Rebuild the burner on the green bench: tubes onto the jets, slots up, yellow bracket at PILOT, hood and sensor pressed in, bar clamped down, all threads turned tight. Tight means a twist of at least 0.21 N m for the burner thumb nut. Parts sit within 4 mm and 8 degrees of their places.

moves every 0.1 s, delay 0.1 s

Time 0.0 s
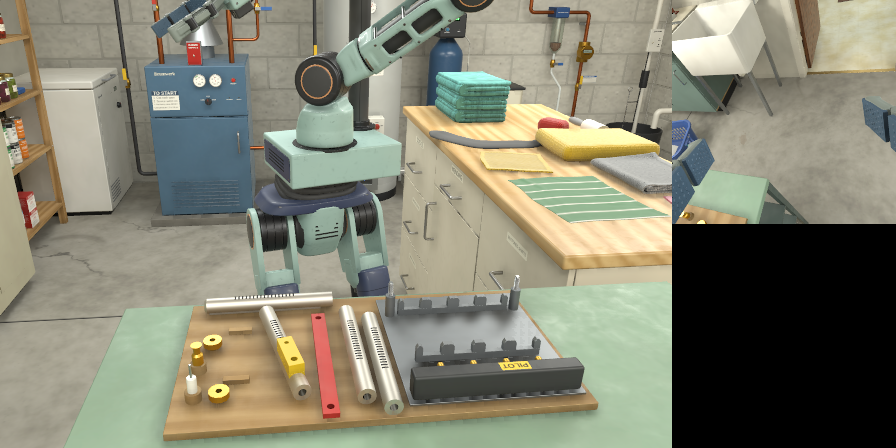C523 R425522511424551460454503589138e565500543

hold
B505499500
B518498500
B531497500
B536496500
B528497500
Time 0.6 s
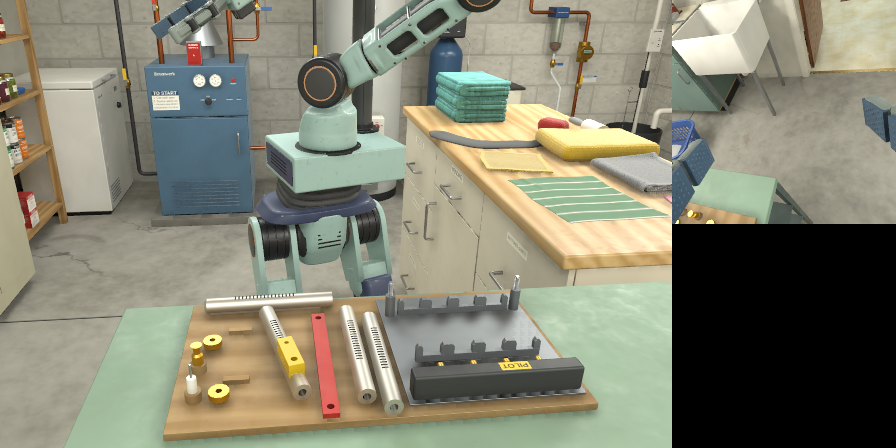C523 R429522500424551460454502589138e568500532

hold
hold
hold
hold
hold
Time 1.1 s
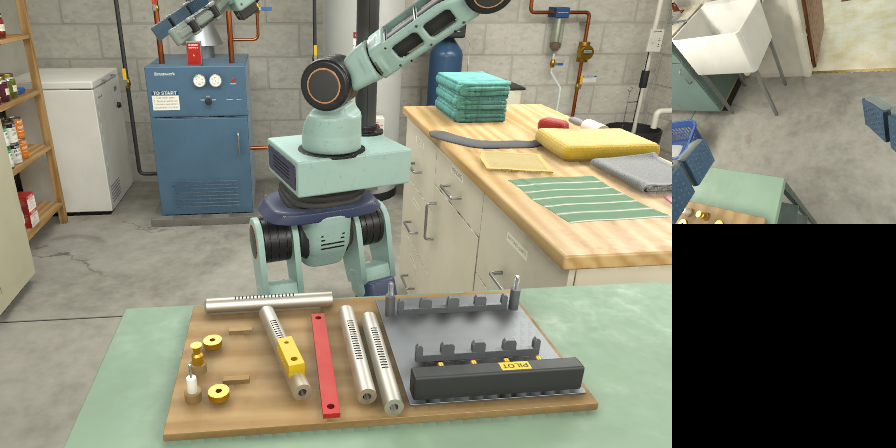C523 R429522498424551460454502589138e569501529

hold
R500500500
R502502496501496500500
R505505492502492501500
R507507488502488501500
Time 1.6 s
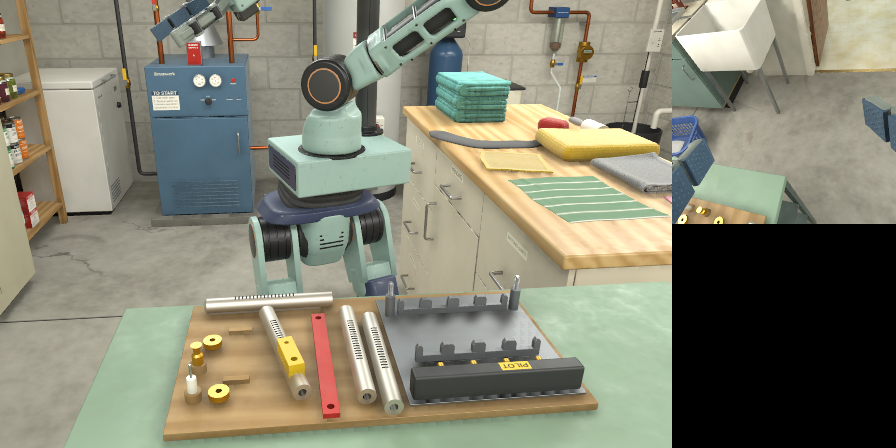C523 R430523496426551456449501586138e569498533

R510509483503484501500
R510511481504482501500
R510511481504482501500e485476526
R511510481503482501500e482477522
R511510481503482501500e479477521
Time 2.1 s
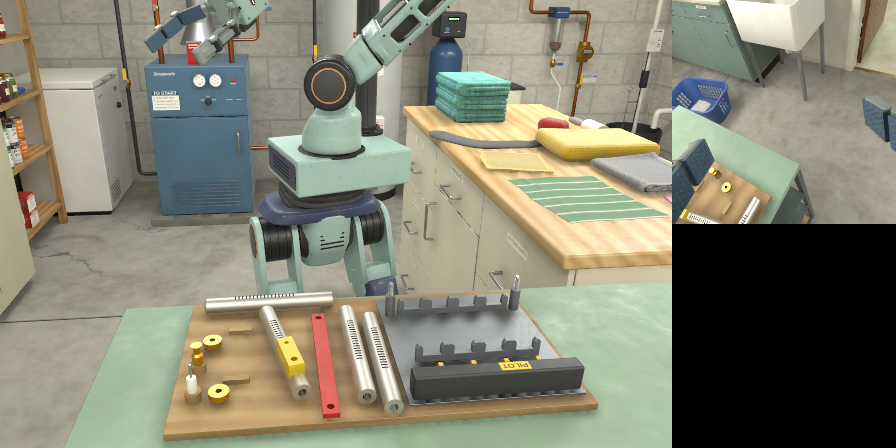C523 R436528486442553438425494566138e562486547

R511511481503482501500e476476519
R511510481504482501500e474478515
R511510481504482501500e472478512
R511510482503482501500e470479509
R511510482503481501500e468480507
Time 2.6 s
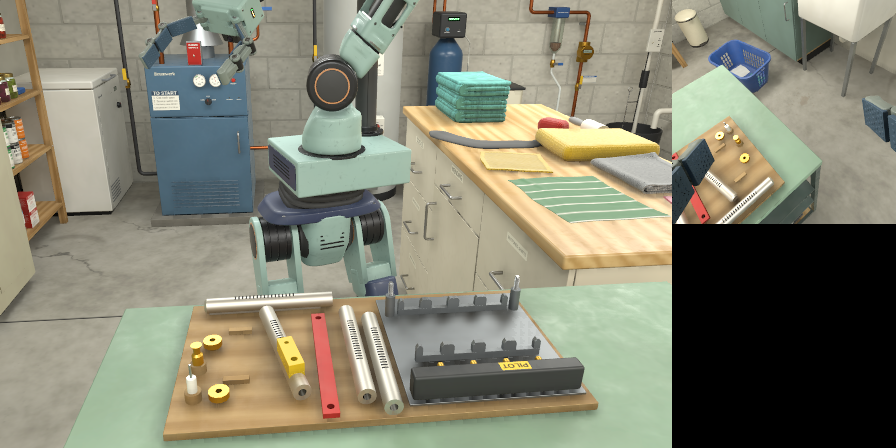C523 R442534476464557426407489536138e547474555

R511510482504482501500e467481504
R511511481504482501500e466482502
R512510481503481501500e464484500
R511510482503482501500
R511510482503482501500
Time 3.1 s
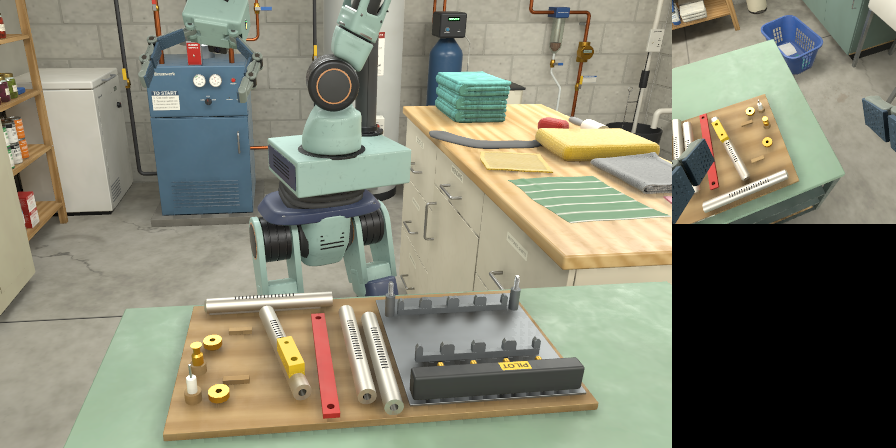C523 R448540466489562422401485501138e529465556

R511510481503482501500
R511510482504482501500
R511510482504482502500
R511510482503482501500
R511510483503482501500
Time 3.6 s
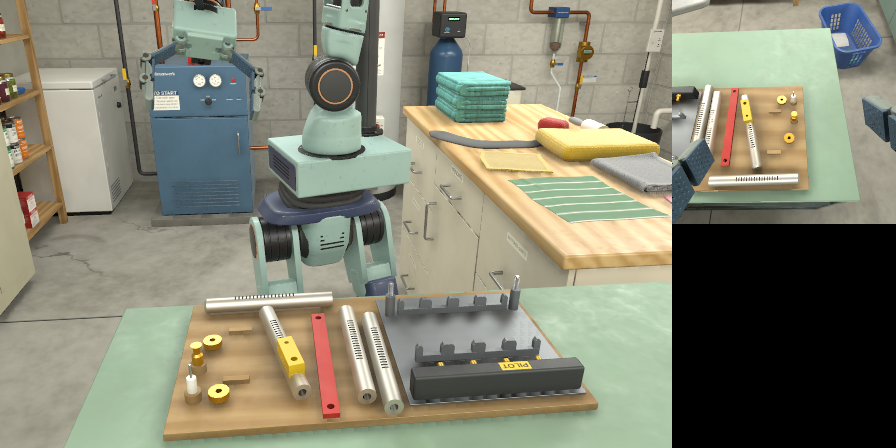C523 R454545456514567427407484467138e507460554

R511510482503482501500
R511510482504482501500
R511510483504482501500
R510510482503482501500
R510510482503483502500
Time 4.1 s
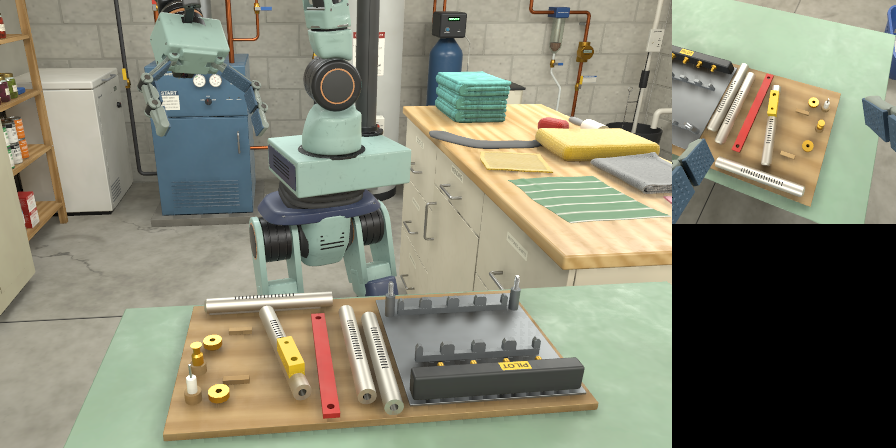C523 R459551446536573441425485436138e484462548

R511511482503482502500
R512510483503482501500e462513482
R510510483504483501500e464515479
R509510483504483501500e469517475
R511511482503482501500e472519471
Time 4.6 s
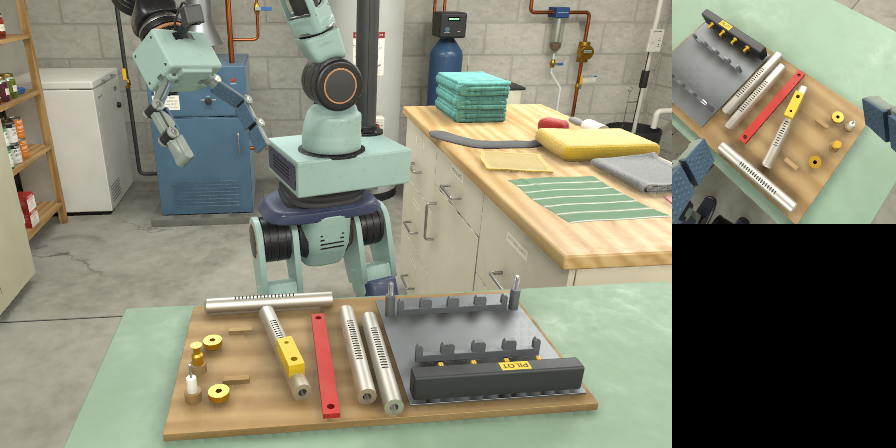C523 R465557437551577462451489413138e464469537

R511511482503483501500e477520470
R510510483503482502500e480522468
R510510483503482502500
R510510482503483501500
R510510483504483501500
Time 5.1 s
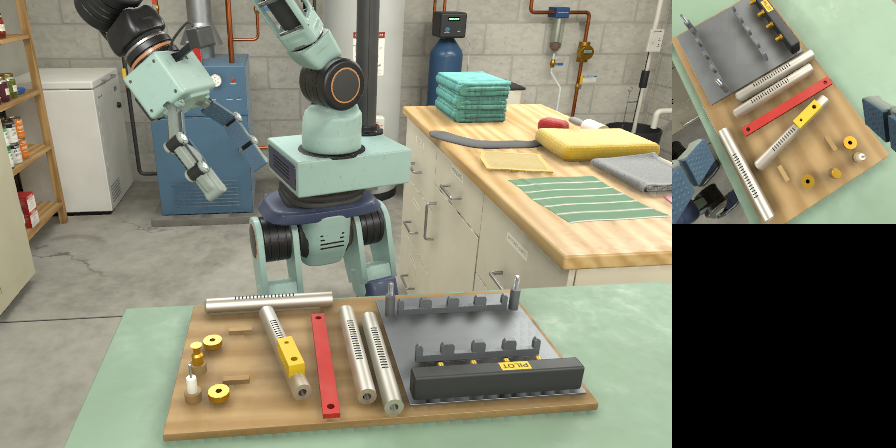C523 R471562427558581486483495402138e454482518

R510510483503483501500
R509509485502485501500
R507506489502488501500
R505505492502492501500
hold
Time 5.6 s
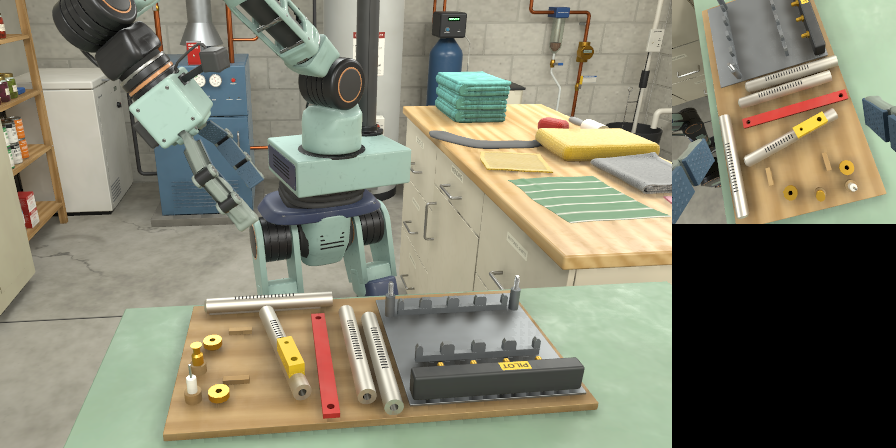C523 R475566420557582506509500400138e454496501

hold
R500499501499500500500
hold
hold
R498507507500500500460
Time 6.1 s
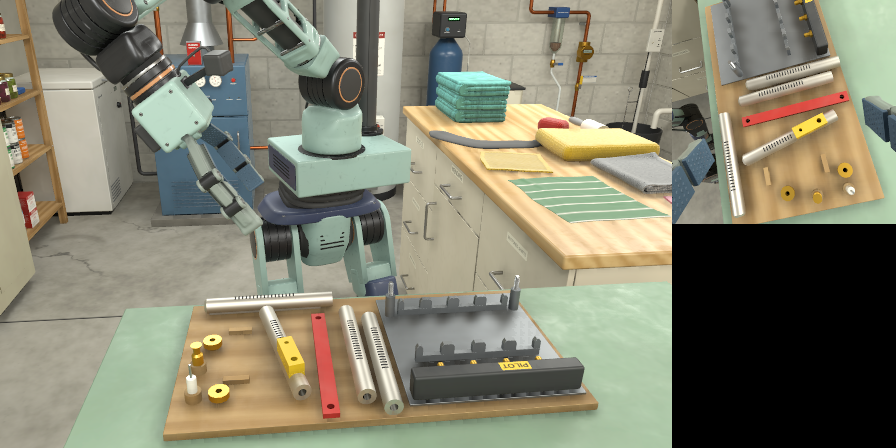C523 R475567420557582506510500401138e454496501

R495516515500500500460
R492523524500500501460
R491529529500500501460
R491531532500499501460e489493519
R490532532500499501460
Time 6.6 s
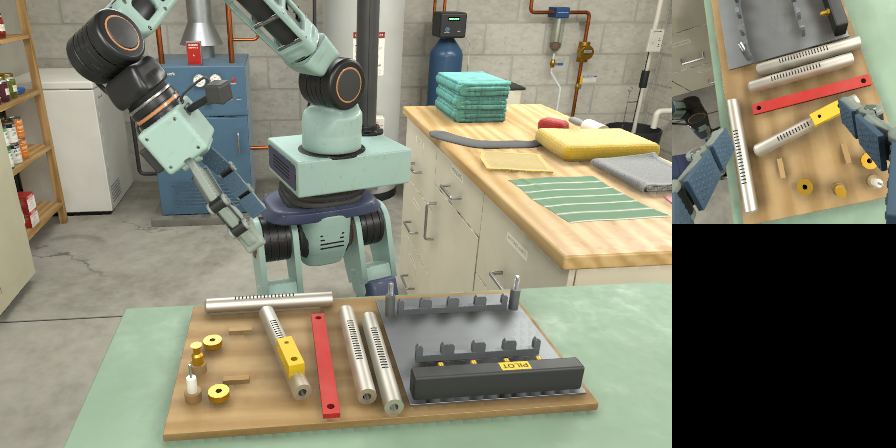C523 R471580433556583506511500401091e450492509

R490532533500500501460
R491531532500500501460
R490533533500499501470
R490533532500499501500
R492531527
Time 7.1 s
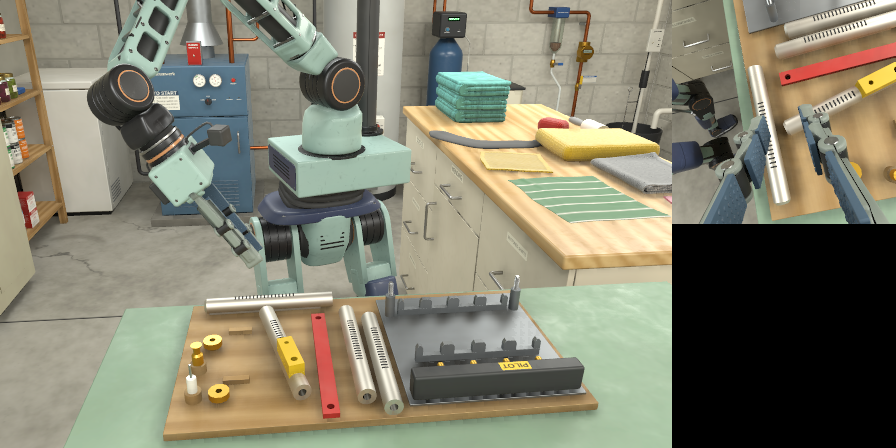C523 R466598450555583506511499401032e445490517

R494529521500500501500e489506505
R496524512e491508501
R499517505e495507498
R500509501e498504497
Re500501498
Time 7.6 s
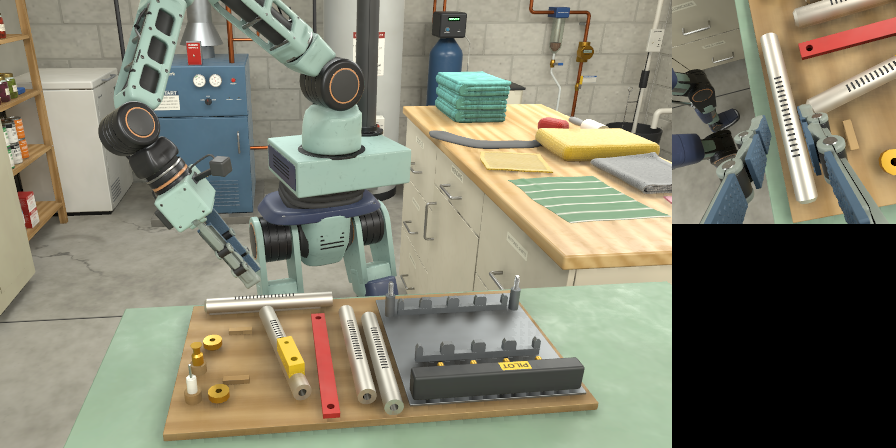C523 R464609456554584506511499401032e441493517

hold
hold
R499509500
R499519500500499501500
R499521500
R499518500
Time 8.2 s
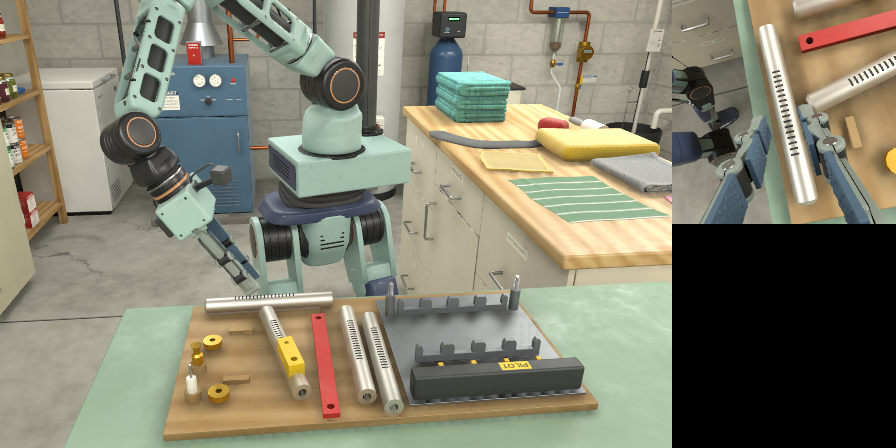C523 R464615456554584506512499401032e439497515

R499515500
R500513500
R501508499
hold
R500500499
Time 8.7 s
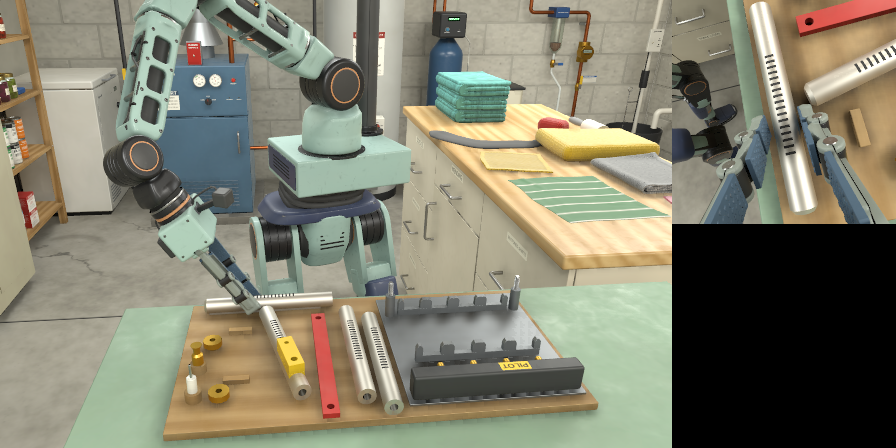C523 R464621456554584506512499401032e438500513

R500500499500500500468
R500500500
hold
hold
hold
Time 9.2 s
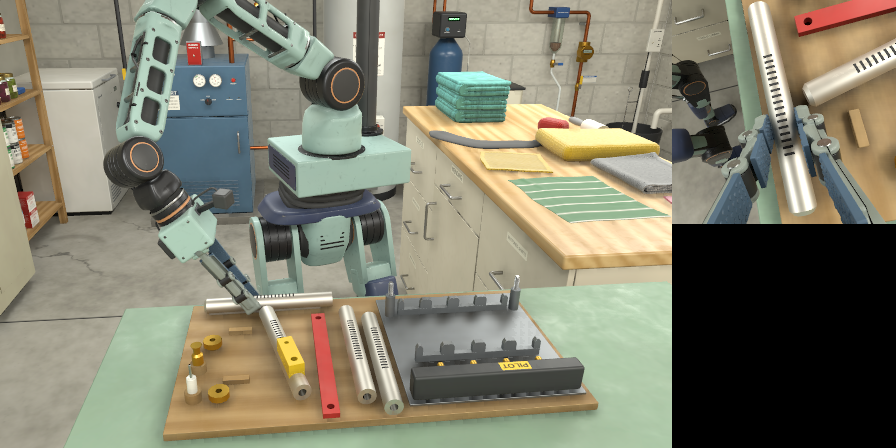C523 R464621456554584506512499401025e438500513

hold
hold
hold
R500488500500501500500e500494507
R500474500500503500500
R502462500500504500500
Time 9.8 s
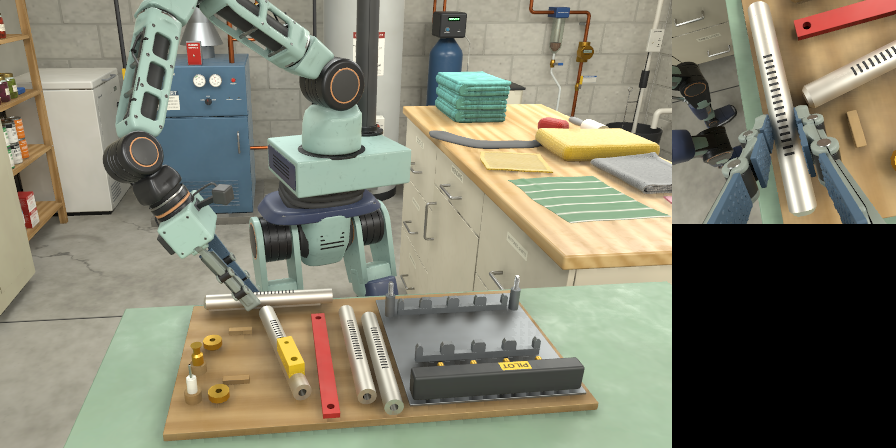C523 R464616456553584505510499401024e439497515

R507456499500506499500
R520463498501511499500
R532476498501515500500
R541488498500517500500
R543495498500518499500e518482511
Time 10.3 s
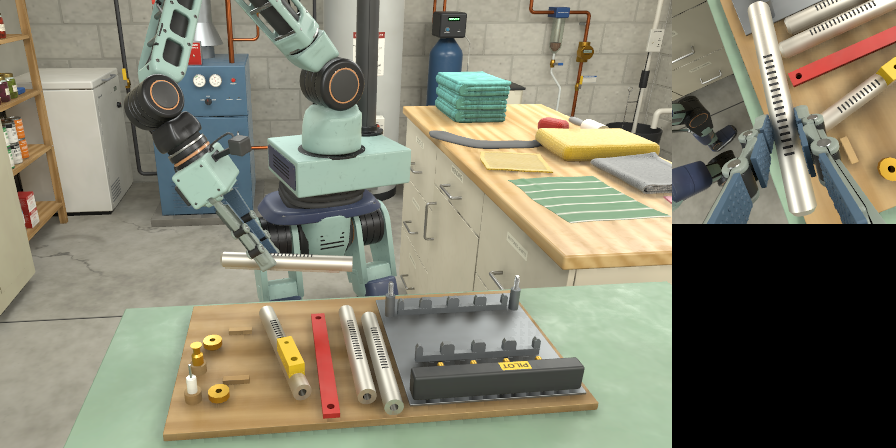C523 R477600455553585493487499401024e451481524

R544499498500518499500e517485509
R543500497500518499500e518486506
R544500497500517500500e519488504
R544499497500517500500
R544499497500518499500
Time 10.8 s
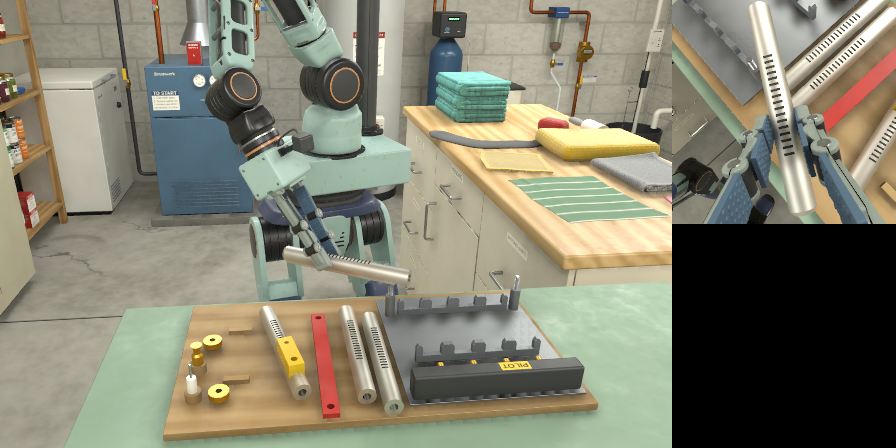C523 R501600453547584475455499411024e462474527

R543499498500518499500
R542499498500517500500
R542500498500517500500
R543500497500517500500
R543500497500517499500
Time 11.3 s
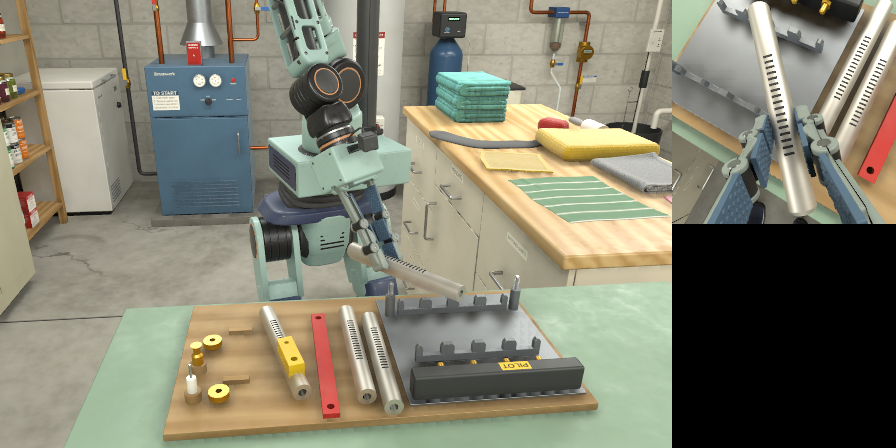C523 R525600452536585461427499432024e472470524

R542499498500517499500
R542499497499517500500
R544499497499517500500
R545499497500518500500
R542499497500517500500
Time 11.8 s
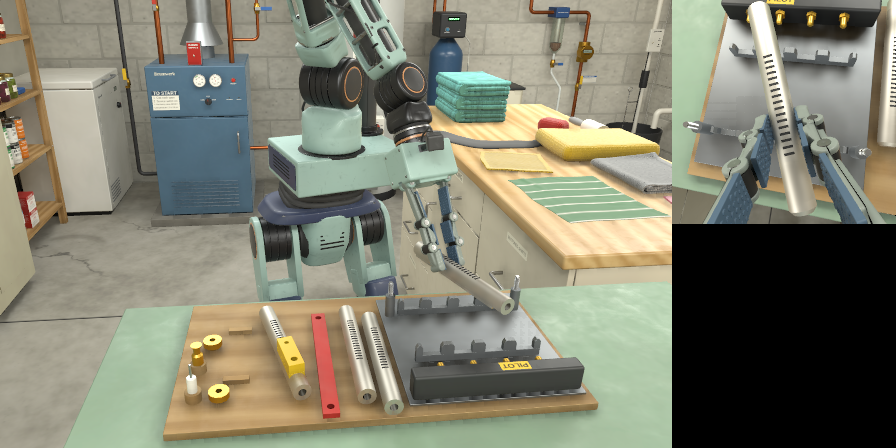C523 R549600450521584451408499460024e485474512

R541501497499517499500
R535505498499516499500
R527510498500514500500
R517513499500510500500
R507514500499506500500
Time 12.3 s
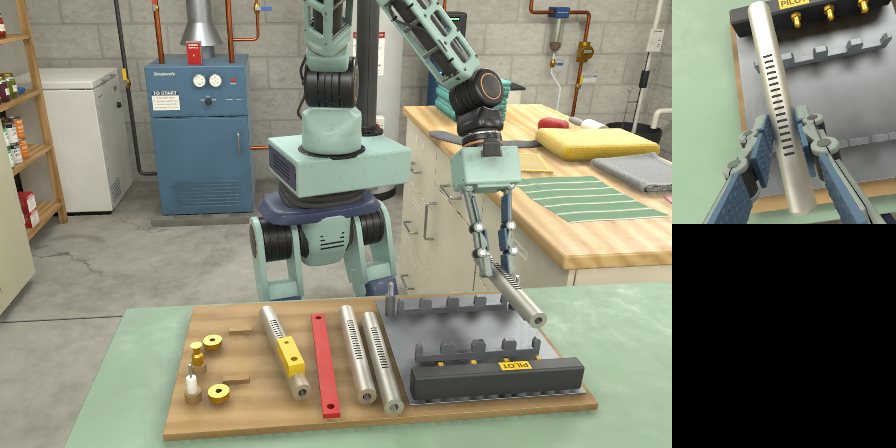C523 R566604449506585447401499487024e500483497

R501508500499503499500
hold
hold
hold
hold
R501508500
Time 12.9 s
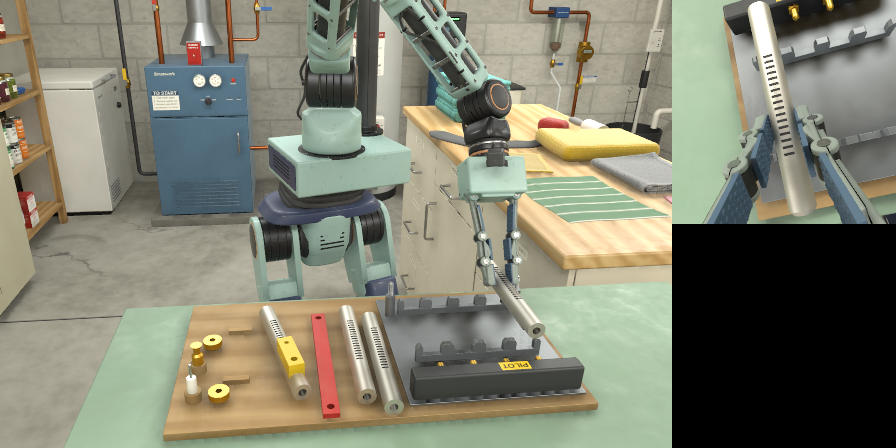C523 R566606449505584446401500490024e502485495

R502516499
R503518499499500500500
R502514500
R501512501
R501510500
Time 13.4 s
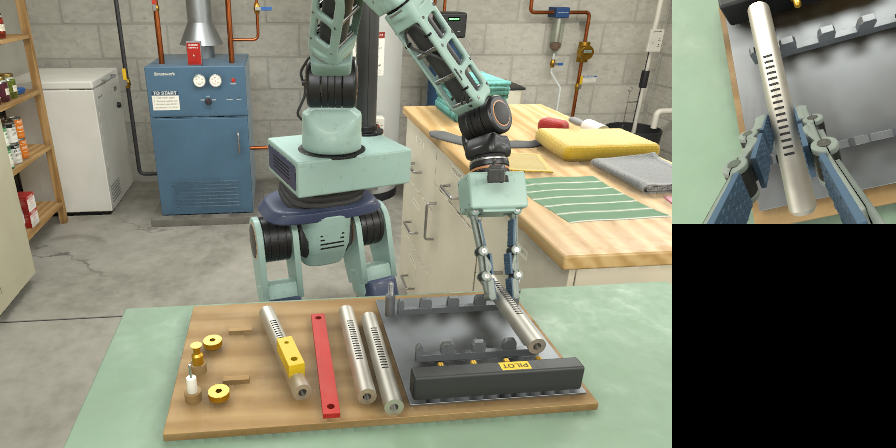C523 R567614449505584445401500490024e505491489

R500507497
R500504494
R501502493
R501500492e497504496
R501500492
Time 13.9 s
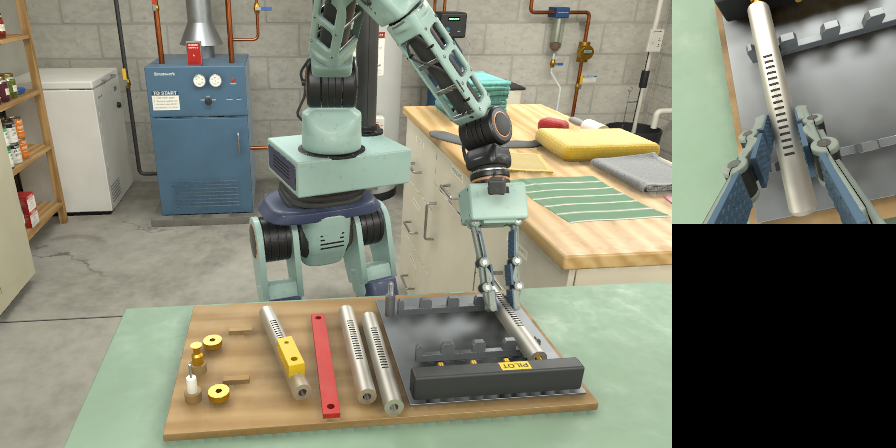C523 R568617446505584446401500490024e505493487

R500500492
R500500496
R500500497
hold
hold
R500500500500500500500
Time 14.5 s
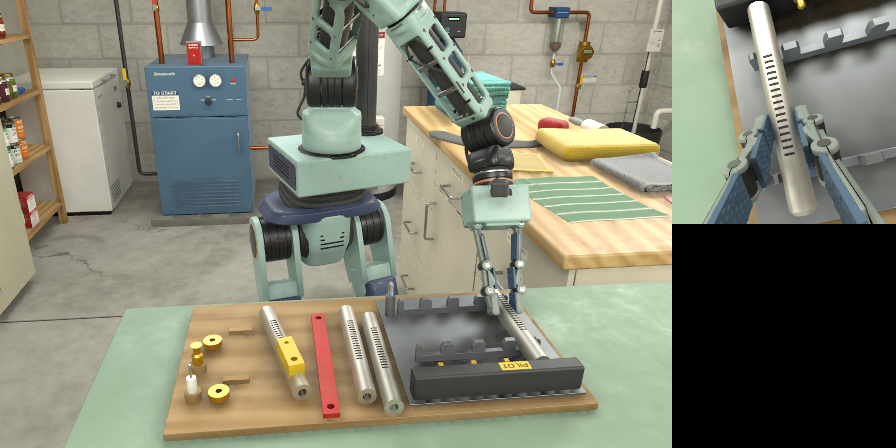C523 R568617445505584446401500490024e505494487

hold
hold
hold
R500500499500500500510
R500500499500500500509
hold
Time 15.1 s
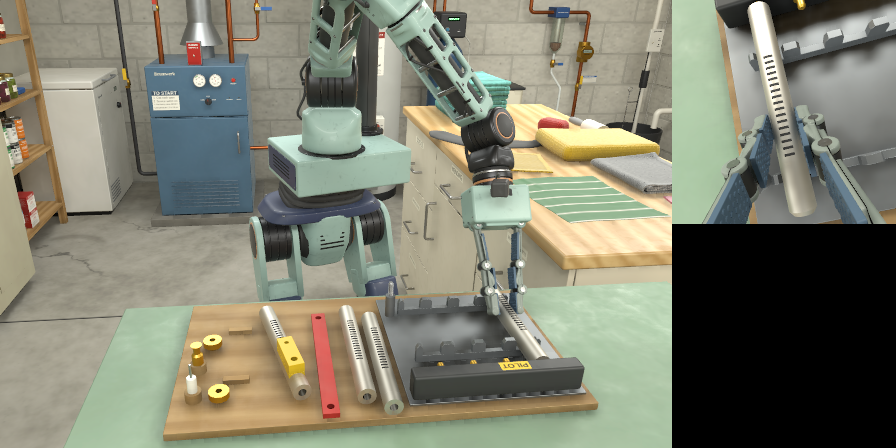C523 R568617444505584446401500489033e505494487

hold
R500495500
R500483499499500501500
R494473497499499502500
R480471496499499504500
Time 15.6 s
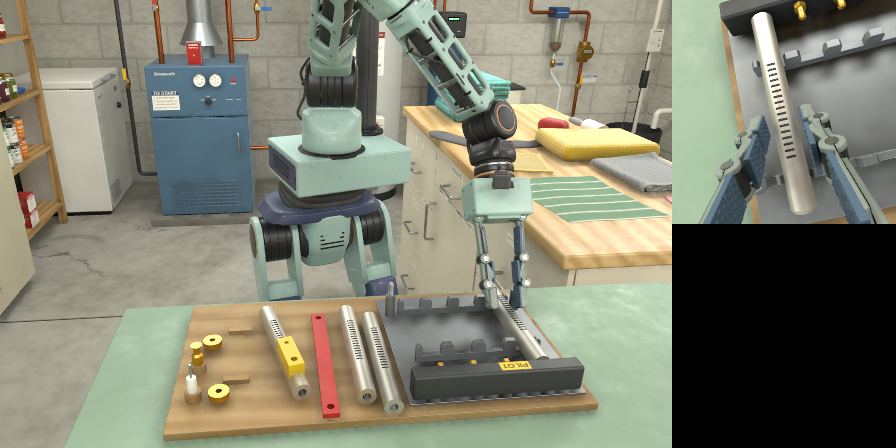C523 R567610444505583445401498489034e503489491

R466475493499498505500
R456487492500497504500e474482520
R449496490501496504500e470486517
R446499490502496503500e471488519
R448499491503496502500e473488521
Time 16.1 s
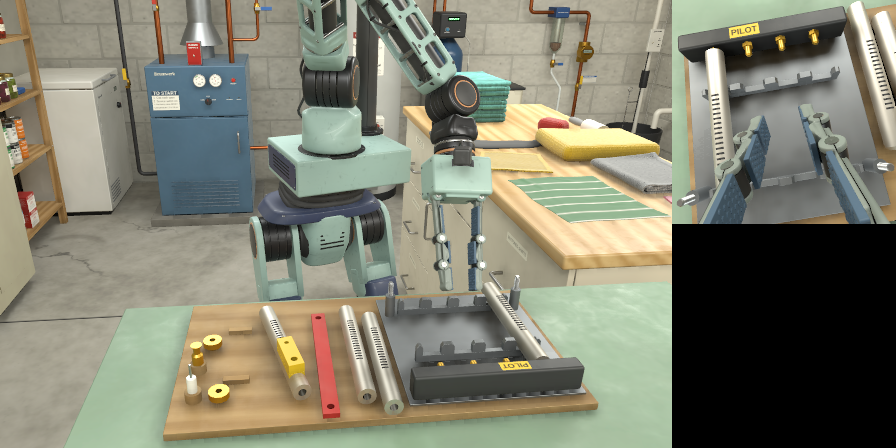C523 R543603439502584446402491483034e490479503

R447499491504495500500e473489522
R447499490504495499500e475491521
R447499491504495499500e477493519
R448499491504496498500e478496517
R447499490502496497500e474500515
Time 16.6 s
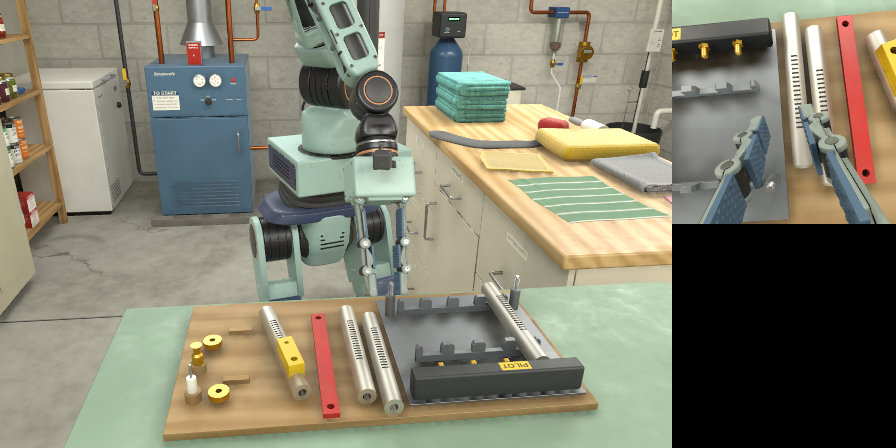C523 R514603434508588453404494473034e476474514

R448499489500496496500
R448499490498496496500
R449501490496497496500
R455506491494498496500
R465514494494498497500e495505497
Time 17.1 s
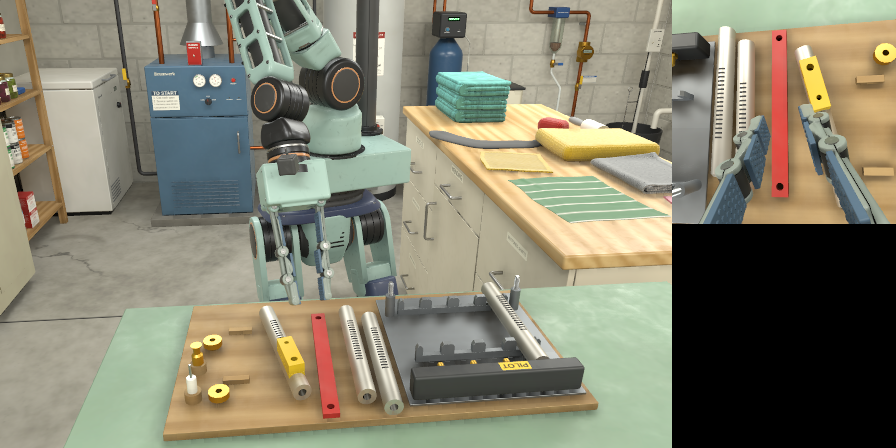C523 R486603429517584449405500468034e453481521

R482518498495499498500e529493481
R493513497496500500500e540490476
R497505498e527494486
hold
hold
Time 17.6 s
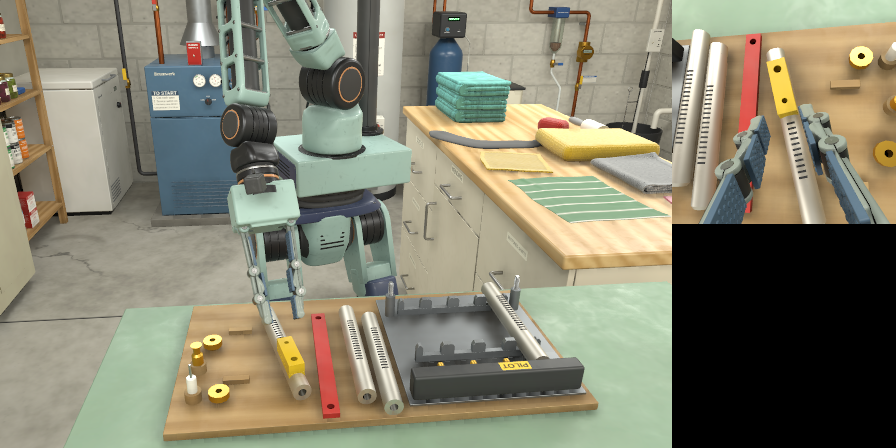C523 R480609428519581444406500467034e464479514

hold
hold
R499511499
R498520498
R498521498
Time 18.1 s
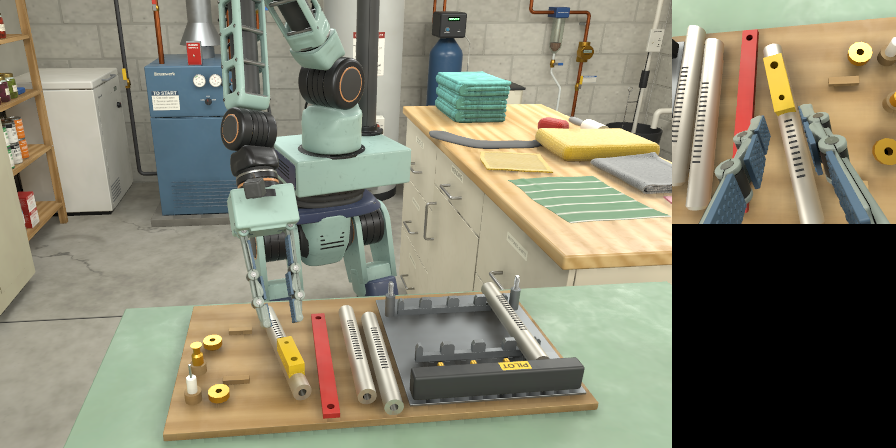C523 R480614427519581444406500467034e465481510

R498517499
R500514500
R500512500
R500507500
hold
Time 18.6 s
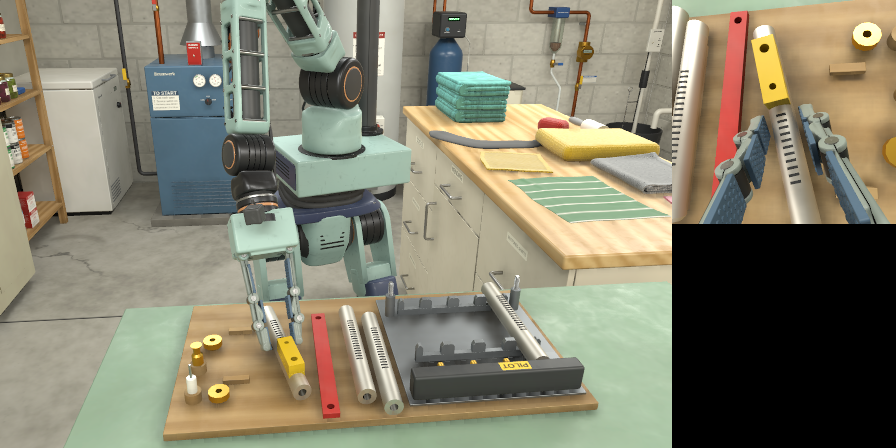C523 R480621427519581444406500467034e467485503

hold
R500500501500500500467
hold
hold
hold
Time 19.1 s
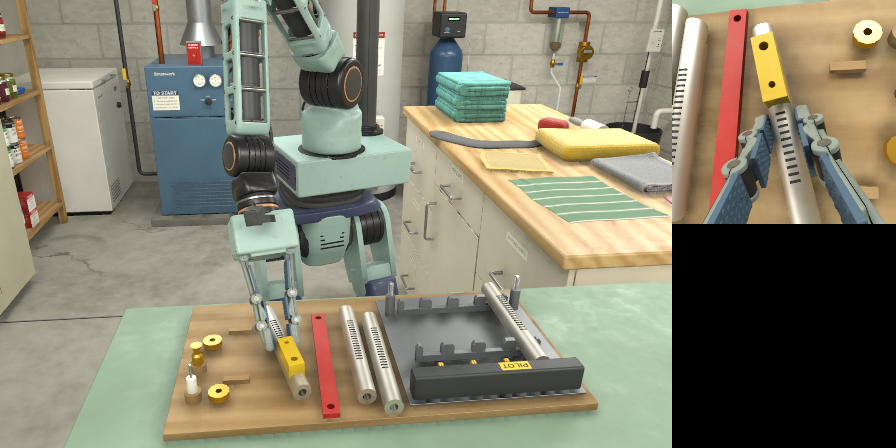C523 R480621427519581444406500467025e467485503

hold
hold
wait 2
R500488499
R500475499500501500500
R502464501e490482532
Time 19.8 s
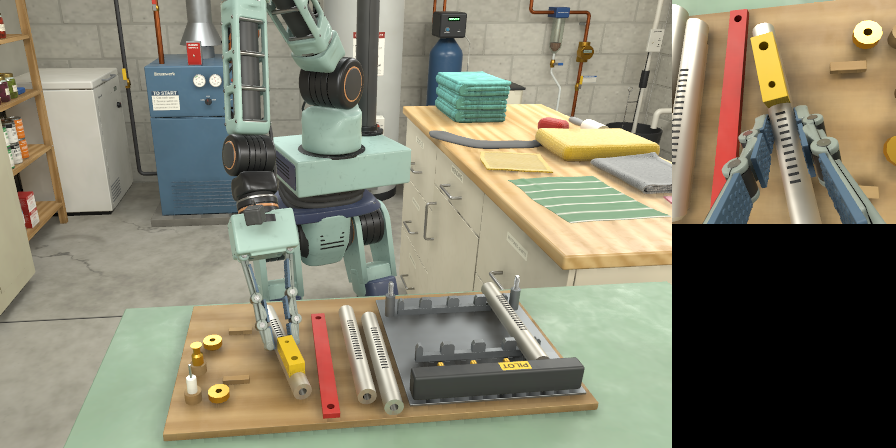C523 R480618427519581444405500467024e467482507

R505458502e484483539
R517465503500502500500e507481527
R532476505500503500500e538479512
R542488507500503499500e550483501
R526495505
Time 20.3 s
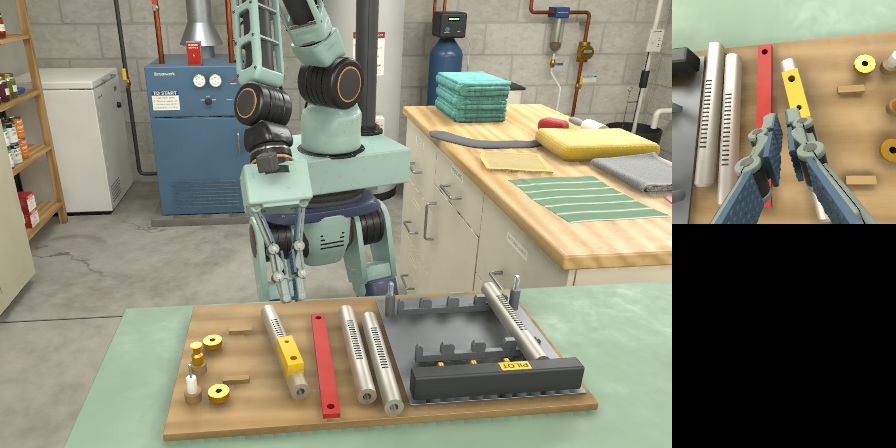C523 R490600429517581444404499471000e478471519

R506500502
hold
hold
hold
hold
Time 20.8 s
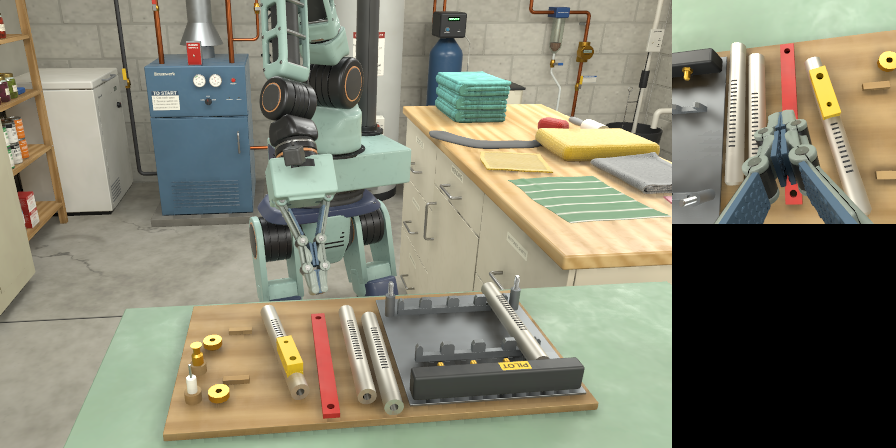C523 R494600430517581443404500472000e480471518

R491504498500499500535
R481509496
R473514495500499500500
R472516495500498500500
R478515496
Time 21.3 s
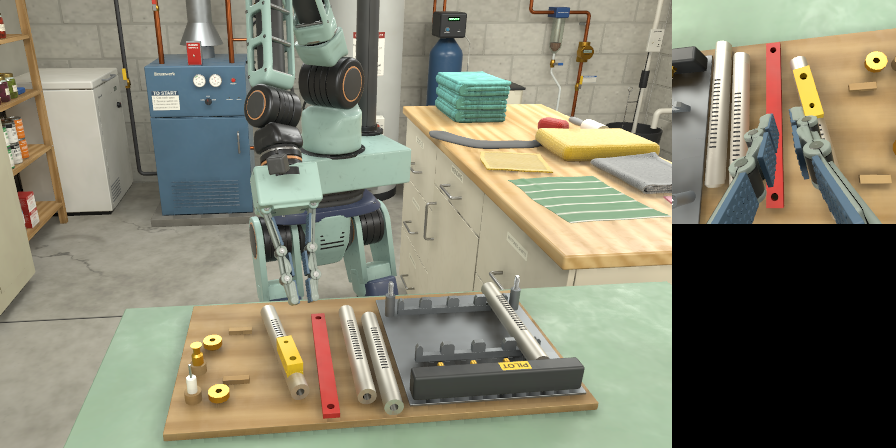C523 R485605428517581444405500470029e470475515

R486513498
R495507499
hold
hold
R499510501
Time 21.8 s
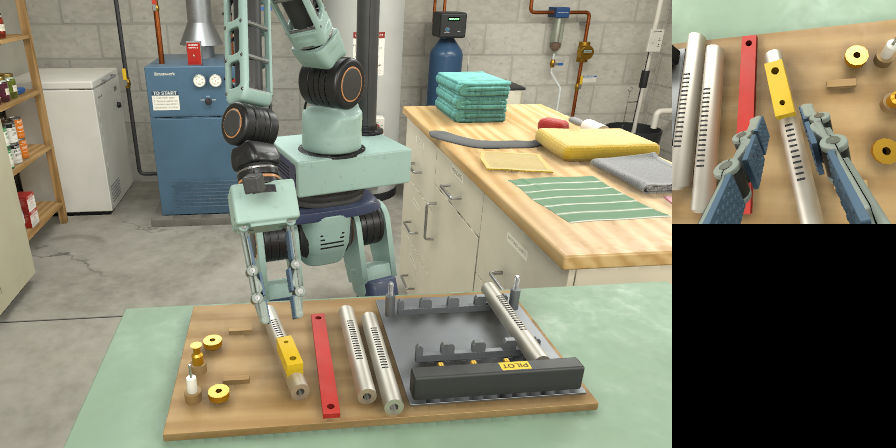C523 R480609427518581444405500469035e468478513

R499520501
R500521500
R499518500
R499515500
R500513500
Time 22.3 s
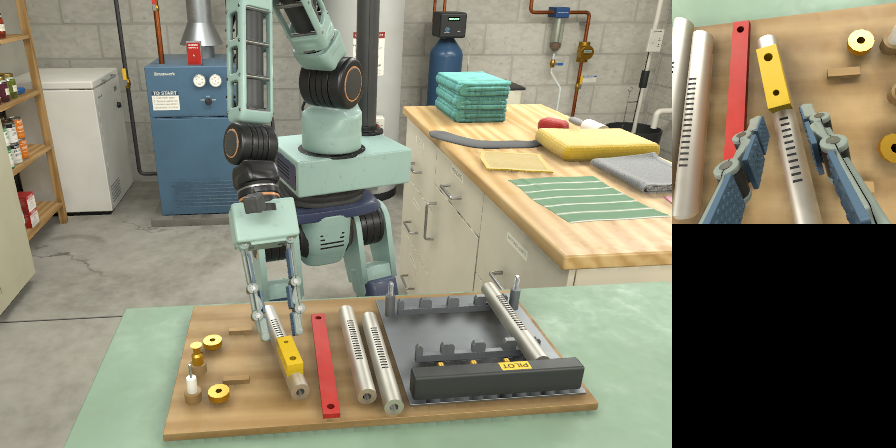C523 R480618428518581444405500469035e470483504

R500507500
hold
hold
R501500500500500500465
hold
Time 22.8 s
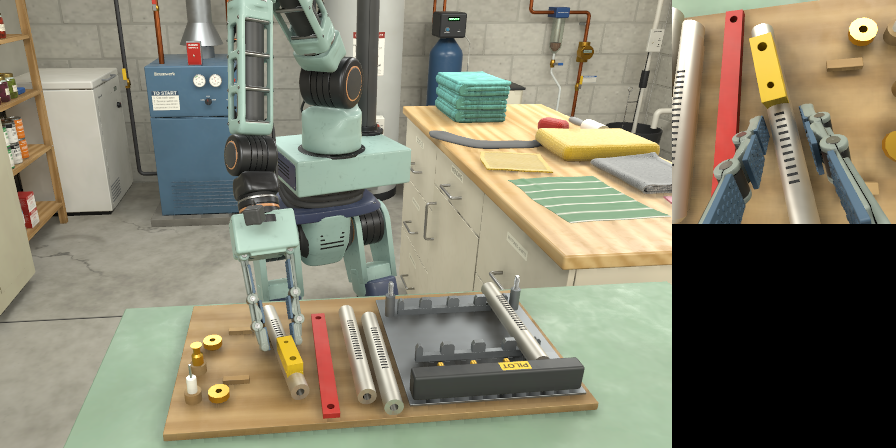C523 R480621428518581444405500470035e471484502

hold
hold
hold
hold
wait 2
R500488500500500501500
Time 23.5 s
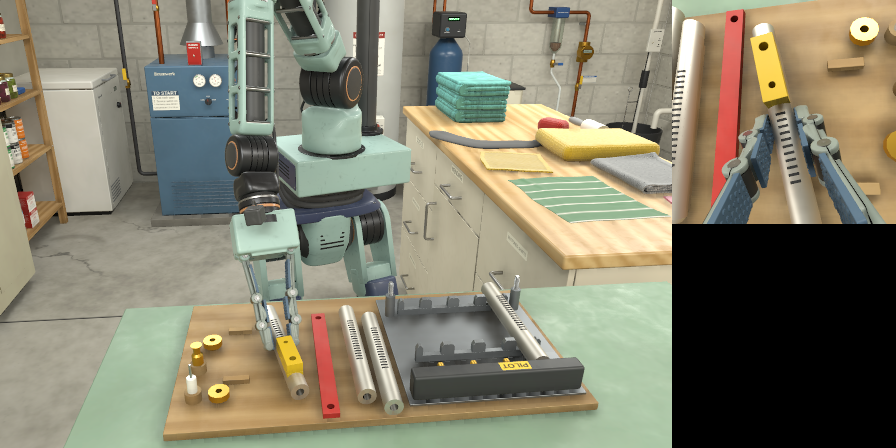C523 R480621428518581444405500470024e471484502

R500474500500501501500e497483523
R502460501501502501500e494478535
R506454502501503501500e497476540
R519464504503506503500e520477527
R532478506504509504500e546480512
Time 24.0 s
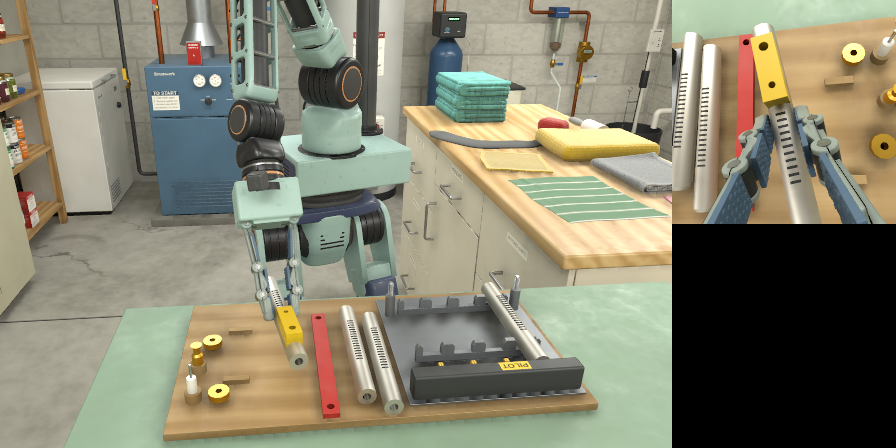C523 R482604428513582445404498474024e473473517

R540490507504509503500e556486503
R539496507504507501500e550493502
R538499508503506500500
R542500508502505499500
R548500510502504499500
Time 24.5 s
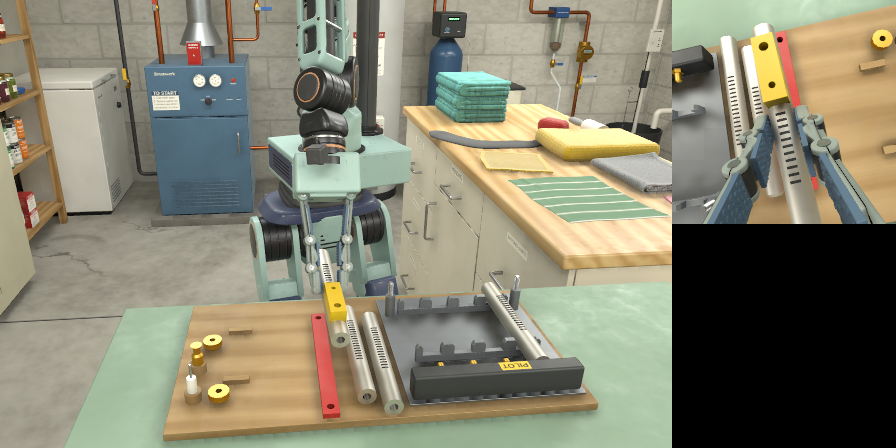C523 R503600432503586450401497488024e500468519

R552499510501502498500
R552499510499501497500
R547500509498500497500
R545500508497499497500
R544500508497499498500
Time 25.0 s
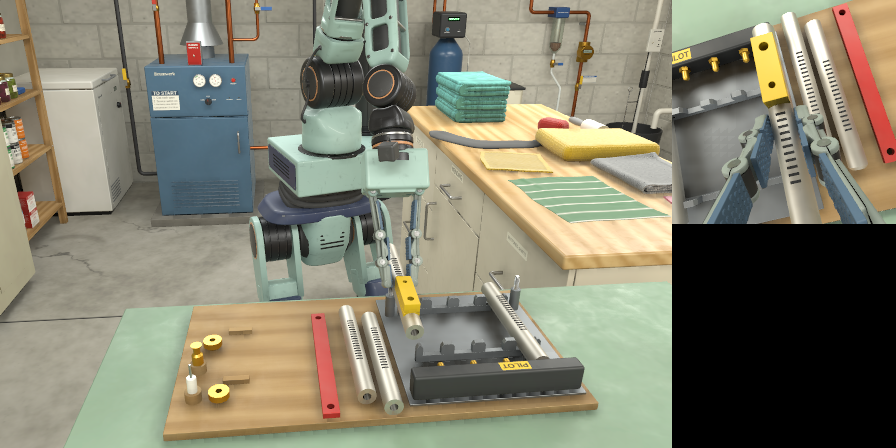C523 R530600437506586449400502491024e521469524

R545499509496499499500
R544501508495499500500
R541506507495499501500
R532510505495499502500
R517514503496500502500e542523516
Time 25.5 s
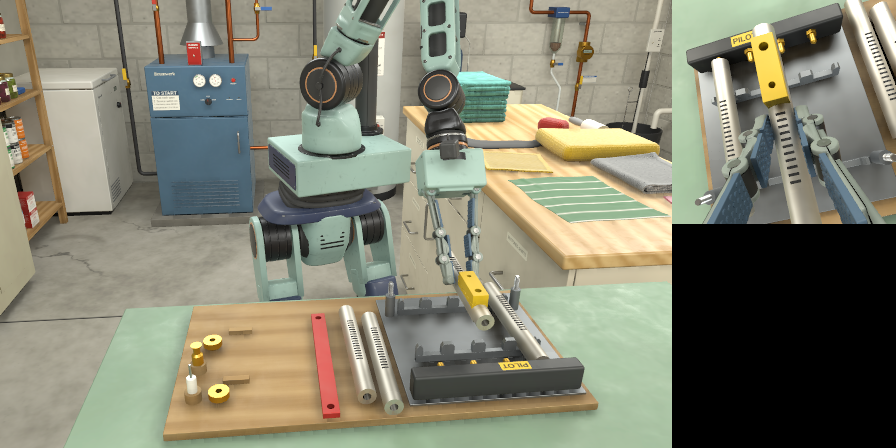C523 R553602441507582443401501490024e547476536

R506513501e528519508
Re512509503
hold
hold
hold
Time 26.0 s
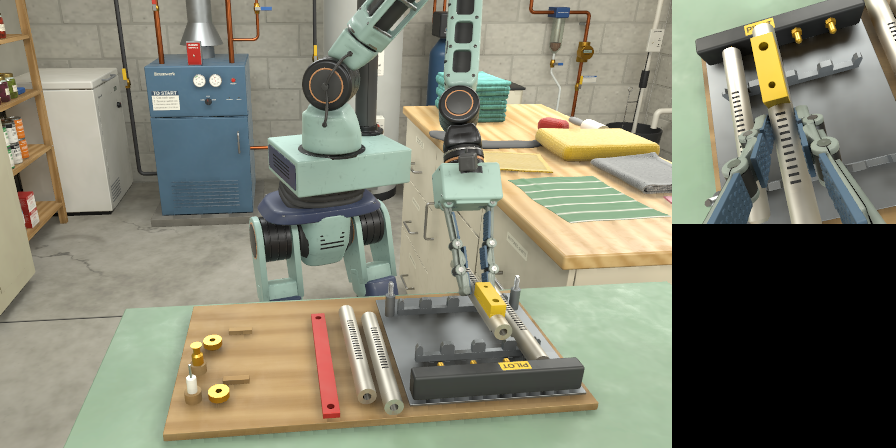C523 R556606442506581441400500490024e554481538

R502509501
R503516502e521518501
R504518501
R503515501
R501512501
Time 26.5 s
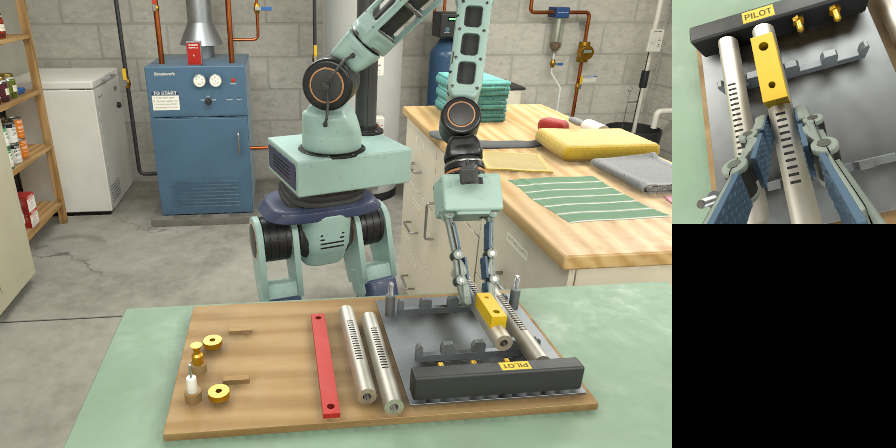C523 R557613442506581441401500490024e562489538

R500510500
R501507497
R500504494
R501502493
R501501492
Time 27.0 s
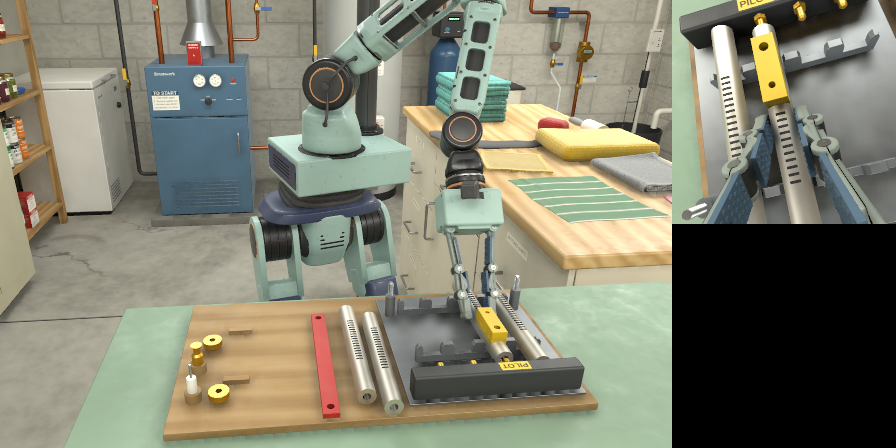C523 R558617441506581441401500490024e565492535

R501501492
R500501492
R500501495
hold
hold
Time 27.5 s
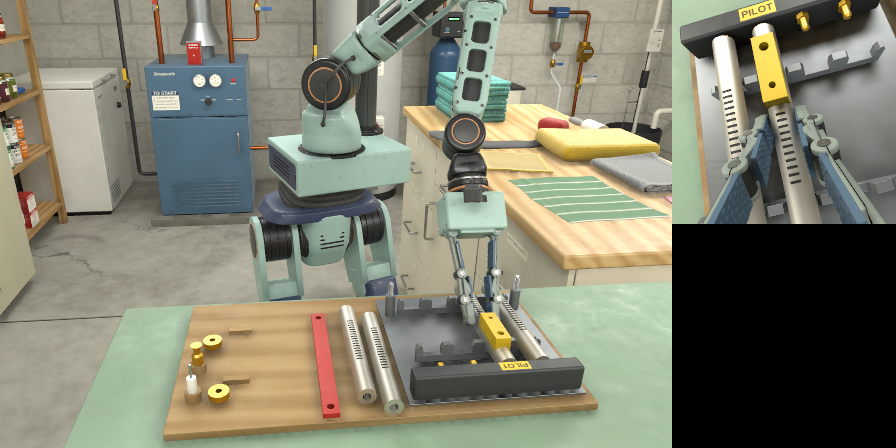C523 R558617438506581441401500490024e564492532

R500500500500500500500
hold
hold
hold
R500500500500500500510
R500500500500500500509
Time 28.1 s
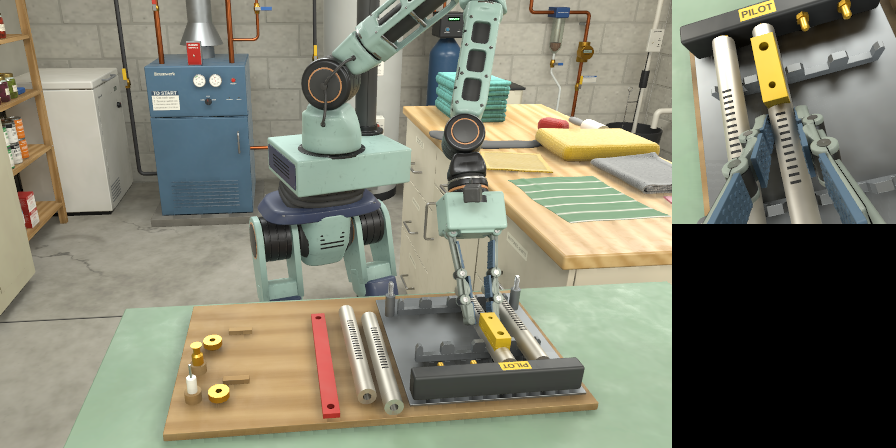C523 R558617438506581441401500490024e564492533

hold
hold
R500496500
R500486499500500501500
R497475500502501501500
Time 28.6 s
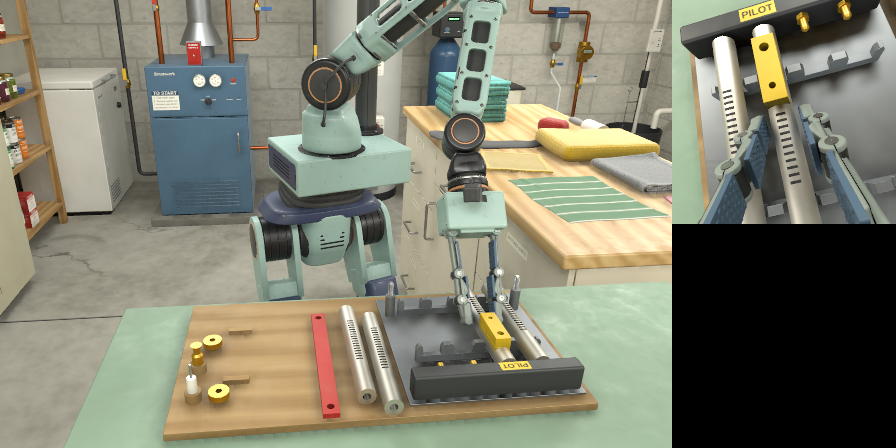C523 R558616438506581441401500490033e561489533

R491467503504502500500
R480467505506502500503
R466480509507502499500
R457493512507501497500
R454499514506500496500
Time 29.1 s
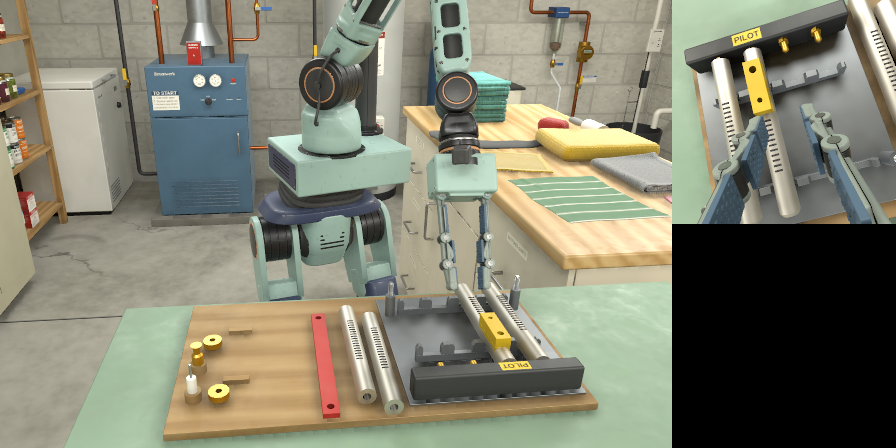C523 R546602441504586448400501493036e530471527

R451499514503499496500
R451499515500498496500
R453500515498497497500e477493505
R452499514497497500500e484495504
R454502512496498502500e496499501
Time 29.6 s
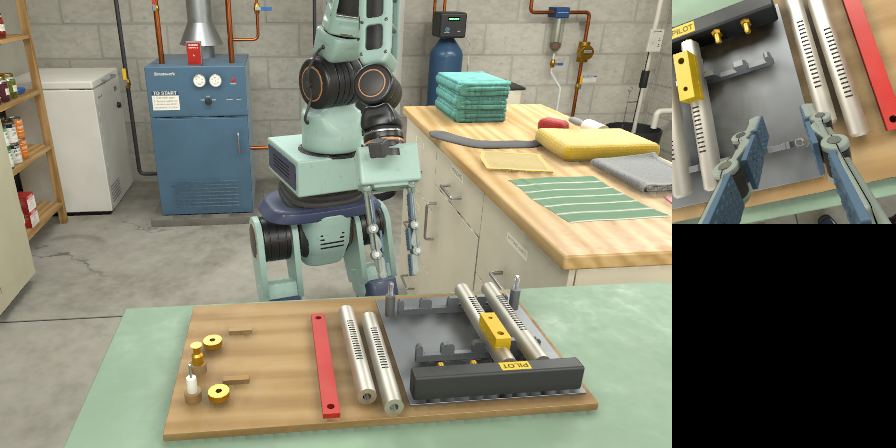C523 R520601448512586450401507490036e514466528

R465513510496499504500e512507488
R477521505497500504500e523514477
R488521501499500504500
R497516500
R500508500
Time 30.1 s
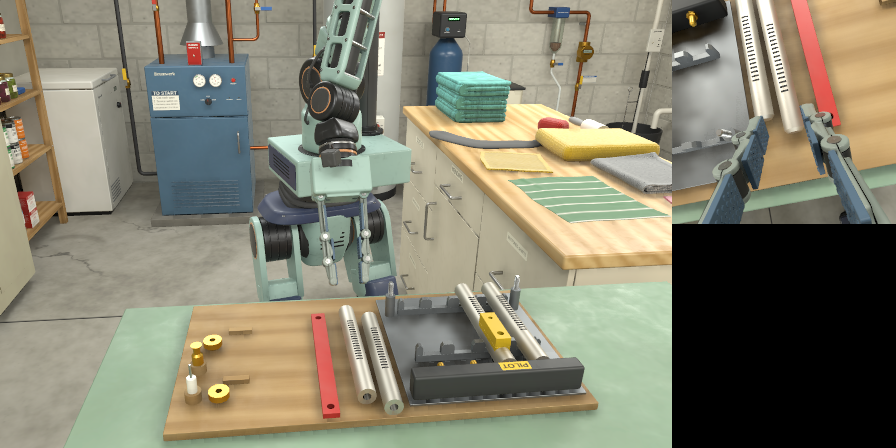C523 R506609452508584446401501487036e523472519

hold
hold
hold
hold
R500501500504501501500
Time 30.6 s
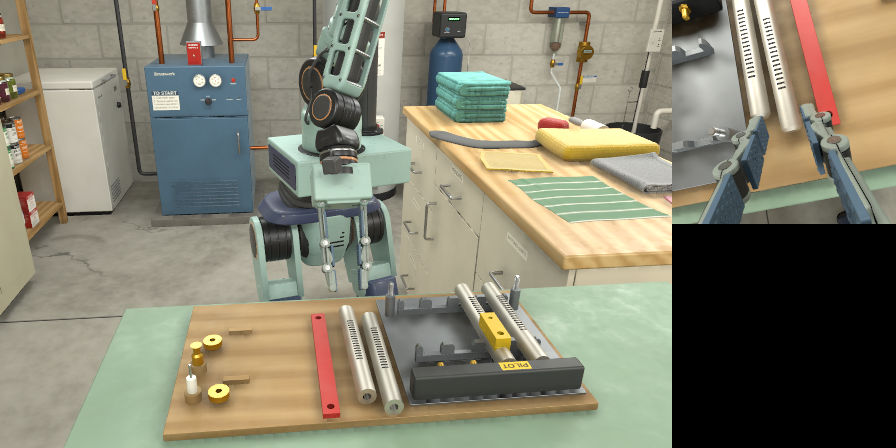C523 R506610452508584446401501487036e524472518

R499502499508501501500
R497508498508500501500
R497515498505500501500
R499518499503500501500
R501517500
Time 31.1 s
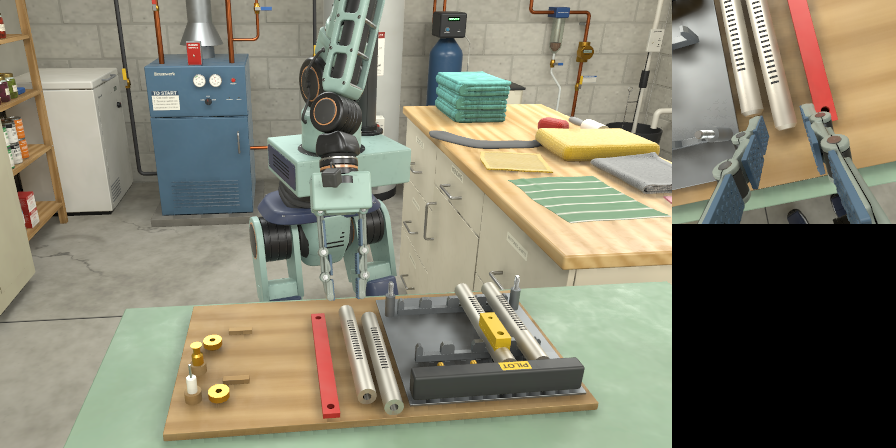C523 R505616451506589455401500488036e521474514

R500514500
R499512500
R500507500
hold
hold
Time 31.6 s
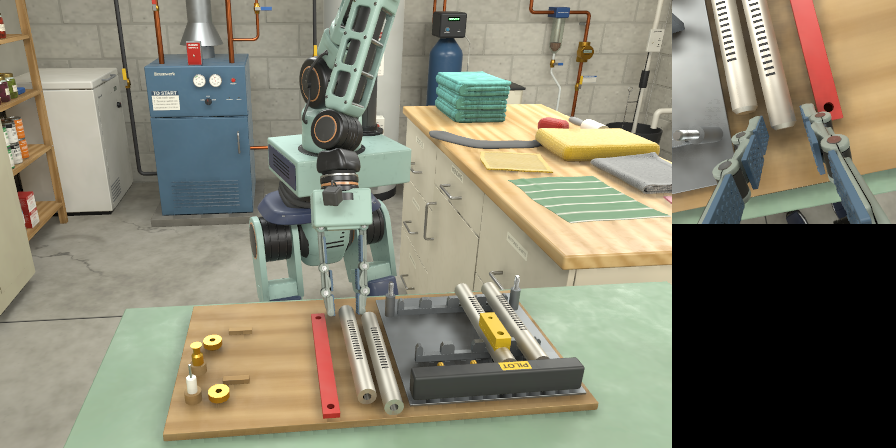C523 R505621451506589455401500488036e526479509

hold
R500500500500500500464
hold
hold
hold
hold
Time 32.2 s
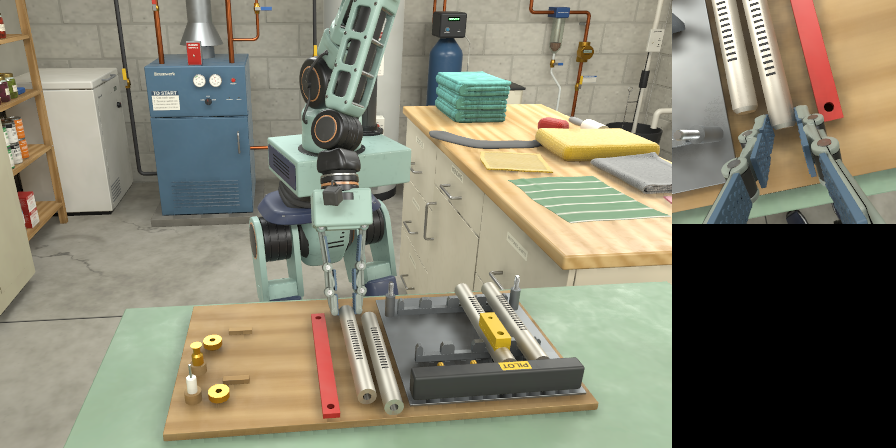C523 R505621451506589455401500488025e526479509

hold
R498500503
R495500507
R494500511
R495500511
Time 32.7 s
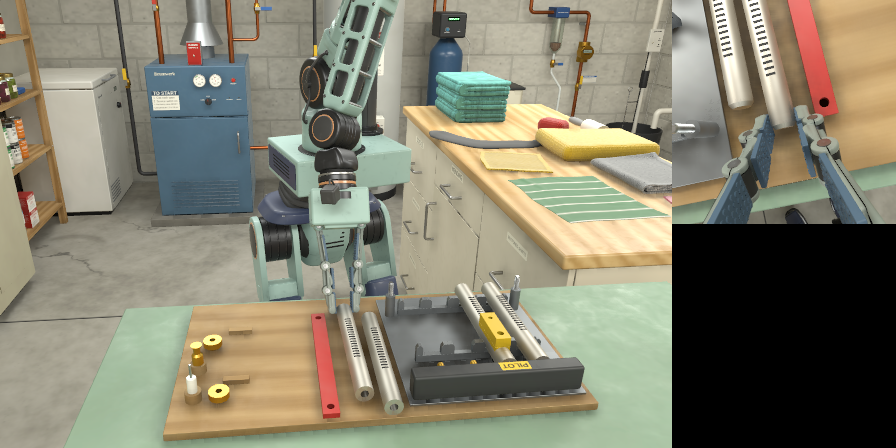C523 R504621453506589455401500488024e525478509

R496500508
hold
hold
hold
R500500500500501500510
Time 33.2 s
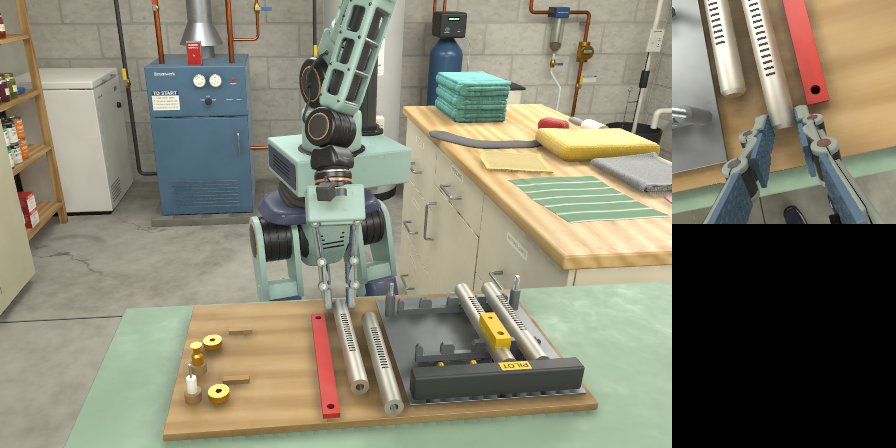C523 R503621455506589455401500488024e525478509

R500500500500501500507
R500500500500500500500
hold
R500495500
R500486500
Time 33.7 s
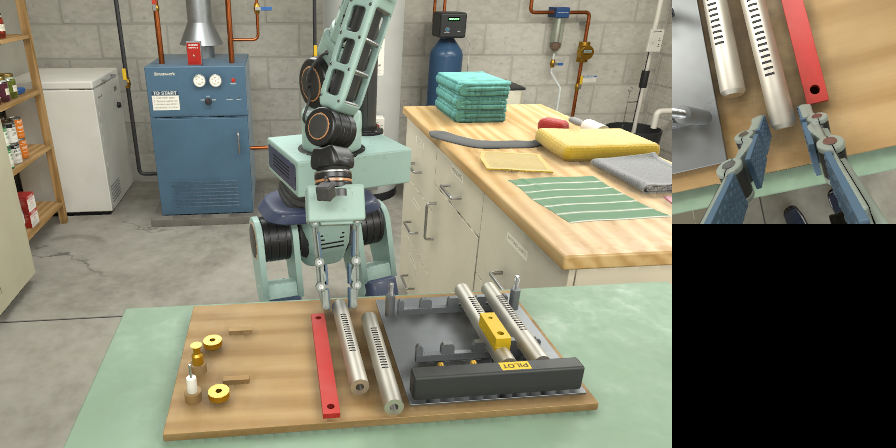C523 R503620455505589455401500488031e525477510

R501480492498500500496
R503479478496500499500
R505484466495500499500
R504488459493500499500
R505492459493500499500
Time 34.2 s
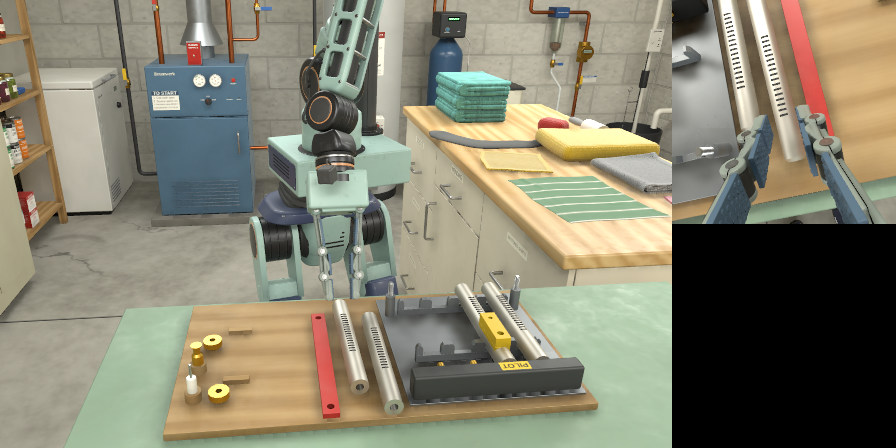C523 R504611443507585448401501488027e521474514

R505495463494500500500
R503501472495500500500
R501508484496500499500
R500508493
R500504498499500500500
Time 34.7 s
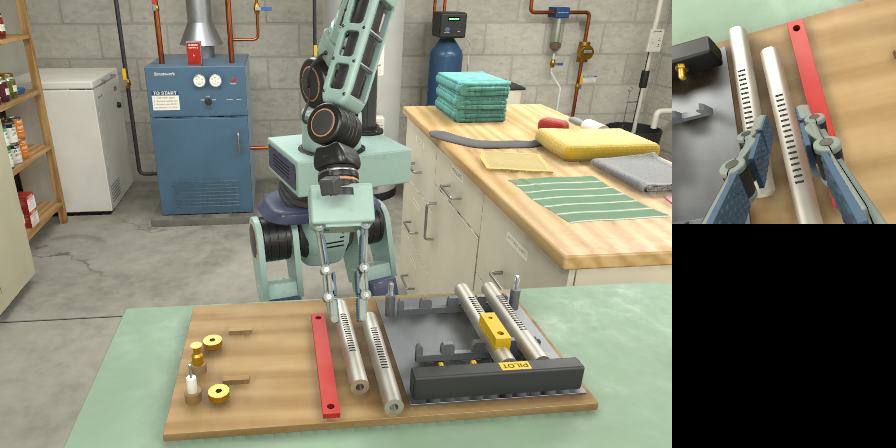C523 R506612430508581442401501488027e525479507

hold
hold
R501506501
R501513501500499501500
R501515500
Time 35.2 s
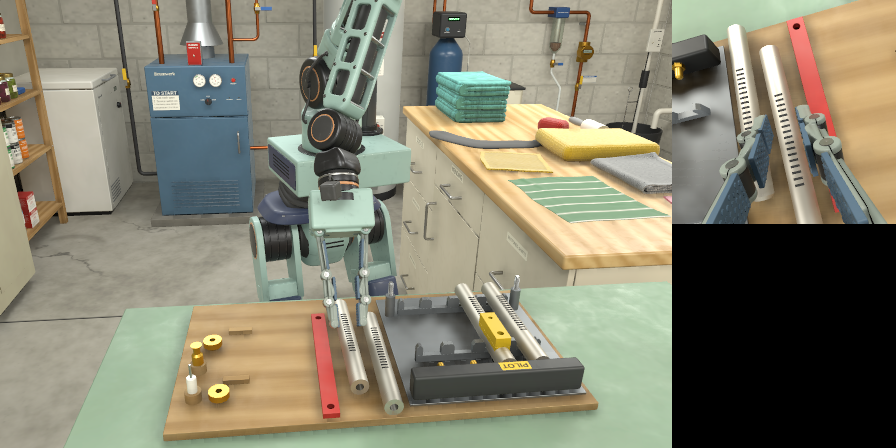C523 R506615430507581442401500488027e527482505

R500513500
R499511500
R499510500
R500506500
hold
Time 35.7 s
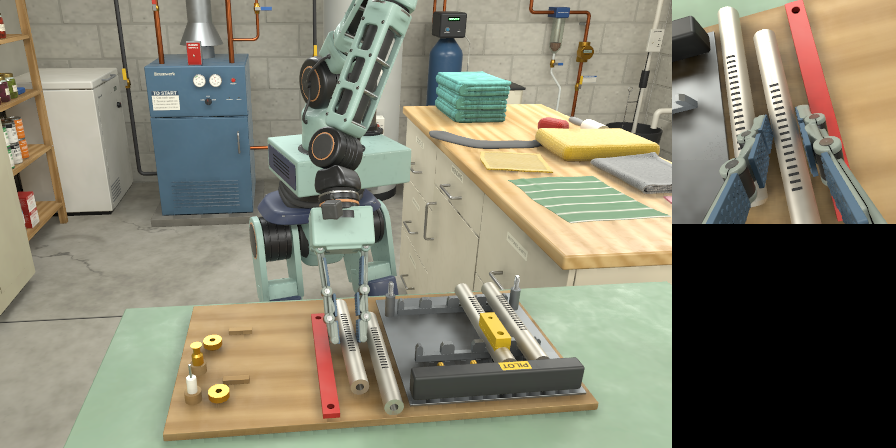C523 R506621430507581442401500488027e531487500

hold
R500500500500500500473
hold
hold
hold
hold
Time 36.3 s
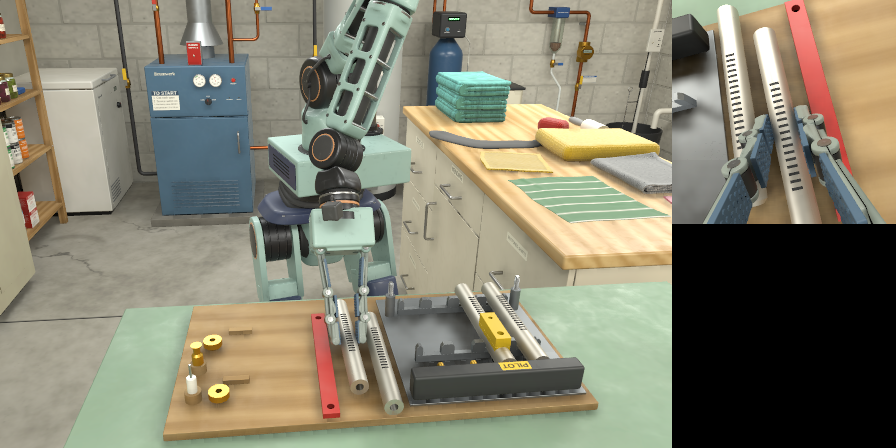C523 R506621430507581442401500487025e531487500

hold
R500489500
R500476500
R502462500
R506456502
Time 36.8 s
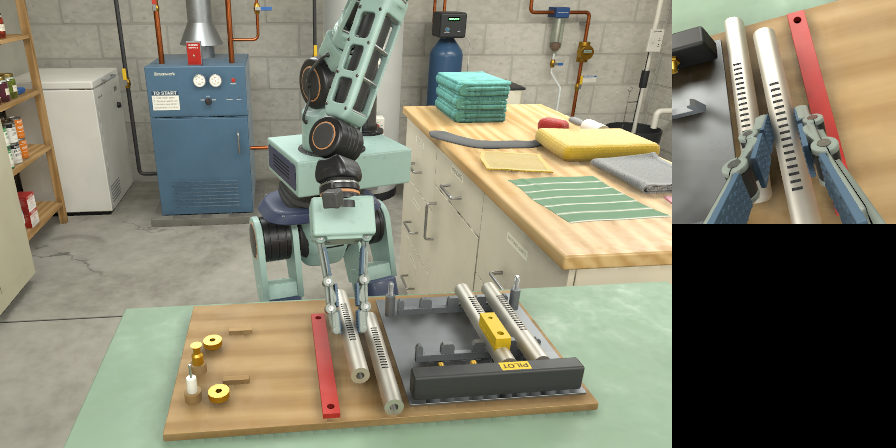C523 R506611430507581442401500488024e526479508

R519463505
R533474508
R544487510499501500500
R548496511
R549500511e534504520
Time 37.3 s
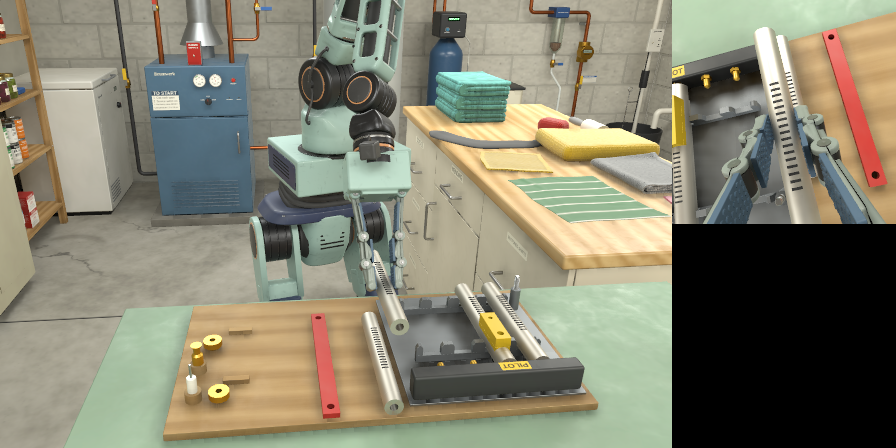C523 R524599435506581441401500489024e527471525

R548501511500501500500e537507522
R542505510e538511519
R535509508e536515515
R521514505e531517508
R508514502e522515500
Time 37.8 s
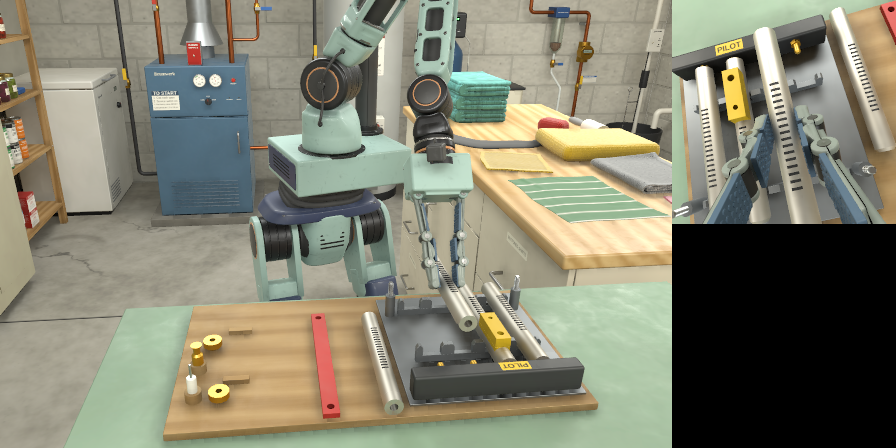C523 R545604440506581442401500490024e547477533

R501509500e511508498
Re504502499
hold
hold
R501508501500500501500
R501516501
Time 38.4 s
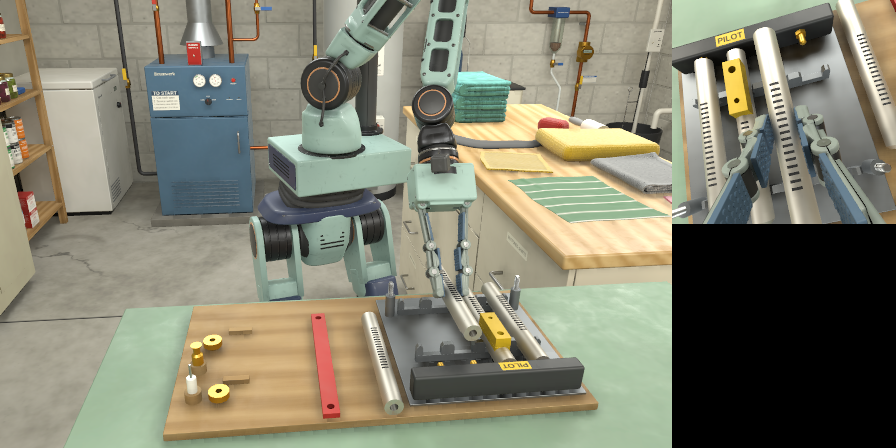C523 R545606440506581442401500490024e551481532

R502517500
R501514500
R500512500
R500511500
R500508497e510511498
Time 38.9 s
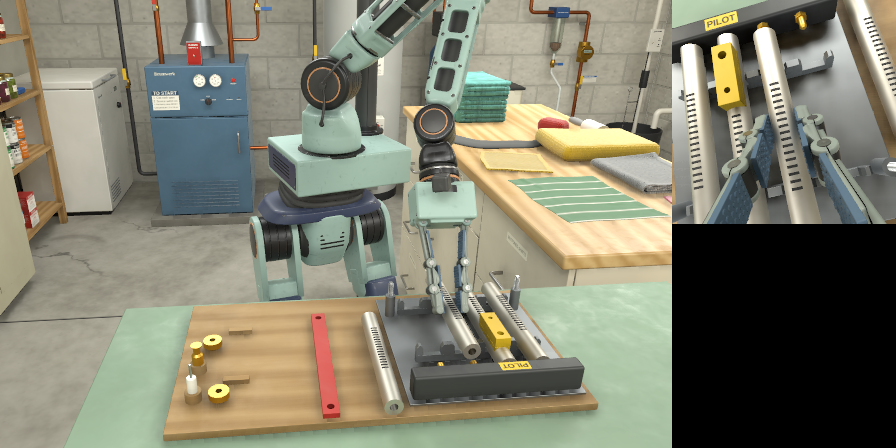C523 R546615440506581442401499489024e560489530

R500504495e507509498
R501502493
R501500491
R501500491
R501499493
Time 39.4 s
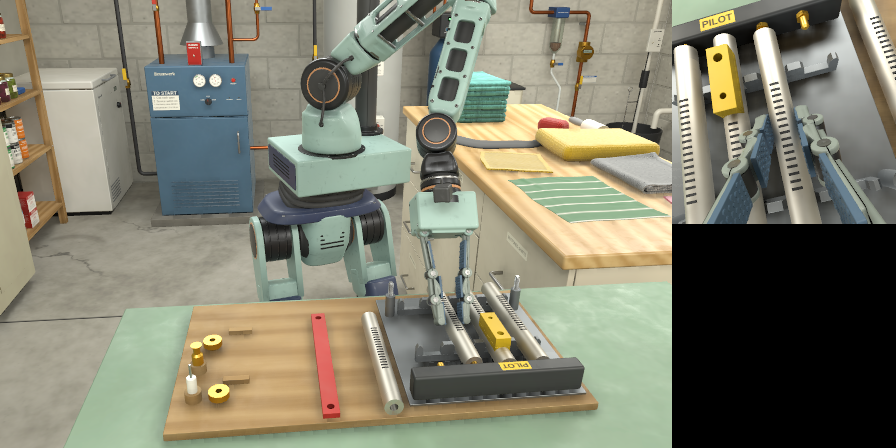C523 R546617436506581442401499489024e561491527

R500499496
hold
hold
R500500500500500500500
hold
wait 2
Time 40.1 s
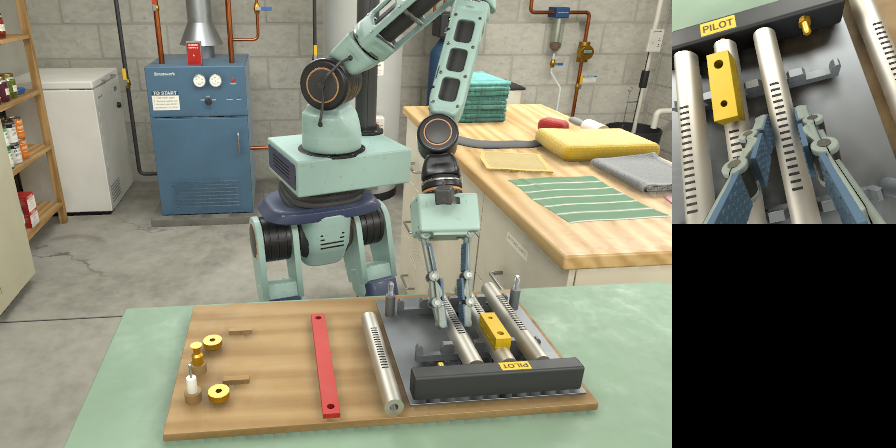C523 R546617435506581442401499489024e560491527

R500500500500500500510
R500500500500500500509
hold
hold
R500495499
R500483498
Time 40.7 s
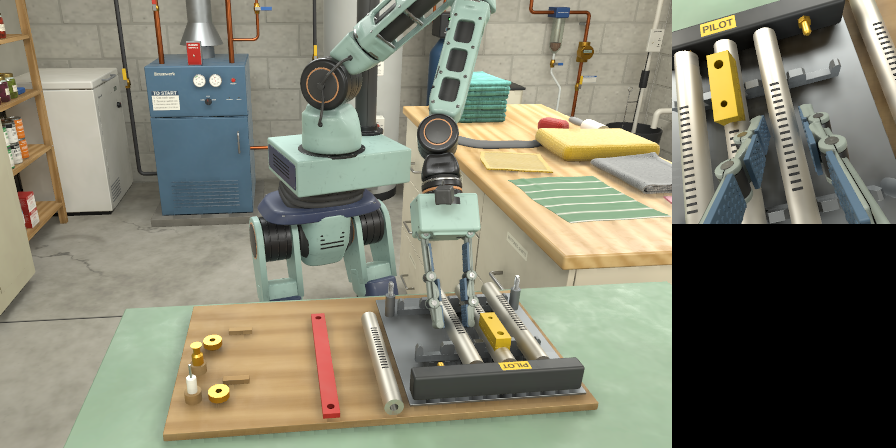C523 R546617435505581442401499489034e559490527

R495475496
R480474490499500500500
R466479484
R458488479500500499500
R455495478500500498500
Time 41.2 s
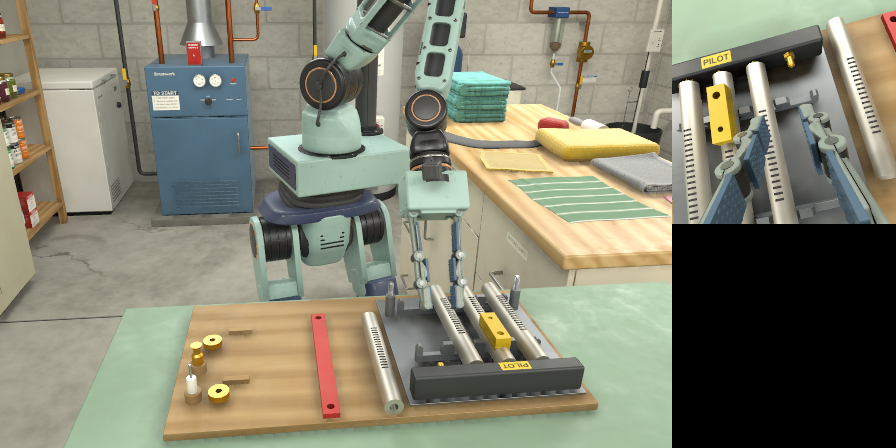C523 R536605430506581441401499489034e544480522

R456500478
R465505483499500499500
R478511490
R491512495
R498507498
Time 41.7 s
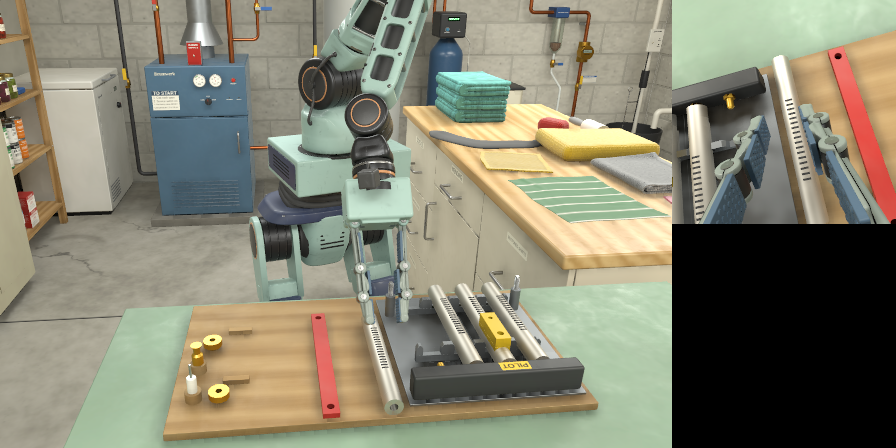C523 R518607421508580441401501489034e539484511

R499502500
hold
hold
R500510500
R499519500
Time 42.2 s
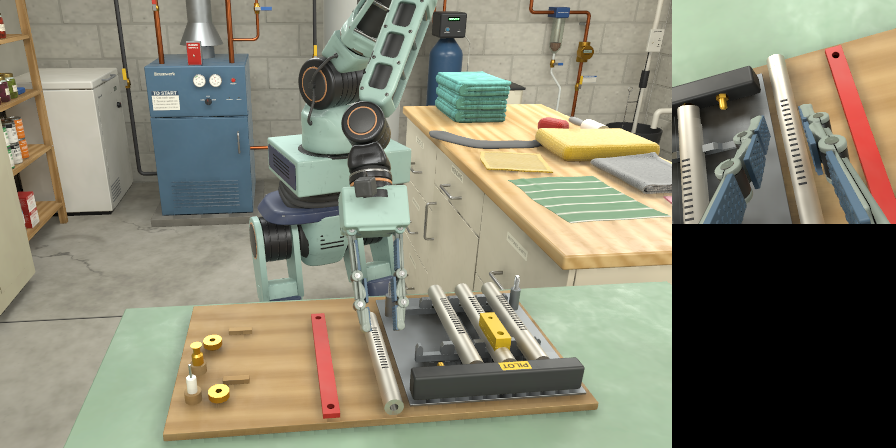C523 R518610421507580441401501489034e541486509

R499521500500500501500
R499517500
R500514500
R500513500
R500508500
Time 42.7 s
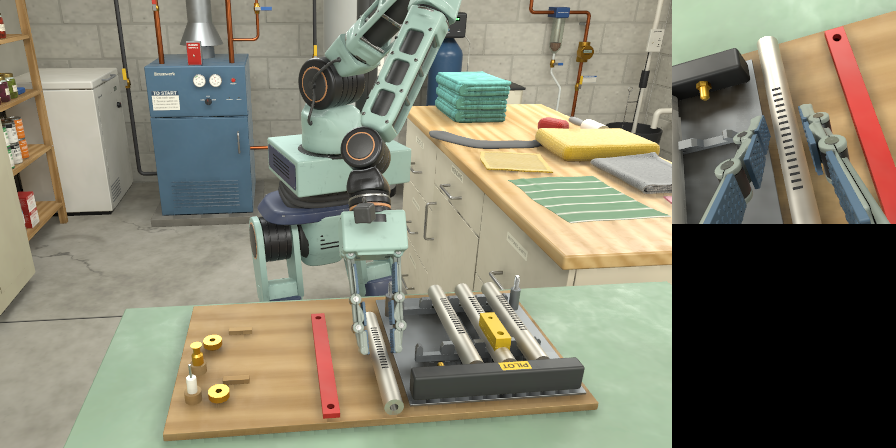C523 R517619420507580441401500489034e547495504

hold
hold
R500499500500501500467
R500500500
R500500500500500500500
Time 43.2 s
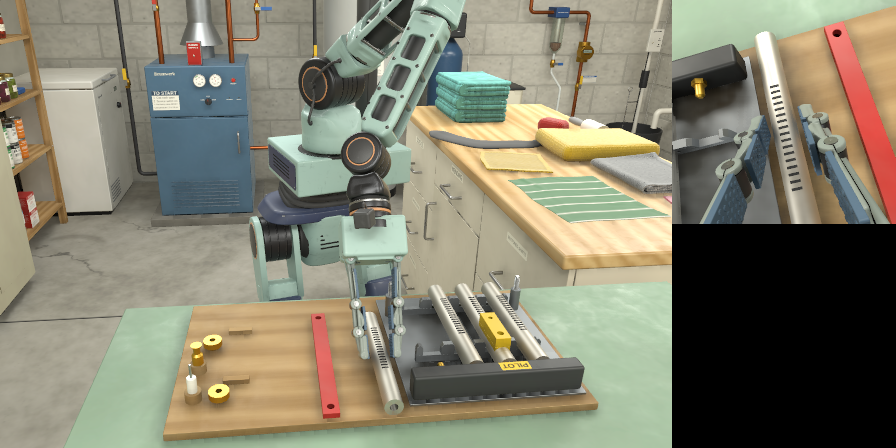C523 R517620421506580440400500490025e548495504

hold
hold
hold
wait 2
R500490500
R500479500
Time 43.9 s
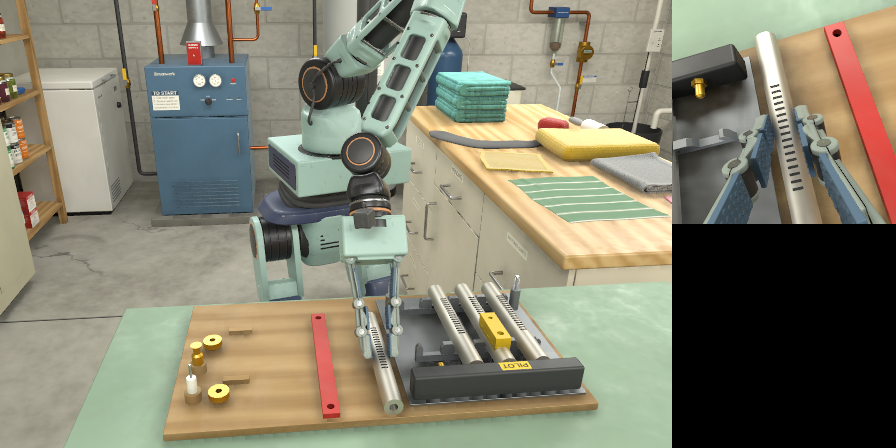C523 R517620421506580441401500490024e547494505

R501466501
R503460503
R511462511
R519470520
R526483527
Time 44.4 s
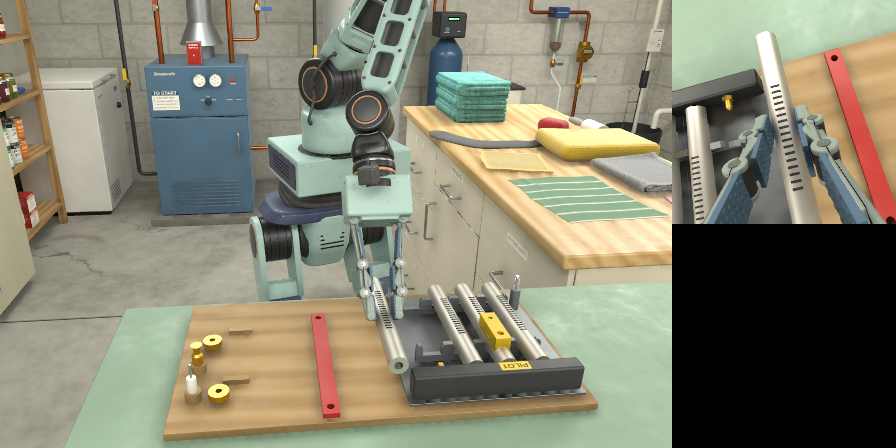C523 R520601424506580440400500490024e535476520

R529495531
R526506528
R521512523
R512515513
R505514505
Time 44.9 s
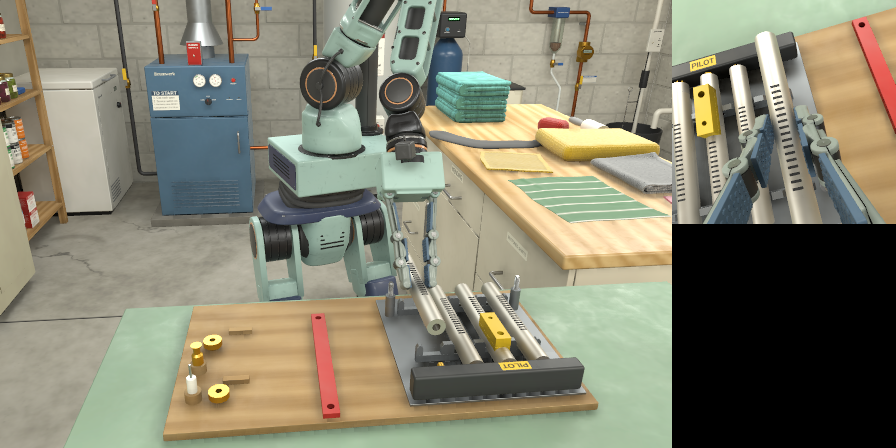C523 R534602438506580440401500490024e546477531

R500508501
hold
hold
hold
R501508499
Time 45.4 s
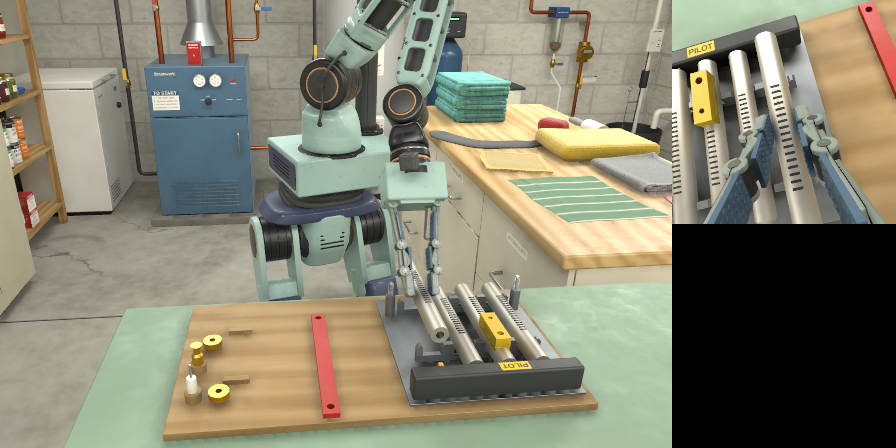C523 R534605439506580441401500490024e548479530

R501516499
R501518499
R500515500
R500512500
R500510500e512513497
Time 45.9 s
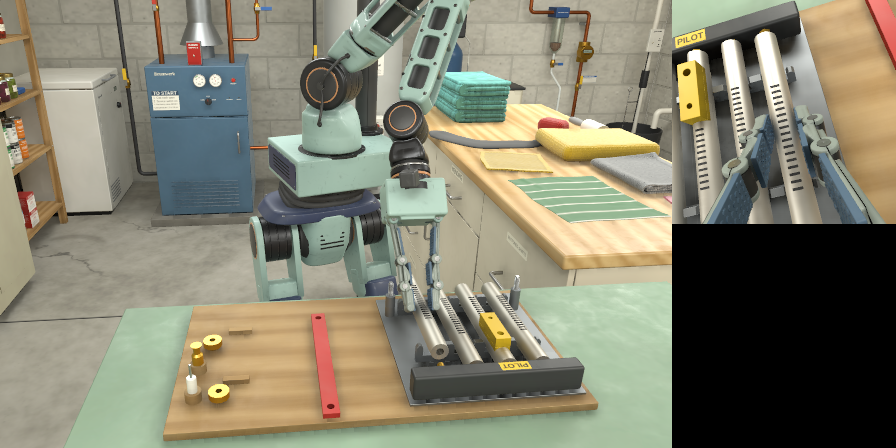C523 R534613438506580441401500490024e556487526

R500507498
R501504495
R501502492
R501500491
R500500491
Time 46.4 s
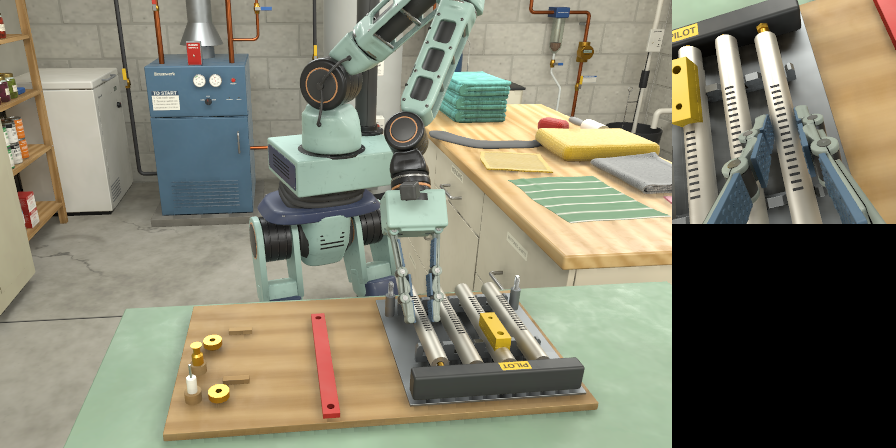C523 R535616436506580441401500490024e558491523

R500500493
R501500496
hold
hold
R500500500
hold
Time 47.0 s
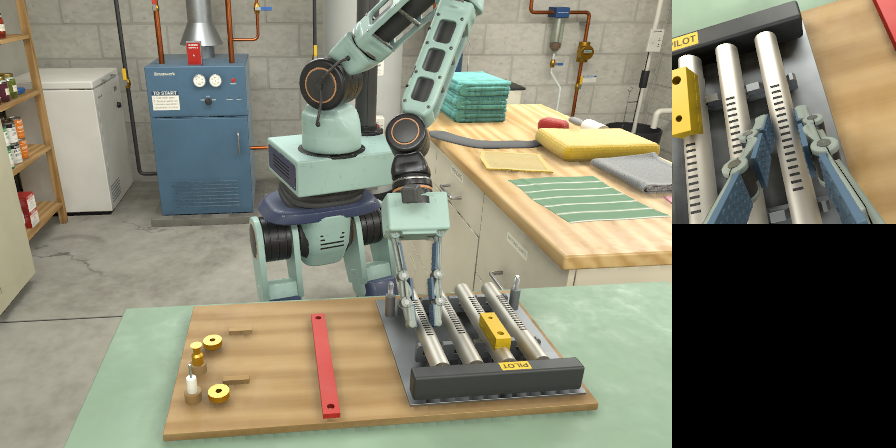C523 R535616434506580441401500490024e557490522

hold
hold
R500500499500500500510
R500500499500500500509
hold
hold
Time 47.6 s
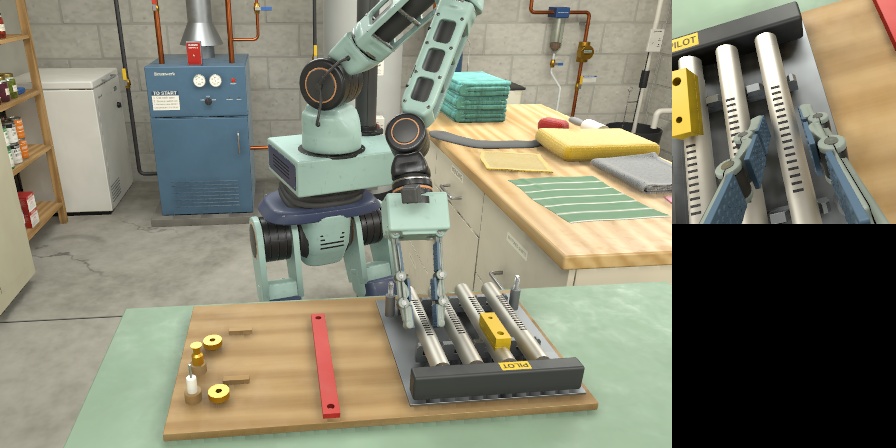C523 R535616433506580441401500490033e557490522

R500496500
R501486499501499500500
R496478498503498501495
R483476496505496502500
R471480493507494502500
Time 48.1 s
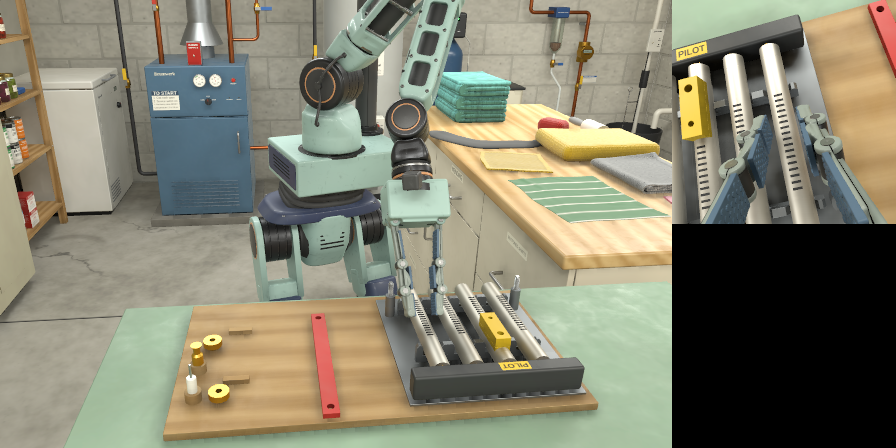C523 R532608433507583444401499487028e543480522

R465488490507493502500e438478481
R462493489507493503500e460492483
R461498490508492503500e484503484
R456499490509492503500
R451499490510492504500
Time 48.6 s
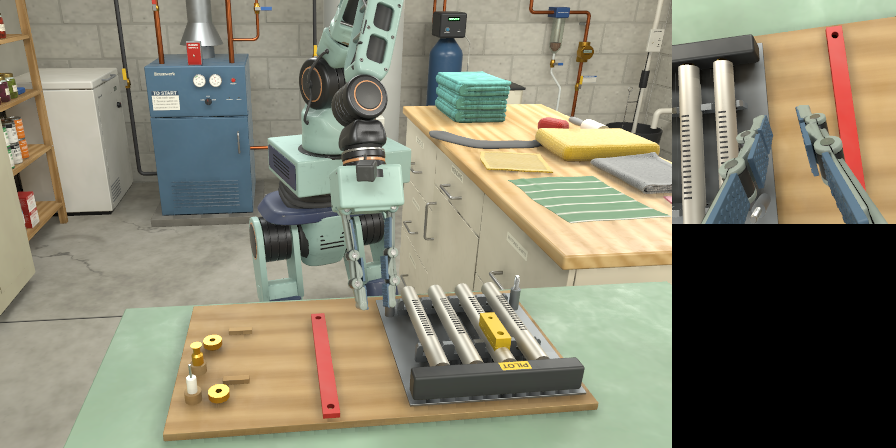C523 R510604427509590458404497473028e525476512

R450499489510492504500
R451499489510492504500
R452498489509492504500
R451498489509492504500
R452498489509492504500
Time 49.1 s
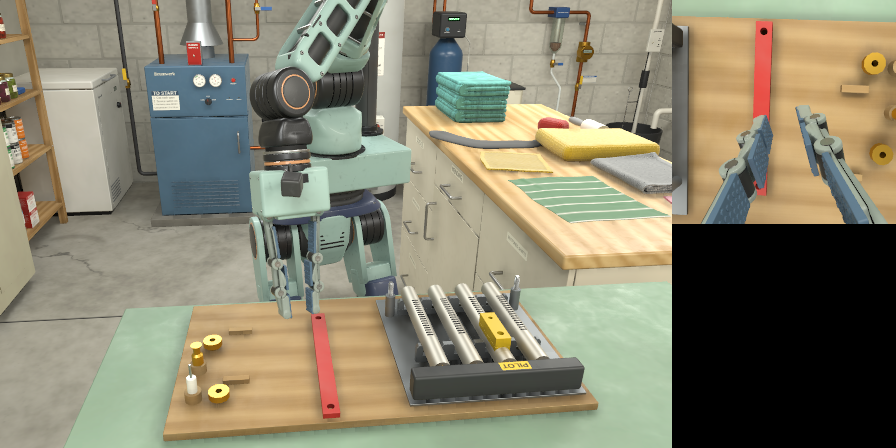C523 R483603421507597477409497458028e520486497

R452498488509491504500
R451498488509491504500
R453501489509492504500
R459505490508493503500
R472510493506495503500
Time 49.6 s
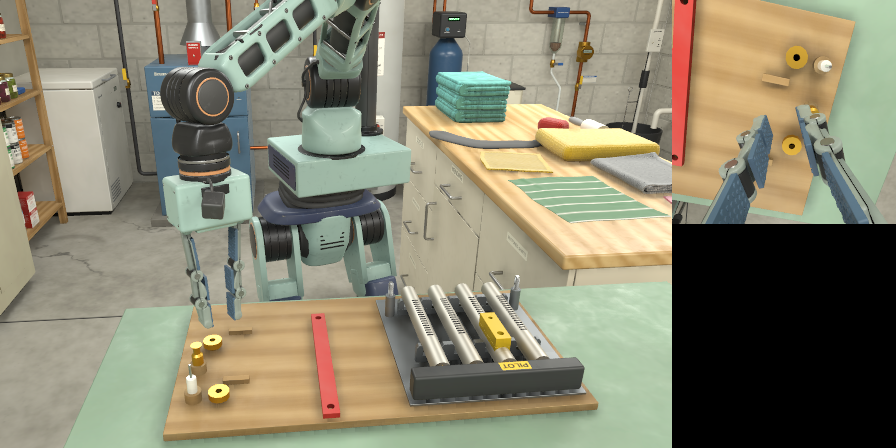C523 R457603415503600495417500444028e507501482

R486514496504496502500
R497511498
hold
hold
hold
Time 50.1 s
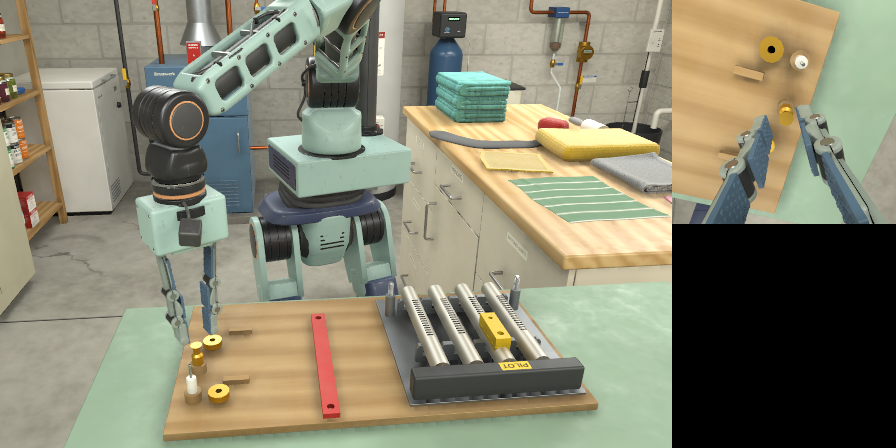C523 R454607414501600499419500441028e504505479

R499507501500500501500
R497513502
R498515502
R499514501
R500513500
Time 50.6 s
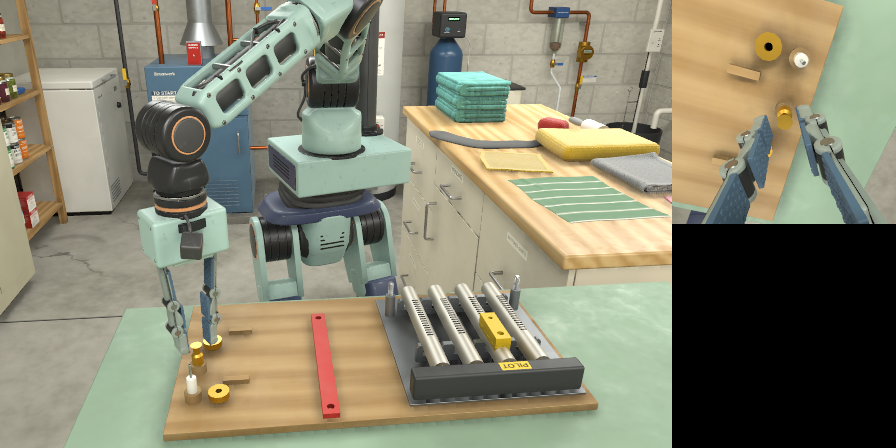C523 R453613415500600499419500441028e504508477

R499513500
R500511500e504507497
R500509500e503506497
hold
R499502500
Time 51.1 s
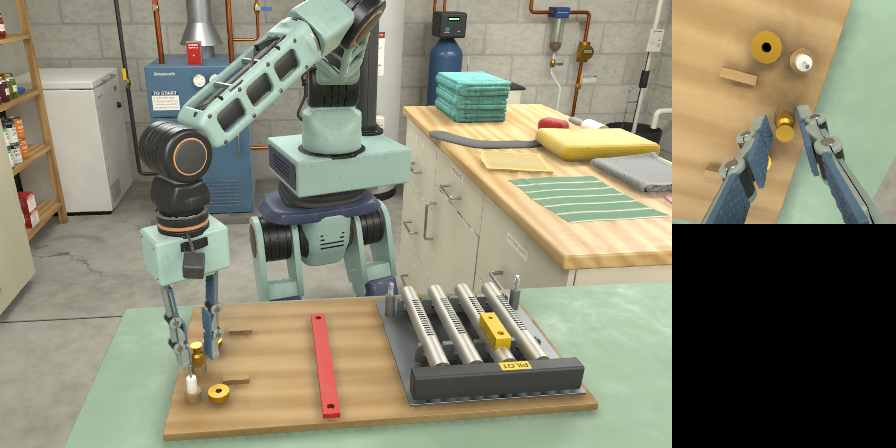C523 R453618415500600499419500441028e504511476

hold
R500500500500500500472
hold
R500500500
hold
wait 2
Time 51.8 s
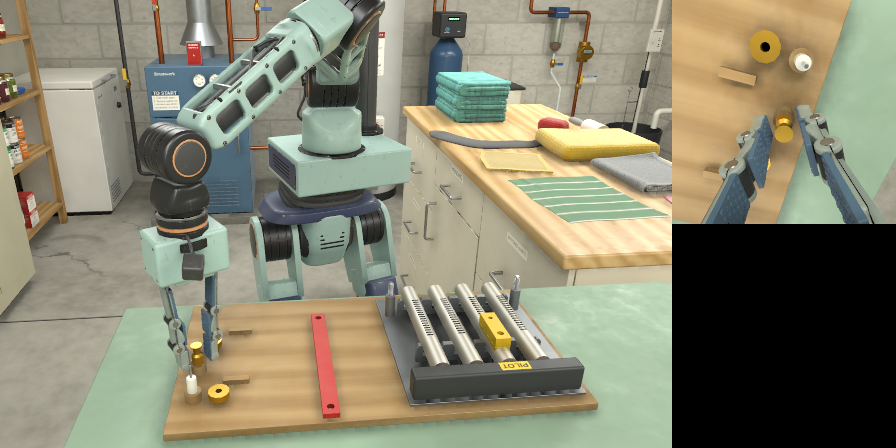C523 R453618415500600499419500441025e504511476

hold
hold
hold
hold
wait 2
R500493500
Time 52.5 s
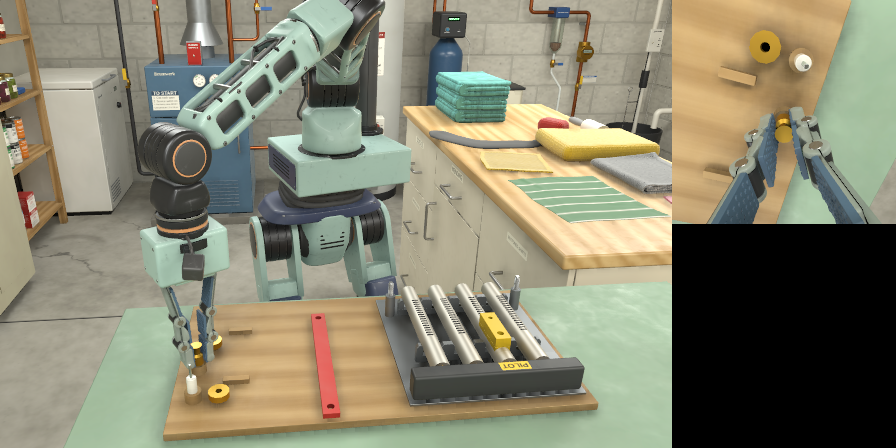C523 R453618415500600499419500441015e504511476

R500486500
R500476500
R501468500500499500500
R502458500500498500500
R506455500500497500500
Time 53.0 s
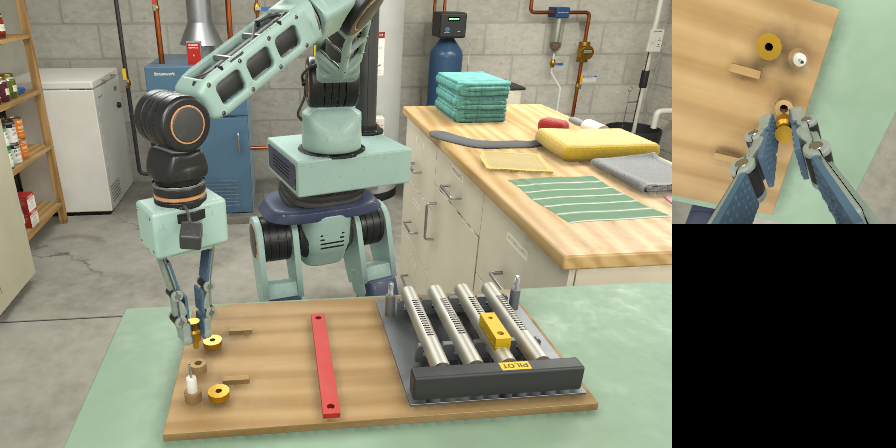C523 R453604415500600499420499440015e505504480

R522465501500495500500
R540481501501492500500
R550493501501491500500
R551498502501491500500
R551500502500490500500
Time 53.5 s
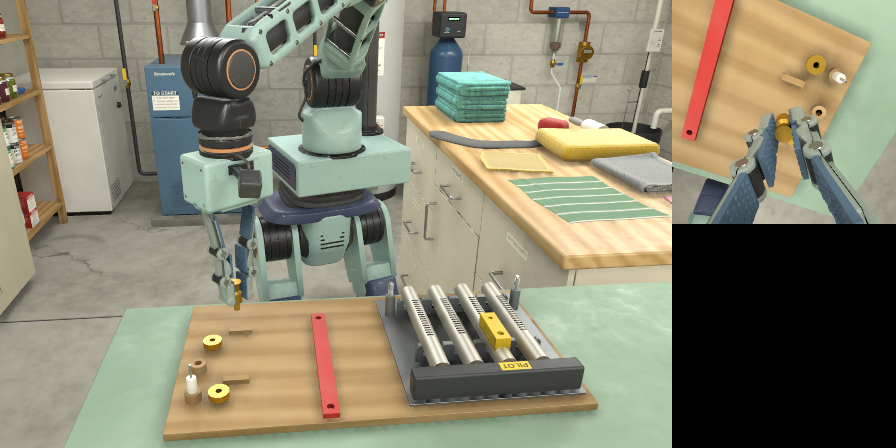C523 R474593416500600499429499429015e516495487

R552500502500490500500e527495513
R553501502500491499500
R554501502500490499500
R553500502500490500500
R551499501500491500500
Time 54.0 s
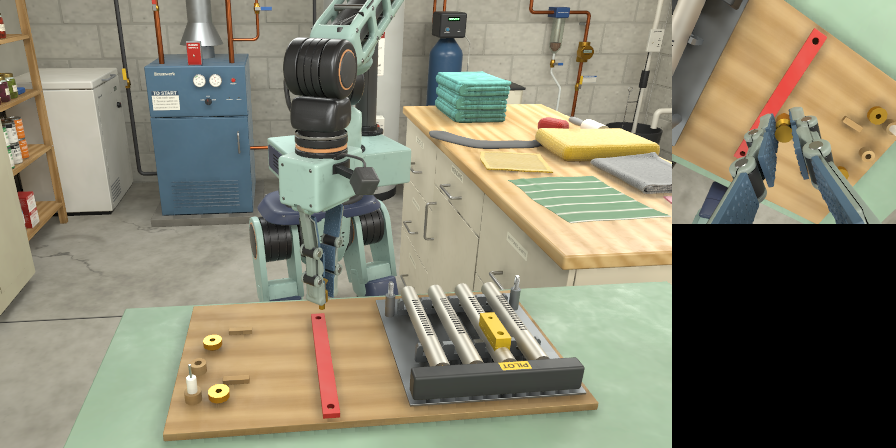C523 R502594417500600498444499417015e529492495

R552500501500491500500
R552500502501490500500
R552500502500490500500
R552500502500490499500
R553500502500490499500
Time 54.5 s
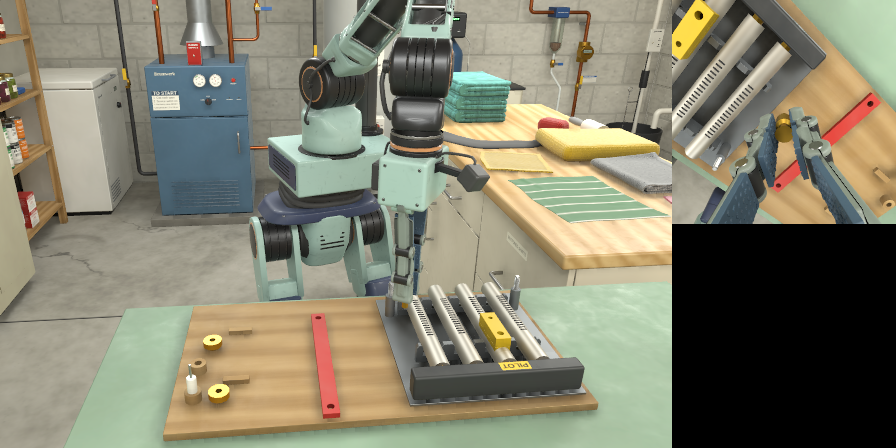C523 R531593418500600499460499408015e539493500

R551501502500491500500
R549501501500491500500
R544503501500491499500
R531507501500492499500
R517511501500494499500
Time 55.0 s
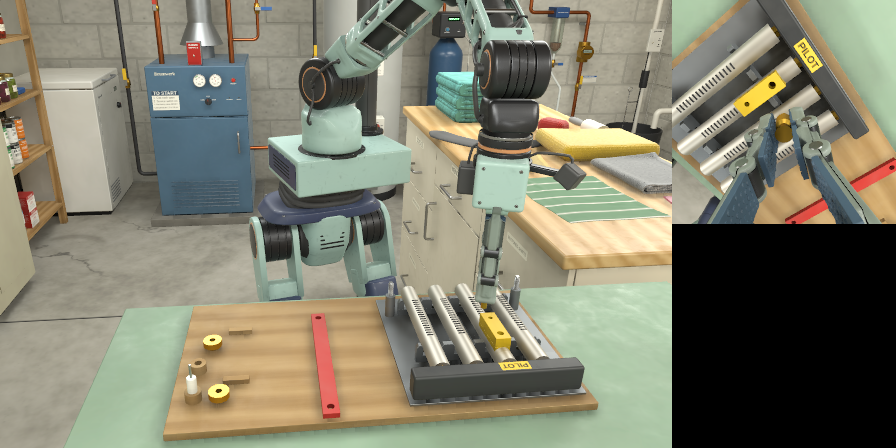C523 R555595418500600499476499403015e547497502

R506508500
hold
hold
hold
R500500500500500501500
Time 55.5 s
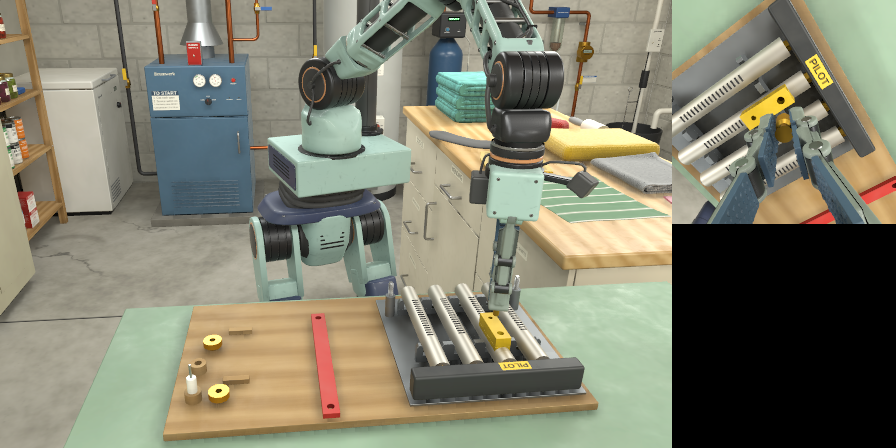C523 R557597418501600499478499402015e547498501

hold
hold
R502505500
R505511499
R506513499
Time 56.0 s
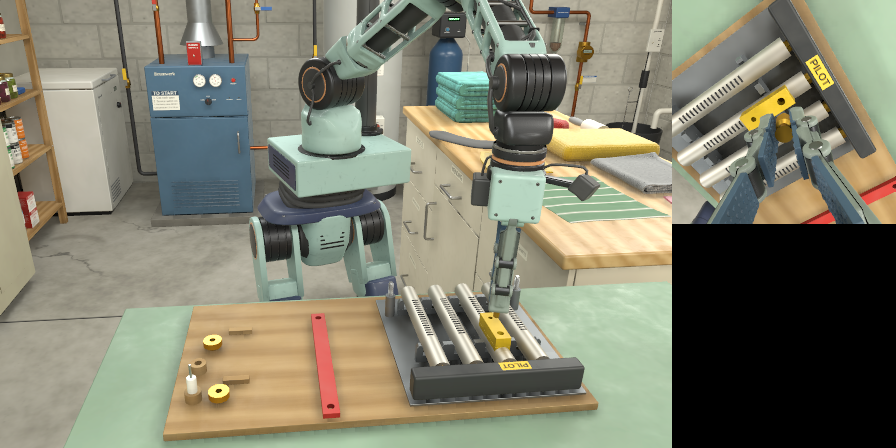C523 R558599418500600499478499402015e548500501

R505511500e506508498
R503509500
R501509500
R500508500
R500507500
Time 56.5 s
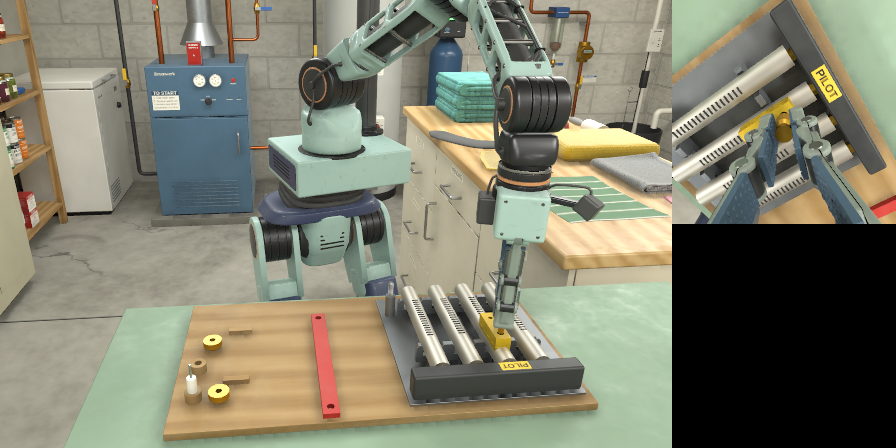C523 R559605418500600499478499402015e550503500

R500504500
hold
hold
R500503500
R500506500
R500508500
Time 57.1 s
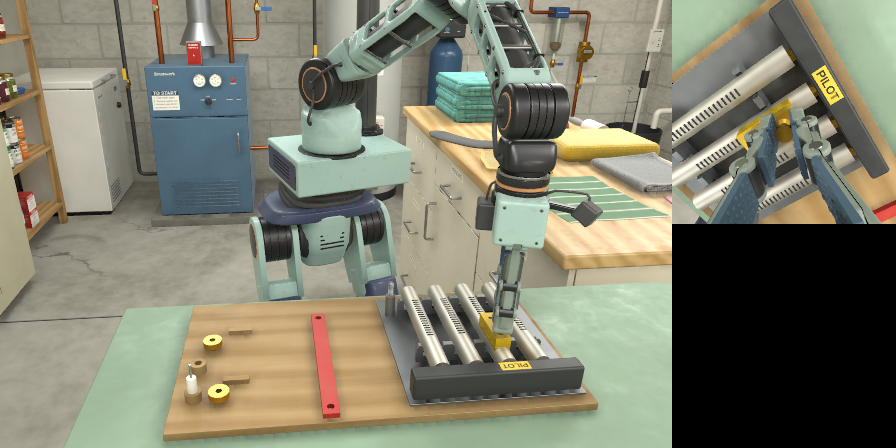C523 R559607418500600499478499402015e550504499

R500508500
R500511500
R500513500
R500514500501500500500
R500513500
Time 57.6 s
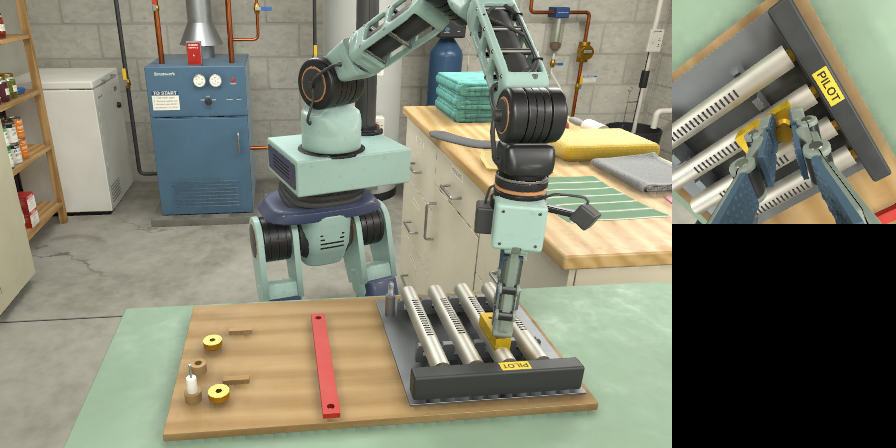C523 R559608418501600499478499402015e550504499

hold
hold
R500506500
R500501500500500500512
R500500500
hold
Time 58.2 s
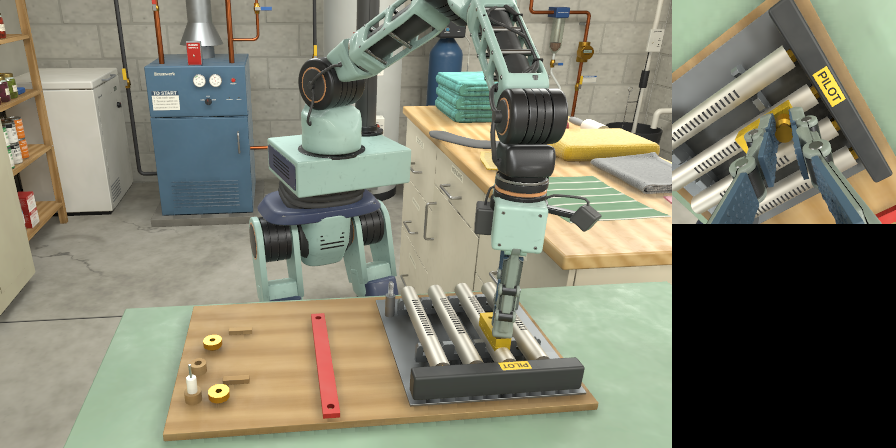C523 R559608418501600499478499402019e550504499

hold
R500497500
R500487500500501500500
R498476499500502500500
R488470498500504500500
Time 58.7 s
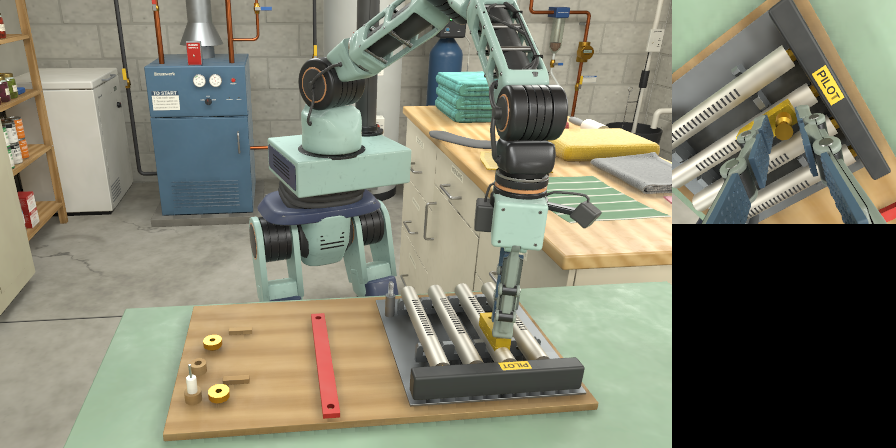C523 R559604418501600499477499403027e549501500

R476472496500506500500
R462484494501507500500
R453497491501508500500
R448503491500509500500
R449503491500509500500
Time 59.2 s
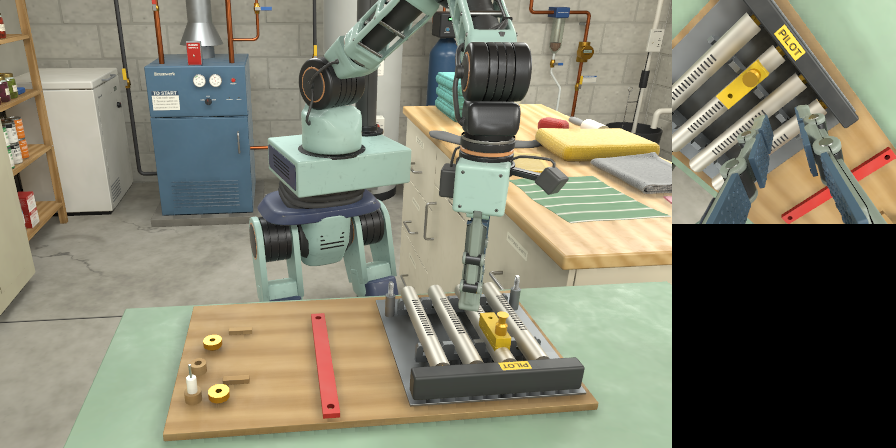C523 R541595415501600499465500406027e541497498

R448502491500509500500
R450503491500509500500e485504487
R449503492500509501500
R449503491500509501500
R449503491500509500500
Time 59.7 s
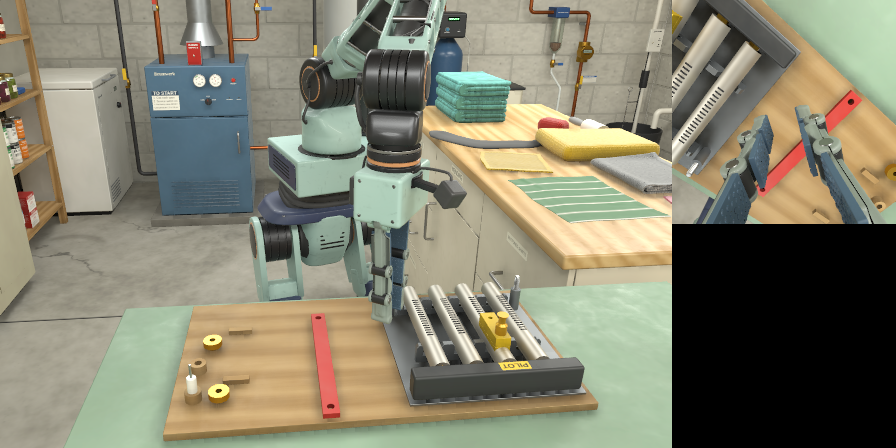C523 R513596410501600499450500414027e531498490

R448503491500509500500
R449503491500508500500
R450503491500508500500
R449503491500509500500
R448503491499509500500
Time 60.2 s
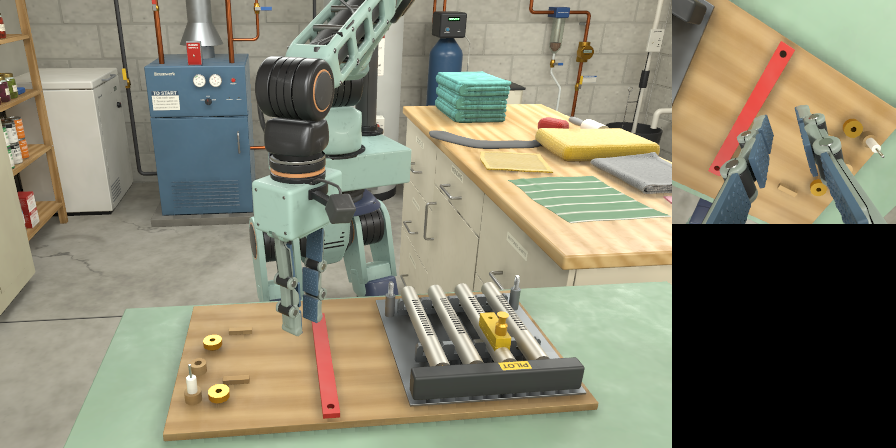C523 R485598405501600500436501423027e516504481

R449503491499509501500
R451503492500509501500
R455509492500509500500
R464516494500508500500
R479519496499505501500
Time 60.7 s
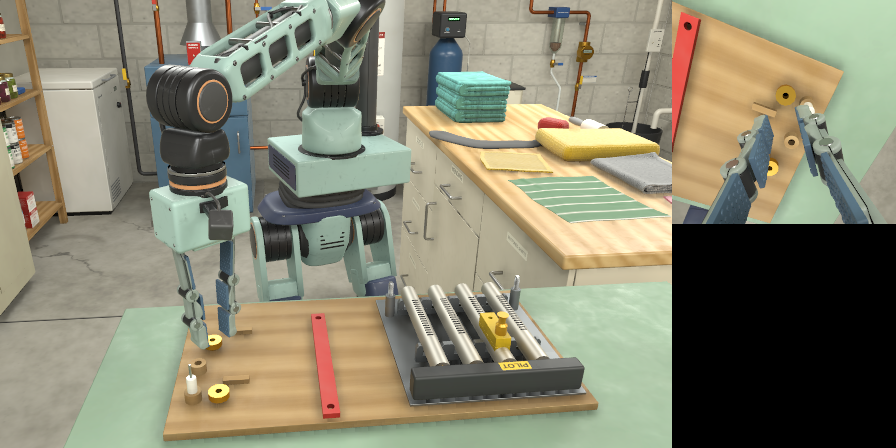C523 R458601401501600500424501435027e499514474

R493517498499503500500
R500509499
R500503500
hold
hold
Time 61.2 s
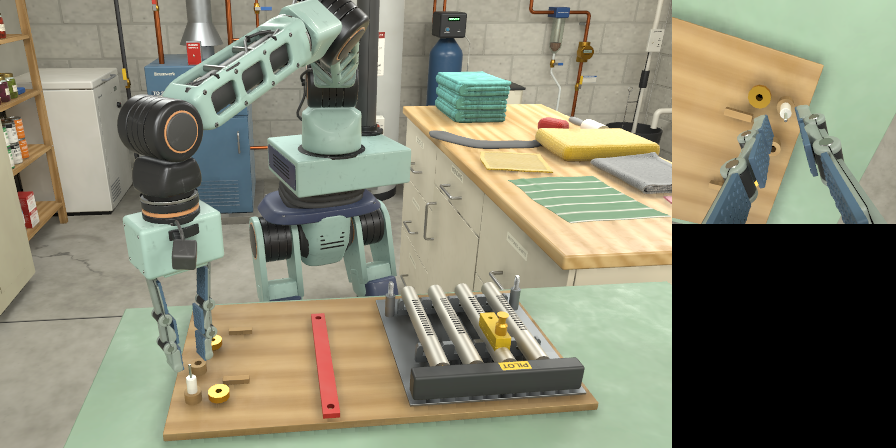C523 R455607400501600499421500438027e498516473

R499507500500500501500
R499514500
R499516500
R499513500
R499512500
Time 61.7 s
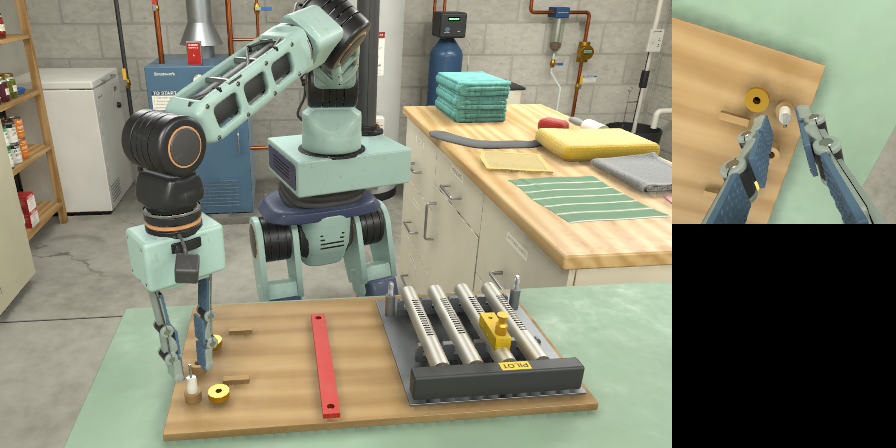C523 R455612400500600499421500438027e498519472

R500513500e503508497
R500511500
R500509500
R500505500
hold
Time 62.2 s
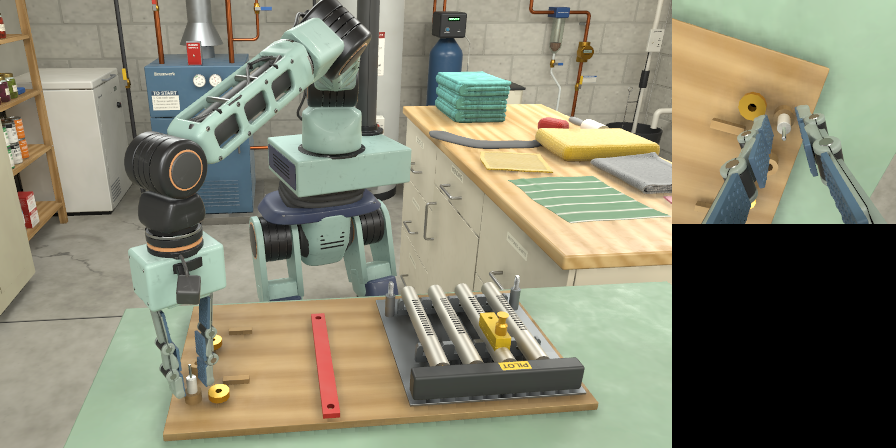C523 R454618400500600499421500438027e499522471

hold
R500500500500500500473
hold
hold
hold
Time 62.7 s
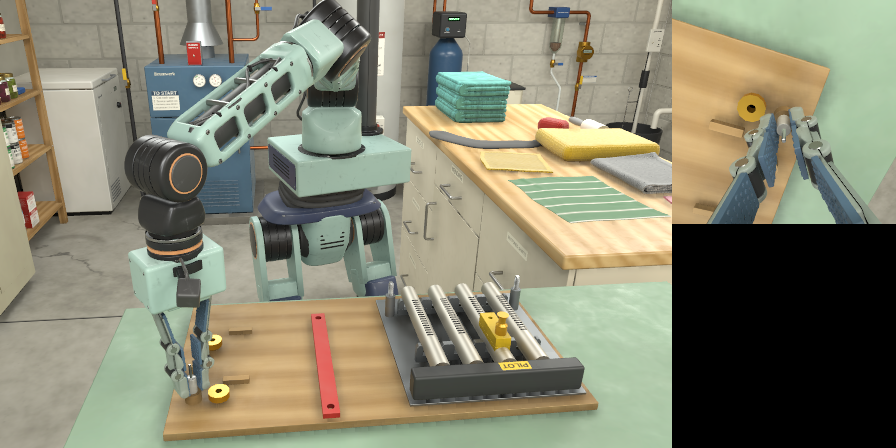C523 R454618400500600499421500438012e499522471

hold
hold
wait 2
R500494500
R500486500
R500476500
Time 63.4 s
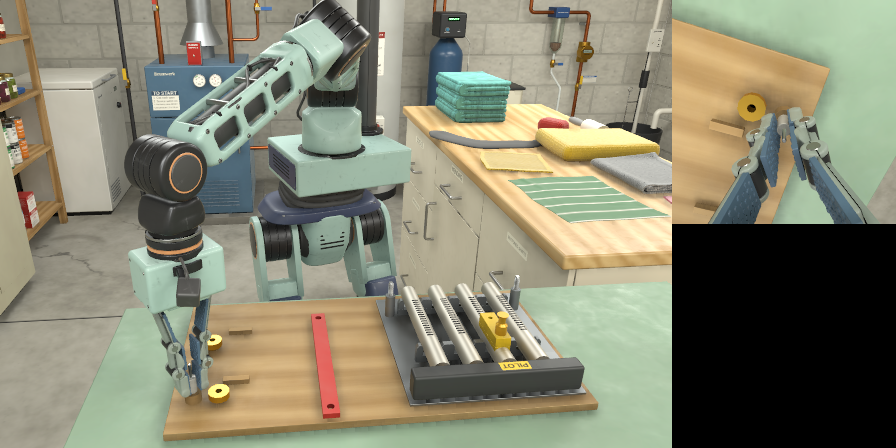C523 R454616400500600499421500438012e499520472

R501468500500499500500
R502459500500498500500
R507454502500497500500
R522466507500494500500
R539482511500492500500
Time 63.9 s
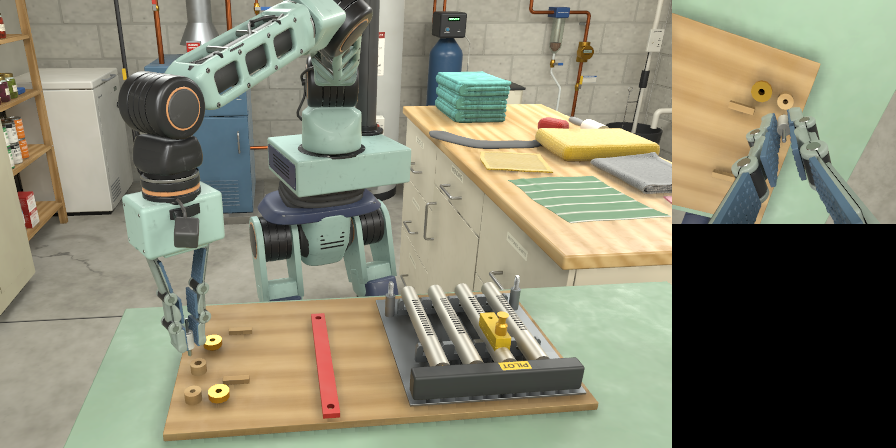C523 R457596401500600498424499435012e502509477

R550494513501491501500
R550498514501491501500
R551500515501490500500e533485517
R550500515501490499500e531487518
R550500514500491500500
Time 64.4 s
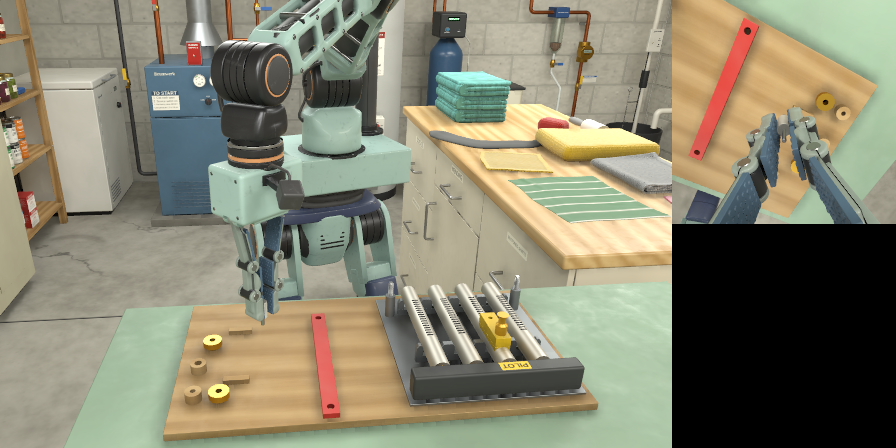C523 R484594408500600499436499423012e521498486

R549500514500491500500
R551500515501491500500
R550500514501491500500
R550500514500491500500
R551500514500490499500
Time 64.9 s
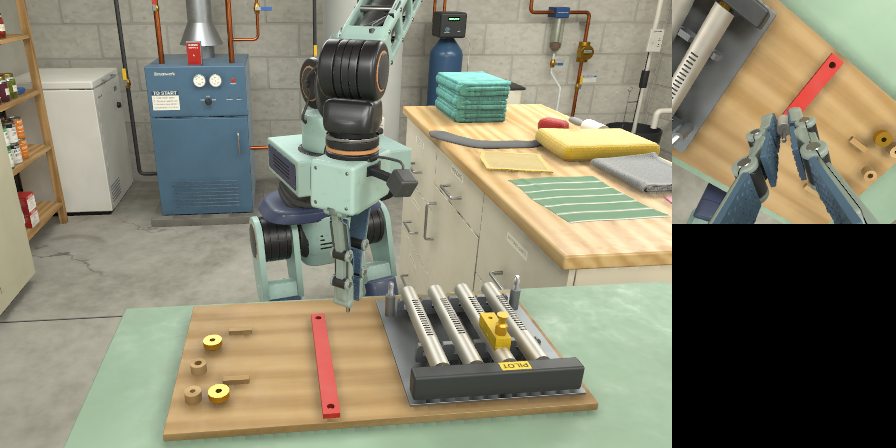C523 R511594416499600499451499413012e534492497

R552500515501490499500
R550501514501491500500
R551501514500491500500
R549500514500491500500
R547501513500491500500
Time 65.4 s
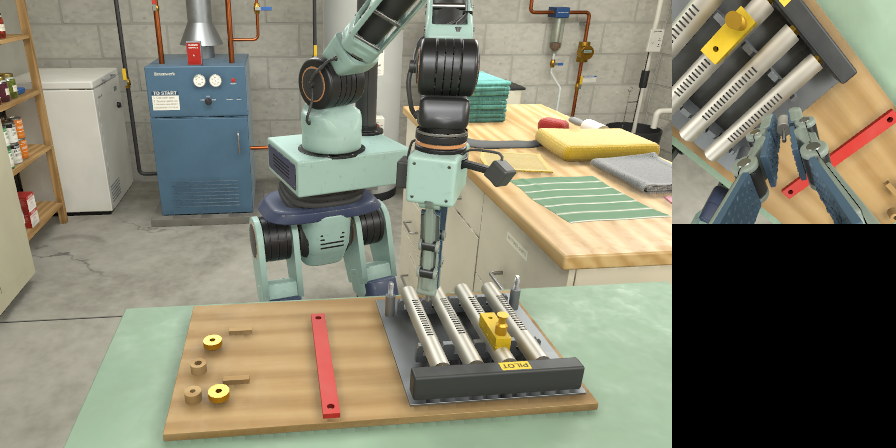C523 R539594424500600499467499406012e543490506

R543503512500491499500
R531508509500492499500
R516510505500495500500
R506507501
R501503500500499499500
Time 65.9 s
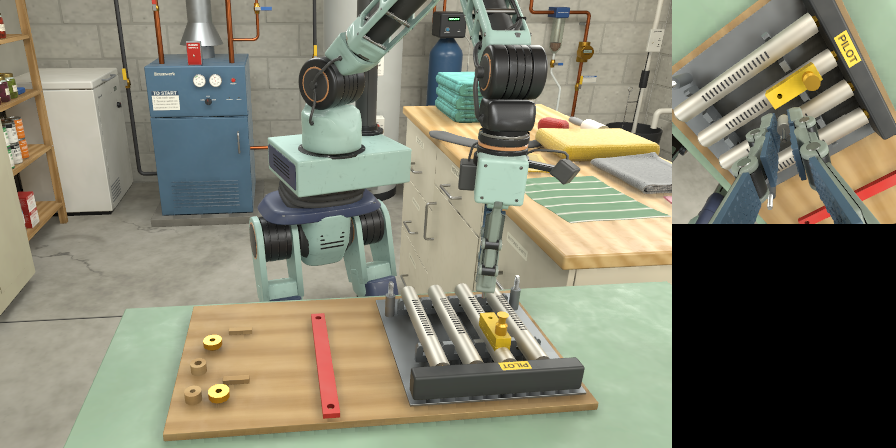C523 R556597429500600499480499402012e548491509

hold
R499500500500500500500
hold
hold
R503505499
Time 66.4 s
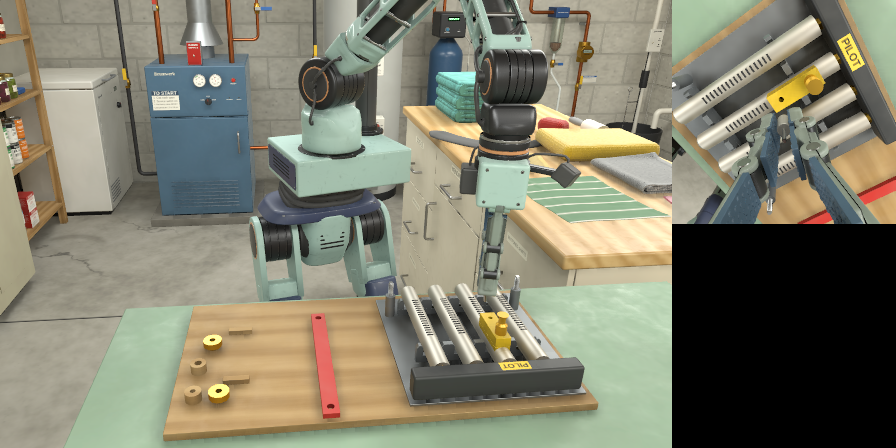C523 R556598429500600499480499402012e548491509

R506509499501500500500
R506511499
R505510498
R503509499e506508498
R501509500e505506499
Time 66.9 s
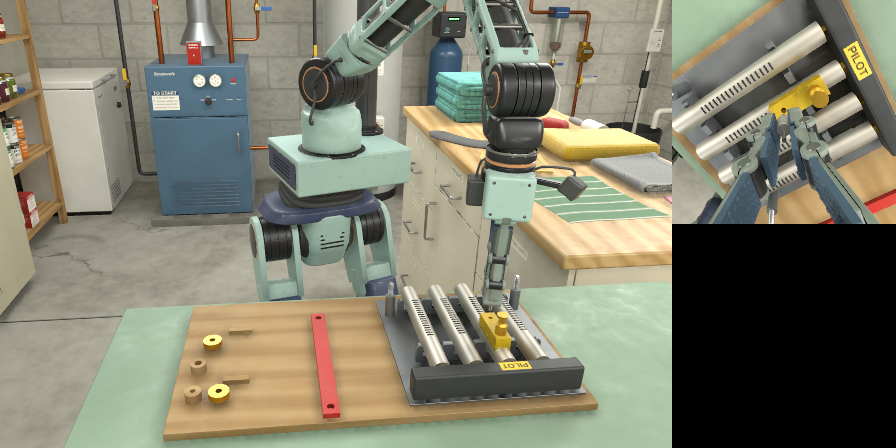C523 R558602428500600500480500402012e549494507

R500508500
R500507500
hold
hold
hold
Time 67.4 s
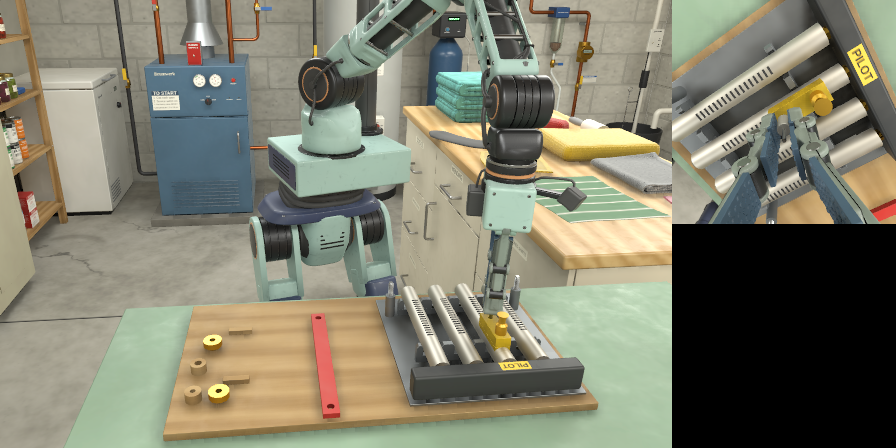C523 R558605428500600499480499402012e551496506

R500506500
R500510500
R500512500
R500513500
R500514500
R500515500
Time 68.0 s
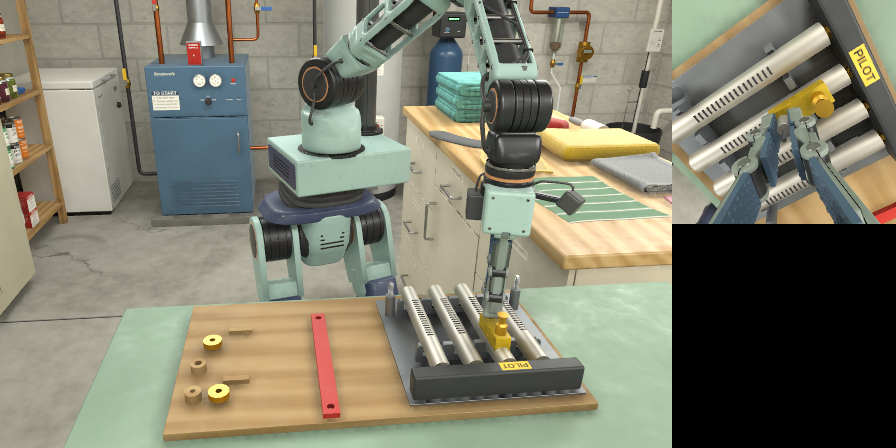C523 R558607428500600499480499402012e551497506

hold
R500512500
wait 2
R500506500
R500501500501500501512
R500500500
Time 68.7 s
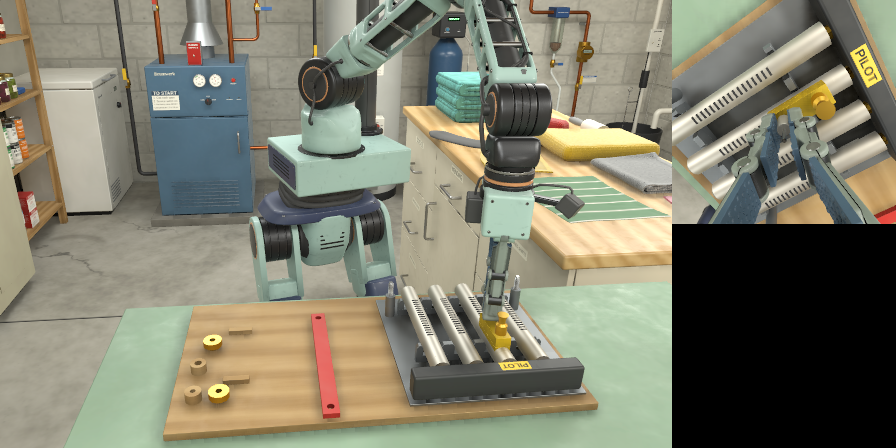C523 R558608428500600499480499402012e551498506

hold
R500499500
R500497500
R501487500500501499500
R500476500499503498508
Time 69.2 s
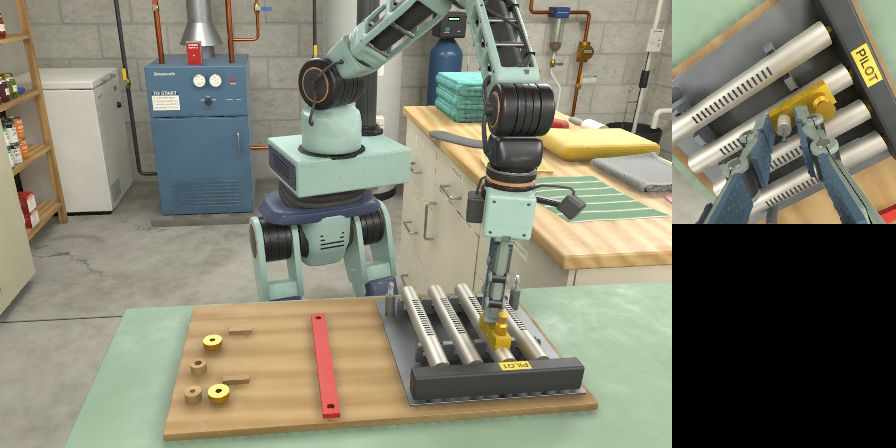C523 R558607428500600500480500402024e551496506

R493468499497507498500
R487467498496511497500
R479479497495514495500
R473495496494515494500
R470503496493515494500
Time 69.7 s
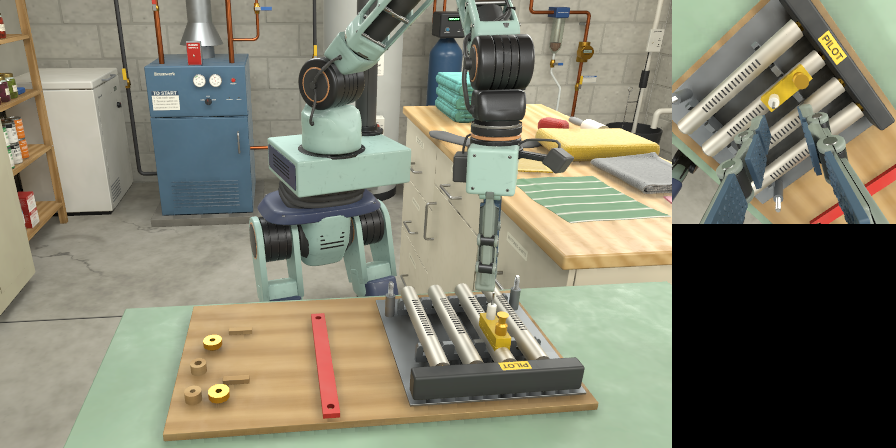C523 R551593427506600492462495408032e544486512

R470504496493516494500
R470504496494516495500
R469505496494516495500
R469505496493517494500
R469504496493517494500
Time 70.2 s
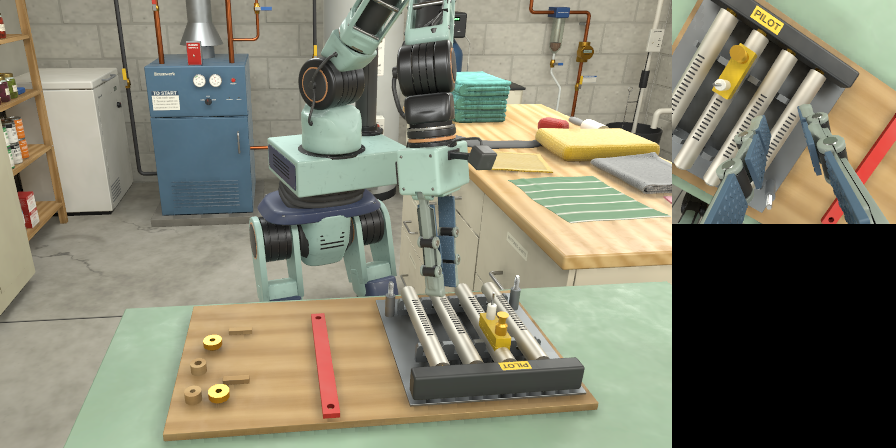C523 R535596425512597477436490424032e536480514

R470504496494516494500
R470504496494515495500
R469504496493516495500
R470504497493517494500e483495498
R470504496494516494500
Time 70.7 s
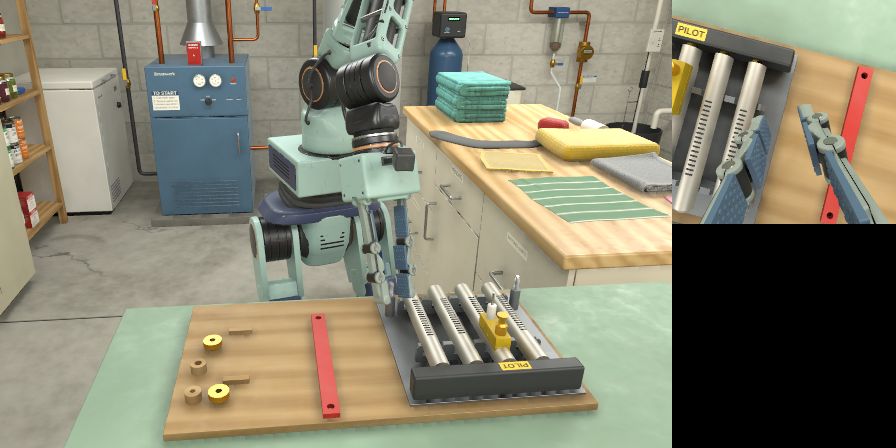C523 R518598422514591461414491449032e526476513

R470504496494516494500
R470505496493516495500
R472508497494515495500
R475516498495515495500e494507486
R481522498495513495500
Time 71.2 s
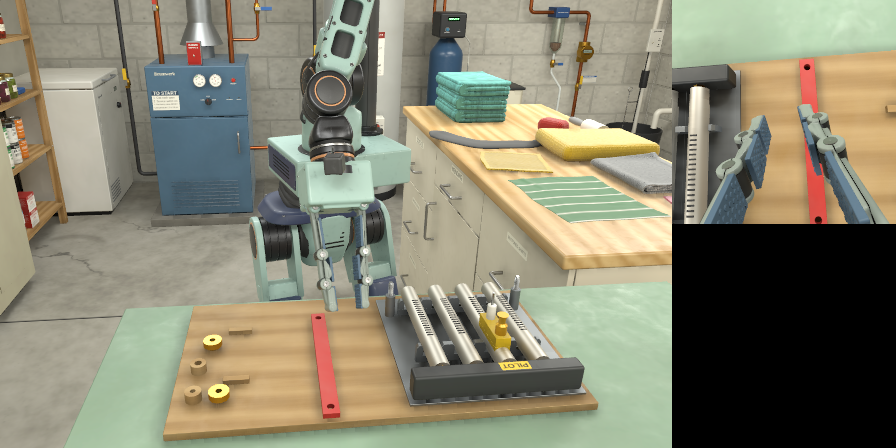C523 R502601420510584447403497477032e517476509

R489522498496509497500
R496517499497505499500
R499509499
R500502499500501500500
hold
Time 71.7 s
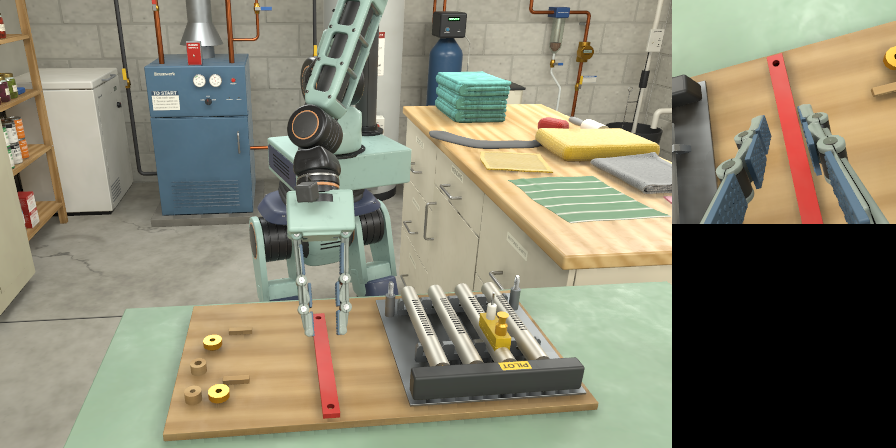C523 R498610420506581442401500489032e522482502

hold
R500509499
R499518498499500500500
R499521498
R500518499
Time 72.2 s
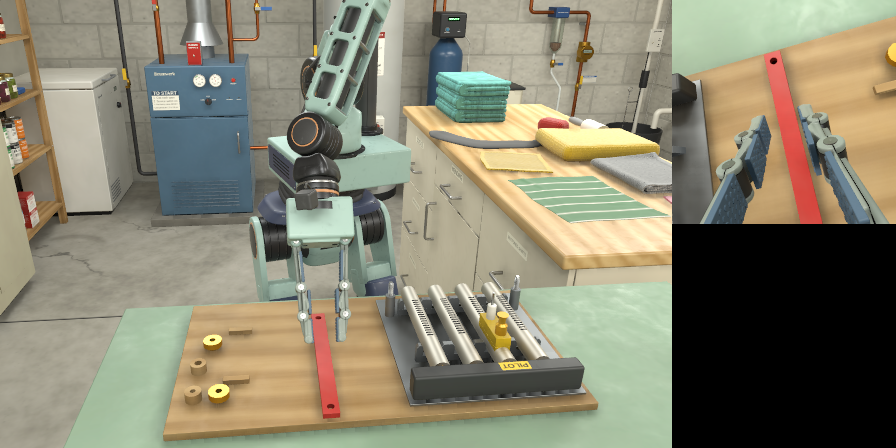C523 R497615419506581441401500490032e525487498

R500514500
R499512500
R500507500
hold
hold
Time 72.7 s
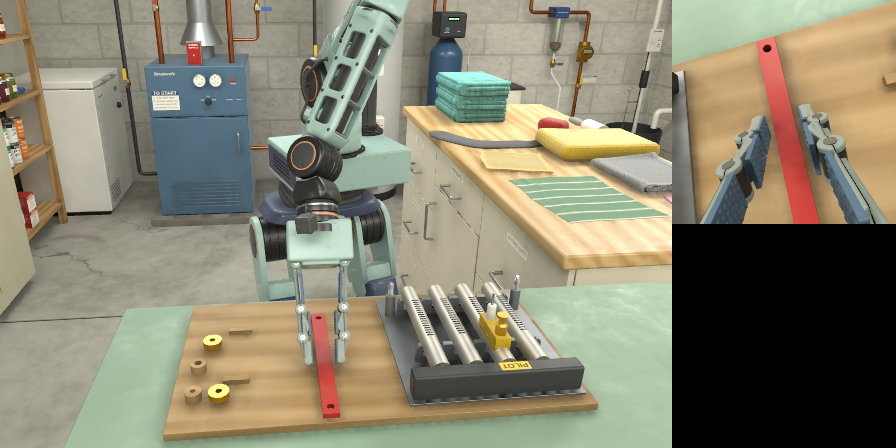C523 R497621419506581441401500490032e527492494

R500500500500500499468
hold
R500500500500500500500
R500500500
hold
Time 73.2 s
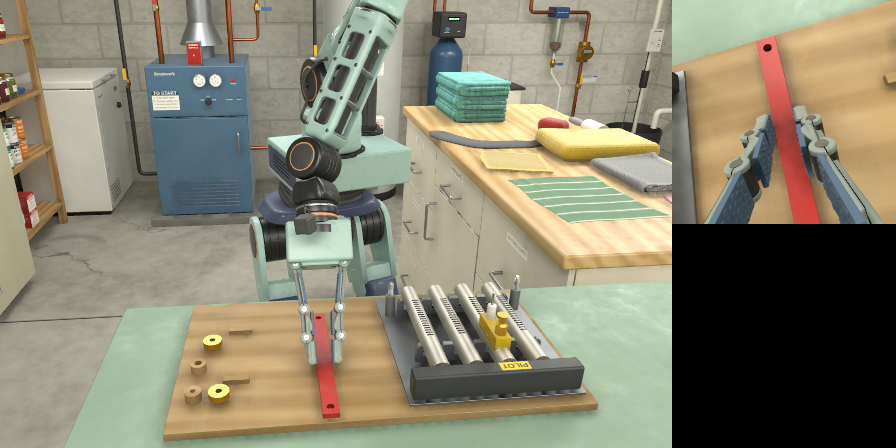C523 R497621419506581441401500490022e527492494

hold
hold
hold
R500487500500499500500
R500472500500498500500
R500457500500497500500
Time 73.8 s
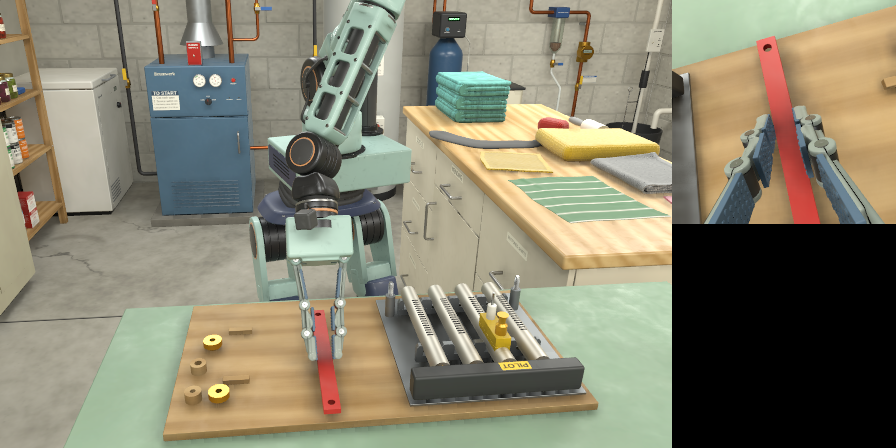C523 R497615419507581441401500488021e524487498

R501450500500497500500
R504449502500495500500
R508452503500492500500
R514468507500487500500
R521485512500482499500
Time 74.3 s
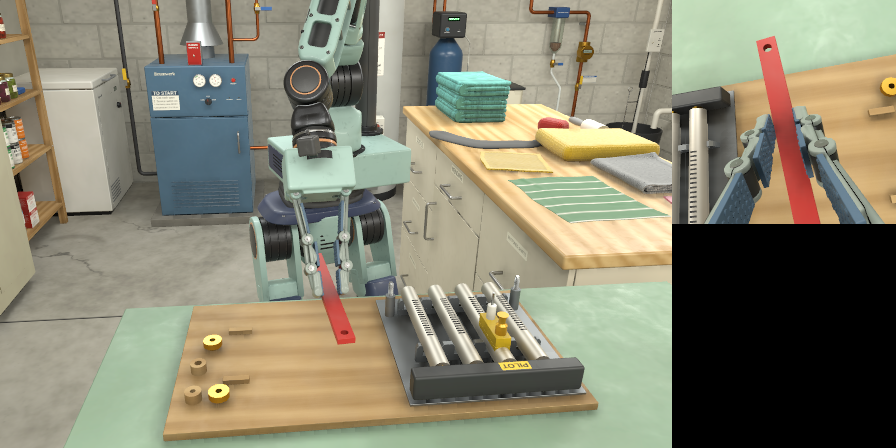C523 R501591421515581443403500475021e511470517

R525497515500481499500
R525500515500481500500
R525500515500481500500
R525500515500480500500
R524500515501481500500
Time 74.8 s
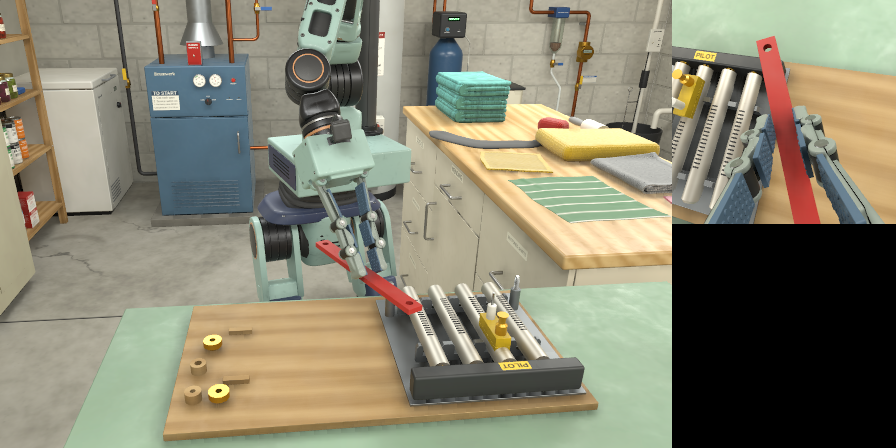C523 R514590429534580451419499442021e509469519

R524500515501481500500e504502498
R525500515500481499500
R526500516500480499500
R524500516500481500500
R524500515500481500500
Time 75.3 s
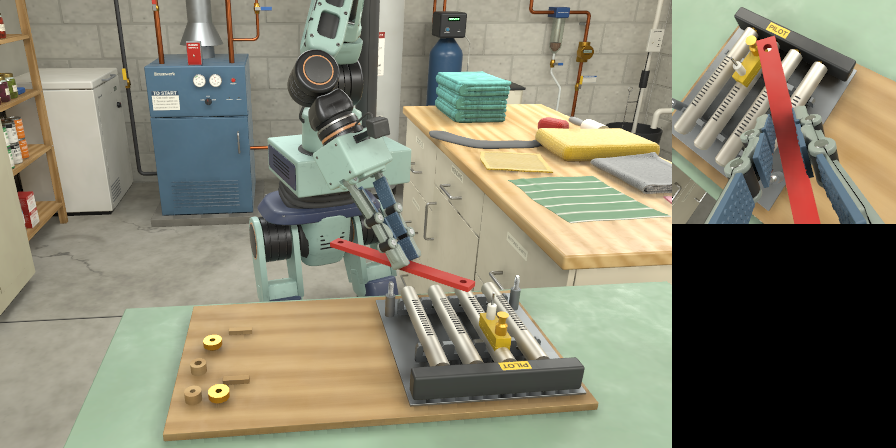C523 R528590438549581467445500417021e510469518

R524500515500481500500
R524500515500481500500
R524500515500481500500
R524500515500481500500
R524501515500481499500
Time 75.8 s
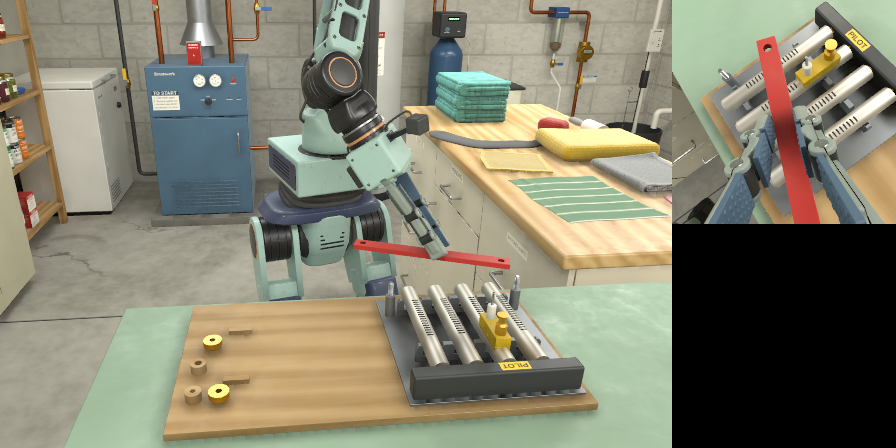C523 R541590446557581486478499402021e513471516

R523504515500481499500
R519511513500482500500
R515517511500484500500
R509520506500490500500
R503518502500494500500
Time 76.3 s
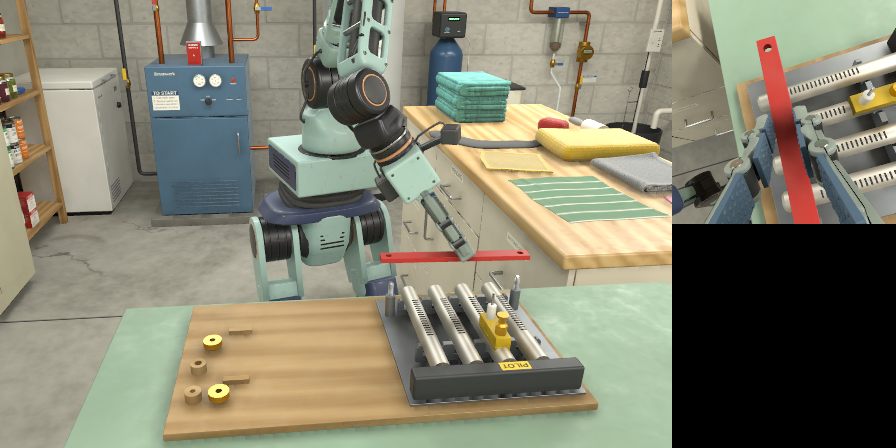C523 R551597452559581504508499400021e517476508

R500510500
hold
hold
hold
hold
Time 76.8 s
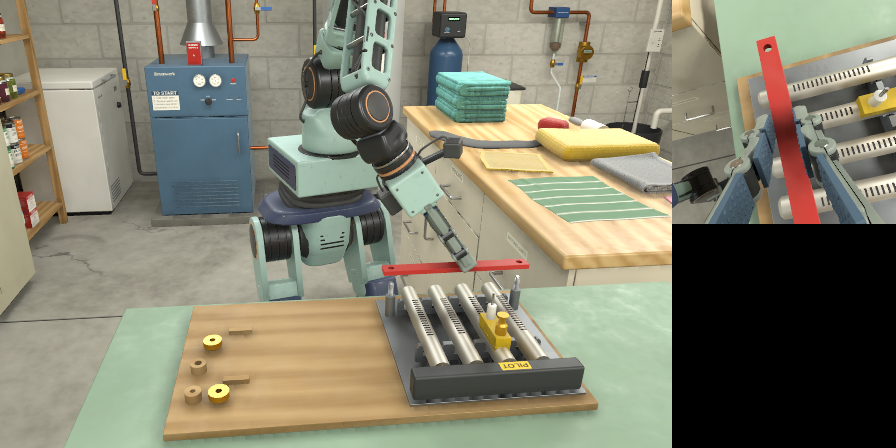C523 R551600452558581505510499401021e517478506

R500506501
R501512502
R501512502
R500508500
R500506500
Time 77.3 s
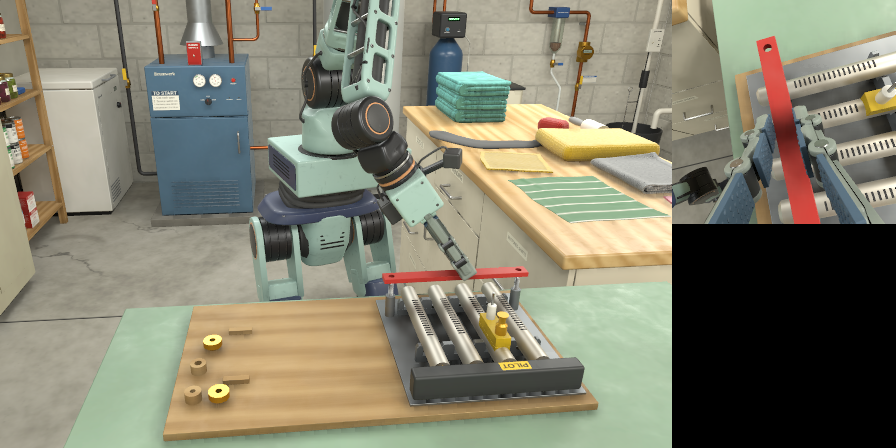C523 R551604453558581505510499401021e518480504

R500506500
R500504500
hold
hold
R500505500
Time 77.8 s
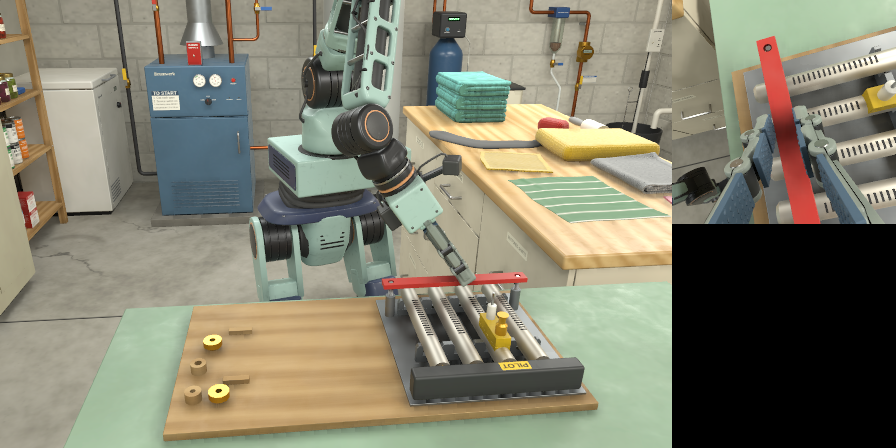C523 R551606453558581505510499401021e518481503

R500510500e504507493
R500511500e504507492
R500509500e502506494
Re501504497
hold
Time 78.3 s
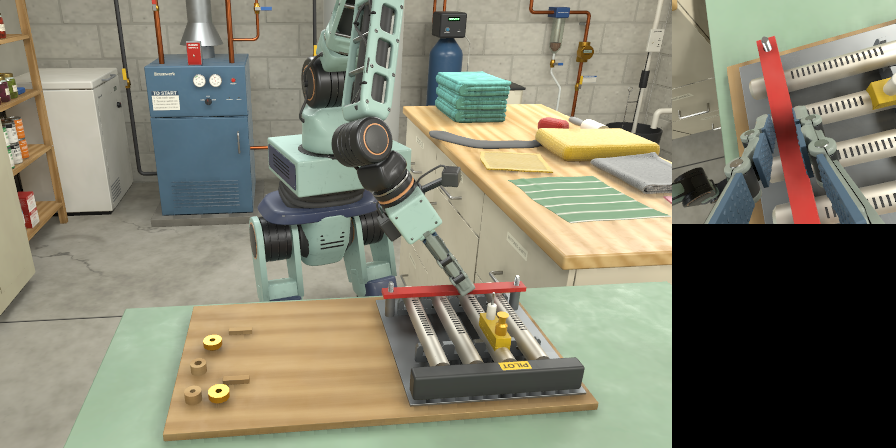C523 R551611453559581505510499401021e519483500

R500501500500500500500
hold
R500502500500500500510
hold
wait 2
R500497501
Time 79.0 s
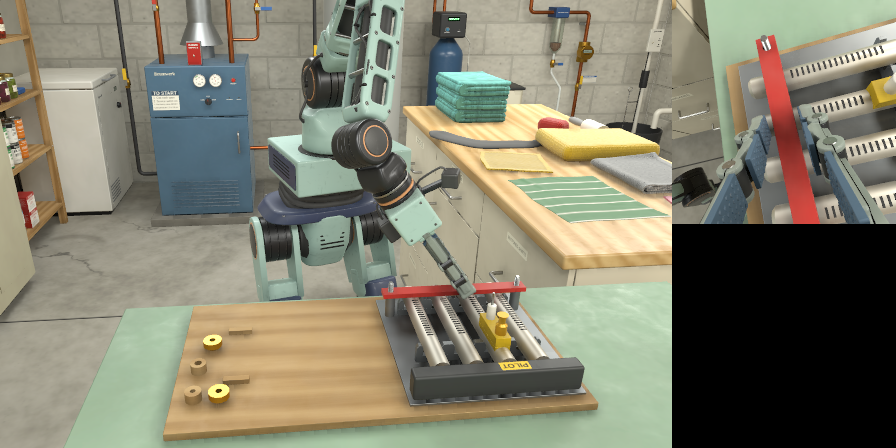C523 R551611453559581506510499401032e519484499

R500487500
R498476499499498502507
R485473496498495504500
R471477492497492506500
R458488489497491507500
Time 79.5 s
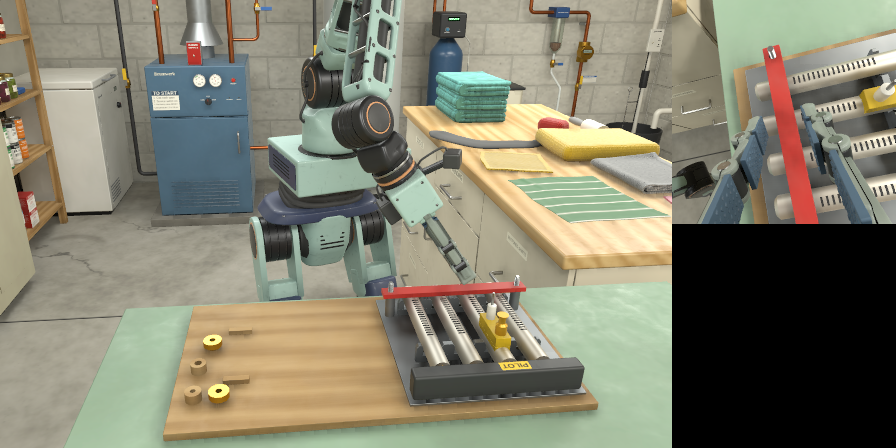C523 R547601452555583506515497401039e517478506

R451497487496491508500
R448502487496490508500
R448502487496490508500
R449502487496490508500
R448502487496490509500
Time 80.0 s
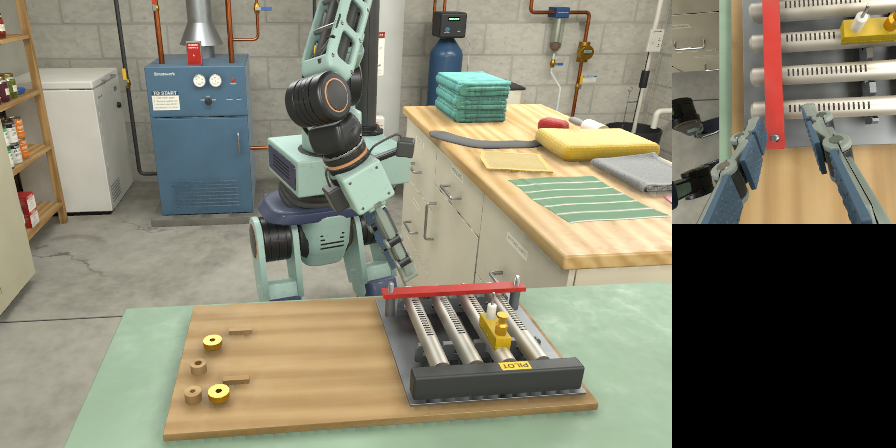C523 R520600445541591508534494406039e512480502

R450502487496490509500
R449502487496490509500e495508489
R450502487496490508500
R449502486496490509500
R448503486495490509500
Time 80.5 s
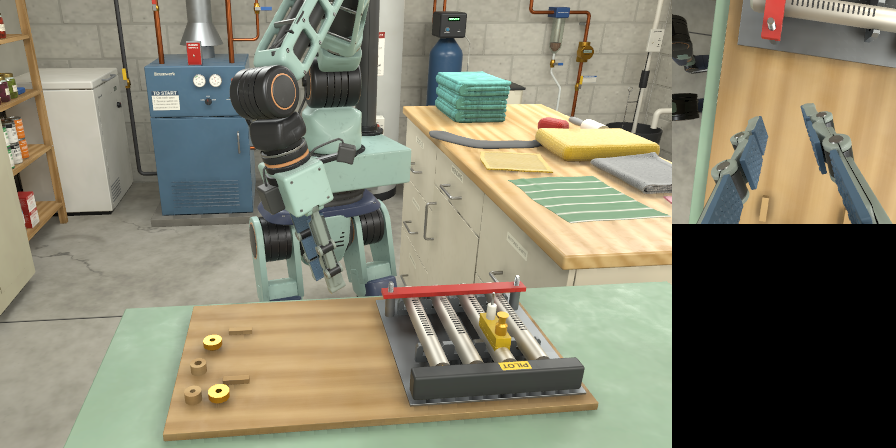C523 R492601438524597508552494415039e507484496

R449502487495491508500
R449502487496491508500
R450503487496490509500
R455509488496490509500
R463514490496492508500
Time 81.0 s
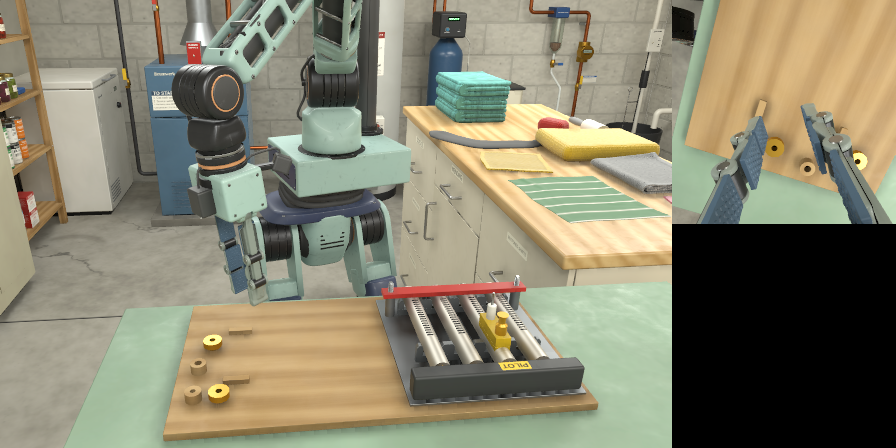C523 R463603431508600503568497426039e500489490

R479517495497494505500
R493516498498496503500
R499510500
hold
hold
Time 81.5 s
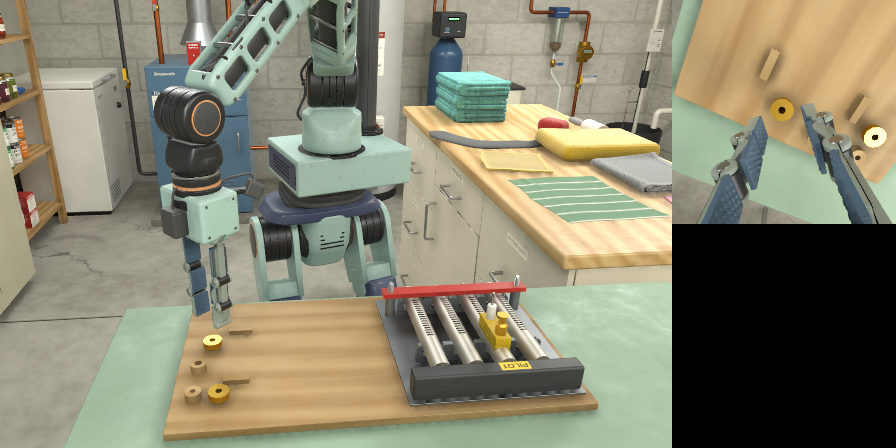C523 R455610428501600500574499432039e498492488

hold
R499510501
R498520501500501501500
R499522501
R500518501
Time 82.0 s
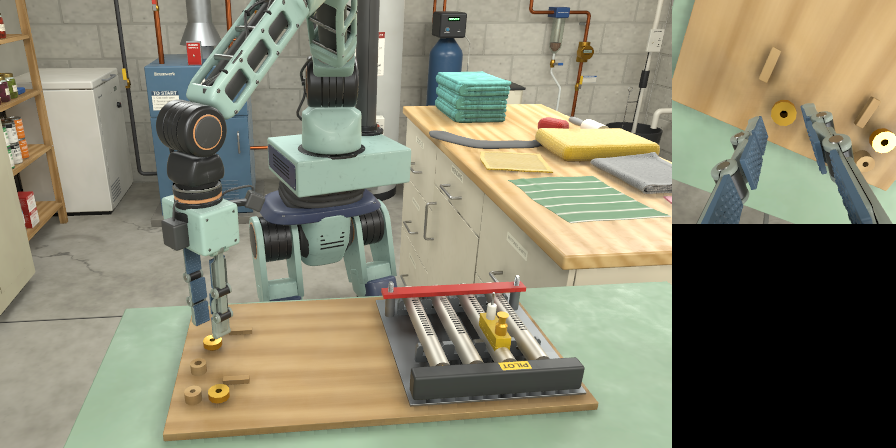C523 R455616429500600500573500432039e498495486

R500515500
R500513500
R500507499
R500502500
hold
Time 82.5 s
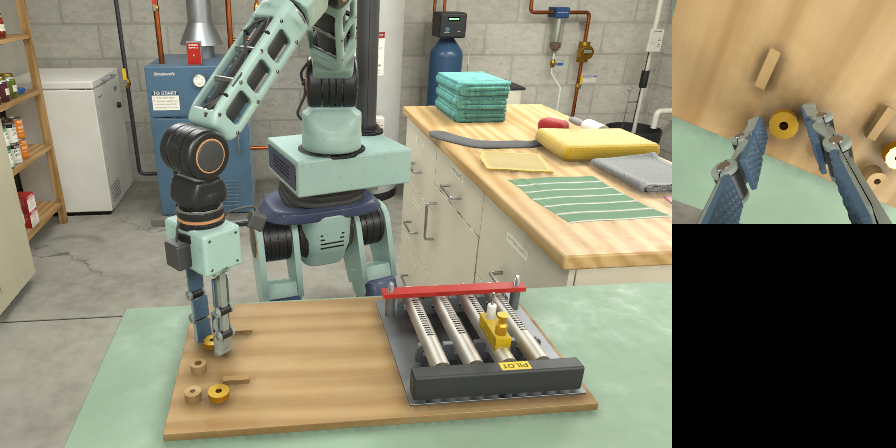C523 R455622429500600500573500431039e497497484

R500500501500500500462
hold
R500500500
hold
hold
hold
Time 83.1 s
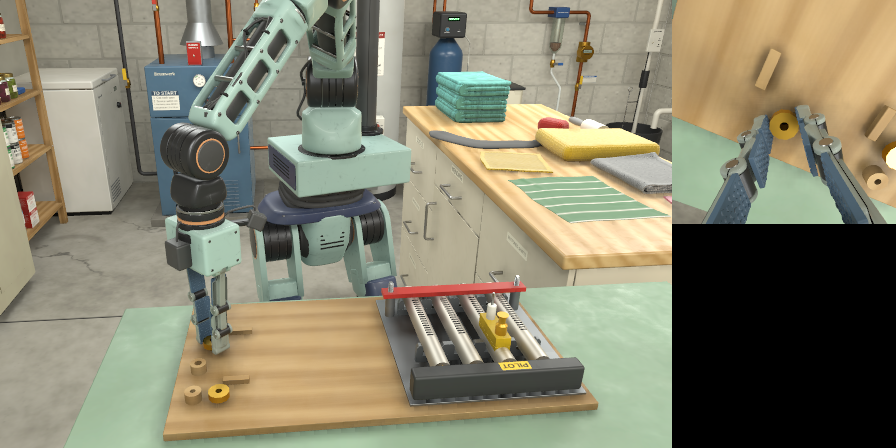C523 R455622429500600500573500431027e497497484

hold
hold
R500488500500498500500e504495504
R500473500500496500500e505487510
R500459500500495500500e504481515
R502452500500494500500e504478519
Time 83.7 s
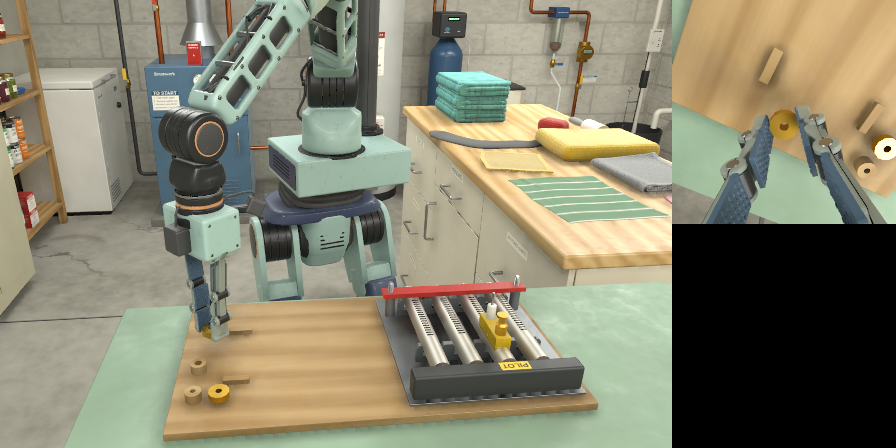C523 R455611429500600499576500435027e499492488

R509458502500490500500e506479519
R518467504500485500500
R526483506501483500500
R531495506501482500500
R532500506501482500500
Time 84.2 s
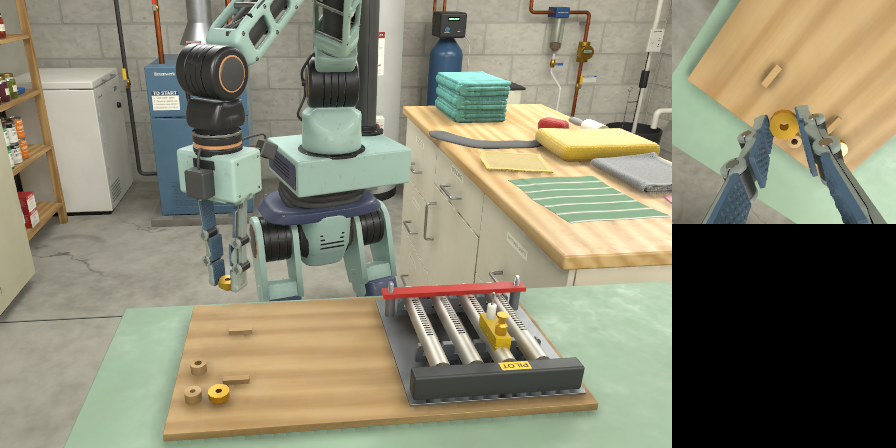C523 R464597431500600499589500455027e502483496

R533500508501481499500
R532500508500481499500
R532500507500481499500
R532500507500482500500
R532500507500482500500
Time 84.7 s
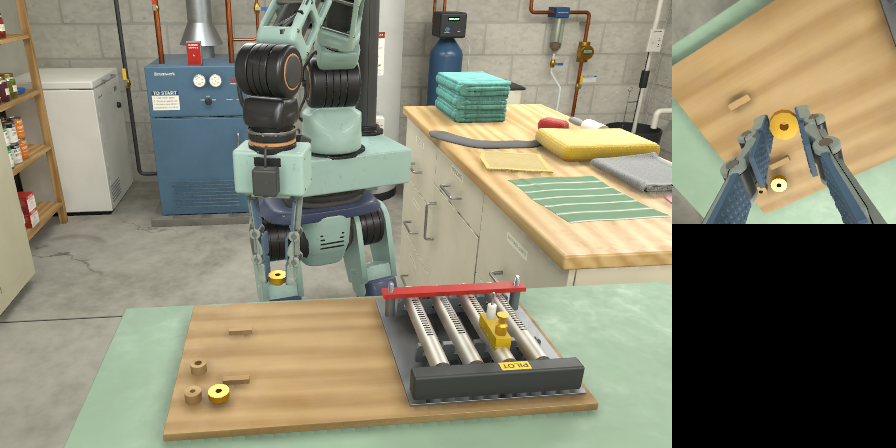C523 R483597435500600499600500493027e508478504

R532500507501482500500
R532500507501482500500
R532500507500482499500
R532500508500481499500
R533500508500481500500
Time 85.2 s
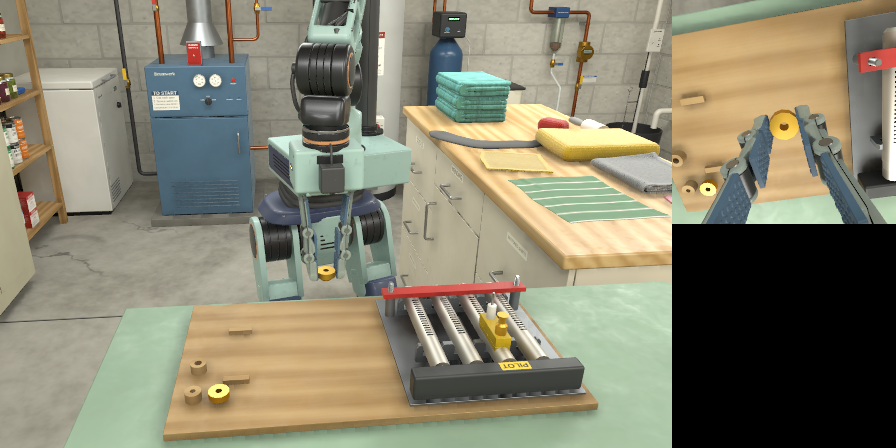C523 R501597439500600500596500528027e511475509

R532500507500482500500
R532500507500482500500
R532499508500481499500
R533499508500481499500
R532500507500481500500
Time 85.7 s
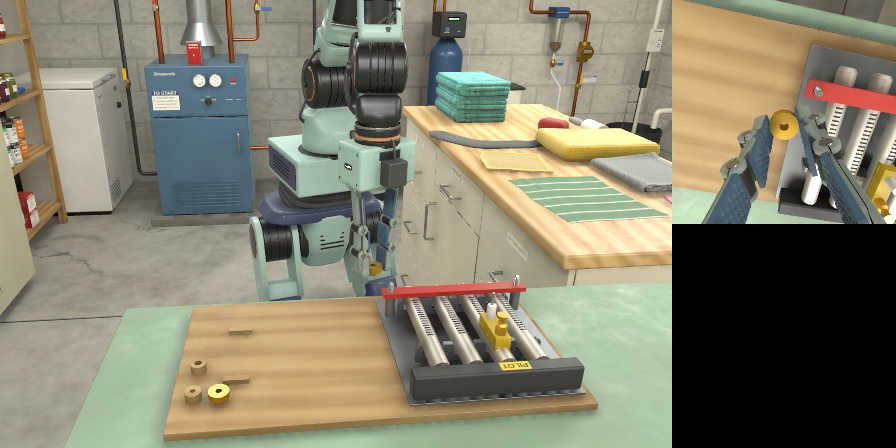C523 R519597443500600499581500559027e515473513

R532501507500482500500
R532500507500482500500
R532499507500482500500
R533500507500481500500
R532501507500482500500e511502502
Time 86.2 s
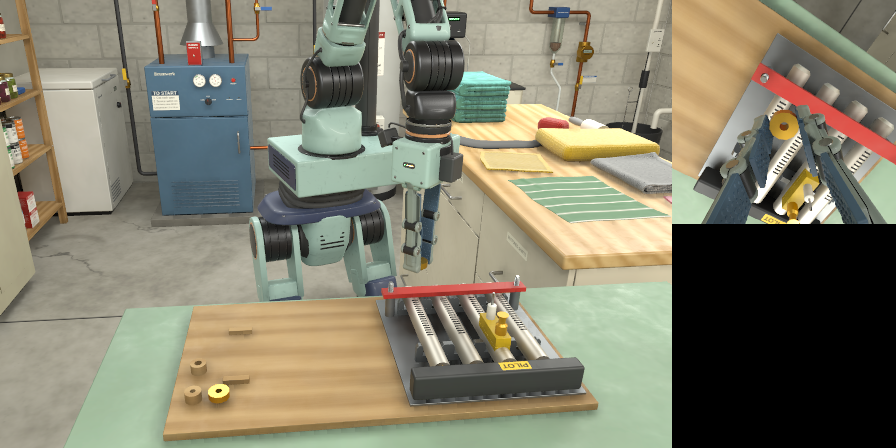C523 R535597447500600499558501581027e518473514

R532500507501482499500e511502502
R532500507500481499500e509502501
R531500507500481500500
R531500507500482500500
R532500507500482500500
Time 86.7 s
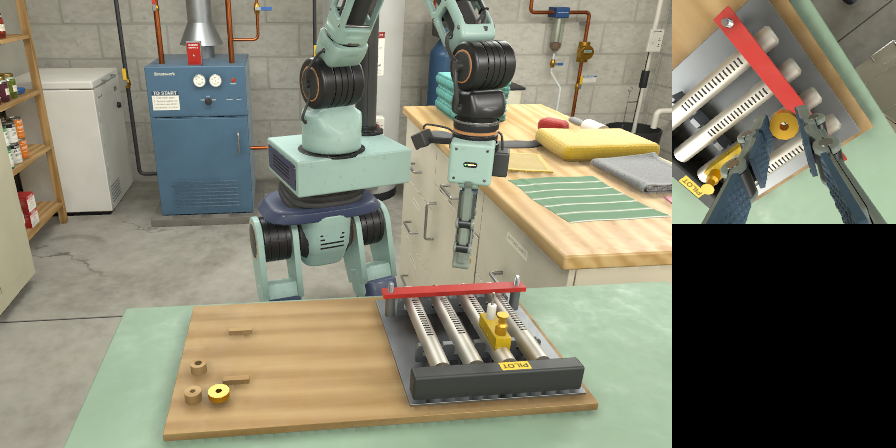C523 R554597451500600499522501597027e525474515

R533500507500482499500
R532500508500482499500
R531500507500482499500
R531500507500481500500
R526502506500482500500
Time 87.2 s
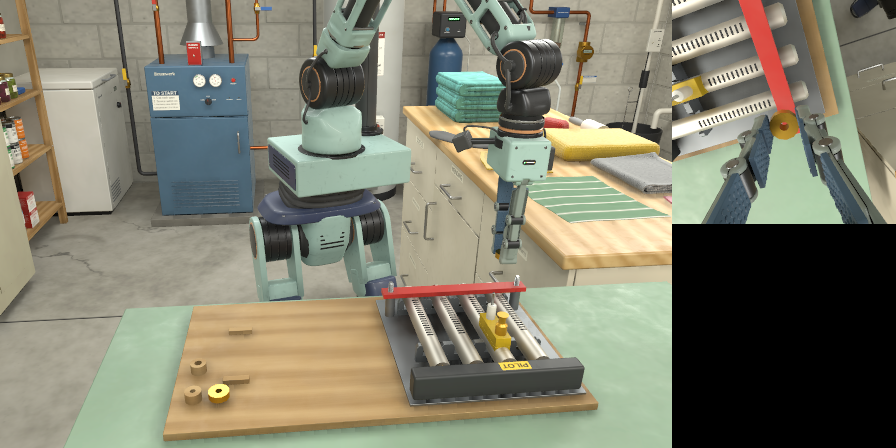C523 R572597455500600499487501599027e530477514

R521503505500483500500
R513504503500486499500
R506504501500490499500
R502502500500495499500
hold
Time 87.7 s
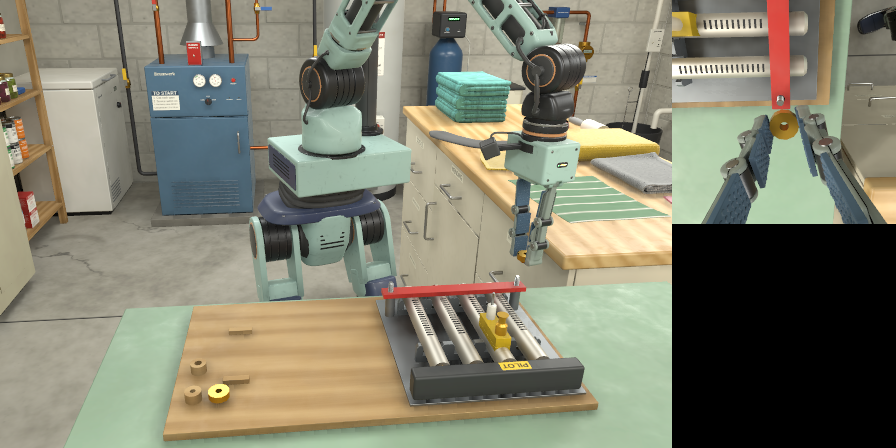C523 R578599457501600499465501594027e532479512

R499500500
R499500500500500501500
hold
hold
R497504499
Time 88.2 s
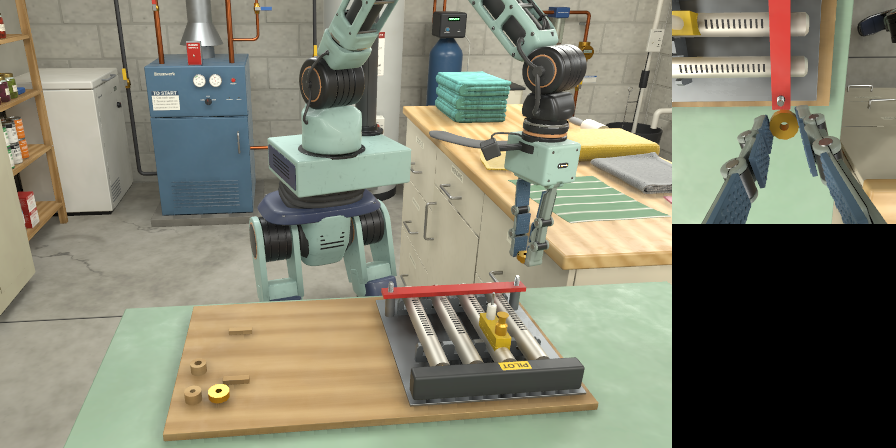C523 R578599457500600500465500594027e532479512

R494508498
R494509497
R495508497
R497509499
R499509500
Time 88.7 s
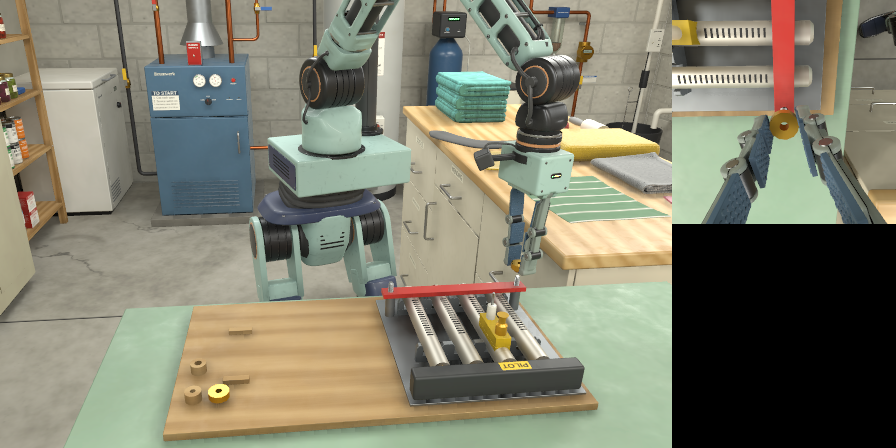C523 R576604455500600500465500594027e532481510

R500508500
R500508500
hold
hold
hold
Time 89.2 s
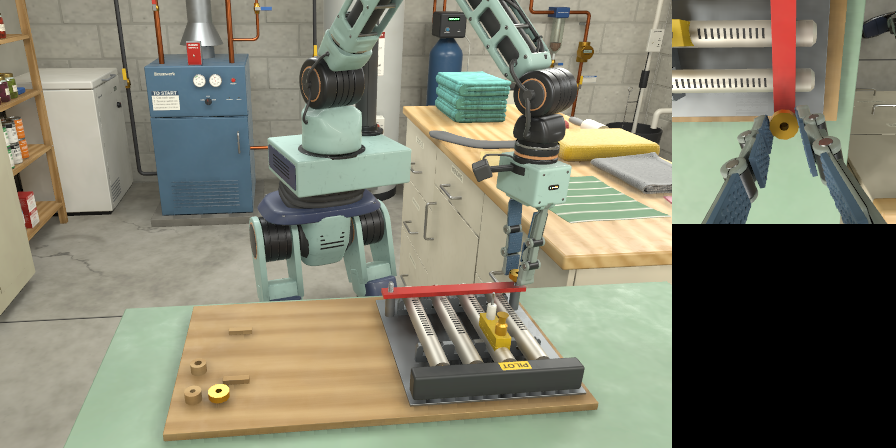C523 R576607455500600499465501594027e533482509

R500500500
hold
R500502500
R500503500500503500500
R500502500500521500500
R500500500499540500500
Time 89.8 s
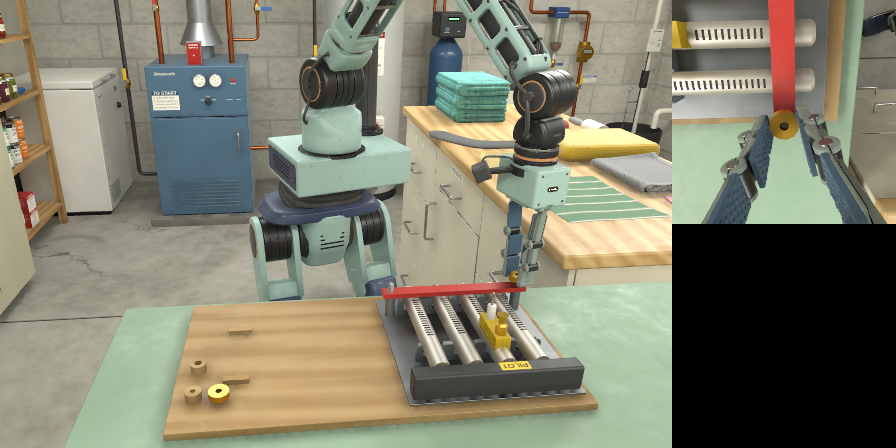C523 R576608455500600500477500597027e534482509

R500500500499549500500
R499500500500550500500
R499500500499551500500
R499500499499550500500
R499500499500550500500e515502511
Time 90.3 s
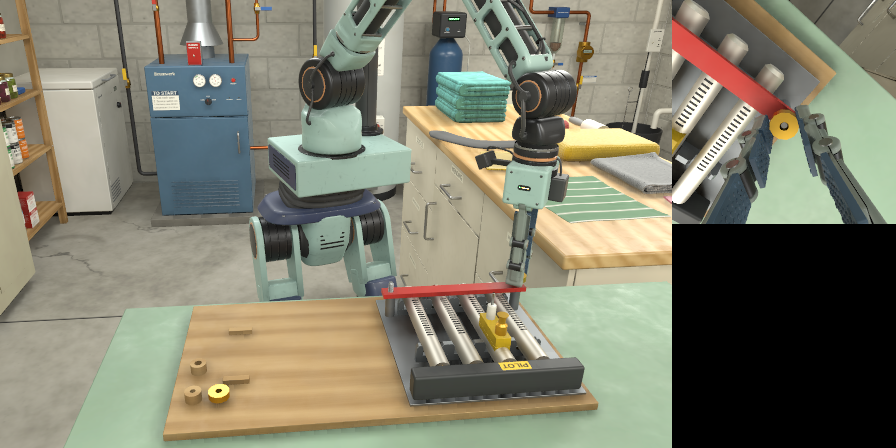C523 R576608456500600499566500575026e540482514

R499500499499549500500
R499500499499550500500
R499500499500550500500
R499500499500550500500
R498500499499550500500
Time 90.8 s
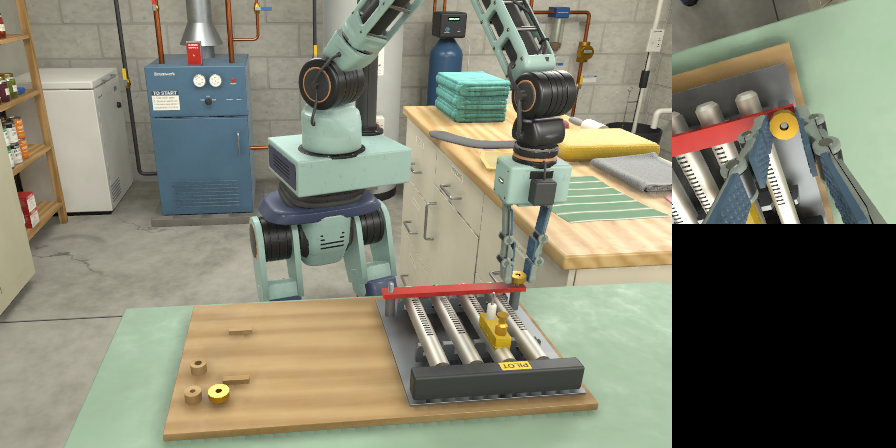C523 R576608456501600500600499491026e548484519

R498500498499550500500
R498500498500550500500
R498500499500550500500
R499500500500550500500
R499500500499550501500e517510512
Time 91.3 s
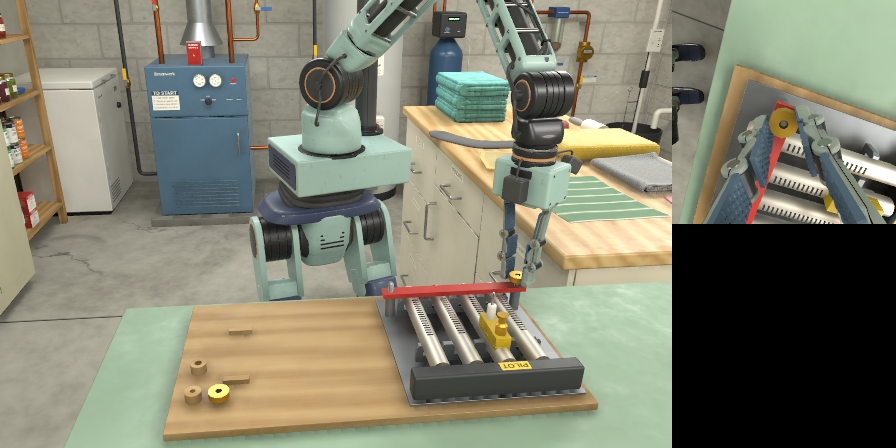C523 R576608455501600499551499414025e554487524

R499500499499550501500
R499500499500550500500
R499500499500550500500
R499500499499551500500
R499500498499546500500
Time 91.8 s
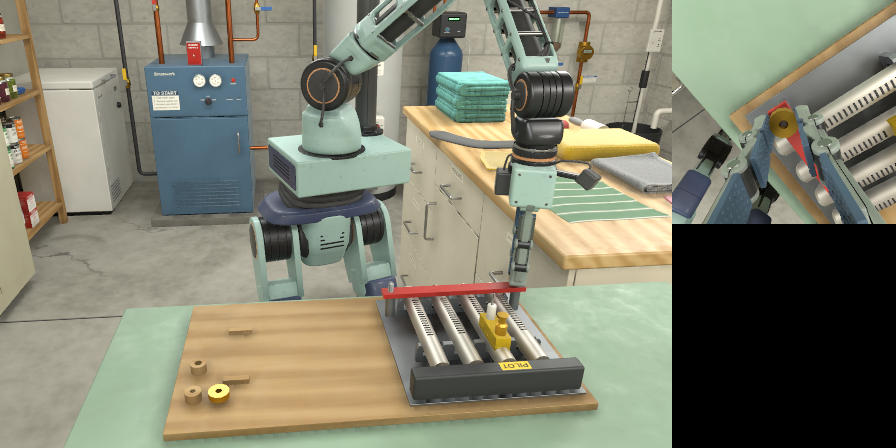C523 R576608456501600499459500409025e562492529

R499500498500529501500
hold
hold
R499500498499500500500
hold
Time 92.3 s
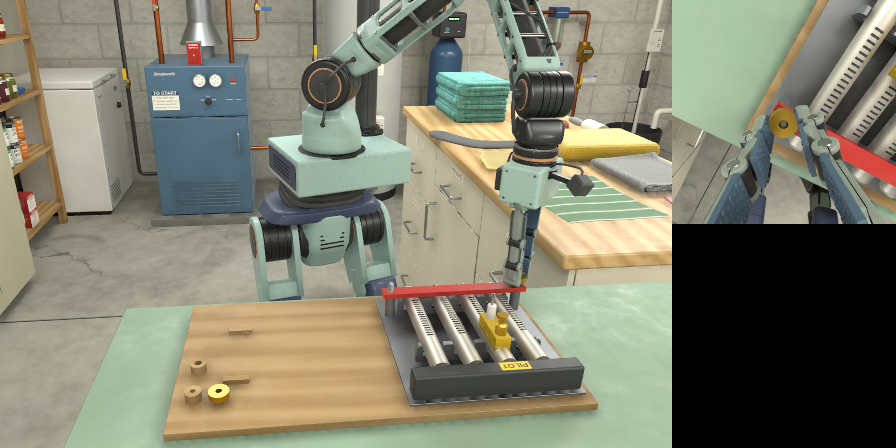C523 R576608456501600499437500423025e564494531

hold
R499500498500496500510
R499500498500490500508
R499500498499472500500e495495497
R500500500500454500500
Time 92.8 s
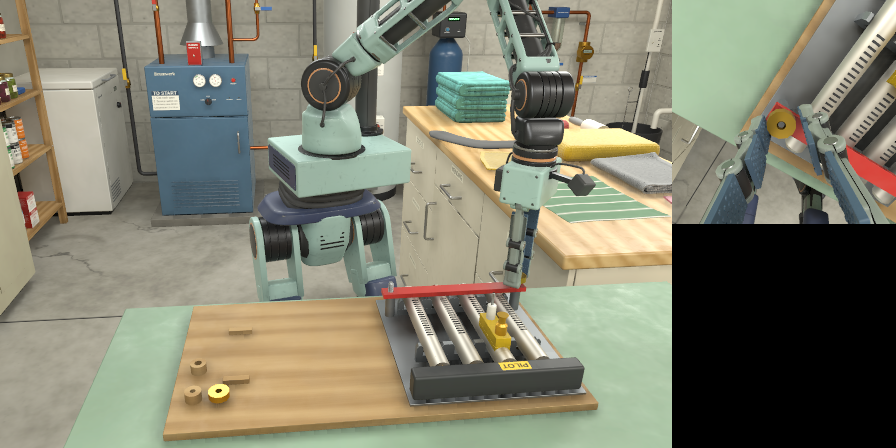C523 R576608455501600499454500411034e563493530

R500500501500447501500
R500500500500446500500
R500500501500446500500
R500500500500447500500
R500500500500446500500
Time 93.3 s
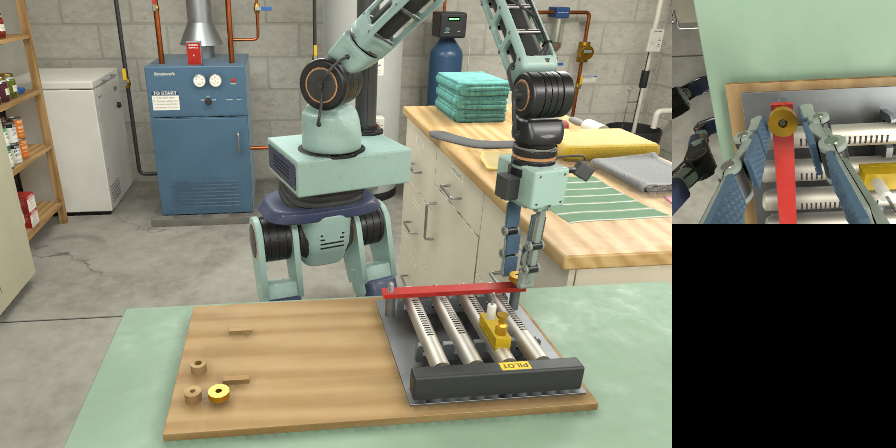C523 R576608455501600499551499414033e555487524

R500500500500446501500
R500500501501446501500e489496491
R501500500501447500500
R500500500500446500500
R500500500500445500500
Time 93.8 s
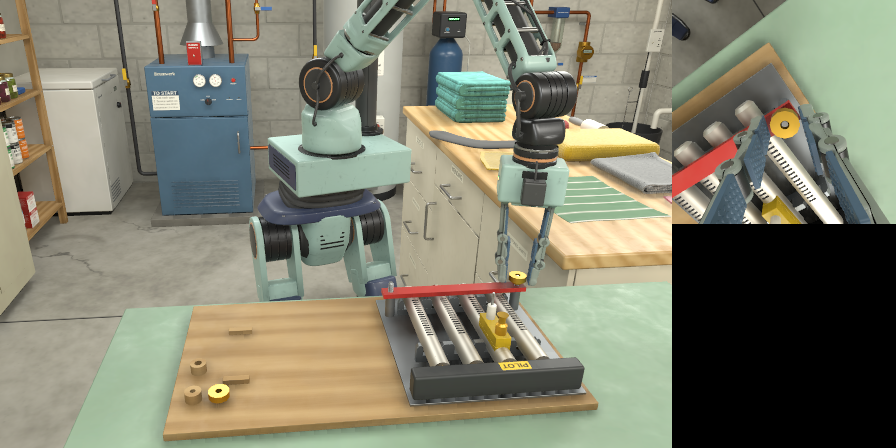C523 R576608455500600499600500499033e547484519

R500499500500446500500
R501500500500445500500
R500500501501447500500
R500500500501446500500
R500500500500445500500e489499492
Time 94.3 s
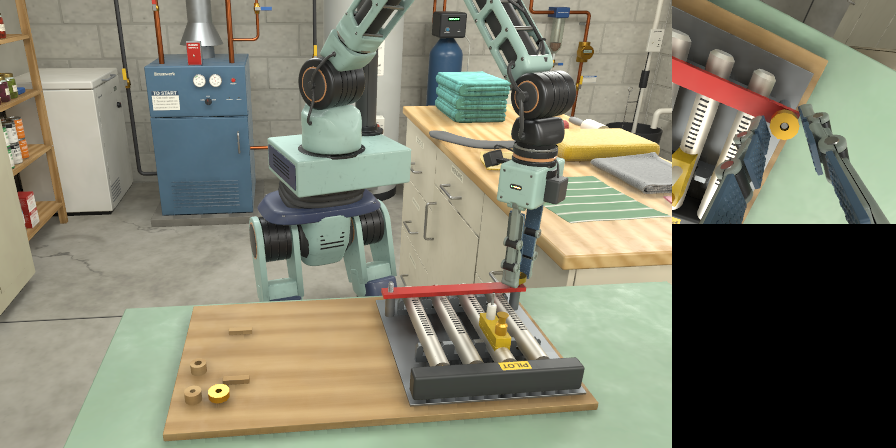C523 R576608455501600500554500584033e539482513

R500500500500445500500
R501500501500446500500
R500500499500446500500
R500500500500446500500
R500500500500446500500
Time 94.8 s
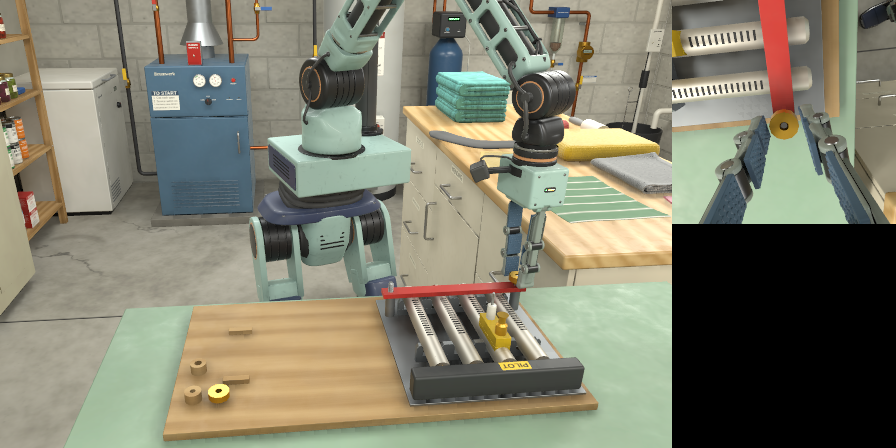C523 R576608455501600499456501590033e532482508

R500500501500445500500
R500500500500446500500
R500500500500446500500
R501500500500445500500e489502491
R500500500500446500500
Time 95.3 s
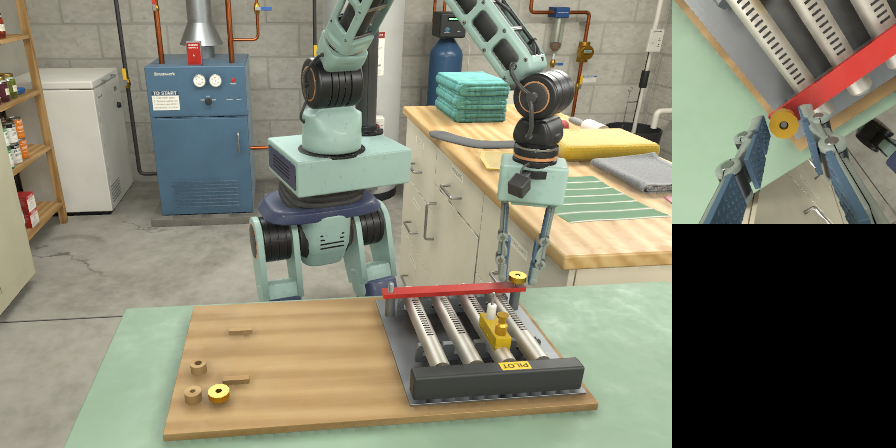C523 R576608455500600499400500508033e525483502

R500500500500450500487
R500500500500473500500
R500500500500499500500
R500500501500526500500
R500500501500545500500
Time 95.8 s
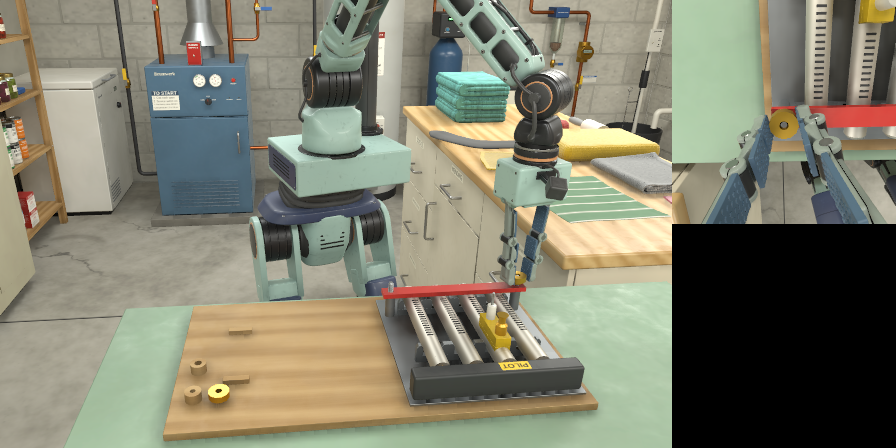C523 R576608455500600499402500480027e523484501

R500500501500553500492
R500500500500555500500
R500500500500554500500
R500500500500555500500
R500500500500554500500
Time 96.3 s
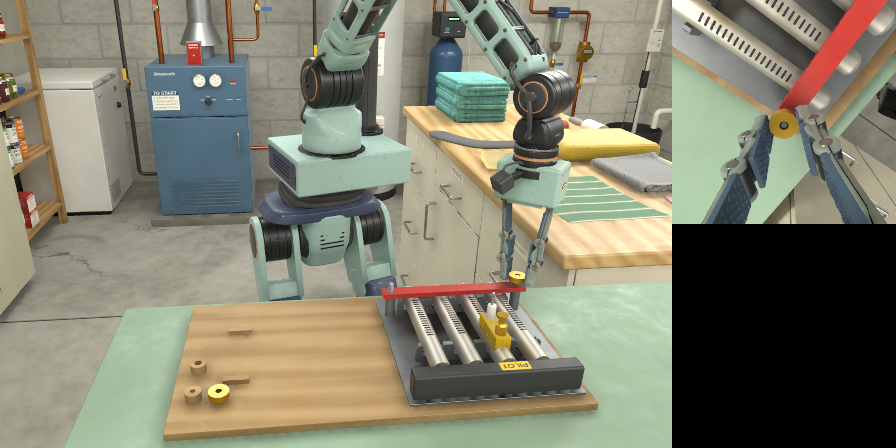C523 R576608455500600499431501572027e530482506

R500500500500554500500e515499513
R500500500500555500500
R500500500500554500500
R500500500500553500500
R499500500500553500500
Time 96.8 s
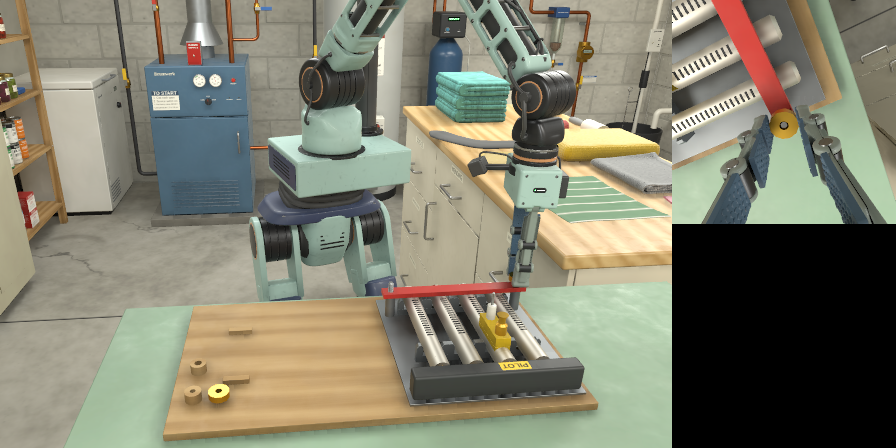C523 R576608455501600500526500597027e537482512

R499500500500554500500
R499500500500555501500
R499500500500555501500
R499500500500555500500
R499500500499553500500
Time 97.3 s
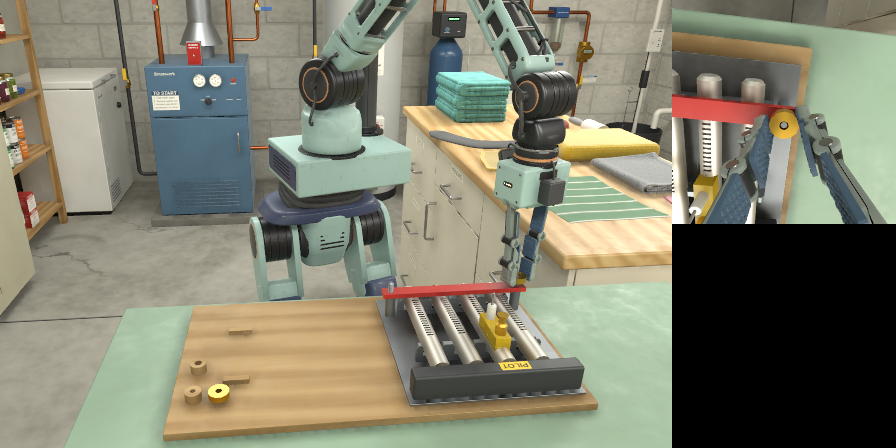C523 R576608455501600500596499528027e544483517

R499500500500554500500e517505512
R499500499500554500500
R499500499500555501500
R499500499499554501500
R499499499499554500500
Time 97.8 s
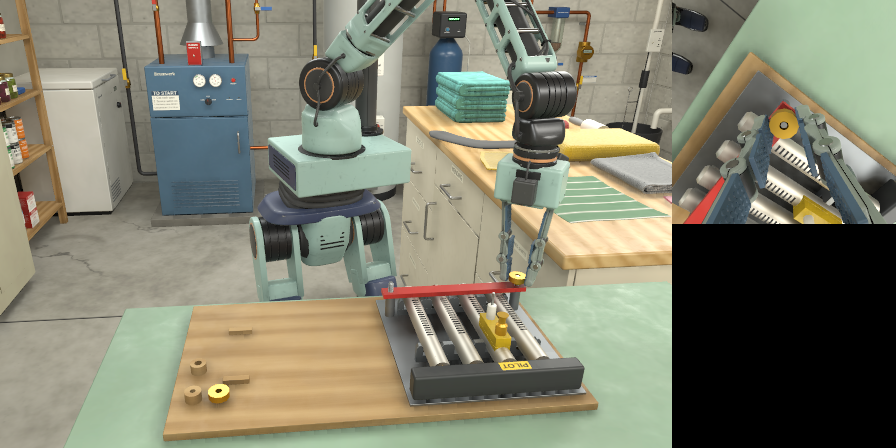C523 R576608456501600500574499433027e553486523

R499499499499555500500
R500500500500554500504
R500499500500554500500
R500499499500555500500
R500499499500555500500
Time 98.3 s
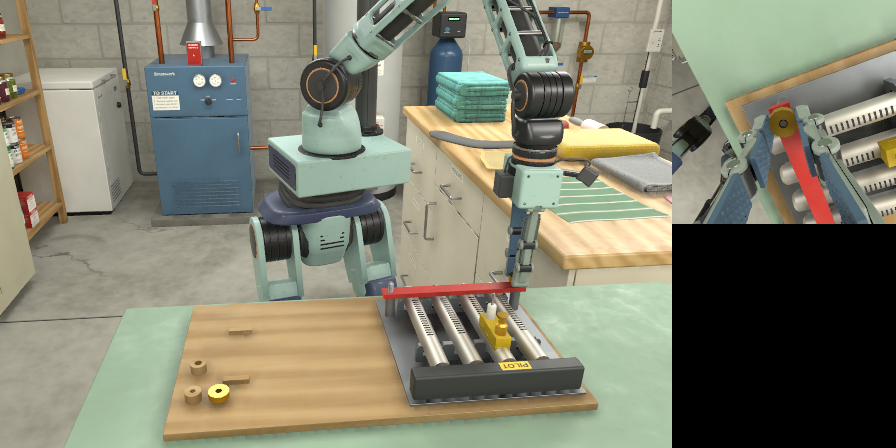C523 R576608456501600499481500402026e560491528

R500499498500551500500e517513511
R500499498499532500500
hold
hold
hold
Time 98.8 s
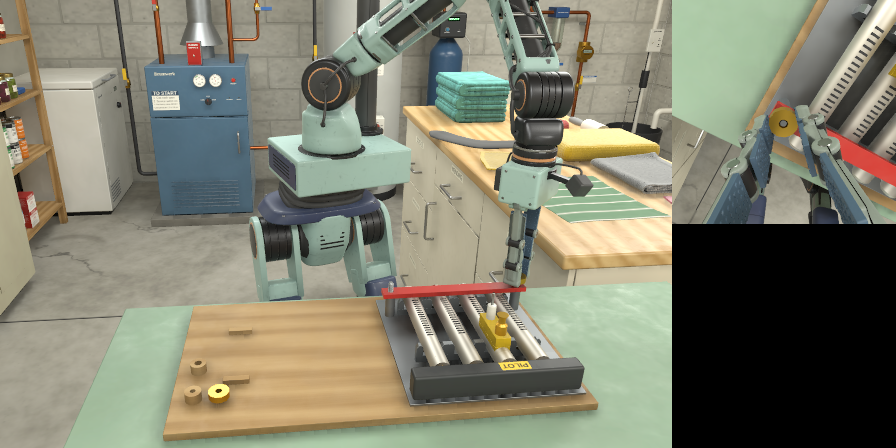C523 R576608456501600500437500422026e565494531

R500500500500500500500
hold
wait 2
R500500499500496500510
R500499498500490500508
R500499498500472500500
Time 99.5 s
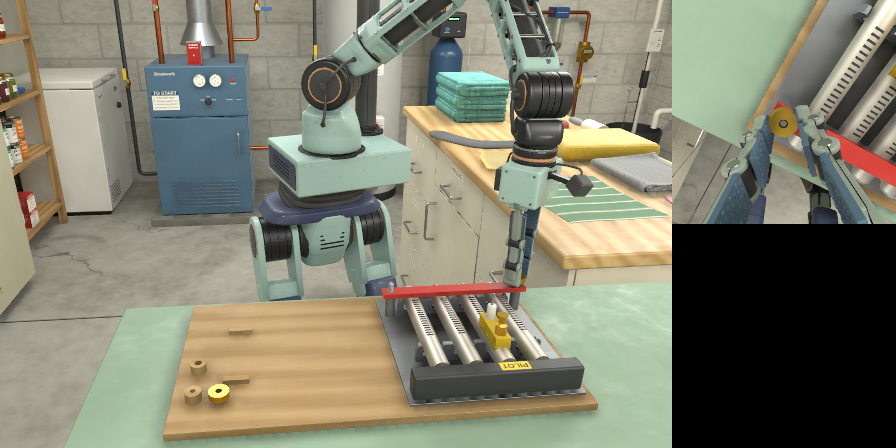C523 R576608456501600500440500420031e564494531

R500500500500455500500
R500501500500448500500
R500500501500445501500
R500500500500445500500
R500500500500447500500e487492491
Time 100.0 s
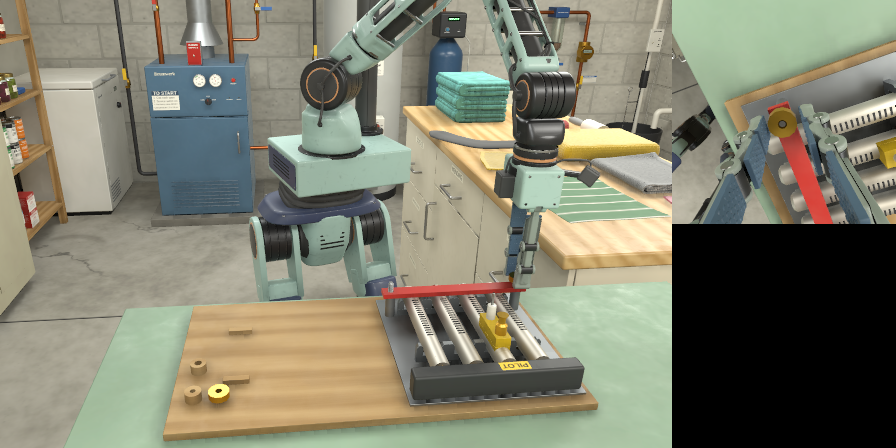C523 R576608455500600499522499403034e557488525

R500500500500446500500
R500500501500445500500
R500500500501446500500
R500500500500446500500
R501500500500445500500
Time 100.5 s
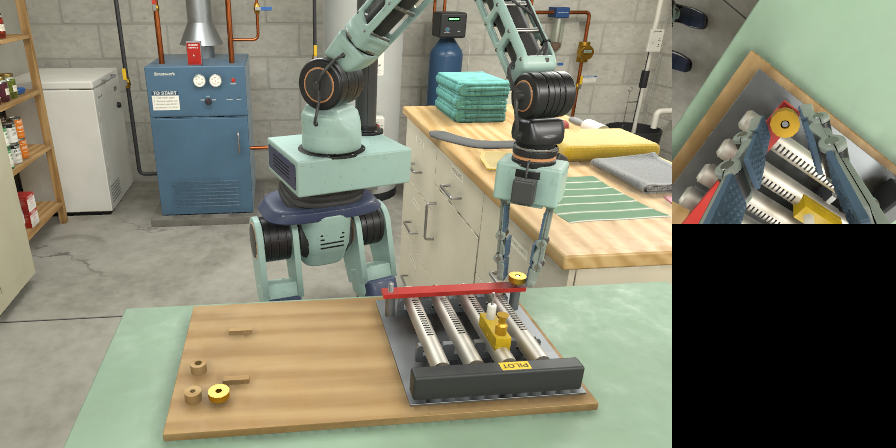C523 R576608455501600499595499468034e548484520

R500500501500446501500
R500500500500447500500e489498492
R500500500501447500500
R500500500501446500500
R500500500500446500500
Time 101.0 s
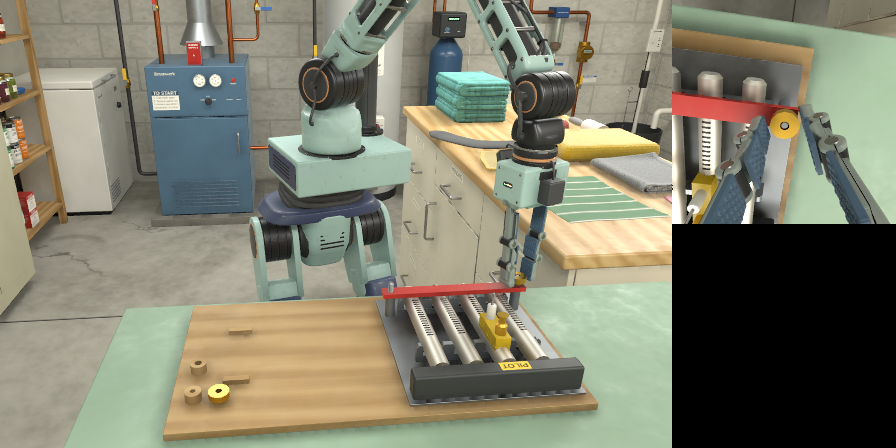C523 R576608455500600499577500564034e541483515

R500500500500445500500
R500500501500446500500
R500500500500446500500
R500500500500447500500
R500500500500446500500
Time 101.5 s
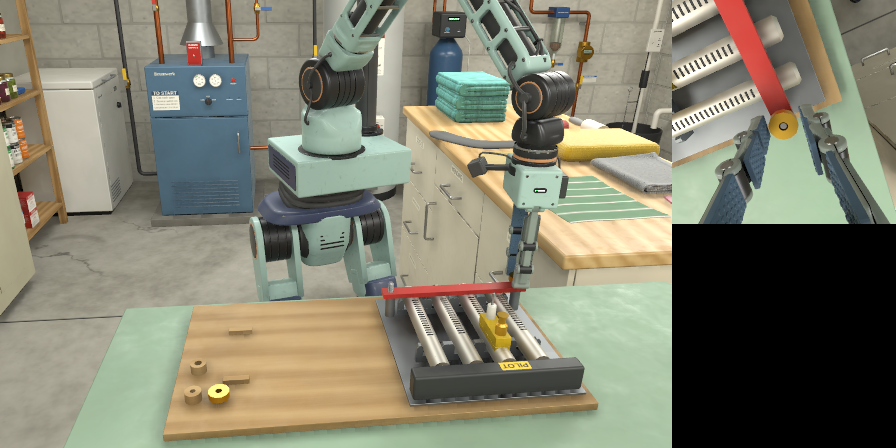C523 R576608455500600499484501599034e534482509

R500500500500446500500
R500500500500447500500e490501492
R500500500500446500500
R501500500500446500500
R500500500500445500500
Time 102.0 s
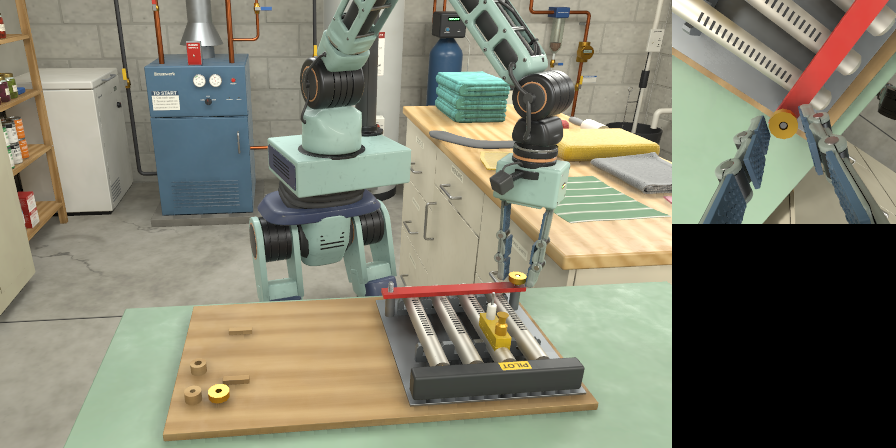C523 R576608455500600499407501538034e527483504

R500500500500446500500
R500500501500451500485
R500500500500473500500
R500500500500498500500
R501500500500525500500
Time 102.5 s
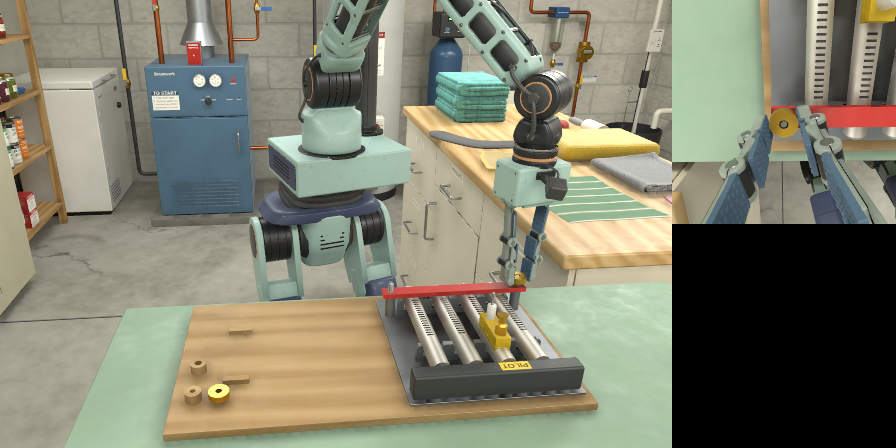C523 R576608455500600499407500464027e522484500

R501500500500545500500
R500500500500553500500
R500501500500555500500
R500501500500555500500e516497512
R500501500500555500500
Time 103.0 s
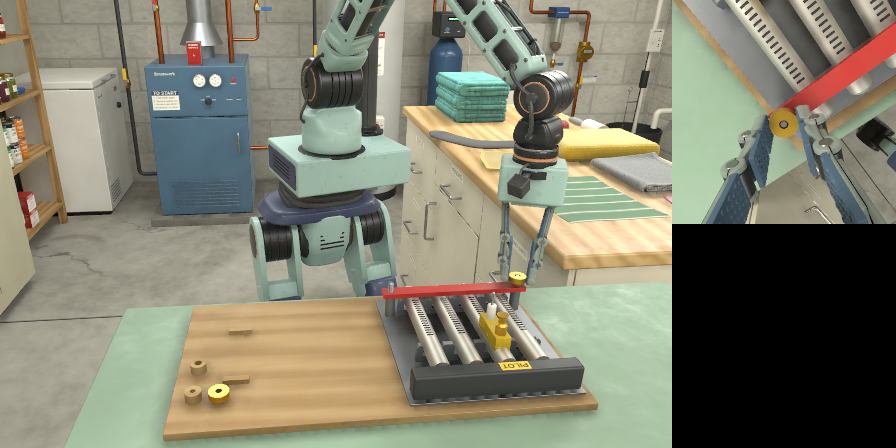C523 R576608455500600499412501547027e529483505

R499501500500555500500
R499501500500554500500
R499501500500554500500
R499501500500554500500
R499501500500555501500
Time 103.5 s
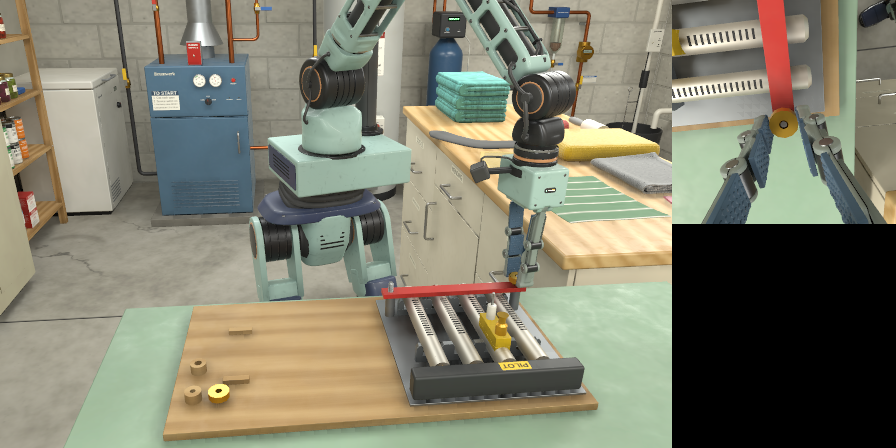C523 R576608455501600499496501600027e536482510

R499501500500554501500
R499500500500554500500
R498500500500555500500e516502512
R499500500500555501500
R499500500500555501500
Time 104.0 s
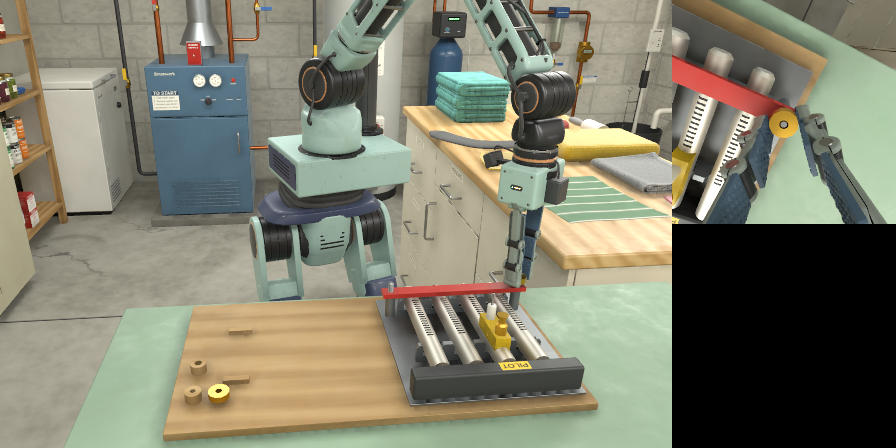C523 R576608455501600499583500556027e544483516

R499500500500554500500
R499500500500554500500
R499500500500554500500
R499500500499553500500
R499500500499553500500
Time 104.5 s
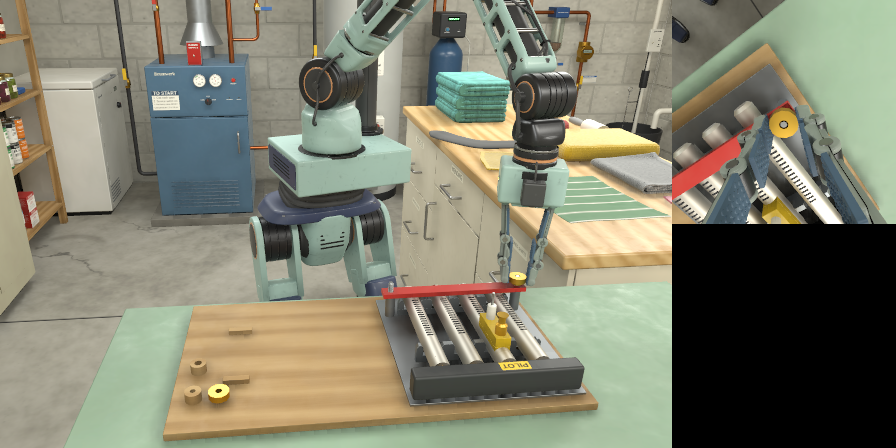C523 R576608455501600500591499458027e551486522

R499500500500554500500
R499500500500555500500e517510512
R499500500500554500500
R499500499499554501500
R499500499499554501500
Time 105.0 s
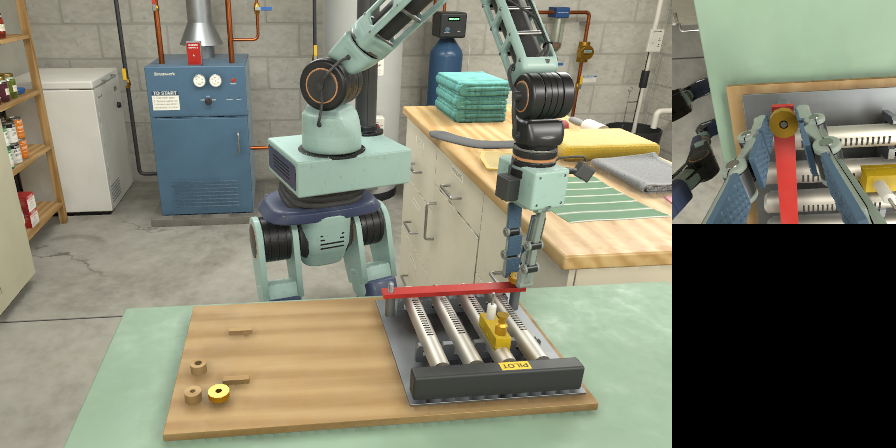C523 R576608456501600500511500401027e560490527

R499500499499554500500
R499500499499551500500
R499500499499531500500
R499500498500511500500
hold
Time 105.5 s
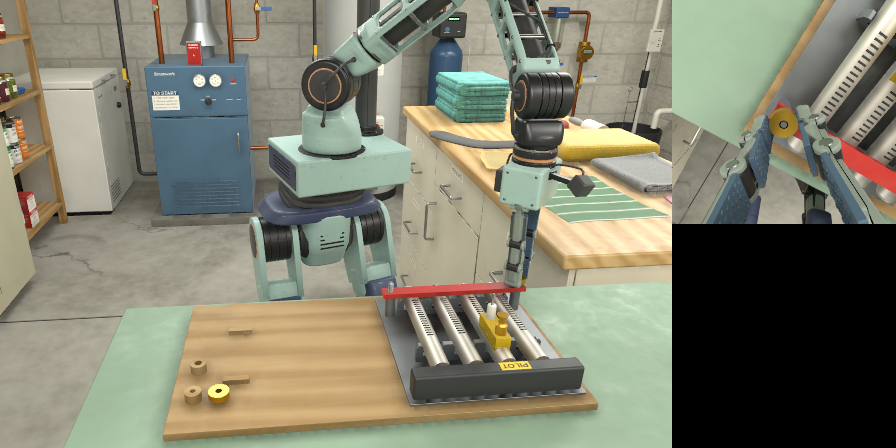C523 R576608456501600500437500422027e565494531

hold
R500500500500500500500
hold
hold
hold
R499500499500496500510
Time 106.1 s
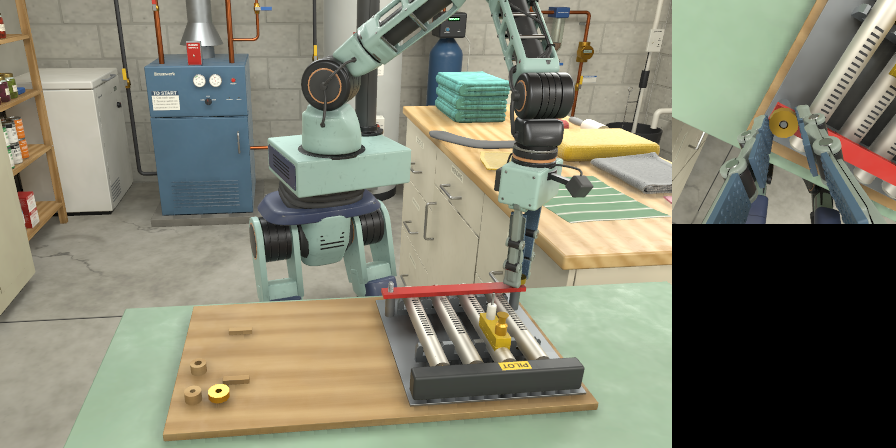C523 R576608456501600500436500423027e565494531

R499500498499489501506
R500500499500472501500
R501500500500455500500
R500500500500446500500
R500500501500446500500
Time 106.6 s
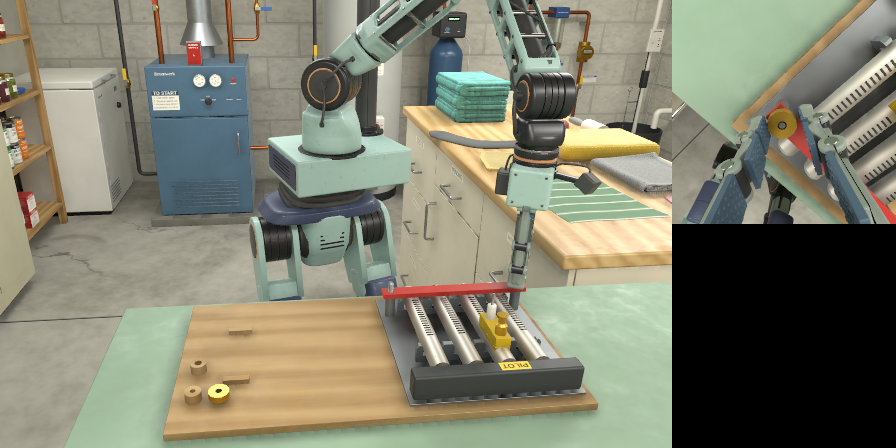C523 R576608455500600499481499402033e560490528

R500500501501445500500
R500500500501446500500e487493491
R500500499500445500500
R501500500500445500500
R500500501500447500500
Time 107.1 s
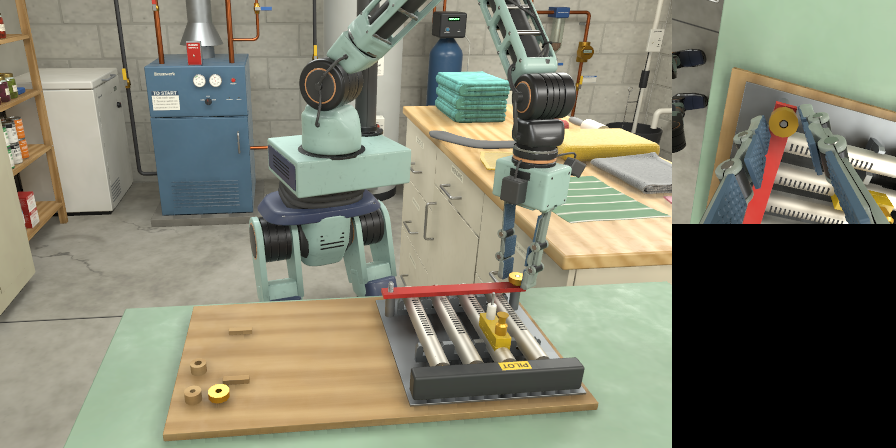C523 R576608455501600499574499433033e552486522

R500500500500446500500
R500500500500447500500
R500500500500446501500
R500500500500445501500
R500500500501447500500
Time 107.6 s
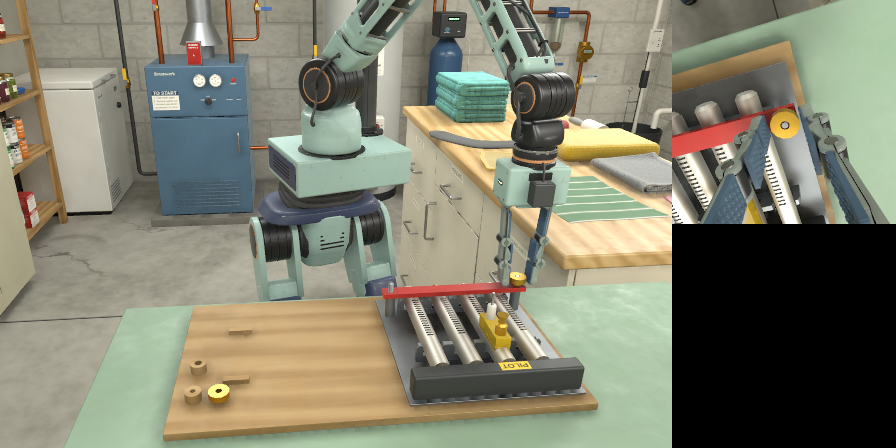C523 R576608455500600499595500530033e544483516

R500500500501447500500e489498491
R500500500500445500500
R501500501500445500500
R500500500500446500500
R500500500500447500500
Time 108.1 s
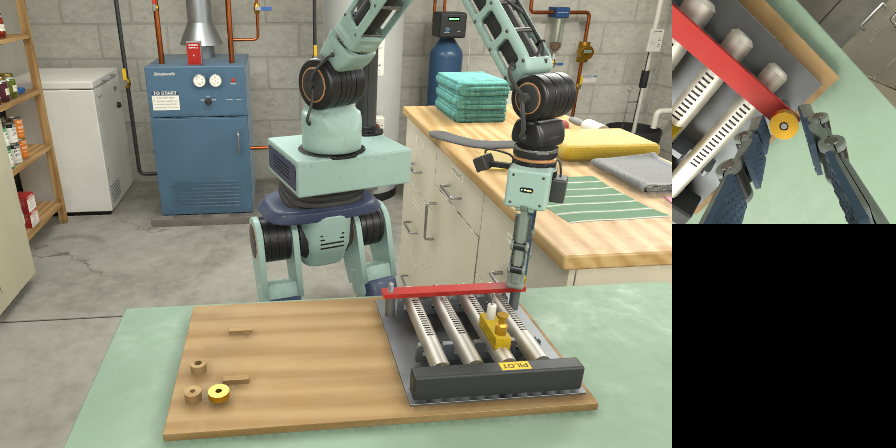C523 R576608455500600499525501597033e537482511

R500500501500445500500
R500500500500446500500
R500500500500447500500
R500500500500447500500
R500500500500446500500
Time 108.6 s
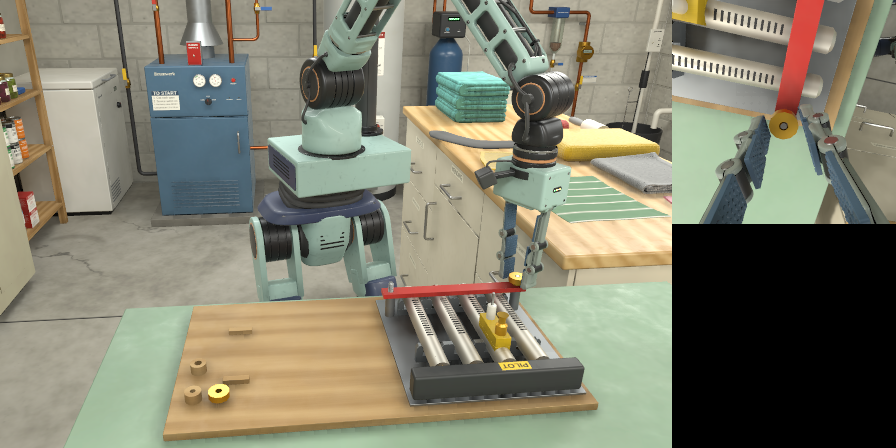C523 R576608455501600499430501572033e529483505

R500500500500446500500e490503491
R500500500500446500500
R501500501500445500500
R500500500500449500484
R500500500500471500500
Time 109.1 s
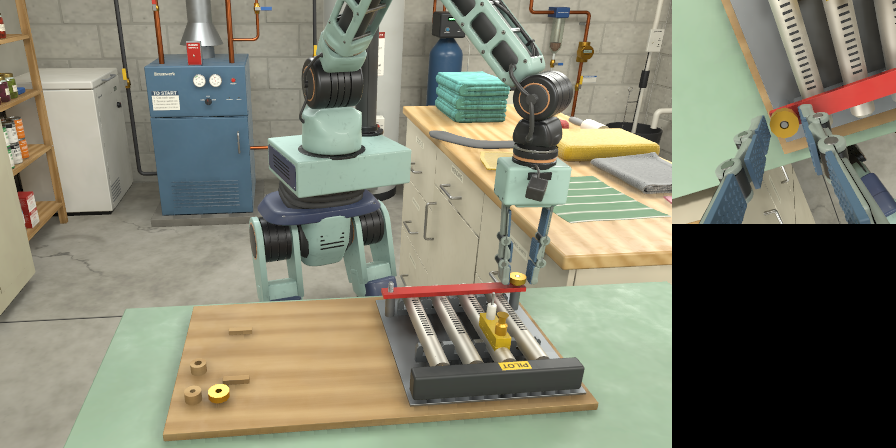C523 R576608456501600499402500478033e522484500

R500500500500499500500
R501500500500526500500
R500500500500546500500
R500500500500554500500
R500500500500555500500
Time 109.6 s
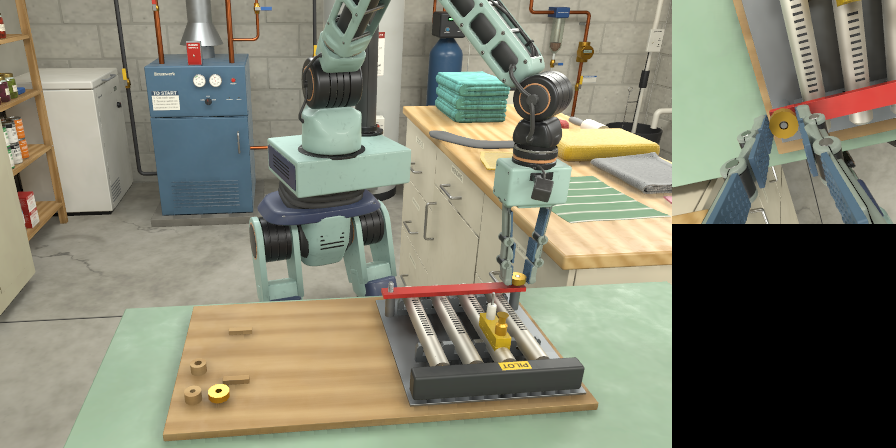C523 R576608455501600499400501509027e526483503

R500500500500554500500
R500500500500553500500
R500500500500554500500
R500500500500554500500e516499512
R500500500500555500500
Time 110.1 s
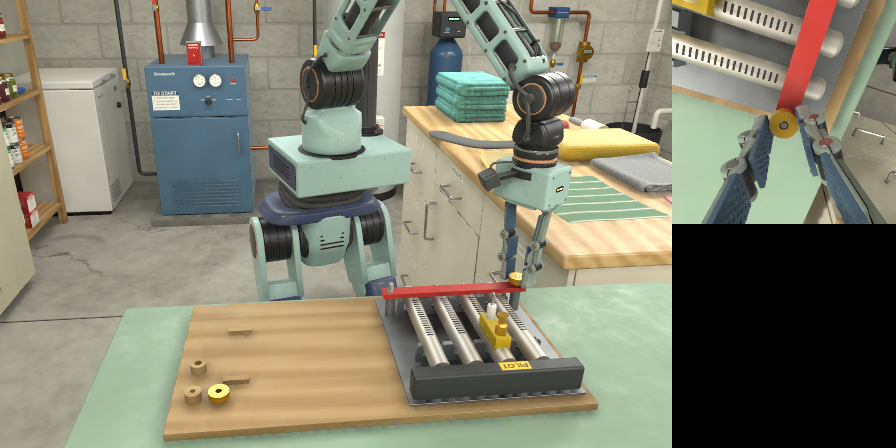C523 R576608455501600499456501590027e533482508

R499500500500554500500
R499500500500553500500
R499500500500554500500
R499500500500554501500
R499500500500554500500
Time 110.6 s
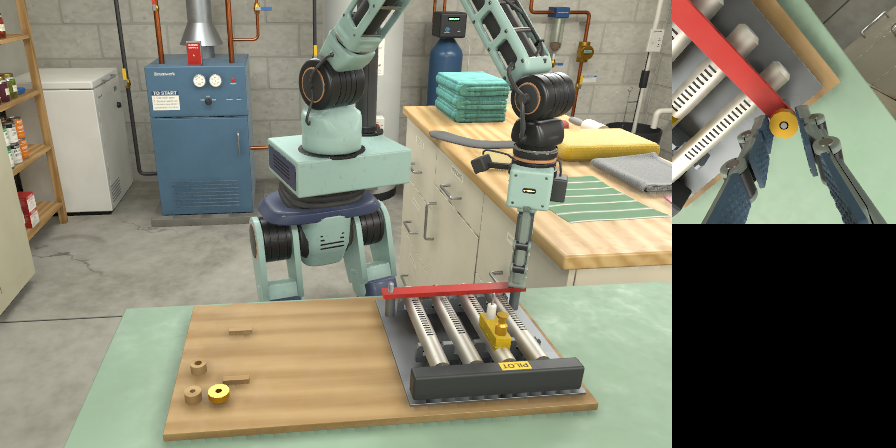C523 R576608455501600499554500584027e540483514

R499500500500553500500
R499500500500554500500
R499500500500555500500
R499500500500554500500e517505512
R499500500500555500500
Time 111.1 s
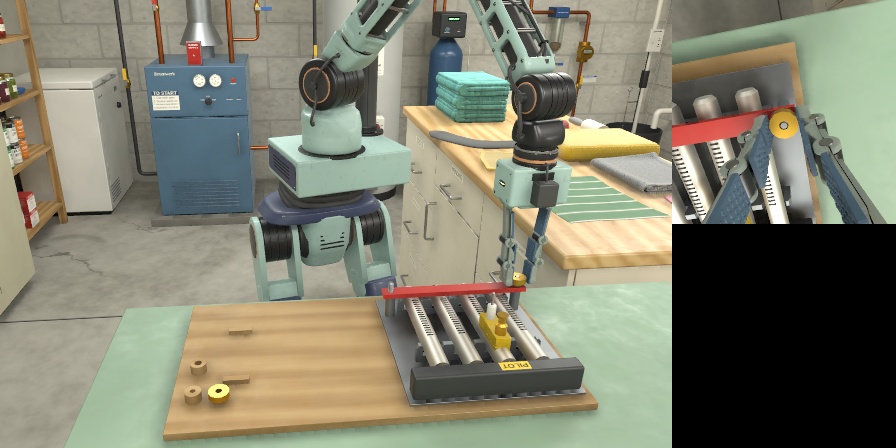C523 R576608455501600499600499497027e548485519

R499500500500554500500
R499500500500554500500
R499500500499554500500
R499500499499555500500
R499500499499555500500
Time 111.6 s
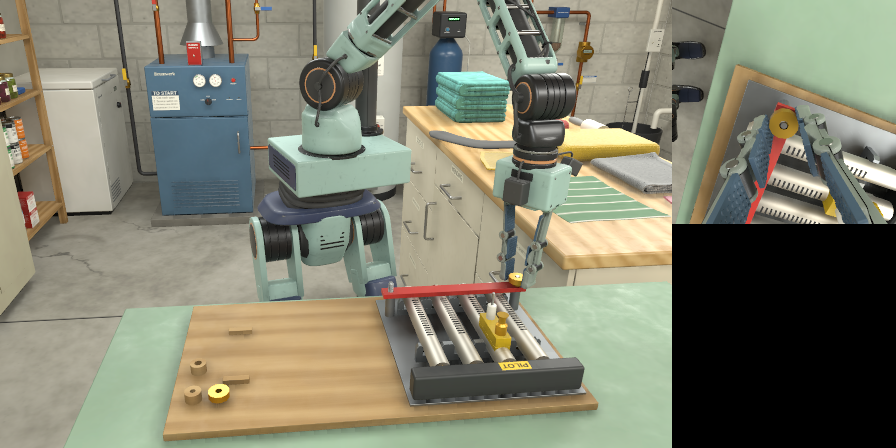C523 R576609456501600500549499413027e556488525

R499500499499553500500
R499500499499555500500
R499500499500554500500e518513512
R499500499500551500500
R499500499499531501500
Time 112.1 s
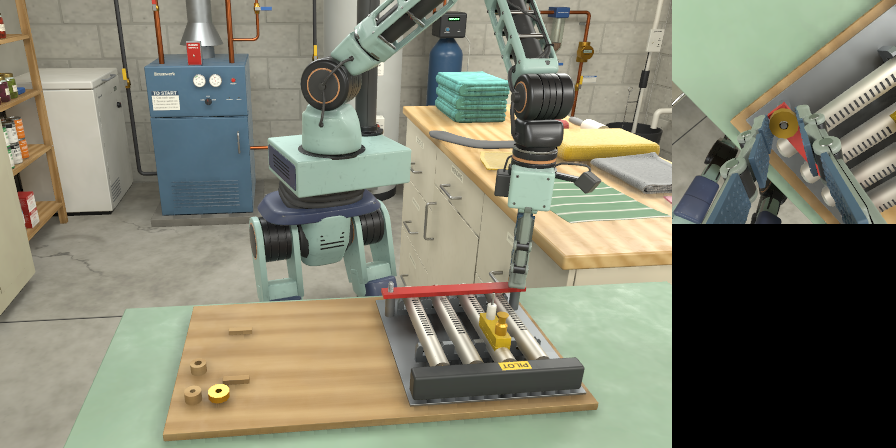C523 R576609456501600500452500412027e564494530

R499500499499511501500
hold
hold
R499500499500496501510
R499500499500489501506
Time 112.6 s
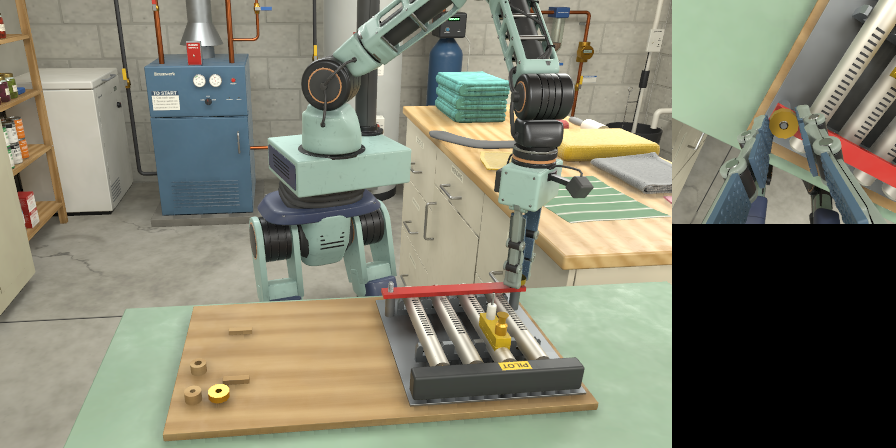C523 R576609456501600500437500422027e565494531

R499500499499472501500
R499500499499455500500
R499500499500447500500
R500500500500445501500
R501500501500446501500
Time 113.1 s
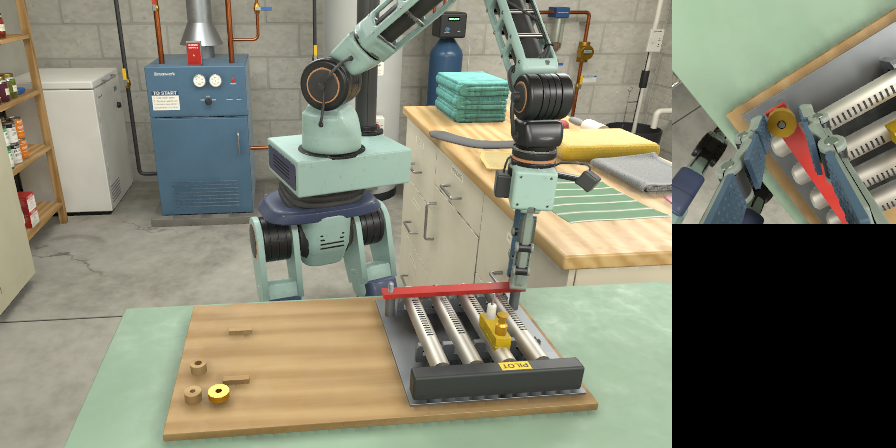C523 R576609455501600499502499400033e558490526

R500500501500446500500
R500500500500446500500
R500500500500445500500e487494491
R501500500501445500500
R500500500501445500500
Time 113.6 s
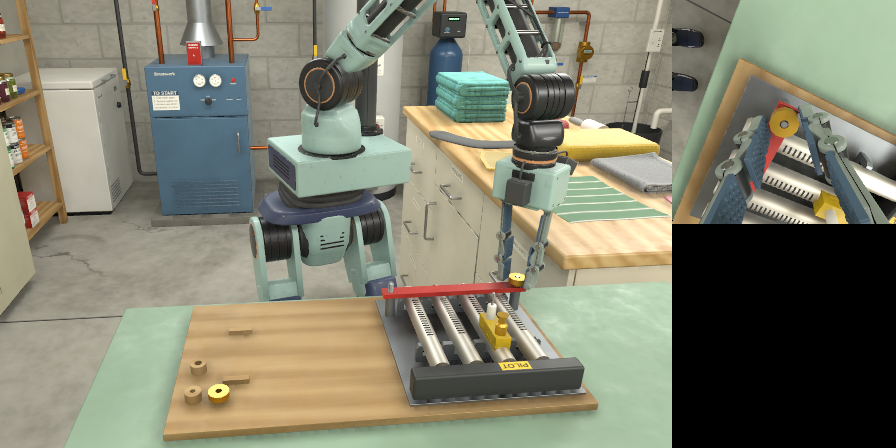C523 R576609455500600499586499450033e551486521

R500500500500446500500
R500500501500447500500
R500500500500447500500
R500500499500446500500
R500500500500446501500
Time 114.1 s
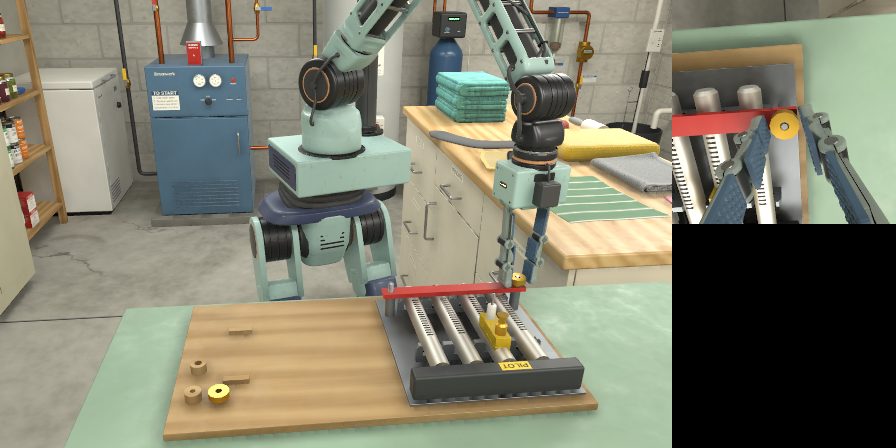C523 R576609455501600499588500548033e542483515

R501500501500447500500
R500500500500447500500e489499492
R499500500500446500500
R501500500500445500500
R500500500500446500500
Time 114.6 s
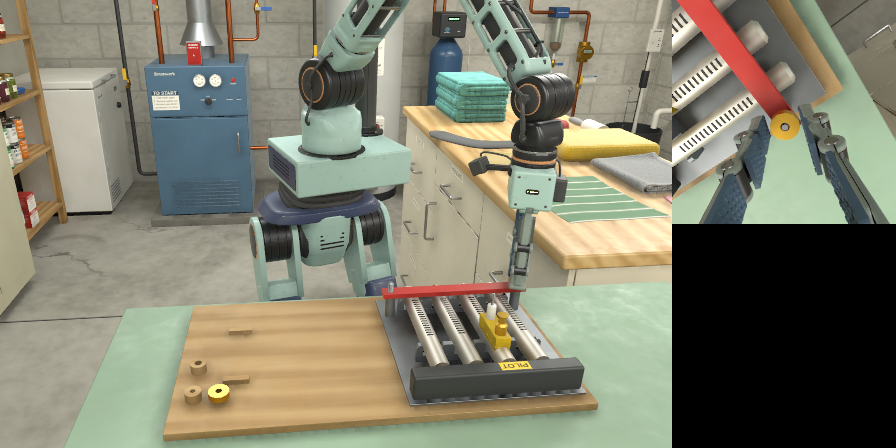C523 R576609455501600499504501600033e535482510

R500500500500446501500
R500500501500445501500
R500500500501447500500
R500500500501446500500
R500500500500446500500
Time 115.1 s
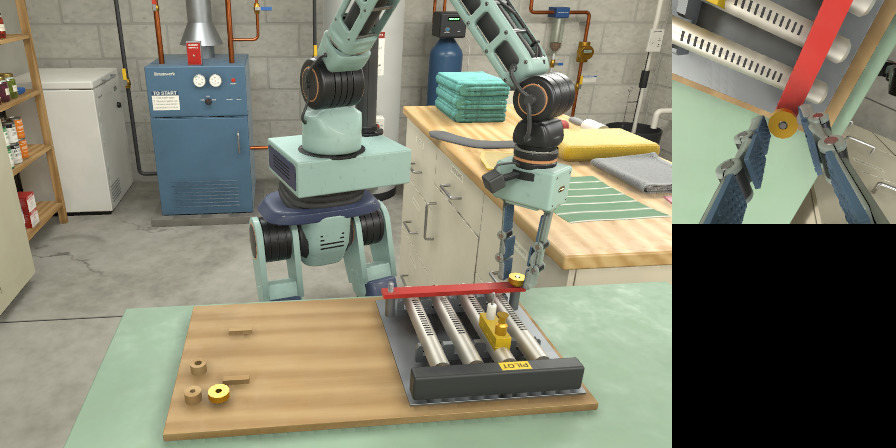C523 R576609455500600499417501556033e528483504

R501500501500446500500e489502492
R500500500500445500500
R500500500500449500484
R500500500500472500500
R500500500500499500500
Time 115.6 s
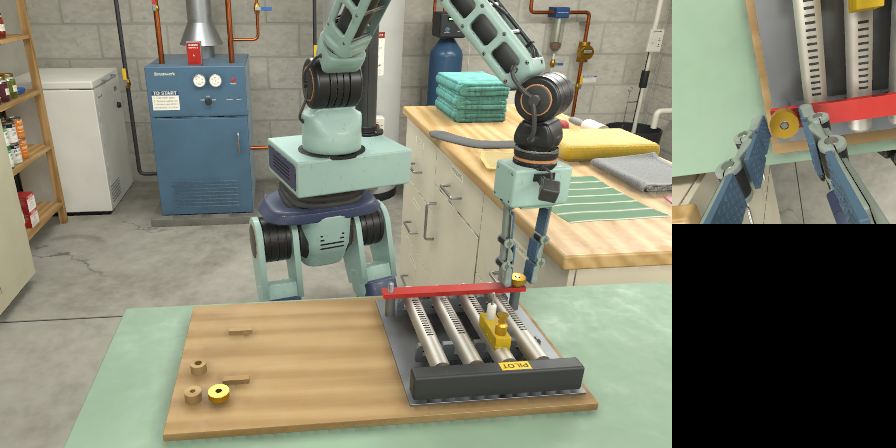C523 R576609455500600499406500465031e522485500

R501500500500526499500
R500500500500544499500
R500500500500553500500
R500500500500555500500
R500500500500554500500
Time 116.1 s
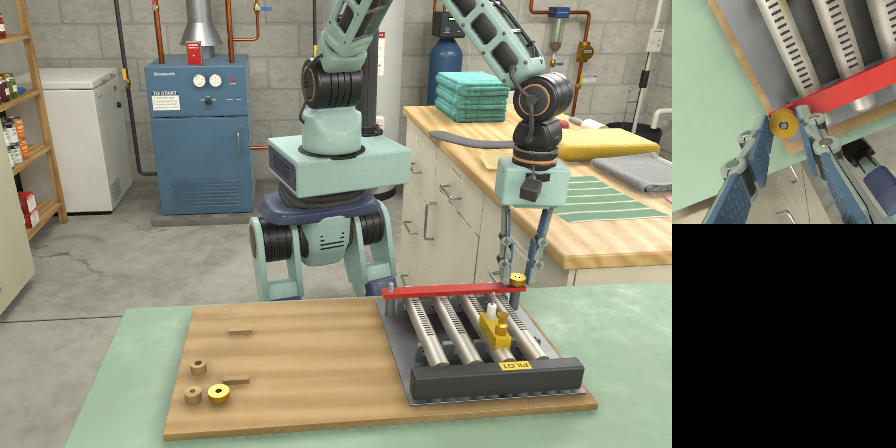C523 R576609455500600499404501528027e527483504

R500500500500554500500
R500500500500553500500e516498511
R500500500500554500500
R499500500500553500500
R499500500500554500500
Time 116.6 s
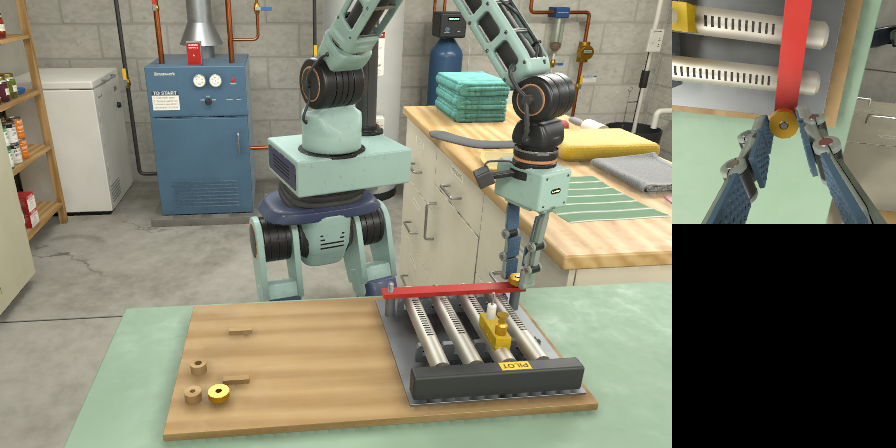C523 R576609455501600499473501596027e535482509

R499500500500554500500
R499500500500553500500
R499500500500553500500
R499500500500554500500
R499500500500553500500
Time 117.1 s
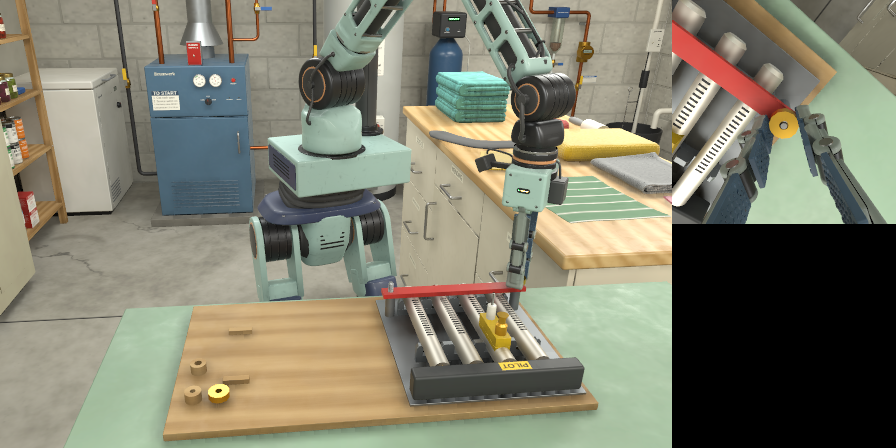C523 R576609455501600499568500574027e541483514

R499500500500553500500e516504512
R499500500500554500500
R499500500500551500500
R499500500500543500500
R499500500500533500500
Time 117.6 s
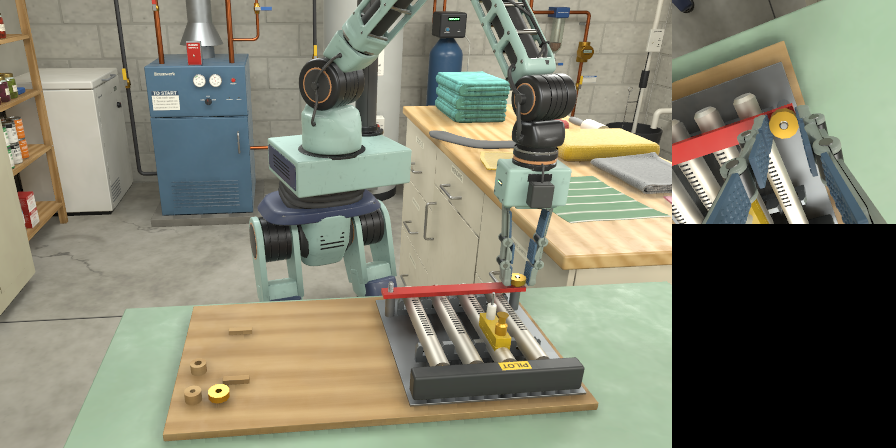C523 R576609455501600499599499485027e549485520

R499500500500528500500
R499500500500527500500
R499500500500528500500
R499500500500527500500
R499500500500527500500
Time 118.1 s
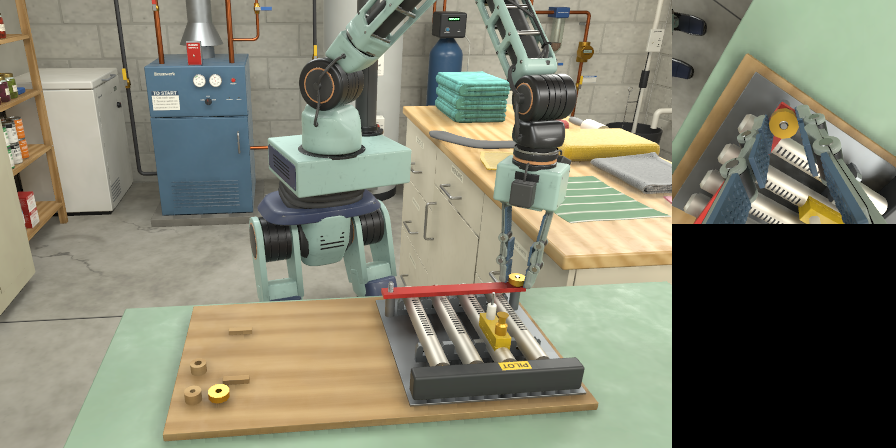C523 R576609455501600500577499436027e553487522

R499500500499527500500
R499500500499528500500
R499500499500528500500
R499500499500528500500
R500500500500494500500
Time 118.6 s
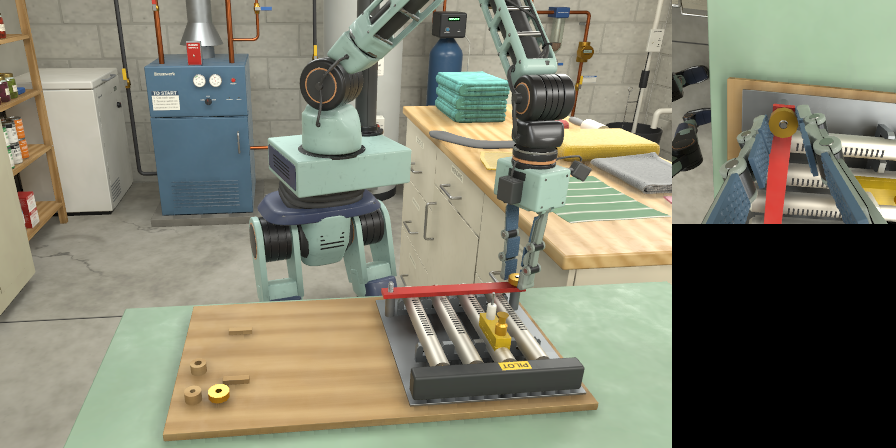C523 R576609455501600500535499406028e556489525

hold
hold
hold
hold
R501500501500504500500
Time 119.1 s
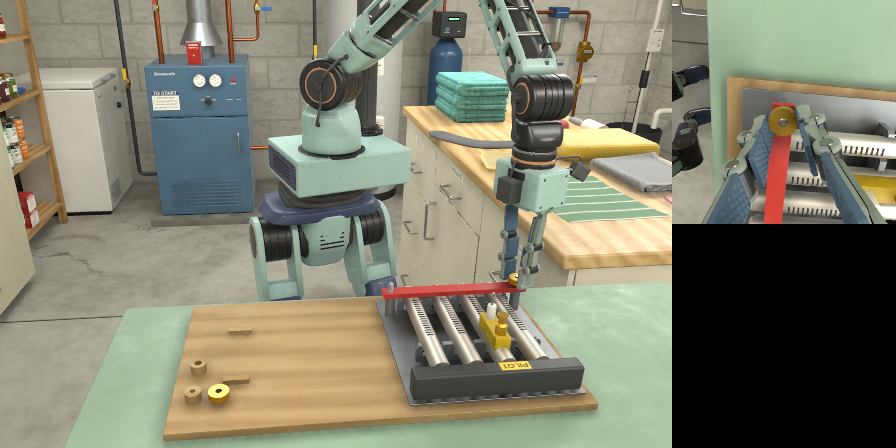C523 R575609455501600499545499410027e555488524

R501500501500508500500
R501500500500507500500
R501500500
hold
hold
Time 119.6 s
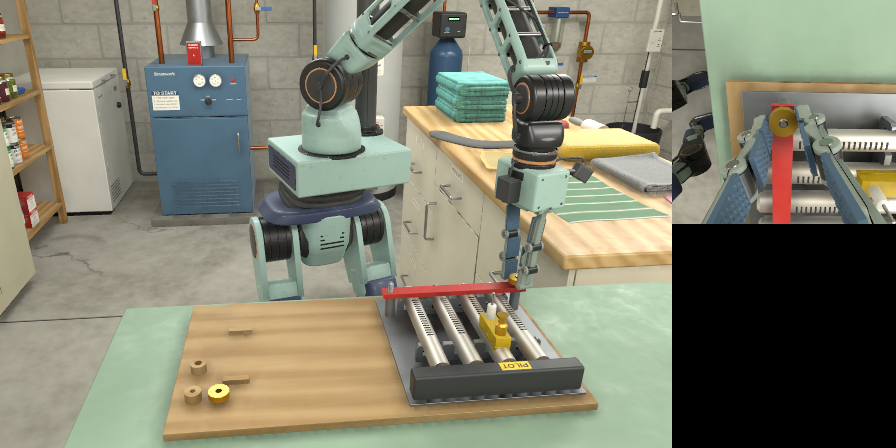C523 R576609455500600499538499407027e556488524

R501500500500506499500
R501500500500510499500
R500500500500507500500
hold
R500500500500501500500
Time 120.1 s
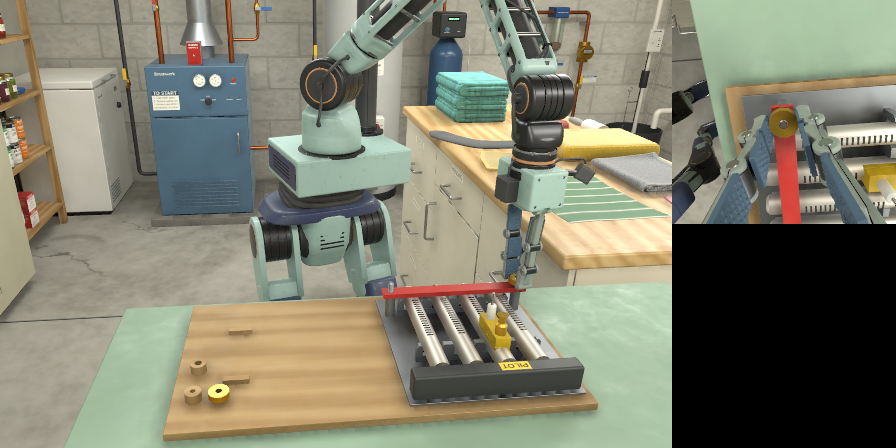C523 R576609456501600500529499404026e556488525

hold
R500500500500501500500
R500500500500506500500
R500500500500510500500
R500500500500507500500
hold
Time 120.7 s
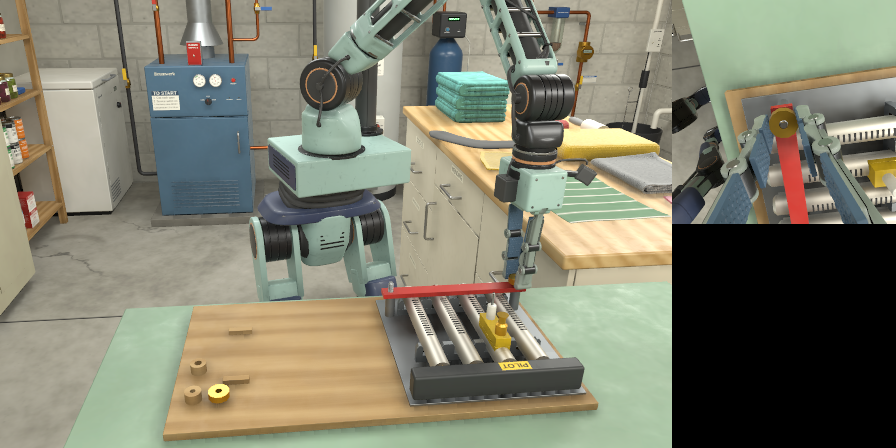C523 R576609456501600500519499402026e557489525

hold
R500500499500506500500
R500500499500510500500
R500500499499508500500
hold
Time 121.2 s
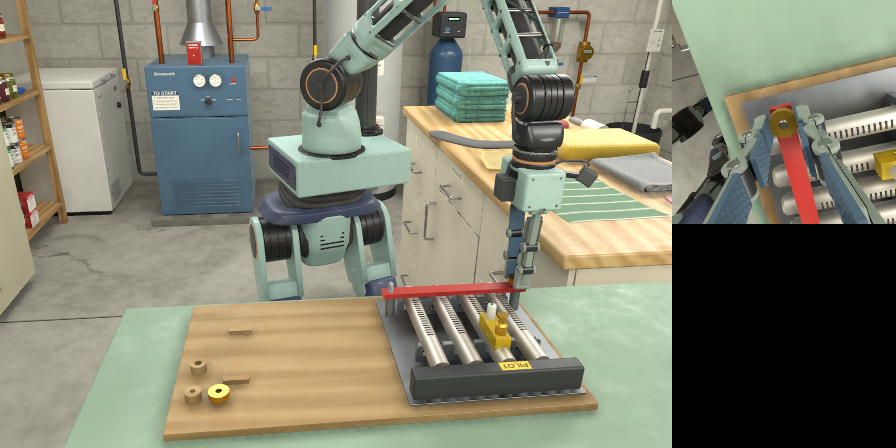C523 R576609456501600500510500401025e558489526

hold
R500500499500506500500
R500500499500511500500
R500500499500509500500
hold
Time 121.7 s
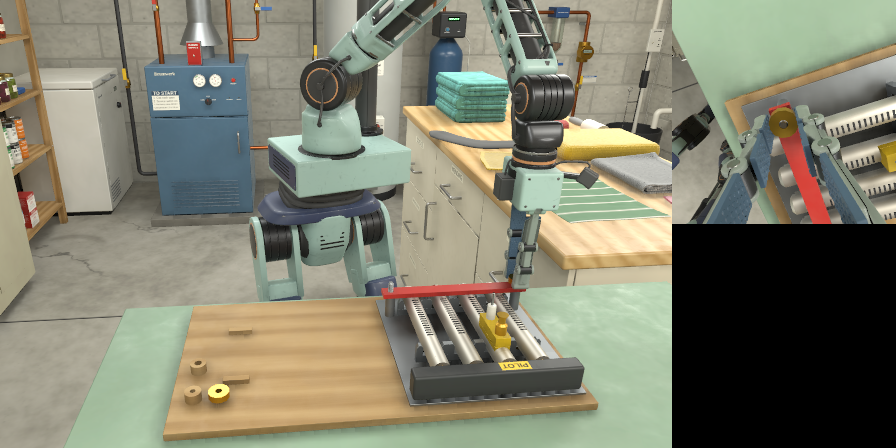C523 R576609456501600500500500400025e559490526

hold
R500500499499501500512
hold
hold
hold
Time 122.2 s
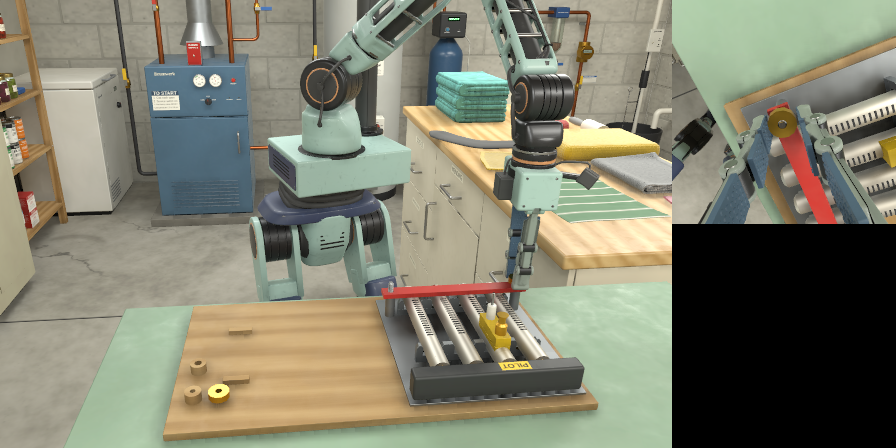C523 R576609455501600499499499400037e559490527

R500498501
R500488500500499500500
R496478498500497500500
R481480491500495500500
R464489483501494500500
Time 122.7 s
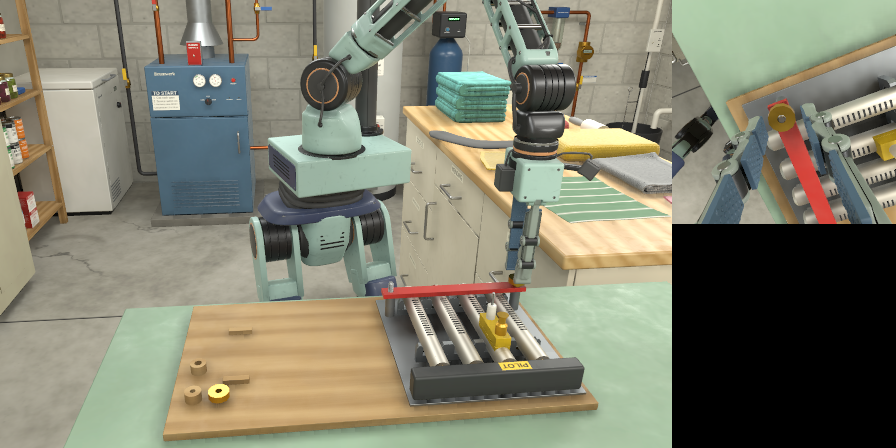C523 R574603455501600499502499400038e555486527

R454497477501493500500
R453501477500493500500e486499479
R454502478500493500500
R454502477500493501500
R454501476500493501500
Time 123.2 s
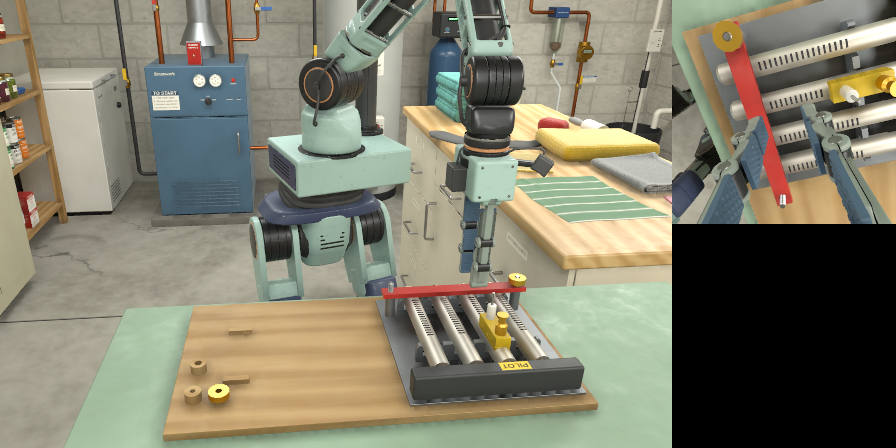C523 R550602443501600500515499401038e546485516

R454501477500493500500
R454501478500493500500
R453502477500493500500
R453502477500493500500
R454501477499493500500
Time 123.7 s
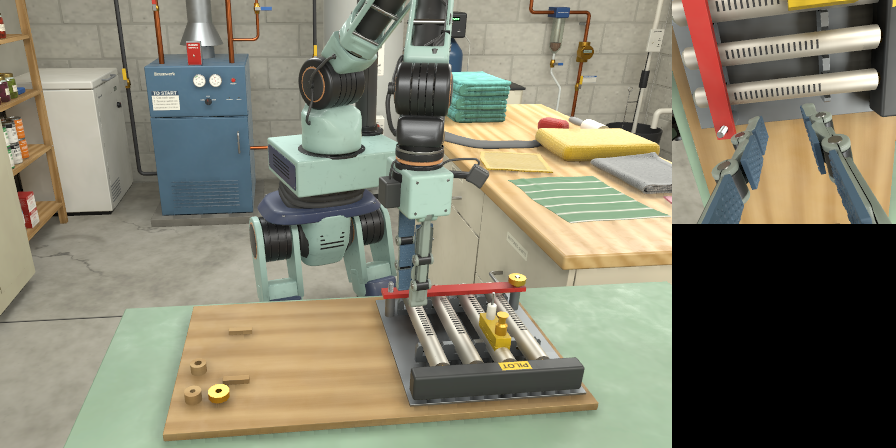C523 R524603430501600500528500404038e534488502

R455501477499493501500
R453502477500493501500e480513477
R454502477500493500500e479514478
R452502476499493500500
R454501477499493500500
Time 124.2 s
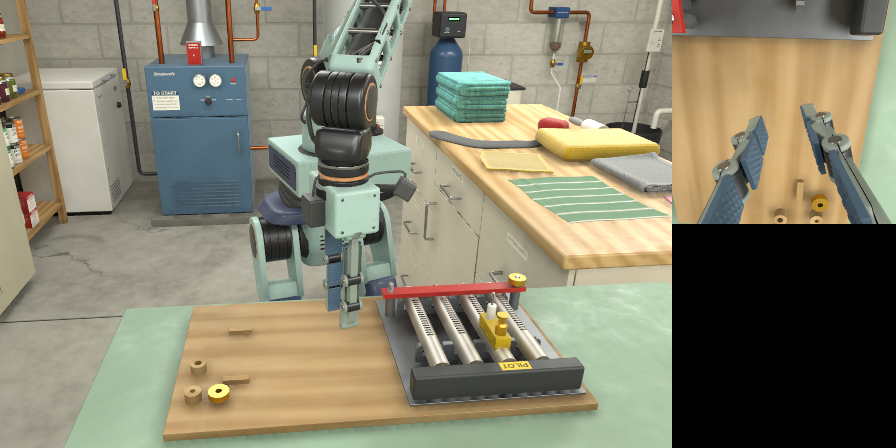C523 R498603417500600500541500409038e522495490

R455501477500493500500
R454502477500493500500
R453503477499493500500
R457505479499493500500
R464508482499494500500
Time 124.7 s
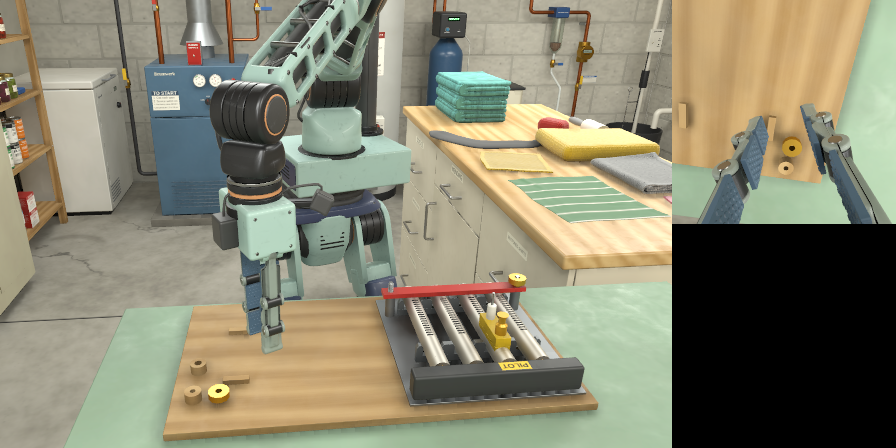C523 R473604405501600500553500415038e504506479

R476513488499495501500
R488515494499496501500
R498509498
hold
hold
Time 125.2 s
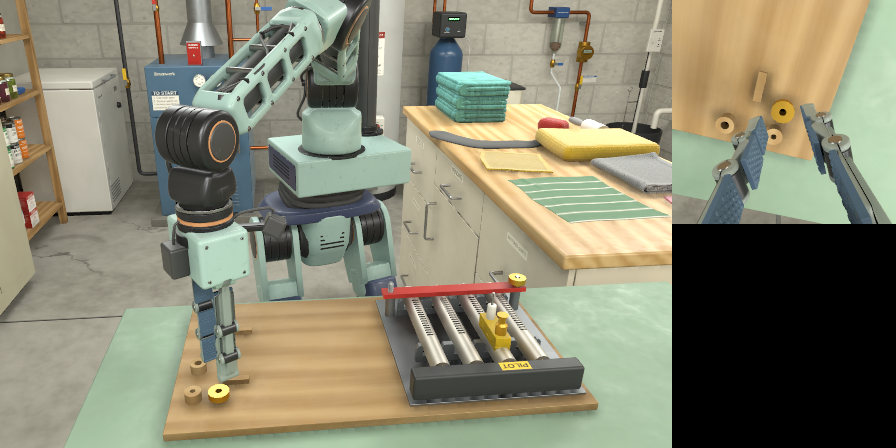C523 R464610400500600499559499419038e499511476

R499510500500501500500
R497520500
R497522500
R499517500
R500514500
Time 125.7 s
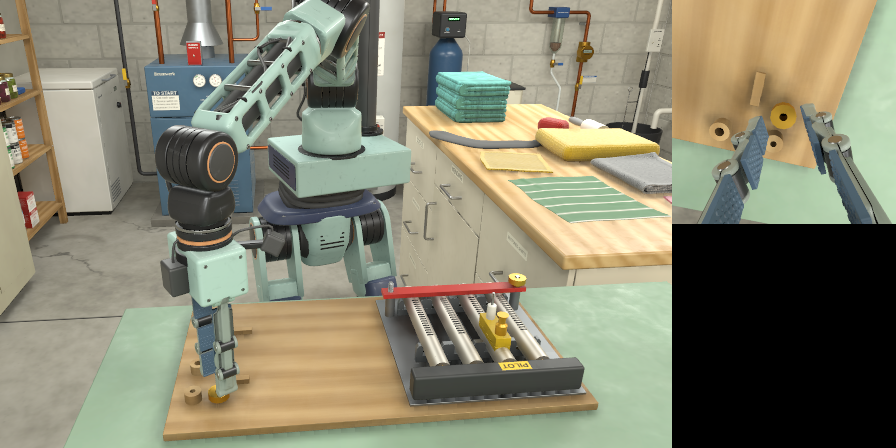C523 R463617400500600499558499419038e498515474

R500513500
R500507500
hold
hold
R500501500500500500463
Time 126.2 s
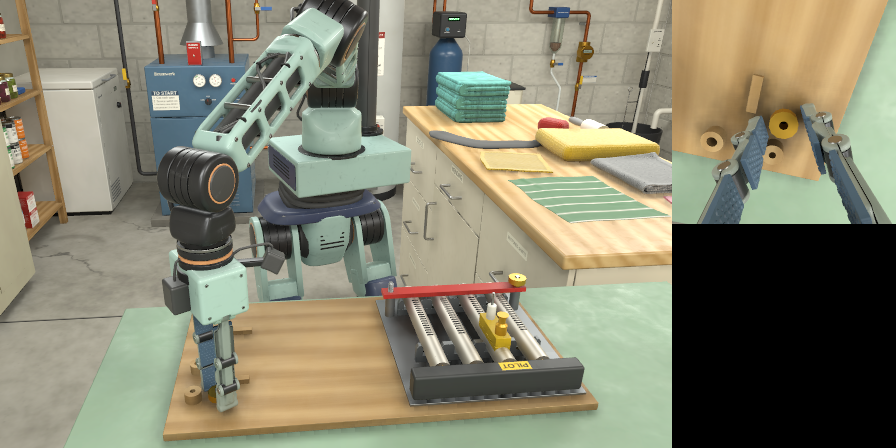C523 R463621400500600499558499419038e498517473

R500501500
hold
hold
hold
hold
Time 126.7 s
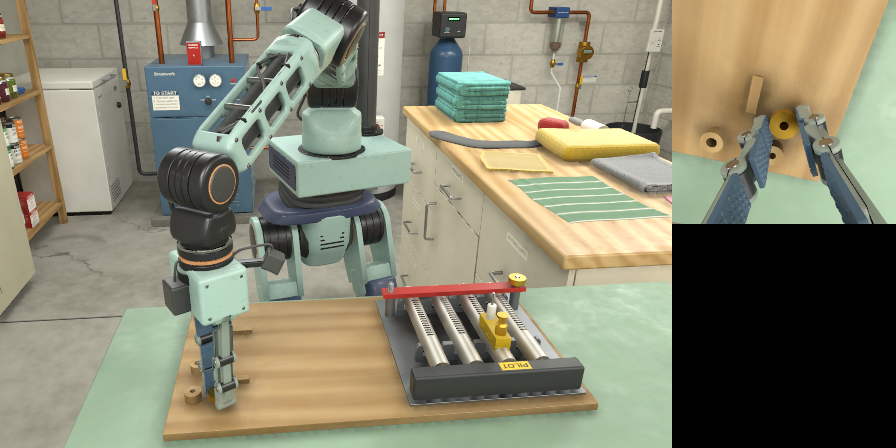C523 R463621400500600499558499419027e498517473

hold
hold
R500487500500499500500
R500472500500497500500
R500457500500496500500e504482508
R501452501500494500500
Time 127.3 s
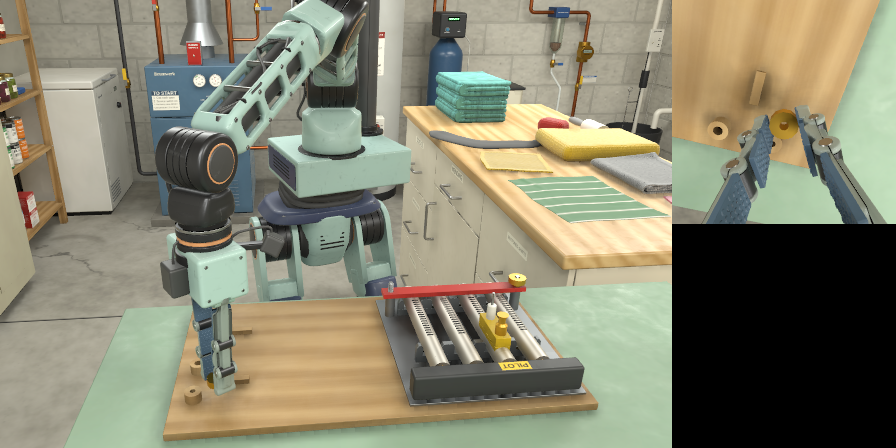C523 R463611400500600499561499421026e499512475

R508459505501489500500
R514469511501485500500
R518485514501483500500
R520495515500481500500
R521500516500481500500
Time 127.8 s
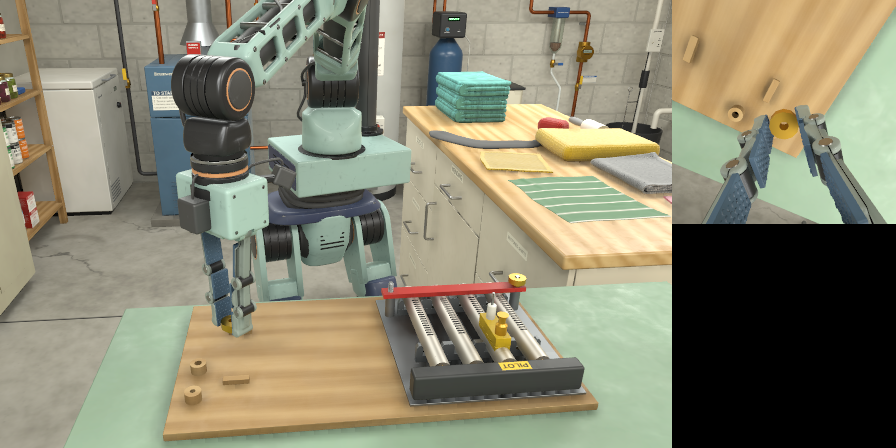C523 R471597406500600499581499441026e504499483

R521500517501482500500
R521500516501481500500
R521500516501481500500
R521499516500482500500
R522500517500481499500
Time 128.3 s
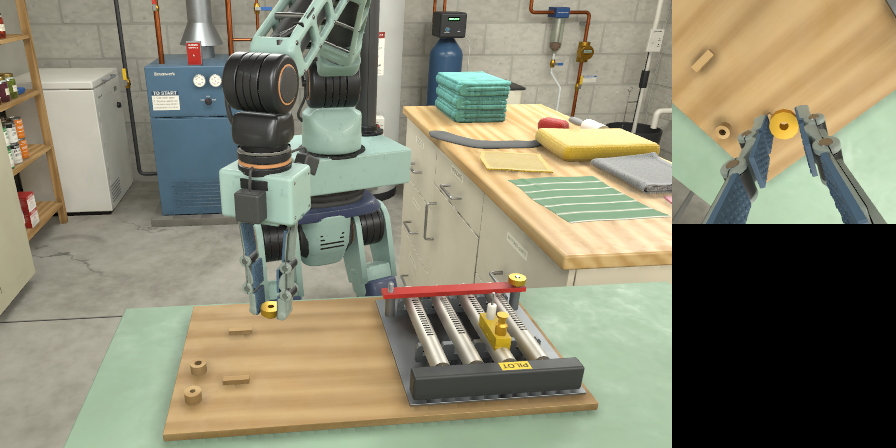C523 R482597415500600499596500473026e509490490

R521500516501481500500
R520500516501481500500
R521499516501481500500
R521499517500481500500
R520500517500482500500
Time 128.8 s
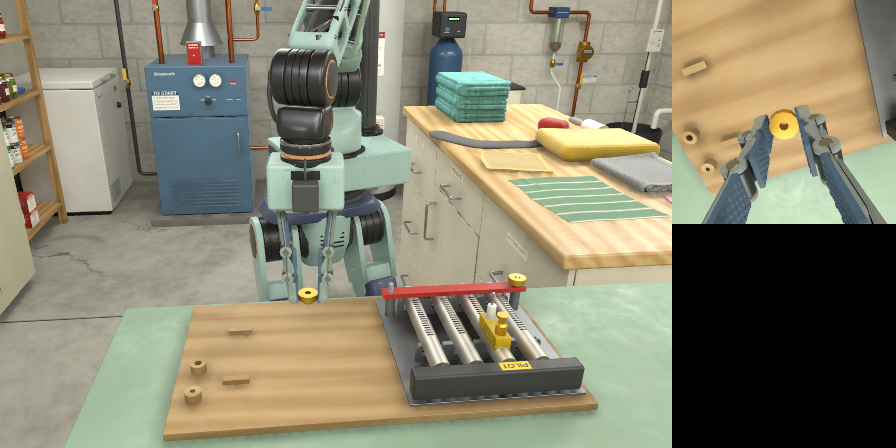C523 R494597424500600499600500509026e511483498

R521500516501482499500
R521500515501481500500
R521500516501481500500
R521499516500482500500
R521500516500481499500
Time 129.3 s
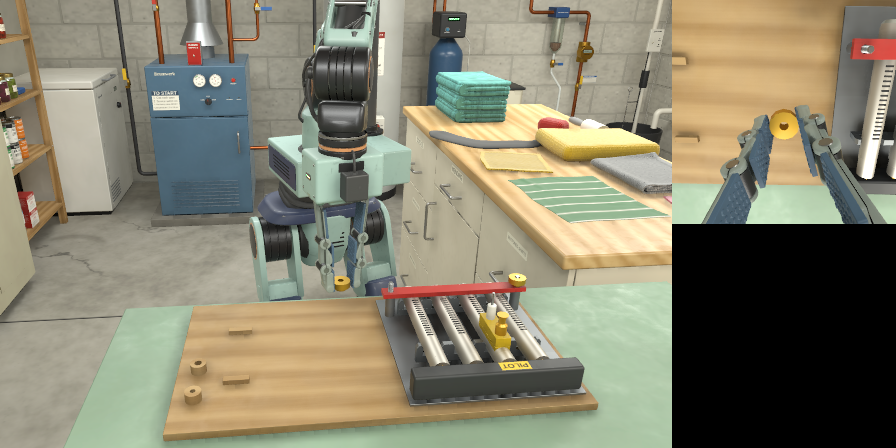C523 R505597433500600500590500544026e513478505

R521500517500481499500
R520499516500482500500
R521499517501481500500
R522500516501481500500
R521500516500481500500e506495511
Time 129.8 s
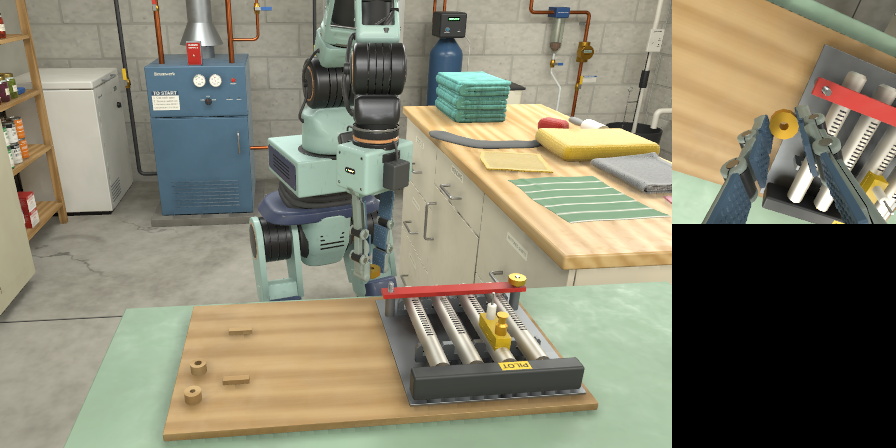C523 R517597442500600500568500573026e513474511

R520500515500482500500
R519501515500482500500
R515503512500482500500
R510504508500486499500
R505505504501490499500
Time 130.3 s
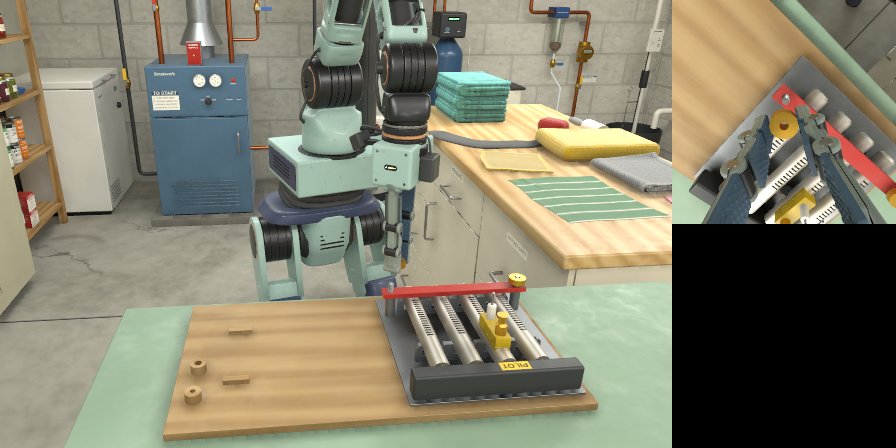C523 R526598449500600499541501591026e515472515

R501503501500494500500
R500501500500498500500
hold
hold
hold
R497504501
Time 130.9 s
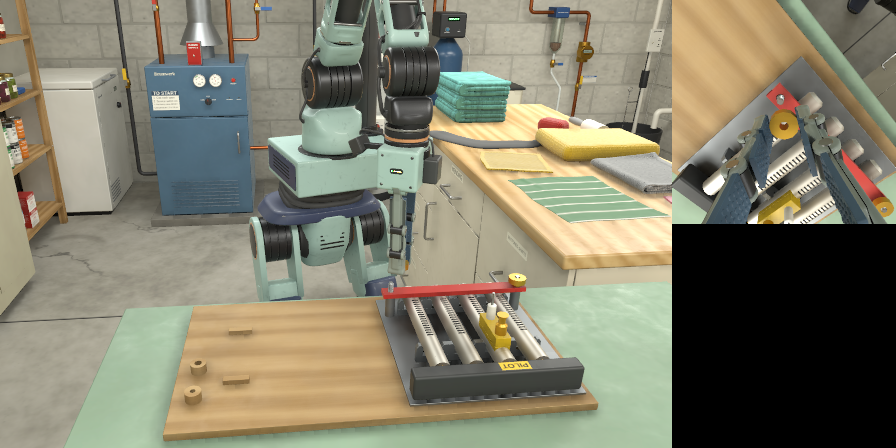C523 R526599449500600500536500593026e515472515

R494508502
R493509502
R494507502
R497508501
R499509500
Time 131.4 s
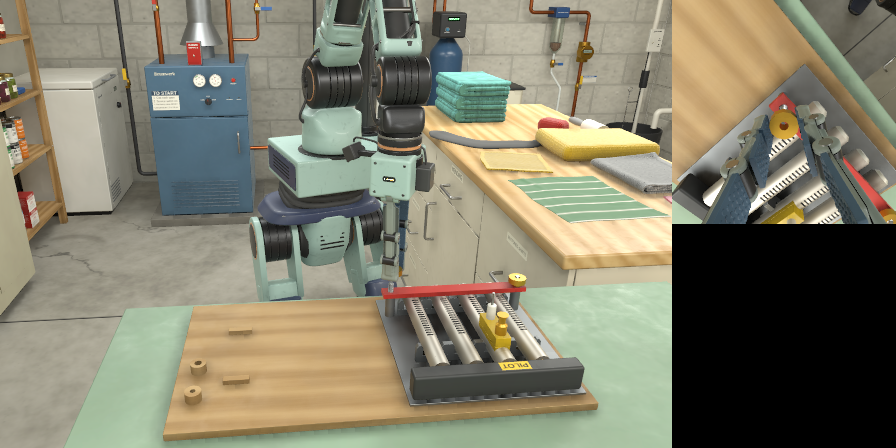C523 R524603450500600500536500593026e514473513

R500509500
R500508500
hold
R500501500
hold
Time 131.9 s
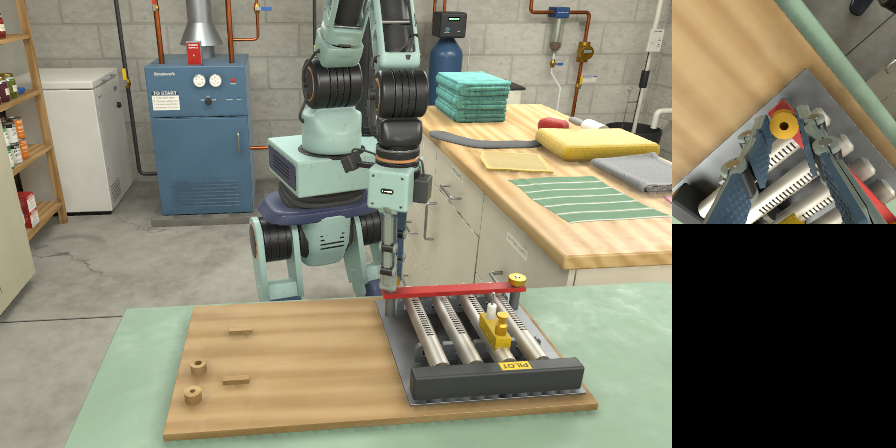C523 R523607450500600500537500593026e515474511

hold
R500502500
R500503500500504500500
R500502500500522501500
R500501500500540501500
R500500500499549500500
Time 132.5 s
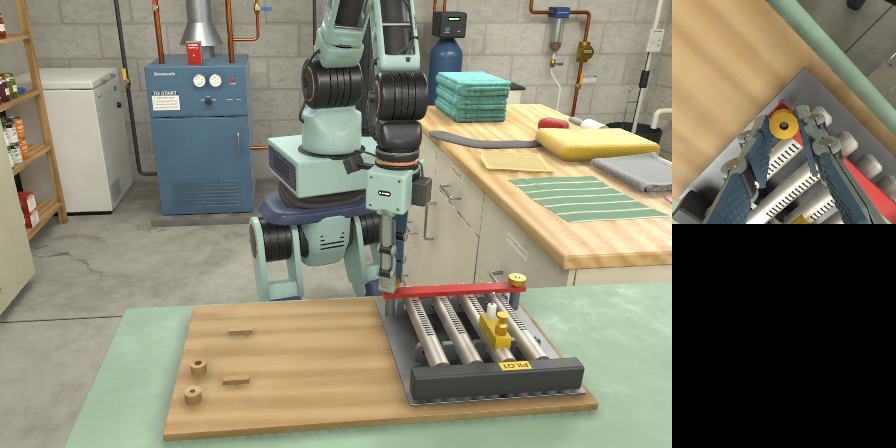C523 R523608450500600500556500583026e517475511

R500500500499551500500
R500500499500552501500
R500500499500552501500
R500500499499551501500
R500500499499552501500
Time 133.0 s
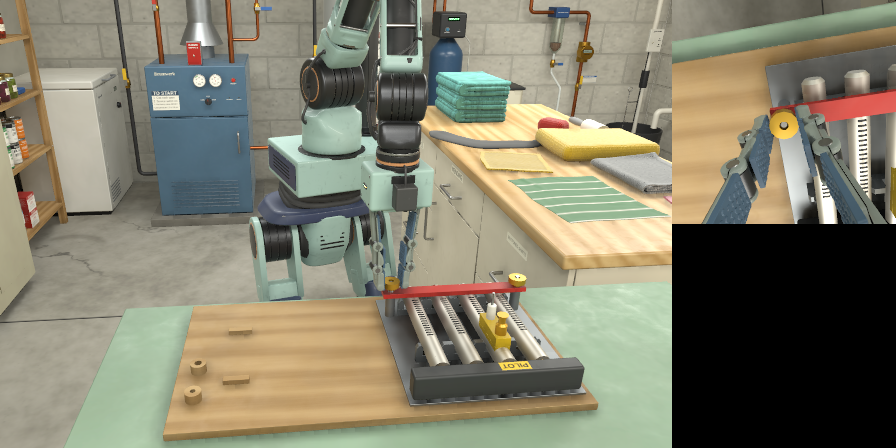C523 R524608450500600500600500501026e525476512

R499500499499551500500e519505504
R499500499499550500500
R499499499500550501500
R499499499500551501500
R499499499499552501500
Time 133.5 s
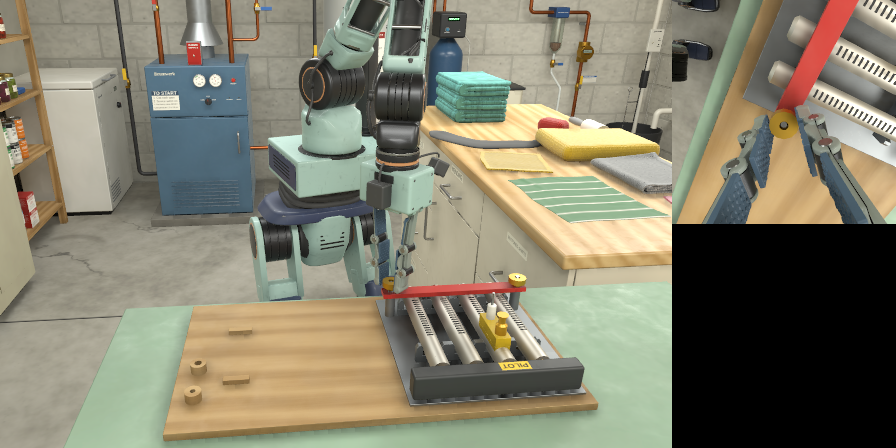C523 R524608450500600500558500418026e535479514

R499499499499551501500
R499499499499552500500
R499499499499551500500
R499499499499551501500
R499499499499551501500
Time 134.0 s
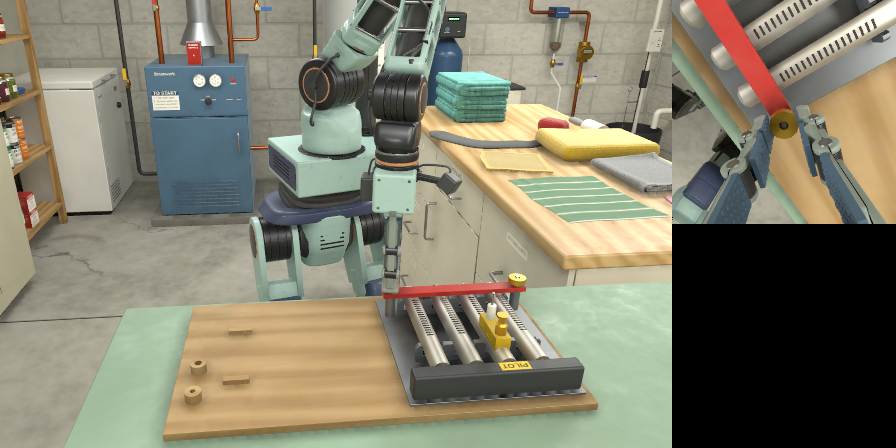C523 R524608450501600500466500406026e544484516

R499499499499551501500e522514504
R499499499499547501500
R499499499499529501500
R499499499499512501500
hold
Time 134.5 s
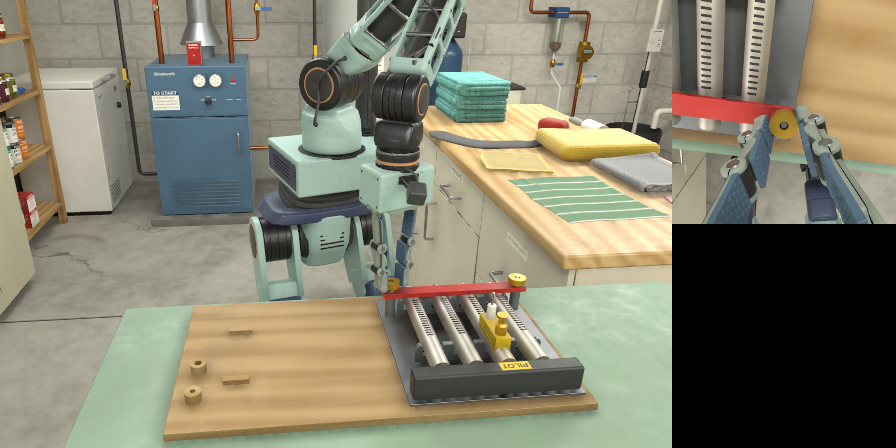C523 R524608450500600500411500455026e552489517

hold
R500500500500500500500
hold
hold
hold
R499499499500496500510
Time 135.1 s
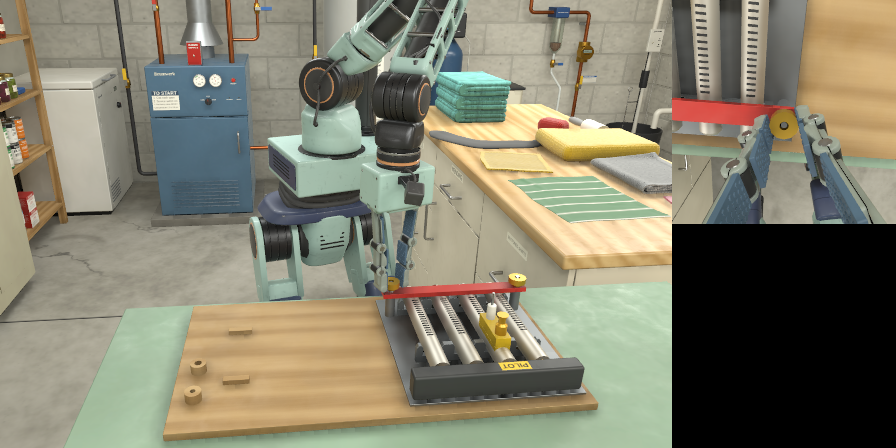C523 R524608450500600499410500456026e552489517

R499499499500489500507
R499500500500472500500
R499500501501455500500
R500500501501447500500
R500500500500446500500
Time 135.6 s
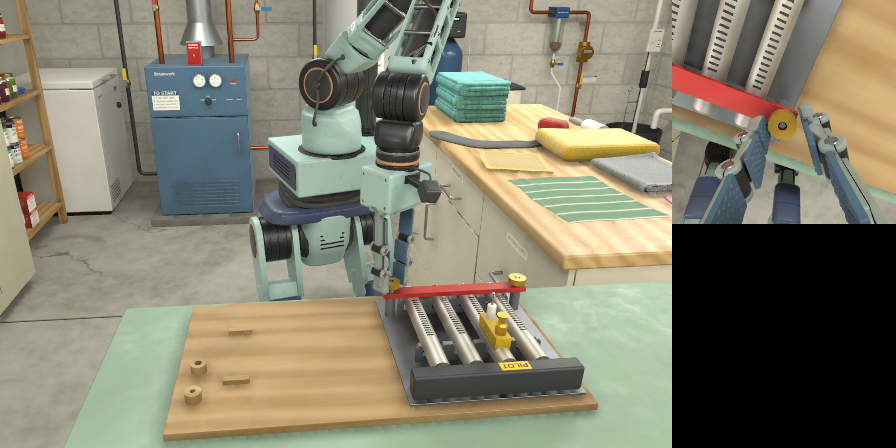C523 R523608450500600500443500418033e545484516

R500500500500445500500
R500500500501446500500e483491496
R500500500501447500500
R501500500501446500500
R500500500500446500500
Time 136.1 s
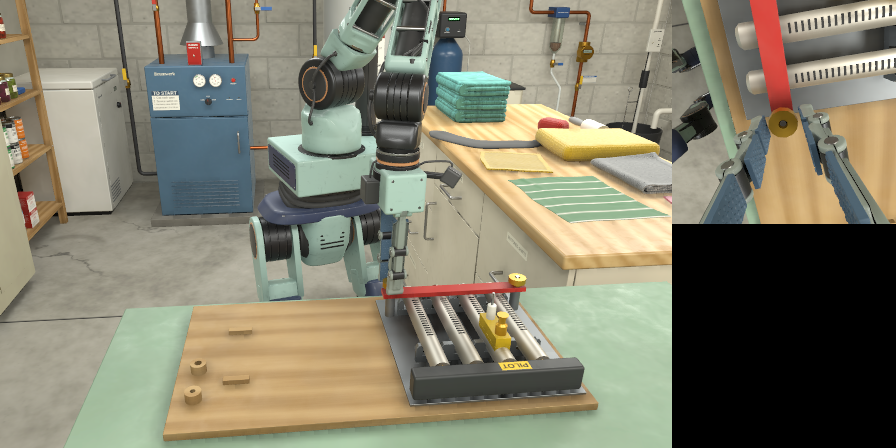C523 R524608450500600500541500409033e535479514

R500500500500447499500
R500500500501447499500
R500499500501445500500
R500500500500446500500e487497498
R501500501500447500500
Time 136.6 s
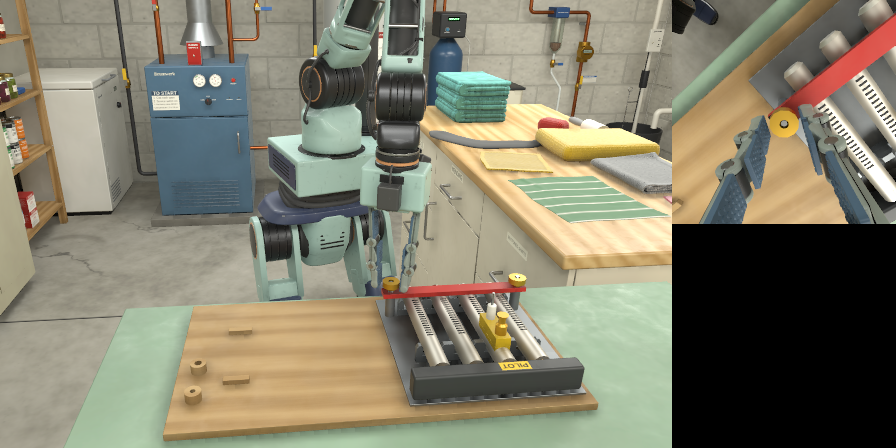C523 R523608450500600500599500488033e525476512

R501500501501446500500
R500500500501446500500
R500500500500446499500
R500499500500446499500
R500499500500446500500
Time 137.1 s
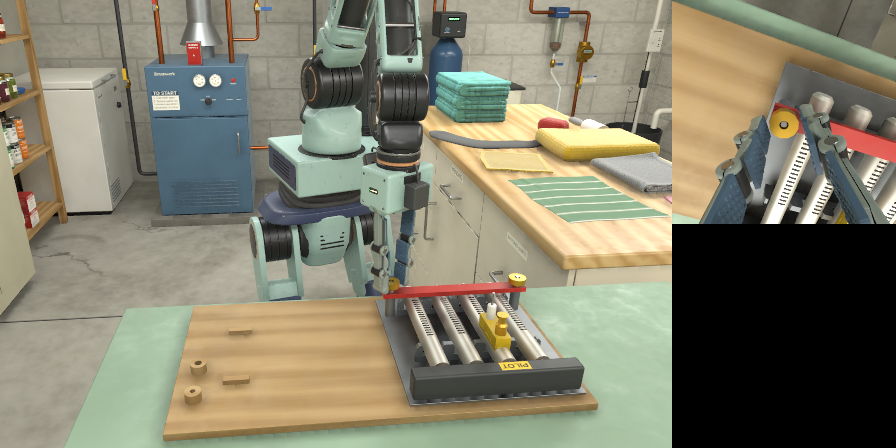C523 R524608450500600499562500578033e516475511

R500500500500446500500
R500501500501446500500
R500500500501446500500
R500500500500446500500e489500498
R500500500500446499500
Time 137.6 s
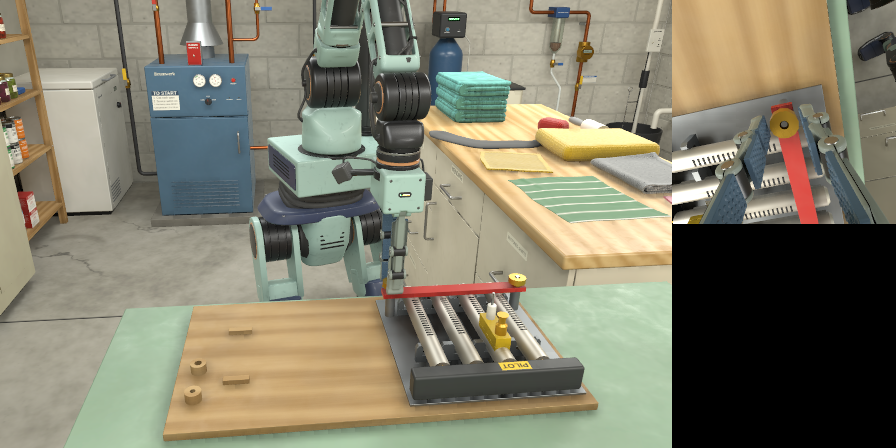C523 R523608450500600500466500594033e509474509

R501500500500446499500
R500500500500446500500
R500500501500446500500
R500500500500450500487
R500500500500473500500
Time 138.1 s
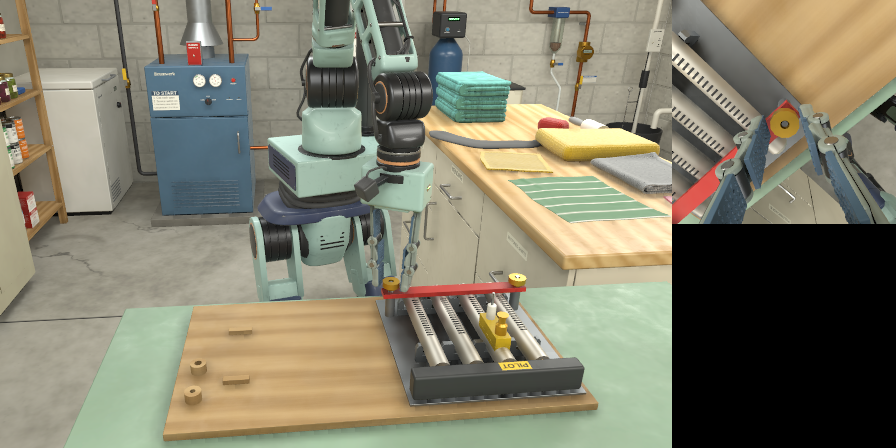C523 R523608450500600499402500519033e501475507

R500500500500499500500
R501500500500526500500
R501500500500545500500
R501500500500553500500
R501500500500555500490
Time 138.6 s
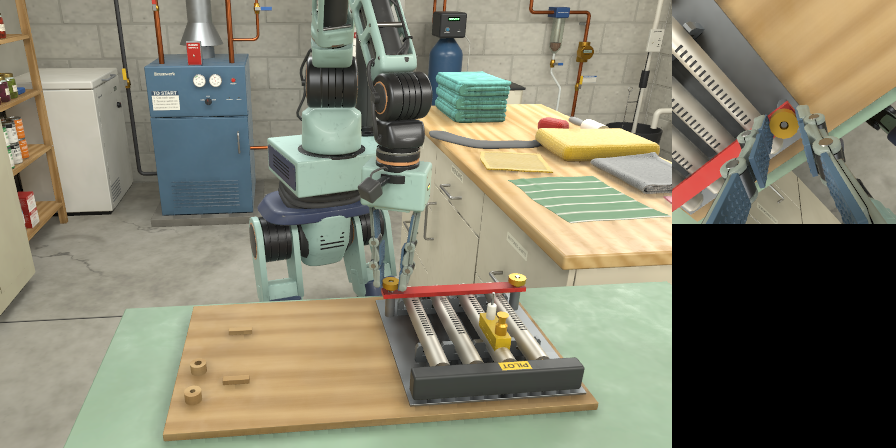C523 R523608450500600500412500548027e504475508

R501500500500555500500e518499504
R501500500500555500500
R501500500499553501500
R500500500500553501500
R500500499500554500500
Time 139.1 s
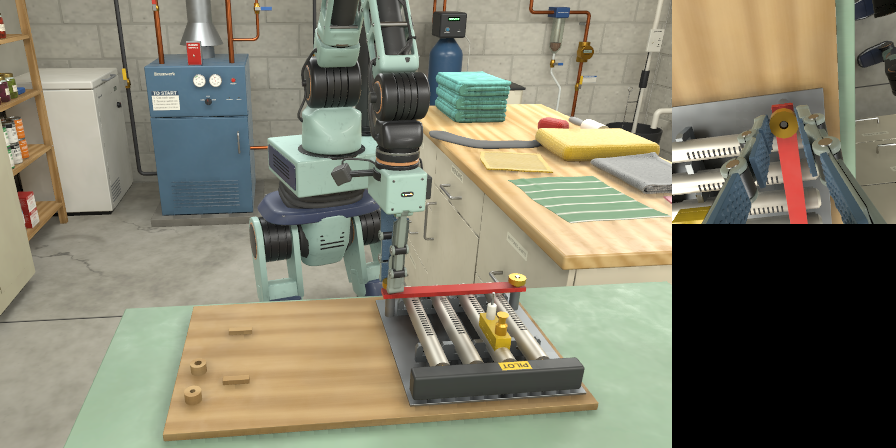C523 R524608450500600499496501600026e513475510

R499500500500555500500
R500500500500554500500
R499500500499554500500
R499500500499555501500
R499500500500554501500
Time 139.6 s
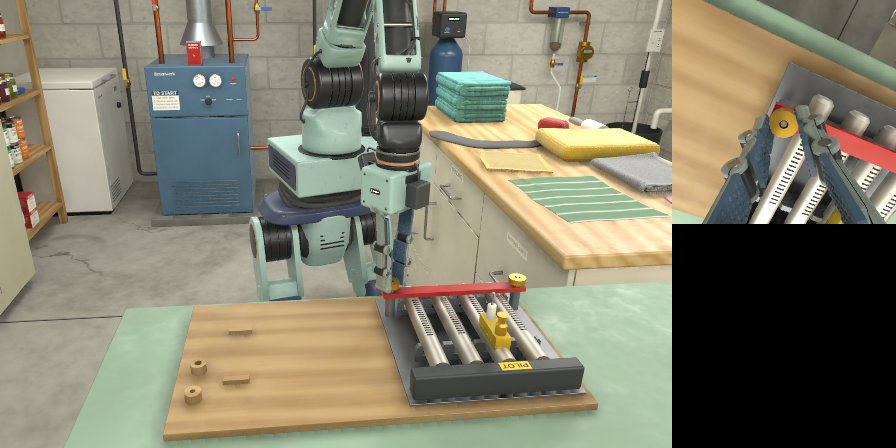C523 R524608450500600500584500555025e520475511

R499500500500554501500
R500500500500554501500e520504505
R500500500500554501500
R500500500499554501500
R500500500499554501500
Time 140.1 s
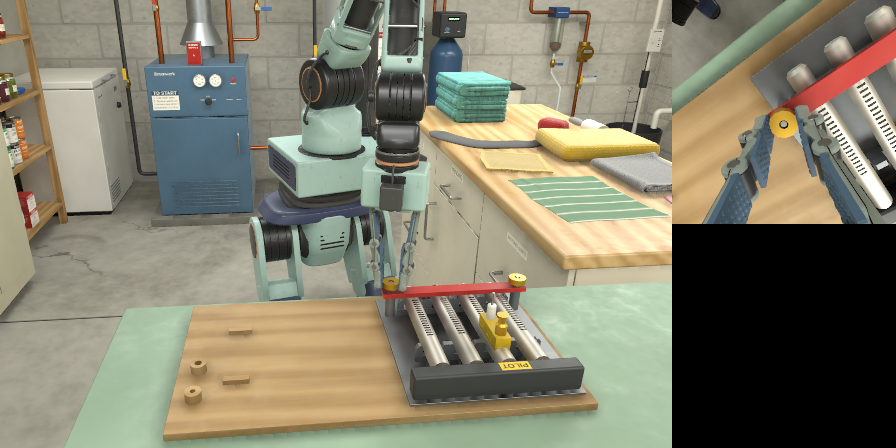C523 R524608450500600500590500457025e529477513

R500500500500554501500
R500500500500554500500
R500500500500554501500
R500500499500553501500e523510504
R500499499499554500500
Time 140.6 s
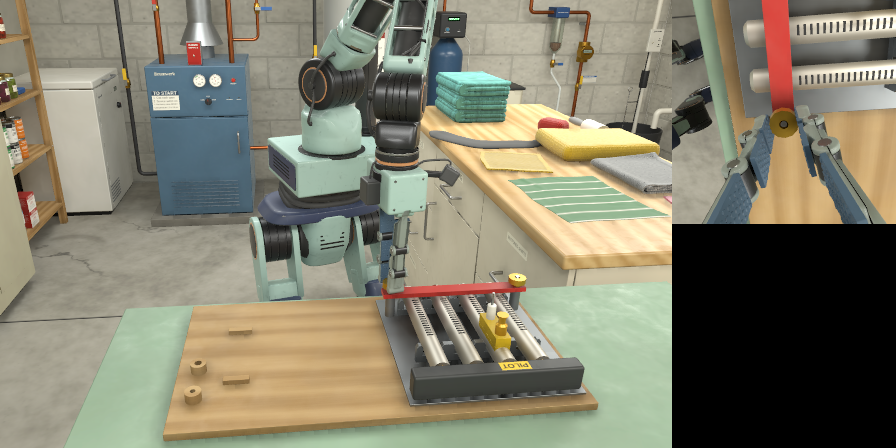C523 R524608450500600500510500400025e540482515

R500499499499554501500
R499499499499555501500
R499499499499554501500
R499499499499551500500
R499499498499532501500
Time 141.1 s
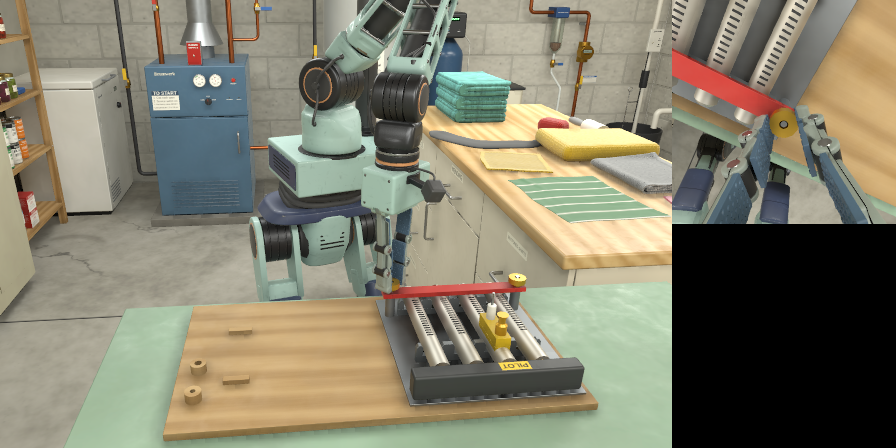C523 R524608450500600500421500439025e550488516

R499499498499512501500
hold
hold
R500500500500500500500
hold
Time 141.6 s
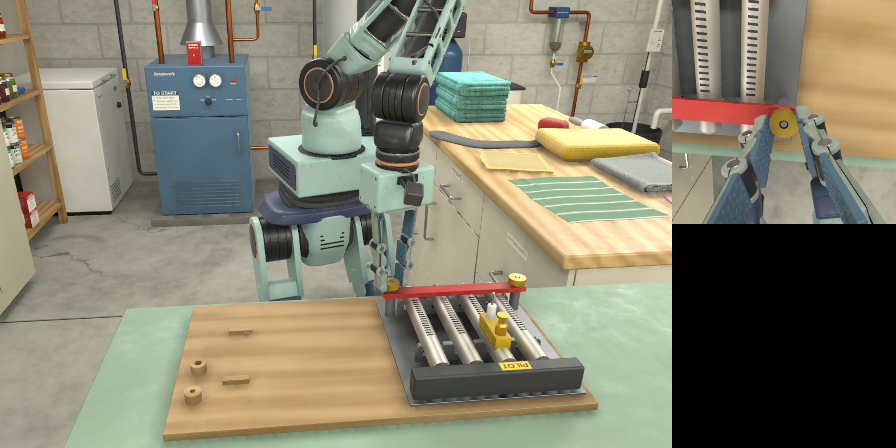C523 R524608450500600500410500456025e551489517

hold
hold
R499500499500495500510
R499499498499489500508
R499499499500472500500
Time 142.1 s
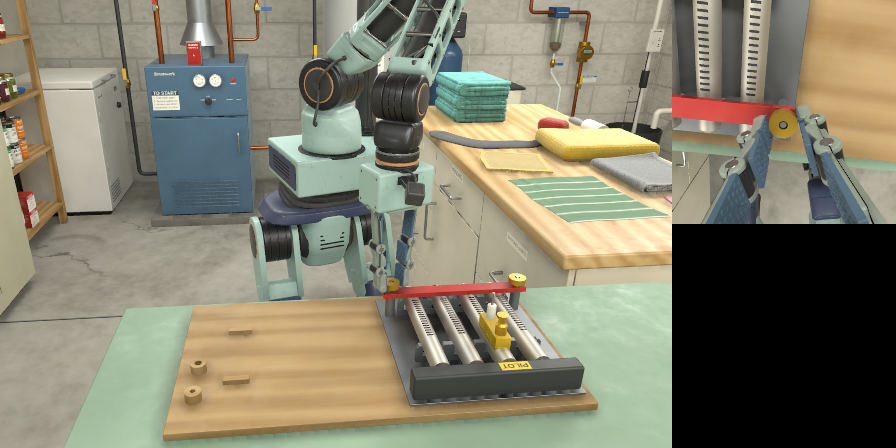C523 R523608450500600500414500449034e550488516

R500500501500455500500
R500500500500447500500
R500500500500445500500
R500500500500446500500
R500500501501445500500
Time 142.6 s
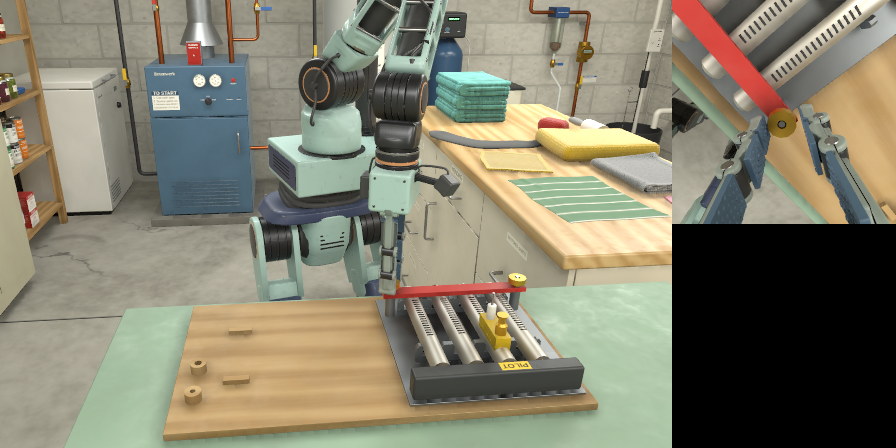C523 R523608450500600499491499400033e540481515

R500500501501446500500e485493497
R501500500500447500500
R501500500500446500500
R500500500501447500500
R500500500501447500500
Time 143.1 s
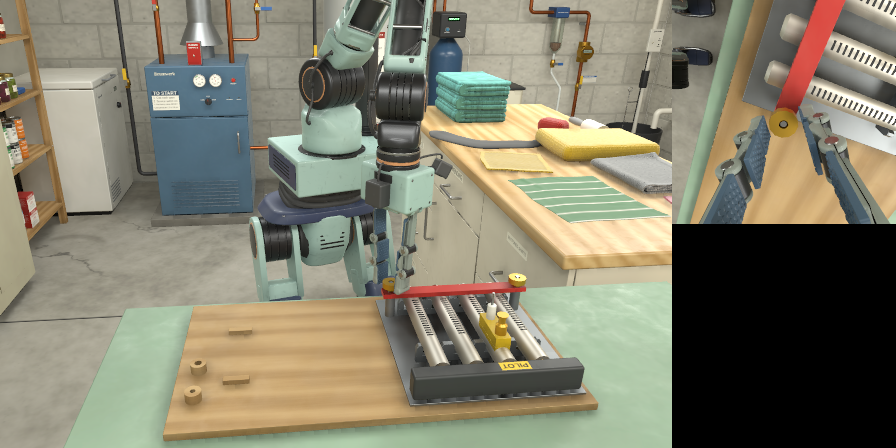C523 R523608450500600500580500440033e530478513

R500500500500446499500
R500500500500446499500
R500500500501446500500
R500500500501446500500
R500500500500445500500
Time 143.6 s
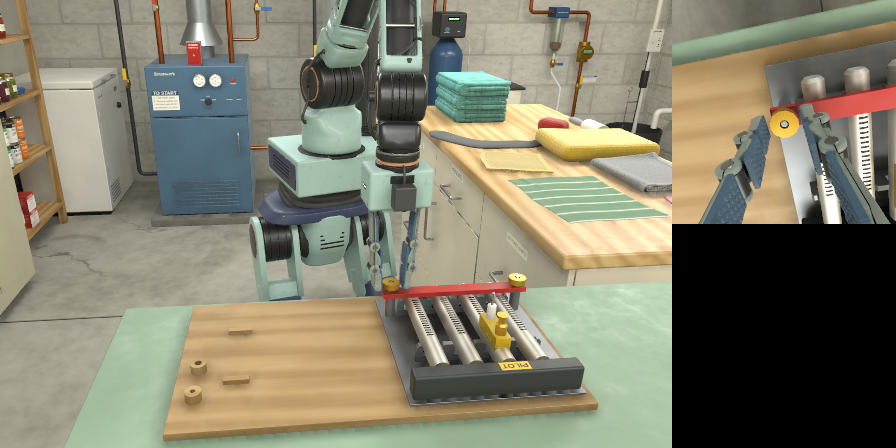C523 R523608450500600500592500538033e520475511

R500500500500447500500
R501500500500447500500e489499498
R501500500500446500500
R500500501501447500500
R499500500501446500500
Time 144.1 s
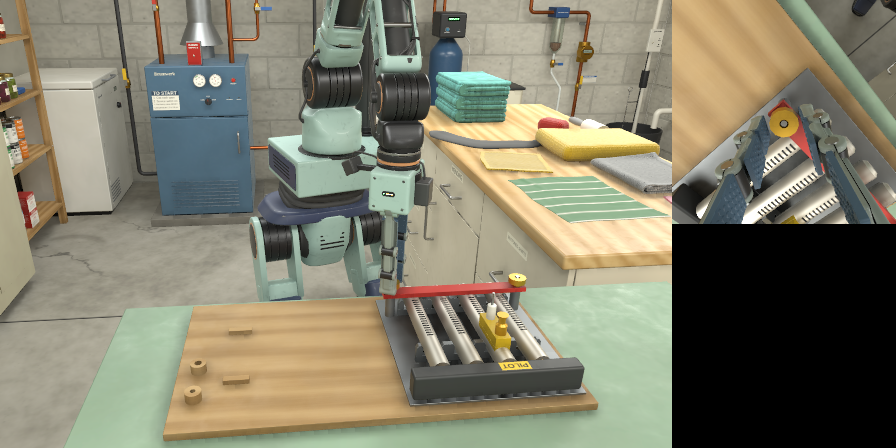C523 R524608450500600499517501599033e513475510

R500500500500445499500
R501500500500446499500
R500500500500446500500
R500501500500446500500
R500500500500447500500
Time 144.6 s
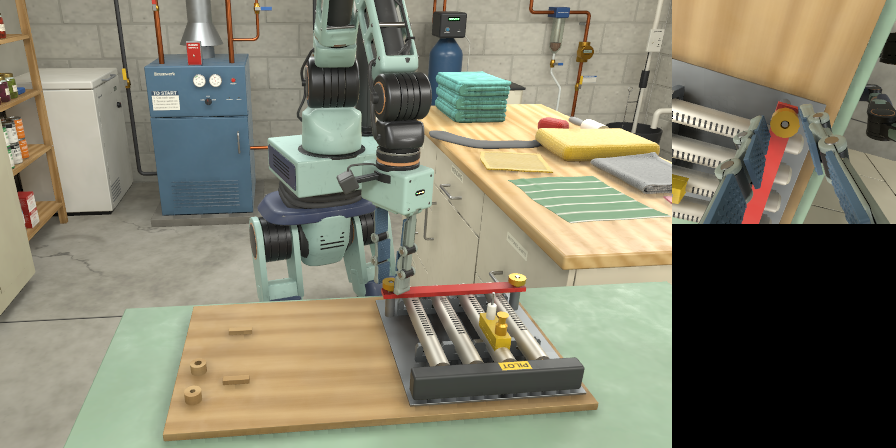C523 R523608450500600499424500564033e504475508

R500500500500447500500e489501497
R500500500501451500487
R500500500501471500500
R500500500500498499500
R501500500499526500500
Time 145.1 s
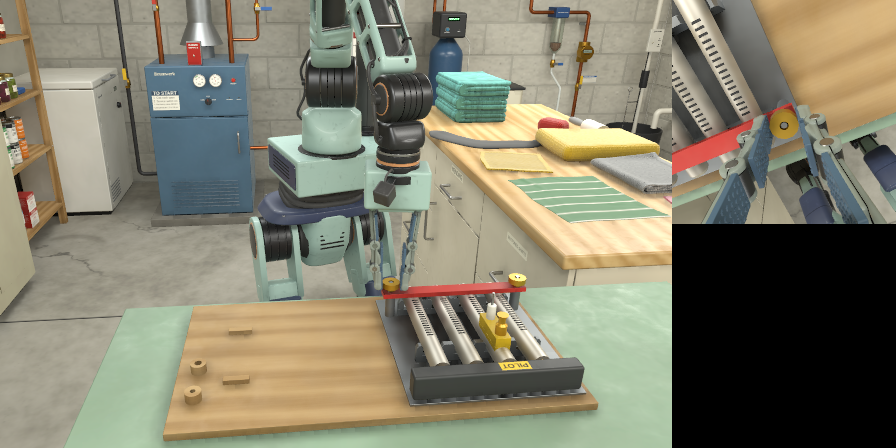C523 R523608450500600500400500508027e500475506

R501500500500546500500
R501500500500552500500
R501500500500554500490
R501500500500556500500
R501500500500554500500
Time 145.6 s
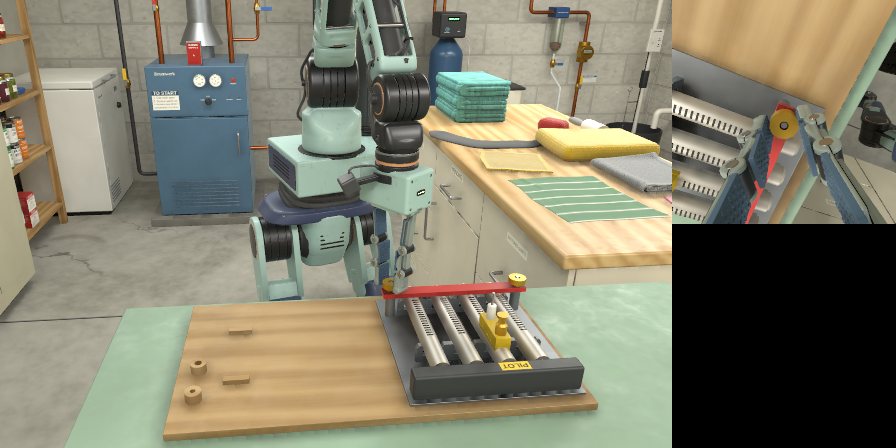C523 R523608450500600500448500586027e507475508

R501500500500554501500
R501500500500555501500
R501500500500555500500
R501500500500555500500
R500500500499555500500e519502505
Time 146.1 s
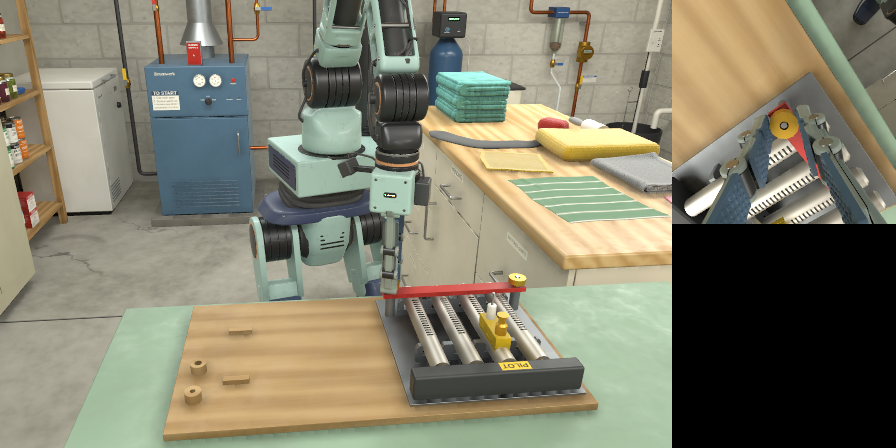C523 R523608450500600500546500589027e515475510

R500500499499554500500
R500500499500553501500
R500500499500554501500
R500500499499555501500
R500500499499554501500
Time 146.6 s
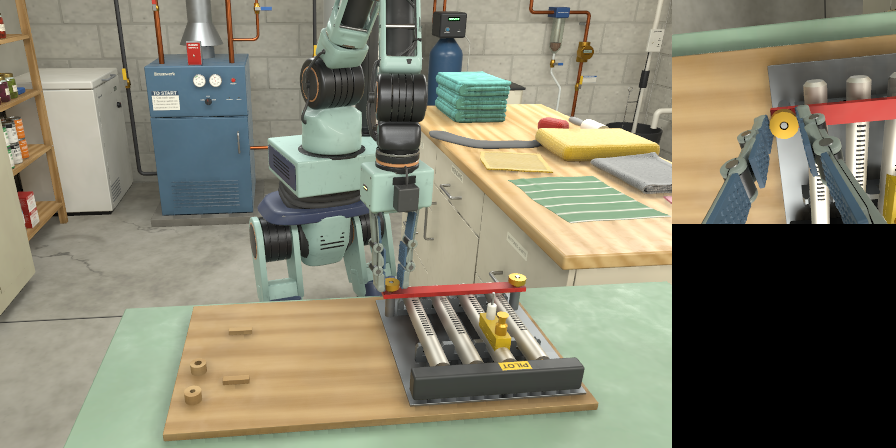C523 R524608450500600500600500506027e524476512

R500500499499553501500
R499500499499555501500
R499500499499555501500
R499500499500555501500
R499500499500554500500
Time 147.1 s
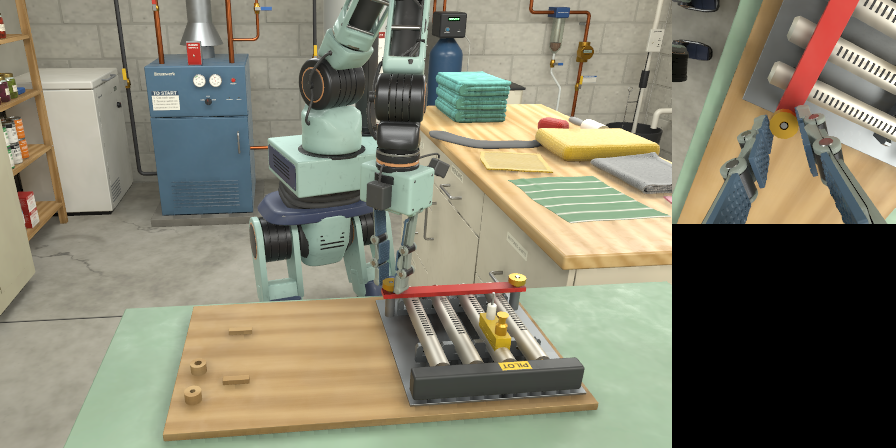C523 R524608450500600500557500418027e533479513

R499500499499554501500e522508504
R499500499499554501500
R499500499499554501500
R498499499500554501500
R498499499499554501500
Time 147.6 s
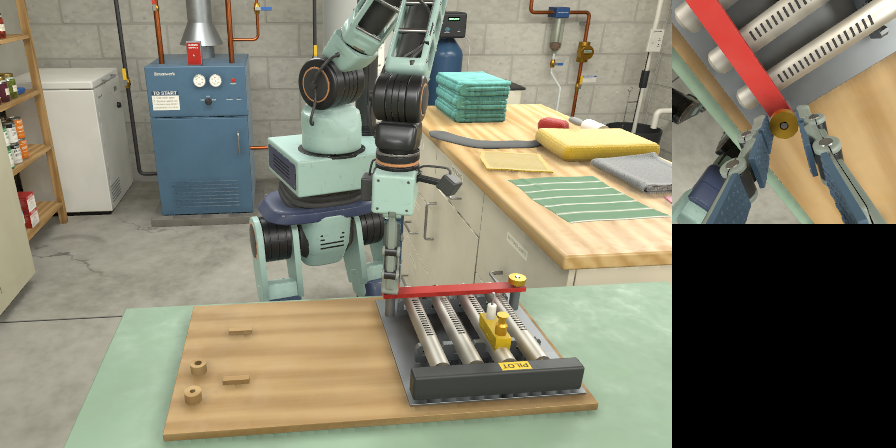C523 R524608450500600500459500409027e544484515

R498499499499553501500
R498499499499551501500e522515504
R499499499499531501500
R499499499499511501500
hold
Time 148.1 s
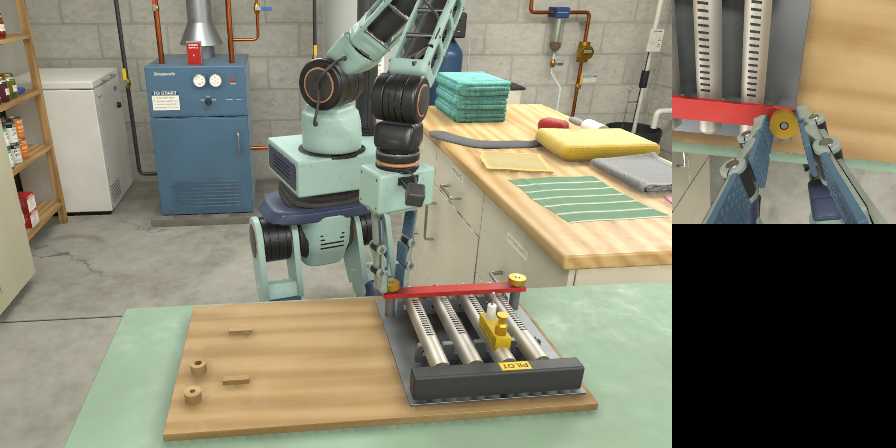C523 R524608450500600500411500455027e551489517

hold
R498499499500496500510
R499499499500490500506
R499499500500472501500
R500501501500454501500
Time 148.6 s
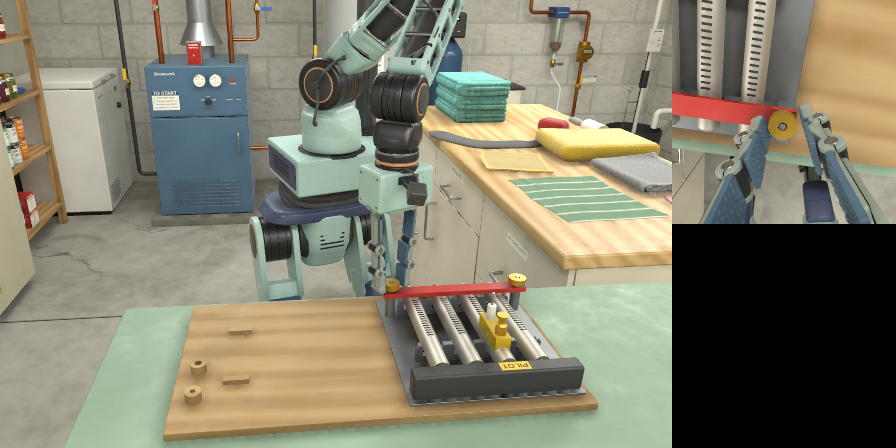C523 R524608450500600500421500438033e549487516

R499501501500447500500
R499500500501446500500
R500500500501446500500
R501500500500446500500e482491497
R500500500500446499500
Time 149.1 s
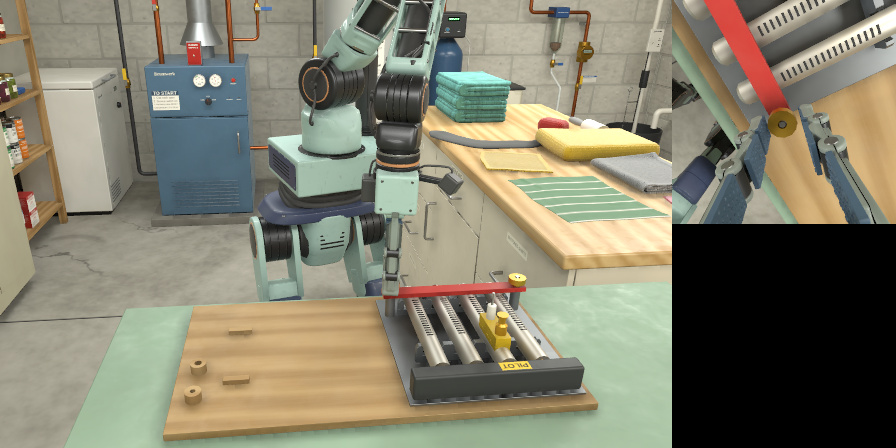C523 R523608450499600499511500401033e538481514

R500500501501446499500
R500500500501446500500
R501500500500446500500
R500500500500446500500
R500500500500445500500
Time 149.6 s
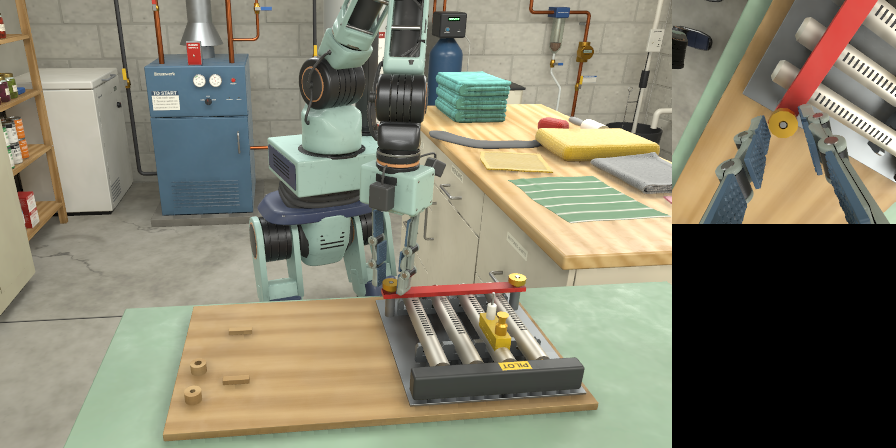C523 R524608450500600499591500458033e528477512

R500500500501447500500e486497497
R500500501501446500500
R500500500501446500500
R500500500500446499500
R500500500500446499500
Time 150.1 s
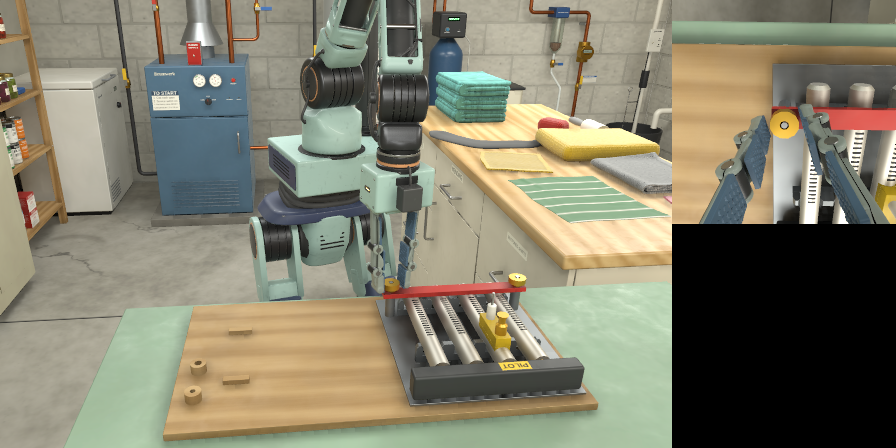C523 R523608450500600499583500556033e519475511

R500500500500446500500
R501500500501447500500
R501500500501446500500e488500497
R500500500500445500500
R500500501500445500500
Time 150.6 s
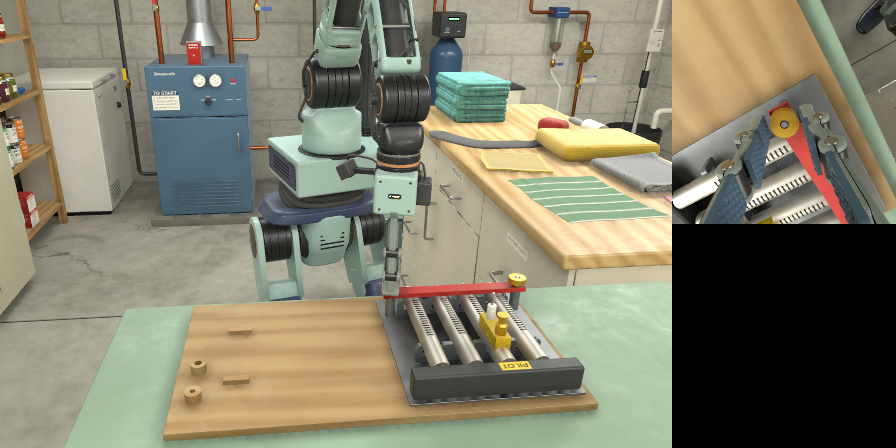C523 R524608450500600500495500600033e511475509

R500500500500446500500
R500500500500446499500
R500500500501446499500
R500500500501447500500
R500500500500446500500e489501497
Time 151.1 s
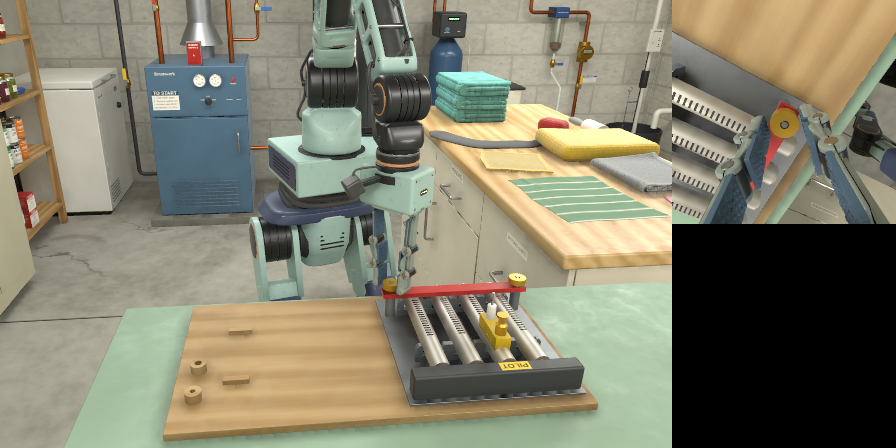C523 R523608450500600500412500548033e503475507

R500500500500450499487
R500500500500471500500
R500500500500499500500
R501500500500526500500
R501500500499545500500
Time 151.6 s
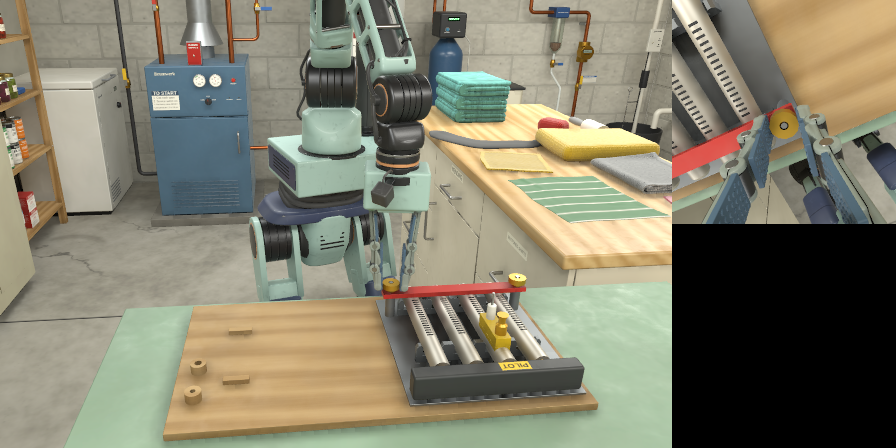C523 R523608450500600500402500521027e501475506

R501500500499553500500
R501500500500555500490
R501500500500554500500
R501500500500555500500
R501500500500554500500
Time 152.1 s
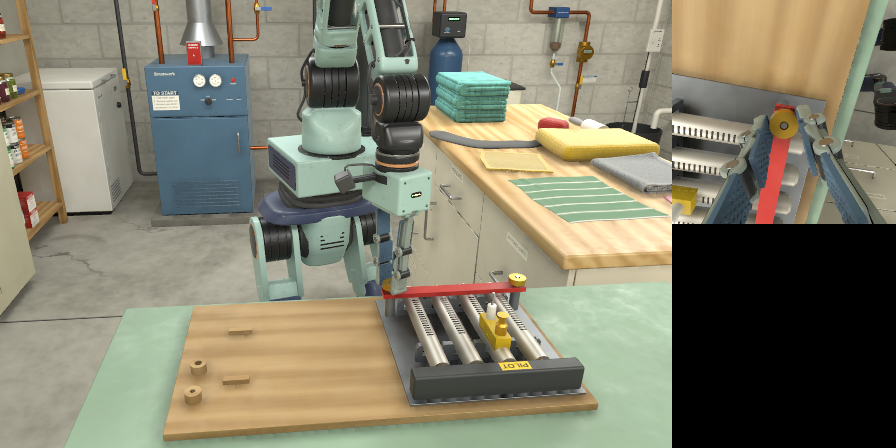C523 R523608450500600500467500594027e509475508

R500500500500554500500
R500500500500555500500
R500500500500554501500
R500500500500555501500e520502504
R500500500500555501500
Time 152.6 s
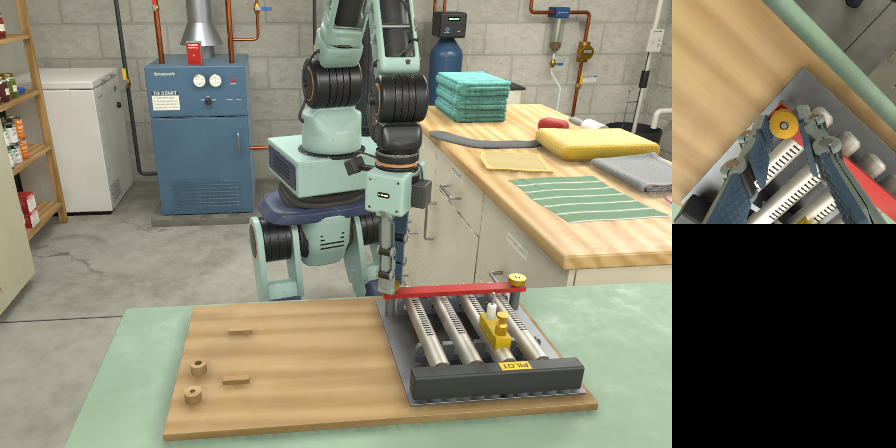C523 R523608450500600500563500578027e517475510

R500500499499555500500
R500500499499554501500
R500500499499555501500
R500500499500554501500
R500500499500554501500
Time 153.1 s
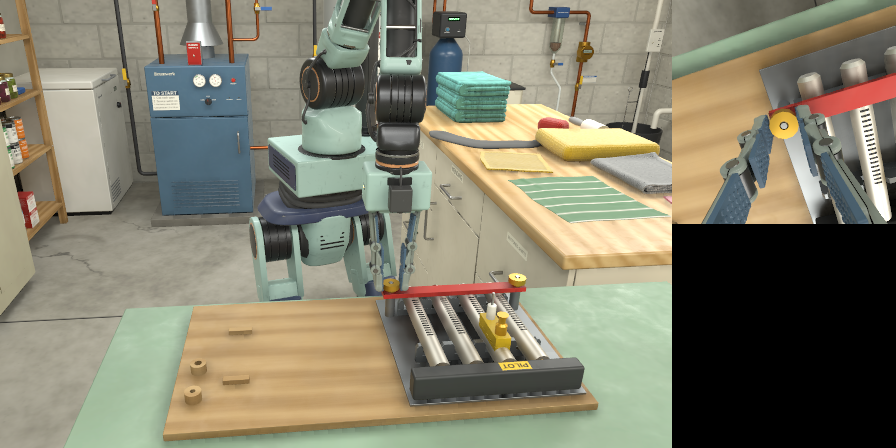C523 R524608450500600500599500485027e525477512

R499500499499553501500
R499500499499553501500
R499500499499554501500
R499500499500555501500e523508505
R499500499500555501500
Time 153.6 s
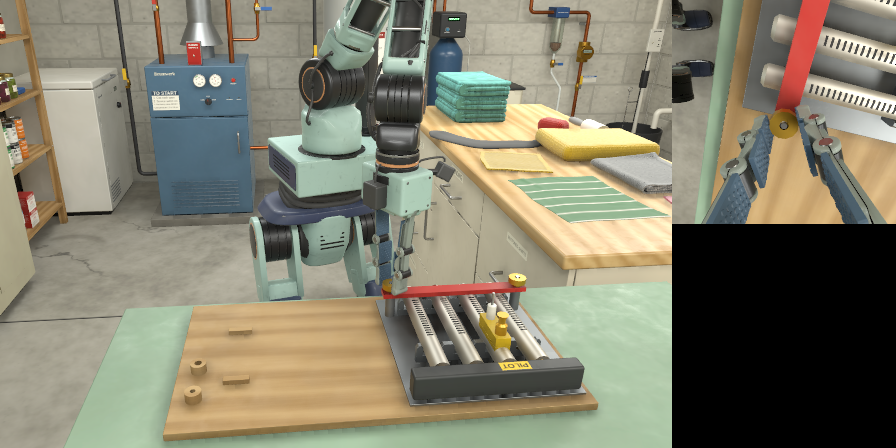C523 R524609450501600500539500408027e535480514

R499500499499553501500
R499500499499553501500
R499500499499554501500
R499500499499555501500
R499499499499554501500
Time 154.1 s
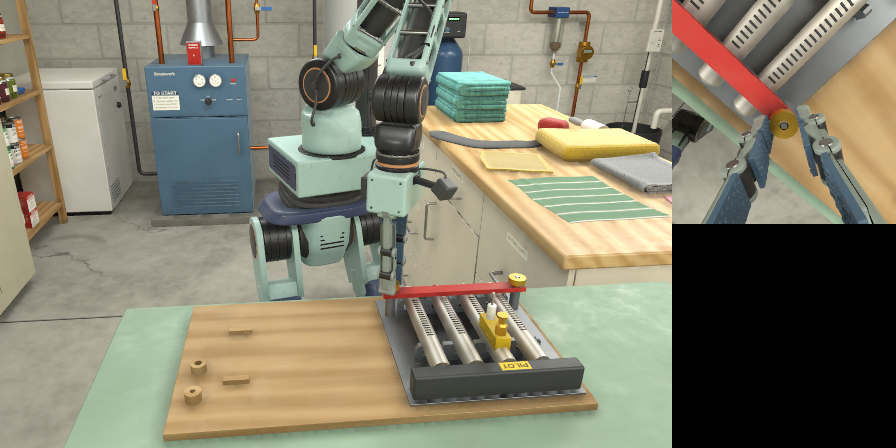C523 R524609450500600500442500418027e546485515

R499499499499551501500
R499499499499531501500
hold
hold
hold
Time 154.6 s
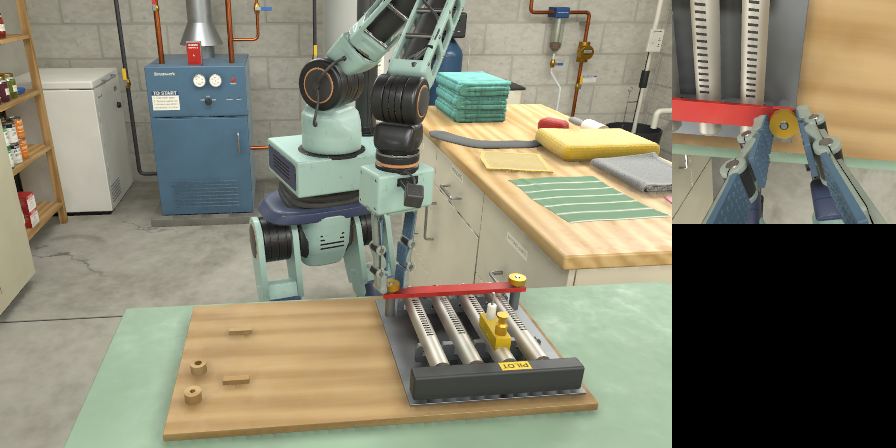C523 R524609450500600500410500455027e551489516

R499499499500496501510e502501501
R499499499500490501506e500499500
R499499499500472500500
R499501501500454500500
R499501501500448500500
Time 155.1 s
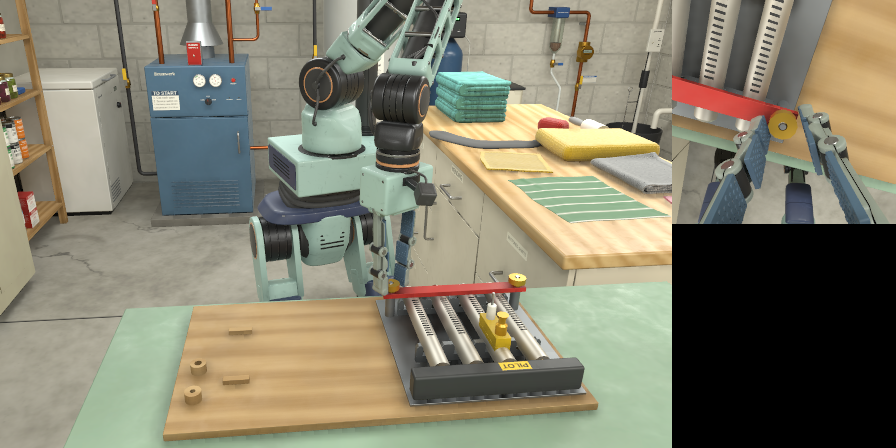C523 R524608449500600500428500431033e549487516

R500500501500446500500
R500500500500446500500e482491498
R500500500501445500500
R501500501501446500500
R500500500500447500500
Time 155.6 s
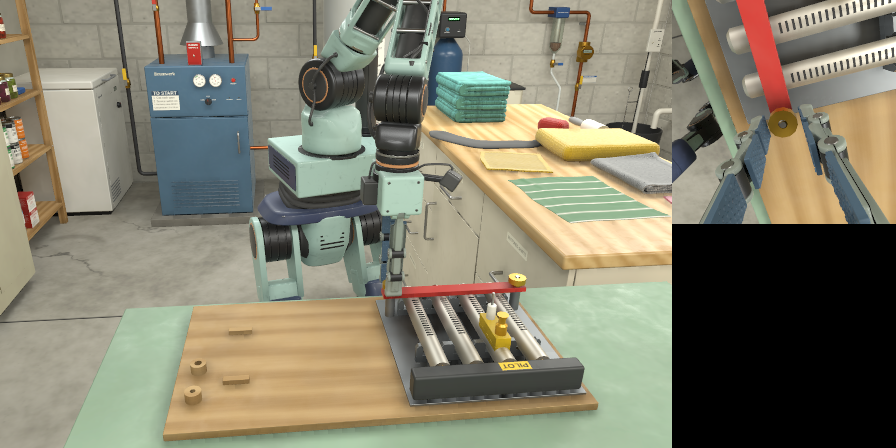C523 R524609450500600500531500405033e536480514

R500500500500446500500
R500500500501445500500
R500500500501447500500
R500500500500447499500
R501500501500445499500
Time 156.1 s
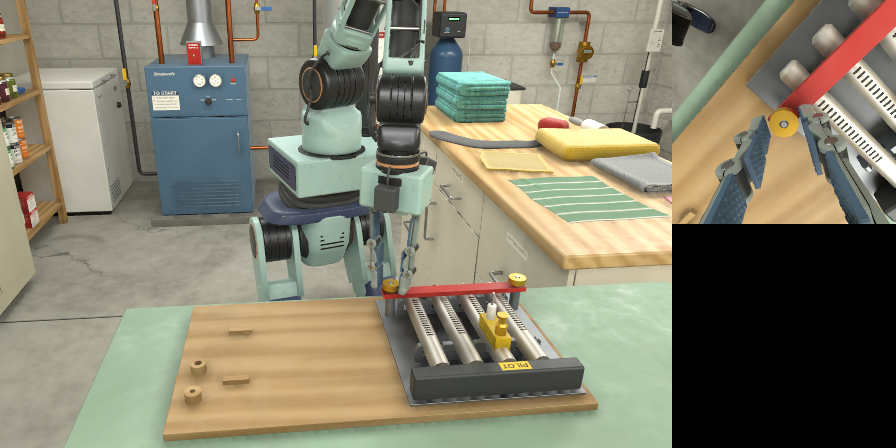C523 R523609450500600499597500477033e526477512

R500500500501445500500
R500500500501446500500e489498496
R500500500500447500500
R500500500500447500500
R500500500500447500500
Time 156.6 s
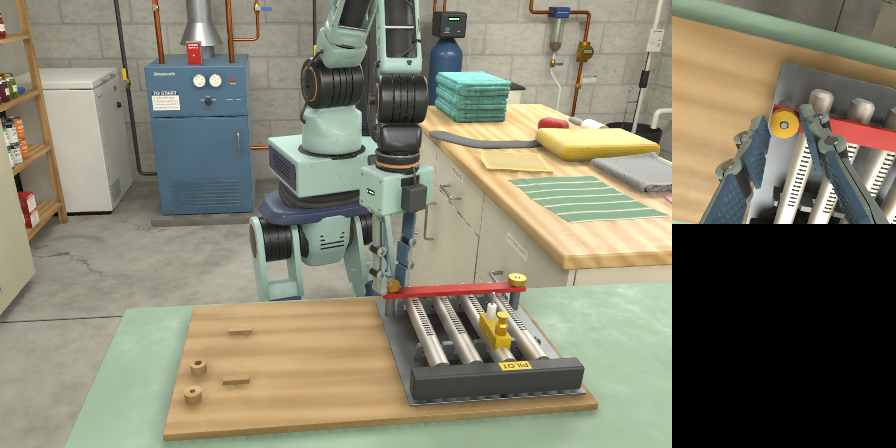C523 R523609450500600499570501571033e518475510

R501500500500446500500
R501500501501445500500
R500500500501446500500
R500500500500446499500
R500500500500446499500
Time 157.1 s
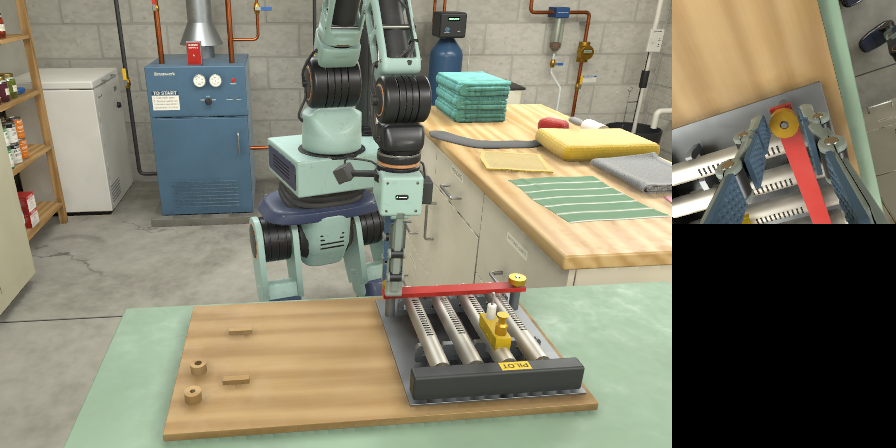C523 R524609450500600499476500597033e509475508

R500500500500446500500
R500500500500446500500
R500500500500445500500e488501497
R500500501500446500500
R501500500501451500486
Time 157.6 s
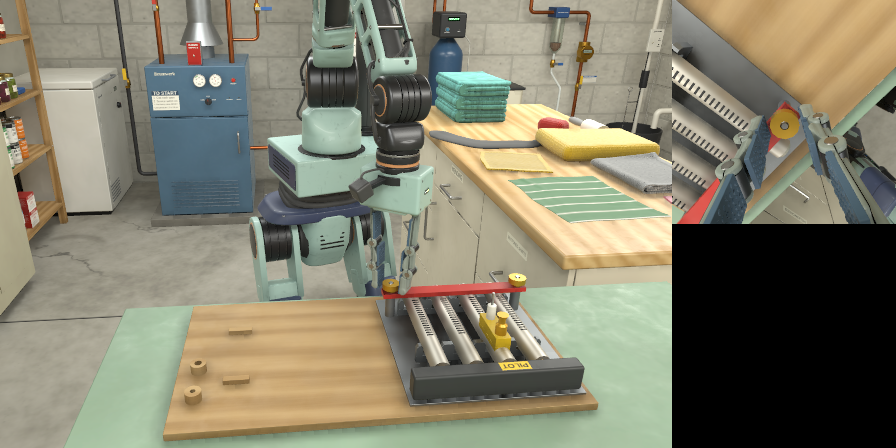C523 R524609450500600499404500529033e502475507

R500500500501473500500
R500500500500498499500
R501500500499525499500
R501500500500544500500
R501500500500552500492
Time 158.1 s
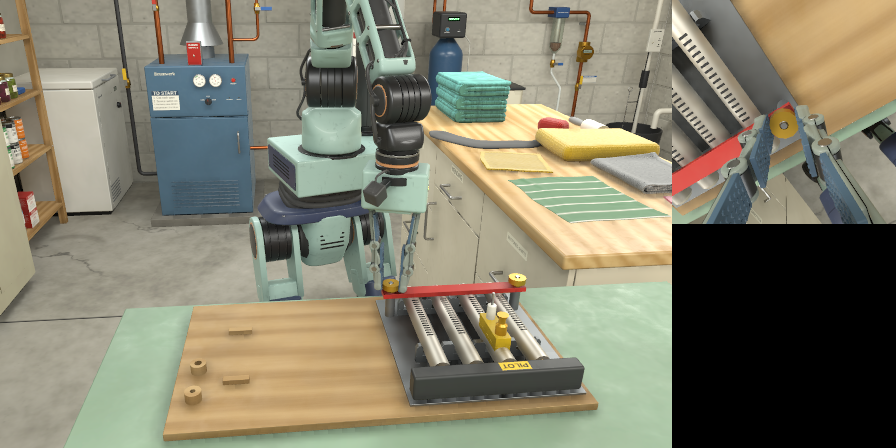C523 R523609450500600500408500538025e502475507

R501500500500553500500
R501500500500553500500
R500500500500553501500
R500500500500552501500
R500500500500552501500
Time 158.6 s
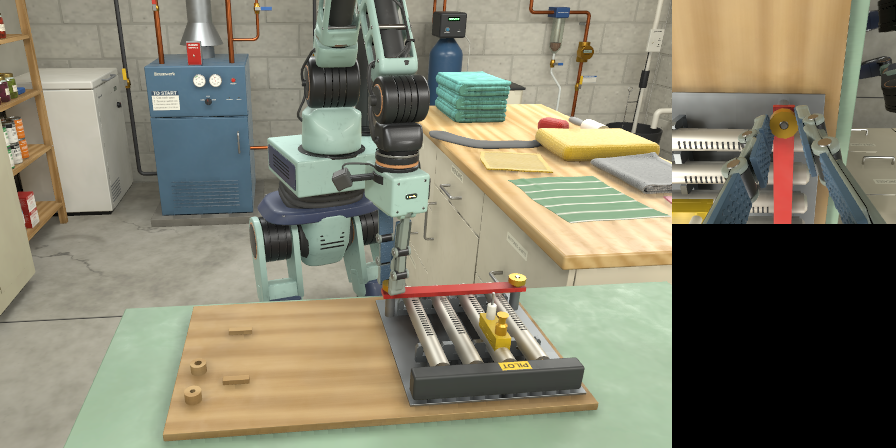C523 R523609450500600500472500596025e508475508

R500500500500552501500e518501504
R500500500500553501500
R500500500500553501500
R500500500499552501500
R500500500499552501500
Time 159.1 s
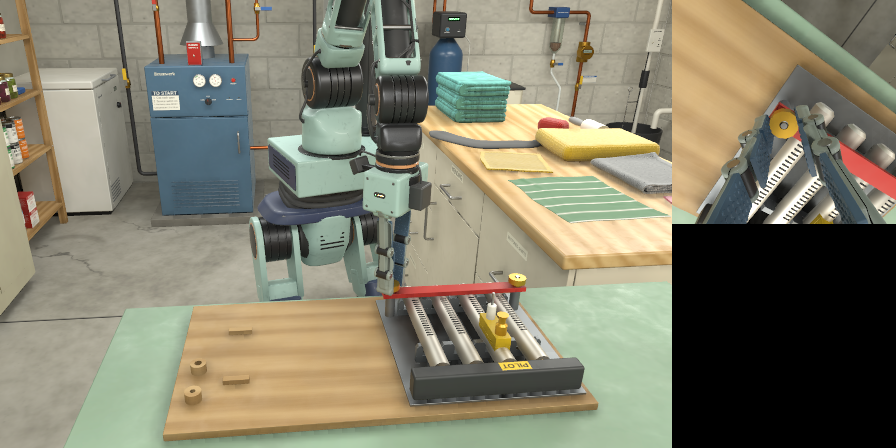C523 R523609450500600500572500570025e518475510

R500500500499553500500
R500500500500552500500
R500500500500552501500
R500500500500551501500e520505504
R499500500500551501500
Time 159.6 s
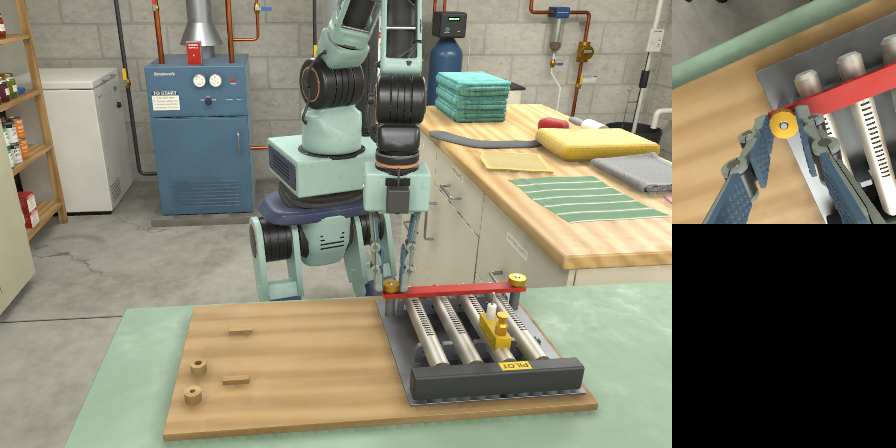C523 R524609450500600500598499479025e526477512

R499500499500553501500
R499500499500550501500
R499500499500543501500
R499500499500534501500
R499500499500530501500
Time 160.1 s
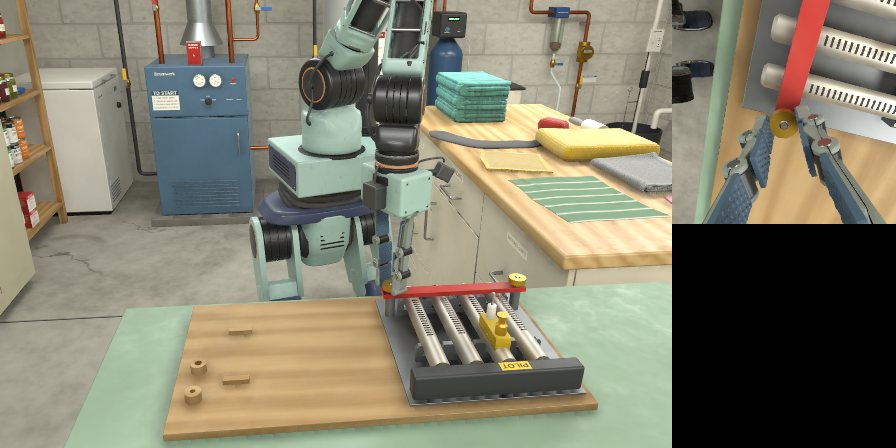C523 R524609450501600500548500412025e534480513

R499500499500529501500
R499500499499530501500
R500500500500494500500
R501500500500481499490
R500500500500493500490
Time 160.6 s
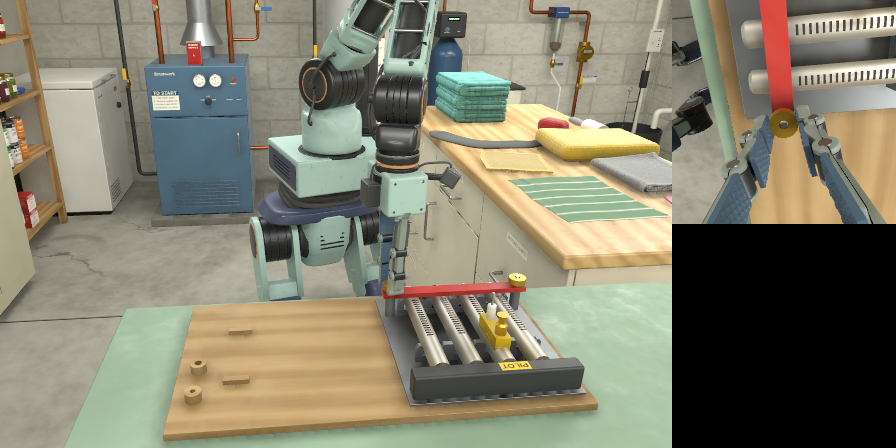C523 R524609450501600500534500406026e535480514

hold
R500500500500500500500
R500500500500501500500
R500500500500504500500
R500500500500507500500
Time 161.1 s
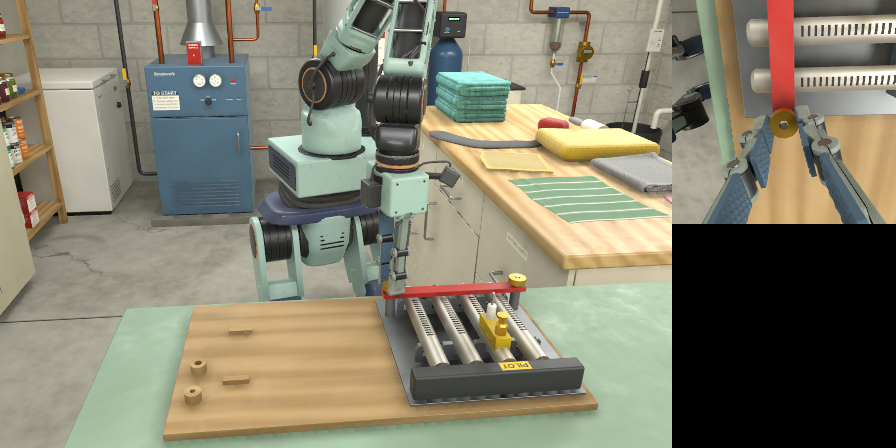C523 R524609450500600500532500405025e536480514

hold
hold
R500500500500502500512
hold
hold
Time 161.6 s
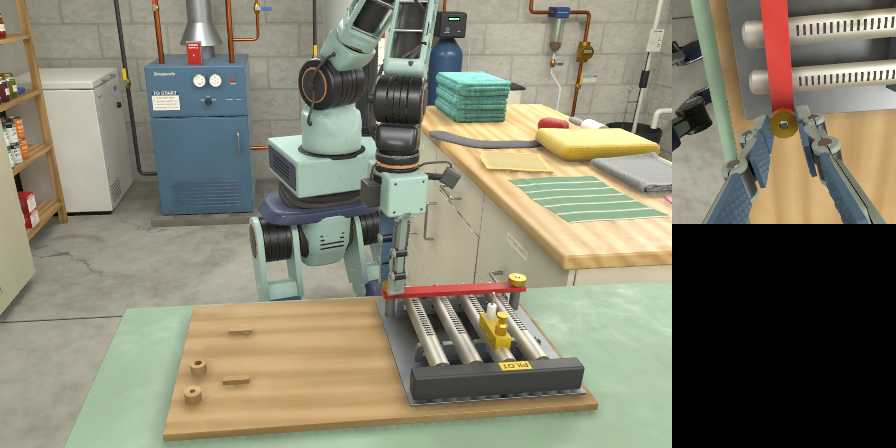C523 R524609450500600500528500404033e536480514

hold
R500497500
R500487500
R499475501499500499523
R499462504495500498500
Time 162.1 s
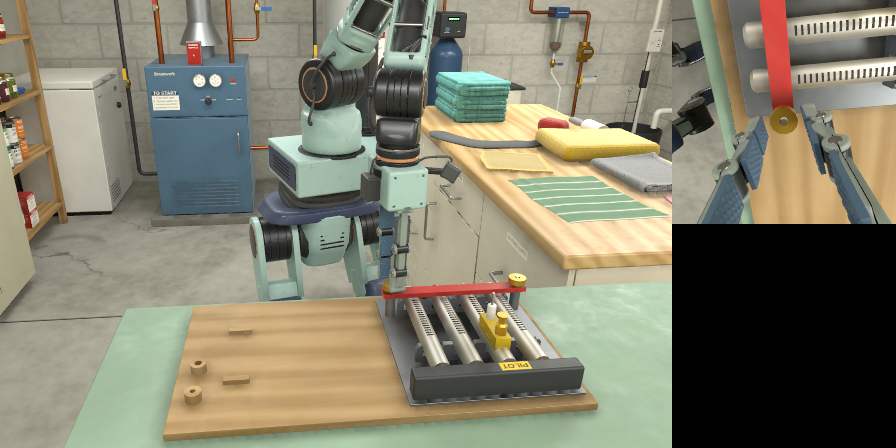C523 R524603450501600499527499404040e534477517

R498455507491500498500
R498452510488500498500
R498453510487500498500
R498460509489500497500
R499466508491500498500
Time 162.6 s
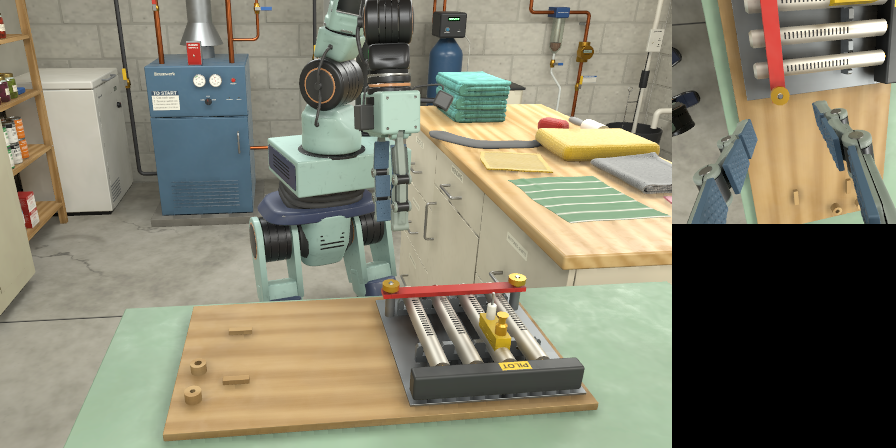C523 R522578455506597478526477406061e512462543

R499477505494500499500
R500486503496500499500
R500494501
hold
hold
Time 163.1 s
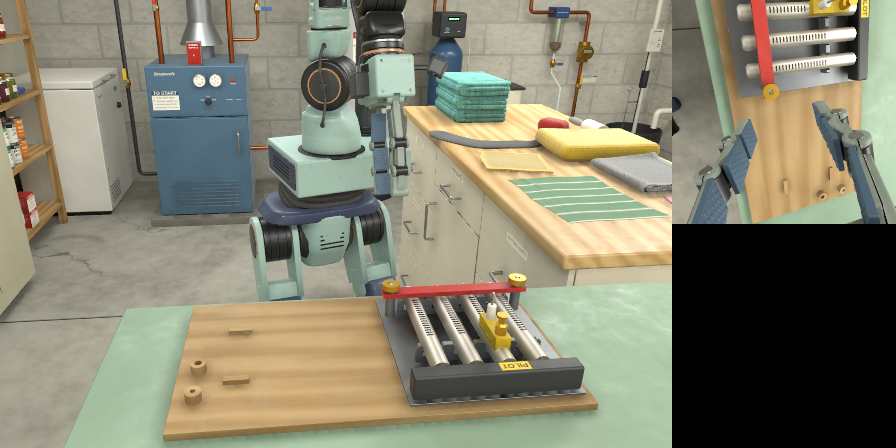C523 R522571456507596471526470408061e497460550

hold
hold
hold
hold
hold
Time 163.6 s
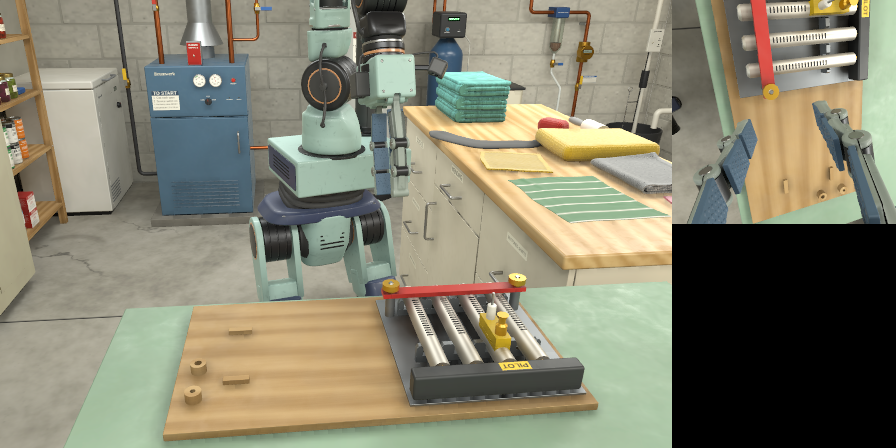C523 R522571456507596472526471408061e497460550

hold
hold
hold
hold
hold
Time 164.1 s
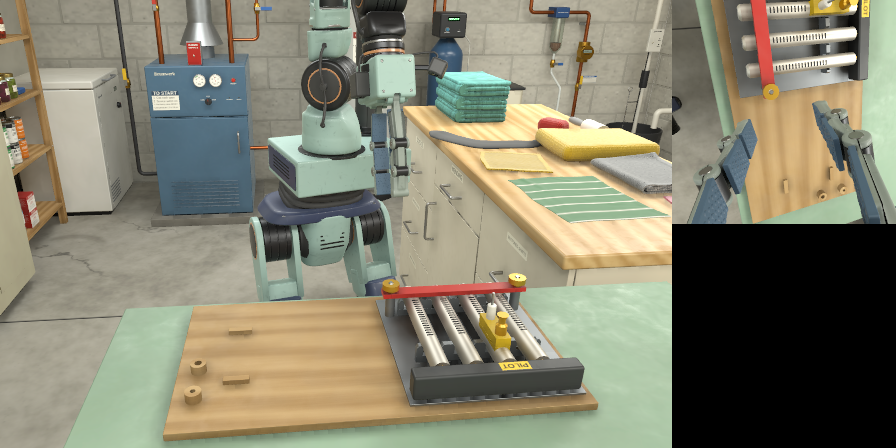C523 R522571456507596472526471408061e498460550

done
